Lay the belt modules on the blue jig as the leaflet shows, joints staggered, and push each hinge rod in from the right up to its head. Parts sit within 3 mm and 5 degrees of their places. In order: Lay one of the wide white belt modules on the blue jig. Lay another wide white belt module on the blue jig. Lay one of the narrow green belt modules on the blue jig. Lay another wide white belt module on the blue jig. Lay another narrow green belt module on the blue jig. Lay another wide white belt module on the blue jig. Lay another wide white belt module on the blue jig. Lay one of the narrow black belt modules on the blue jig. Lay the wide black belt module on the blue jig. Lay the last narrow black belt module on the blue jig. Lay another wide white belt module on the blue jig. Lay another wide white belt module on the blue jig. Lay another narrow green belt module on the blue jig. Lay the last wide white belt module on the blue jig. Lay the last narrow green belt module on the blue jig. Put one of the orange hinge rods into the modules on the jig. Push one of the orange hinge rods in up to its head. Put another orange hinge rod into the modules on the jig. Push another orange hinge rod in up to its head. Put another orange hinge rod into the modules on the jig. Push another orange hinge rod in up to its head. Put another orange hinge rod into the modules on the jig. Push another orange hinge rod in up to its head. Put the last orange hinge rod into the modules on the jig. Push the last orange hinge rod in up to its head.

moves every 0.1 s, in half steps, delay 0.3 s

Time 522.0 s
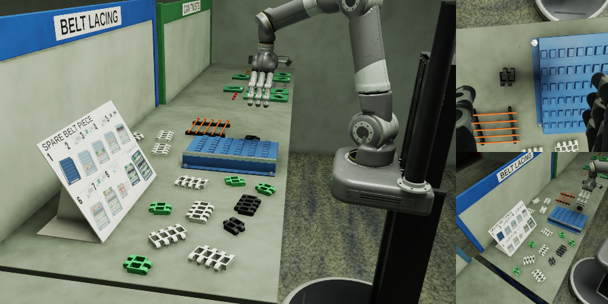C523 R540608658500600500471500404152t500408676i530590678m500590678r470590678e601514584

hold
Ri500503499r500503499
Ri500513494r500513494
Ri500520490r500520490
Ri500528483r500528483
Ri500521485r500521485
Ri500511491r500511491
Ri500505496r500505496
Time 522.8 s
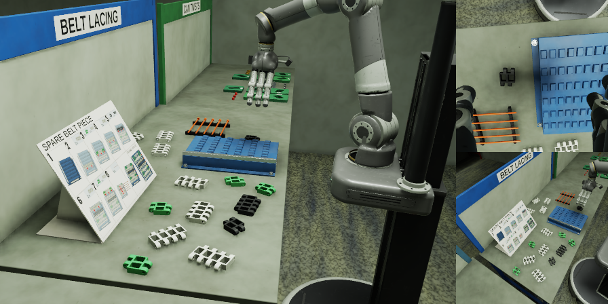C523 R540608658500600500471500404152t500407676i530611668m500590678r470611668e601514584

hold
Rt500501500i500507494m500499500r500507494
R496498492t500509500m500491500
R490496477t500512500m500488500
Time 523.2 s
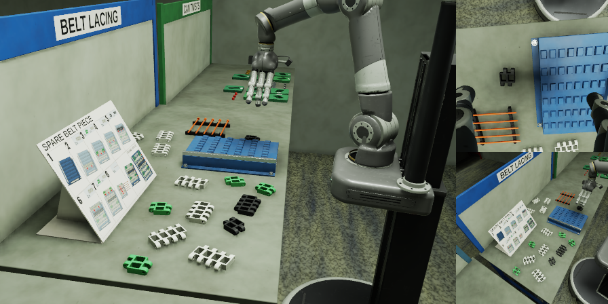C523 R540608658500600500471500404152t500407676i530620661m500590678r470620661e601514584

R480498457t500511499m500489499
R472502444500502500500t500509499m500490499
R466506429500504500500t500507500m500496500
R460510417500506500500t500502500
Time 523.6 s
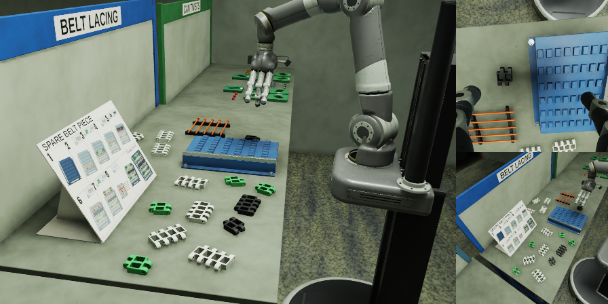C523 R538608653500600500471500404136t500419676i530625657m500578678r470625657e602514582

R457514410500508500500t500503502i500498501m500488502r500498501
R456516409500508500500t500499500i500500499m500498500r500500499
R456518409500510500500t500502500i500501499r500501499
R456518409497512500500t500510501i500498502m500488501r500498502
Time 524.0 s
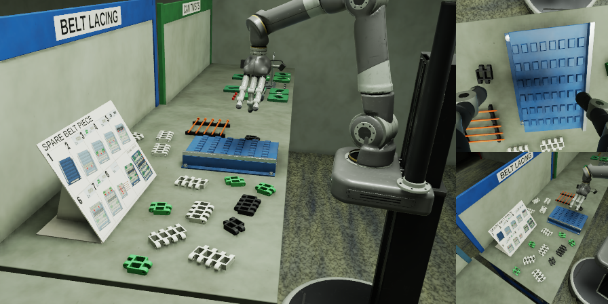C523 R529610635500600501466501406125t500423677i530624658m500571679r470624658e604512576

R456518409497512500500t500502499i500501500m500502499r500501500
R456518409500512500500t500505500i500498502m500493500r500498502
R457520408500512500500t500498499i500502499m500508499r500502499
R457520408499512502500t500498499
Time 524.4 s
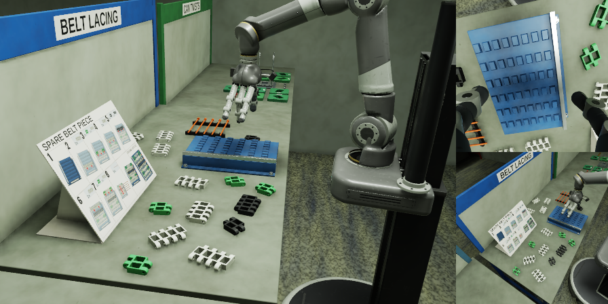C523 R520614615500600500458500409112t500429677i530623658m500563679r470623658e603512573

R459522409499512502500
R459522409499514502500
R459522409499514502500
R461524408499514502500
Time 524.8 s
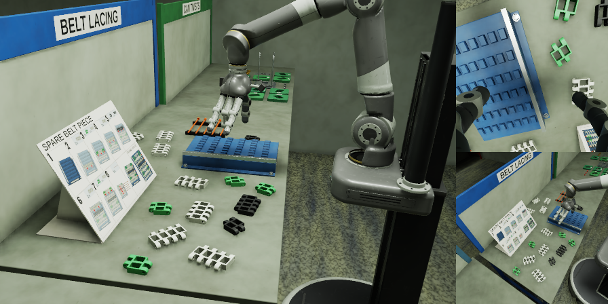C523 R510619594500600501449501414120t500427676i530624658m500570679r470624658e599513571

R463524407499514502500
R461520406499514502500
R458516406499514502500
R460516407500514500500
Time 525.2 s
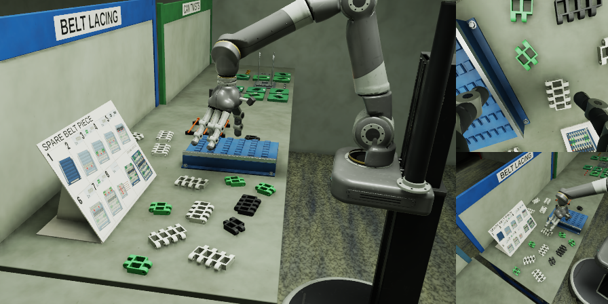C523 R501624573500600501440501420121t500427676i530624658m500571678r470624658e591515570

R460512407499514502500
R459508404499514502500
R460506407499512502500
R458508406499512502500
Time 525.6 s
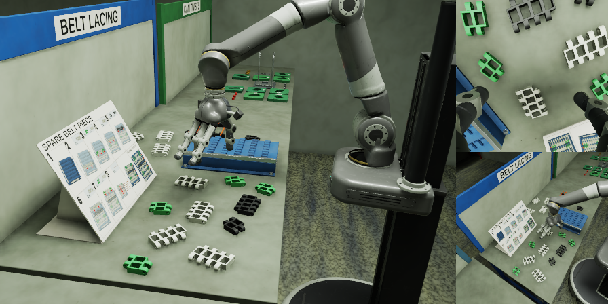C523 R492627552500600501431501428121t500427676i530624658m500571678r470624658e581518567

R457508408499512502500
R457510408499510502500
R457512408499510502500
R457514408499510502500
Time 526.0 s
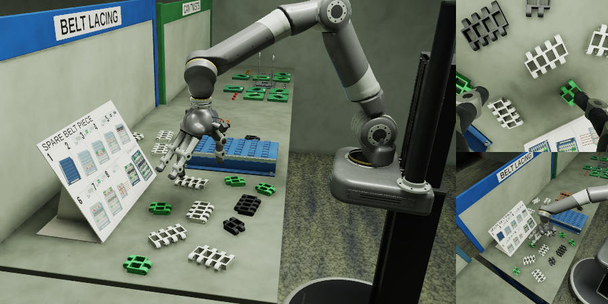C523 R483629531500600501424501435121t500426676i530624658m500571678r470624658e570524561

R457520408499508502500
R457528410499508502500
R463536420499506502500
R469544432
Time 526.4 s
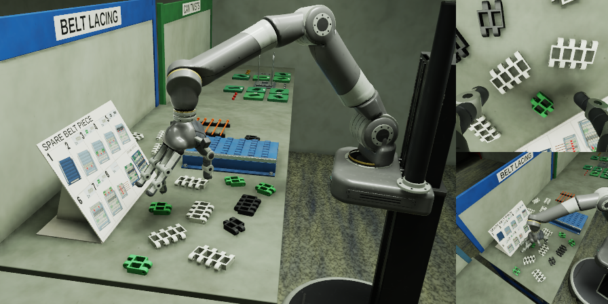C523 R473632510500600501419501441121t500426676i530624658m500571678r470624658e557533551

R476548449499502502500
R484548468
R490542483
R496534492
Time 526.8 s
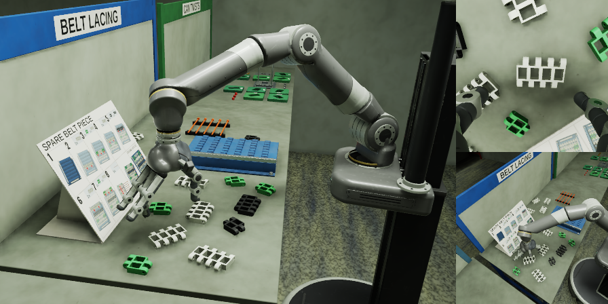C523 R466642494501600501417501444121t500427676i530624658m500571678r470624658e548545541

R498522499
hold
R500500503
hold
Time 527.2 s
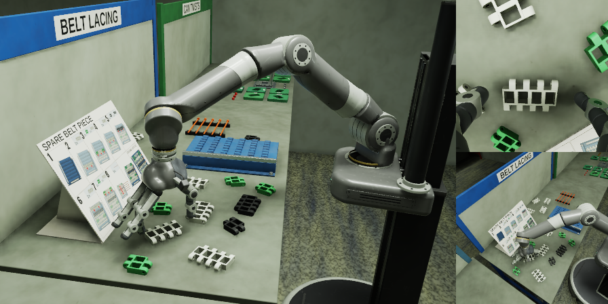C523 R465650491500600500417500444121t500427676i530624658m500571678r470624658e545549539

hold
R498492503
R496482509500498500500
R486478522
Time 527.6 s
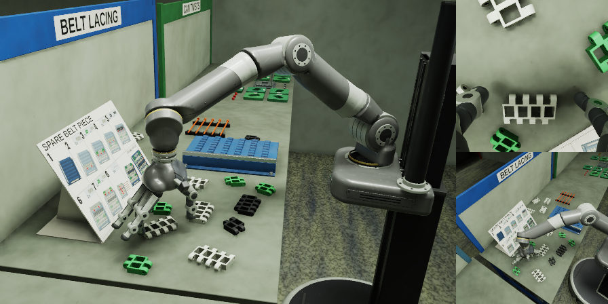C523 R465650492500600500417500444121t500427676i530624658m500571678r470624658e545549540

R478482533498496499500
R474496538
R475510536500498500500
R482516527500498500500
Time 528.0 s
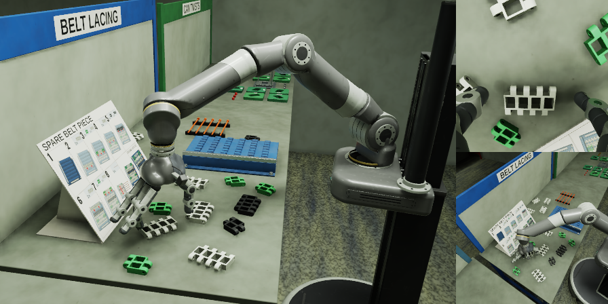C523 R462646496500600500418500442121t500427676i530624658m500571678r470624658e545548542

R491518516500498500500
R495514506
R499506502
hold
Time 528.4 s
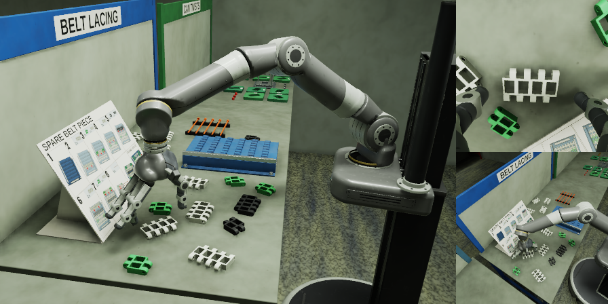C523 R458649502500600499419500441121t500427676i530624658m500571678r470624658e542551544

hold
R500500500
R500512500
R500522500
R500524500
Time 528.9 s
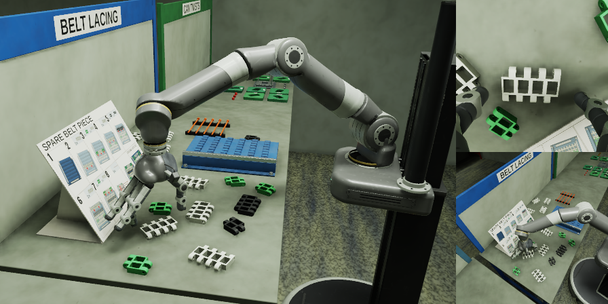C523 R458650502500600500419500441121t500427676i530624658m500571678r470624658e542551544

R500520500502500501500
R500518500
R500518500
R502516501
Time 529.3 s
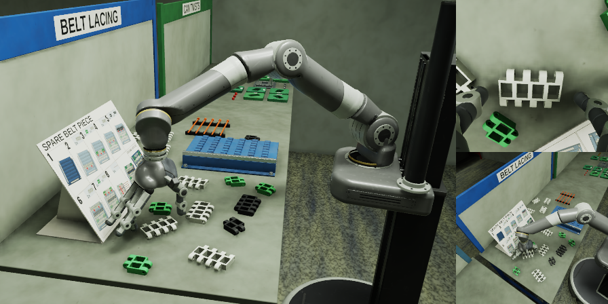C523 R457655502500600500419500441121t500427676i530624658m500571678r470624658e541553544

R502510501
hold
hold
R500500500
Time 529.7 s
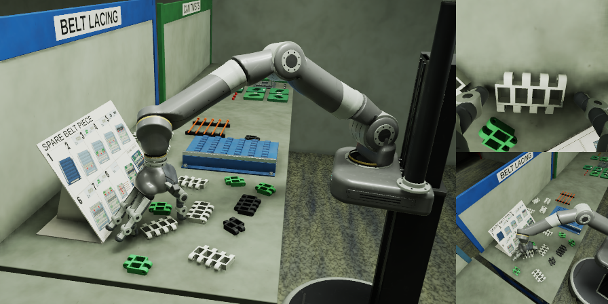C523 R458658502500600500419500441121t500427676i530624658m500571678r470624658e540554544

hold
Rt500507500m500497500
Rt500515500m500489500
Rt500513500
Rt500508500m500489500
Rm500489500
Rt500503500m500496500
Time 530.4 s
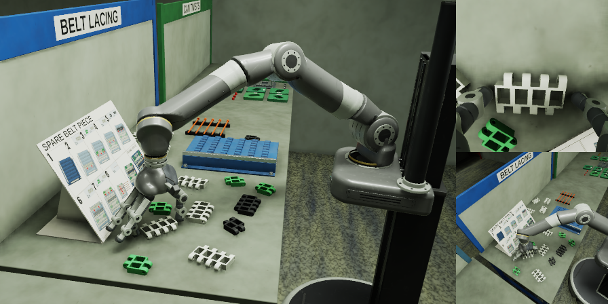C523 R458658502500600500419500441102t500437676i530624658m500563678r470624658e540554544

Rt500495500m500499500
Rt500499501i500498501m500495500r500498501
Rt500502501i500494505m500490500r500494505
Ri500491507m500489500r500491507
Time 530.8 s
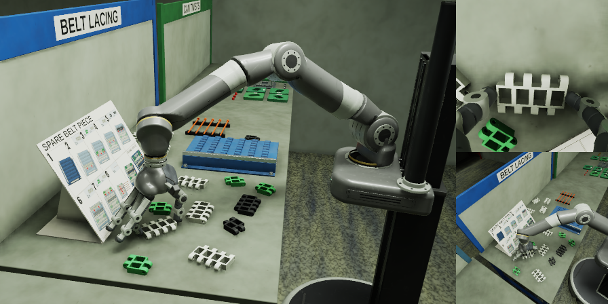C523 R458658502500600500419500441097t500438676i530624658m500558678r470624658e540554544

Rt500510500i500493506m500486499r500493506
Ri500495504r500495504
Rt500511500i500497502r500497502
Rt500510500m500487499
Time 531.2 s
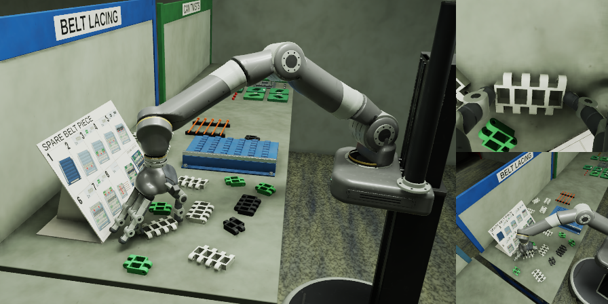C523 R458658502500600500419500441094t500437676i530611668m500554678r470611668e540554544

hold
R500498500t500509500
R502484504
R507468510
R521462528500504500500
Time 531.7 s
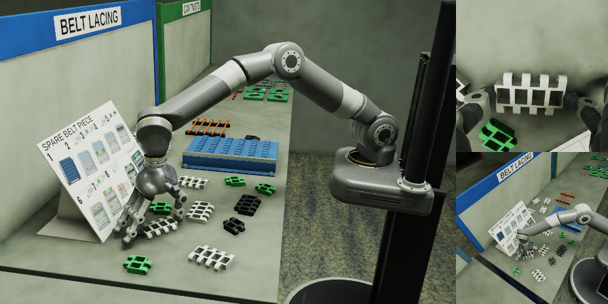C523 R458658502500600500419500441094t500437676i530606671m500555678r470606671e540554544

R532464547500510500500
R545470566498522499500
R556474582500532500500
R564478591501540498500
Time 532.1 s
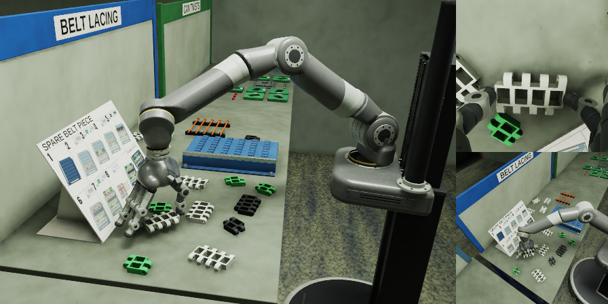C523 R461652507500600500418500443094t500437676i530606672m500555678r470606672e545546548

R566480595500546497500
R567484598500552497500
R567484598501556498500
R565482597501560498500
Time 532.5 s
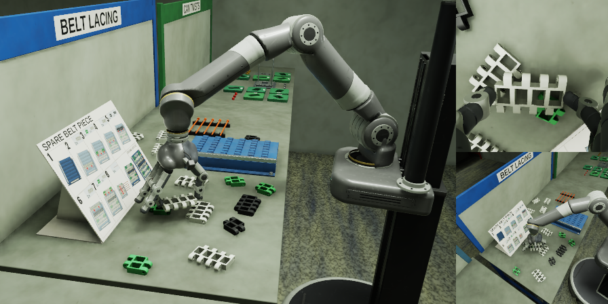C523 R473647525500600500406500467094t500437676i530606672m500555678r470606672e559532557

R562482597501562498500
R561480596501562498500
R557480593501562498500
R557482593501562498500
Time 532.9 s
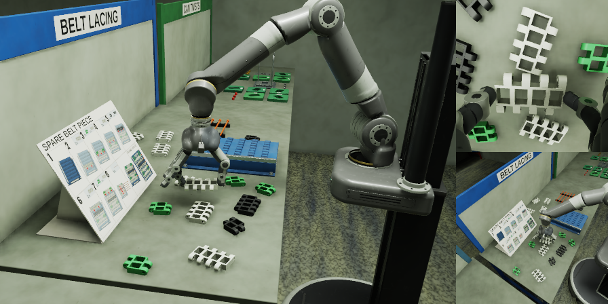C523 R488643547500600500401500511094t500437676i530606672m500555678r470606672e573522562

R556486595500564497500
R556488595501564498500
R558492596501562498500
R562494597501560498500
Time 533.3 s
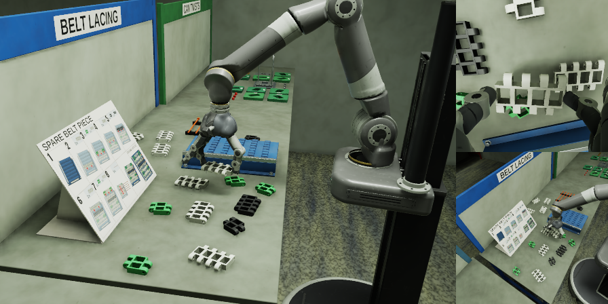C523 R501639568500600500418500557094t500437676i530606672m500555678r470606672e586516566

R563496600501562498500
R561496599501560498500
R561496601501556498500
R563498603501550498500
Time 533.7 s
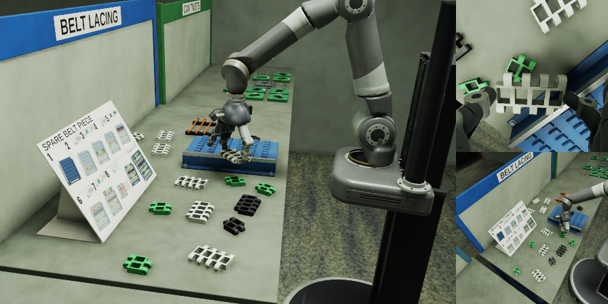C523 R514637590500600500455500589094t500437676i530606672m500555678r470606672e595514569

R563500600501546498500
R559502595501540498500
R555502587501532498500
R548502576503518500500
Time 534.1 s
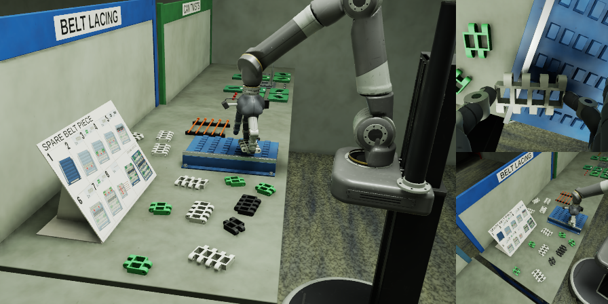C523 R528637613500600499496501600094t500437676i530606672m500555678r470606672e599513572

R542504567502508501500
R535506554
R528508543501500498500
R515510526
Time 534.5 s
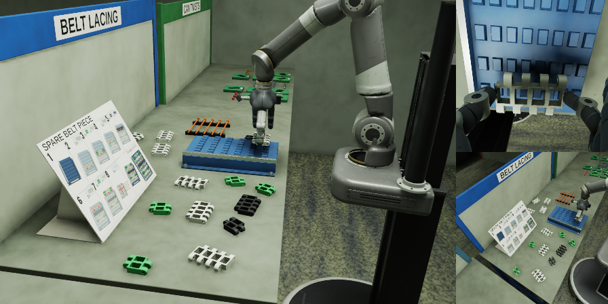C523 R540637632500600500516500599094t500437676i530606672m500555678r470606672e599513576

R508512513
R504508505
hold
hold
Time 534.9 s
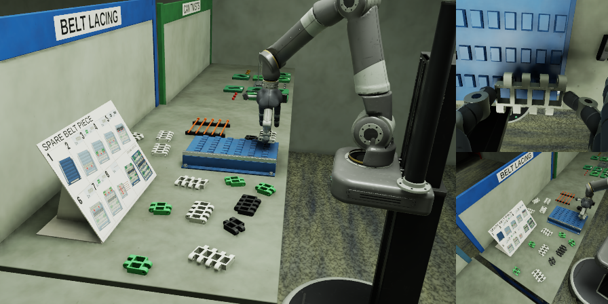C523 R545640640500600500517500599094t500437676i530606672m500555678r470606672e597514578

hold
R498504499
R498508499
R498510499499500502500
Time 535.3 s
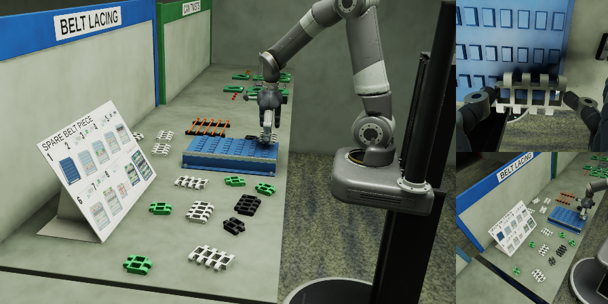C523 R545640640501600500517500599094t500437676i530606672m500555678r470606672e597514578

R498508499
R498506499
R498506499
R500508500
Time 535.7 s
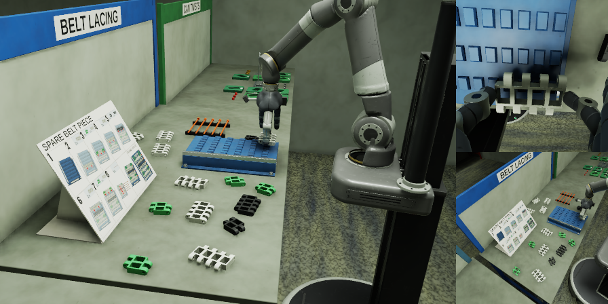C523 R545642640500600499517501599094t500437676i530606672m500555678r470606672e596514579

R500510500
R500510500
R500510500
R500510500
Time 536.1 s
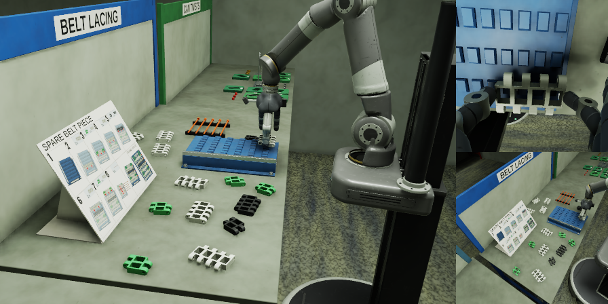C523 R545644640500600499517501599094t500437676i530606672m500555678r470606672e594515580

R500510500
R501508498
R501506498
hold
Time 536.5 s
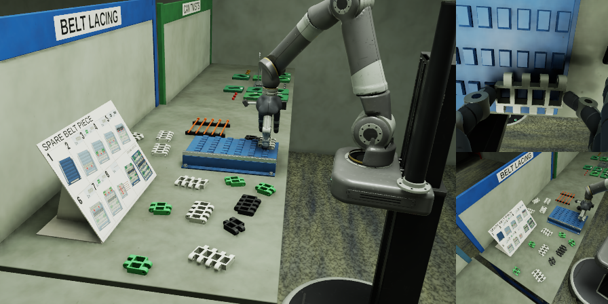C523 R545646640500600499517501599094t500437676i530606672m500555678r470606672e593515580

hold
R500502500t500506500i500501499m500491500r500501499
Rt500501500i500501500m500498500r500501500
R500500500t500499500i500501500m500501500r500501500
R500498500t500498500m500502500
R500496500t500497500m500503500
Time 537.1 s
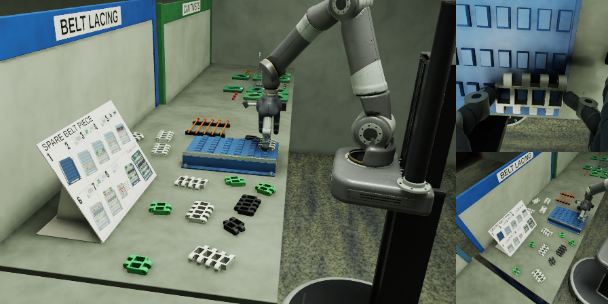C523 R545647640500600499517501599094t500437676i530605672m500555678r470605672e593515580

R500494500t500495500i500502499m500507500r500502499
Rt500493500i500508494m500511500r500508494
Rt500496500i500514489m500509500r500514489
Ri500513490r500513490
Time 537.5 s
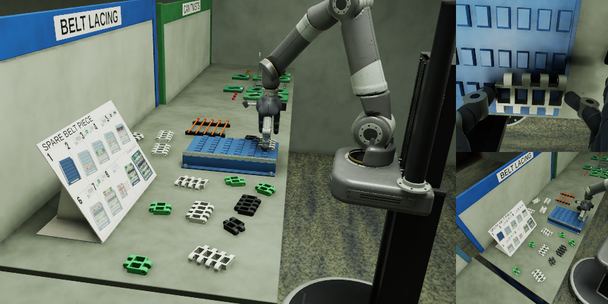C523 R545646640500600499517501599100t500435676i530605672m500558678r470605672e593515580

Ri500511491r500511491
R501498498t500498500i500507494m500502500r500507494
R499486494t500496500m500504500
R495476486
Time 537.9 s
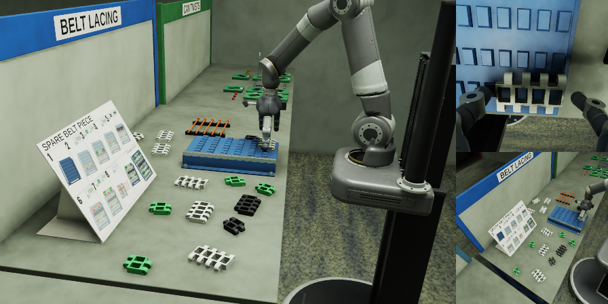C523 R545646640500600499517501599114t500431676i530619662m500567678r470619662e593515580

R488476463i500501499r500501499
R483484440500496500500
R477488420500490500500
R474490408500486500500
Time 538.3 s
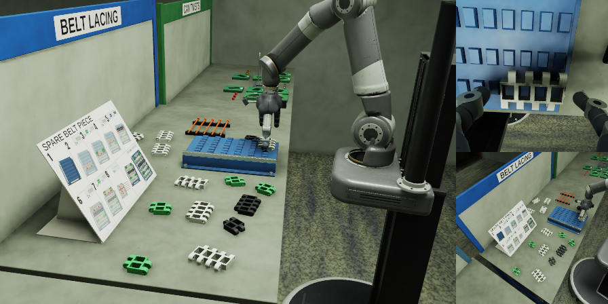C523 R544643637500600500517500599120t500428676i530624657m500571678r470624657e597514577

R471492403500484500500
R470494400498482499500
R470494400498480499500
R472494401498478499500
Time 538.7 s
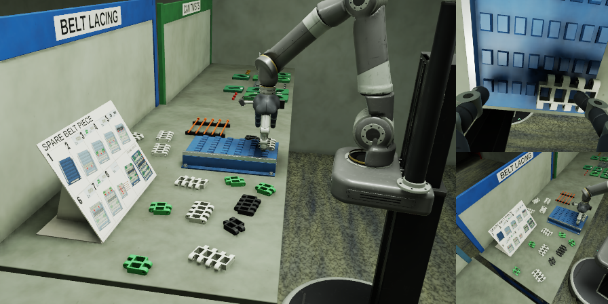C523 R539640619499600500509500600121t500427676i530624657m500571678r470624657e604512571

R472496401497476500500
R469498402499474502500
R469498402499474502500
R470498400498472499500
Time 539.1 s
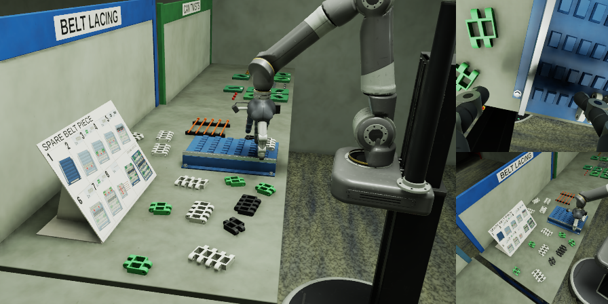C523 R532639596500600500492500600121t500427676i530624657m500571678r470624657e607511567

R469500402498472499500
R468502403499472502500
R468504403499472502500
R469508402497470500500
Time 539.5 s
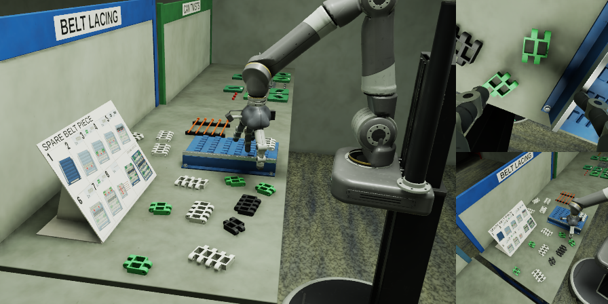C523 R526638574501600500472500596121t500427676i530624657m500571678r470624657e604511564

R468512403497470500500
R468514403499472502500
R469512402499472502500
R469512402500472500500
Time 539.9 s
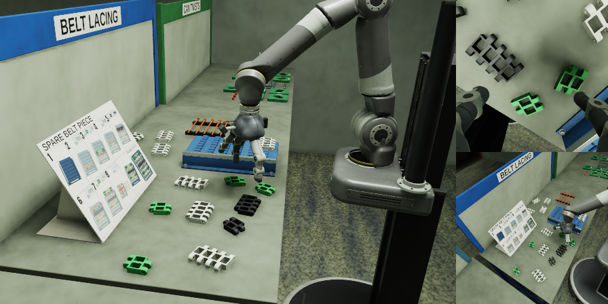C523 R519640552500600500451500587121t500427676i530624657m500571678r470624657e597513561

R471512403500474500500
R471512403497476500500
R471512403497476500500
R472512401499476502500
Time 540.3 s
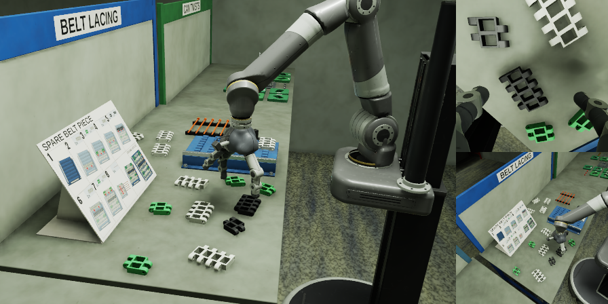C523 R512643530500600501433500574121t500427676i530624657m500571678r470624657e586517555

R472510401499478502500
R472510401499480502500
R469512404499482502500
R472514404499486502500
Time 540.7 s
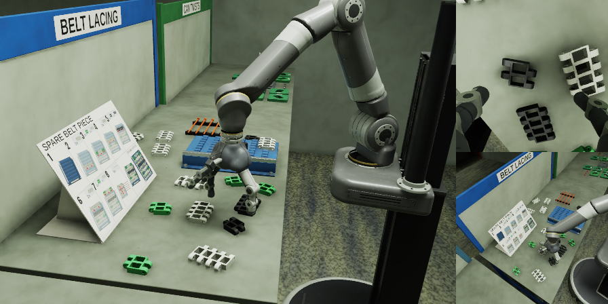C523 R505645507500600501420500561121t500427676i530624657m500571678r470624657e575522548

R476512412499490502500
R477512420499494502500
R481512436
R484512448
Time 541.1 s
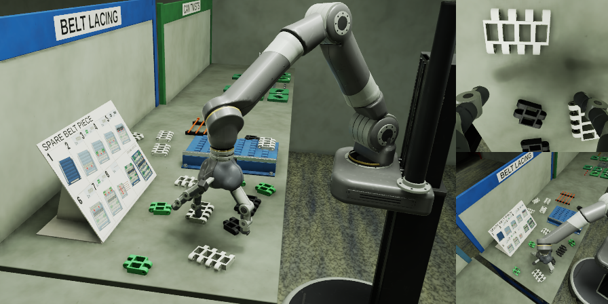C523 R499648486500600501413500550121t500427676i530624657m500571678r470624657e565531537

R489510462
R492510474
R497506488
hold
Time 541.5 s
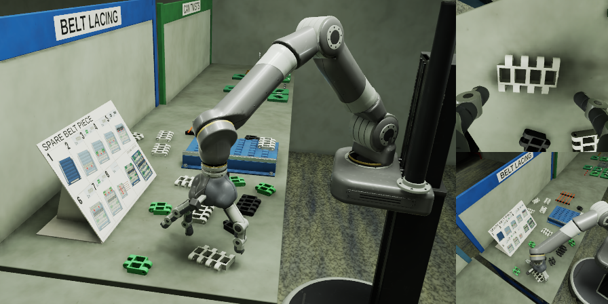C523 R495651472500600501413500548121t500427676i530624657m500571678r470624657e560538530

hold
hold
hold
R502518501498500499500t500510500m500493500
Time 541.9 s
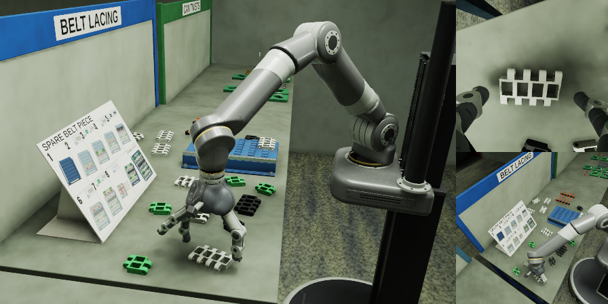C523 R495652469500600500413499549121t500427676i530624657m500571678r470624657e560538529

R502532501498502499500t500513500m500489500
R500532503m500489500
R502520501m500489500
Rt500501500m500490500
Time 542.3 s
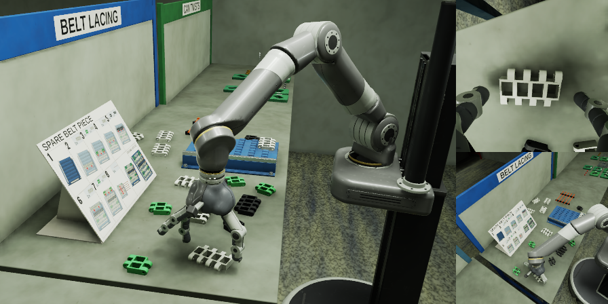C523 R495655470500600500413500549113t500431676i530624657m500568678r470624657e559540529

R500502500t500496500i500499501m500497500r500499501
Rt500499500i500495505m500494500r500495505
Rt500503500i500493506m500493500r500493506
Rt500510500i500492506m500486499r500492506
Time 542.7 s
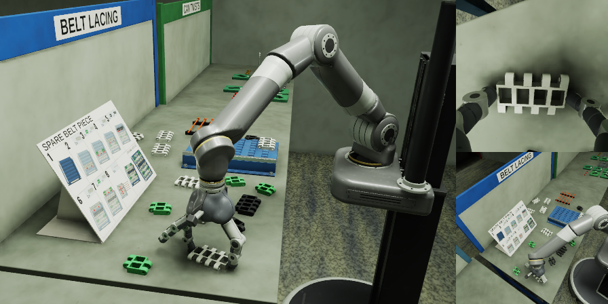C523 R495658470500600500413500549096t500437676i530624657m500557678r470624657e558540528

Rt500510500i500492506m500486499r500492506
Rt500510500i500492506m500486499r500492506
Ri500492505r500492505
R500498503i500492505r500492505
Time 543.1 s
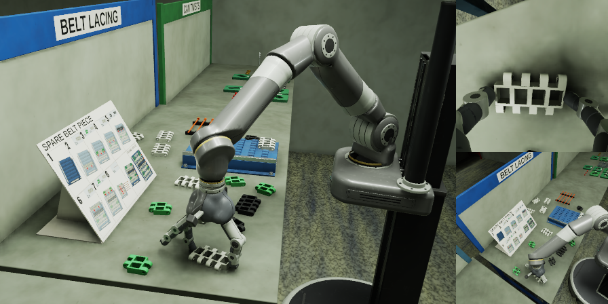C523 R495658470500600500413500549095t500437676i530616664m500554678r470616664e558541528

R503488510i500492505r500492505
R507478520i500492505r500492505
R514474541500504500500i500492504r500492504
R521474561500506500500
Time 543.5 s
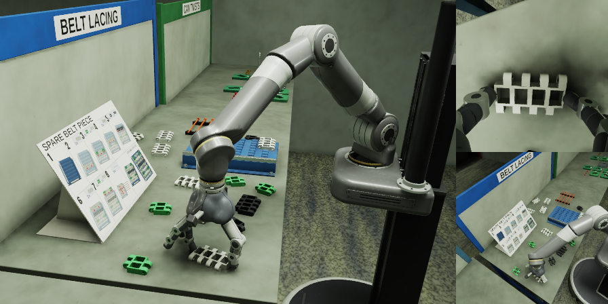C523 R495658470500600500413500549094t500437676i530607670m500554678r470607670e558540529

R528474579500512500500i500496502r500496502
R533474590500518500500i500496502r500496502
R533476595501520498500
R532478597501522498500
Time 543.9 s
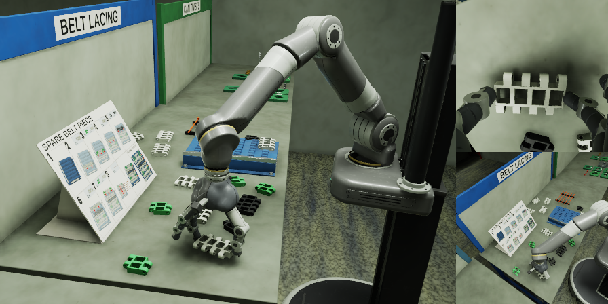C523 R499653481500600499415500552094t500437676i530598675m500554678r470598675e565531537

R534478598501526498500
R535476596501528498500
R535478596501530498500
R535478596501532498500
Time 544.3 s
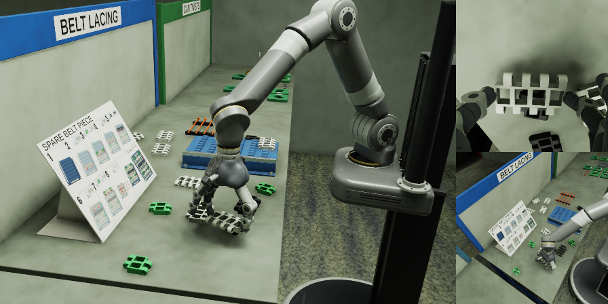C523 R506648502500600499425500566094t500437676i530595676m500555678r470595676e577521547

R535478596501532498500
R534480598503532500500
R532482597503534500500
R532484597501532498500
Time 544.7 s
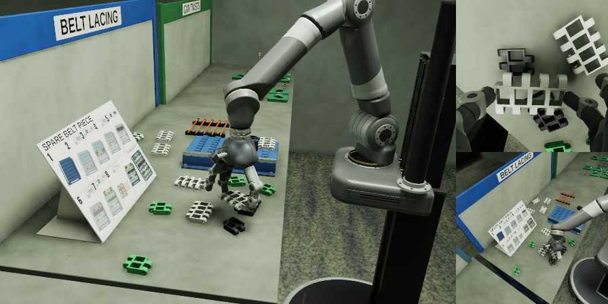C523 R514643524500600499443500582094t500437676i530595677m500555678r470595677e590515555

R531488598501532498500
R530492600501532498500
R530494600503532500500
R530498600503532500500
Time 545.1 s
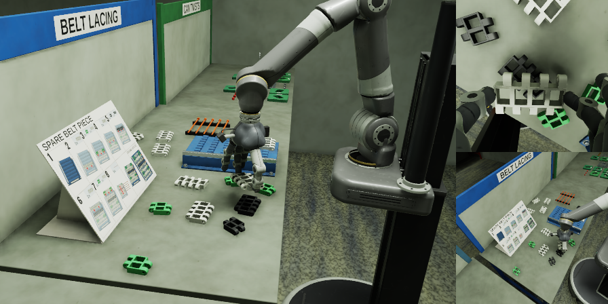C523 R521639546499600499465500594094t500437676i530595677m500555678r470595677e602512561

R528498599501530498500
R527500600501528498500
R529500602503526500500
R530500600503522500500
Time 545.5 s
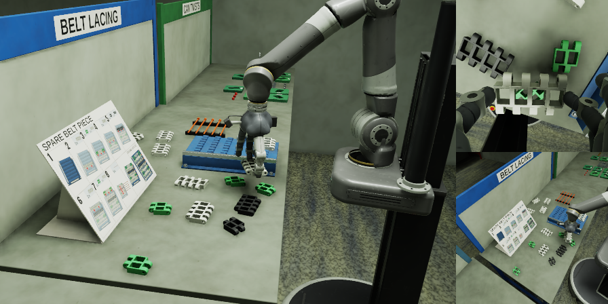C523 R528638568499600500490500599094t500437676i530595677m500555678r470595677e609511564

R527502598503520500500
R525504596501518498500
R524504588501512498500
R522506577503506500500
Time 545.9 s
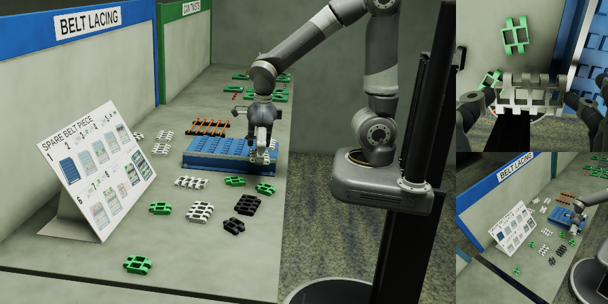C523 R534638591499600500509500600094t500437676i530595677m500555678r470595677e611511567

R517508563
R513508550
R507512530
R504514515
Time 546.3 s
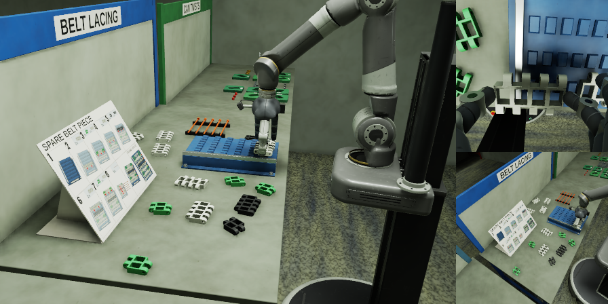C523 R540639609500600501517499599094t500437676i530595677m500555678r470595677e607511569

R501508506
hold
hold
R501500498
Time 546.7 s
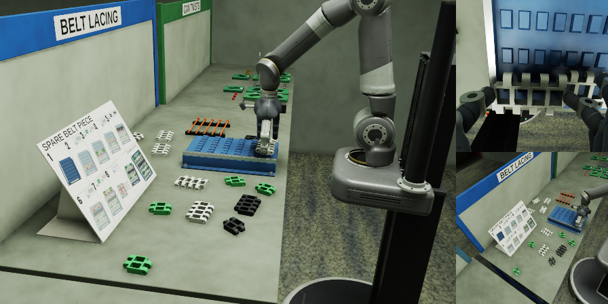C523 R541642616500600501517499599094t500437676i530595677m500555678r470595677e604512571

R500502497
R500504497502500501500
R500506497
R501508498
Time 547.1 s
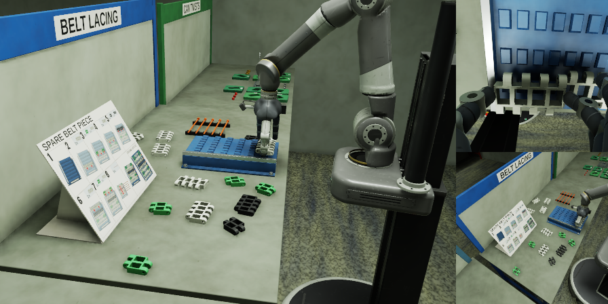C523 R541642615500600501517499599094t500437676i530595677m500555678r470595677e605512570

R500508500
R500508500
R500506500
R500506500
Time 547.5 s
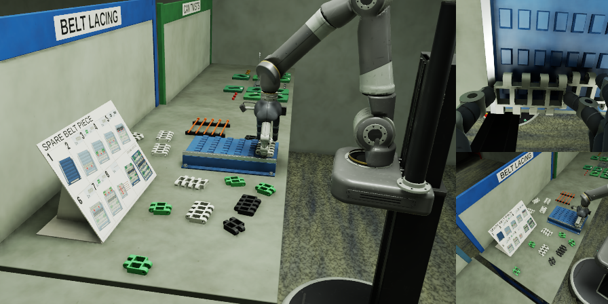C523 R541644615500600502517498599094t500437676i530595677m500555678r470595677e604512571

hold
hold
R500500500
hold
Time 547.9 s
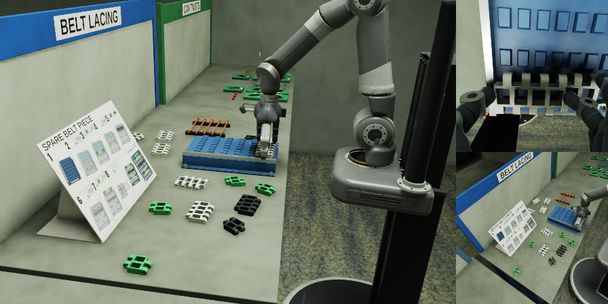C523 R541645615499600502517499599094t500437676i530595677m500555678r470595677e603512571

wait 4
Rt500505500m500493500
R500498500t500499500m500499500
Rt500498500m500501500
R500498500t500497501m500502500
R500496500t500497501m500503500
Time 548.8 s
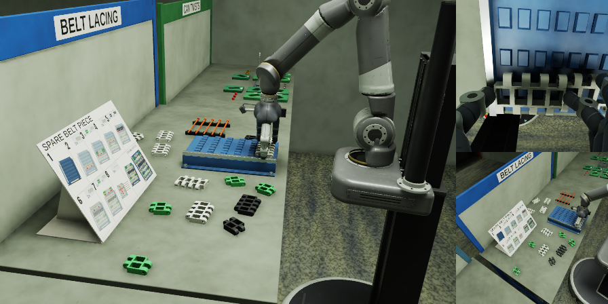C523 R541645615500600502517499599095t500437676i530595677m500555678r470595677e603512571

R500494500
Rt500496500i500512493m500509500r500512493
Rt500496499i500517491m500509500r500517491
Rt500497499i500520488r500520488
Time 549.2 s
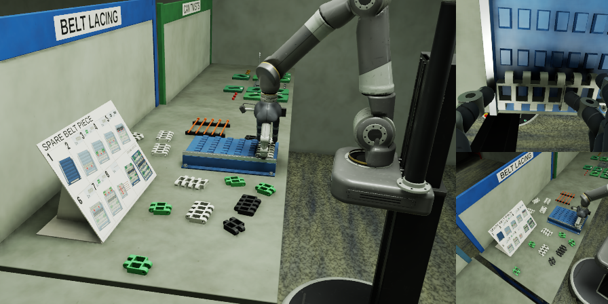C523 R541644615500600502517498599101t500433677i530595677m500558678r470595677e604512571

Rt500500499i500516489r500516489
Ri500513490r500513490
Ri500509493m500501500r500509493
Rt500501500
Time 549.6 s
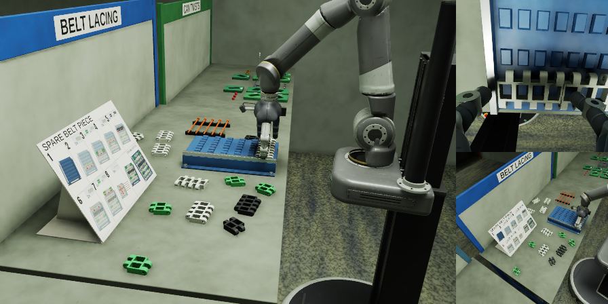C523 R541644615500600502517498599113t500430676i530613666m500566678r470613666e604512571

R501492498t500504500i500502498m500493500r500502498
R501478496t500512500m500488500
R498470483500502500500m500488500
R496470462500506500500t500509500m500488500
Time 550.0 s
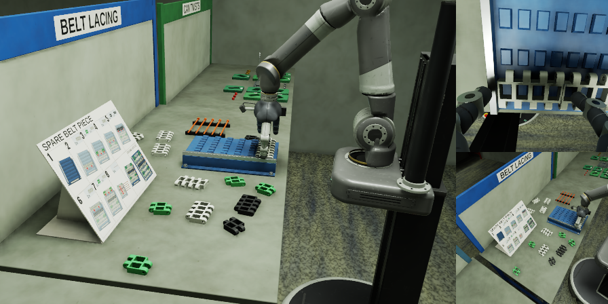C523 R541644615500600502517498599113t500431676i530624658m500567678r470624658e605512570

R494474438500514500500t500505500m500490500
R493478420498520499500t500505500m500495500
R491486408498524499500t500506500m500496500
R491498406498528499500t500508500
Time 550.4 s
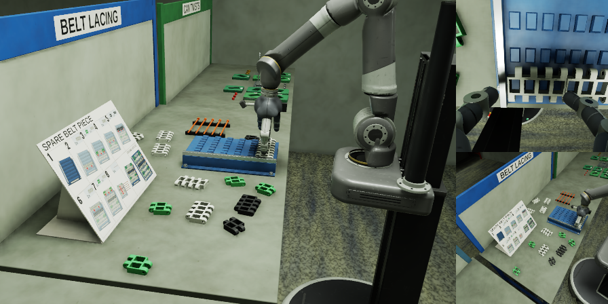C523 R540637609499600502520498598087t500442676i530622659m500552678r470622659e612511568

R495514404497530500500t500501500i500502498m500493499r500502498
R497530408497530500500t500502500i500503497m500499500r500503497
R498540416497528500500t500502500i500503497m500498500r500503497
R497540428497522500500t500503500i500504496m500502500r500504496
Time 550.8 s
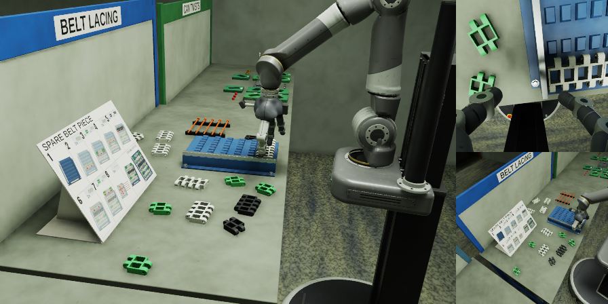C523 R539636588500600502540498592076t500448676i530622659m500547678r470622659e617510565

R497540440497516500500t500503500i500505496r500505496
R498538456499510502500
R498534469i500503497r500503497
R500528483
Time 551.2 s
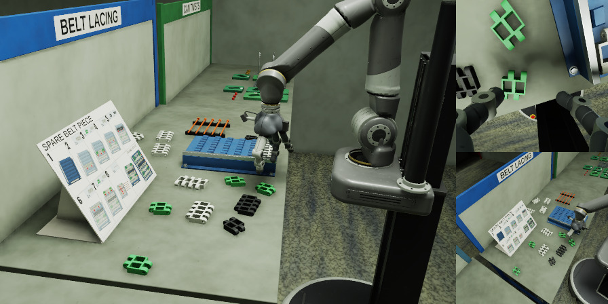C523 R538644571500600501556499583072t500450676i530621660m500545678r470621660e612511564

R500520493497500500500
R500510497
hold
hold
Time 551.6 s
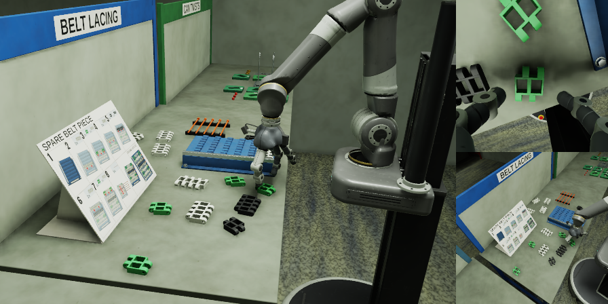C523 R538651564500600501559499581072t500451676i530625657m500546678r470625657e606511564

R499516502t500503500m500497500
R496530502502498501500t500512500m500488500
R497530500t500512500
R498520499t500512500m500488500
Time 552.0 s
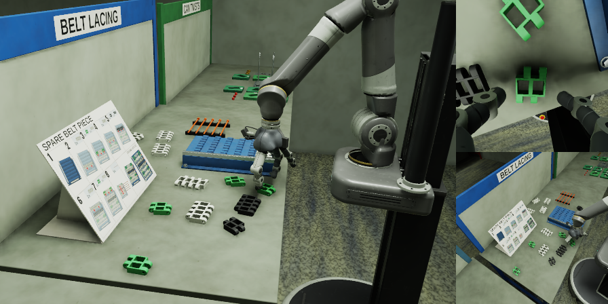C523 R538652564500600500559500581072t500451676i530625656m500546678r470625656e605511564

Rt500512500m500489500
R499502502t500503499i500498501m500496499r500498502
Rt500504499i500493506m500492498r500493506
Rt500506498i500493506m500488497r500493506
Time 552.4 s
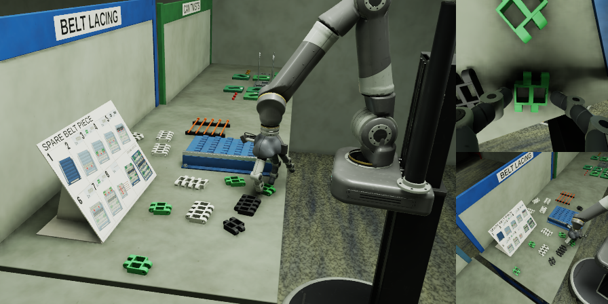C523 R538658564500600501559499581047t500463676i530625657m500534678r470625656e600512563

Ri500492506m500489497r500492506
Rt500509498i500492506m500488497r500492506
Ri500492506r500492506
Ri500492505r500492505
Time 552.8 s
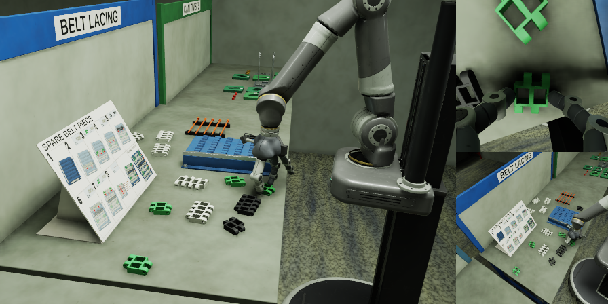C523 R537658564500600501559500581044t500464676i530619662m500532678r470619662e600512564

R500496500i500492505r500492505
R500482500i500492505r500492505
R500464503i500492505r500492505
R500446507500496500500i500492504r500492505
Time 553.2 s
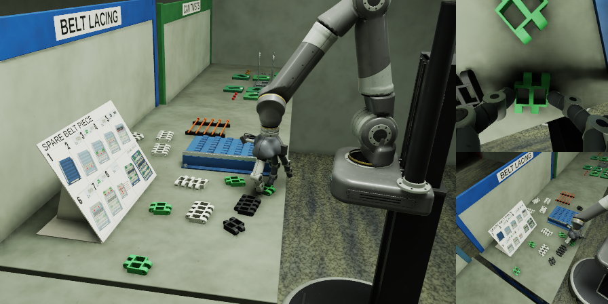C523 R537658564500600500559500581044t500465676i530609669m500532678r470609669e600512564

R495432516500494500500
R490430540500492500500i500495502
R488434566498488499500
R489448587498484499500
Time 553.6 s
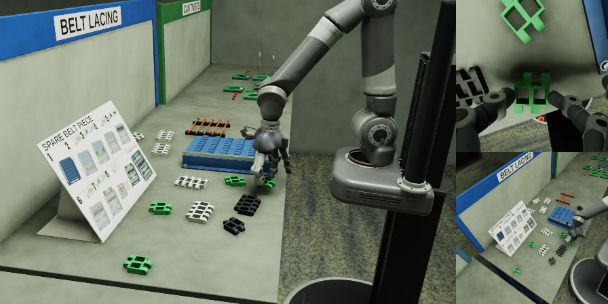C523 R537649566499600501557500582044t500465676i530599674m500532678r470600674e611511564

R494462598500484500500
R496472602501482498500
R499480604501482498500
R501490606500482500500
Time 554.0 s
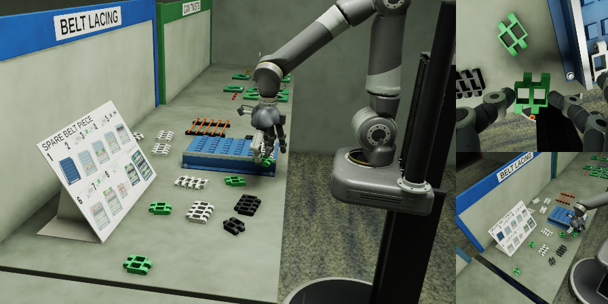C523 R535635581499600499548501588044t500465676i530596676m500532678r470598676e616510565

R501496606500480500500
R498502606502480501500
R498510606502482501500
R499514604503484500500
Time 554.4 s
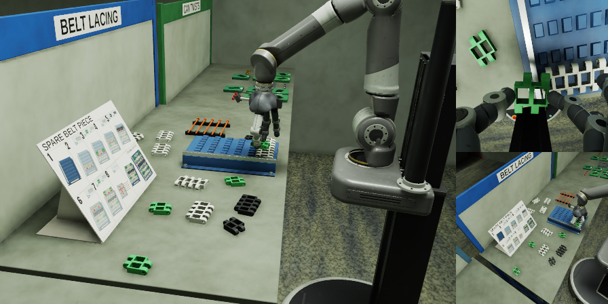C523 R535631605499600499536501593044t500465676i530596676m500532678r470598676e609511568

R499518602503488500500
R499520592502490501500
R498522579500492500500
R500522563
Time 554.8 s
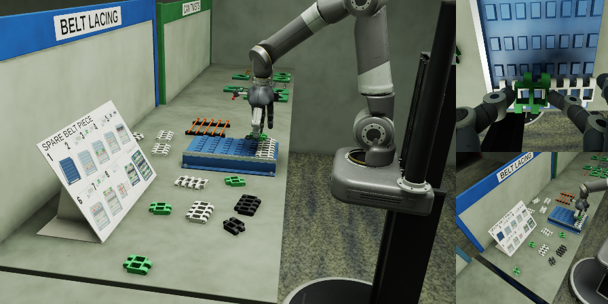C523 R534634628500600499523501597044t500465676i530596676m500532678r470598676e597514575

R500522547
R498520529
R499516514
R500510503502500501500
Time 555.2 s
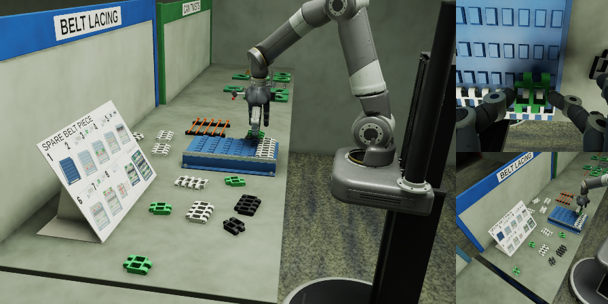C523 R534639645500600498518502598044t500465676i530596676m500532678r470598676e588518583

hold
hold
hold
R499500502
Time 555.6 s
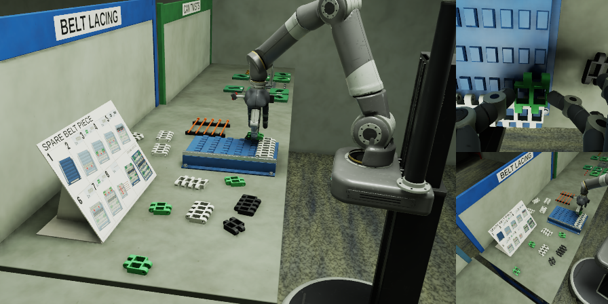C523 R534642648500600499518501598044t500465676i530596676m500532678r470598676e586518584

R499500502502500501500
R497502500
R498506499
R500508500
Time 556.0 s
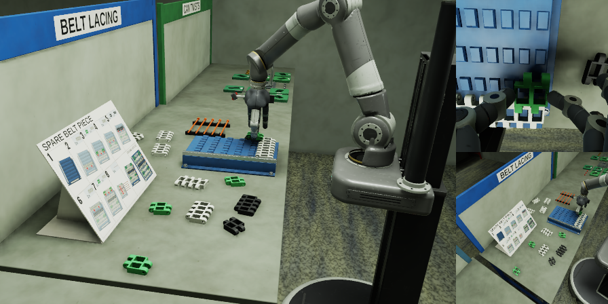C523 R534642648499600500518501598044t500465676i530596676m500532678r470598676e586518584

R500508500
R500508500
R500510500
R500510500
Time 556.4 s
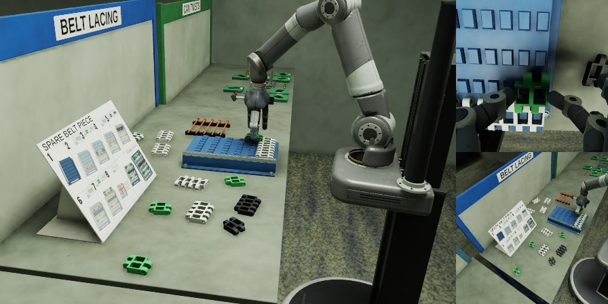C523 R533643648499600500518501598044t500465676i530596676m500532678r470598676e586519585

R501508498
R501508498
R500510500
R500508500
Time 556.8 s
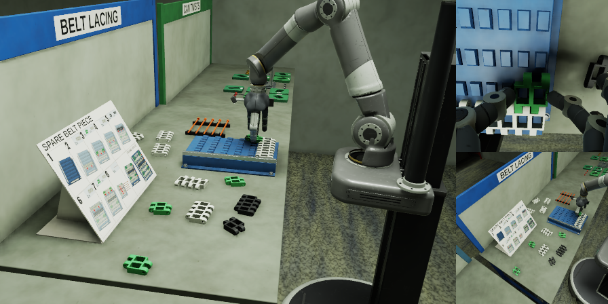C523 R533645648499600500518500598044t500465676i530596676m500532678r470598676e585519585

R500500500
hold
hold
hold
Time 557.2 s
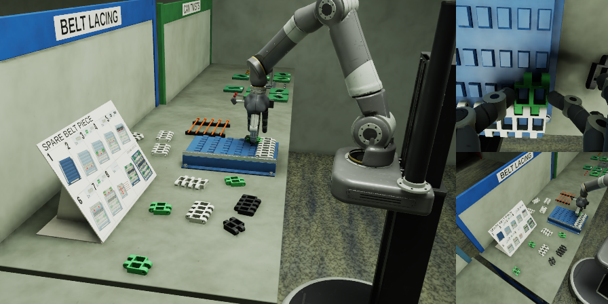C523 R533646648499600499518501598044t500465676i530596676m500532678r470598676e584519585

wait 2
Rt500507499i500499501m500489498r500501499
R500498500t500503499m500495499r500500499
Rt500499500i500500499m500501500r500500501
R500496500t500498500i500500499m500502500r500500501
R500494500t500497500m500503500
R500494500t500496500i500501500m500503500r500502499
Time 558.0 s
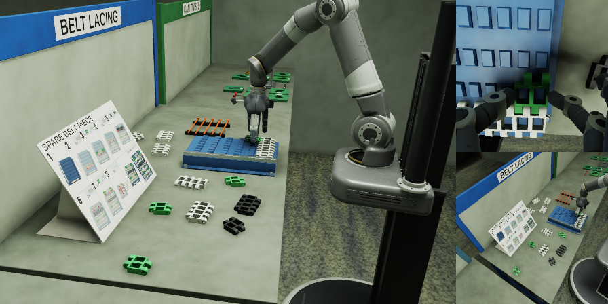C523 R533646648499600500518501598045t500464676i530595676m500532678r470598675e584519585

Rt500496500i500513494m500504500r500509495
Ri500519490r500520487
Ri500516490r500515490
Ri500516489m500502500r500517487
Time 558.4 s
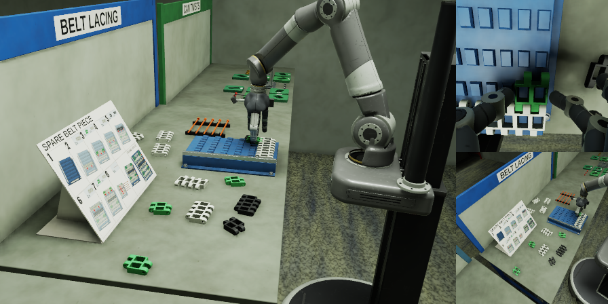C523 R533645648499600500518500598052t500461676i530596675m500536678r470598677e585519585

R500498500t500496500i500512491m500504500r500512490
R497486498t500488500i500509493m500512500r500510492
R492476491t500480500m500520500r500508493
R479478472501494498500t500474500m500525500r500509492
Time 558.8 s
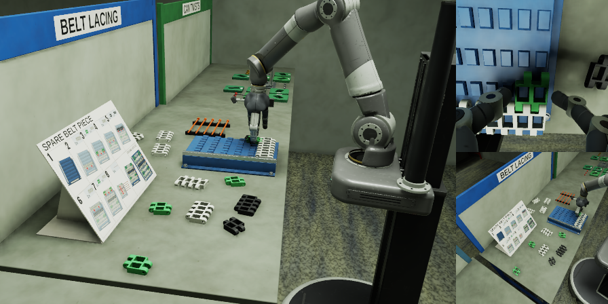C523 R533645648499600500518500598056t500459676i530619662m500539678r470615666e585519585

R462484454500488500500t500478500i500501499m500523500r500505496
R448490436500476500500t500483500r500505496
R441494425500464500500r500502498
R434494418500454500500i500502498
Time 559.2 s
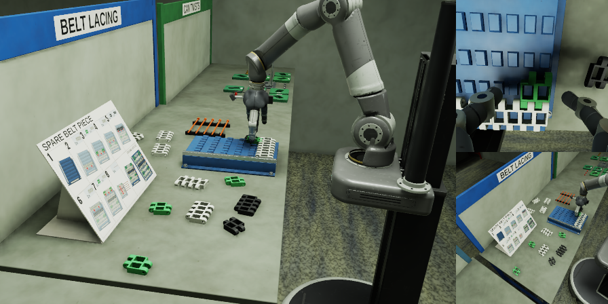C523 R530641643499600500515500599100t500438676i530624658m500561679r470622660e586518582

R429494414500446500500t500499500i500502498r500501499
R431496413500442500500
R434498415498440499500
R434496418498440499500i500503497
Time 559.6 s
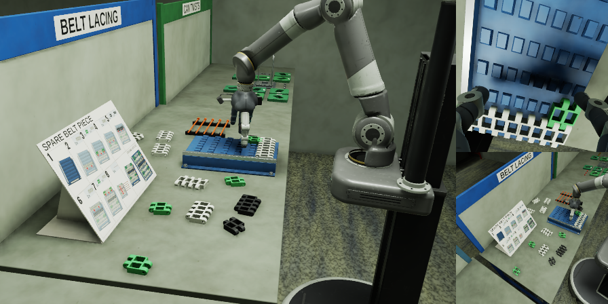C523 R516639626499600500485500599122t500427676i530623659m500571678r470623659e585518577

R434498418500440500500
R434508415500440500500
R434518415499440502500
R434526418499448502500
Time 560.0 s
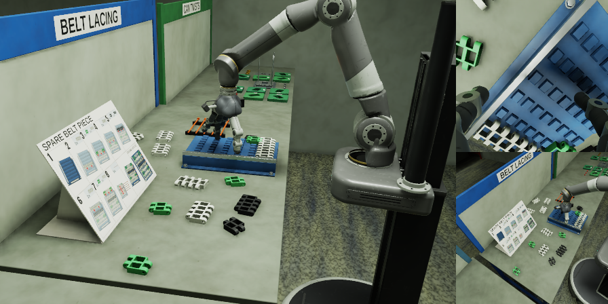C523 R501639607500600500442500581122t500427676i530623659m500572678r470623658e579520574

R439530424499456502500
R448530433500466500500
R455526444500476500500
R462524454500486503500
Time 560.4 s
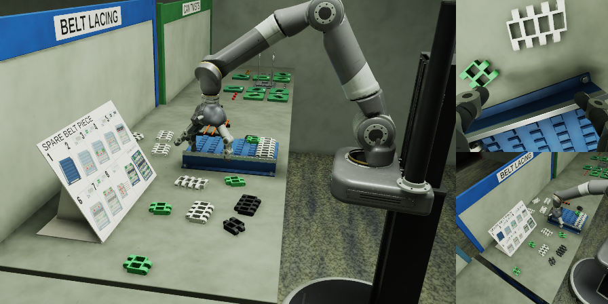C523 R487643588500600500413500549122t500427676i530623659m500572678r470623658e569525572

R469522464500494503500
R479520474
R488518483
hold
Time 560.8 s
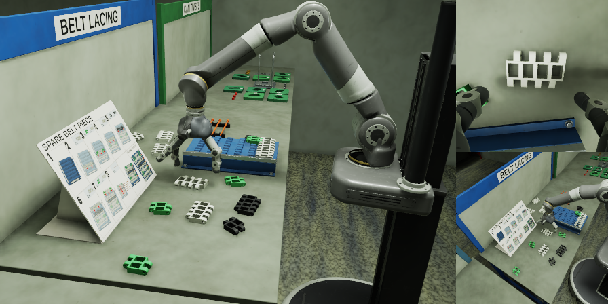C523 R477649576500600501406500534122t500427676i530623659m500572678r470623658e561530570

R498500499
hold
hold
R502516501t500504500i500502498m500497500
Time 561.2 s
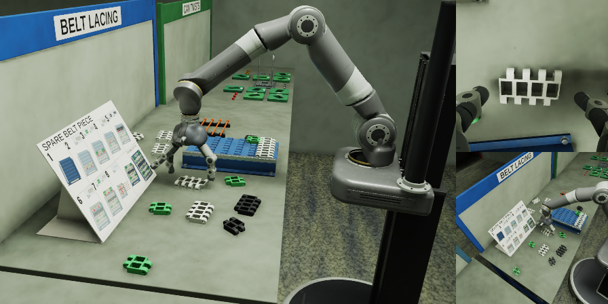C523 R475652573500600501406500534122t500427676i530623659m500572678r470623658e559531569

R502532501497502500500t500512500m500489500
R500530503m500489500
R499520502m500489500
R501510498t500505500m500489500
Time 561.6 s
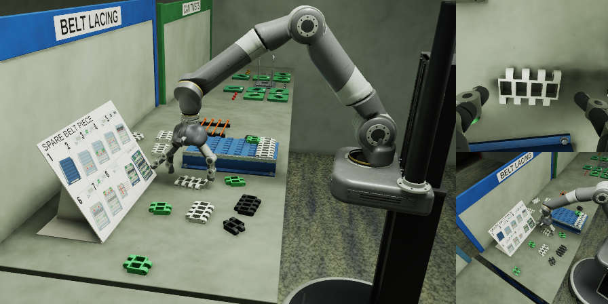C523 R475654573500600500406500534118t500428676i530622659m500570678r470623658e558532570

Rt500495500m500498500r500501499
Rt500501500i500499500m500493500r500498502
Rt500503500i500495504m500491500r500494505
Rt500509500i500493505m500486499r500491507
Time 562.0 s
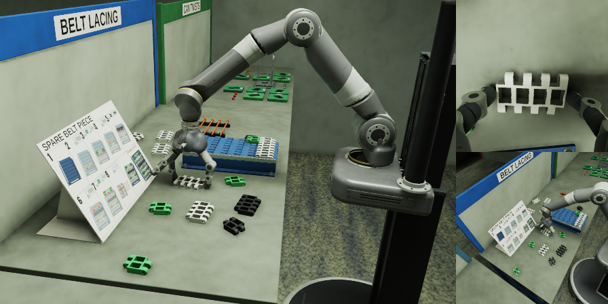C523 R475658573500600499406500535097t500437676i530622660m500557678r470623658e556533570

Rt500510500i500494504m500486499r500491507
Rt500511500i500496503r500492506
Rr500492505
R500496500t500510500i500501499r500494504
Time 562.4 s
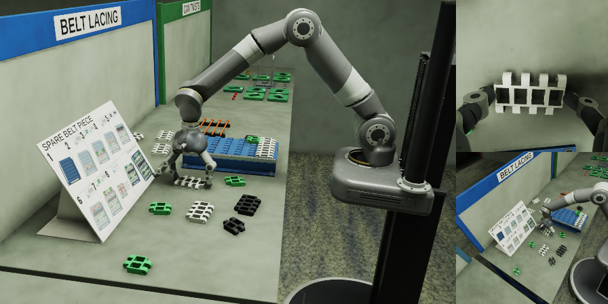C523 R475658573500600499406500535095t500436676i530611668m500554678r470616664e556533570

R500482503r500495503
R505466506500502500500m500486499r500494503
R518452516500512500500
R532446531502522501500r500495502
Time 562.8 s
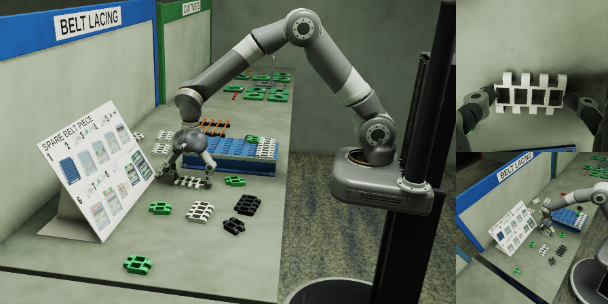C523 R475658573500600499406500535094t500437676i530607671m500554678r470607670e557533570

R548446549502536501500r500495502
R565450564502550501500r500494503
R573458570502558501500
R573464570502562501500
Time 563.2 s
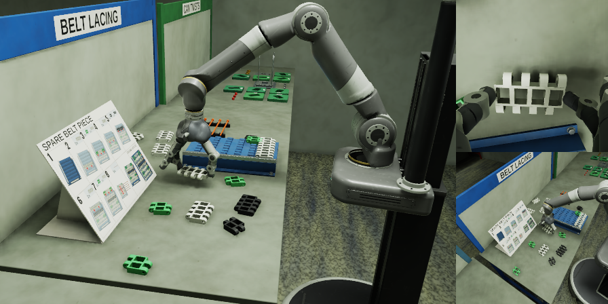C523 R480647579499600500411499546094t500437676i530603673m500554678r470600674e567526570

R571472569502564501500
R573482570503566500500
R573492573503564500500
R573498575503564500500
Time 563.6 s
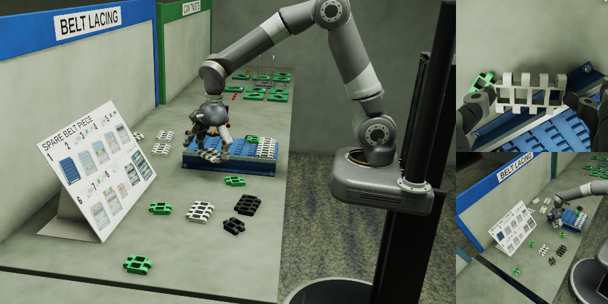C523 R496638594497600502441497581094t500437676i530603673m500554678r470595676e581518570

R575502577501560498500
R575506574501552498500
R565506567503542500500
R557506558504530498500
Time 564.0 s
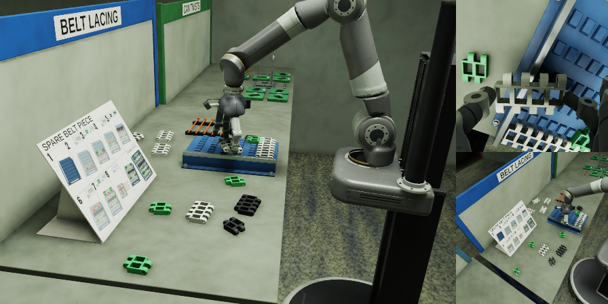C523 R512636611498600504488495599094t500437676i530603673m500554678r470595676e590515572

R545510546501514498500
R535512536501504498500
R522514524
R512514511
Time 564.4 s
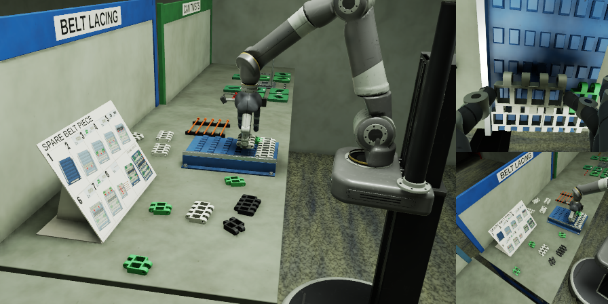C523 R526638625500600506517494598094t500437676i530603673m500554678r470595676e593514574

hold
R502502501
hold
hold
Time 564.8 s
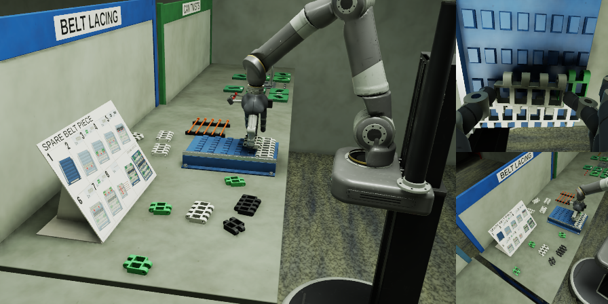C523 R530641630500600506517494598094t500437676i530603673m500554678r470595676e593515575

R498502499
hold
R498504499499500502500
R500508500
R500510500
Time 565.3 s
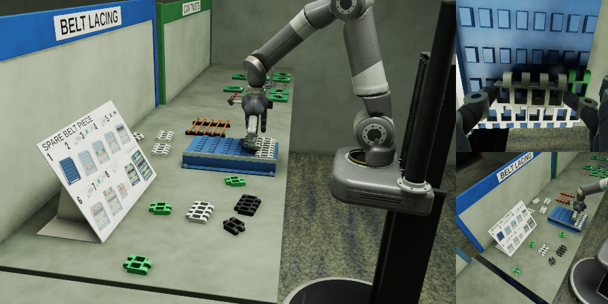C523 R530642630501600506517494598094t500437676i530603673m500554678r470595676e592515575

R500510500
R500508500
R500508500
R500508500
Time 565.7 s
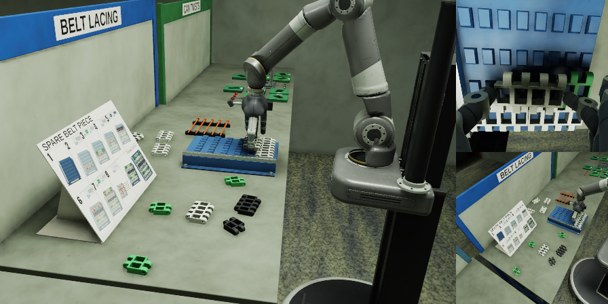C523 R530643629500600506517494598094t500437676i530603673m500554678r470595676e591515575

R501510498
R501508498
hold
R500500500
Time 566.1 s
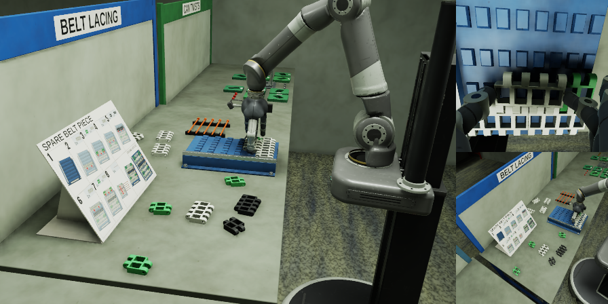C523 R530645629500600506517494598094t500437676i530603673m500554678r470595676e590516576

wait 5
Rt500506500i500503498m500492500
R500498500t500501500i500501500m500499500
Rt500499500m500501500
R499498502t500497500m500502500
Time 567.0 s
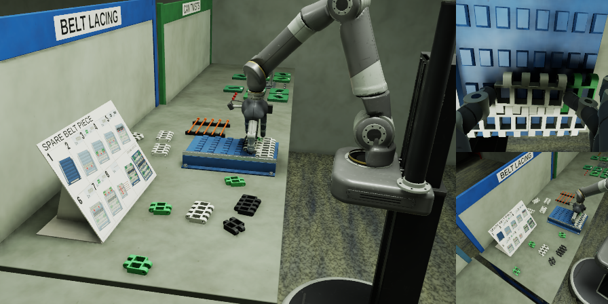C523 R530646629500600506517494598094t500437676i530603673m500554678r470595676e590516576

R499494502t500496500i500500501m500503500
R500494500t500496500i500503498m500508500r500505497
Rt500494500i500512492m500510500r500517491
Rt500496500i500509494r500519489
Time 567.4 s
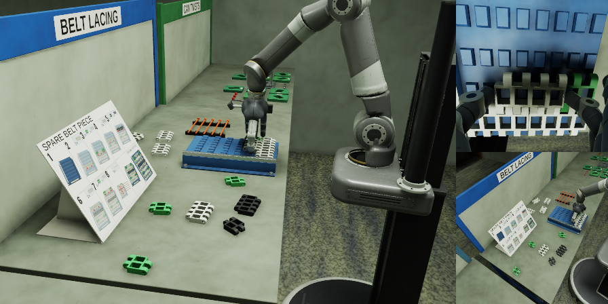C523 R530645629500600506517494598099t500435676i530603673m500557678r470595676e590515576

Ri500515489r500517489
Ri500508494r500512491
Ri500506495r500510492
Rt500501500i500505495r500507494
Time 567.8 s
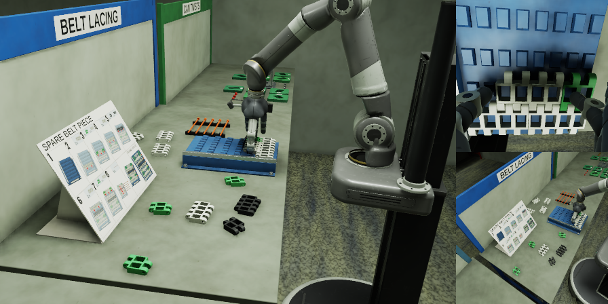C523 R530645629500600506517494598113t500430676i530612668m500566678r470612667e591515575

R500492497t500505500i500507494m500493500
R499478494t500512500m500488500
R495470484500488500500m500488500r500501499
R491472466498466499500t500509500m500488500
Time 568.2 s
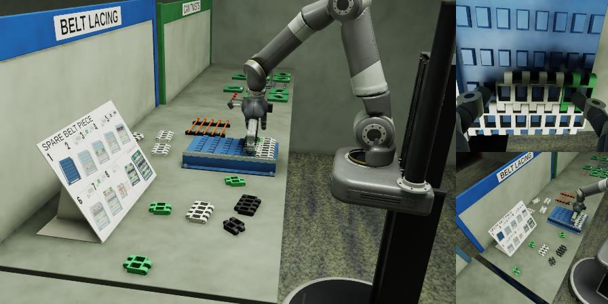C523 R530645629500600506517494598114t500430676i530618663m500567678r470623658e591515575

R488478453498446499500t500506500m500490500
R488484453500438500500t500505500m500495500
R488488459498436499500t500507500m500496500
R488492463498436499500t500508500
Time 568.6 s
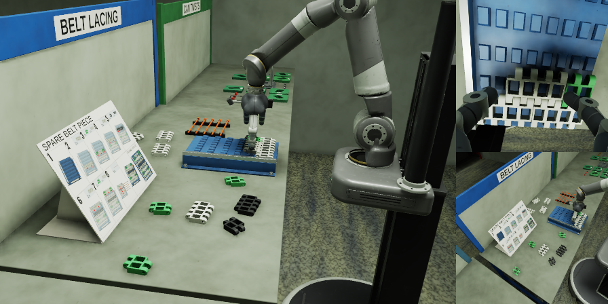C523 R529639624499600505499495600088t500441676i530625657m500552678r470624657e597513573

R488494466497434500500t500499500i500499500m500495500
R491492466497434500500t500502500i500497502m500491499r500495504
R491494468498436499500t500500499i500500499m500499500r500501500
R490496470498436499500t500505500i500501500m500497500r500500501
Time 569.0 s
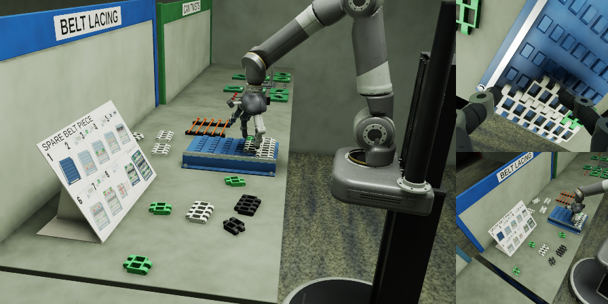C523 R526636615497600504451495587077t500448676i530625657m500547678r470624657e600513571

R490496470498436499500t500504500i500502498m500504501r500503498
R492496471498436499500m500504500
R490496470500436500500
R490498470500434500500m500502500
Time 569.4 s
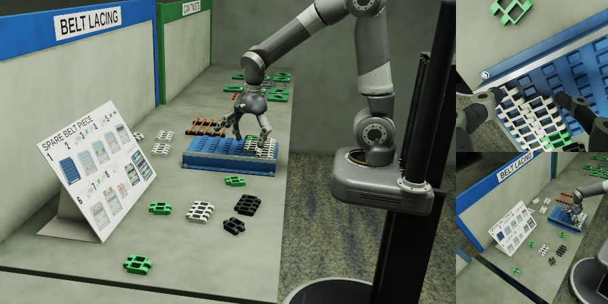C523 R524635607496600501415496552071t500449676i530624657m500543678r470624657e601512570

R492500471500434497500
R489502472500436497500
R489504472500436500500
R489506472500436500500
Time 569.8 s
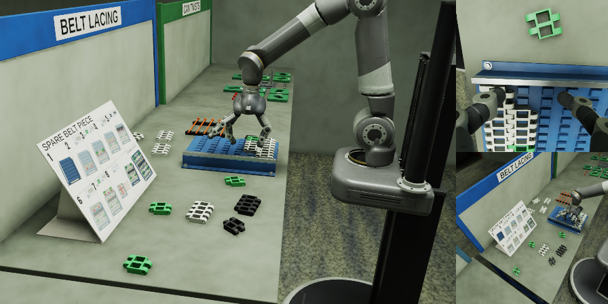C523 R522634601497600500400497503073t500451676i530624657m500547678r470625657e601512569

R489506472500436500500
R487508470501436498500
R487510470501436498500
R487510470500436500500
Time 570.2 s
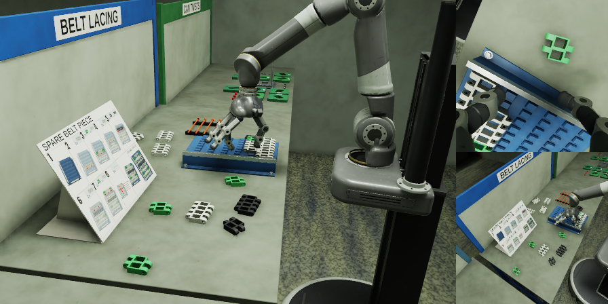C523 R519635594498600499411498454073t500451676i530624656m500547678r470625657e599513569

R487510470500434500500
R487512468500434500500
R487518468500436500500
R487526468500436500500
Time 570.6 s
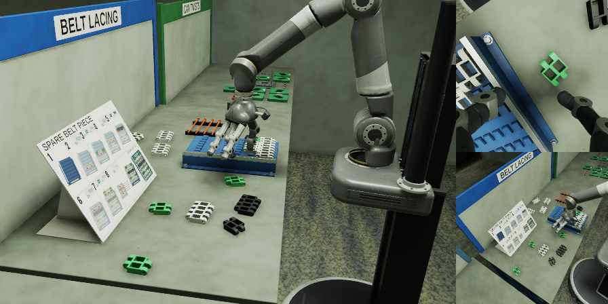C523 R517637587499600499445499417073t500451676i530624656m500547678r470625657e596513569

R487534470500442500500
R489542474502452501500
R493544482502468501500i500500501
R499538492500486500500
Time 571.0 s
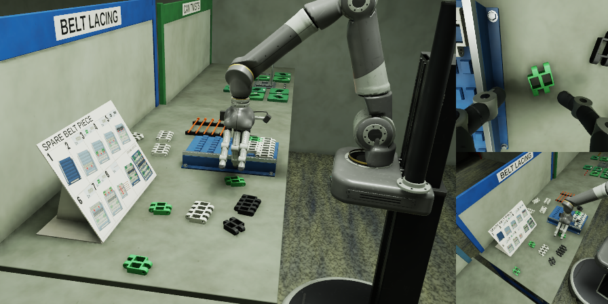C523 R514642580500600499492499400073t500451676i530624656m500547678r470625657e591515569

R500526497i500500501
hold
hold
Ri500501499
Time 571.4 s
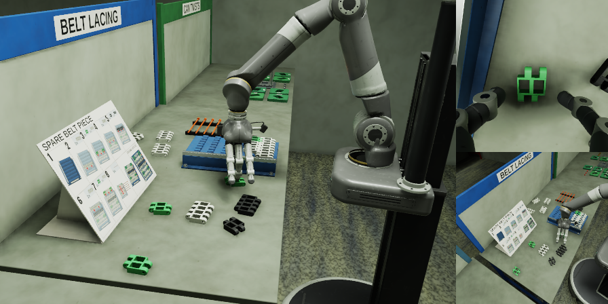C523 R512651577501600500513500401073t500451676i530625656m500547678r470625657e585517570

hold
R500508500t500508500m500492500
R503522500499496502500t500512500m500488500
R503530500t500512500m500488500
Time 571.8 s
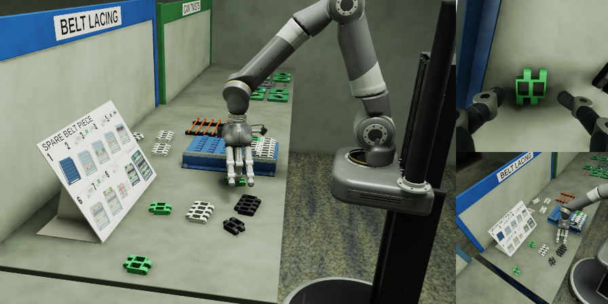C523 R512652577500600500512500401073t500451676i530623658m500547678r470625657e585517570

R500526500t500512500m500487500
R500516500t500502499m500497499
Rt500505499i500499500m500494498r500498501
Rt500506498i500496503m500490497r500494505
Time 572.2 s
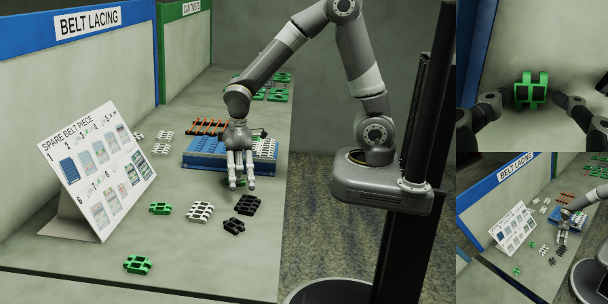C523 R513657577500600500514500401051t500461676i530623658m500536678r470625657e582518571

Rt500508498i500492506m500488497r500493506
Ri500493505r500492506
Ri500496503r500492506
Ri500499501r500492506
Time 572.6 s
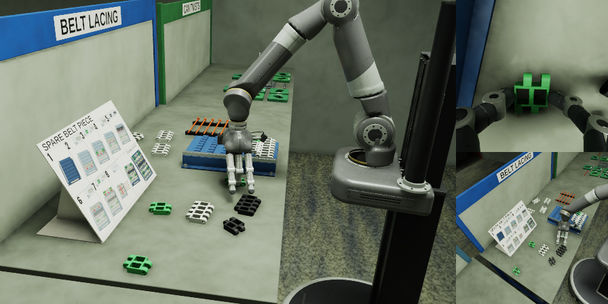C523 R513658577500600500514500401044t500464676i530617664m500532677r470621660e582518571

Rr500492505
Ri500501499r500492505
R499494502500502500500r500492505
R502478504500508500500r500492505
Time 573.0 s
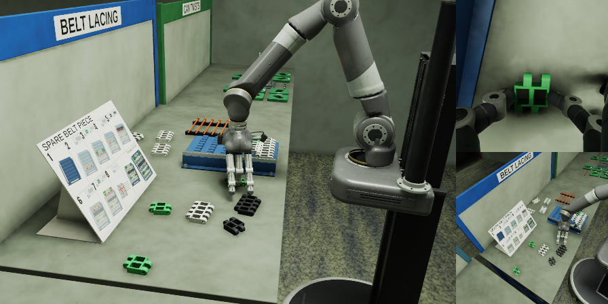C523 R513658577500600500514500401044t500465675i530608670m500532677r470612667e582518571

R504466508500522500500i500497502r500492504
R506462515500544500500i500495503r500495502
R506468519500560500500
R507474518500564500500i500498501r500496501
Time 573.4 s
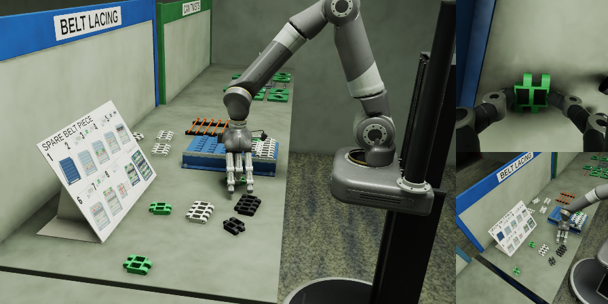C523 R513655577500600500509500400044t500465675i530608670m500532677r470602673e585517571

R508478519500564500500i500498501
R508480519500564500500
R508482519500564500500
R507482518500564500500i500498501
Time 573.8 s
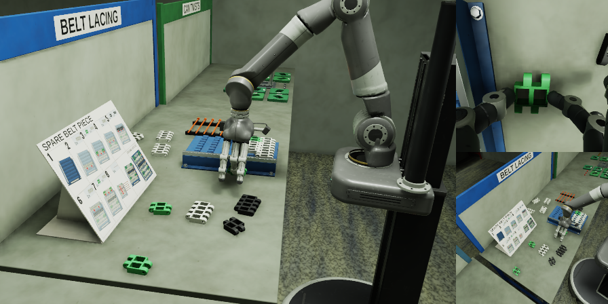C523 R514648581499600500464499407044t500465675i530604673m500532677r470596676e590515569

R508484516500564500500
R507486518501564498500
R507486518500564497500i500498501
R505486516500564500500
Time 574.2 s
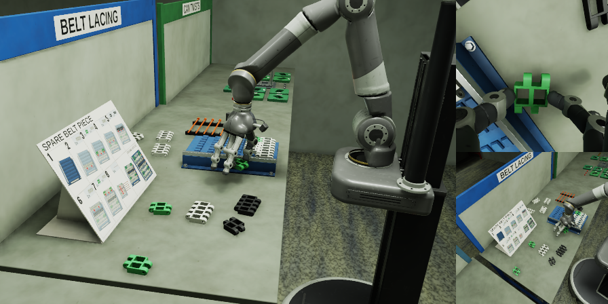C523 R516644585499600500423499436044t500465675i530602674m500532677r470594676e594514569

R505486516500564500500
R508486516500564500500
R507488518500564500500
R508488519500564500500
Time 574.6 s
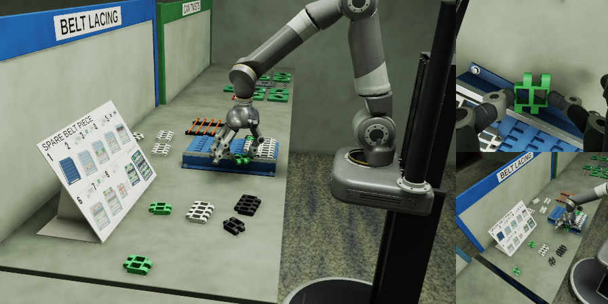C523 R518641589499600501402499481044t500465675i530600674m500532677r470594676e595513568

R507488518500564500500
R508490516500564500500
R508490519500564500500
R508490519500564500500
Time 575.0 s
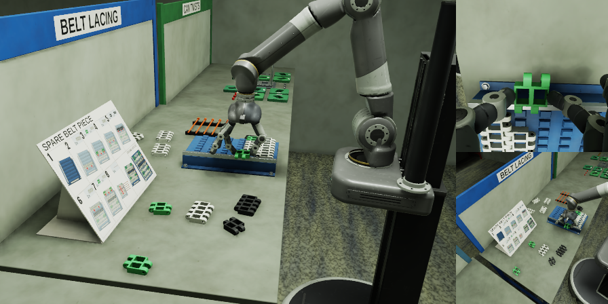C523 R519638593499600501405499531044t500465675i530600674m500532677r470594676e597513568

R508490519500564500500
R509492522503564500500
R509496524503564500500
R511498526500564500500
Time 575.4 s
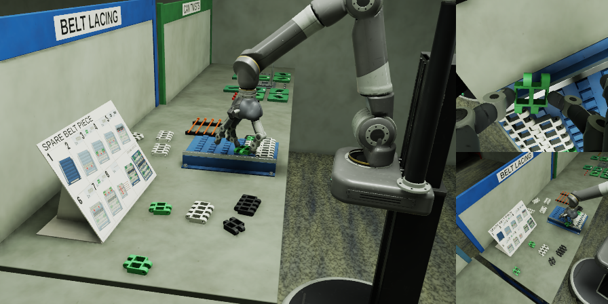C523 R521636597500600500432499573044t500465675i530600675m500532677r470594676e599513568

R514502528500564500500
R514506528500564500500
R513512530500558500500
R514520531500544500500
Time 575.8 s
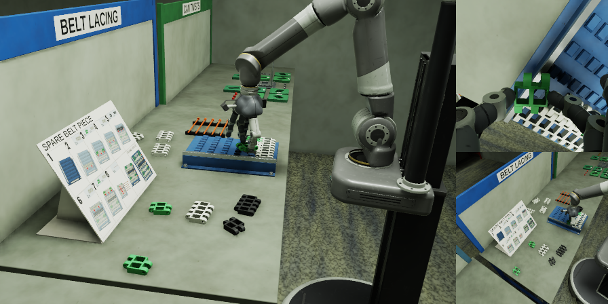C523 R523635603500600501475499597044t500465675i530600675m500532677r470594676e599512569

R514526525500528500500
R508524513502512501500
R502518504
hold
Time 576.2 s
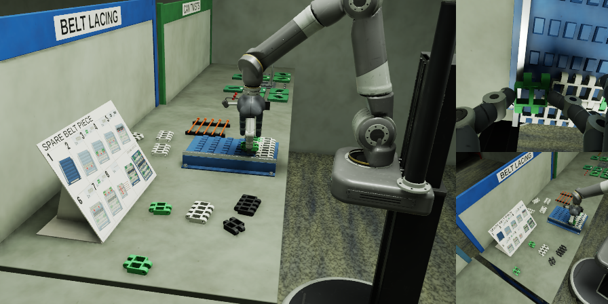C523 R527639609501600501515499599044t500465675i530600675m500532677r470594676e597513570

hold
hold
hold
hold
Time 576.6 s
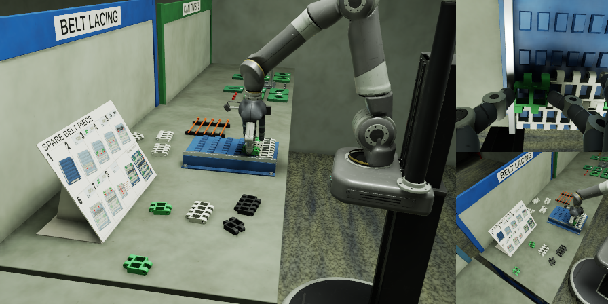C523 R527642610500600501518499598044t500465675i530600675m500532677r470594676e596513570

R500500503
R500502503
R499506502
R500510500
R500510500
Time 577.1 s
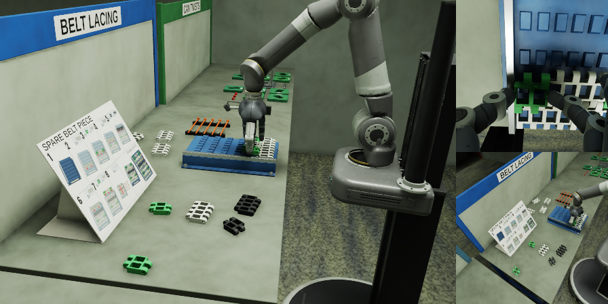C523 R527642611500600501518499598044t500465675i530600675m500532677r470594676e595513571

R501510498
R501514498498500499500
R500498500500500500500
R500494500500500500500
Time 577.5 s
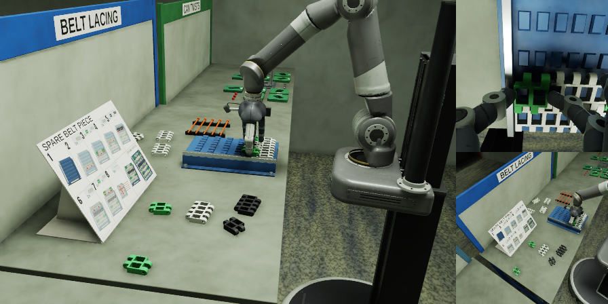C523 R527643611500600502518498598044t500464675i530600675m500531677r470594676e594514571

hold
hold
hold
hold
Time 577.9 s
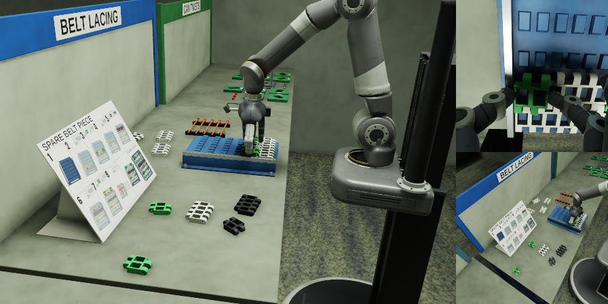C523 R527644611500600501517499598044t500464675i530600675m500531677r470594676e594514571

hold
R500498500496500499500
R500496500493500500500
R500500500
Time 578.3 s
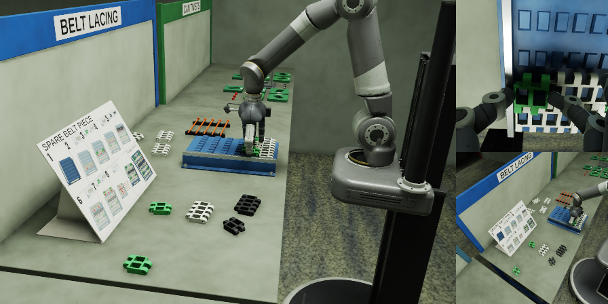C523 R527644611500600501517499598044t500464675i530600675m500531677r470594676e594514571

R500506500
R500508500
R500508500
hold
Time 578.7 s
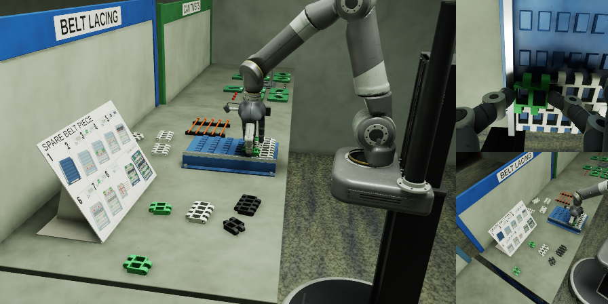C523 R527644611501600498517502598044t500464675i530600675m500531677r470594676e593514571

R500500500
hold
hold
hold
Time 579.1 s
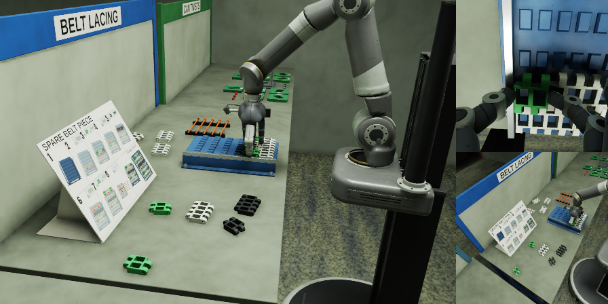C523 R527645611501600498517502598044t500464675i530600675m500531677r470594676e593514572

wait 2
R500498500i500499500m500492499
Rt500503500m500497500
R500498500t500499500i500501500m500500499
R500496500t500498500i500501500m500501499
R500494500t500496500m500502500
R502494501t500496500i500503498m500505500r500504498
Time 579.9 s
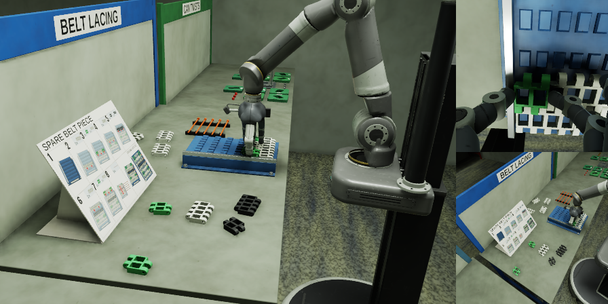C523 R527644611501600498517502598045t500464676i530599675m500532678r470594676e593514571

Ri500513492m500505501r500515493
R500500500i500518488m500504501r500522488
Ri500517487r500519488
Ri500511491r500515489
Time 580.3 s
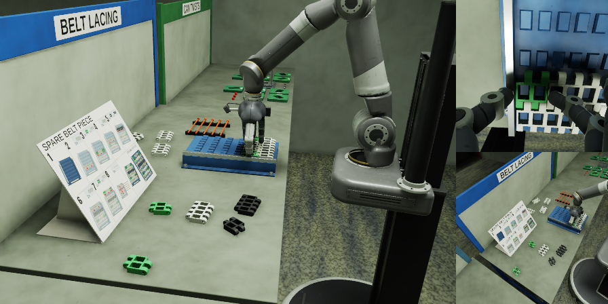C523 R527643611500600498517502598052t500460676i530602674m500535677r470596675e594514571

R500498500t500496500i500508494m500504500r500510492
R498486496t500488500i500505496m500513500
R494476488t500480500m500521500r500503497
R484478465t500474500m500525500
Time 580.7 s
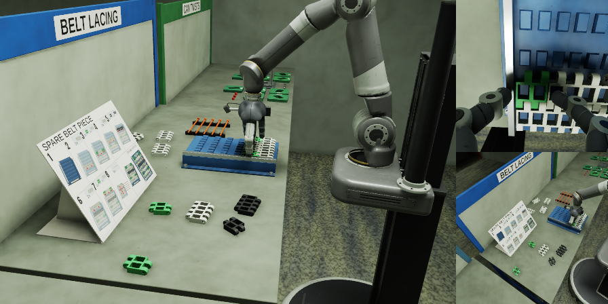C523 R527643611501600498517502598056t500459676i530620660m500538678r470620661e594514571

R472486441t500476500m500522500r500501499
R462494424500502500500
R459498414500504500500
R457500408
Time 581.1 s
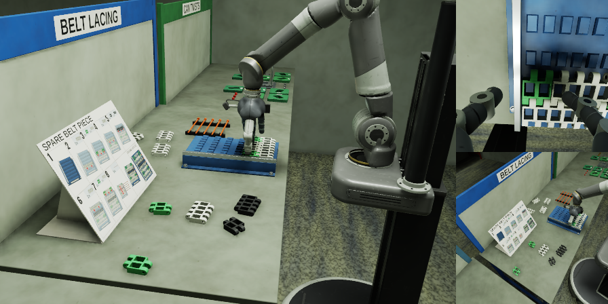C523 R524639605500600498518502598100t500438676i530624657m500562679r470624657e596513569

R455500406500502500500
R455502406500504500500t500499500
R457504408500504500500
R456510409499504502500
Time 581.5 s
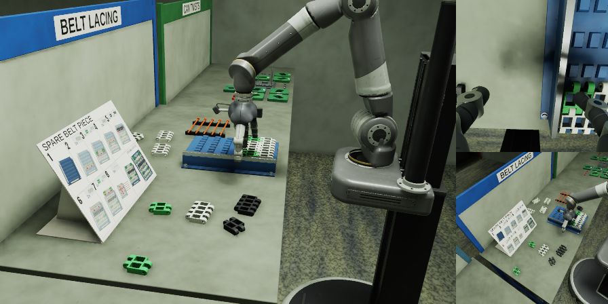C523 R515639586501600499520501598121t500427676i530624657m500571679r470624657e593514565

R455518411499504502500
R455522411
R454520408499502502500
R455520411500504503500
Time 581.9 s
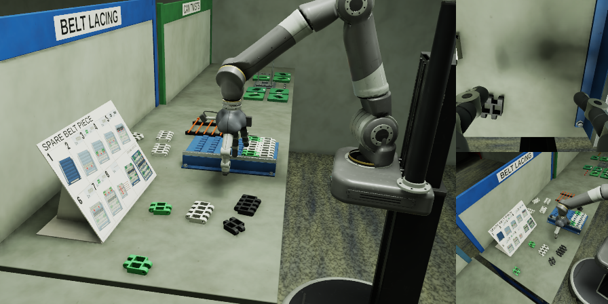C523 R505640565501600499523501597121t500426676i530624657m500571679r470624657e585516560

R456520412502504501500
R460520417
R464518428499502502500
R471516443
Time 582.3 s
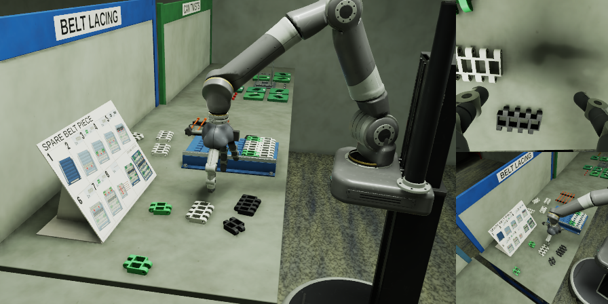C523 R495645545500600500526500597122t500426676i530624657m500571679r470624657e575522553

R476516452
R484516465
R490514477
R494508491
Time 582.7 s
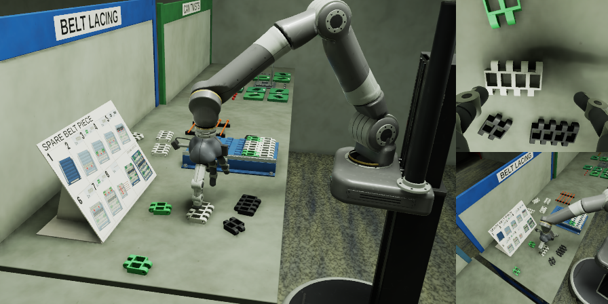C523 R488649529501600500527500596122t500426676i530624657m500571679r470624657e567527547

hold
hold
hold
R499516502t500505500m500497500
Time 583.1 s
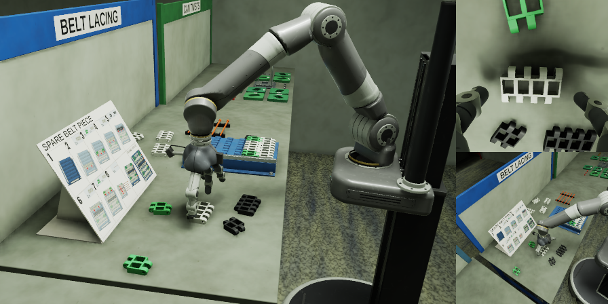C523 R485652525500600500527500596122t500426676i530624657m500571679r470624657e566528545

R500532503500498500500t500513500m500489500
R500530503t500512500
R500518500m500489500
R500508500t500505500m500489500
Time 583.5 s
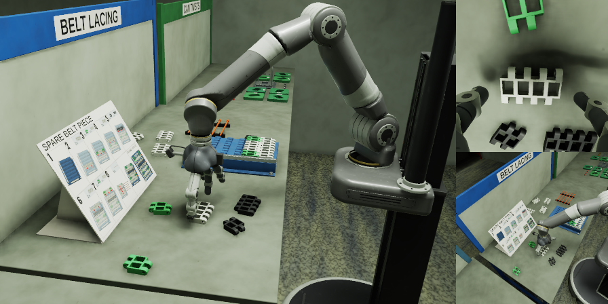C523 R486654525500600500527500596118t500428676i530624657m500569678r470624657e564530545

R500504500t500493500m500499500
Rt500498501i500497503m500495500r500497503
Rt500503501i500493506m500492500r500493506
Rt500509500i500493506m500486499r500493506
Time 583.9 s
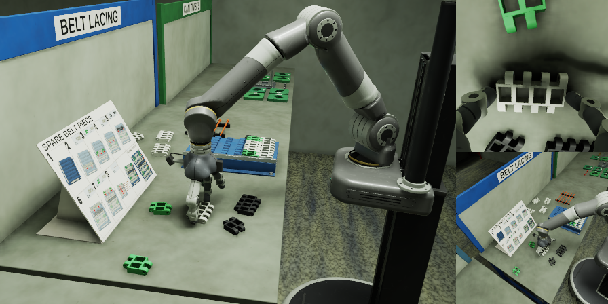C523 R485658525500600500526500597096t500437676i530624657m500557678r470624657e563530545

Rt500511500i500492506m500486499r500492506
Ri500492506r500492506
Rt500510500i500492506m500486499r500492506
R500496503i500492505r500492505
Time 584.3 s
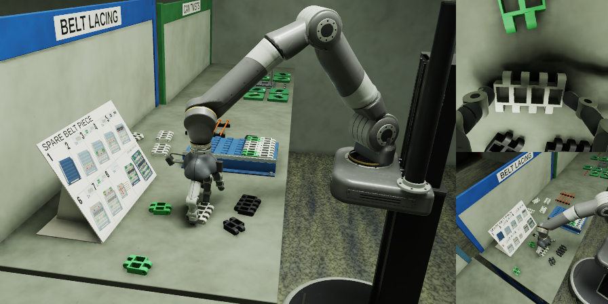C523 R485658525500600500526500597095t500436677i530618663m500554678r470618662e563530545

R502486507i500492505r500492505
R505474516i500493504r500492505
R514470535i500493504r500492505
R522470554i500494503r500493504
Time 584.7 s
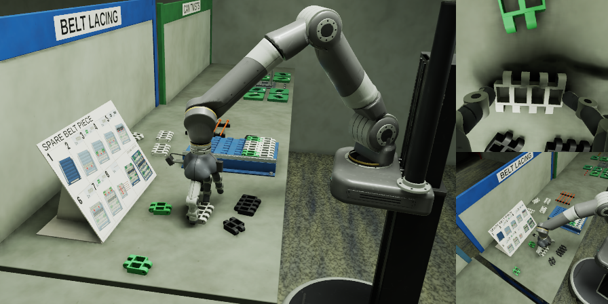C523 R486657526500600500526500597094t500437676i530608670m500554678r470608669e564530545

R527470573500498500500
R532470587i500496502
R534472591
R536474592500498497500i500497501r500498500
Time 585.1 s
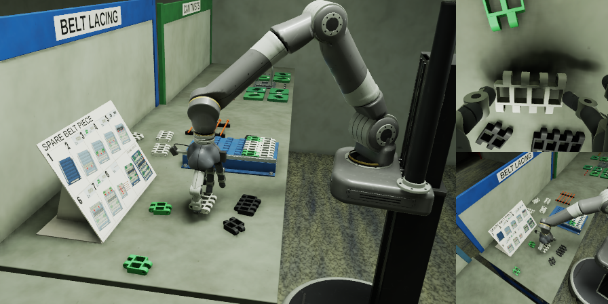C523 R489651535500600500526500597094t500437676i530600674m500554678r470599675e570524551

R536476592
R533478592501498498500i500498501r500498501
R535478594502496501500
R535478594
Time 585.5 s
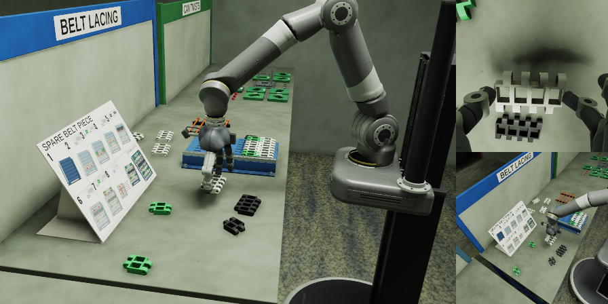C523 R497645555500600499524501597094t500437676i530596676m500554678r470597676e579519559

R535476594501498498500
R532476594
R527484593501498498500
R522494597501496498500
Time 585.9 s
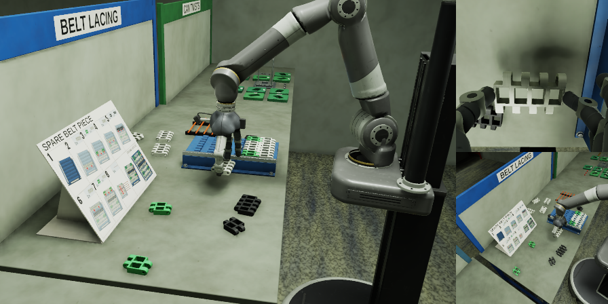C523 R504640577499600500522501598094t500437676i530595676m500554678r470596676e587516564

R520500600
R520502600500498500500
R523502600
R523502600503498500500
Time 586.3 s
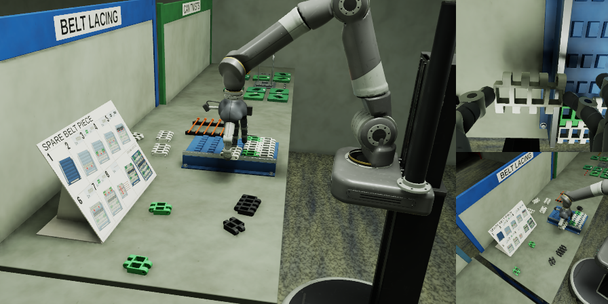C523 R510637598500600500519500598094t500437676i530595677m500554678r470596676e588516569

R522502597
R522504594500498500500
R519504584
R516506575
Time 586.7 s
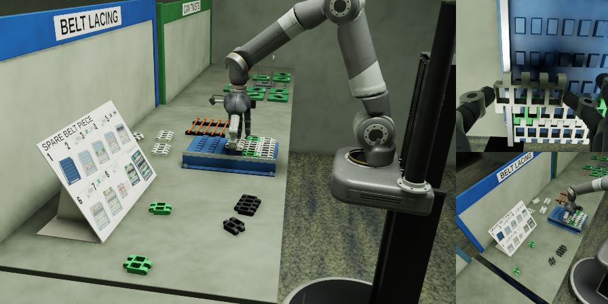C523 R515638620500600500518500598094t500437676i530595677m500554678r470596676e585517576

R514506561
R512508547
R507510530
R503514512
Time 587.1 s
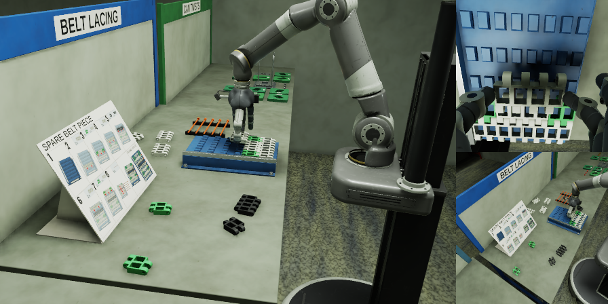C523 R519639639500600499517501599094t500437676i530595677m500554678r470596676e581520582

R500510503
R500502500
hold
hold
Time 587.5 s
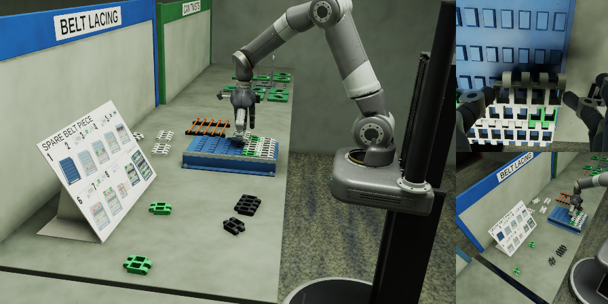C523 R520642644500600499517500599094t500437676i530595677m500554678r470596676e579521584

hold
R500502500503500500500
R500504500506500499500
R500506500
R500508500
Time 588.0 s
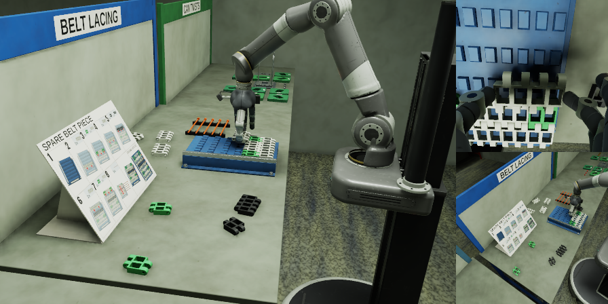C523 R520642644500600500517500599094t500437676i530595677m500554678r470596676e579521584

R500510500
R498510499
R498510499
R500510500
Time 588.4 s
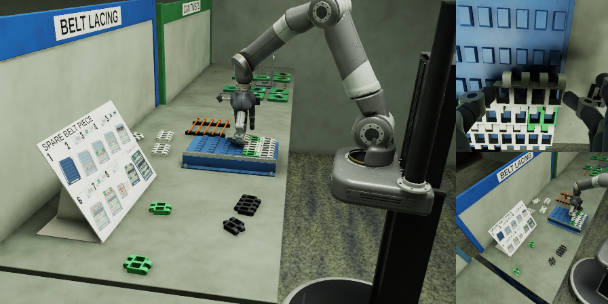C523 R520644644501600502517498598094t500437676i530595677m500554678r470596676e579522584

R503510500
R501508498
R500500500
hold
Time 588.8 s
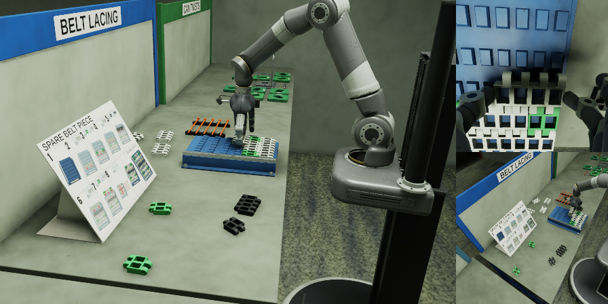C523 R520646644501600502517498599094t500437676i530595677m500554678r470596676e578522584

hold
hold
hold
hold
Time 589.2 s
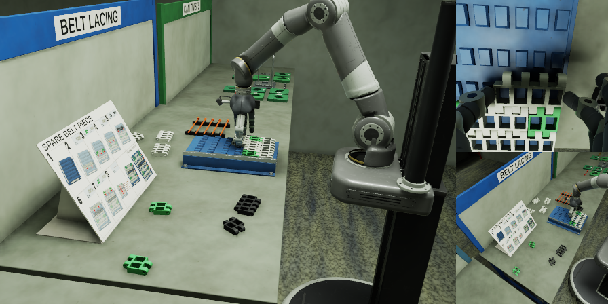C523 R520646644500600502517498599094t500437676i530595677m500554678r470596676e578522584

R500498500t500509500m500488499r500499500
Rt500503500m500495500
R500498500t500499500m500501500r500501500
R500496500t500498500m500502500r500501500
R500494500t500497501m500503500
R500494500t500497501
Rt500496500i500507497m500505500r500507497
Rt500496500i500517491m500510500r500516491
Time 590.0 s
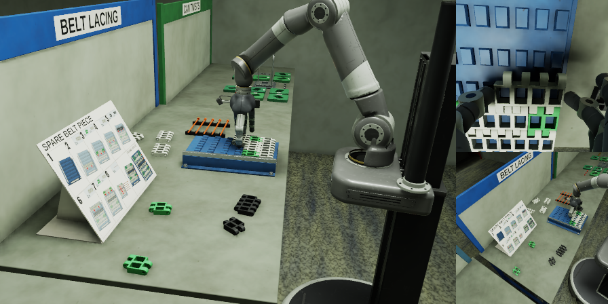C523 R520645644500600502517498598099t500434676i530595677m500556678r470596676e578522584

Rt500496499i500517490r500520487
Rt500498500i500513492r500516489
R500498500t500497500i500509493m500506500r500512491
R496486499t500497500i500510492r500509493
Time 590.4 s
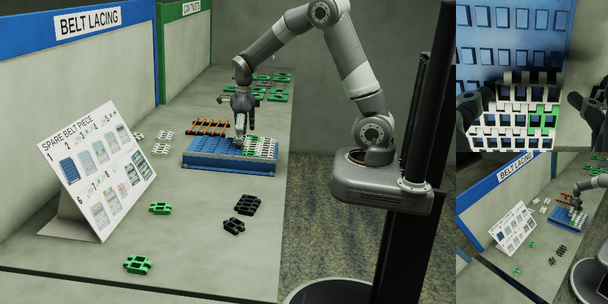C523 R520645644500600502517498598112t500430676i530609669m500565678r470610669e578522584

R486474499t500498499i500509492
R460476500i500507494r500503497
R434486501500498503500r500503497
R414494501502492507500
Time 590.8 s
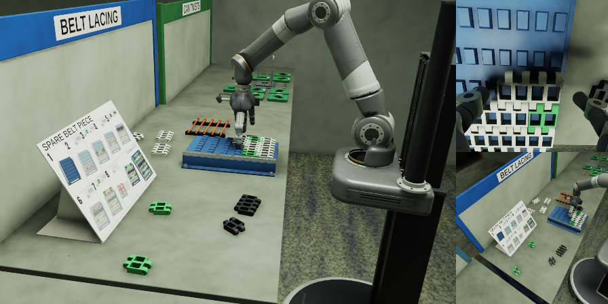C523 R519642644500600502517498598120t500427676i530621660m500570679r470622660e579521583

R404494501503490512500r500504496
R400494500504488515500
R397496500505486516500
R397496500504486518500r500505496
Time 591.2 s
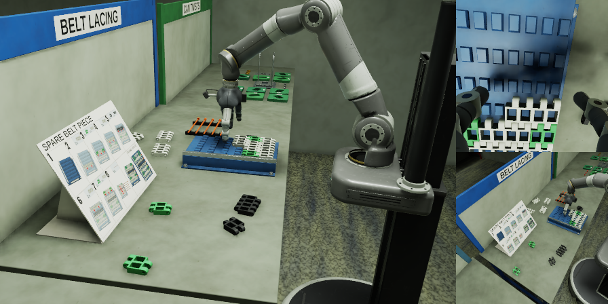C523 R501639644495600503513497599121t500427676i530625657m500571679r470621660e571526585

R396496499504484518500
R396496502504484521500r500503497
R399498501503484522500
R400504503502484521500
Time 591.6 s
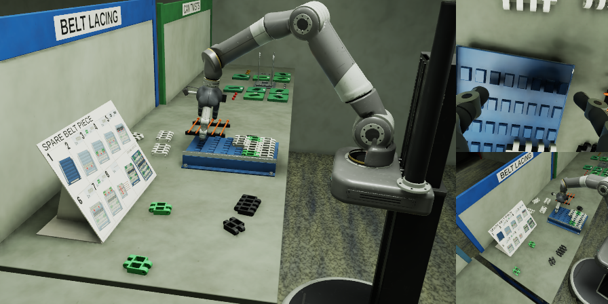C523 R477639644484599505502495600121t500427676i530625657m500571679r470624657e563532588

R398514503503484520500
R396520502503486520500
R398520503500486520500
R401520505500486520500
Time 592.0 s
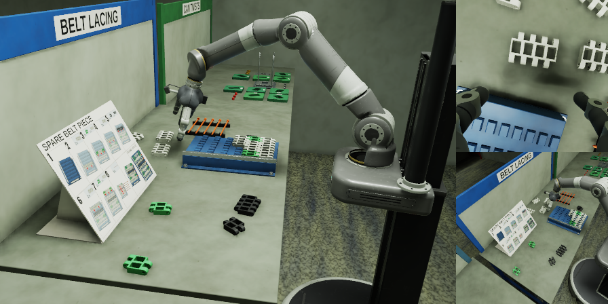C523 R454640644469595503490493599121t500427676i530625657m500571679r470625656e555541593

R402522504501488516500
R409520501500492513500
R418520503500494513500
R431518505
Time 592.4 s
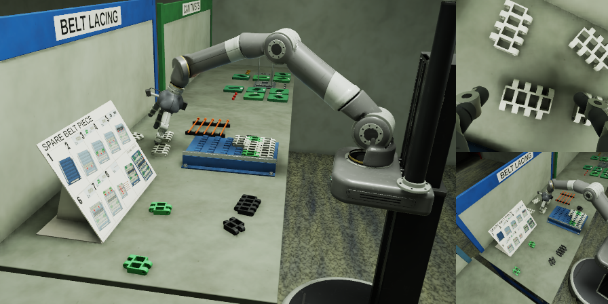C523 R432644644459591499481492598121t500427676i530625657m500571679r470625656e545556599

R445516503
R462516501
R476514502
R489506502
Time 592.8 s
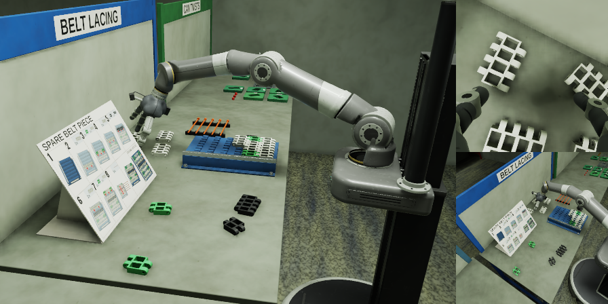C523 R416648644454589498478491597121t500427676i530625657m500571679r470625656e536575602

R496502499
hold
hold
R500514503
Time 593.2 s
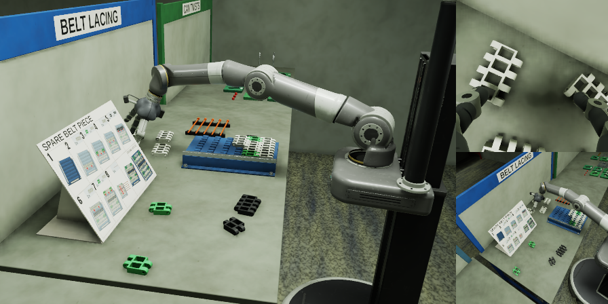C523 R413650644454589498479491597121t500427676i530625657m500571679r470625656e534582602

R500526503
R500528503
R500518500500498500500
R500508500
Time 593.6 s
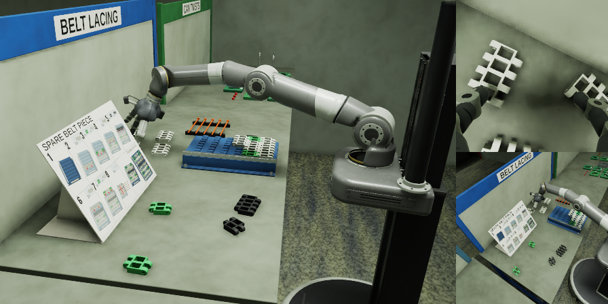C523 R413653645454589498479491597121t500427676i530625657m500571679r470625656e533583603

R503504500
R510502497
R519502492501500498500
R530502487
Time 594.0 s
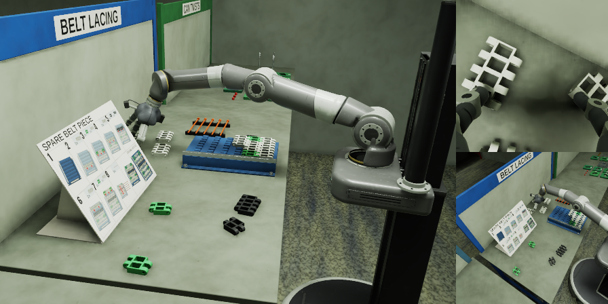C523 R413655645454589498478491597121t500427676i530625657m500571679r470625656e533584603

R539502482t500499500
R548502479
R557502478
R564502478501502498500
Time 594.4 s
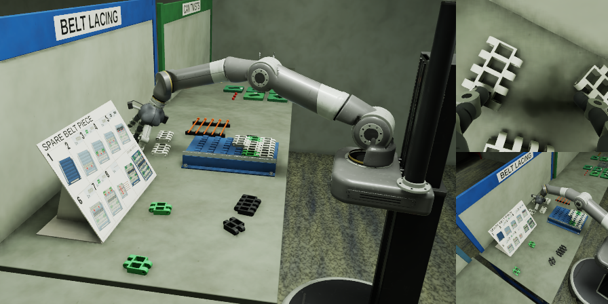C523 R419655642454589498478491597121t500427676i530625657m500571679r470625656e537571601

R566502479
R559502485500500500500
R553502490500500500500
R543502492t500499501
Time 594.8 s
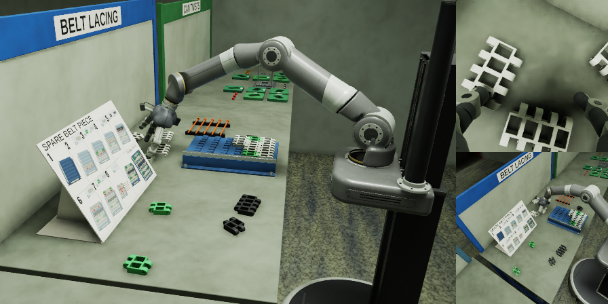C523 R433655637454589498479491597121t500426676i530625657m500571679r470625656e546554599

R535502494
R527502498
R520502497
R510502497
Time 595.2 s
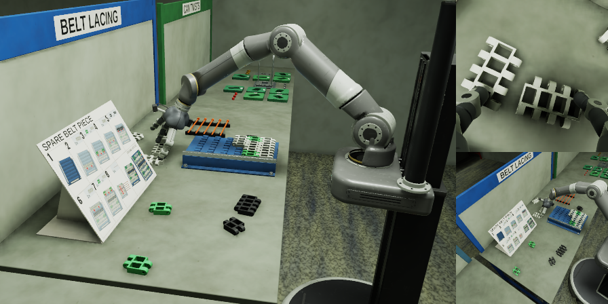C523 R443655635453588498480491597122t500426676i530625657m500571679r470625656e552546599

hold
R499494502t500500499
R499486502
R497476500t500501499
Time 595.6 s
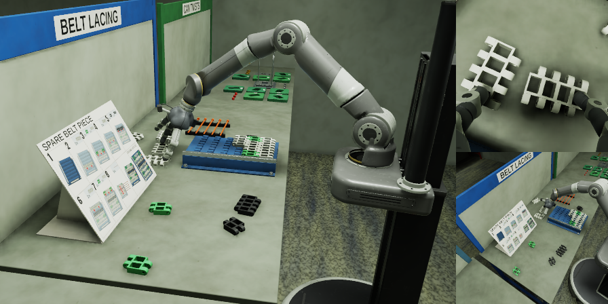C523 R446655635454589498479491597122t500426677i530625657m500571679r470625656e554544599

R498470499
R500480500
hold
hold
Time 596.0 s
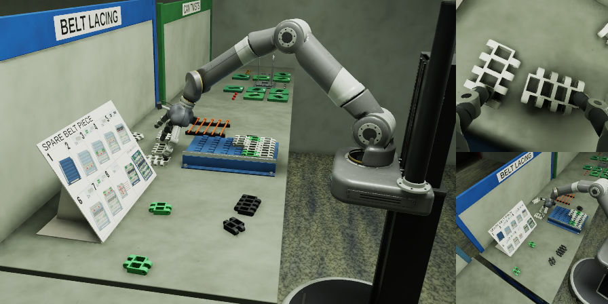C523 R445651635454589498479491597121t500426676i530625657m500571679r470625656e555542597

hold
R496488495501488496500
R494476488501474488500
R490478480502462484500
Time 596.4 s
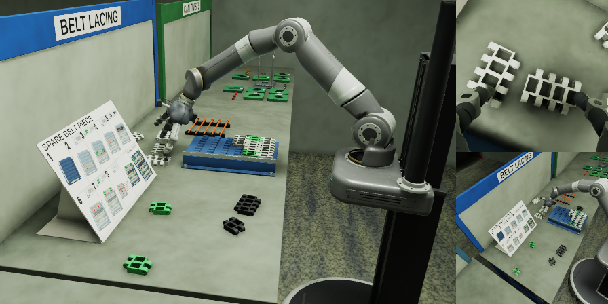C523 R445650635454589498479491597121t500427676i530625657m500571679r470625656e555542597

R486486475504452481500
R486492475506446479500
R486496475508446479500
R486498475512448481500
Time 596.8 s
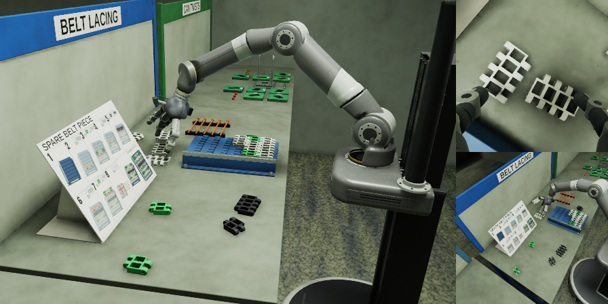C523 R444646631466593489452492587121t500427676i530625657m500571679r470625656e551547599

R486502475513448482500
R488506473515446484500
R488512473516446485500
R488516473518448486500
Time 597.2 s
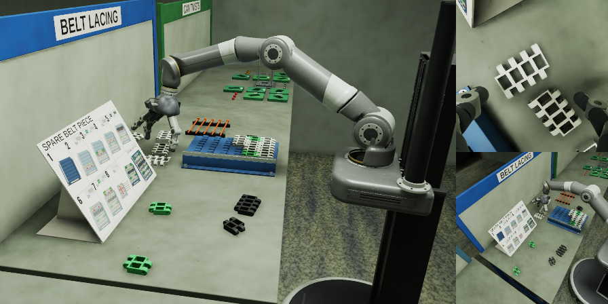C523 R441645625485598487420496560121t500427676i530625657m500571679r470625656e542560598

R488520473518454489500
R491522478512470494500
R497520488505486496500
R500512497
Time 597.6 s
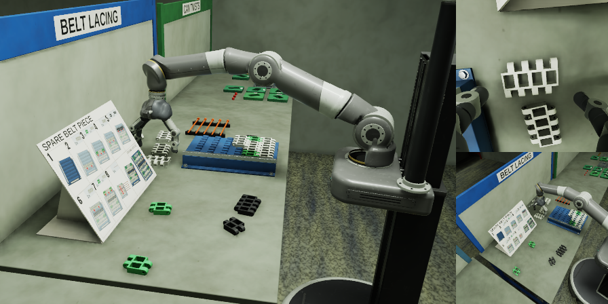C523 R439649619499600498403499524121t500427676i530625657m500571679r470625656e534571592

hold
R500500500
hold
R500502500t500504500m500497499
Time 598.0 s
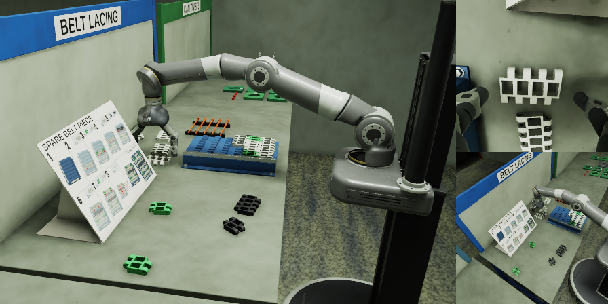C523 R438652618500600500402500517121t500427676i530625657m500571679r470625656e532573590

R500516500502500501500t500512500m500489499
R500530500m500489500
R500530500t500509500m500487500
R500520500t500506500m500494500
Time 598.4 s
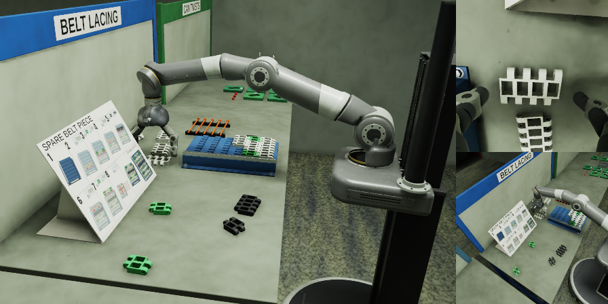C523 R438653618500600500402500518113t500430676i530625657m500567678r470625656e532572590

R500508500t500505500m500495500
Rt500495500m500498500r500499501
Rt500498501i500497502m500493500r500497503
Rt500502501i500493506m500488500r500493506
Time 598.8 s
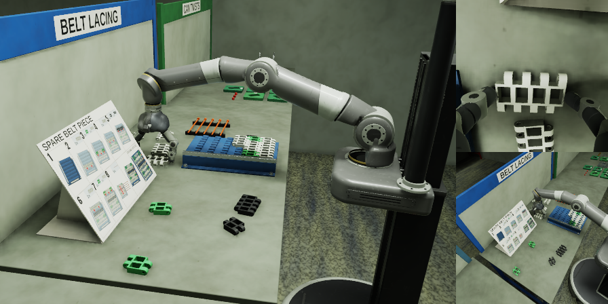C523 R438658618500600501402500517096t500438676i530625657m500557678r470625656e532573590

Rt500505501i500493506m500488500r500493506
Rt500509500i500492506m500485499r500492506
Rt500512500i500492506r500492506
Ri500492506r500492506
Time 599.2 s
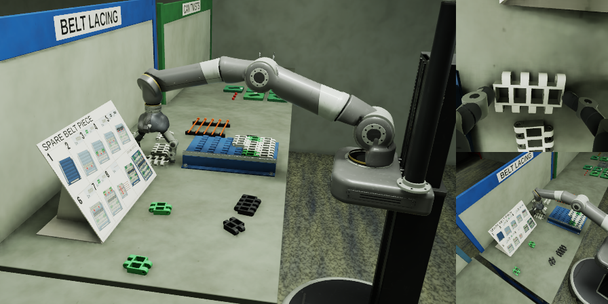C523 R438658618500600501402500517095t500435676i530619662m500553678r470619661e532573590

R500498500t500511500i500492505r500492505
R500484500t500510500i500492505r500492505
R503466500i500492505r500492505
R512448501500510500500i500492505r500492505
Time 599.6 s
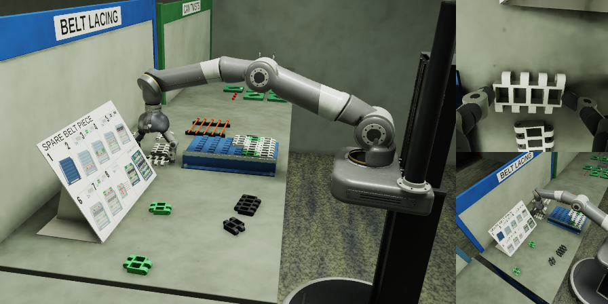C523 R438658618500600500402500517094t500436676i530610669m500553678r470610668e532573590

R524436501500522500500
R547432500500536500500
R569434502500548500500
R583448503500556500500
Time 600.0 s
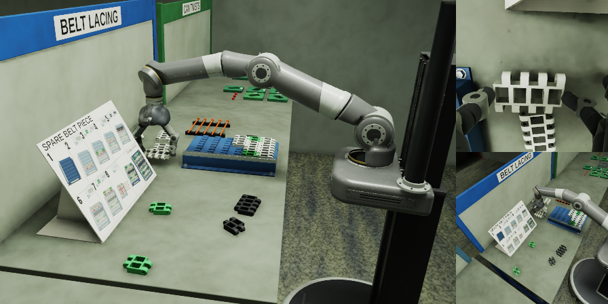C523 R441648618500600501403500525094t500436676i530600674m500553678r470601674e535566589

R591466506500560500500
R591480506500562497500
R590488507500562497500
R588496506500562497500
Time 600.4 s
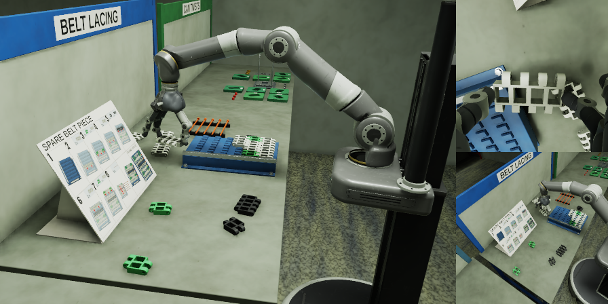C523 R458637619499600501422498563094t500436676i530599675m500553678r470600675e549543586

R590500503500562500500
R592504501500562500500
R596506499500562497500
R597508501500558497500
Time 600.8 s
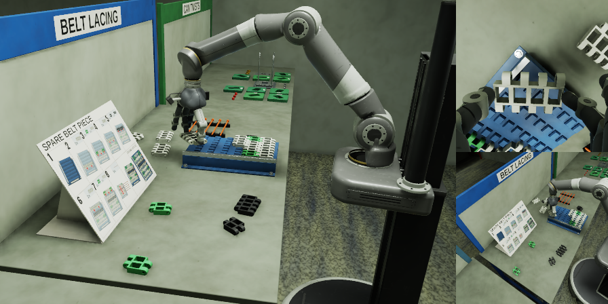C523 R478635620499600501461499592094t500436676i530599675m500553678r470600675e562530580

R596508499500550497500
R587508498500540497500
R576510499501528498500
R560512500500514500500
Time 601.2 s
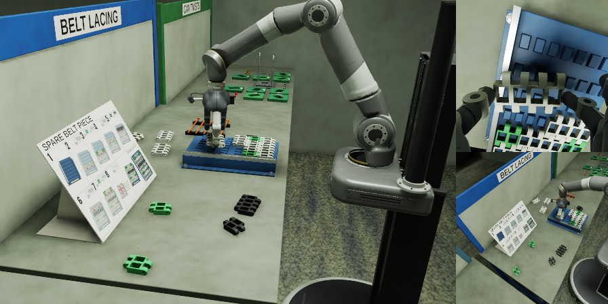C523 R500637620500600501504499600094t500436676i530599675m500553678r470600675e575522576

R547512500
R529514502
R514514501
R506508499
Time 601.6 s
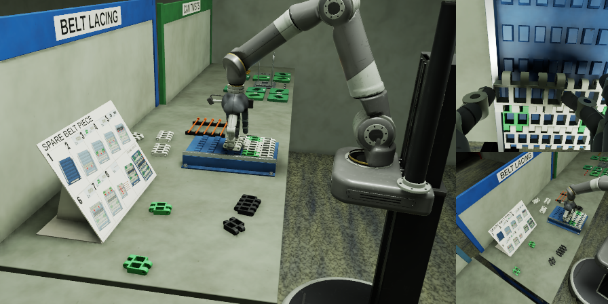C523 R514640620500600501518499598094t500436676i530599675m500553678r470600675e584517574

hold
hold
hold
R498500499
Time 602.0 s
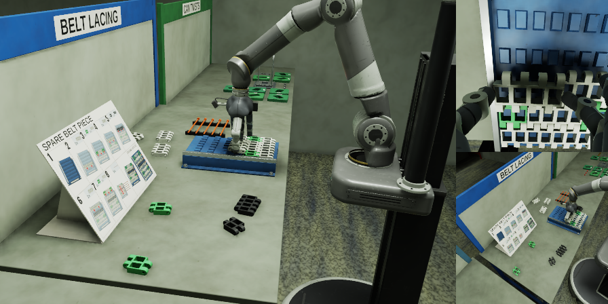C523 R516642620500600501518499598094t500436676i530599675m500553678r470600675e584517574

R498502499500500497500
R498504499
R500508500
R501510498
R500510500
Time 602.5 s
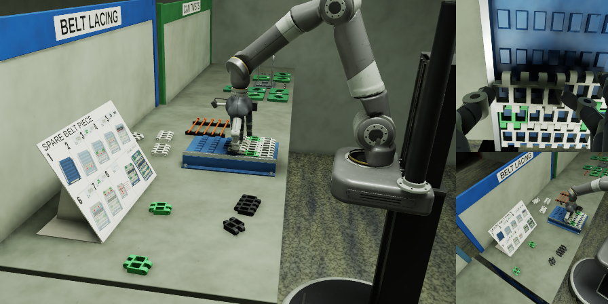C523 R516642620501600501518499598094t500436676i530599675m500553678r470600675e583518574

R500510500
R502508501
R500506500
hold
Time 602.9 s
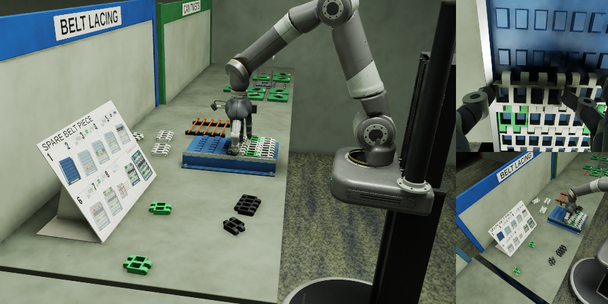C523 R516645620502600501518499598094t500436676i530599675m500553678r470600675e582518575

hold
Rt500508500m500489499
R500500500t500503500m500496500
R500498500t500499500m500501500
Rt500498500m500501500
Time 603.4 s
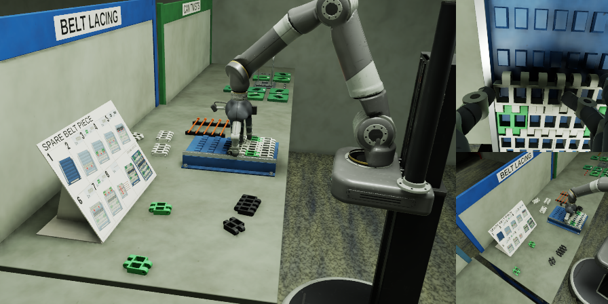C523 R516645620501600500518499598094t500436676i530599675m500553678r470600675e582519575

R500496500t500498500m500502500
R500494500t500497500m500504500
Rt500492500i500512492m500513500r500512493
Rt500495500i500515491r500515491
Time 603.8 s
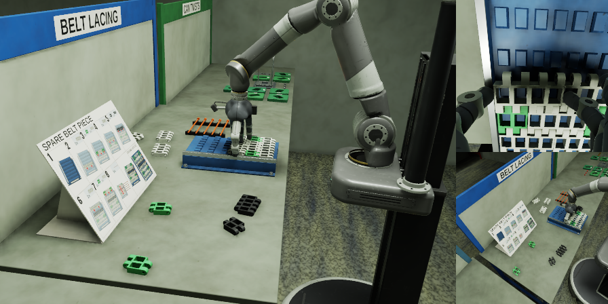C523 R516645620501600501518499598098t500434675i530599675m500555678r470600675e582518575

Rt500498500i500516490m500508500r500514491
Ri500514489r500509493
R500498500t500497501i500511491m500497500r500512490
R501486496t500505501m500489500
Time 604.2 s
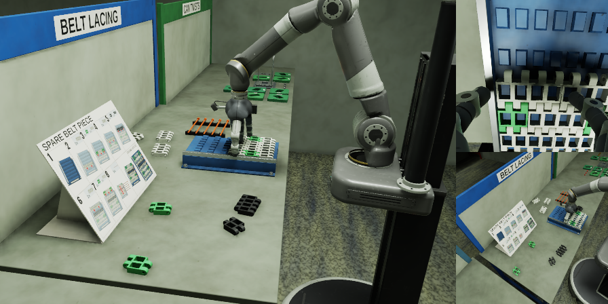C523 R516644620501600501518499598111t500429675i530614666m500564678r470613667e582518575

R499476484500498500500t500510500r500508493
R496478459500490500500t500513500m500489500
R495488434500480500500t500511500m500495500
R493494412500462500500t500508500m500495500
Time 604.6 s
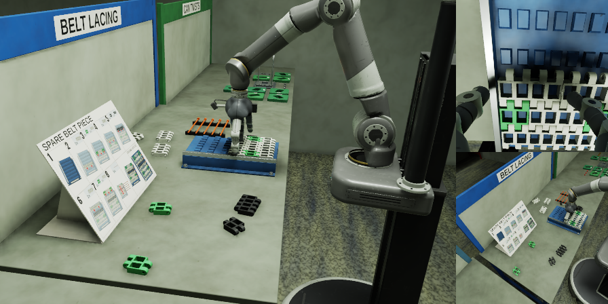C523 R516641618501600501517499599101t500432676i530624658m500556678r470624658e584517574

R492496401500446500500t500507500m500495500
R492498401498440499500t500508500
R493500410498436499500t500509500
R494502415498436499500t500501499m500495499r500499501
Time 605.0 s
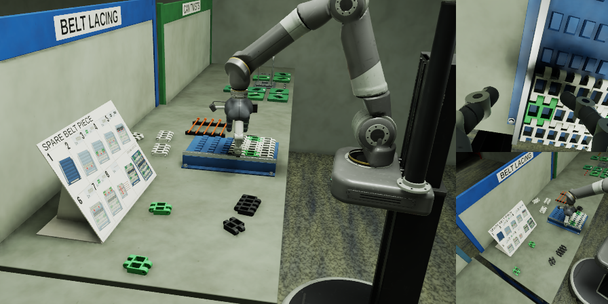C523 R514639600501600501489499599083t500442676i530624657m500549678r470624657e590515569

R494502418497436500500t500502500m500499500r500500499
R493502422499436502500t500502500m500498500r500499500
R494502425499436502500t500504500m500502500r500501499
R496506429498436499500t500503500
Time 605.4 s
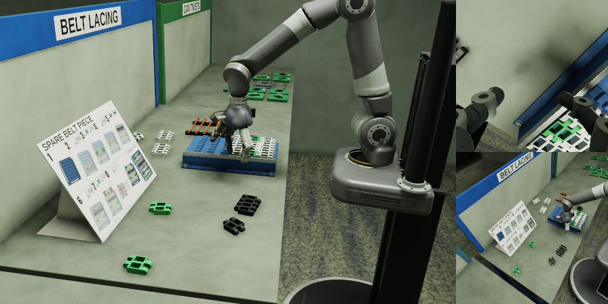C523 R513640580500600501443499582074t500448676i530624657m500545678r470624658e592514566

R496510429498436499500
R497510428498436499500
R498510426498436499500
R498512426497436500500
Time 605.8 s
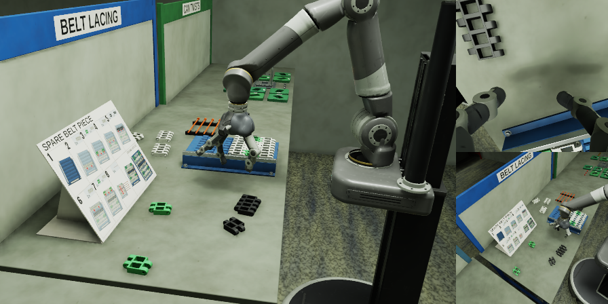C523 R512641564500600501410499544072t500451676i530625657m500546678r470625656e592514563

R497512425499436502500
R497512420500436500500
R498512416498436499500
R496514412498436499500
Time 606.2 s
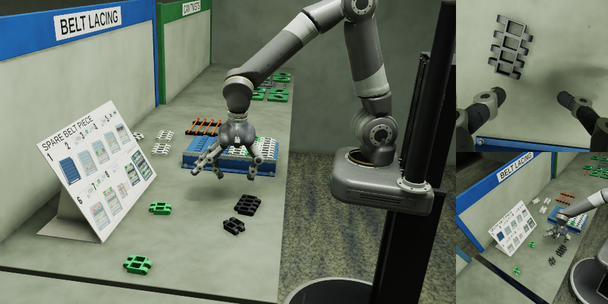C523 R511644547500600501400500494072t500451676i530625657m500547678r470625657e589515561

R497514408497440500500
R497516408499448502500
R497516415500460500500
R497516428500478500500
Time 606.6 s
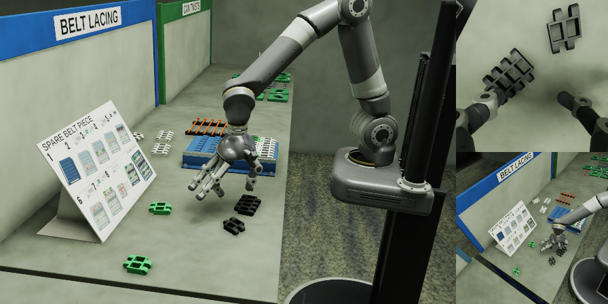C523 R511647527500600500415500447072t500451676i530625657m500547678r470625657e583517557

R498514443
R500512460497500500500
R500512473
R500508487
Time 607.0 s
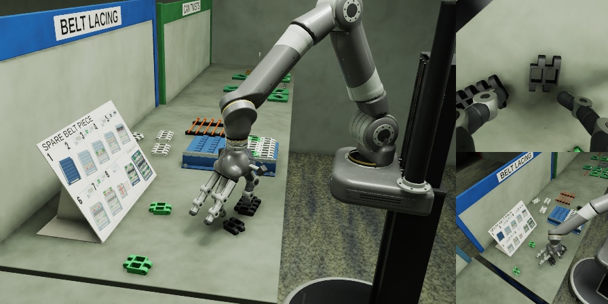C523 R510650511500600501427501432072t500451676i530625657m500547678r470625657e577521552

hold
hold
hold
R498516499t500504500m500496500
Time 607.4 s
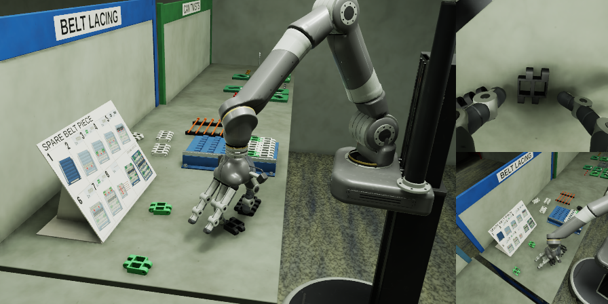C523 R510652507500600500427500432072t500451676i530625657m500547678r470625657e575522550

R498530496t500512500m500488500
R500530497502502501500t500512500m500488500
R501518498t500512500m500488500
R503508500t500508500m500493500
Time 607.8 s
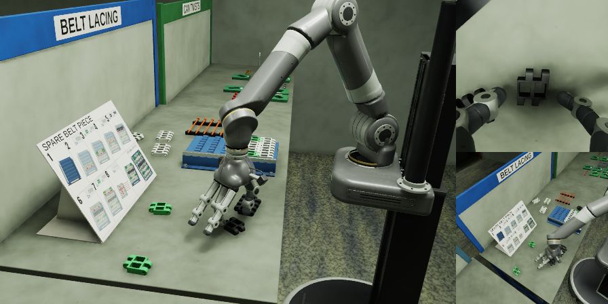C523 R510655507500600500427500432065t500455676i530625657m500543678r470625657e573523550

R499502502t500504499i500499501m500495499r500498502
Rt500506498i500496503m500491498r500493506
Rt500507498i500491507m500488497r500493506
Ri500492506r500492506
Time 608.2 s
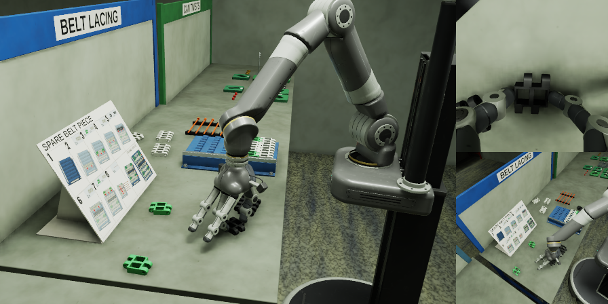C523 R510658506500600500426500432046t500464676i530624657m500533678r470625657e572524549

Rt500508498i500492506m500488497r500492506
Ri500492505r500492506
Ri500492505r500492505
R500498503i500492505m500488497r500492505
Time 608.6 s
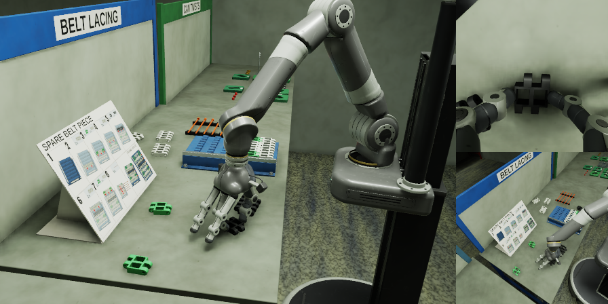C523 R510658506500600500426500432044t500465676i530615664m500532678r470615664e572524549

R501486508i500492505r500492505
R500474520i500492505r500492505
R499468542500506500500i500492504r500492504
R499468564500516500500i500493504
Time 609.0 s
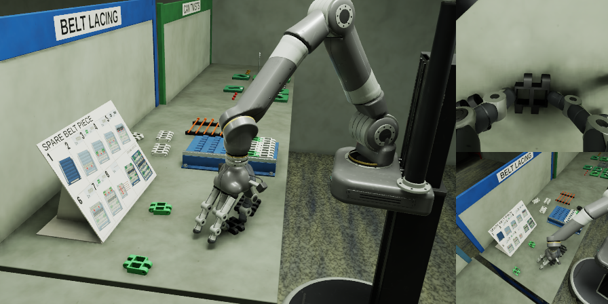C523 R510657507500600500426500432044t500465676i530605671m500532678r470606671e573523549

R498468586500530500500
R499468602500542500500i500496502r500496501
R499468612501552498500
R496468615501560498500
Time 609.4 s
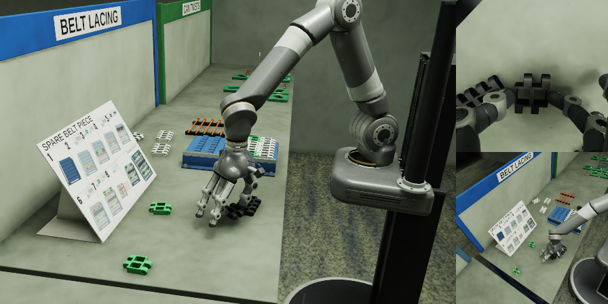C523 R510650521499600500418499442044t500465676i530597676m500532678r470598675e580519555

R496470612501564498500
R498474606501564498500
R499476602501564498500
R498476599500566500500
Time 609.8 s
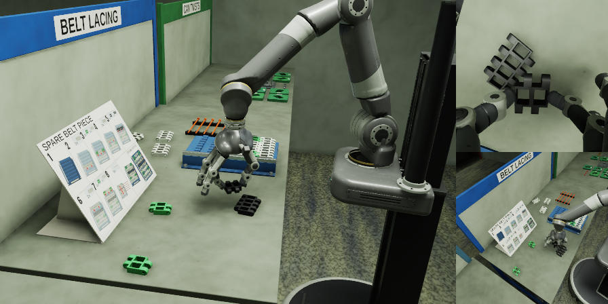C523 R509643546500600500401500484044t500465676i530594677m500532678r470594676e588516561

R499476597500566500500
R501480596501564498500
R502488594503564500500
R502498597503564500500
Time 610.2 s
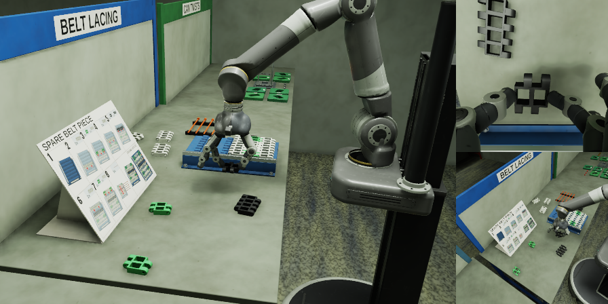C523 R509637568500600499406501535044t500465676i530594677m500532678r470594676e591514565

R501502598500564500500
R499504602500566500500
R499504604501566498500
R499504607501564498500
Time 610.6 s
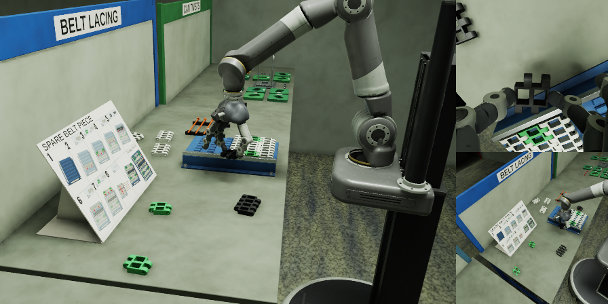C523 R509636590501600499435501576044t500465676i530594677m500532678r470594676e590515569

R499506614502562501500
R500504620502560501500
R499504617500554500500
R498506609502544501500
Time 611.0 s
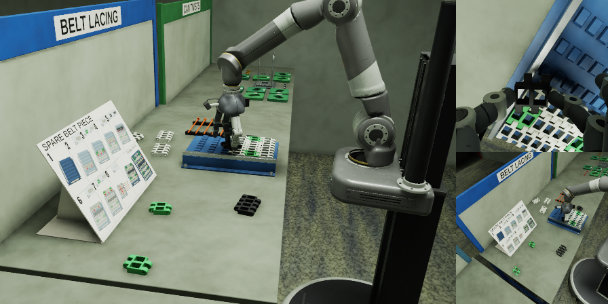C523 R508637615501600499480501598044t500465676i530594677m500532678r470594676e583518574

R498508596502528501500
R500506583502516501500
R499508567
R500508553
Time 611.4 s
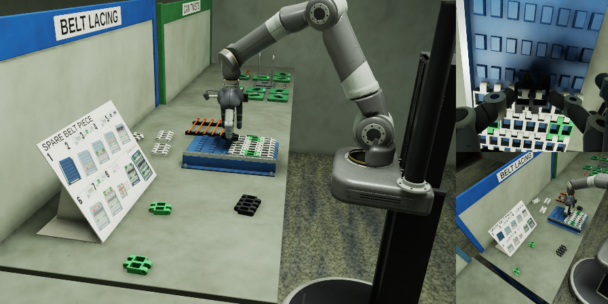C523 R508638639501600498514501599044t500465676i530594677m500532678r470594676e574524583

R499510534
R500514517
hold
R500502500
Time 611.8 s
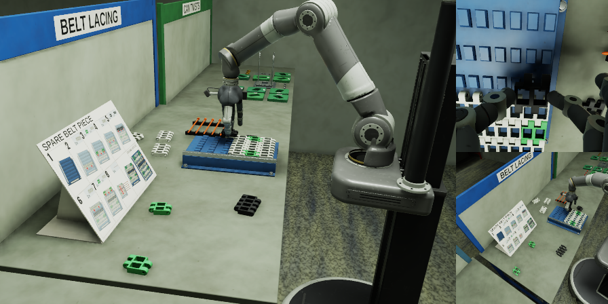C523 R508640651500600499517501599044t500465676i530594677m500532678r470594676e570528589

hold
hold
R500500500500502500500
R500502500501502498500
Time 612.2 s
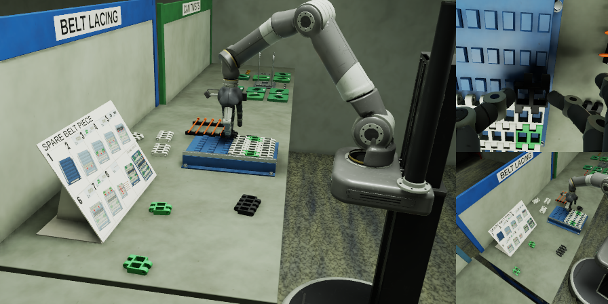C523 R508642652500600499516501599044t500465676i530594677m500532678r470594676e569528589

R500504500
R498506499
R501508498
R500510500
R500510500
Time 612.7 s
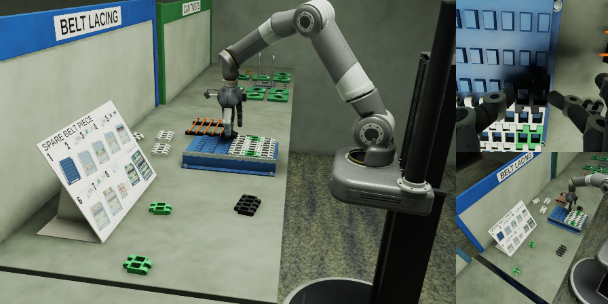C523 R508642652501600500517500598044t500465676i530594677m500532678r470594676e568529589

R500508500
R500508500
R500508500
R500508500
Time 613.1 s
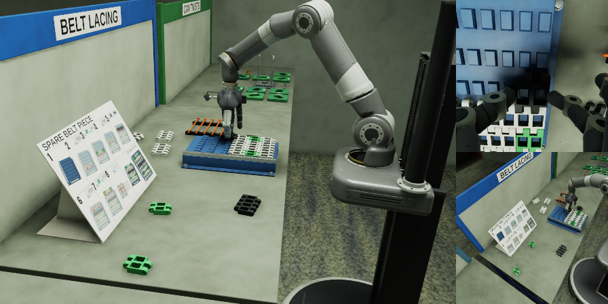C523 R508645652501600500517500598044t500465676i530594677m500532678r470594676e568529589

R500508500
R500508500
R500500500
hold
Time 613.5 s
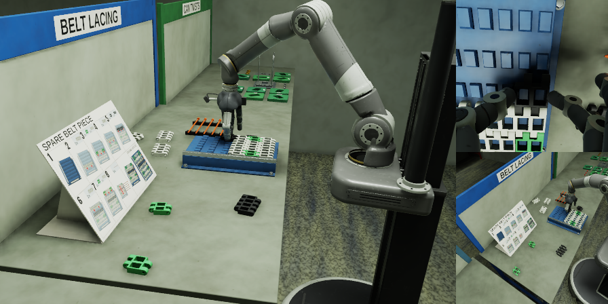C523 R508646652501600500517500598044t500465676i530594677m500532678r470594676e567530590

hold
hold
hold
hold
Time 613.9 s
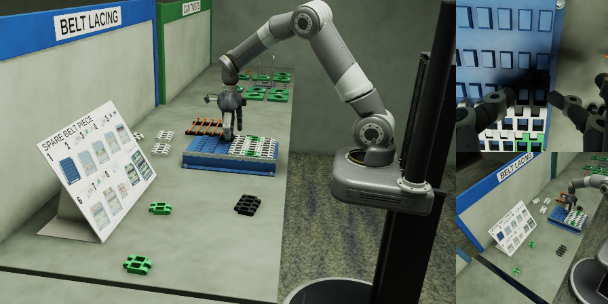C523 R508646652501600500517500598044t500465676i530594677m500532678r470594676e567530590

Rt500507499
Rt500503500m500494499
R500498500t500499500m500501500
Rt500499500m500502500
R500496500t500497500m500503500
R500494500t500496500m500503500
R500494500i500510495m500504500r500510495
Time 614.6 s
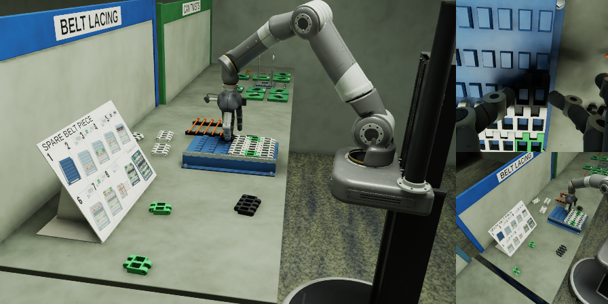C523 R508646652501600500517500598047t500464676i530594677m500534678r470594676e567530590

Rt500497500i500517491r500516492
Ri500517490r500522488
Ri500516489r500516490
Ri500514489m500501500r500513490
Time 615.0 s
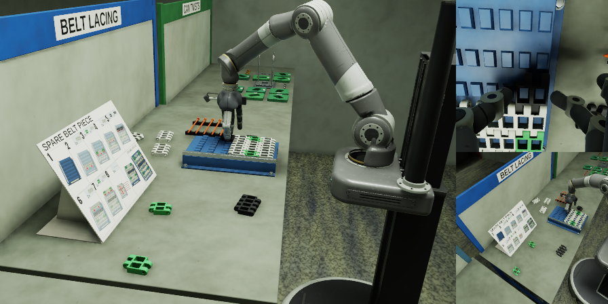C523 R508645652501600500517500598054t500460676i530603673m500537678r470602672e568529589

R500498500t500496500i500511491m500504500r500505495
R501486496t500488500m500512500r500508493
R501474486t500480500i500504497m500520500
R504476465t500474500m500525500
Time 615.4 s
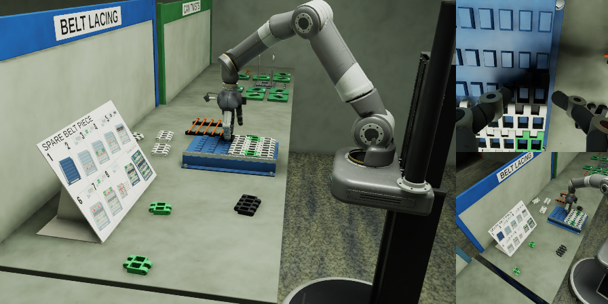C523 R508645652501600500517500598057t500459676i530621660m500539678r470617663e568529589

R506484439500502500500t500478500m500523500
R506486419t500483500r500505496
R510488407500504500500
R512490401r500502498
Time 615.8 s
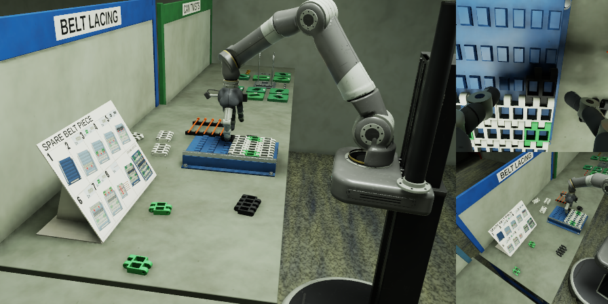C523 R509641644501600500518500598107t500435676i530625657m500565679r470621660e572525584

R510492400498504499500t500498500
R510492400498506499500
R510494400500506500500
R510494400500504500500
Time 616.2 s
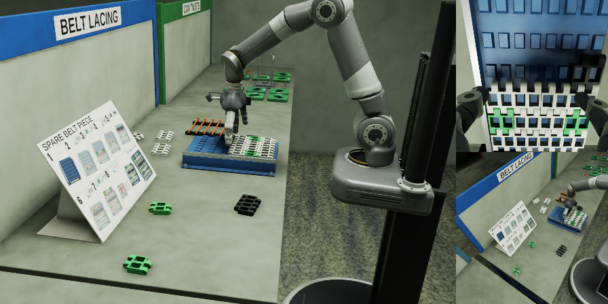C523 R511638622500600500521500598122t500427677i530625657m500572678r470624657e581519574

R510496400498504499500
R512504401498506499500
R513514402498506499500
R513518400500506500500
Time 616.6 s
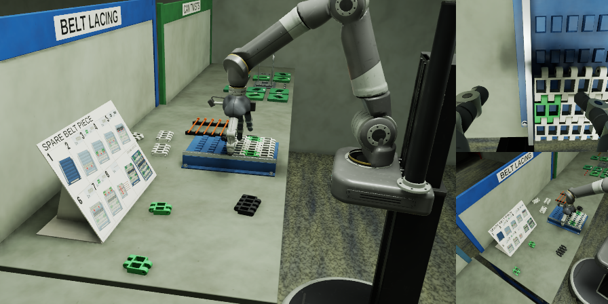C523 R513637600500600500525500597122t500426677i530625657m500572678r470624657e590515568

R512520401500506500500
R513520402497504500500
R513522402497504500500
R513522402500504500500
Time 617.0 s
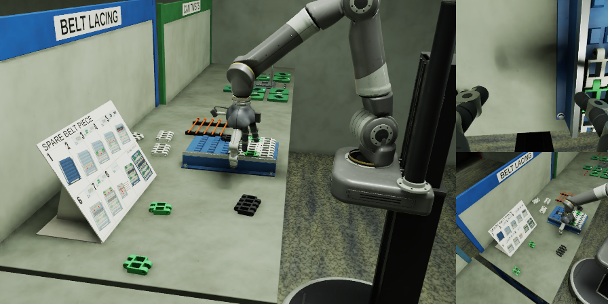C523 R516641578500600501530499595122t500426677i530625657m500572678r470624657e595513563

R511522406500504500500
R511522413
R511520423497502500500
R508518436
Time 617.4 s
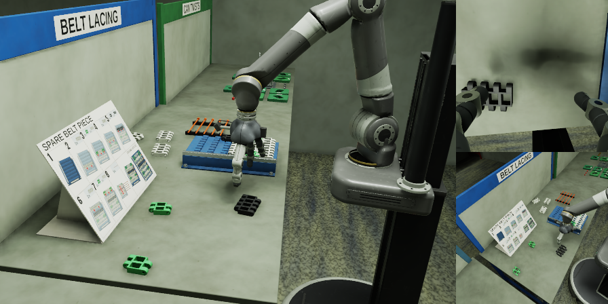C523 R519646556500600501533499594122t500426677i530625657m500572678r470624657e595513559

R506516449
R505516464500500500500
R504514475
R501508488
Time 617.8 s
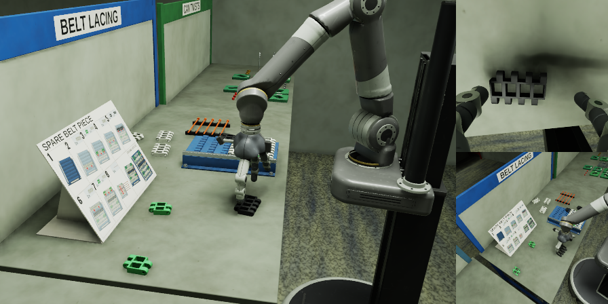C523 R521650541500600500534500594122t500426677i530625657m500572678r470624657e593514556

hold
hold
R500516500t500505500m500497500
R500530500t500513500m500489500
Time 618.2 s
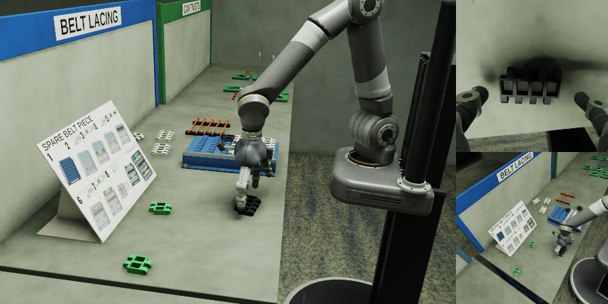C523 R522652538500600500534500594122t500426677i530625657m500572678r470624657e591515554

R499530502m500489500
R500520503m500489500
Rt500504499m500489500
R500502500t500493500i500499501m500499500
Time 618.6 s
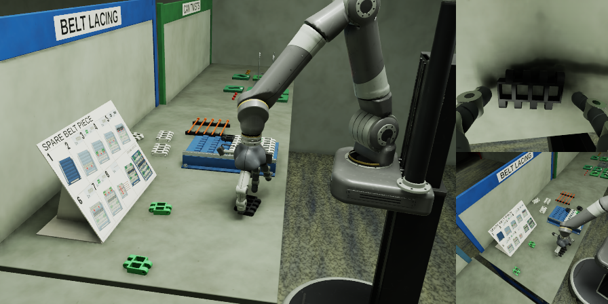C523 R521657538500600500534500594105t500435677i530625657m500563678r470624657e588516553

Rt500499500i500497503m500494500r500496504
Rt500503501i500493506m500489500r500493506
Rt500510500i500491507m500485499r500493506
Rt500511500i500492507m500486499r500492506
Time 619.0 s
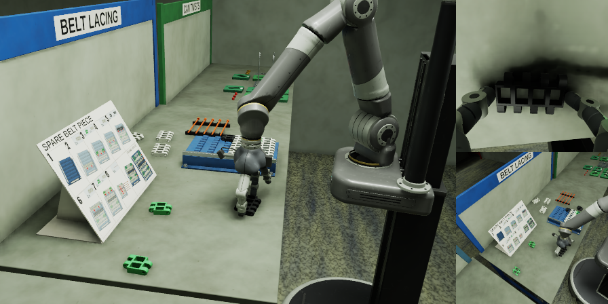C523 R522658538500600500534500594100t500434676i530624658m500557678r470624658e587516553

Rt500511500i500492506r500492506
Ri500492505r500492506
R500496500i500492505r500492505
R499484504t500510500i500492505r500492505
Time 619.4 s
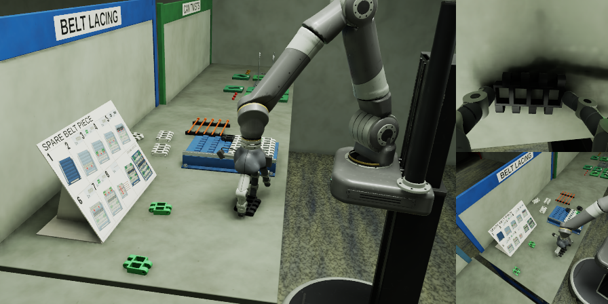C523 R521658538500600500534500594094t500436676i530614666m500553678r470614666e587516553

R498472513i500492505
R493466532500498500500i500493504r500494503
R490464553
R487466570500498500500i500497501r500496502
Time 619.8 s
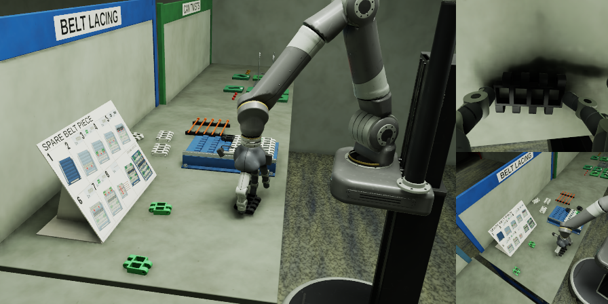C523 R521655539500600500534500594094t500436676i530604672m500553678r470605672e589515554

R485468584501496498500i500497501r500495502
R481470591501494498500
R482472594503494500500i500496501r500496502
R482472594504494498500
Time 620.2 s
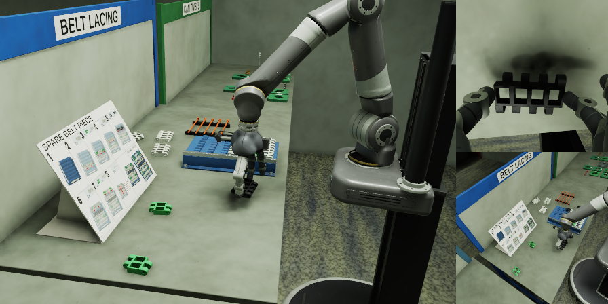C523 R518647554500600500532500595094t500436676i530598675m500554678r470599674e593514559

R482472594504494498500
R481474596503494500500
R482476594503494500500
R483484595503494500500
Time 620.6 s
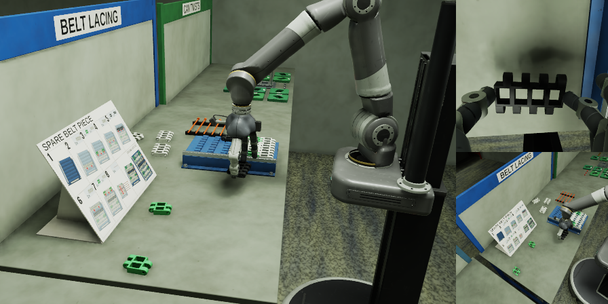C523 R514641575501600502527498596094t500437676i530594676m500554678r470596676e593514563

R485494596503494500500
R487498600504494501500
R485500599504494501500
R488502596503496500500
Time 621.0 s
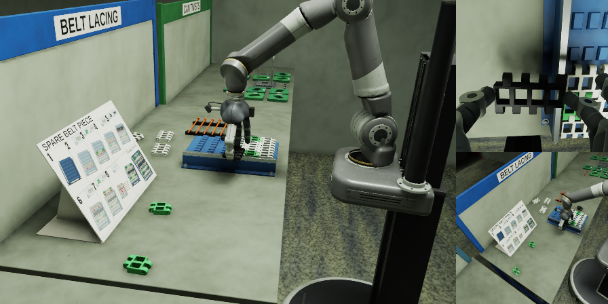C523 R510637597501600503522497597094t500437676i530594676m500554678r470595676e588515567

R487502593503496500500
R489504584
R490504573502498501500
R491506558
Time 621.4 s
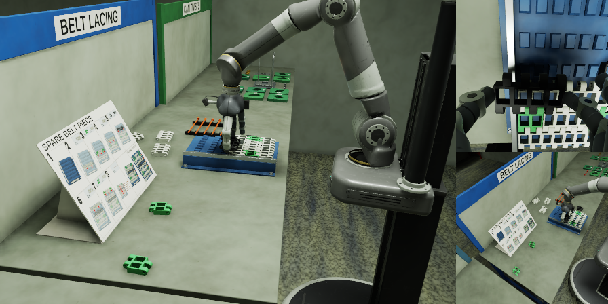C523 R507638618501600505518495598094t500437676i530594676m500554678r470595676e580519573

R494508545
R497512528
R499514514
hold
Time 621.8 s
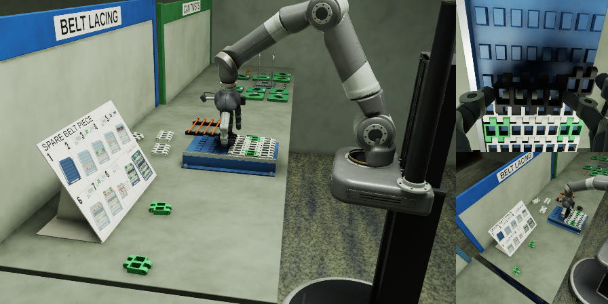C523 R505639632501600505517495598094t500437676i530594676m500554678r470595676e575522578

R500502500
hold
hold
R501502498503500500500
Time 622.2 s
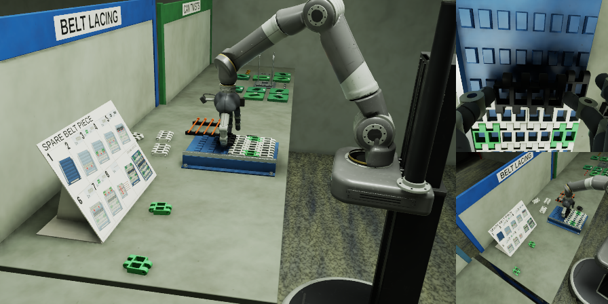C523 R505641634501600506517494598094t500437676i530594676m500554678r470595676e573523579

R501504496504500498500
R500506497504500498500
R500508500
R500508500
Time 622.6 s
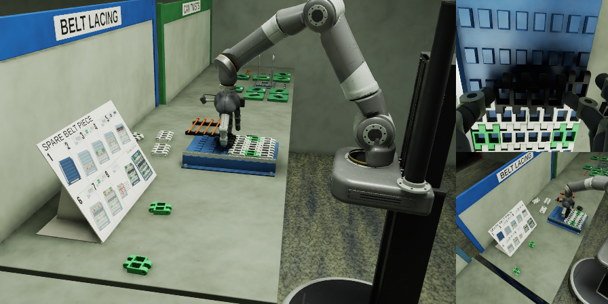C523 R505642634501600507517493598094t500437676i530594676m500554678r470595676e573523578

R500508500
R500510500
R500510500
R500508500
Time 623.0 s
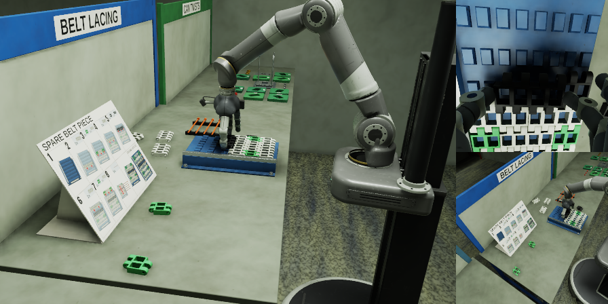C523 R505644634502600508517492598094t500437676i530594676m500554678r470595676e572524578

R500508500
R500500500
R500498500
hold
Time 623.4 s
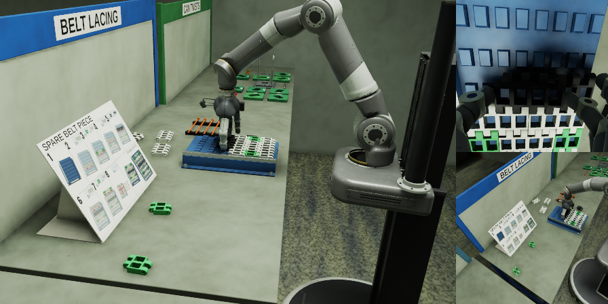C523 R505645634501600508517492598094t500437676i530594676m500554678r470595676e571524579

hold
hold
hold
Rt500505501m500493500
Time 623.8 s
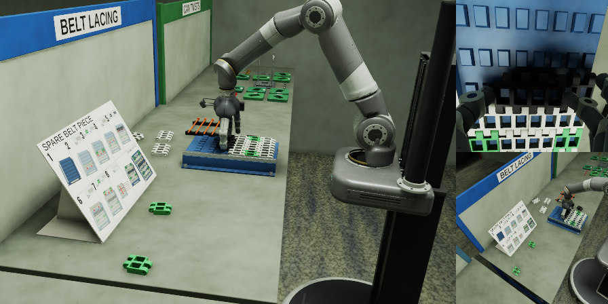C523 R505645634502600508517492598094t500437676i530594676m500554678r470595676e572524578

R500498500t500499500m500499500
Rt500499500m500502500
R500496500t500498500m500503500
R500494500t500497500m500503500
R500494500t500496500i500506498m500505500r500505497
Rt500495500i500518491m500510500r500517491
Ri500520489m500509500r500522487
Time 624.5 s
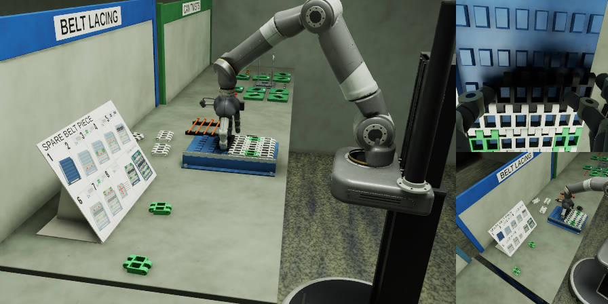C523 R505644634502600508517492598100t500434676i530594676m500557678r470595676e572524578

Rt500498500i500517489r500519487
Rt500501500i500513490r500512490
Rt500501500i500510492r500508493
Rr500508493
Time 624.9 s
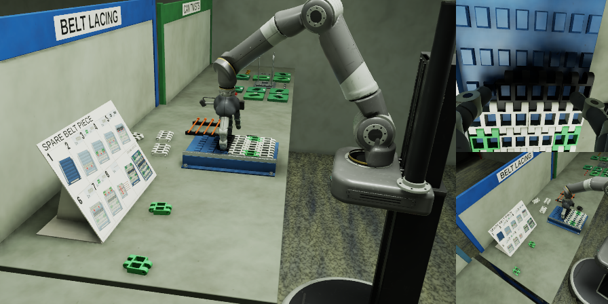C523 R505644634502600508517492598113t500430676i530614666m500566678r470616664e572524578

Rr500505496
R502492501t500504500i500501499m500493500r500504496
R504478505t500511500m500489500
R511468518m500489500
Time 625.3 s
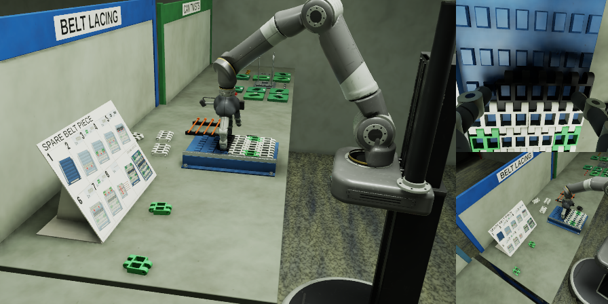C523 R505644634502600508517492598113t500431676i530624658m500567678r470623659e572524578

R527472540500502500500t500509500m500489500r500501499
R540478563497504500500t500506500m500489500
R549480577494504501500t500505500m500495500
R552484587494504501500t500506500m500495500
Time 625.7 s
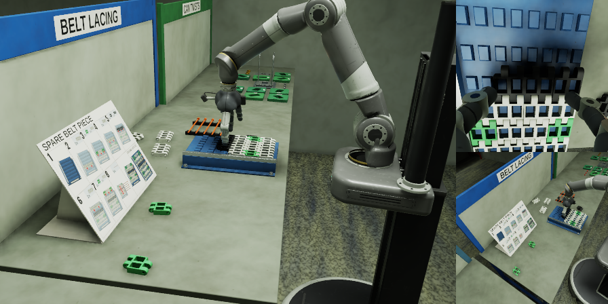C523 R508638638502600509518491598091t500440676i530624657m500555678r470625657e575522579

R554490591494506501500t500508500
R554500591494506501500t500499499m500495499r500499501
R553514590496506502500t500502499i500496503m500491499r500495504
R547528583496506502500t500500499i500500499m500499500r500500501
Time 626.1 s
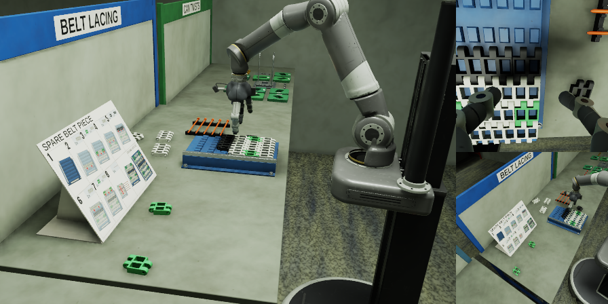C523 R519635657501600504521496598078t500447676i530624657m500548678r470625657e577523587

R540542573497506500500t500505500i500499500m500497500r500500501
R532548557i500503498m500505500r500503498
R524548538500502500500m500504500
R516544522
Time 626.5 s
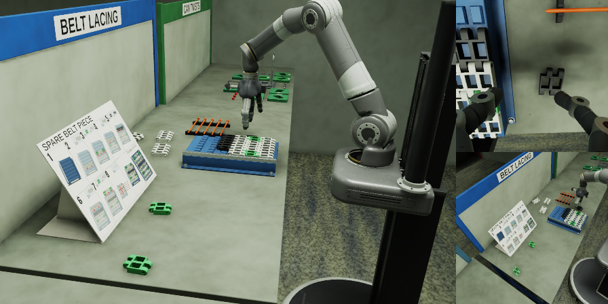C523 R530641675501600500526500597072t500448676i530623658m500543678r470624658e575528599

R506536512
R502524504
R500510500
hold
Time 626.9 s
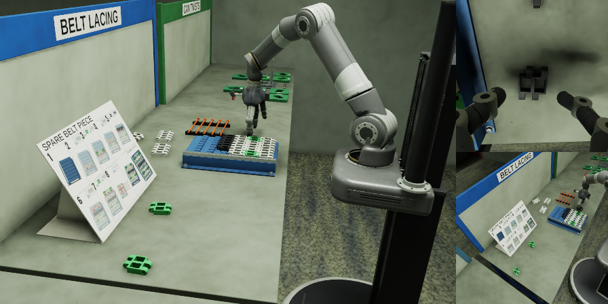C523 R534651681501600500526500596072t500451676i530625657m500546678r470625657e572533605

hold
hold
R501516498500500503500t500508500m500493500
R501530498t500512500m500488500
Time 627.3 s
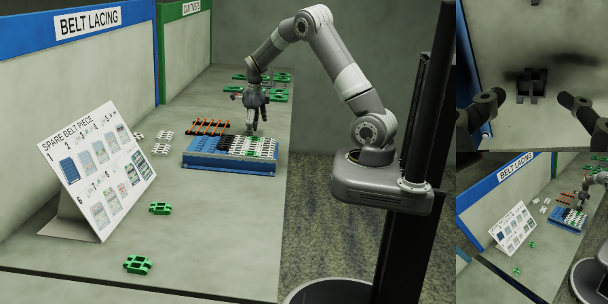C523 R534652682501600500526500596072t500451676i530625657m500546678r470625657e572533605

R501530498t500512500m500488500
R500520500t500512500m500488500
R500508500t500502500m500498500
Rt500504499i500498502m500494499r500498502
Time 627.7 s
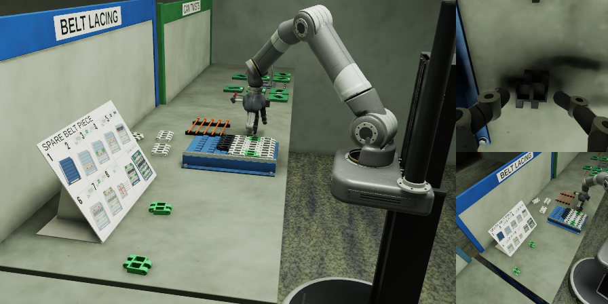C523 R534657681499600500526500596054t500460676i530625657m500537678r470625657e571535606

Rt500507498i500494505m500490497r500494505
Rt500508498i500491508m500488497r500491508
Rt500508498i500492507m500488497r500492507
R500500500i500492506r500492506
Ri500492506r500492506
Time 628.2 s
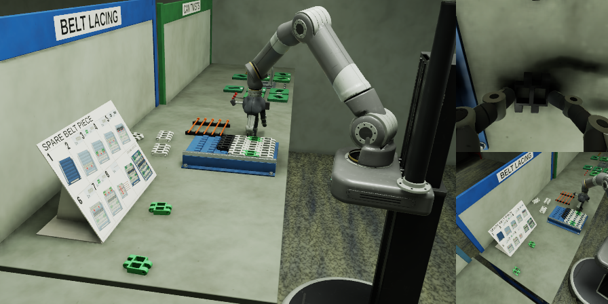C523 R534658681499600500526500596044t500465676i530621660m500532677r470621660e571535607

Ri500494504r500494504
R500498500
R498484499
R496466495i500497502
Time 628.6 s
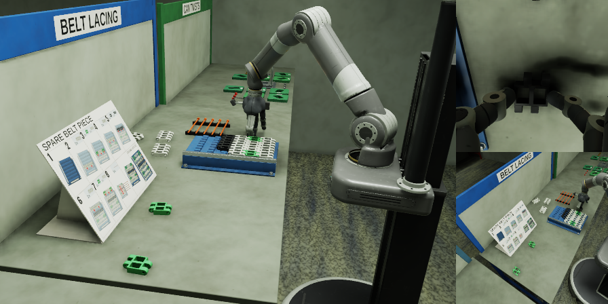C523 R534658681499600500526500596044t500465676i530609669m500532677r470609669e571535607

R492452481i500496502r500503498
R484446465
R473444447500498500500
R465448431500496500500i500496502
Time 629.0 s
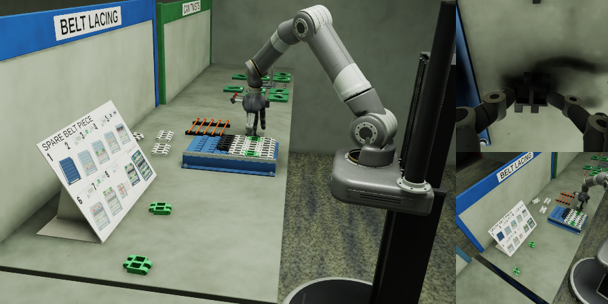C523 R533653680499600500526500596044t500465676i530607671m500532677r470604673e573532604

R460454420498496499500i500495503
R458462416500496497500
R455476414501494498500
R456492409500494500500
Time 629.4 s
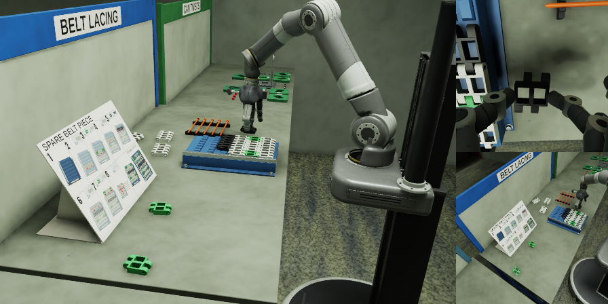C523 R527641667499600501525500597044t500465676i530602673m500532677r470604673e576525593

R457500408498496499500
R457500408498496499500
R457502408500496500500
R458504413500496500500
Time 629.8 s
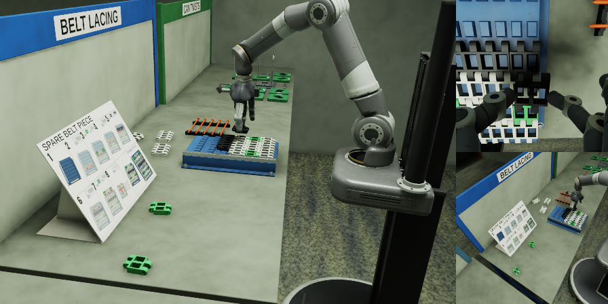C523 R517637647499600501521499598044t500465676i530599675m500532677r470604673e578521583

R465506421
R467508430499498502500
R473508442499498502500
R480510457
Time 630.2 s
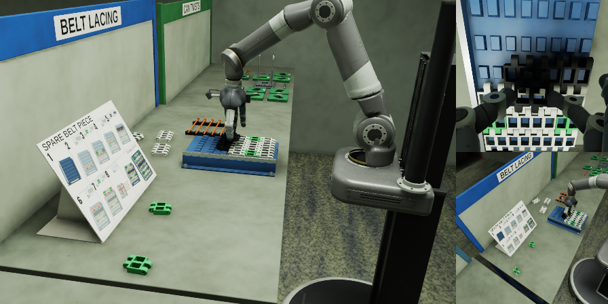C523 R508638627500600502518498598044t500465676i530599675m500532677r470604673e578520576

R488514473
R495516486
R498510496
hold
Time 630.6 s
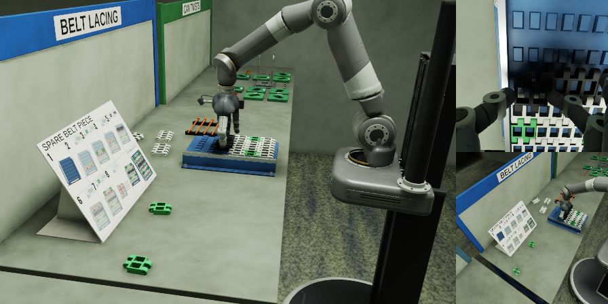C523 R502640616499600501517499598044t500465676i530599675m500532677r470604673e577521573

hold
hold
R502500501
R503502500
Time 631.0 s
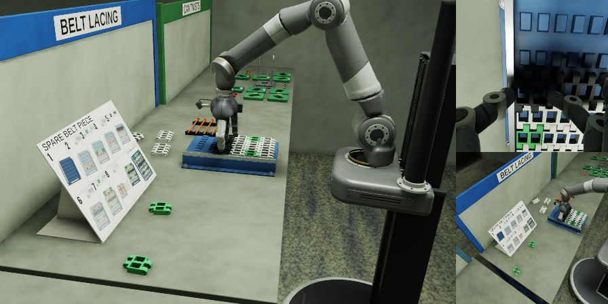C523 R502642615499600501517499598044t500465676i530599675m500532677r470604673e576521573

R503504500501500498500
R500506500
R500508500
R500510500
R500510500
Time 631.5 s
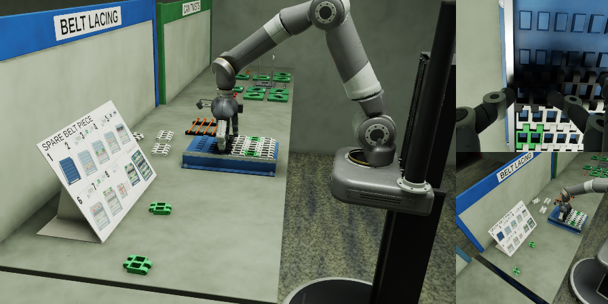C523 R502642615500600502517498598044t500465676i530599675m500532677r470604673e576521573

R500510500
R500508500
R500500500
hold
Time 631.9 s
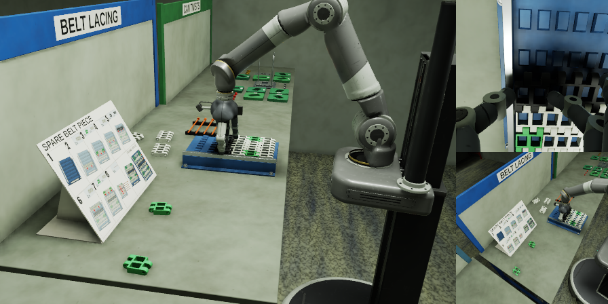C523 R502644615500600502517498598044t500465675i530599675m500532677r470604673e575522573

hold
hold
hold
hold
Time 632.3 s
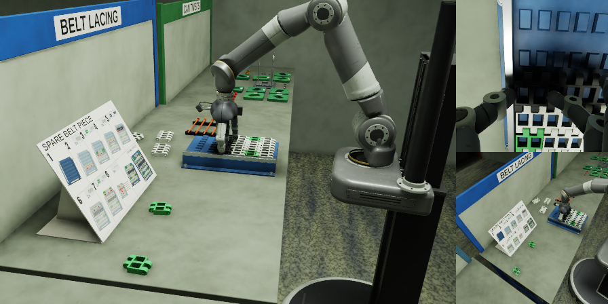C523 R502644615500600501517499598044t500465675i530599675m500532677r470604673e575522573

R502498501t500505499m500493499r500502499
Rt500501500m500499500r500501500
R500498500t500499500m500501500
R500496500t500497500m500502500
R500494500t500496500m500503500
R500494500t500496500i500506497m500504500r500505497
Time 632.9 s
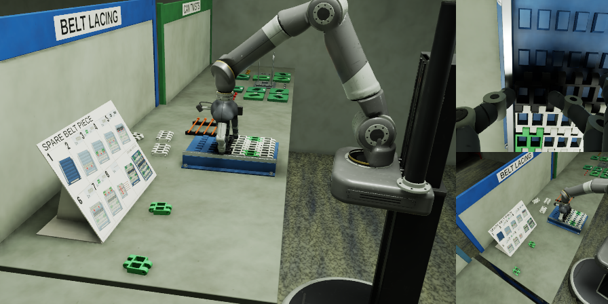C523 R502644615500600502517498598045t500465676i530599675m500533678r470605672e575521573

Rt500497500i500514491m500504500r500512491
Rt500497500i500518488r500510493
Ri500516488r500514489
Ri500512490m500501500r500512490
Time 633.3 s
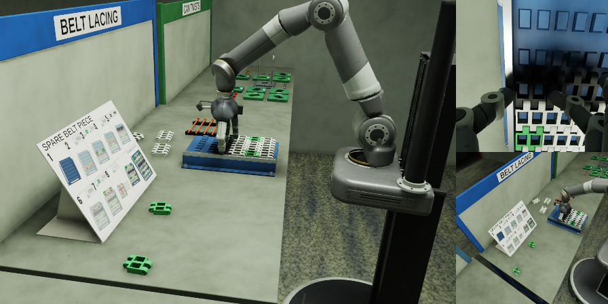C523 R502643615500600502517498598052t500461676i530602674m500536678r470606672e575521573

R500498500i500508493r500509493
R500492500e500492500
R500478500i500503498r500505496e500476500
R500462500r500505496e500462500
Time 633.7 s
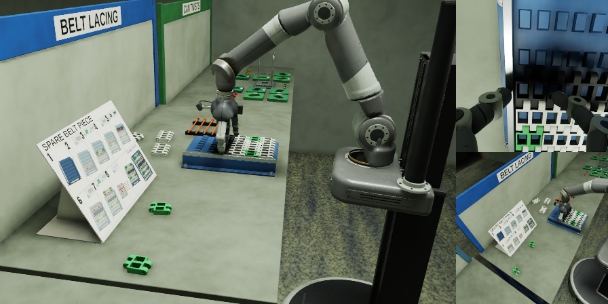C523 R502643615500600502517498598056t500459676i530620660m500538678r470616665e575521573

R500452500r500505496e503456500
R500448500e506456499
R500454500e503458500
R500458500e500458500
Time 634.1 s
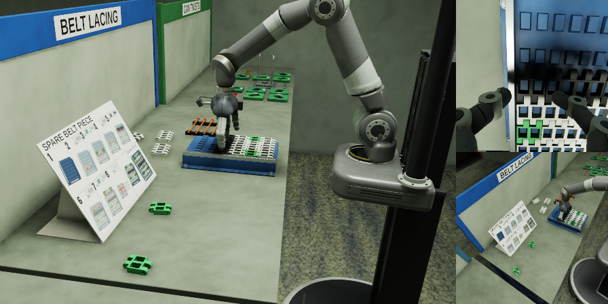C523 R502637615500600502517498598056t500459676i530625657m500539678r470621660e576514573

R500460500e500458500
R500460500e500458500
R500458500e500458500
R500462500e498460499
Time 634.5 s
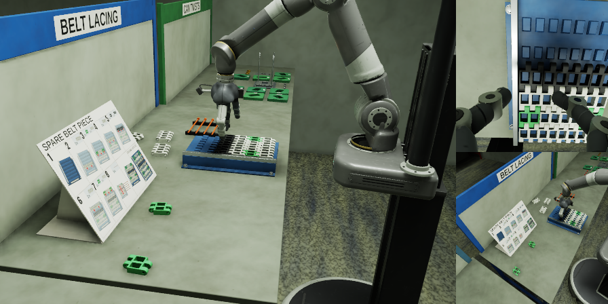C523 R502626615500600502517498598056t500459676i530625657m500539678r470625657e576504573

R500472500e494462501
R500488500e494478501
hold
hold
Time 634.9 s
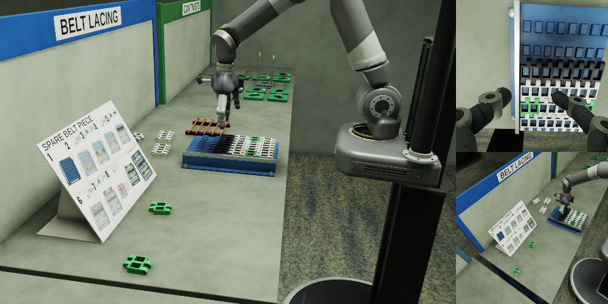C523 R502617615500600502517498598056t500459676i530625657m500539678r470625657e576495573

hold
hold
hold
B505500499
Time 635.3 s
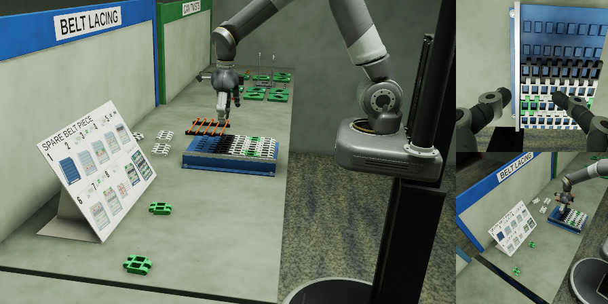C523 R502617615500600502517498598056t500459676i530625657m500539678r470625657e575495573

B516500497
B529500493
B541500490
B550499489
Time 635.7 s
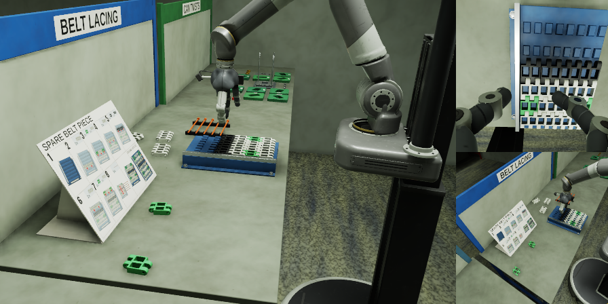C523 R500616616500600502518498598056t500459676i530625657m500539678r470625657e573495574

B557499487
B560499488
B560499488
B558499488
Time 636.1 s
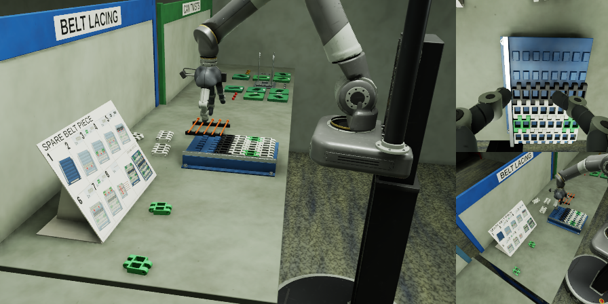C523 R481616627500600502521498598056t500459676i530625657m500539678r470625657e553495583

B552499489
B544500491
B533500494
B521500495
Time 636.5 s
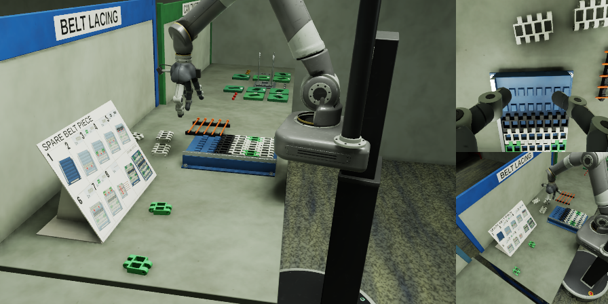C523 R459617641500600502525498597056t500459676i530625657m500539678r470625657e529495594

B509500497
hold
hold
hold
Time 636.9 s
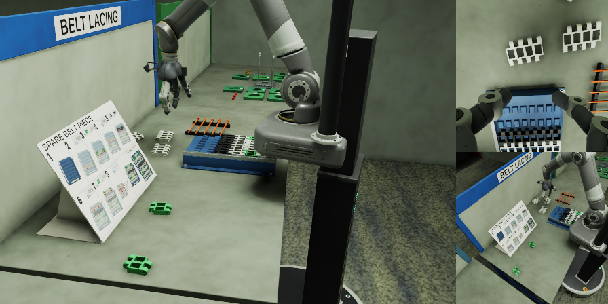C523 R451617647500600501526498596056t500459676i530625657m500539678r470625657e520495598

hold
hold
hold
R497488508t500491500m500509500
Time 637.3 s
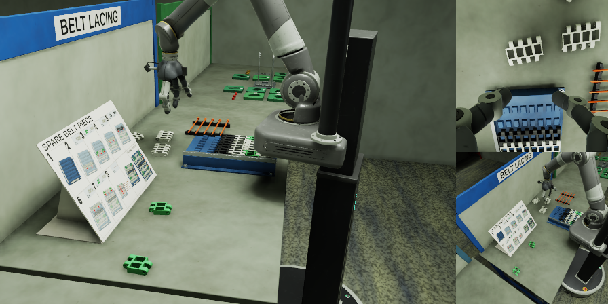C523 R451617647500600502526498596056t500459676i530625657m500539678r470625657e520495598

R493476520t500483500m500517500
R487480540500496500500t500476500m500524500
R481494558500494500500t500475500m500525500
R478522569498492499500
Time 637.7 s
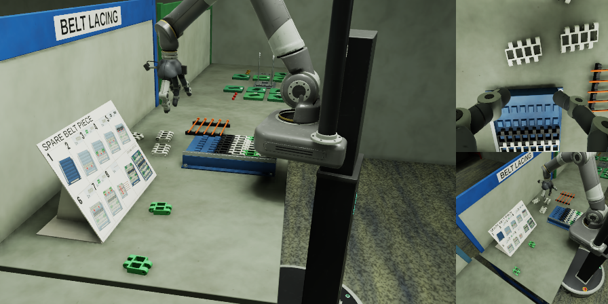C523 R450614648500600502526498596071t500452676i530625657m500546678r470625657e520495599

R477546573500490500500t500488500
R476562572499488502500
R478568569499488502500t500497500
R479572567500488503500t500499500m500501500
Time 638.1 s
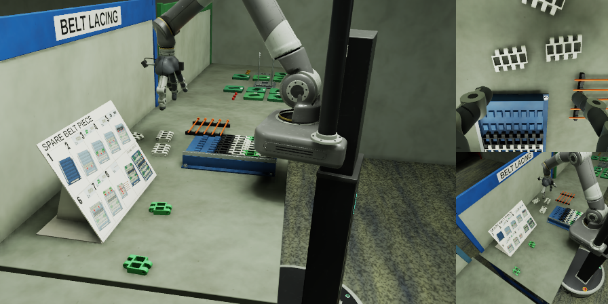C523 R446618663501600501520499598118t500429676i530625657m500570678r470625657e512501607

R480574560500488503500
R484574548502490501500
R489570534502492501500
R492562521
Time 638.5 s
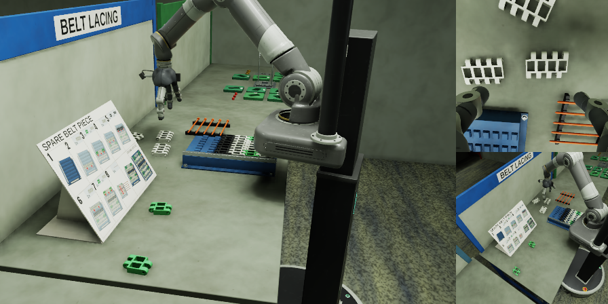C523 R441634677500600500510500599121t500427676i530625657m500571678r470625657e502514619

R496554512502498501500
R498542506
R499528502
R500514500
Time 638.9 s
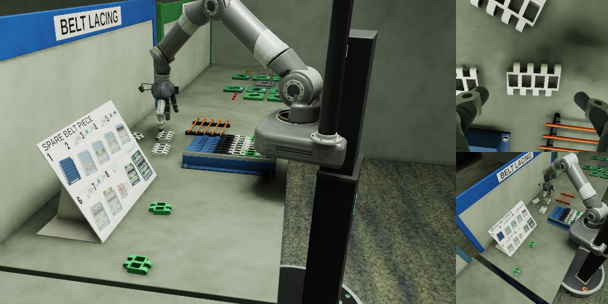C523 R439648683501600500506500600122t500426676i530625657m500571678r470625657e496523625

hold
hold
hold
R500516503499500502500t500509500m500492500
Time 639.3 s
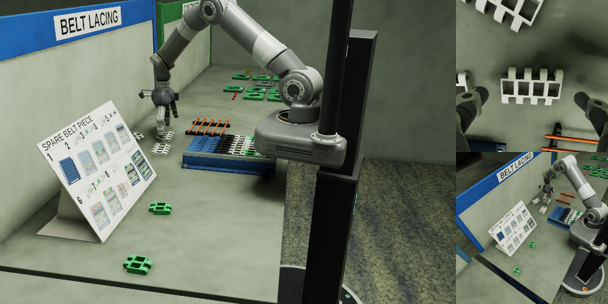C523 R439652683500600500506500600122t500426676i530625657m500571678r470625657e495525626

R502530504t500512500m500488500
R502530504t500511500m500488500
R500520500t500507500m500488500
Rt500504500m500495500
Rt500492500m500495500
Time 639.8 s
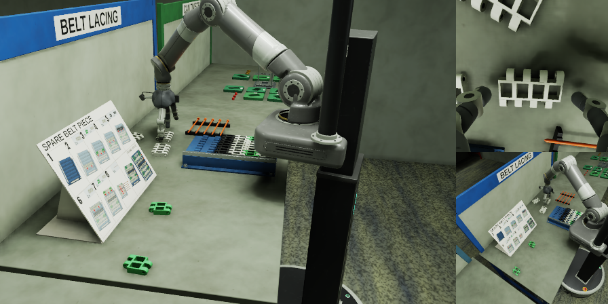C523 R439656684500600500506500600105t500435676i530625657m500563678r470625657e494528628

R501502498t500496500r500499501
Rt500501500i500497503m500491500r500495504
Rt500511500i500492507m500485499r500493506
Ri500491508r500493506
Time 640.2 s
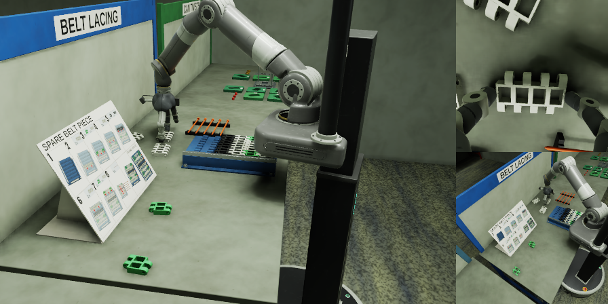C523 R439658684499600500506500600098t500434676i530625657m500556678r470625657e494528628

Rt500511500i500491507m500486499r500492506
Ri500491506m500485499r500492506
R500496500i500493505r500492506
R504484498i500492505r500492505
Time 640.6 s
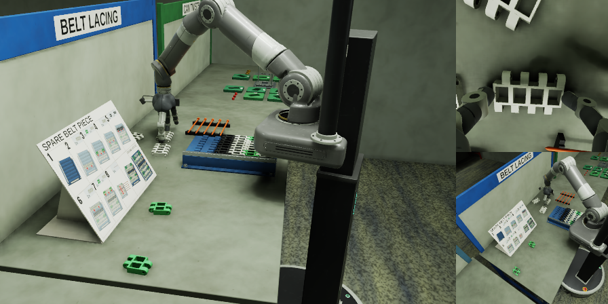C523 R439658684499600500506500600094t500435676i530617664m500552678r470618663e494528628

R513470492i500492505r500492505
R532462481500502500500
R550458470i500495503r500494503
R563456460500504500500
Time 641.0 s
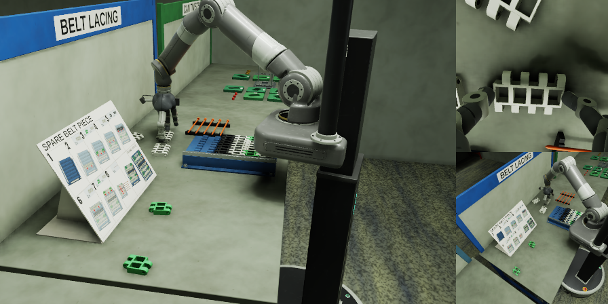C523 R440656683500600500506500600094t500435676i530607670m500552678r470607670e495525627

R574454455r500495502
R579454452498504499500r500495502
R579452449498506499500r500495502
R580456447
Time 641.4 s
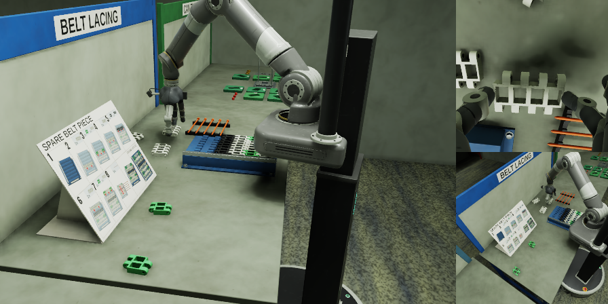C523 R451647676499600500508500600094t500435676i530601674m500552678r470600674e505511620

R582466444498504499500
R585482447498506499500
R584498448500506497500
R576508452
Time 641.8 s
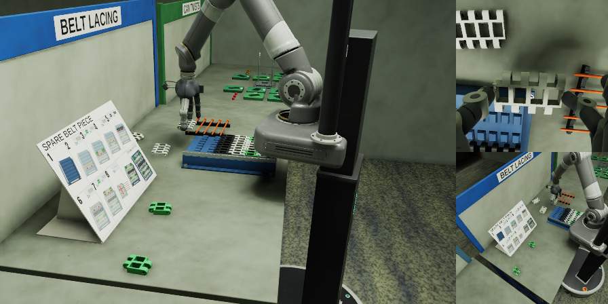C523 R469637665498600500512500599094t500435676i530601674m500552678r470596676e520498610

R567514458498502499500
R555516467
R541518476
R524518485
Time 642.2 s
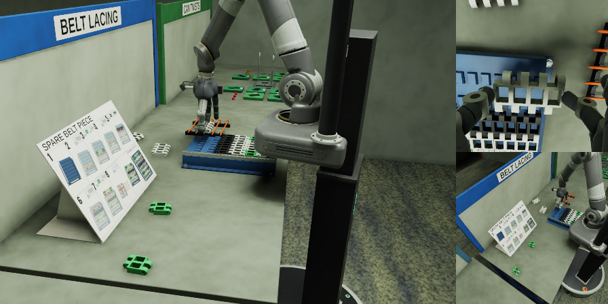C523 R487637654499600501515500599094t500435676i530601674m500552678r470595676e530492605

R510518493
R504510498500500497500
hold
hold
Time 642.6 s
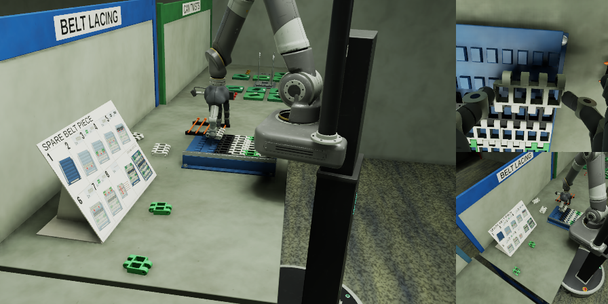C523 R495641649499600500516500599094t500435676i530601674m500552678r470595676e532491605

R500500500
R498504499
R497506500
R499506502
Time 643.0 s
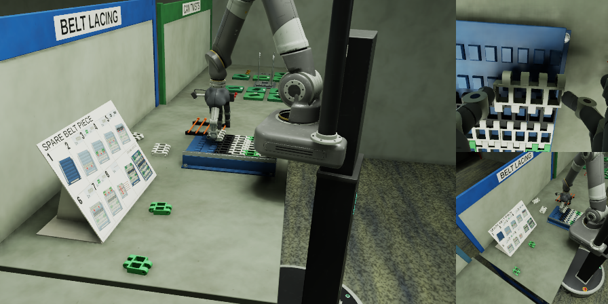C523 R495642649500600500516500599094t500435676i530601674m500552678r470595676e531491605

R500506500
R500508500
R500508500
R500508500
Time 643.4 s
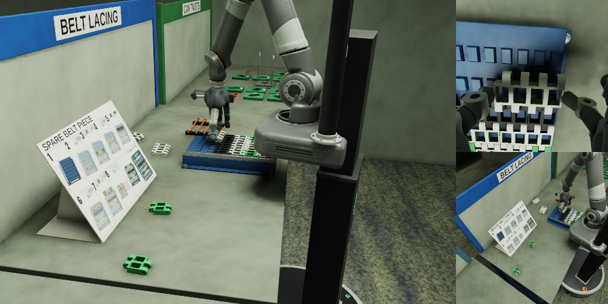C523 R495643649500600500516500599094t500435676i530601674m500552678r470595676e529492605

R500508500
R500508500
R500508500
R502508501
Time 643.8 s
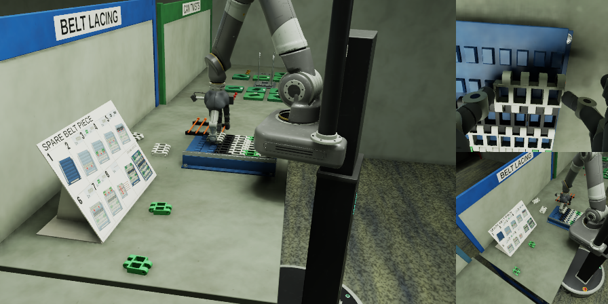C523 R495645649500600500516500599094t500435676i530601674m500552678r470595676e528493607

R500508500
hold
R500500500
hold
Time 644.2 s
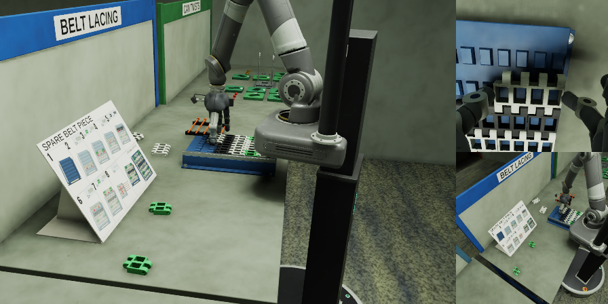C523 R495647649500600500516500599094t500436676i530601674m500553678r470595676e527494608

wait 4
R500498500t500509500m500488499
Rt500504500m500495500
R500498500t500499500m500501500
R500496500t500498500m500501500
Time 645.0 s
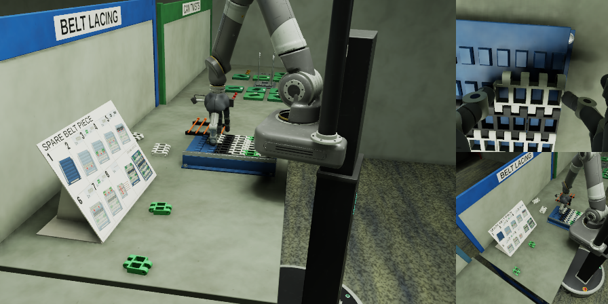C523 R495647649500600500516500599094t500436676i530601674m500553678r470595676e527494608

R500496500t500498500m500502500
R500494500t500497500m500503500
Rt500491500i500510494m500513500r500512494
Rt500496500i500514491r500520489
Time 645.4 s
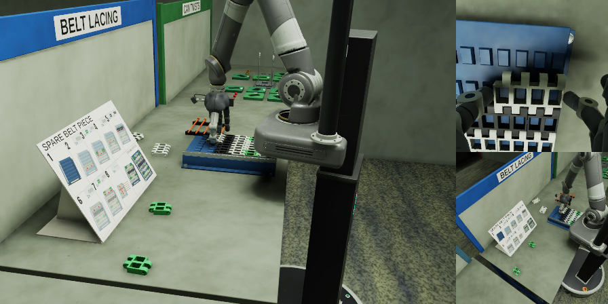C523 R495646649500600500516500599098t500434676i530601674m500555678r470595676e527493607

Rt500499500i500513491r500520488
Ri500511492r500516489
Ri500511491m500501500r500511491
Ri500509493r500507494
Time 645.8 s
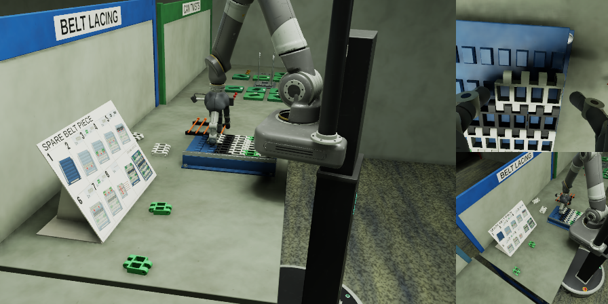C523 R495646649500600500516500599115t500429676i530613667m500567678r470613667e528493607

Rr500503497
R498492499t500497500m500504500r500505496
R493478500i500502498
R476472499r500503497
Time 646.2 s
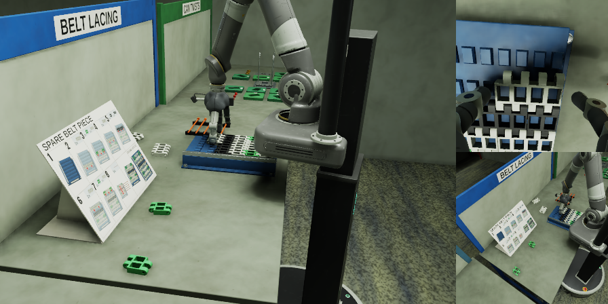C523 R495646649500600500516500599114t500430676i530623659m500568678r470621661e528493607

R451478496500498500500t500498500
R426486495500496500500
R408490493500494500500
R400492493500492500500
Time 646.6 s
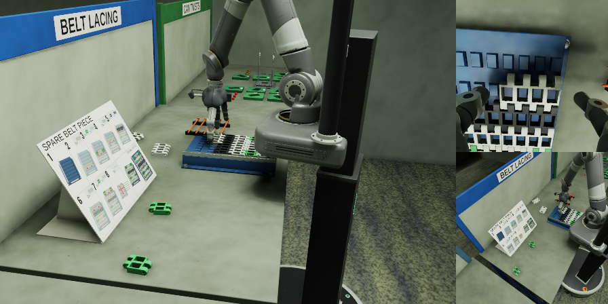C523 R489641648500600500515500599121t500427676i530625657m500571678r470624657e528492604

R399496491500492500500
R398500493499492502500
R398506493499492502500
R406516495502494501500
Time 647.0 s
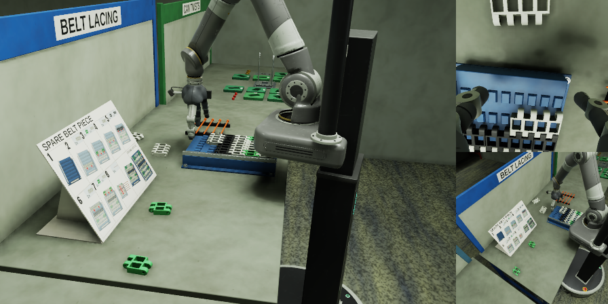C523 R468639647500600500510500600122t500426676i530625657m500571678r470624657e518497604

R419528494502494501500
R436536495
R451540498500498503500
R468536499
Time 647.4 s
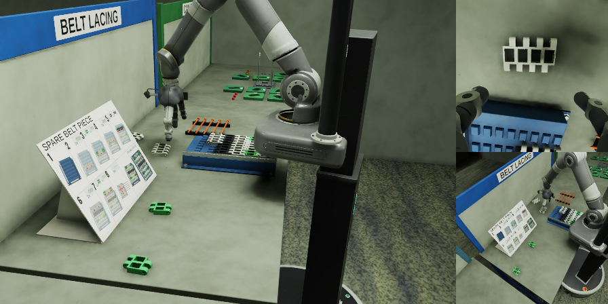C523 R447643645501600500504500600122t500426676i530625657m500571678r470624657e505505604

R486530499
R494520501
hold
hold
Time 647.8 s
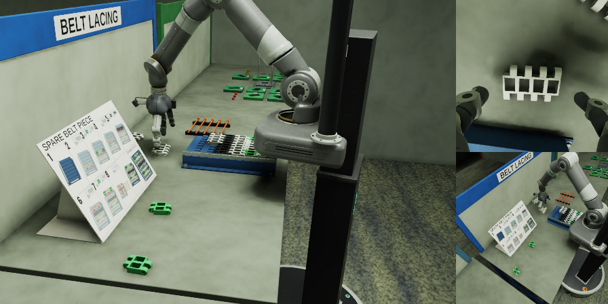C523 R439651645500600500503500600122t500426676i530625657m500571678r470624657e498512606

hold
hold
R504518501498500499500t500509500m500492500
R506532502t500513500m500489500
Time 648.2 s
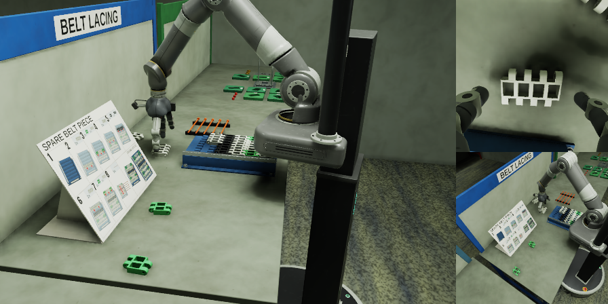C523 R439652645499600500504500600122t500426676i530625657m500571678r470624657e497512606

R503530502m500489500
R502520501500502500500m500489500
R502510501t500504500m500490500
Rt500492500m500495500
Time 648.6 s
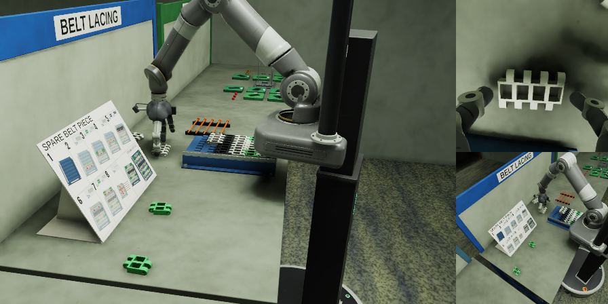C523 R440657645500600499504501600102t500437676i530625657m500562678r470625657e495515608

Rt500496500i500499501m500498500r500499501
Rt500501500i500495504m500494500r500495504
Rt500511500i500493506m500485499r500493506
Ri500493506r500492506
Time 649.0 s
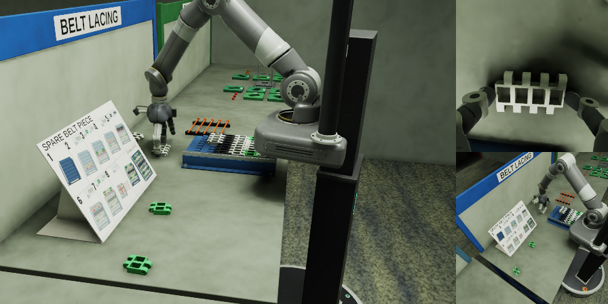C523 R440658645500600499504501600099t500433676i530625657m500555678r470624657e495516608

Rt500511500i500492506m500486499r500492506
Ri500492506m500486499r500492506
R500496500i500492506r500492505
R501484498i500492505r500492505
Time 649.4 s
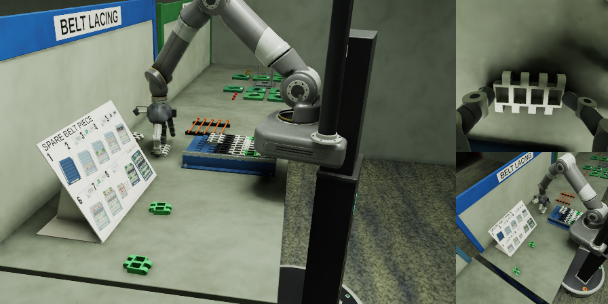C523 R440658645500600499504501600094t500436676i530617664m500553678r470616664e495516608

R505468496i500492505r500492505
R518456493i500493504r500492505
R531448488500502500500i500493504r500492505
R550446480500504500500r500492504
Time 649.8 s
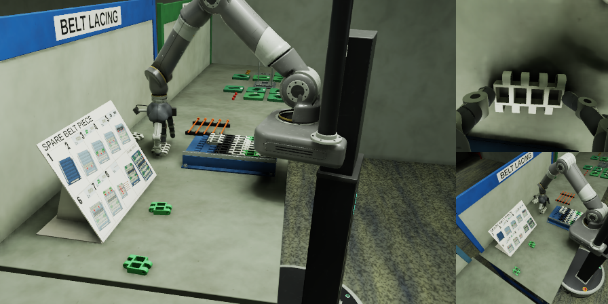C523 R440655645500600499505501600094t500436676i530606671m500553678r470606670e497513607

R566448472501504498500
R577454468501506498500i500497501
R582460464498508499500
R586464465498508499500i500497501r500498501
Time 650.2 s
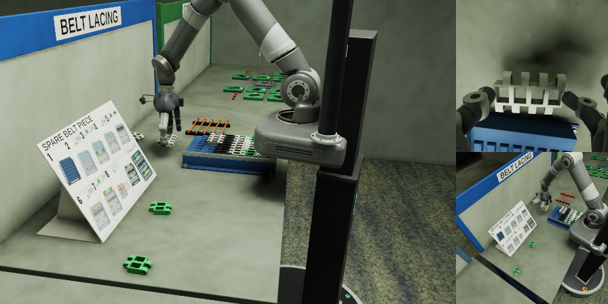C523 R451643641500600500507500600094t500436676i530600674m500553678r470597676e508503602

R585468467500506497500i500497501
R585476464500506497500
R581488466501506498500
R573506470501504498500
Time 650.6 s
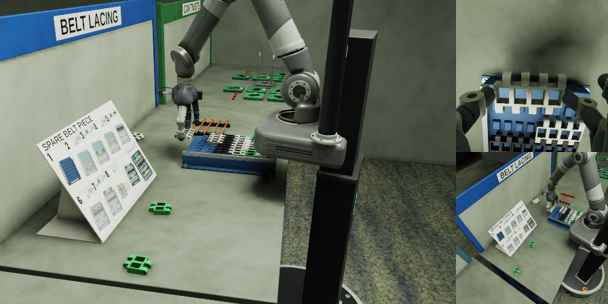C523 R470635633499600500512500599094t500436676i530596675m500553678r470595676e525492596

R562520474498504499500
R544528481
R531528488
R518526493
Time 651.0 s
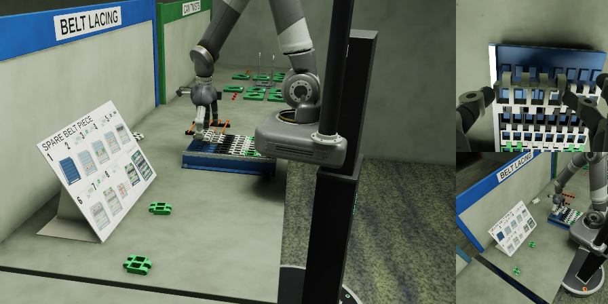C523 R486636626499600500516500599094t500436676i530595676m500553678r470594677e537488593

R507520498
R500510500
R500502500
hold
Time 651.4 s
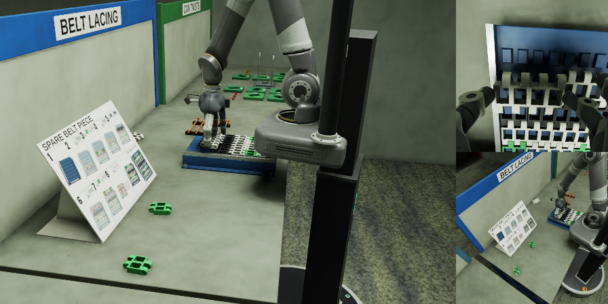C523 R491641624500600500517500599094t500436676i530595676m500553678r470594677e534489594

hold
R500500500
R498504499503500500500
R500506497504500498500
R501506498
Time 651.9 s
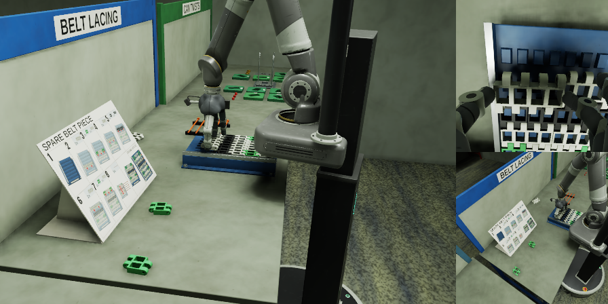C523 R491642624500600500516500599094t500436676i530595676m500553678r470594677e534489594

R500508500
R500508500
R500508500
R500508500
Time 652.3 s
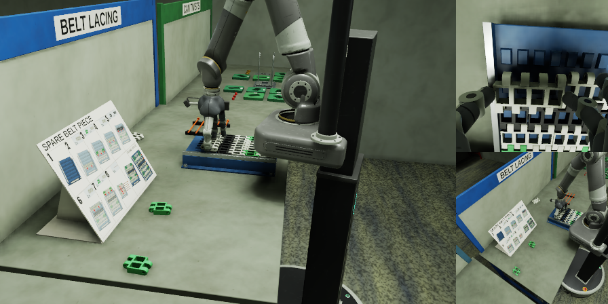C523 R491643624501600502516498599094t500436676i530595676m500553678r470594677e532489594

R502506501
hold
R500502500
hold
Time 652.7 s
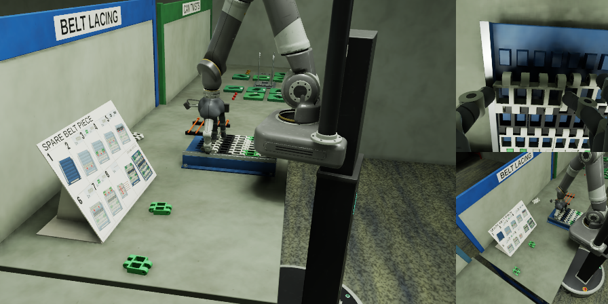C523 R491645624501600502516498599094t500436676i530595676m500553678r470594677e530490594

hold
Rt500508500m500489499
R500500500t500503500m500496500
Rt500499500m500501500
R500498500t500498500m500502500
R500496500t500496501m500503500
R500494500t500496501
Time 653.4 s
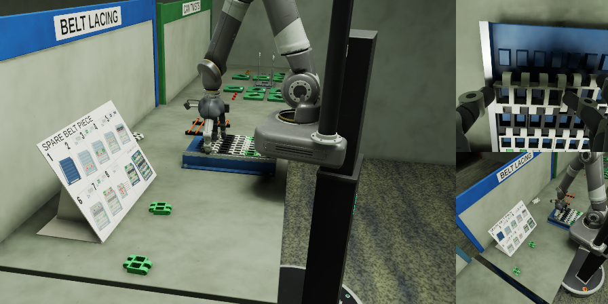C523 R491645624501600501516499599096t500436676i530595676m500555678r470594677e530490594

Rt500495500i500510495m500507500r500510495
Rt500496500i500519489m500511500r500517491
Ri500520488m500509500r500517490
Rt500500499i500518488r500516489
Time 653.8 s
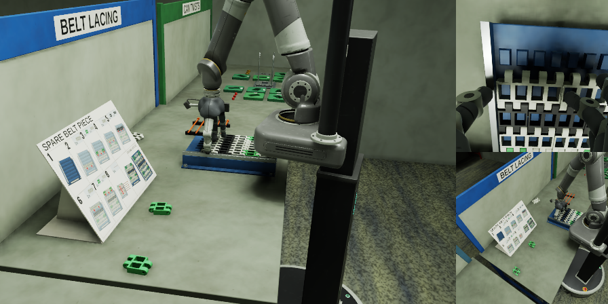C523 R491644624501600502516498599104t500431676i530597675m500558678r470596676e531490594

Rt500502500i500511492r500514489
Rt500502500i500507494r500511491
Rt500501500i500504496
R500492497t500505500i500503497m500492500r500504497
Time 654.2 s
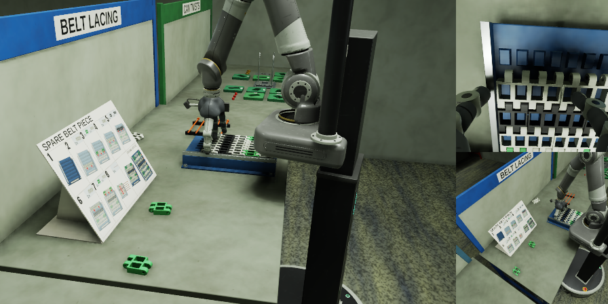C523 R491644624501600502516498599114t500429676i530620661m500567678r470617663e531490594

R497480490t500512500m500489500
R492476474m500489500
R484482451t500509500m500488500
R476490429t500505500m500489500
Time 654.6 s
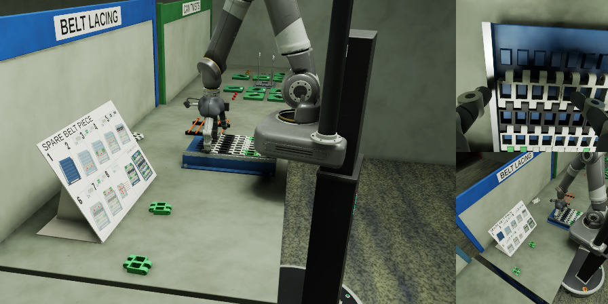C523 R490642623501600502517498599103t500434676i530624657m500561678r470625657e533489593

R471494413t500505500m500495500
R469496404t500507500m500496500
R469498402t500508500
R469500399t500499500i500500501m500495500
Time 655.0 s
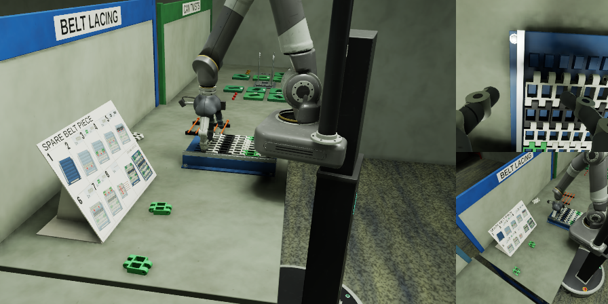C523 R486639608501600502517498599083t500443676i530624657m500549678r470625657e536488587

R469502402497502500500t500502500i500496504m500491499r500497503
R470502400i500500501m500499500r500499500
R473502400t500506499i500499501m500497499r500499501
R476504399499500502500t500504499i500502498m500504500r500502498
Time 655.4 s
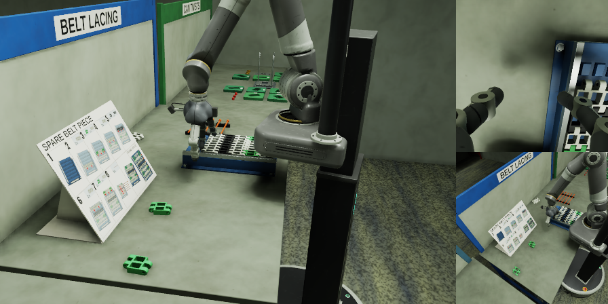C523 R479639586501600502517498598074t500447676i530624658m500544678r470624657e534488581

R479508399t500502500
R483510400497502500500i500503497
R489514399r500502498
R491514398
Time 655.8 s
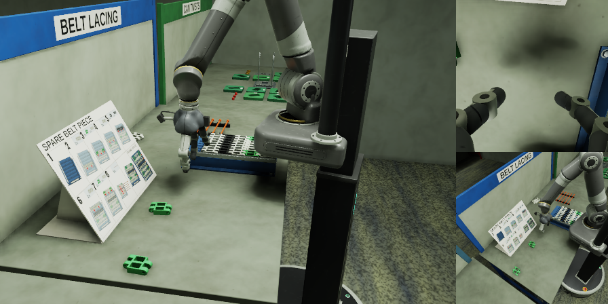C523 R473640563501600502518498598070t500451675i530622659m500545678r470623658e529491573

R490514397r500504496
R486512399499502502500
R481512398
R479510399
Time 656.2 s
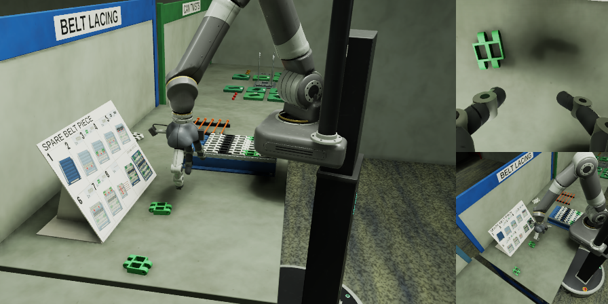C523 R471643540501600502519498598072t500451676i530622659m500546678r470622659e524495562

R476508399497500500500
R475508401
R475508401
R475508401499502502500
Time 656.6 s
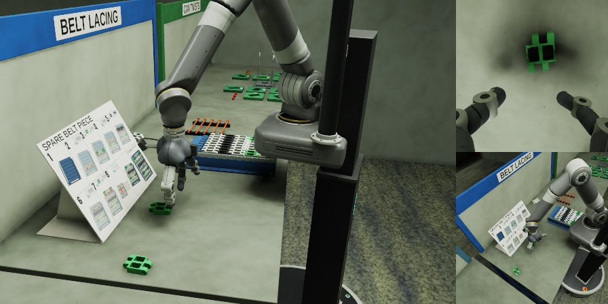C523 R466645517501600501520499598072t500451676i530622659m500546678r470622659e520501550

R475508401e479538454
R472508401e478542456
R470508400
R474508405
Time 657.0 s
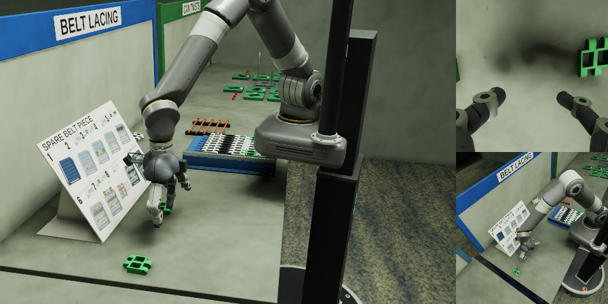C523 R461647494501600501521499598072t500451676i530622659m500546678r470622659e516510538

R477508415
R478508426496500502500
R480508440
R486510455
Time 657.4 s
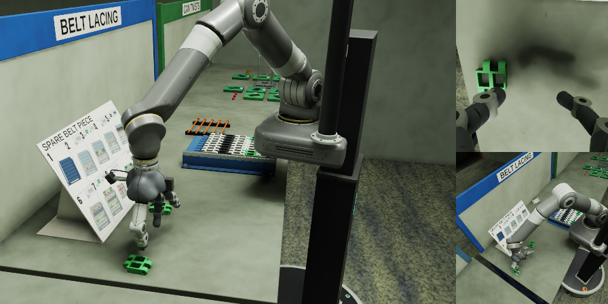C523 R455649473501600501521498598072t500451676i530622659m500546678r470622659e512521527

R491510468
R494508481
hold
R500500500
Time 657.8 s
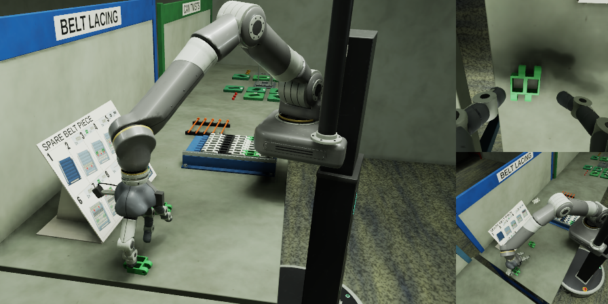C523 R452651462500600500521500598072t500451676i530622659m500546678r470622659e510529522

hold
hold
R499516502500502500500t500508500i500503498m500492500r500503497
R498530503t500512500m500488500
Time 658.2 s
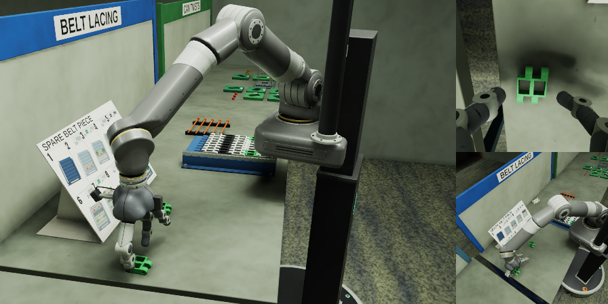C523 R451652461500600500521500598072t500451676i530622659m500546678r470622659e510530521

R496530502500502500500t500512500m500488500
R500520500t500512500m500488500r500503497
R502508501t500501500m500499500
Rt500504499i500498502m500495499r500502498
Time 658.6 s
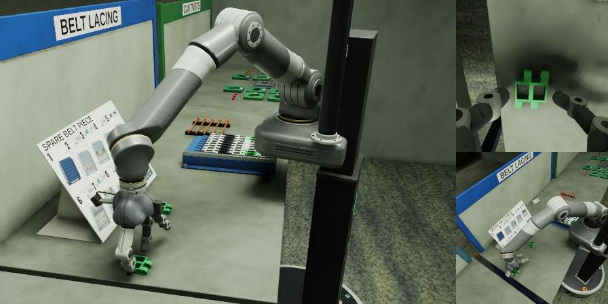C523 R451657462500600500522500597053t500460676i530624657m500536678r470621660e508533520

R500502500t500506498i500493506m500490497r500499501
Rt500508498i500493506m500488497r500494504
Ri500492506r500492506
Rt500508499i500492506m500489498r500492506
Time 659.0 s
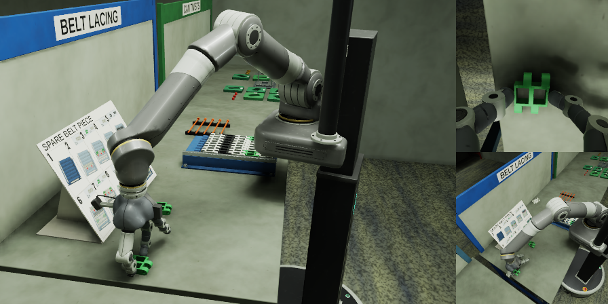C523 R451658462500600500523500597045t500464676i530622659m500532678r470620661e508533520

Ri500492506r500492505
Ri500492505r500492505
R500498503i500492505r500493504
R502490511i500492505m500488497r500492504
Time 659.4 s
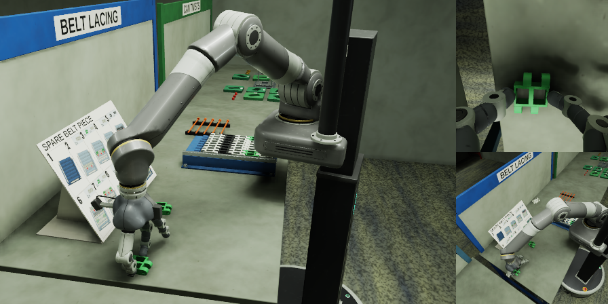C523 R451658461500600500523500597044t500464676i530612667m500532678r470611668e508533520

R505480524t500507498i500492505
R510476547i500492504r500494503
R514480571i500495502r500494503
R515482589
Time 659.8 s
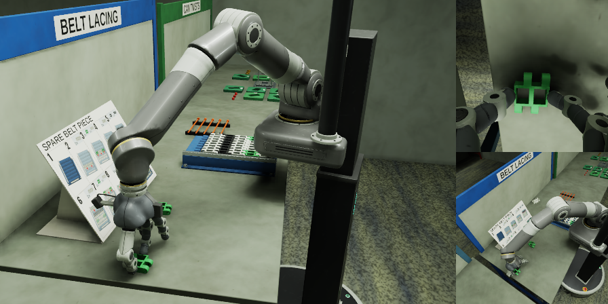C523 R451656464500600500523500597044t500464676i530603673m500532678r470601673e509530522

R520482600i500497501
R522482604
R521482606501498498500
R519484604e509454562
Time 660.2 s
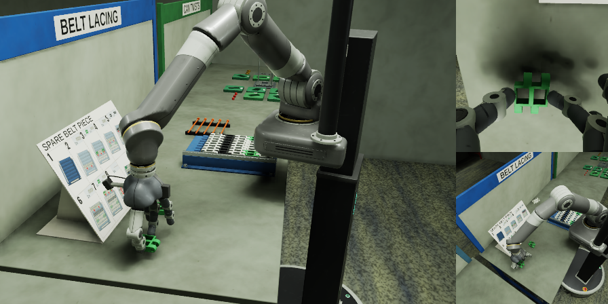C523 R455652483499600499523501597044t500464676i530597675m500532678r470595676e512518532

R519484607
R519484607
R521484606
R521484606501498498500
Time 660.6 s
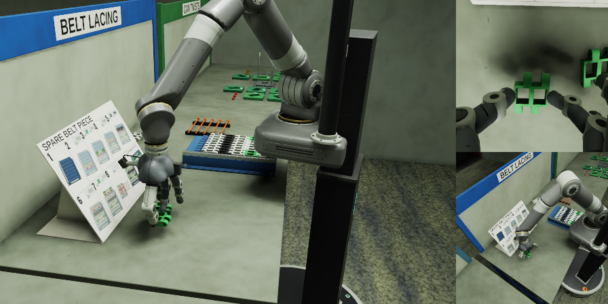C523 R459648507500600499522501598044t500464676i530595676m500532678r470595676e514506545

R519484604
R519482604
R519480604
R521480606503498500500
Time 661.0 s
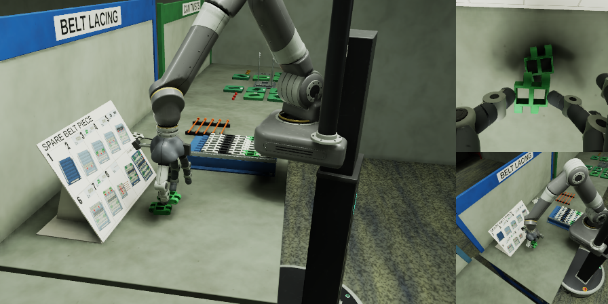C523 R464645530500600499521501598044t500464676i530595676m500532678r470595676e519498558

R521480606
R519480604
R518484606
R518488606501498498500
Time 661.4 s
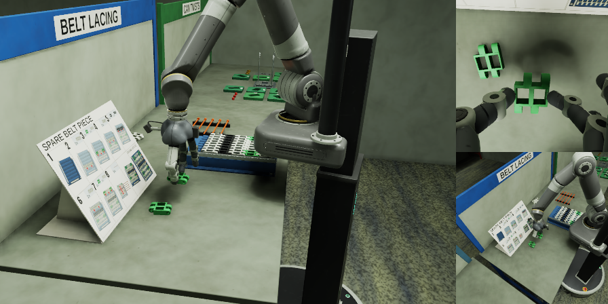C523 R468640554500600500520500598044t500464676i530595676m500532678r470595676e526492570

R518490606
R517494608
R517498608
R515498606
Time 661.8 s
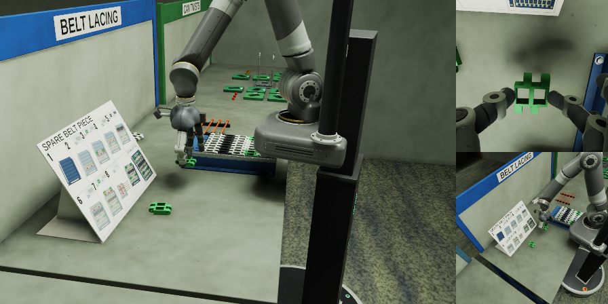C523 R472637578500600500519500598044t500464676i530595676m500532678r470595676e531489579

R515498606500498500500
R518500606
R517502608
R517502608503500500500
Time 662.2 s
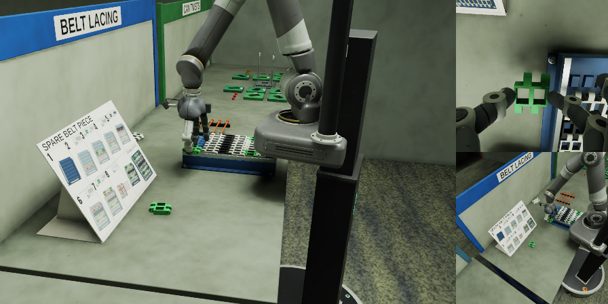C523 R475637602500600499518501598044t500464676i530595676m500532678r470595676e532489587

R515502606
R515504606
R515504604
R515506596
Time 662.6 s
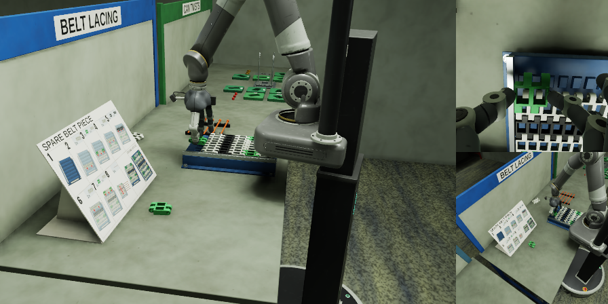C523 R479637626500600499517501598044t500464676i530595676m500532678r470595676e530490594

R513506585
R511508568
R507510553
R505512534
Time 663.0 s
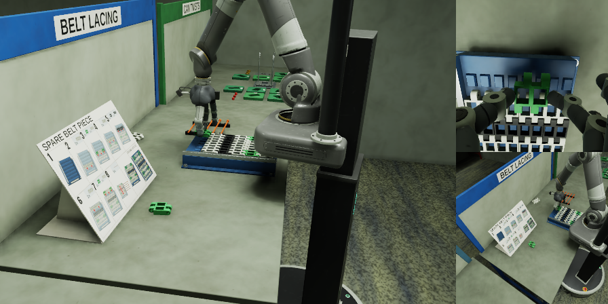C523 R482639648500600499517501598044t500464676i530595676m500532678r470595676e526493603

R502512517
R501508506
hold
hold
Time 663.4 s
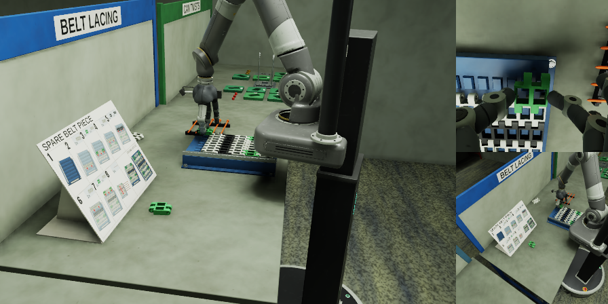C523 R483641656500600500517500598044t500464676i530595676m500532678r470595676e523495608

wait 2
R497502500502498501500
R497504500
R500506500
R502508501
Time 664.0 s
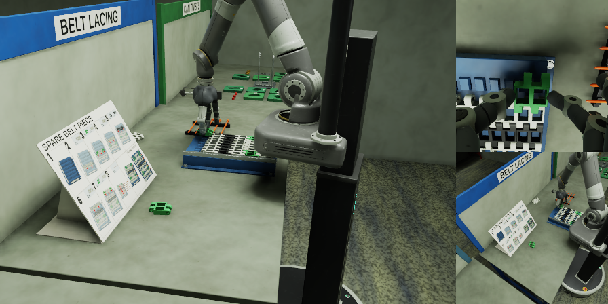C523 R483642656500600500517500598044t500464676i530595676m500532678r470595676e523496608

R502508501
R500508500
R501508498
R501508498
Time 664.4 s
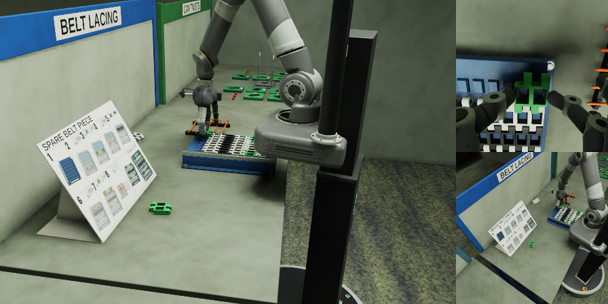C523 R483643656500600501517499599044t500464676i530595676m500532678r470595676e522496609

R500510500
R500510500
R500508500
R500506500
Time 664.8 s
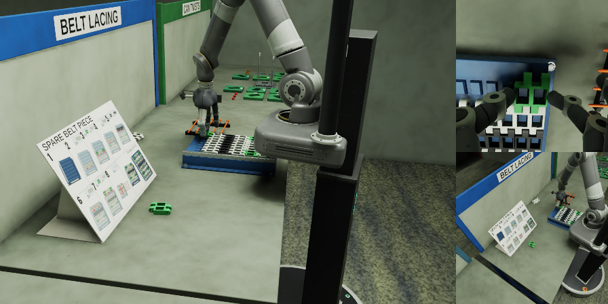C523 R483645656500600501517499599044t500464676i530595676m500532678r470595676e520497610

R500500500
hold
hold
hold
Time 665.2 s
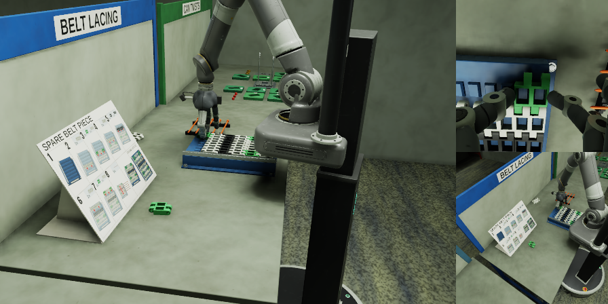C523 R483646656499600500517500599044t500465675i530595676m500532678r470595676e520498610

hold
hold
R500498500t500504499m500492498
Rt500501500m500498500
R500498500t500499500m500501500
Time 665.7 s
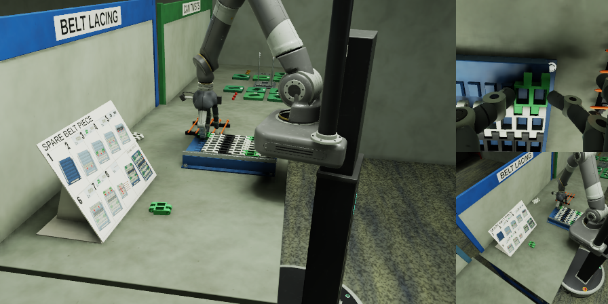C523 R483646656500600501517499599045t500464675i530595676m500532678r470595676e520498610

R500496500t500498500m500503500
R500494500t500497500m500503500
R500494500t500496500i500502499m500505500r500502499
Ri500514492r500515492
Ri500517491r500517491
Ri500516490r500516490
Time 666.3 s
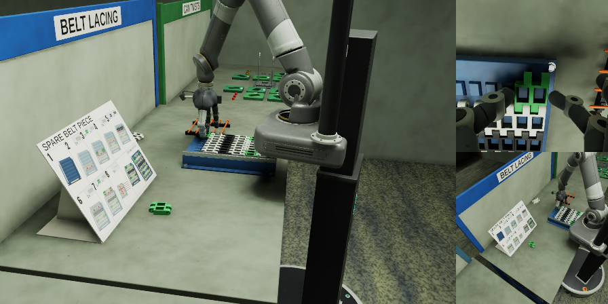C523 R483645656500600501517499599050t500462676i530595676m500535678r470595676e521497609

Ri500514491r500514490
R500498500t500496500i500512491m500504500r500512491
R495486504t500487500i500509493m500513500r500509492
R487474508t500479500i500504496m500520500
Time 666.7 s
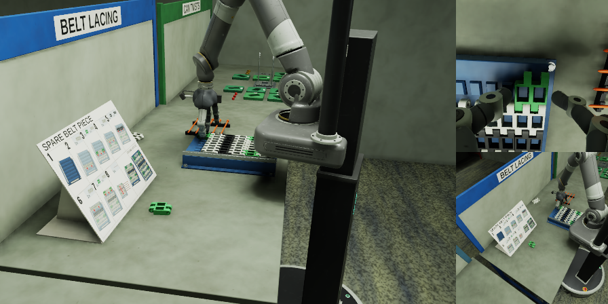C523 R483645656500600501517499599056t500460676i530613666m500538678r470613667e521497609

R464476518502504501500t500475500i500504496m500525500r500504497
R439484531502506504500t500477500i500504496m500522500
R422492541504510508500t500484500
R412496547508516513500r500502498
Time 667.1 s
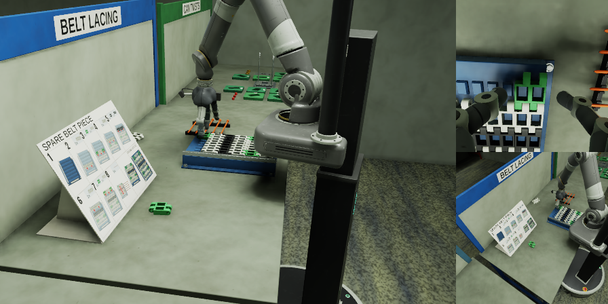C523 R481641658499600501517499598085t500446676i530621660m500553678r470620661e521497608

R408496549509520514500
R406498549511520516500
R404504548512522517500t500499500
R407508547512522517500
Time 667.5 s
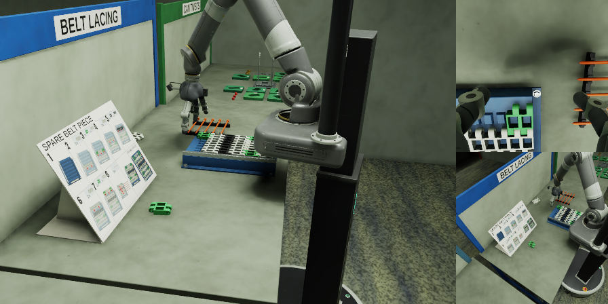C523 R463640667493600505527497596120t500427676i530621660m500571678r470625657e513502611

R408514549514520515500
R411522548514520515500
R419526544512516511500
R429524541511512508500
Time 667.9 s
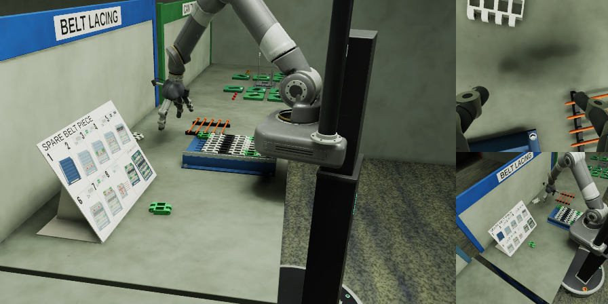C523 R442641678484597515543493590122t500426676i530621660m500571678r470625656e502510612

R439522534507508508500
R452520527504504505500
R468518519503502502500
R482516511
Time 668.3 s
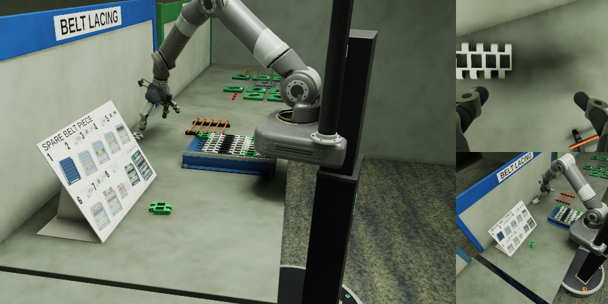C523 R424646687479595524554490584122t500426676i530621660m500571678r470625656e491522613

R491510506
hold
hold
hold
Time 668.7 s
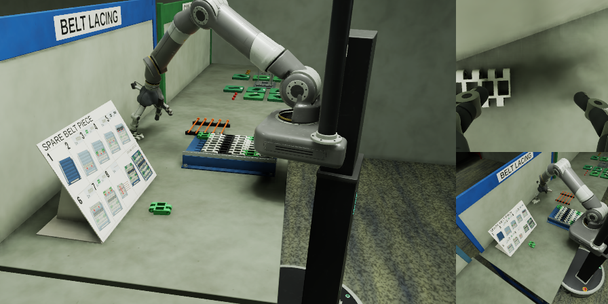C523 R417650691479594526555490583122t500426676i530621660m500571678r470625656e487527615

R502514501
R505526504
R505526504
R502516501
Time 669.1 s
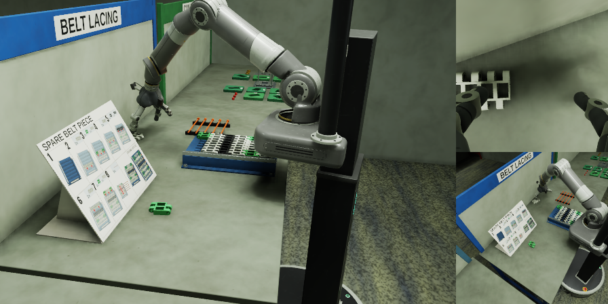C523 R417650691478594526555490583122t500426676i530621660m500571678r470625656e487528615

R501508498
R501504498
R508504496
R517502490
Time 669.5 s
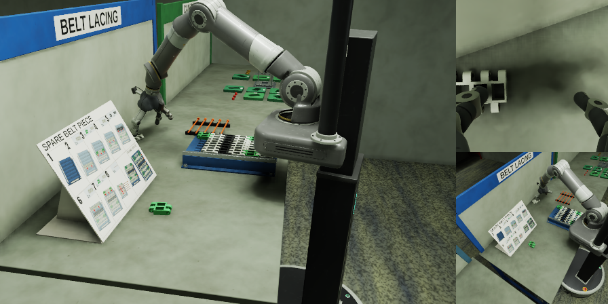C523 R418655692478594526555490583122t500426676i530621660m500571678r470625656e487530617

R526502485
R533502480
R537502478500498500500
R540502477
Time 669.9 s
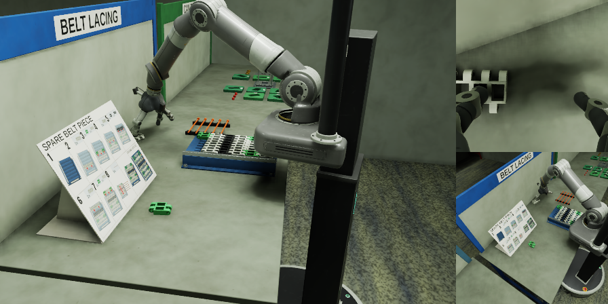C523 R421655690478594526555490583122t500426676i530621660m500571678r470625656e488527616

R534502481
R528502483501498498500
R522502487
R519502492
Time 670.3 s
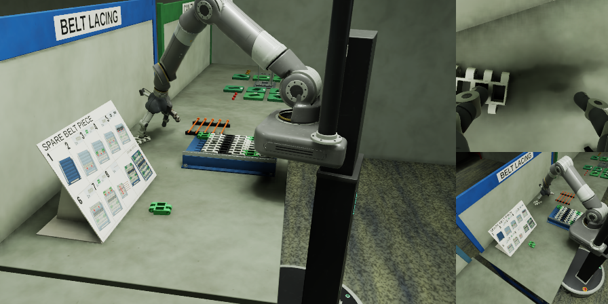C523 R429655686477594525555491583122t500426676i530621660m500571678r470625656e492521615

Rt500501500
R502500501t500501499
R500494500
R500486500
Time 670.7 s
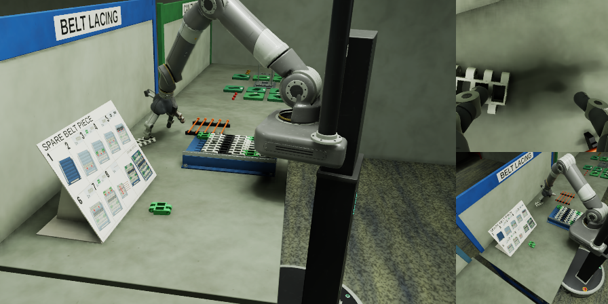C523 R433655683477594525554491584122t500426676i530621660m500571678r470625656e494519615

R499476502t500499500
R499472502
R500482500
R500494500
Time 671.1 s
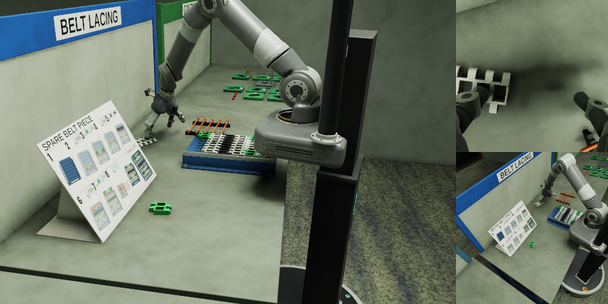C523 R433653683477594526554490584121t500427675i530621660m500571678r470625656e495517613

hold
hold
R495488494498502499500
R488476483494502495500
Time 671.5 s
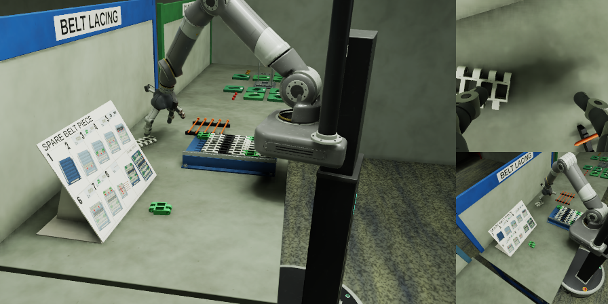C523 R433650683477594526554490584122t500426675i530621660m500571678r470625656e496516612

R476476469486504489500
R466484462480508483500
R464494458477510480500
R464504458476510482500
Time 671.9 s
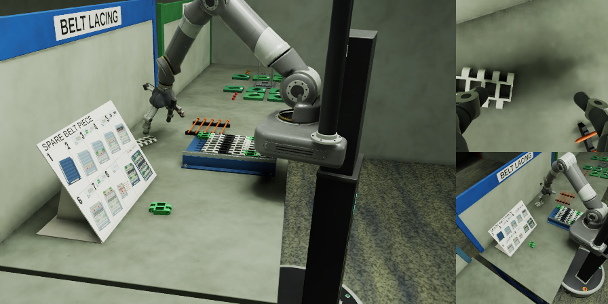C523 R431646680480595522555492583122t500426675i530621660m500571678r470625656e494516609

R468516463479508484500
R473526470482506487500
R483528480489504492500
R492524491
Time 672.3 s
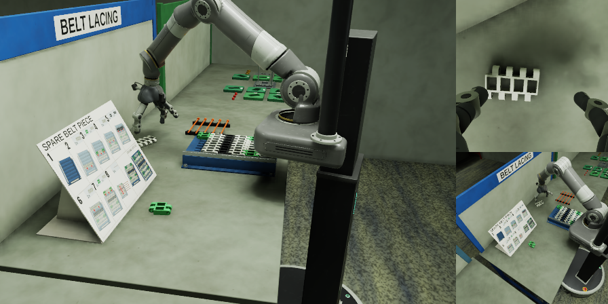C523 R424646671495600507560498580122t500426675i530621660m500571678r470625656e487525609

R500512497
R501504498499500502500
hold
hold
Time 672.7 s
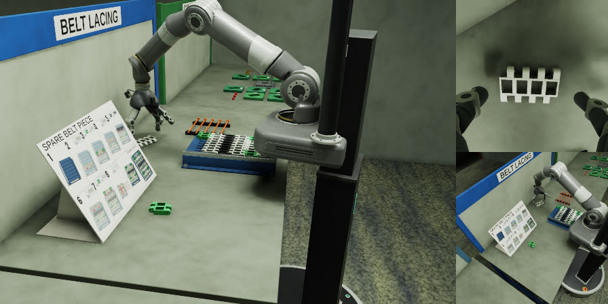C523 R421652667500600501562499578122t500426675i530621660m500571678r470625656e483531610

R499516502t500505501i500504496m500497500
R499532502t500513501m500489500
R500532500m500489500
R502520501t500509500i500504496m500489500
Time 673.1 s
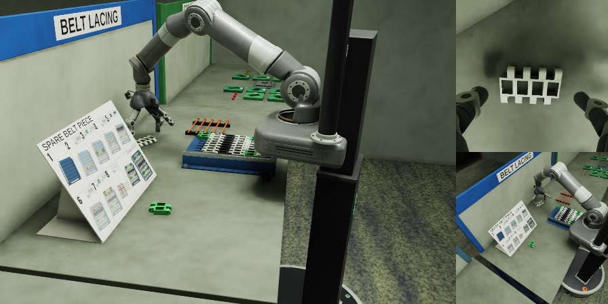C523 R421652667500600500562500578122t500426675i530621660m500571678r470625656e483532611

R502508501t500505500m500489500
R500502500t500493500m500499500r500499501
Rt500496500i500503497m500497500r500496503
Rt500500501i500499501m500492500r500493506
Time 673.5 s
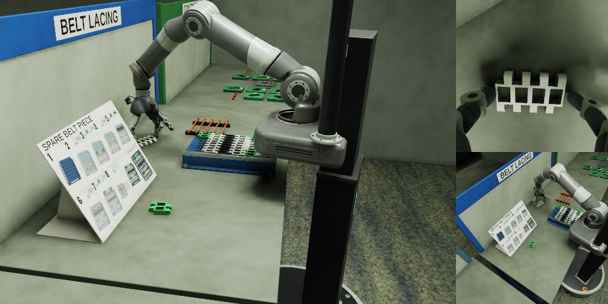C523 R421658667500600500562500578098t500437676i530620661m500559678r470625656e482534612

Rt500510500i500495504m500485499r500493506
Rt500511500i500493505m500486499r500492506
Rt500512500i500493505m500487499r500492506
Ri500493505r500492506
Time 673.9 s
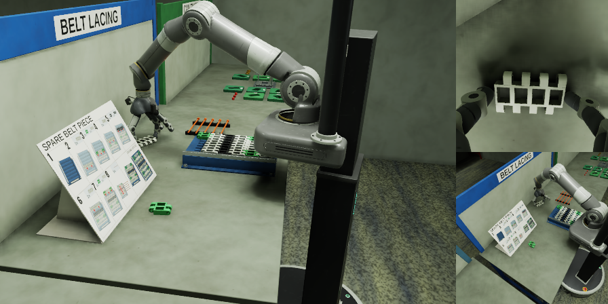C523 R421658667500600500562500578096t500434677i530618663m500554678r470620661e482534612

R503498500i500492505r500492505
R507486498t500510500i500494504r500492505
R516472492500498500500r500492505
R535464484500494500500i500497502r500492505
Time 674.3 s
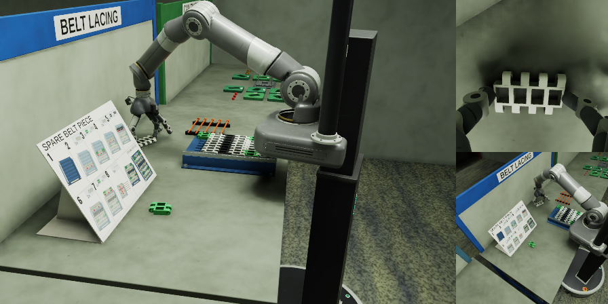C523 R421658667500600500562500578094t500436676i530610669m500553678r470611668e482534612

R555464474501490498500i500498501r500492504
R571460466501484498500
R582458461501480498500
R587458461502476497500i500499500m500486499r500497501
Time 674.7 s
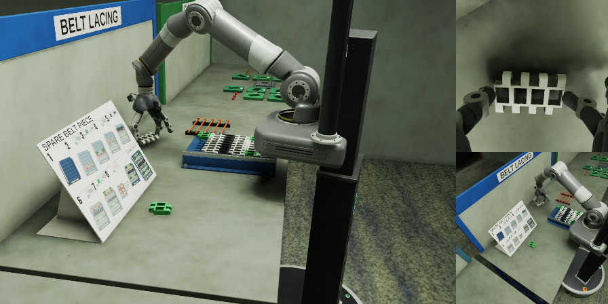C523 R426652664500600500560500580094t500436676i530604673m500553678r470601674e487524608

R588460459502472497500e568430476
R588460456502472497500i500497501e574434478
R588460456502472497500i500496502
R586464455502474497500i500495502
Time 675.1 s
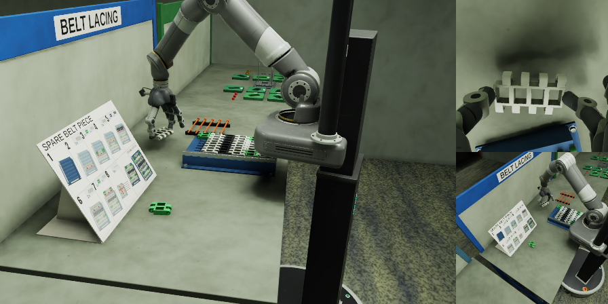C523 R445643656500600503545498589094t500436676i530602673m500553678r470596676e501508602

R585472454502476497500
R578490459501480496500i500496501
R569506465501486496500
R553520473
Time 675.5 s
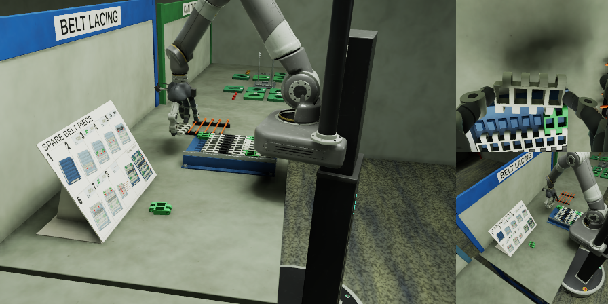C523 R464635646500600505526495597094t500436676i530597675m500554678r470595676e519495596

R539526482
R522526491500498500500
R510522497
R503512500
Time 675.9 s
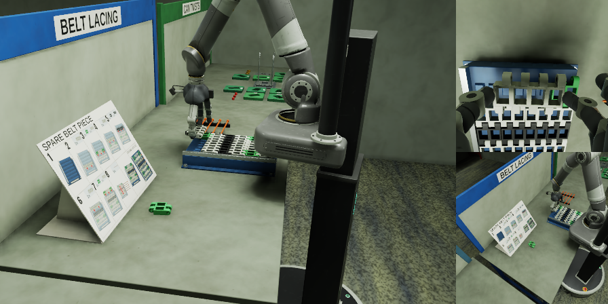C523 R478637639501600506517494598094t500436676i530594676m500554678r470595676e526492594

hold
hold
hold
R500502500
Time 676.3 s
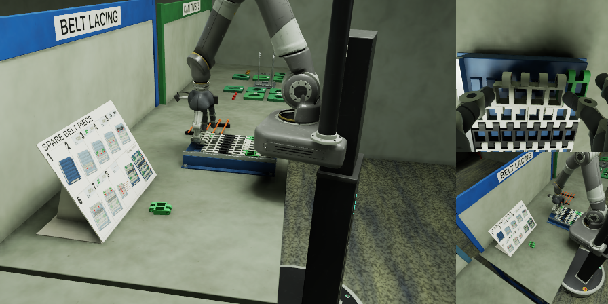C523 R480641638500600506516494598094t500436676i530594676m500553678r470595676e524492595

R500506500501502498500
R500508500
R498508499
R500508500
R500508500
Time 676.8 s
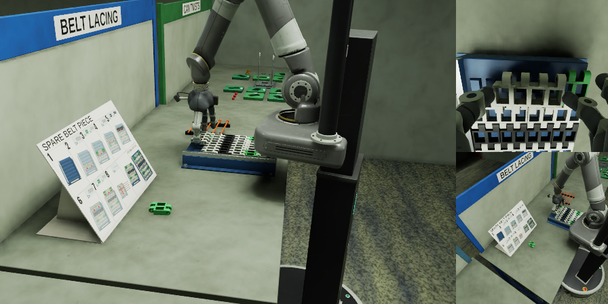C523 R480642638501600507517493598094t500436676i530594676m500553678r470595676e523493595

R500508500
R500508500
R500510500
R500510500
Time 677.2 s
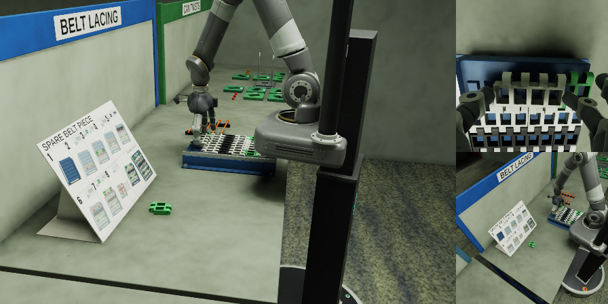C523 R480644638501600507517493598094t500436676i530594676m500553678r470595676e521494596

R500506500
R500500500
R500498500
hold
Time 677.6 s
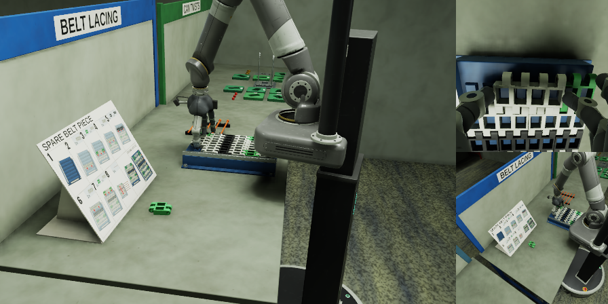C523 R480645638501600506517494598094t500436676i530594676m500554678r470595676e520495597

hold
hold
hold
Rt500505501m500493500
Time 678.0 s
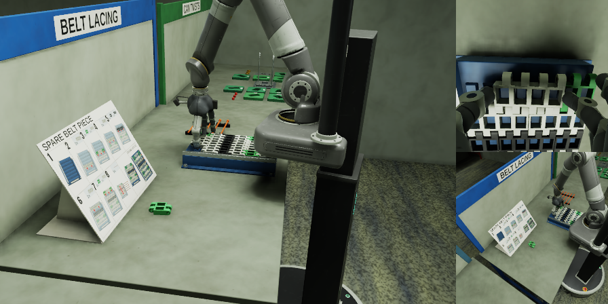C523 R480645638501600507517493598094t500436676i530594676m500554678r470595676e520494596

R502498501t500499500m500499500
Rt500499500m500502500
R500496500t500498500m500503500
R500494500t500497500m500503500
R500494500t500496500i500504498m500504500r500504498
Rt500495500i500517491m500511500r500515492
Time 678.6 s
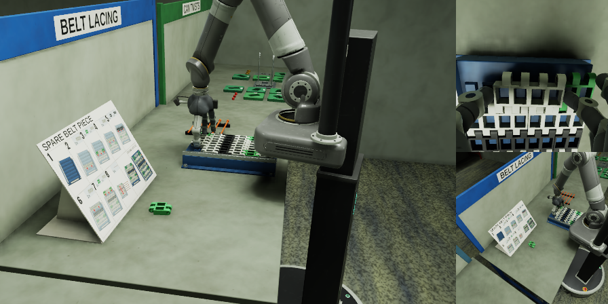C523 R480645638501600507517493598098t500434676i530594676m500556678r470595676e520494596

Ri500520489r500520489
Rt500498500i500516490r500519488
Rt500501500i500514490r500515489
Ri500510492r500510492
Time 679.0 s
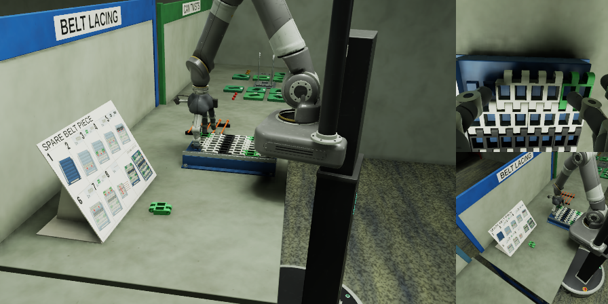C523 R480644638501600507517493598112t500430676i530608669m500565678r470608670e521494596

Ri500508494r500507494
hold
R500494497t500503500i500502498m500493500
R499480492t500511500m500489500
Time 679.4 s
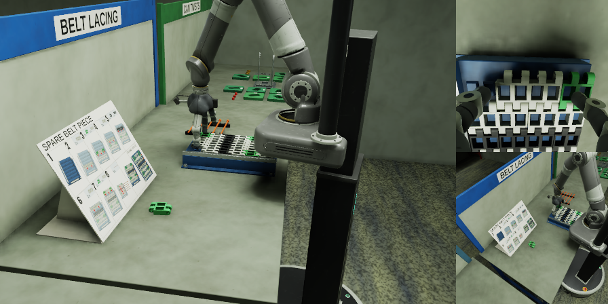C523 R480644638501600507517493598114t500430676i530622659m500567678r470623659e521494596

R495474476m500489500
R490480450t500509500m500488500
R484488425t500506500m500489500
R480492407498498499500t500505500m500495500
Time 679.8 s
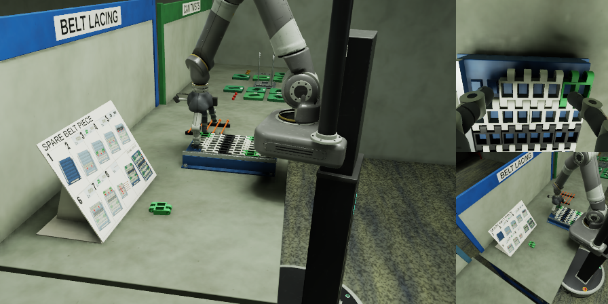C523 R480641636501600507517493598097t500438676i530624657m500558678r470624657e524492593

R479494399497496500500t500506500m500496500
R477494398497496500500t500508500
R475496396497496500500t500498500m500497500
R474500395497496500500t500502499i500497503m500491499r500496503
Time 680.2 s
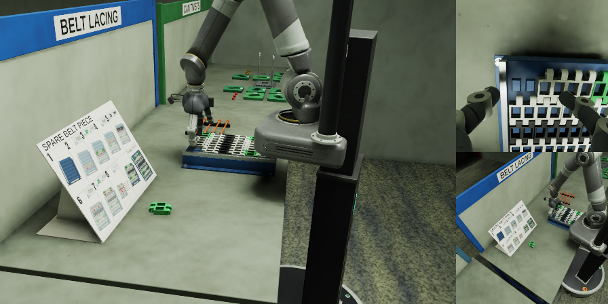C523 R475638616501600506516494599082t500444676i530624657m500549678r470624657e528490586

R475502396496496499500t500499500i500501500m500499500r500501500
R471508398496496499500t500504499i500499501m500497499r500500501
R470514400496496502500t500505500i500501499m500504500r500502498
R473518400496494502500t500504500
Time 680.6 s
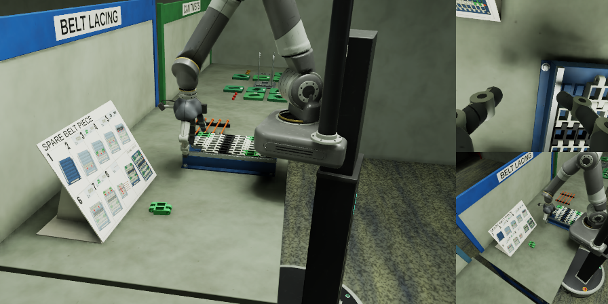C523 R470638593501600505513495599073t500447676i530624658m500543678r470623658e528490579

R474520398494494501500r500501499
R477520398r500505496
R477518398497496500500r500505496
R477518398496496502500
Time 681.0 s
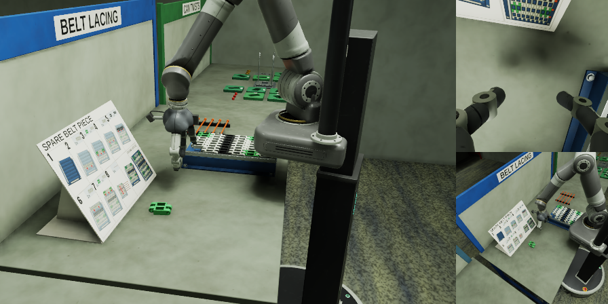C523 R464642570501600503509497600073t500450676i530624657m500546678r470621661e522494570

R478520403496496502500
R479520412
R483518420
R487516435
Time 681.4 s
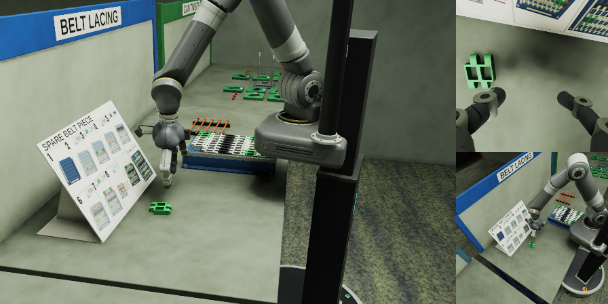C523 R459646547500600501507499600073t500451676i530624657m500547678r470624658e517499560

R489514452
R491514466
R496512479
R499506492
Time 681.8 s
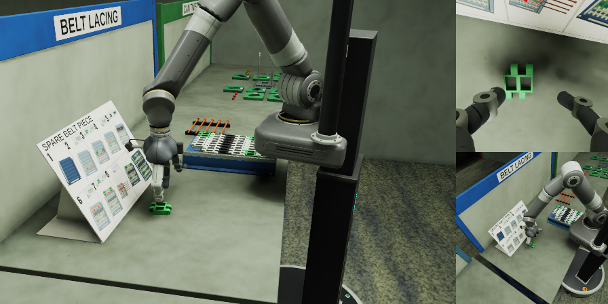C523 R456650532500600501506499600073t500451676i530624657m500547678r470624658e514504552

hold
hold
hold
R500516500498494499500t500503500m500497500r500501499
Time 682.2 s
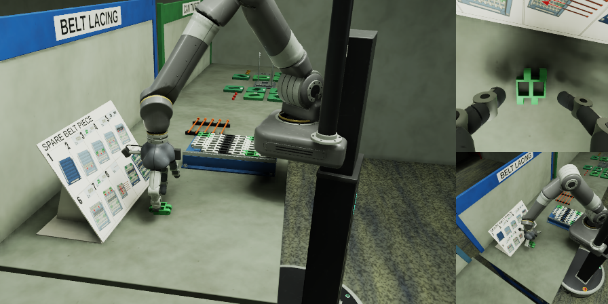C523 R455652529500600501506499600073t500451676i530624657m500547678r470624658e513505550

R500530500497490500500t500512500m500488500
R500530500
R502518501t500512500m500488500
R502510501t500512500m500489500
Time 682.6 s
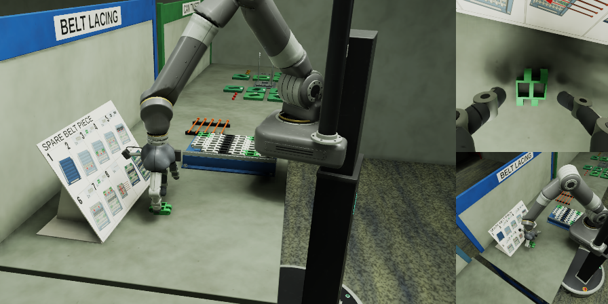C523 R455656529500600500502500600066t500454676i530624657m500543678r470623659e510507550

Rt500503499i500499501m500496499
Rt500505498i500494505m500492498r500499501
Rt500507498i500493506m500488497r500494505
Ri500492506r500491507
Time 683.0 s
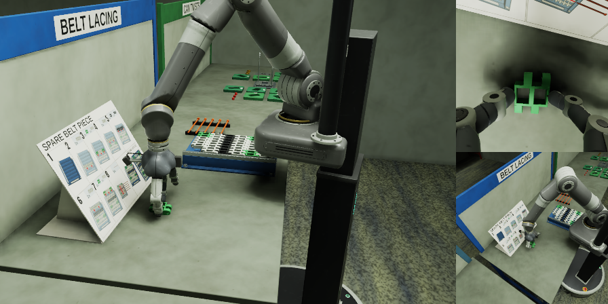C523 R455658529500600499502501600046t500465676i530624657m500533678r470623659e509508549

Rt500508498i500492506m500488497r500491507
Ri500492506r500492506
Ri500492505r500492505
R500496500i500492505r500493504
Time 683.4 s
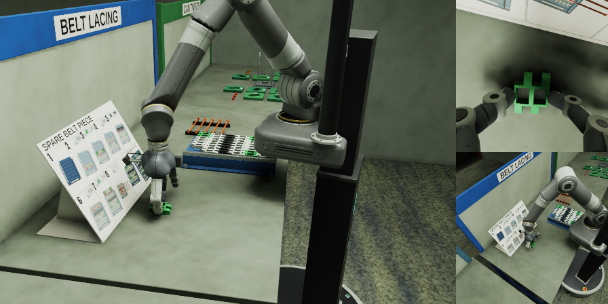C523 R455658529500600499502501600044t500464676i530615664m500532678r470615665e509508549

R502482504i500492505r500495503
R502468511i500492505r500493504
R506458529i500492504r500493504
R510452550500502500500i500493504
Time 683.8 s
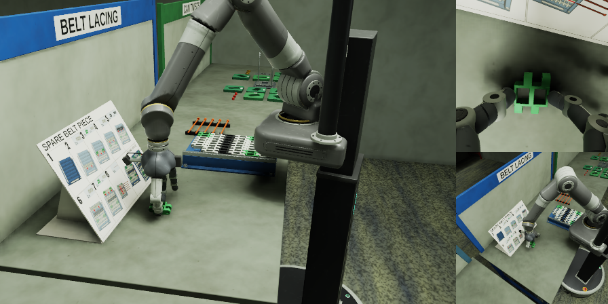C523 R455657529500600499502501600044t500465676i530606671m500532678r470606671e510507550

R516450572501504498500i500494503r500497501
R518454586501504498500
R521462596500504500500r500498501
R523472600500506500500r500496501
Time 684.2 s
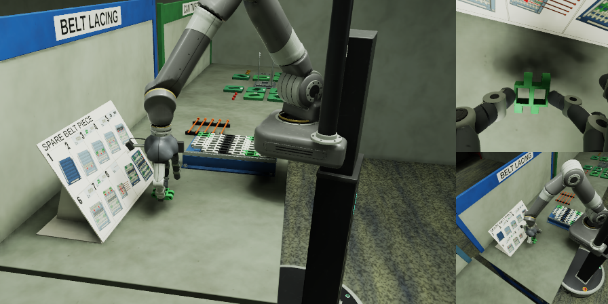C523 R457646540500600499503501600044t500465676i530597675m500532678r470599675e517500558

R525482599501506498500
R527488600501506498500
R526492602503506500500
R526496605503506500500
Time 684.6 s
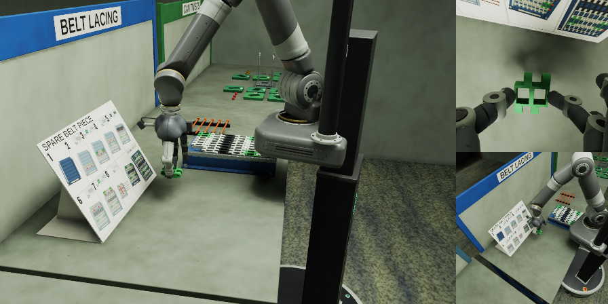C523 R462640562499600499507501600044t500465676i530595676m500532678r470595676e524493569

R525498604501506498500
R526498602501506498500
R526498602503506500500
R527500598503506500500
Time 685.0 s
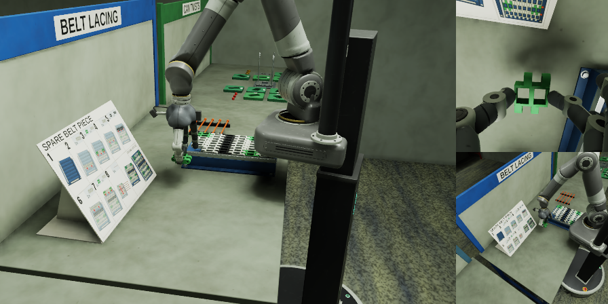C523 R468639585500600500512500599044t500465676i530595676m500532678r470594676e527491578

R524502591
R520504580501502498500
R518506566
R514508551
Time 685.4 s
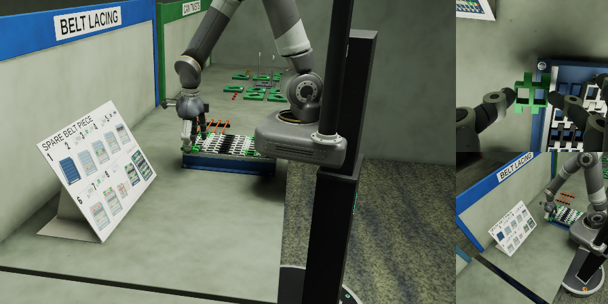C523 R474639607500600500516500599044t500465676i530595676m500532678r470594676e529490585

R509512532
R504514515
R501508506
hold
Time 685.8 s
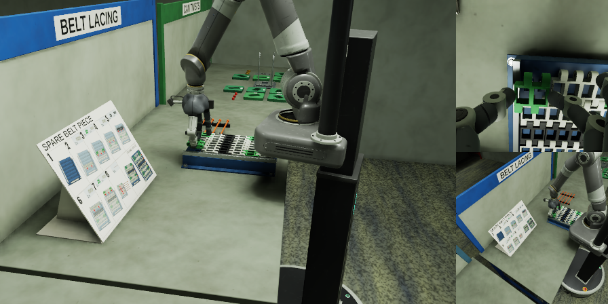C523 R477641618500600500516500599044t500465676i530595676m500532678r470594676e526491590

R500500500
hold
hold
R500500497502502501500
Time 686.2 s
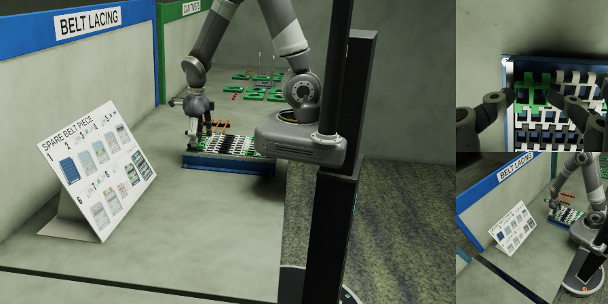C523 R477642619500600501516499599044t500465676i530595676m500532678r470594676e525492590

R500502497
R501506498502500501500
R500510500
R500510500
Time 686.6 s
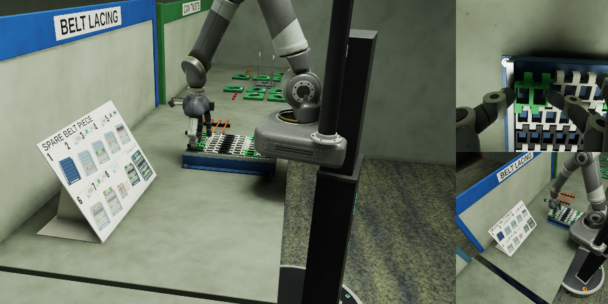C523 R477642619500600501517499599044t500465676i530595676m500532678r470594676e525492589

R499508502
R500508500
R500508500
R500500500
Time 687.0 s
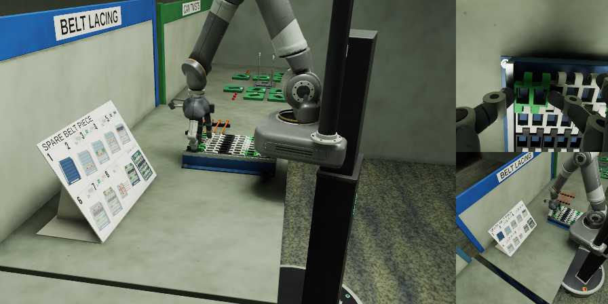C523 R477644619500600502517498599044t500465676i530595676m500532678r470594676e523492590

hold
R502500501
hold
hold
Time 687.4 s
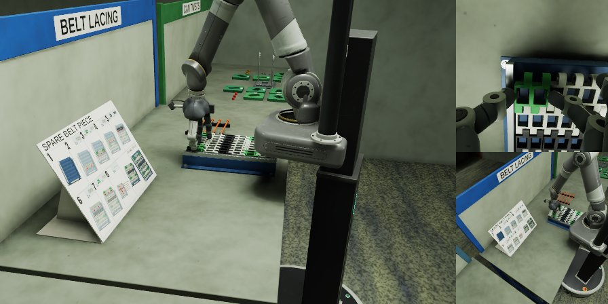C523 R477644619500600502517499599044t500465675i530595676m500532678r470594676e523492590

hold
R500498500t500504499m500492498
Rt500501500m500499500
R500498500t500499500m500501500
R500496500t500498500m500503500
R500494500t500496500m500503500
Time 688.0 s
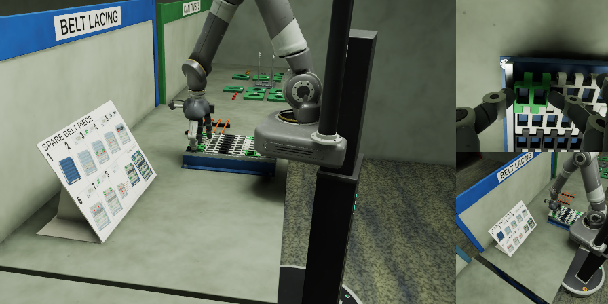C523 R477644619500600502517498599045t500464675i530595676m500532678r470594676e523492590

R500494500t500496500m500503500
Ri500514492m500504500r500514493
Ri500517491r500517491
Ri500517490r500520488
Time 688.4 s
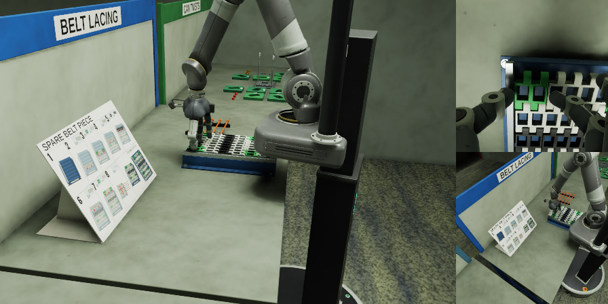C523 R477643619500600502517498599050t500462675i530595676m500535678r470594676e524492589

Ri500516489r500515490
R499498502t500504500i500514489m500496500r500514489
R500486507t500511500m500488500
R500476517t500511500
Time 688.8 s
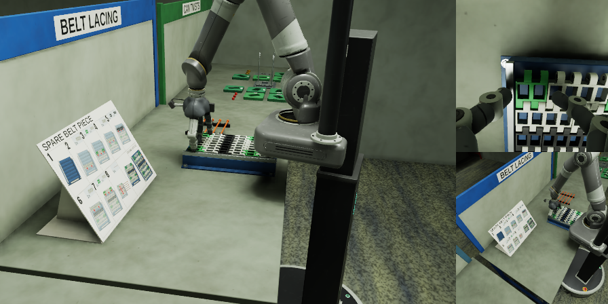C523 R477643619500600502517498599056t500460675i530613667m500539678r470613666e524492589

R500480540500506500500t500511500m500488500
R497488568501516498500t500511500m500489500
R493496592504530498500t500502500i500499500m500496499r500500501
R493500605507542498500t500502500i500500499m500498500r500501500
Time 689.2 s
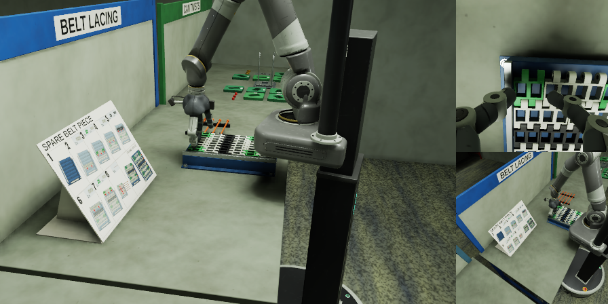C523 R477640622499600502517498598036t500469676i530624657m500528678r470624657e527491590

R495500614508552496500i500501499m500499500r500500501
R494502618509560494500t500504499i500499501m500494499r500498502
R493502615509564494500t500504500i500501500m500497500r500499500
R493502610510564493500t500502500i500499501m500498500
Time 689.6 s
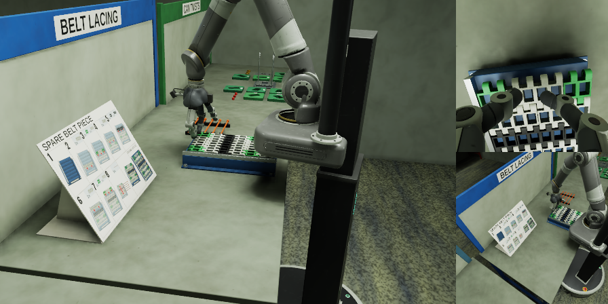C523 R475639643502600505542495590024t500474676i530623658m500522678r470625656e518495596

R493502610509564492500t500501501i500501499m500501501
R490504610506564492500t500501500i500499500m500498500
R489512612504562491500t500504499i500496504m500493498r500502498
R489520612504562491500t500501500i500501500m500498500r500505495
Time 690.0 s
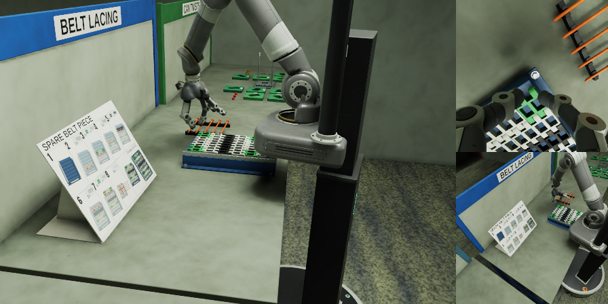C523 R474639669511599508580487559018t500477675i530624657m500518678r470620661e503506602

R487524613504558491500m500503501r500505496
R487526610502552491500
R490528600501540496500
R491526588501528498500m500501500r500504496
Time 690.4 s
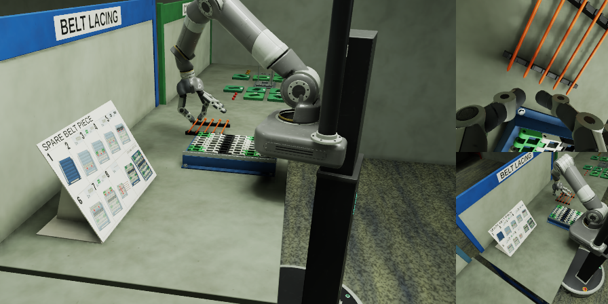C523 R472642693521598502597479513013t500479675i530623658m500515677r470619662e489526616

R491520571501516498500
R493520555502506501500
R496520539r500504496
R498516526r500503497
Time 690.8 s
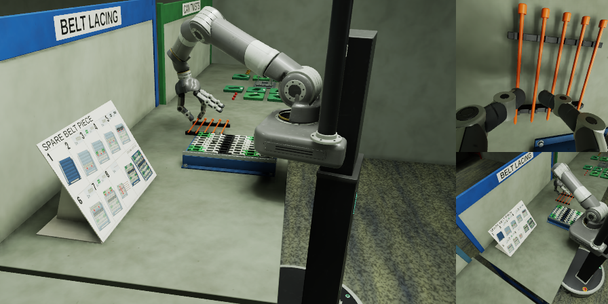C523 R470648715526596495595474485017t500479676i530624657m500519678r470622659e487546634

R498508513
hold
Rr500503497
hold
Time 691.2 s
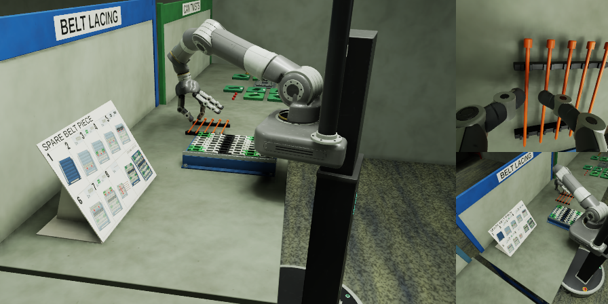C523 R469652722526597495595474484017t500479676i530624657m500519678r470621660e488553640

R500502500t500504500m500496500r500505496
R501516498m500495500
R501530498t500504500m500495500
R500528500t500504500m500495500
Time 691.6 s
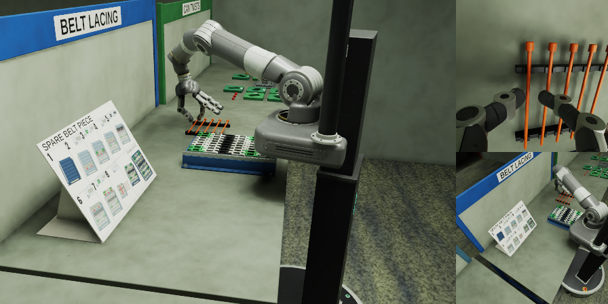C523 R469652723525597496595474484017t500479676i530624657m500519678r470620662e488552640

R500516500t500504500m500495500
Rt500504500m500495500
Rt500504500m500495500
Rt500502499i500499501m500495498r500501499
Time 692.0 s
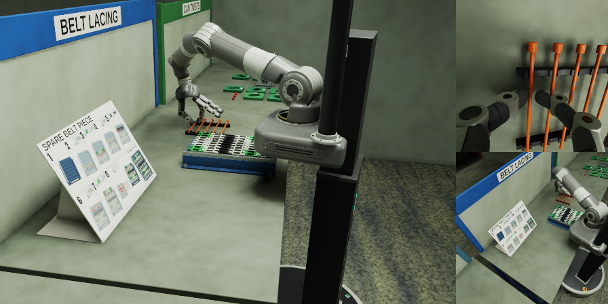C523 R469657722525597496595474484006t500483676i530624657m500513678r470623659e487555641

Rt500505497i500495504m500490495r500498502
Rt500508496i500493506m500485492r500493505
Rt500509496i500492506m500487493r500491507
R500498500t500510496i500492506m500487494r500491507
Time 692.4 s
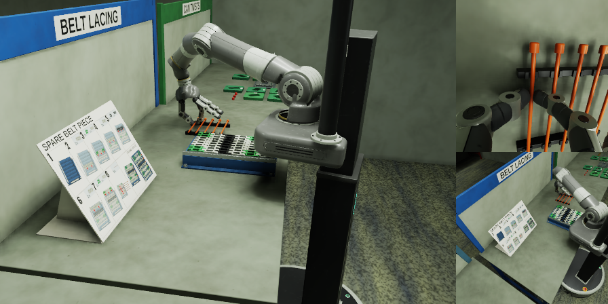C523 R469657722525597496595475484002t500485676i530623658m500510678r470622660e487555640

R504484498i500492506r500496503
R510466493i500492505r500498501
R530458480i500492505
R551460469i500492505
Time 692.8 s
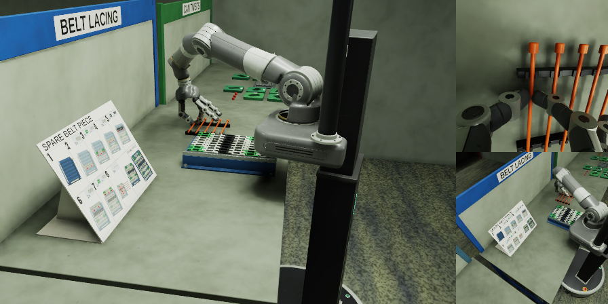C523 R469656722525597496595475484000t500485675i530613666m500509677r470610669e488554640

R571468456i500492505r500496502
R580478447i500492505r500495503
R575494444i500494503r500494503
R563506443r500495503
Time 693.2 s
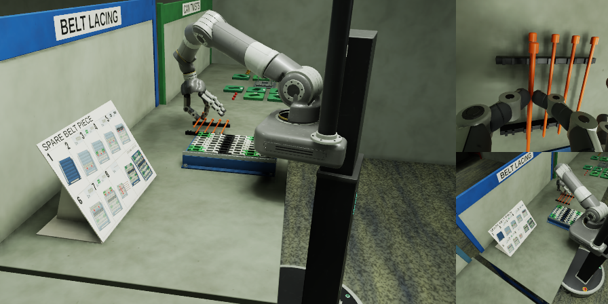C523 R480648716525597496595475484000t500486675i530603672m500509677r470607670e489540633

R548510446
R533508452i500498501r500496502
R518506463
R506502475
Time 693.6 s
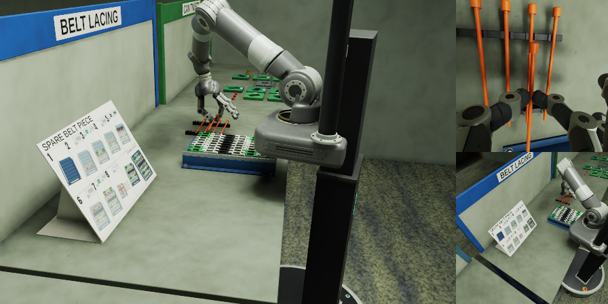C523 R494648703524597496596475484000t500486675i530597675m500509677r470601674e491528624

R500500487500500497500
Ri500499500r500498500
R500500500
Ri500499500r500498501
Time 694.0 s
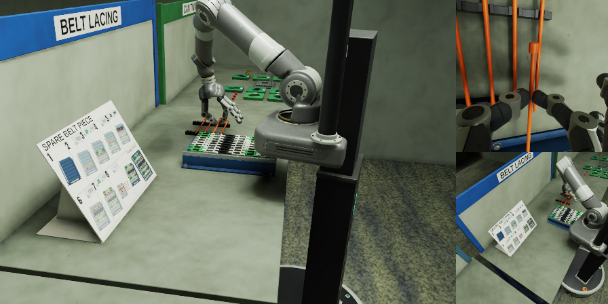C523 R496649697525597496595474484000t500486675i530596676m500509677r470598675e491525620

hold
R501502496497500500500
R500502490
R498500483
R497500478
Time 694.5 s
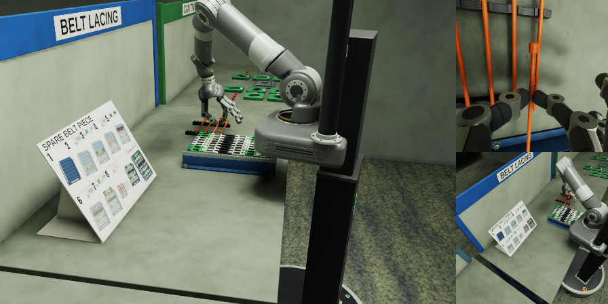C523 R496649697526597496595474484000t500486675i530594676m500509677r470596676e491526620

R497500478
R497500480
R497498478
R494500471
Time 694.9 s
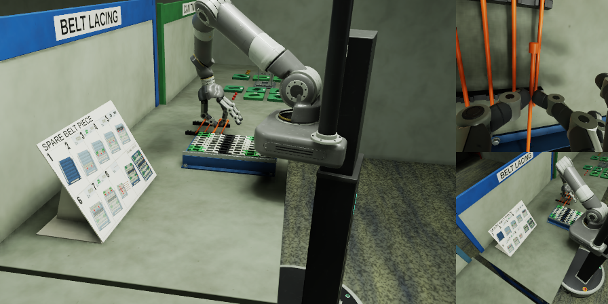C523 R496649693526597495595474484000t500486675i530594676m500509677r470595676e491524618

R491500458e504482475
R490500447
R489498442
R489500442
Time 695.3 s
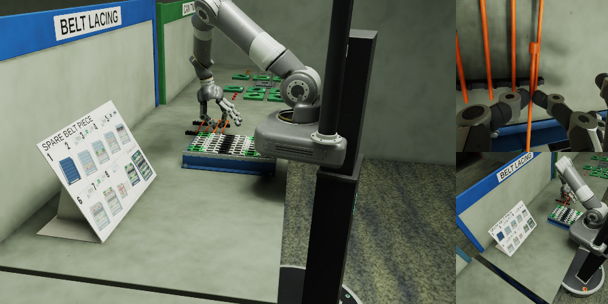C523 R495649687526597495595474484000t500486675i530594676m500509677r470595676e491521613

R489500442
R491500446
R494498455
R496500469
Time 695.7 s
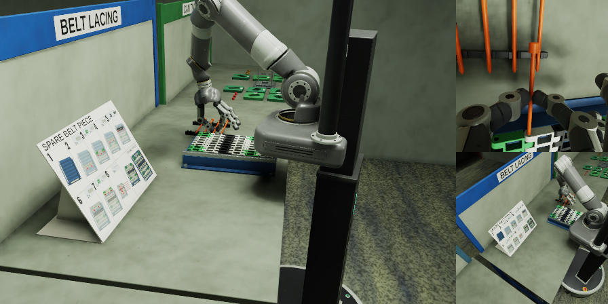C523 R493649674525597495595474484000t500486675i530594676m500509677r470595676e492517604

R496500485
hold
hold
hold
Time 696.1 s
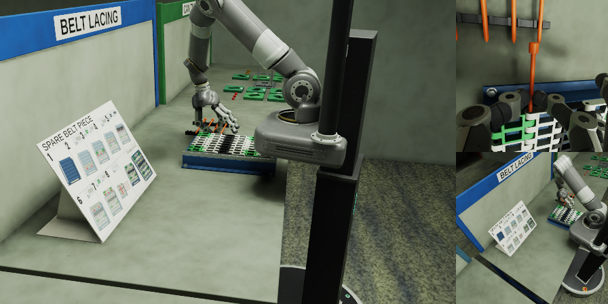C523 R491649666525597495595474484000t500486675i530594676m500509677r470595676e493515599

R498500499t500505498m500494497
R500500497t500499500m500499500
Rt500498500m500501500
R502500501t500497500m500502500
R501498508t500497500m500504500
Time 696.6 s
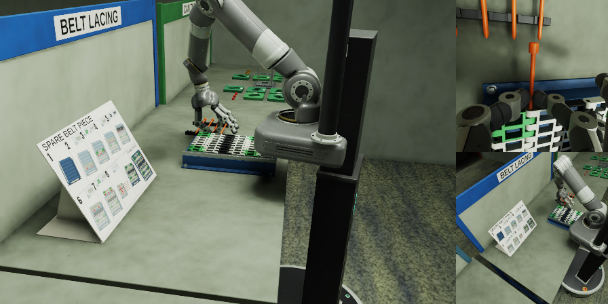C523 R491649665526597495595474484001t500485675i530594676m500510678r470595676e493515599

R503498522t500495500i500509496m500507500r500508496
R510498547t500496500i500519490r500517491
R513498572503502500500t500498500i500519489r500517490
R515498586i500515490m500502500r500514490
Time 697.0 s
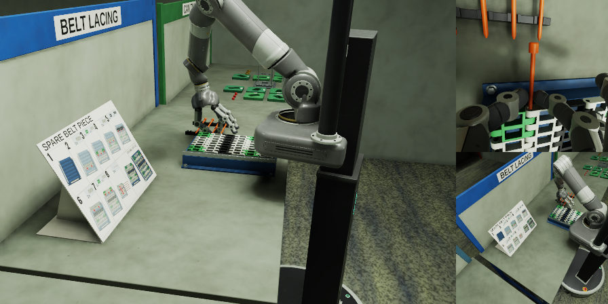C523 R491649666525597495595474484008t500482675i530595676m500513678r470595676e492516600

R516500582500500500500i500512491r500510493
R521500556i500510492m500501500r500511491
R524500525r500508493
R523498500i500503497
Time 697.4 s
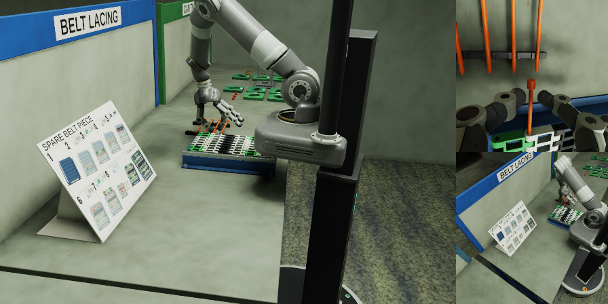C523 R494648683526596495595474483016t500479676i530616664m500518678r470614665e491521612

R519496484r500503498
R508496473i500502498
R496498465i500504496
R491500456
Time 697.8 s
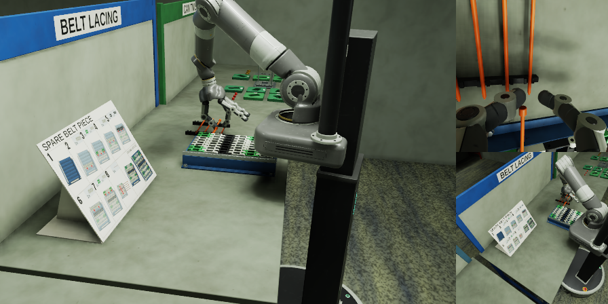C523 R499648687526597495595474484016t500479676i530623659m500519678r470623658e493520613

R491500448
R489498444
R491500446
R492500457
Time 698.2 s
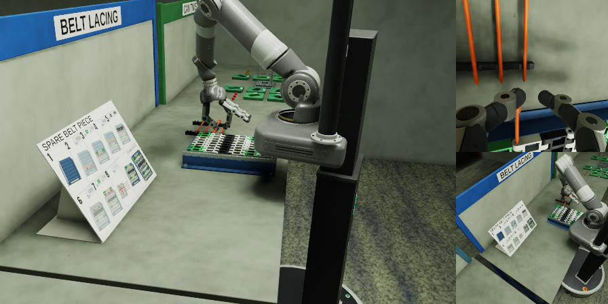C523 R498648679526597496595474484017t500479676i530622659m500519678r470625657e493517607

R496500469
R498500483
hold
hold
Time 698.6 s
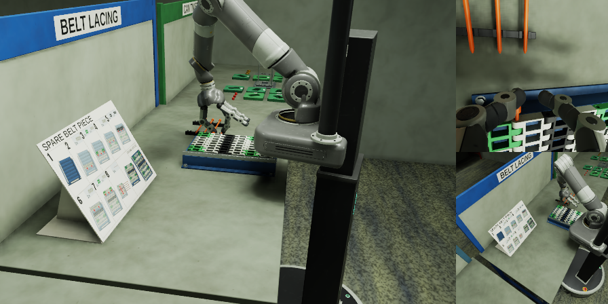C523 R496648668526597496595474483017t500479676i530622659m500519678r470625657e494514600

hold
hold
R500500497
R499500494
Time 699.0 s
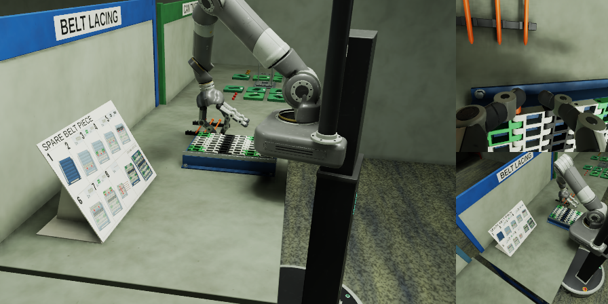C523 R496648666526597495595474483017t500479676i530622659m500519678r470625657e494514599

R499500492
R499500492
R499500492
R498500489t500499500
R500500500
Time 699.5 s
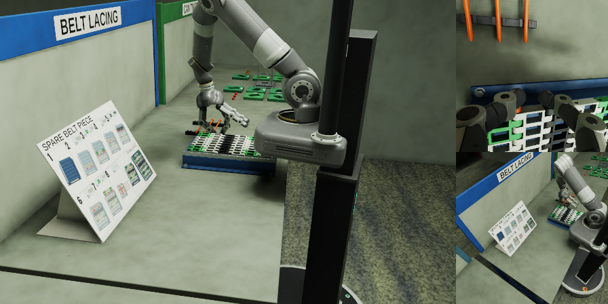C523 R496648666526597496595474483017t500479676i530622659m500519678r470625657e494513598

hold
hold
hold
Rt500500501
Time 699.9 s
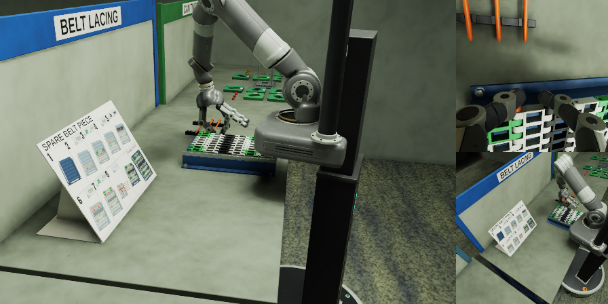C523 R496648666526597496595474483017t500479676i530622659m500519678r470625657e494514599

hold
R500500507
R502500521
R500498540
R492494557
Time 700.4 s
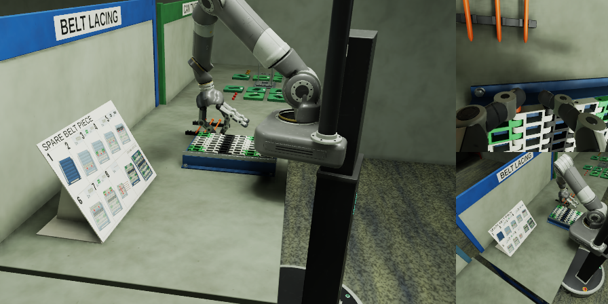C523 R496648666526597495595474483017t500479676i530622659m500519678r470625657e494514599

R483492572t500500499
R477490583
R471486591
R469484594
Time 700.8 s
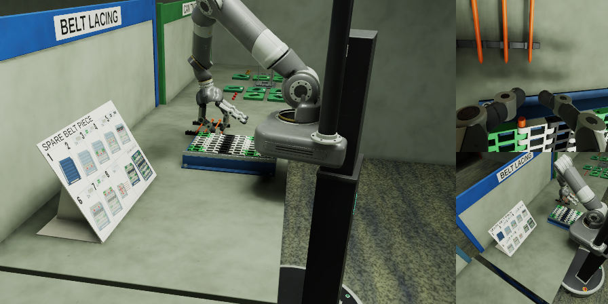C523 R494647678526596495595474484017t500479676i530622659m500519678r470625657e492518606

R466488592
R463494590
R465504584
R469516574
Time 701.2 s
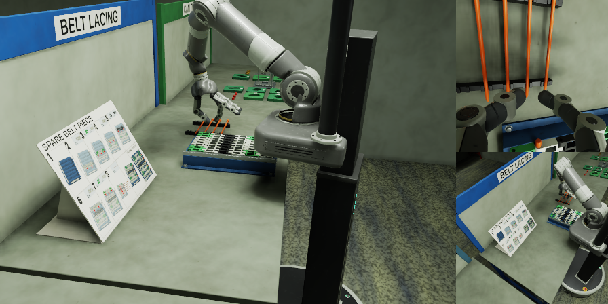C523 R487644699526596495595473484017t500479676i530622659m500519678r470625657e489527619

R471524561
R477528548
R484526535
R492524521
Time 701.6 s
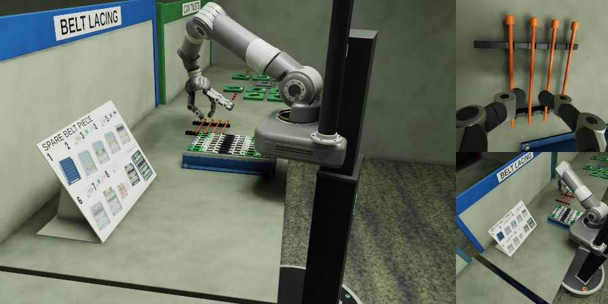C523 R480647715526596495595473484017t500479676i530622659m500519678r470625657e488540632

R496516512
R498506503
hold
hold
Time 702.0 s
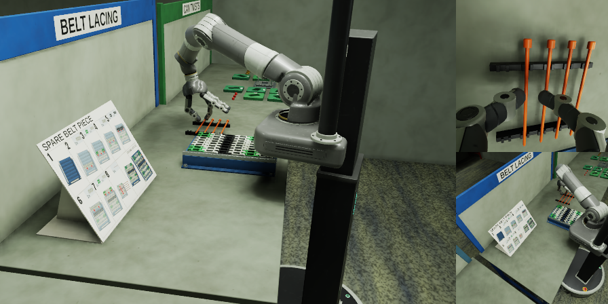C523 R477652721526596495595473484017t500479676i530622659m500519678r470625657e488547638

R500500500
R502510501t500504500i500503497m500495500
R502526501502498501500
R500532500t500504500
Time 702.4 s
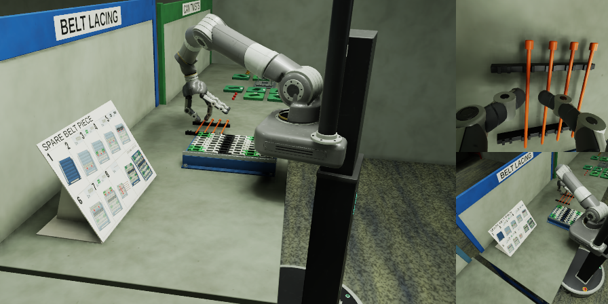C523 R477652721526596495595474484017t500479676i530622659m500519678r470625657e488547637

R500522500t500504500i500503497m500495500
R500508500t500504500m500495500
R500502500t500504500m500495500
Rt500504500m500498500
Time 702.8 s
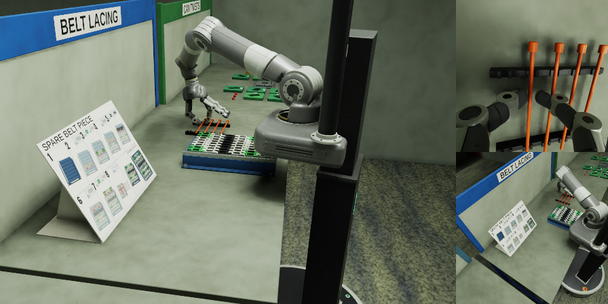C523 R477657721526597496595474484008t500483675i530621660m500514678r470625657e488549638

Rt500502499i500503497m500495498r500499501
Rt500505497i500500499m500489495r500496504
Rt500508496i500496503m500485493r500492506
Ri500494505r500492507
R501492498i500495504r500492506
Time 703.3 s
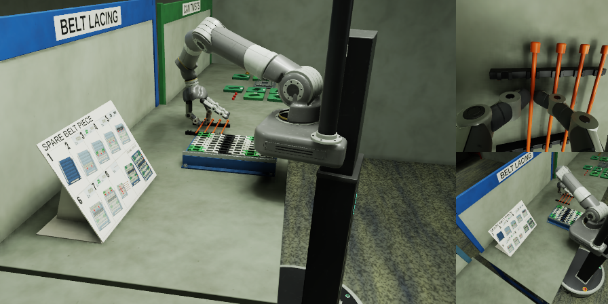C523 R477658721525597496595474484003t500485676i530620661m500511678r470624657e488550638

R504476498i500496503r500492506
R513464490r500492506
R530462477
R550464467i500498501
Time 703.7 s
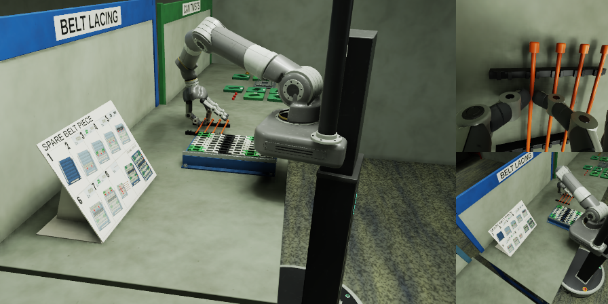C523 R478657721525597496595474484001t500486675i530612668m500510677r470614666e488548637

R567470458
R576482452
R577498451t500509497i500496502r500499500
R573508450498498499500
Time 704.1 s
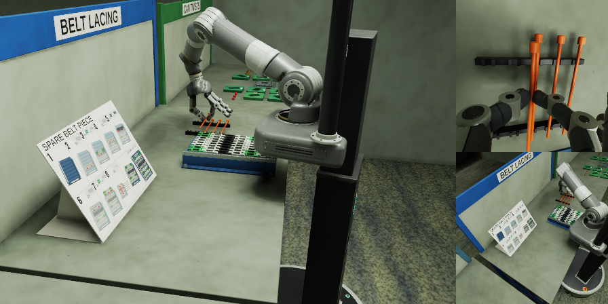C523 R486649715525597497596475484001t500486675i530608670m500510677r470608670e490535631

R560508450i500495503
R546506452i500495503r500495503
R532506457i500495502r500494504
R518504463
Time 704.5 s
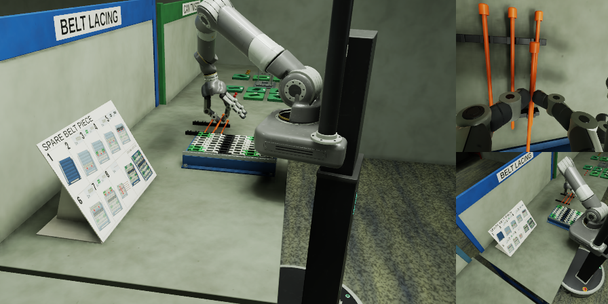C523 R502648704525597497596475485001t500486675i530605672m500510677r470607671e494525624

R508500473
R500500483i500496502r500501499
hold
R501500498
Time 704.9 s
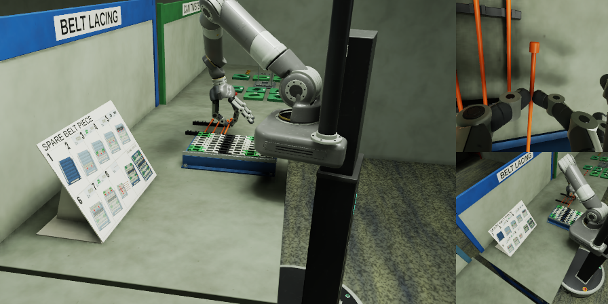C523 R509649695525597497596475485001t500486675i530599674m500510677r470602674e495521620

Rr500498501
hold
R499500494
R498500486501502498500
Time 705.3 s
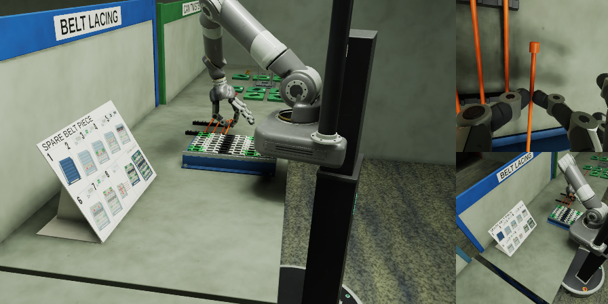C523 R509649694525597496596475485001t500486675i530595676m500510677r470603673e495521619

R497498480
R497498480
R497500480
R495500476
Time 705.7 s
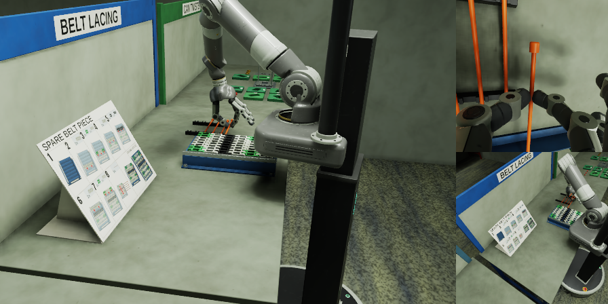C523 R509649692526597497595474484001t500486675i530595676m500510677r470600674e494520617

R492500464
R492500451
R489500444e507480468
R491500443
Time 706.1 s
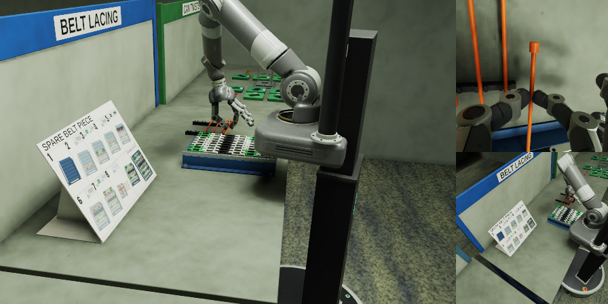C523 R508649686526597497595474484001t500486675i530595676m500510677r470600674e494518613

R491500443
R489500442
R491500448
R495500464497500500500
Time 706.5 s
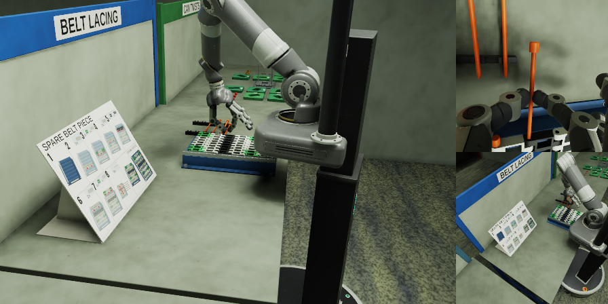C523 R506649674526597497595474484001t500486675i530595676m500510677r470600674e496513604

R497500478
hold
hold
R500500500
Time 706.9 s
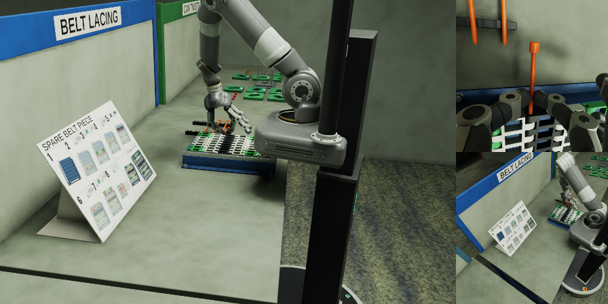C523 R504649664525597496595474484001t500486675i530595676m500510677r470600674e497511599

hold
Rt500504498m500493497
R500500497t500500499m500499500
Rt500498500m500501500
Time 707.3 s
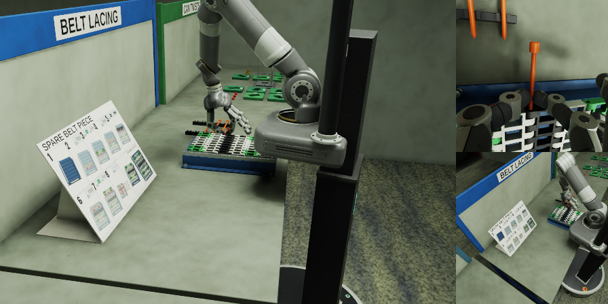C523 R504649663525597496595474484001t500486675i530595676m500510677r470600674e497511599

Rt500497500m500503500
R501498506t500497500m500504500
R502498514t500495500i500508496m500507500r500507496
R506498535t500496500i500517491r500514491
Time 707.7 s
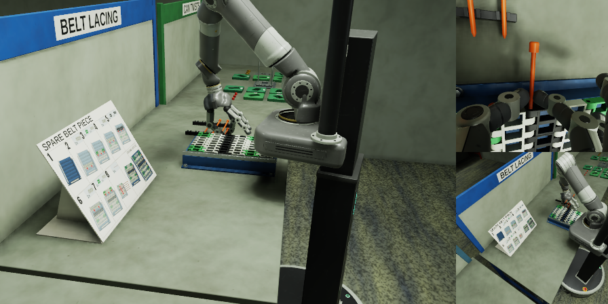C523 R504649663525597496595474484005t500484676i530595676m500512678r470600674e497511599

R511498561i500520487r500518487
R516500582500502500500i500519487
R515500589r500511491
R517500570i500508493r500507494
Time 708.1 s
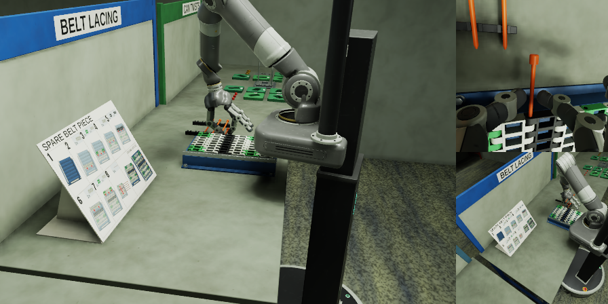C523 R505649671526597496595474484015t500479676i530610669m500518678r470612667e496513604

R521498538i500504496r500505496
R523496510i500503497
R522496494i500503497
R514496481
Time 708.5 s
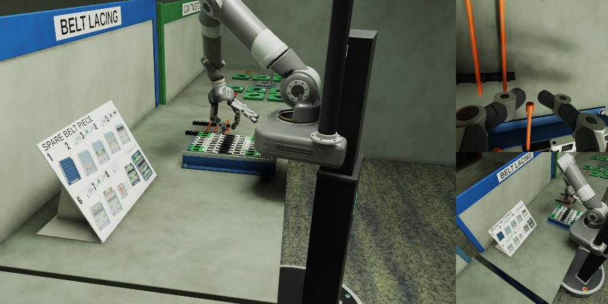C523 R509649686526597495595474484016t500479676i530620661m500519678r470623658e495518614

R503498470
R494500458i500503497
R489500449i500503497
R491500443i500506495
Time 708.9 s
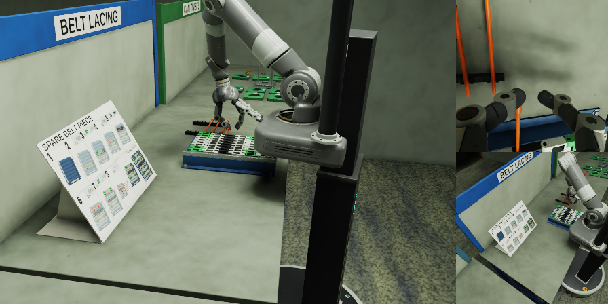C523 R512648682525597496595474484016t500479676i530619662m500519678r470624657e497515612

R492500441i500507494
R491498448i500507493
R492500461i500503497
R495500474i500502498
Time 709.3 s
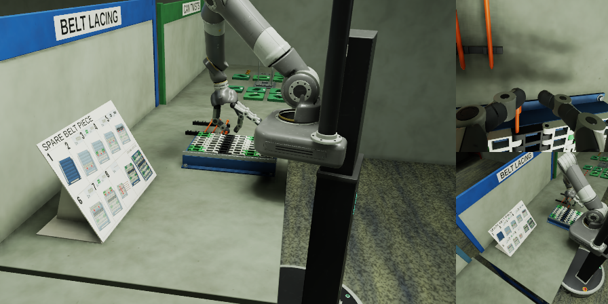C523 R510648670525597496595475484016t500479676i530622660m500519678r470624657e498511603

R498500483i500503497
R499500492i500504496
hold
hold
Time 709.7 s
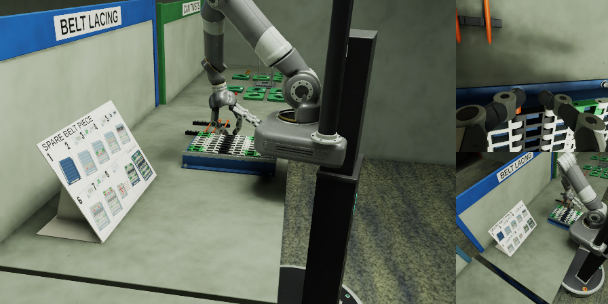C523 R509648663525597496595474484016t500479676i530622660m500519678r470624657e498509599

Ri500503497
R501500506
R503500522
R500498543i500503497
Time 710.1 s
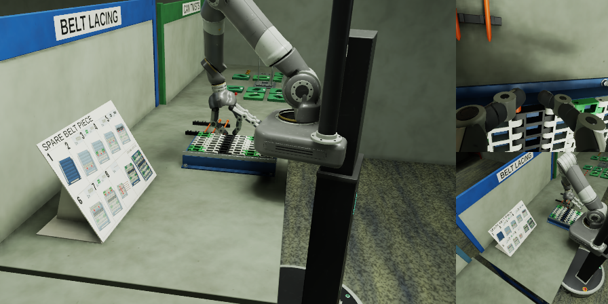C523 R509648663525597496595474483017t500479676i530621660m500519678r470624657e498509599

R494494558
R484488571
R471482581i500503497
R464484588
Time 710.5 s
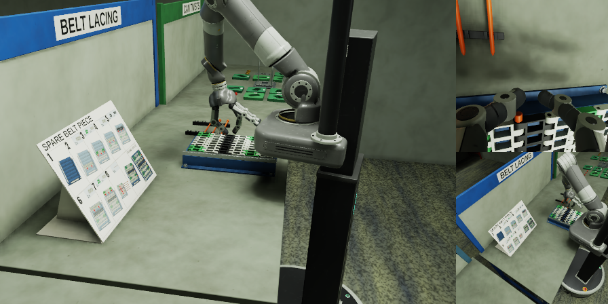C523 R508647672525597496595474484017t500479676i530620661m500519678r470624657e497512604

R459492592i500503497
R454502591i500503497
R455510589i500506494
R459514584
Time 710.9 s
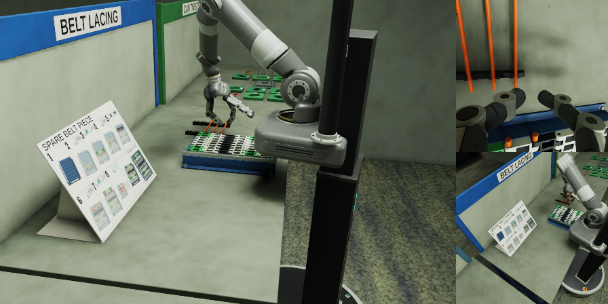C523 R501644691526596495595474484017t500479676i530618662m500519678r470624657e493520615

R463516575
R467518563
R473518552
R480518540
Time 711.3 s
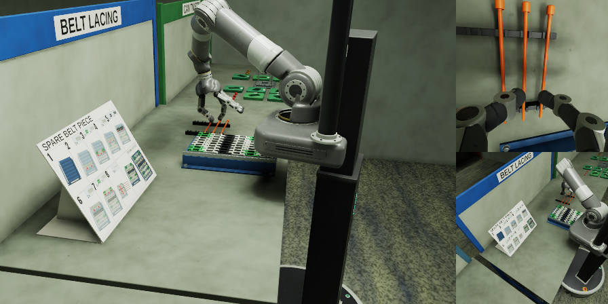C523 R491647709526596495595473484017t500479676i530619662m500519678r470624657e490533628

R488518526
R493514512
hold
R499500502
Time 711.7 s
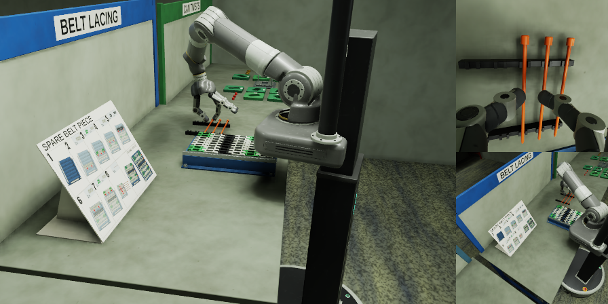C523 R486651719526596495595474484017t500479676i530619662m500519678r470624657e490542635

hold
hold
R502516501t500504500m500495500
R502532501
R502530501t500504500m500495500
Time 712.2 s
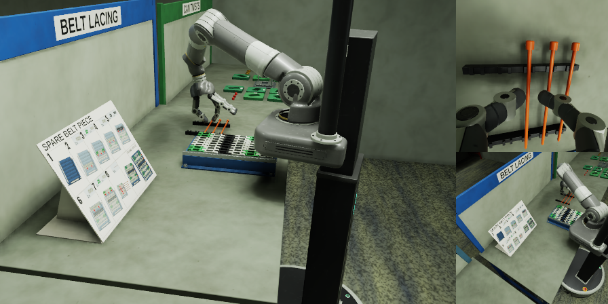C523 R486652719526597496595474484017t500479676i530619662m500519678r470624657e489542636

R500514500t500504500m500495500
R500504500t500504500m500495500
Rt500504500m500495500
Rt500499500m500499500
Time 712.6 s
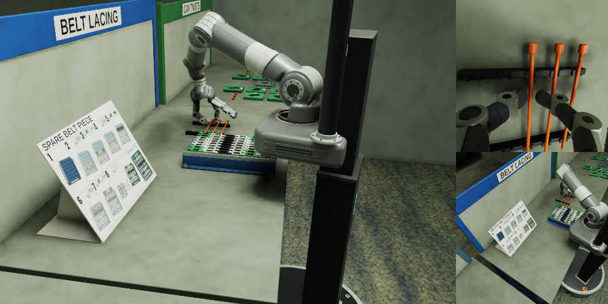C523 R486657720526597495595474484008t500483676i530619662m500514678r470624657e489546637

Rt500502499i500505496m500494497r500499502
Rt500506497i500501499m500489494r500494505
Rt500509496i500496503m500486493r500493506
R500498500i500492506r500489509
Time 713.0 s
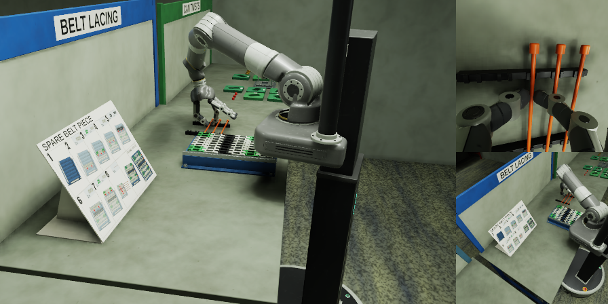C523 R486657720525597496595474484004t500484676i530619662m500511679r470624657e489546637

R502484497i500494505m500488495r500493505
R509468494i500497502r500495503
R526460485i500499501
R546460475r500501499e518442476
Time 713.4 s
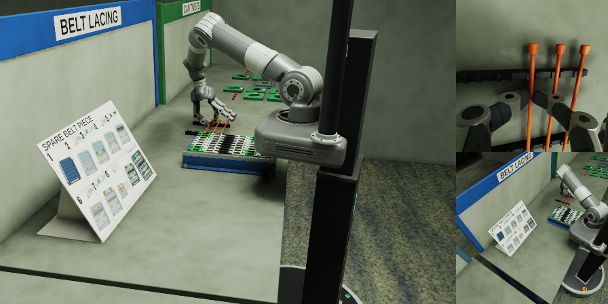C523 R486657720525597496595474484001t500485675i530611668m500509677r470613667e489545637

R566470465i500497502r500503498
R581482456
R586494449
R583504447
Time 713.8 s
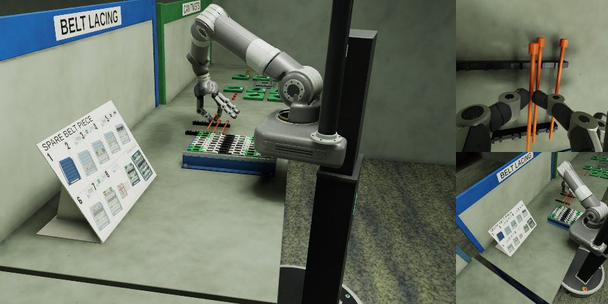C523 R494649716525597496595475484001t500485675i530609669m500509677r470604673e492533632

R573508447
R560506447
R543502452
R531502458
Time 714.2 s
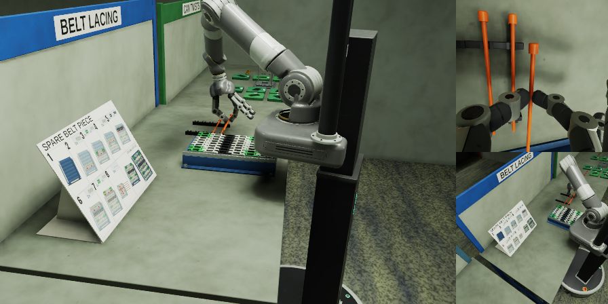C523 R512648704525597496595475484001t500485675i530607671m500509677r470604673e497523626

R517502468
R505500476
R500500487
hold
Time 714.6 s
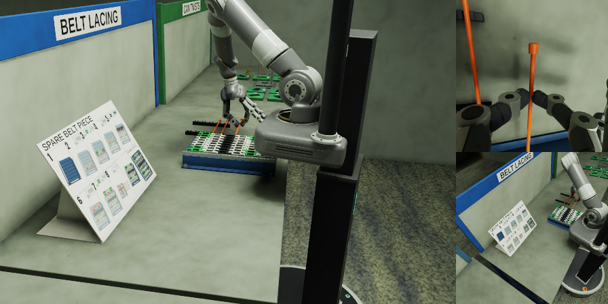C523 R521649694525597496595475484001t500485675i530607671m500509677r470604673e499517622

hold
hold
R500498497
R498498493498498499500
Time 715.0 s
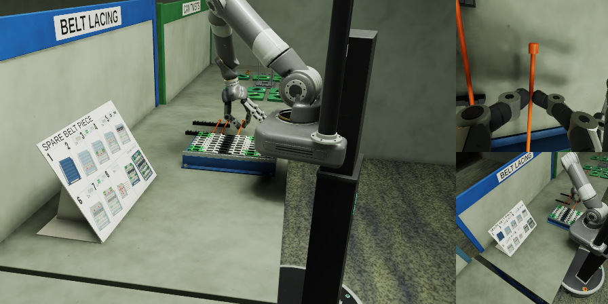C523 R522649692525597496595474484001t500485675i530607671m500509677r470604673e499517621

R497500490
R497500488
R498500486
R499500482
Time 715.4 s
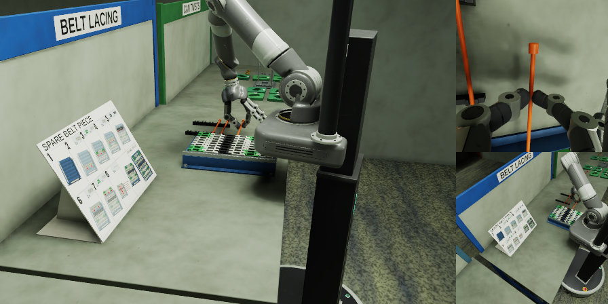C523 R521649691526596495595474485001t500485675i530607671m500509677r470604673e499517620

R496500475
R493500470
R492500457
R490500447
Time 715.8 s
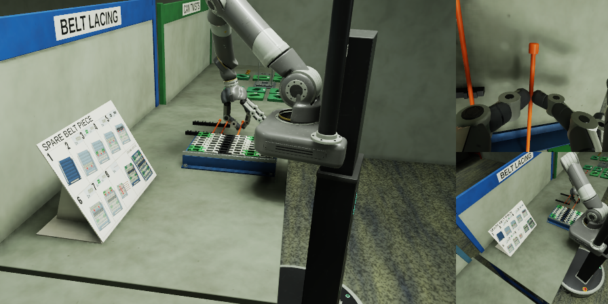C523 R521649687526596495595474485001t500485675i530607671m500509677r470604673e499515617

R491500443
R492500441
R492500441
R491500443
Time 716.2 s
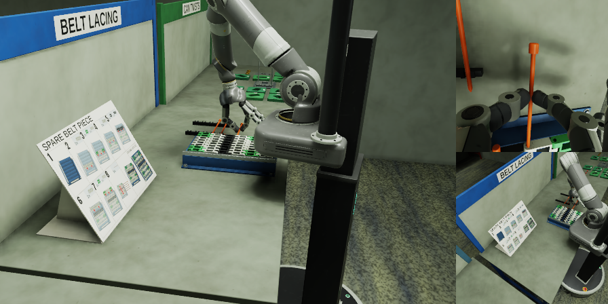C523 R519649677526596495595474485001t500485675i530607671m500509677r470604673e499512610

R491500456
R494500468
R498500486
R501500496
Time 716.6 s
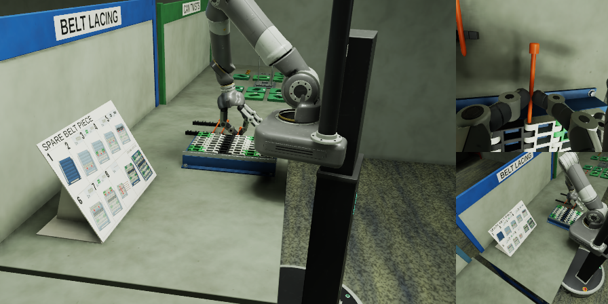C523 R517649664526596496595474485001t500485675i530607671m500509677r470604673e500508601

R500500500499502502500
hold
hold
Rt500507498m500491497r500503498
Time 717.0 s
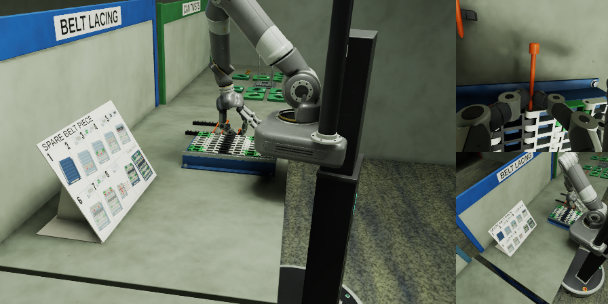C523 R516649661526596495595474484001t500485675i530607671m500509677r470604673e500508600

R500500497t500502499m500497499r500501499
Rt500499500m500501500r500501500
R502500501t500498500m500502500
R503498510t500497500m500503500r500502499
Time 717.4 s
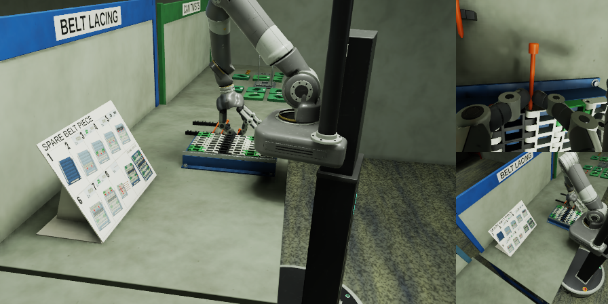C523 R516649661525597495595474484001t500485675i530607671m500510678r470604673e501508600

R503498522t500496500m500504500
R510498547t500495500i500509494m500506500r500510493e500508533
R513498570501498498500t500497500i500510493r500510493e497516548
R513500585i500509493m500504500r500515489
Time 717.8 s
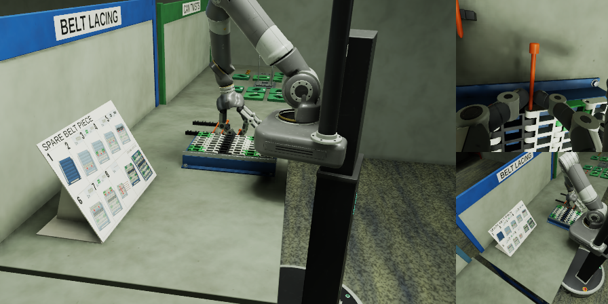C523 R517649663525597495595474484007t500483675i530607671m500512678r470605672e500508602

R516500582502500501500i500508494
R519500554r500509493
R522498524i500506495r500505495
R520496500i500505496r500503497
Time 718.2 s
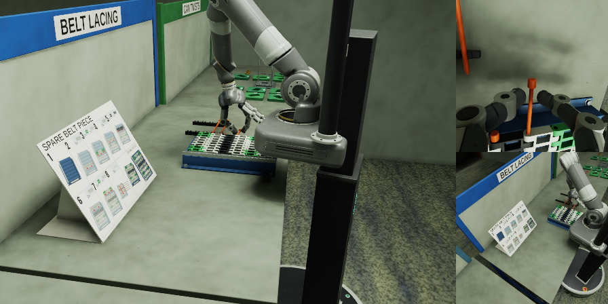C523 R519649678526596495595474485016t500479675i530615665m500518678r470617664e499513613

R515496486i500505496r500504496
R506498475i500505496r500503497
R499498464i500504496
R494498455r500503497
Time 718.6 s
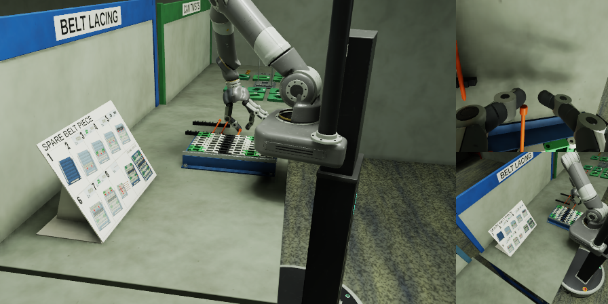C523 R524648683525597496595474484016t500479675i530620662m500519678r470620661e501512615

R490500447i500503497r500503497
R491500443i500505496r500503497
R491500443r500503497
R492500454i500502498r500503497
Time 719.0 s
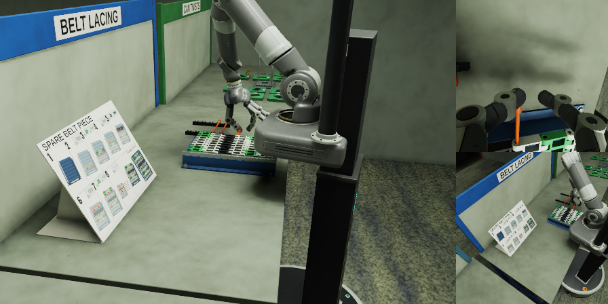C523 R523648675525597496595475484016t500479675i530621660m500519678r470619662e502509609

R494500468
R496500479
R498500489
R499500494r500506495
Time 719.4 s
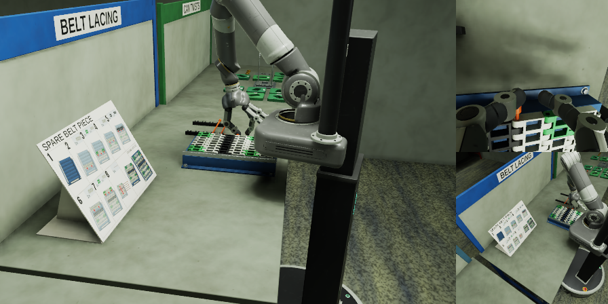C523 R522648663525597496595475484016t500479675i530625657m500519678r470616664e503506601

hold
hold
R502500514t500499501r500505496
R499498534r500505496
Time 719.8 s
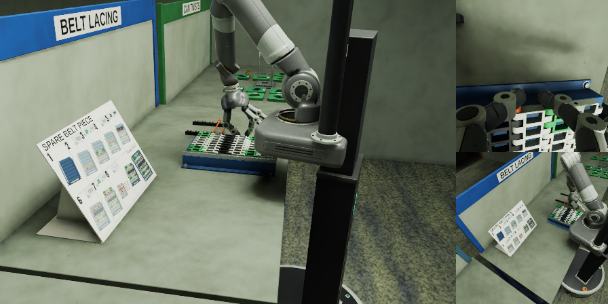C523 R521648661525597496595475484016t500479675i530625657m500519678r470617664e503506600

R489496554r500505496
R479496567r500504496
R470494580
R460490590
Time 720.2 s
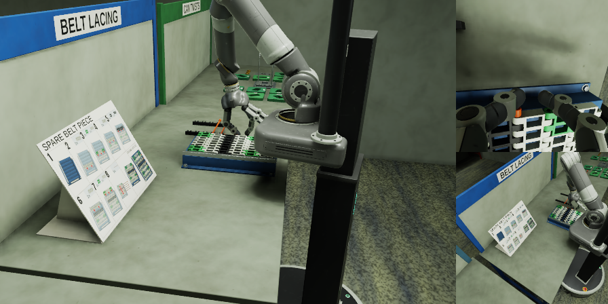C523 R521648666525597496595474484017t500478676i530625657m500519678r470621660e502508604

R455488594t500501499
R455486594
R453488592
R451492588
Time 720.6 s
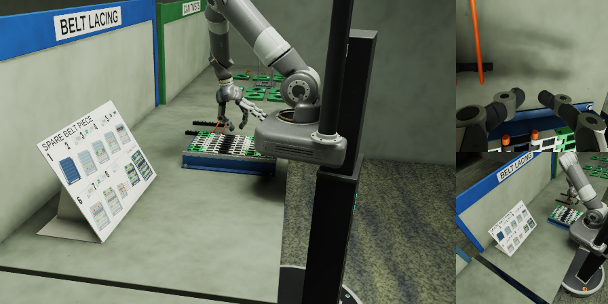C523 R513646685526597496595474484018t500478676i530625657m500519678r470624657e497516614

R454506581
R461518571
R469526557
R475528544
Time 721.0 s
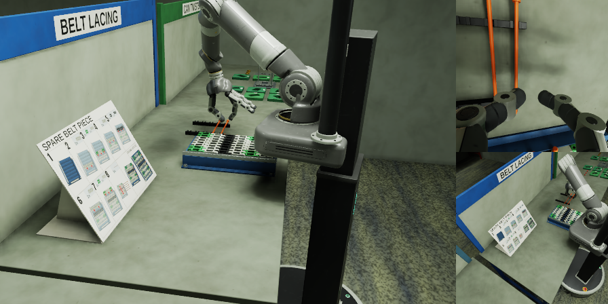C523 R502644705526596495595474484016t500479675i530625657m500519678r470624657e493527626

R484526528
R492522514
R496514505
R499504502
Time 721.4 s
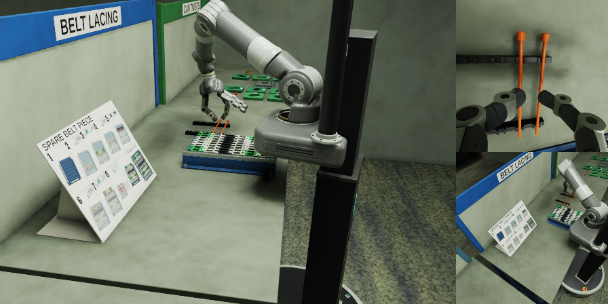C523 R496650717526596495595474484016t500479675i530625657m500519678r470624657e492537634

hold
R500498500500500500500
hold
hold
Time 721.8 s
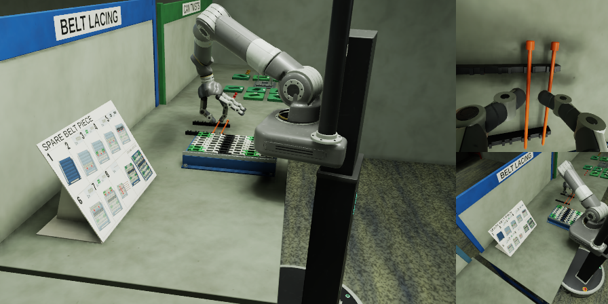C523 R495652718525597496595474484016t500479675i530625657m500519678r470624657e491538635

R502518501t500503500m500497500
R502532501t500504500m500496500
R502528501500502500500m500496500
R500514500t500504500m500496500
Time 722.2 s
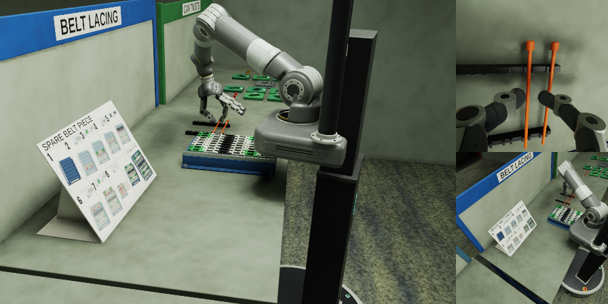C523 R495652718525597496595474484016t500479675i530625657m500519678r470624657e491539635

R501506498t500504500m500496500
Rt500504500m500496500
R500500500t500504500m500496500
Rt500499500m500499500
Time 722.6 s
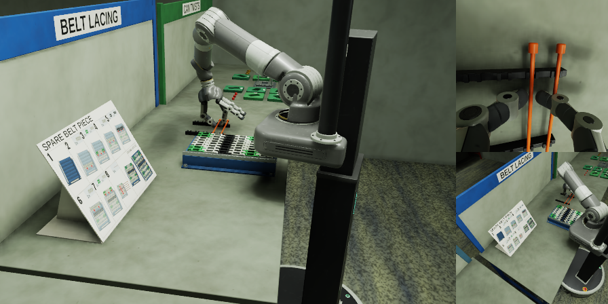C523 R495658718525597495595474483007t500483675i530625657m500514678r470624657e490541637

Rt500503499i500498502m500494497r500498502
Rt500506497i500493506m500488494r500493506
R500498500t500509496i500493506m500486494r500493506
R504484498i500492506m500488495r500492506
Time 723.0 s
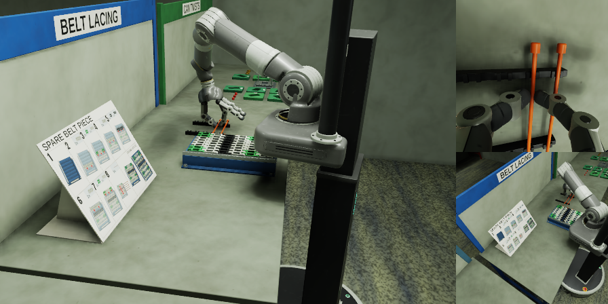C523 R495658718525597496595474483004t500485676i530625657m500512678r470624657e490541637

R509466494i500492506r500492506
R528458483i500492506r500492506
R549458474i500492505r500492505
R572466464500498500500i500492505r500492505e528438476
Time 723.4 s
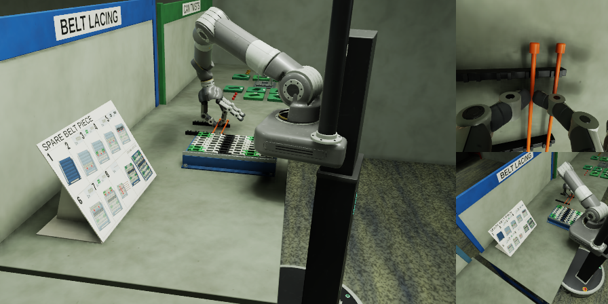C523 R496655718525597496595474483001t500486675i530616664m500510677r470616664e491539635

R587478458i500492505r500492505
R592492451i500492505r500492505
R587504445r500492504
R575510444500498497500
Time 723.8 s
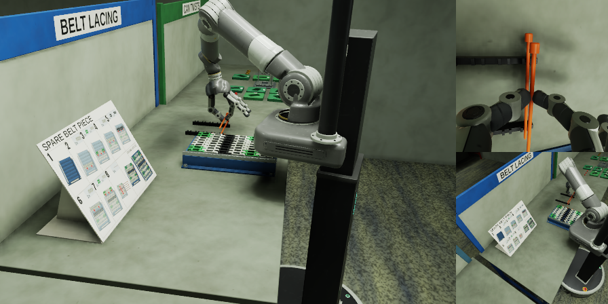C523 R508647711525597496595475484001t500486675i530606671m500510677r470606670e497526630

R564508445
R550506450r500497501
R537504458
R520502467
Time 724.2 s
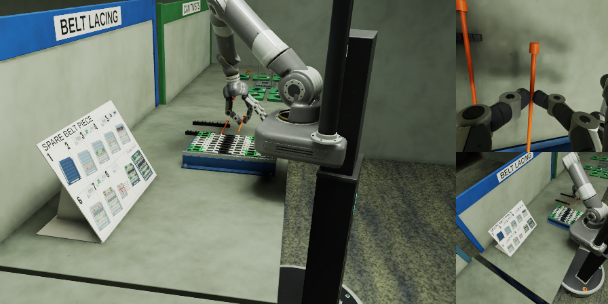C523 R527648699525597497596474485001t500486675i530600675m500510677r470597675e502517626

R506502475
R502502487
hold
hold
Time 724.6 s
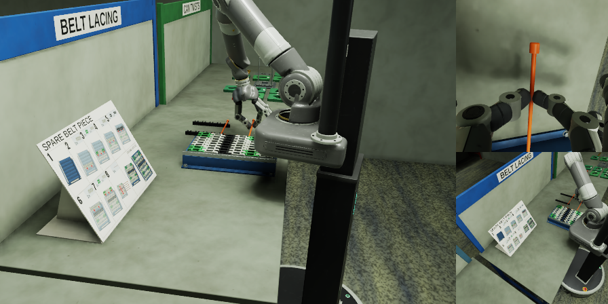C523 R533649691526597497595474485001t500486675i530599675m500510677r470595676e503514622

hold
R498500496499502502500
R499500492497502500500
R498500489497502500500
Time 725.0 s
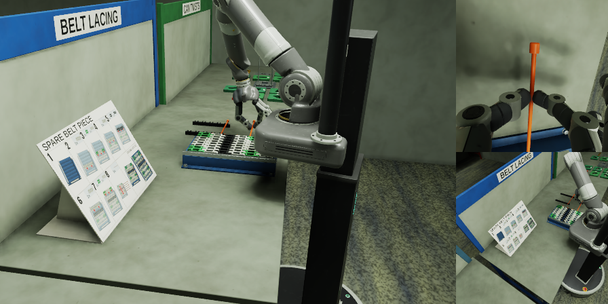C523 R534649690526597496595474485001t500486675i530599675m500510677r470595676e503514622

R498500486
R499500484
R498500483
R496500479
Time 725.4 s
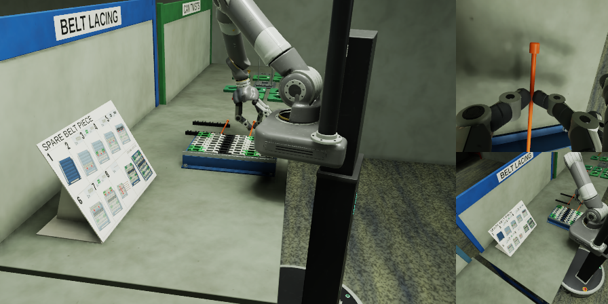C523 R533649688525597495595474484001t500486675i530599675m500510677r470595676e503513622

R494500471
R492500457
R491500446
R491500443
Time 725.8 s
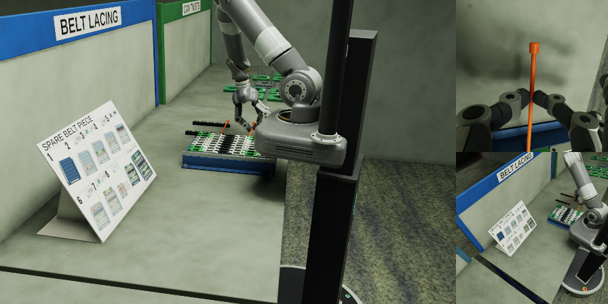C523 R533649683525597495595474484001t500486675i530599675m500510677r470595676e503512618

R489500442
R491500443
R492498444
R492500454
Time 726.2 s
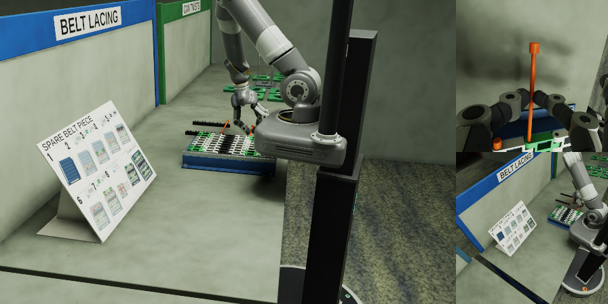C523 R531649671525597495595474484001t500486675i530599675m500510677r470595676e504508610

R493500470e508490483
R496500485
hold
hold
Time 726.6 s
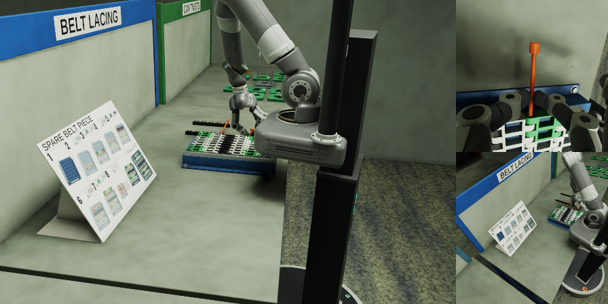C523 R529649660525597495595474484001t500486675i530599675m500510677r470595676e505505603

R500500500
Rt500507497m500492497
Rt500502499m500497499
R500500497t500499500m500501500
Rt500498500m500502500
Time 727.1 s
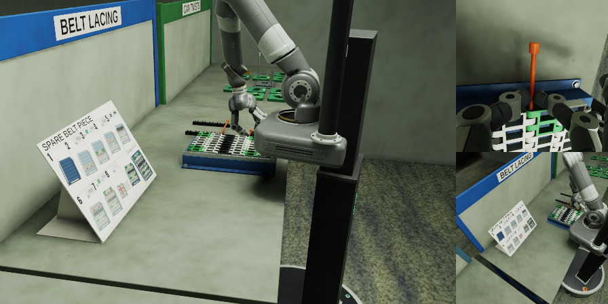C523 R529649659525597495595474484001t500486675i530599675m500510677r470595676e506504603

R500500503t500497500m500503500
R503498510t500496500m500504500
R504498521t500495500i500512492m500505500r500514493
R508498546503500500500i500518488r500520489
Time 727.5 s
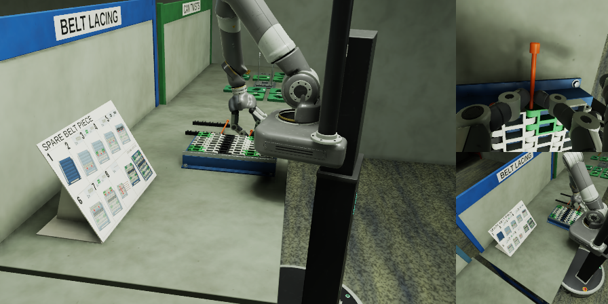C523 R529649659525597495595474484005t500484675i530599675m500512677r470595676e506504603

R511498571i500519487m500503500r500520488
R515498586i500514490r500515489
R516500585i500508493m500501501r500511492
R521500556i500505496r500507494
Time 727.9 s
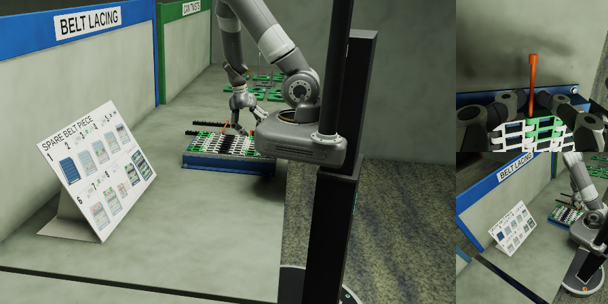C523 R530649667525597496595474484014t500480675i530612667m500517677r470610668e504507608

R523498522
R521496498r500501499
R518496486r500504496
R508498476
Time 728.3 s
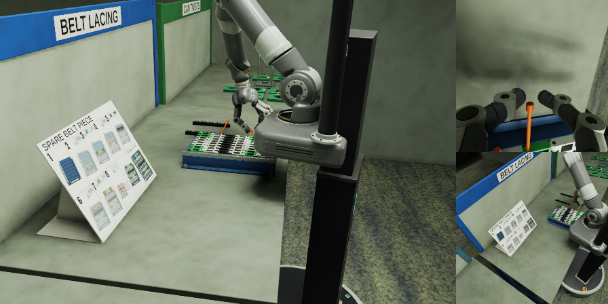C523 R534649681526597495595474484016t500479675i530624658m500519678r470623659e504511618

R498498466
R492498454
R489500444
R489500442
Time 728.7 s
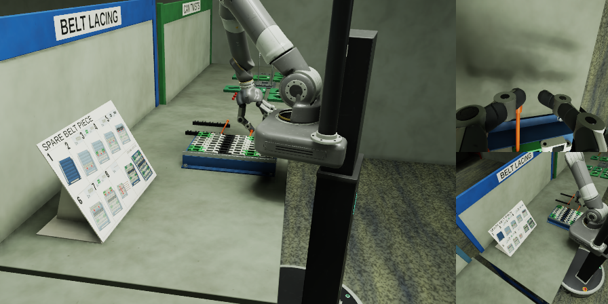C523 R537648678525597496595474484016t500479675i530624657m500519678r470622660e506508615

R489500444
R494500455
R497500468
R496500479
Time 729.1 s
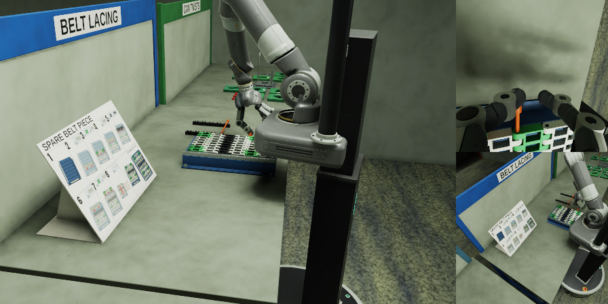C523 R535648666525597496595474484016t500479675i530624657m500519678r470622660e507504606

R497500488
Rt500500501
hold
hold
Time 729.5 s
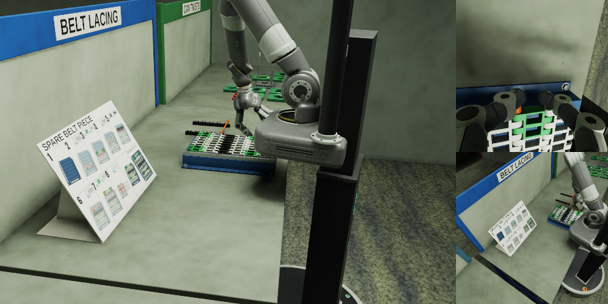C523 R533648659525597496595474484016t500479675i530624657m500519678r470622660e507503602

R501500516t500499500
R499500534e498508526
R487498553
R474496568
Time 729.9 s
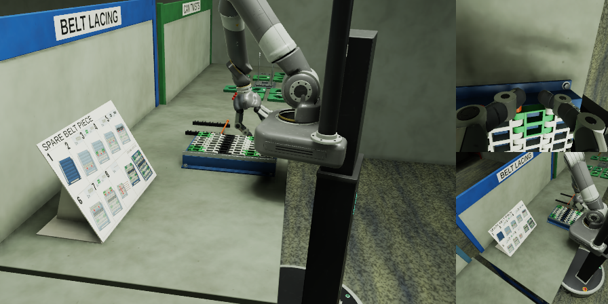C523 R533648659525597496595474483016t500479676i530624657m500519678r470622660e507503603

R463494582
R455492589
R452490594t500501500
R449488594
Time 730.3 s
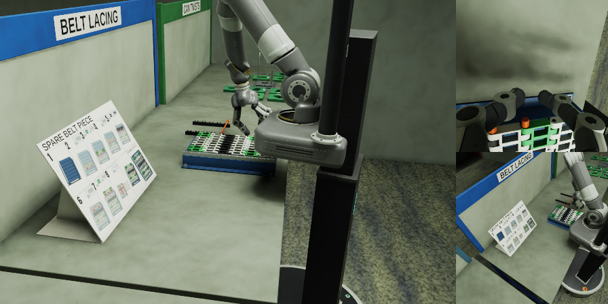C523 R529647672526597496595474484017t500478676i530624657m500519678r470622660e503508611

R447488590
R447492587
R450502583
R455514574
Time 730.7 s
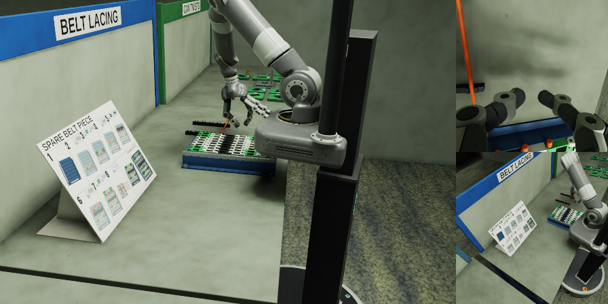C523 R518645693526596495595474484017t500479676i530624657m500519678r470622660e498518621

R464524558
R474528545
R483526530
R491522516
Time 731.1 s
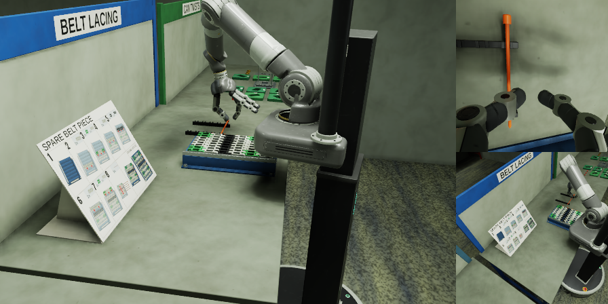C523 R508646711526596495595473484016t500479676i530624657m500519678r470622660e495529631

R496512505
R499504502
hold
hold
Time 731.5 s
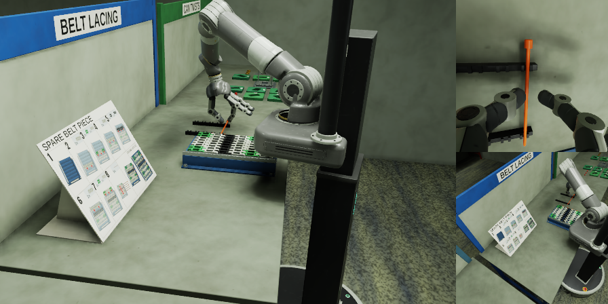C523 R504652716526596495595474484016t500479676i530624657m500519678r470622660e494535635

R500516500t500505500m500494500r500503497
R500532500
R502530501t500505500m500494500
R503516500t500505500m500494500
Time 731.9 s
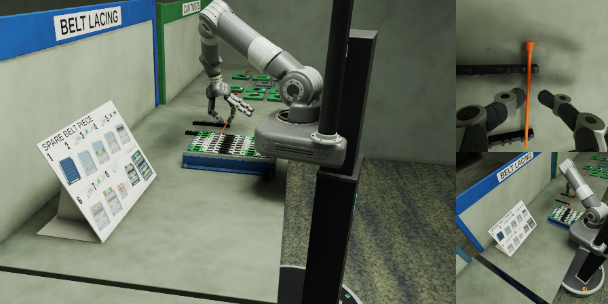C523 R504653716525597496595474484015t500480676i530624657m500518678r470622660e493535635

Rt500505500m500494500
R500500500t500501500m500497499
Rt500503498i500499501m500493496r500503497
Rt500507497i500496504m500488494r500499501
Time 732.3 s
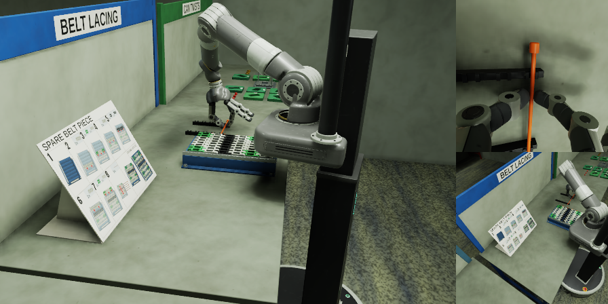C523 R504658716525597496595474484003t500485676i530624657m500511679r470621660e493538636

Rt500510496i500492507m500485493r500495504
Ri500492507r500493506
R501498498i500492506r500492506
R504486498t500509496i500492506r500493505
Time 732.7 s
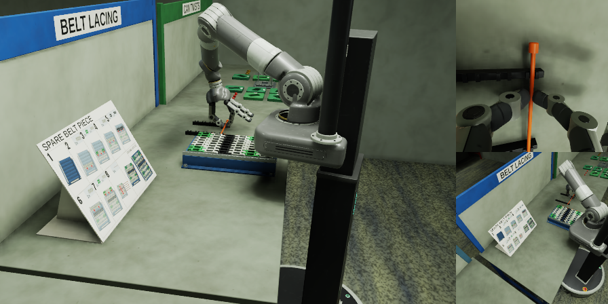C523 R504658716525597496595474484001t500486676i530621661m500510678r470618663e493538636

R511474496i500493505
R527470488i500493505r500499501
R545472476
R563472470
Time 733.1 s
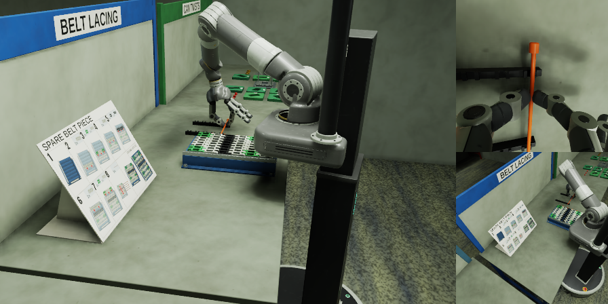C523 R505655716525597496595474484000t500486676i530611668m500510678r470607671e493535635

R576476465i500500499
R586482462
R587488461i500500499e534456491
R582496457i500494503
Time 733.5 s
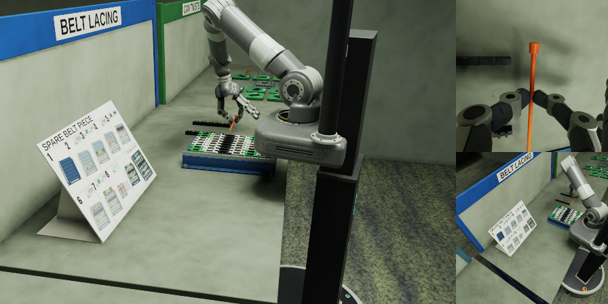C523 R519649710525597496595475484000t500486676i530606672m500510678r470608670e498525631

R575504454i500492505
R562506451i500492504
R550506453
R538504456
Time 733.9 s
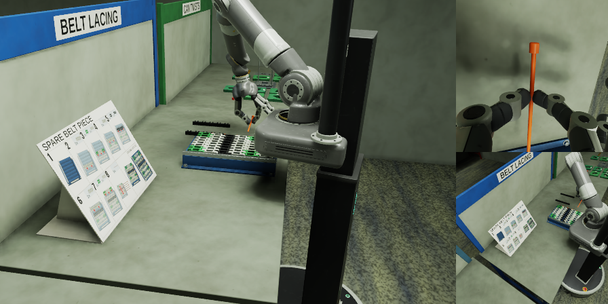C523 R537648700525597496595475484000t500486676i530602673m500510678r470608670e505517629

R526502462i500497501
R513502470
R504502478
R498500489
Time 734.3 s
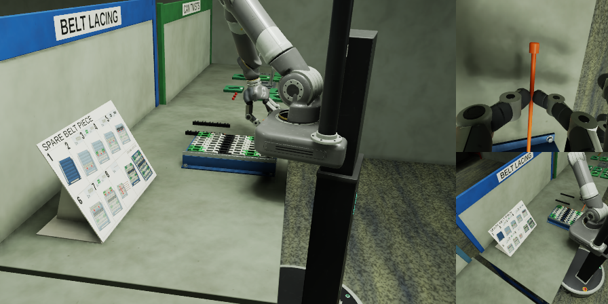C523 R546649691525597496595475484000t500486676i530596675m500510678r470608670e508512627

hold
R500500500
hold
R500500497
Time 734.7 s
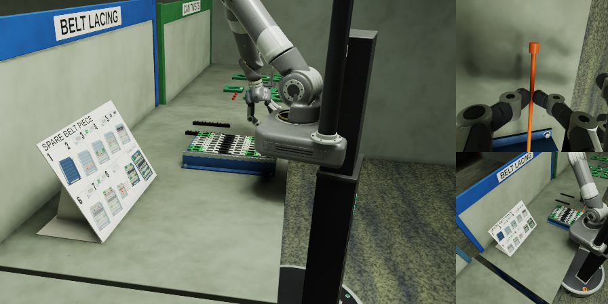C523 R546649688525597496595474484000t500486676i530595676m500510678r470608670e508511625

R498500489
R496500482
R494500481
R496500482
R497500478
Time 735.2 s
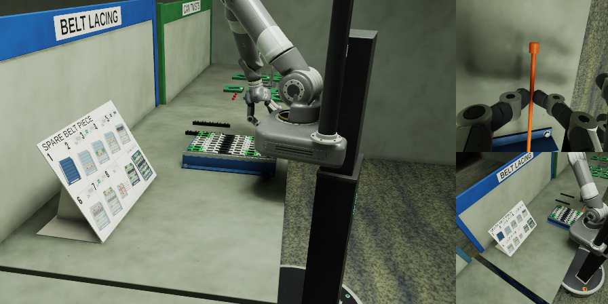C523 R546649686526597496595474484000t500486676i530595676m500510678r470608670e508510624

R494498471
R492498457
R491500446
R491500443
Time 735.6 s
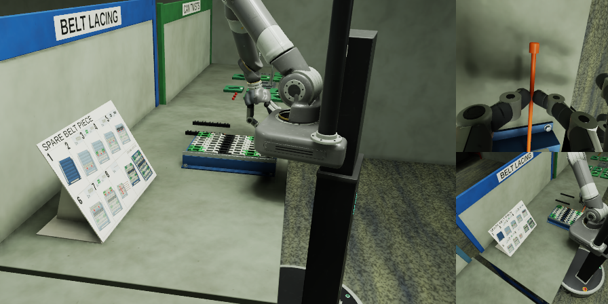C523 R545649681525597496595474484000t500486676i530595676m500510678r470608670e508509620

R491500443
R491500443
R491500443
R491500456
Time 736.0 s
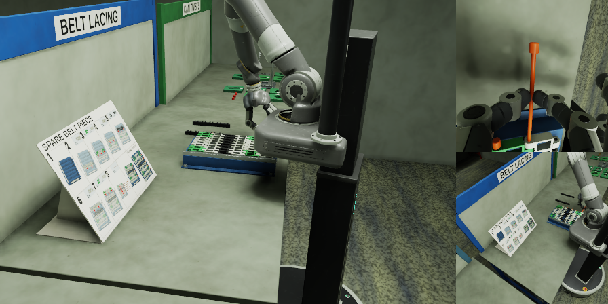C523 R543649669525597496595474484000t500486676i530595676m500510678r470608670e509505612

R494500471
R498500486
hold
hold
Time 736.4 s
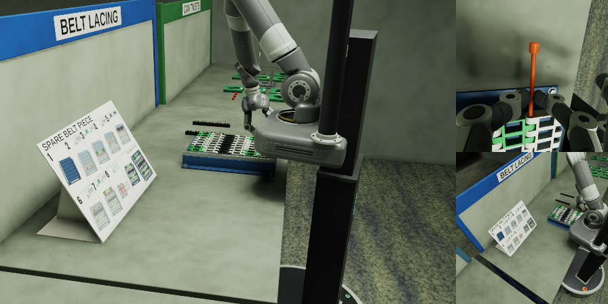C523 R541649658525597496595474484000t500486676i530595676m500510678r470608670e510502605

R500500500
Rt500507497m500490496
Rt500502499m500496499
R500500497t500499500m500501500
Rt500498500m500502500
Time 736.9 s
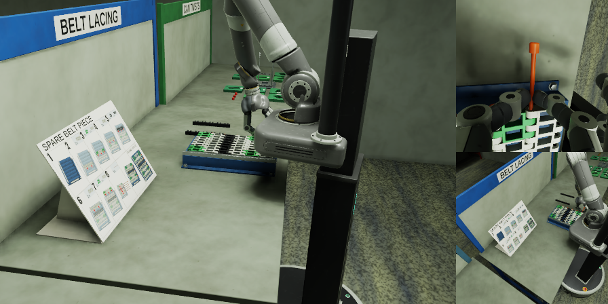C523 R541649657525597496595474484000t500486676i530595676m500510678r470608670e510502604

R502500501t500497500m500503500
R503498510t500496500m500504500
R503498522t500494500i500514493m500506500r500508494e504502518
R507498548t500496500i500520489
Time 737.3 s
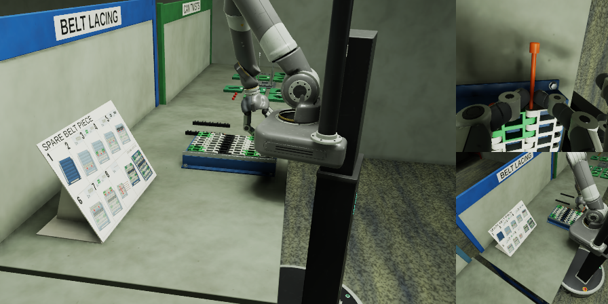C523 R541649657525597496595474484005t500484676i530595676m500512678r470608670e510502604

R513498572i500522486r500509493
R515498586i500516489m500502500r500510492
R516500585i500511492r500508493
R521500556i500506495r500506495
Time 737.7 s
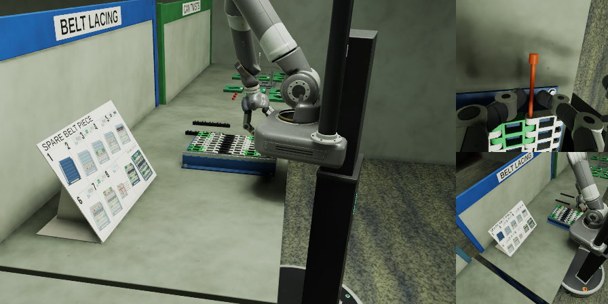C523 R543649665525597496595474484015t500479676i530610668m500518678r470615665e509504611

R523498522
R521496498i500503498r500504497
R518496486i500504496r500502498
R508498476i500503497
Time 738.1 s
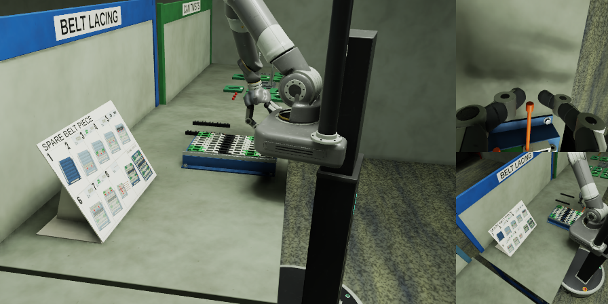C523 R547649680526597495595474484017t500479676i530622659m500519678r470622659e509508621

R496500465i500501499
R490500453r500502498
R489500444
R491500443
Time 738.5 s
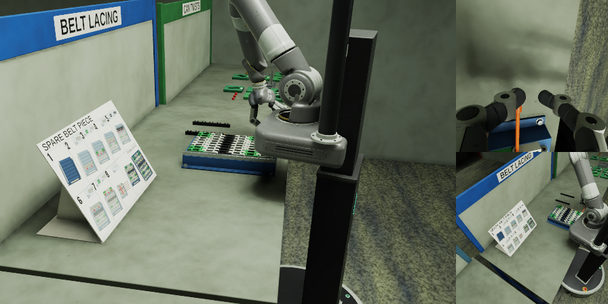C523 R550648676525597496595474484017t500479676i530625657m500519678r470623659e511505618

R492500444r500503497
R492500454
R494498468
R496498479
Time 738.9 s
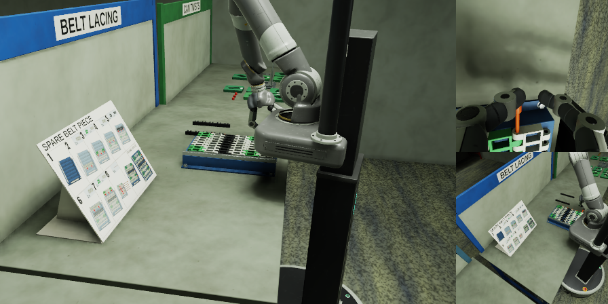C523 R547648664525597496595474484017t500479676i530625657m500519678r470623659e512502609

R498500486
hold
hold
R502498511t500496500m500504500
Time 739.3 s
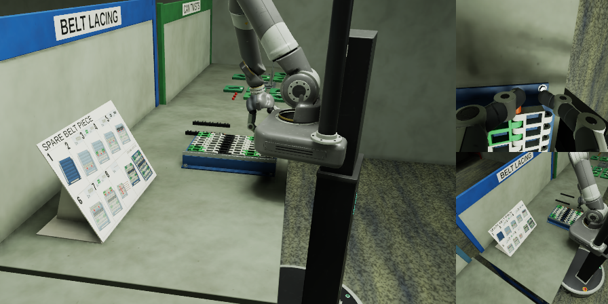C523 R546648657525597496595474484017t500479676i530625657m500519678r470622659e512500605

R501494528t500486500m500512500
R492482541500498503500t500478500m500520500
R479466544501498508500t500474500m500525500
R464448541502500514500t500473500m500527500
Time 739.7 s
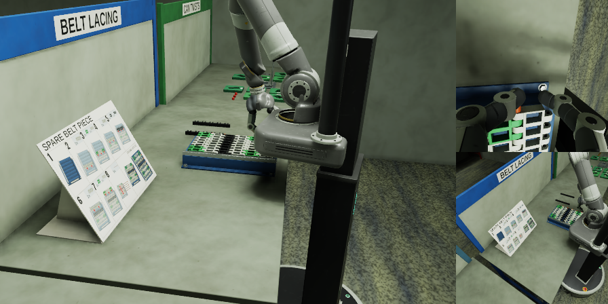C523 R546648659525597496595474483021t500477676i530625657m500521678r470622659e512501607

R453438540502500517500t500473500m500527500e552468481
R440438533504500518500t500471499m500527499e554468478
R434444525503500520500t500471499m500527499
R435450516501500518500t500470499m500527499
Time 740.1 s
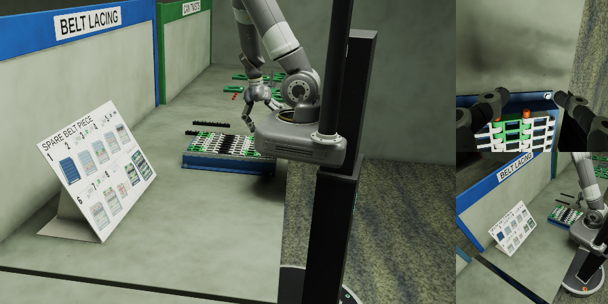C523 R540639668518598497597482484078t500449676i530625657m500550679r470622659e520496605

R442454511502500514500t500483501m500519500
R451458508502500511500
R461464506501500508500t500495499m500502500
R475468504t500497499
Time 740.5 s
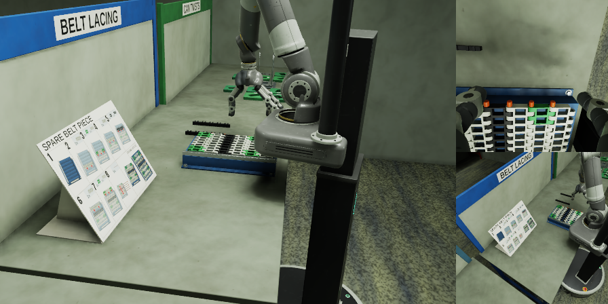C523 R526626673505600499599495484148t500414677i530625657m500585678r470622659e529491600

R489476502
R494486501
hold
hold
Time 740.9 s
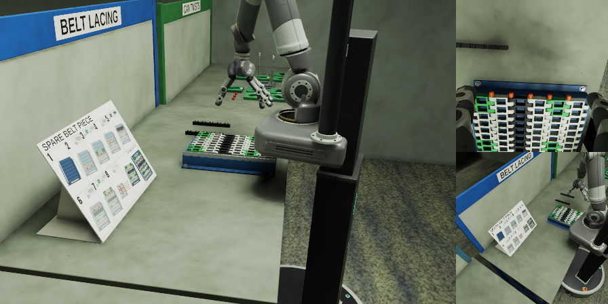C523 R518618674500600500599500484152t500408676i530625657m500590678r470622659e534489597

hold
hold
hold
hold
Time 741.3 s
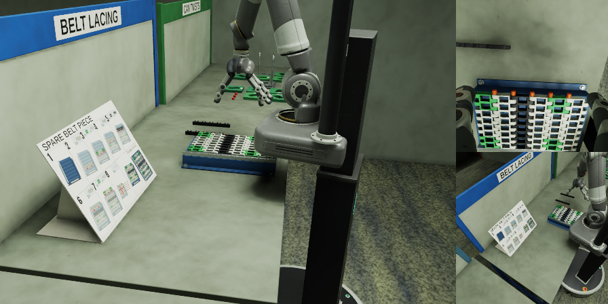C523 R518617674500600500599500484152t500407676i530625657m500590678r470622659e534489597

hold
hold
hold
hold
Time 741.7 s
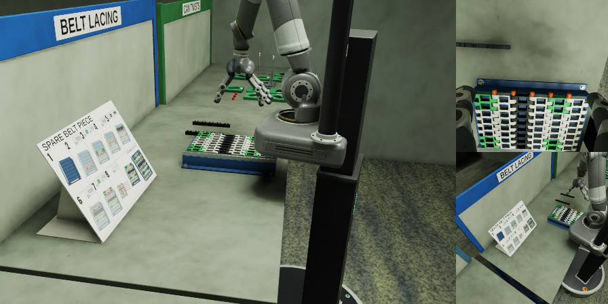C523 R518617674500600500599500484152t500407676i530625657m500590678r470622659e534489597

hold
hold
hold
hold
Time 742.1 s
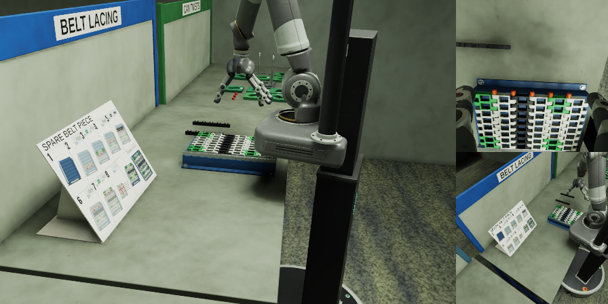C523 R518617674500600500599500484152t500407676i530625657m500590678r470622659e534489597

done
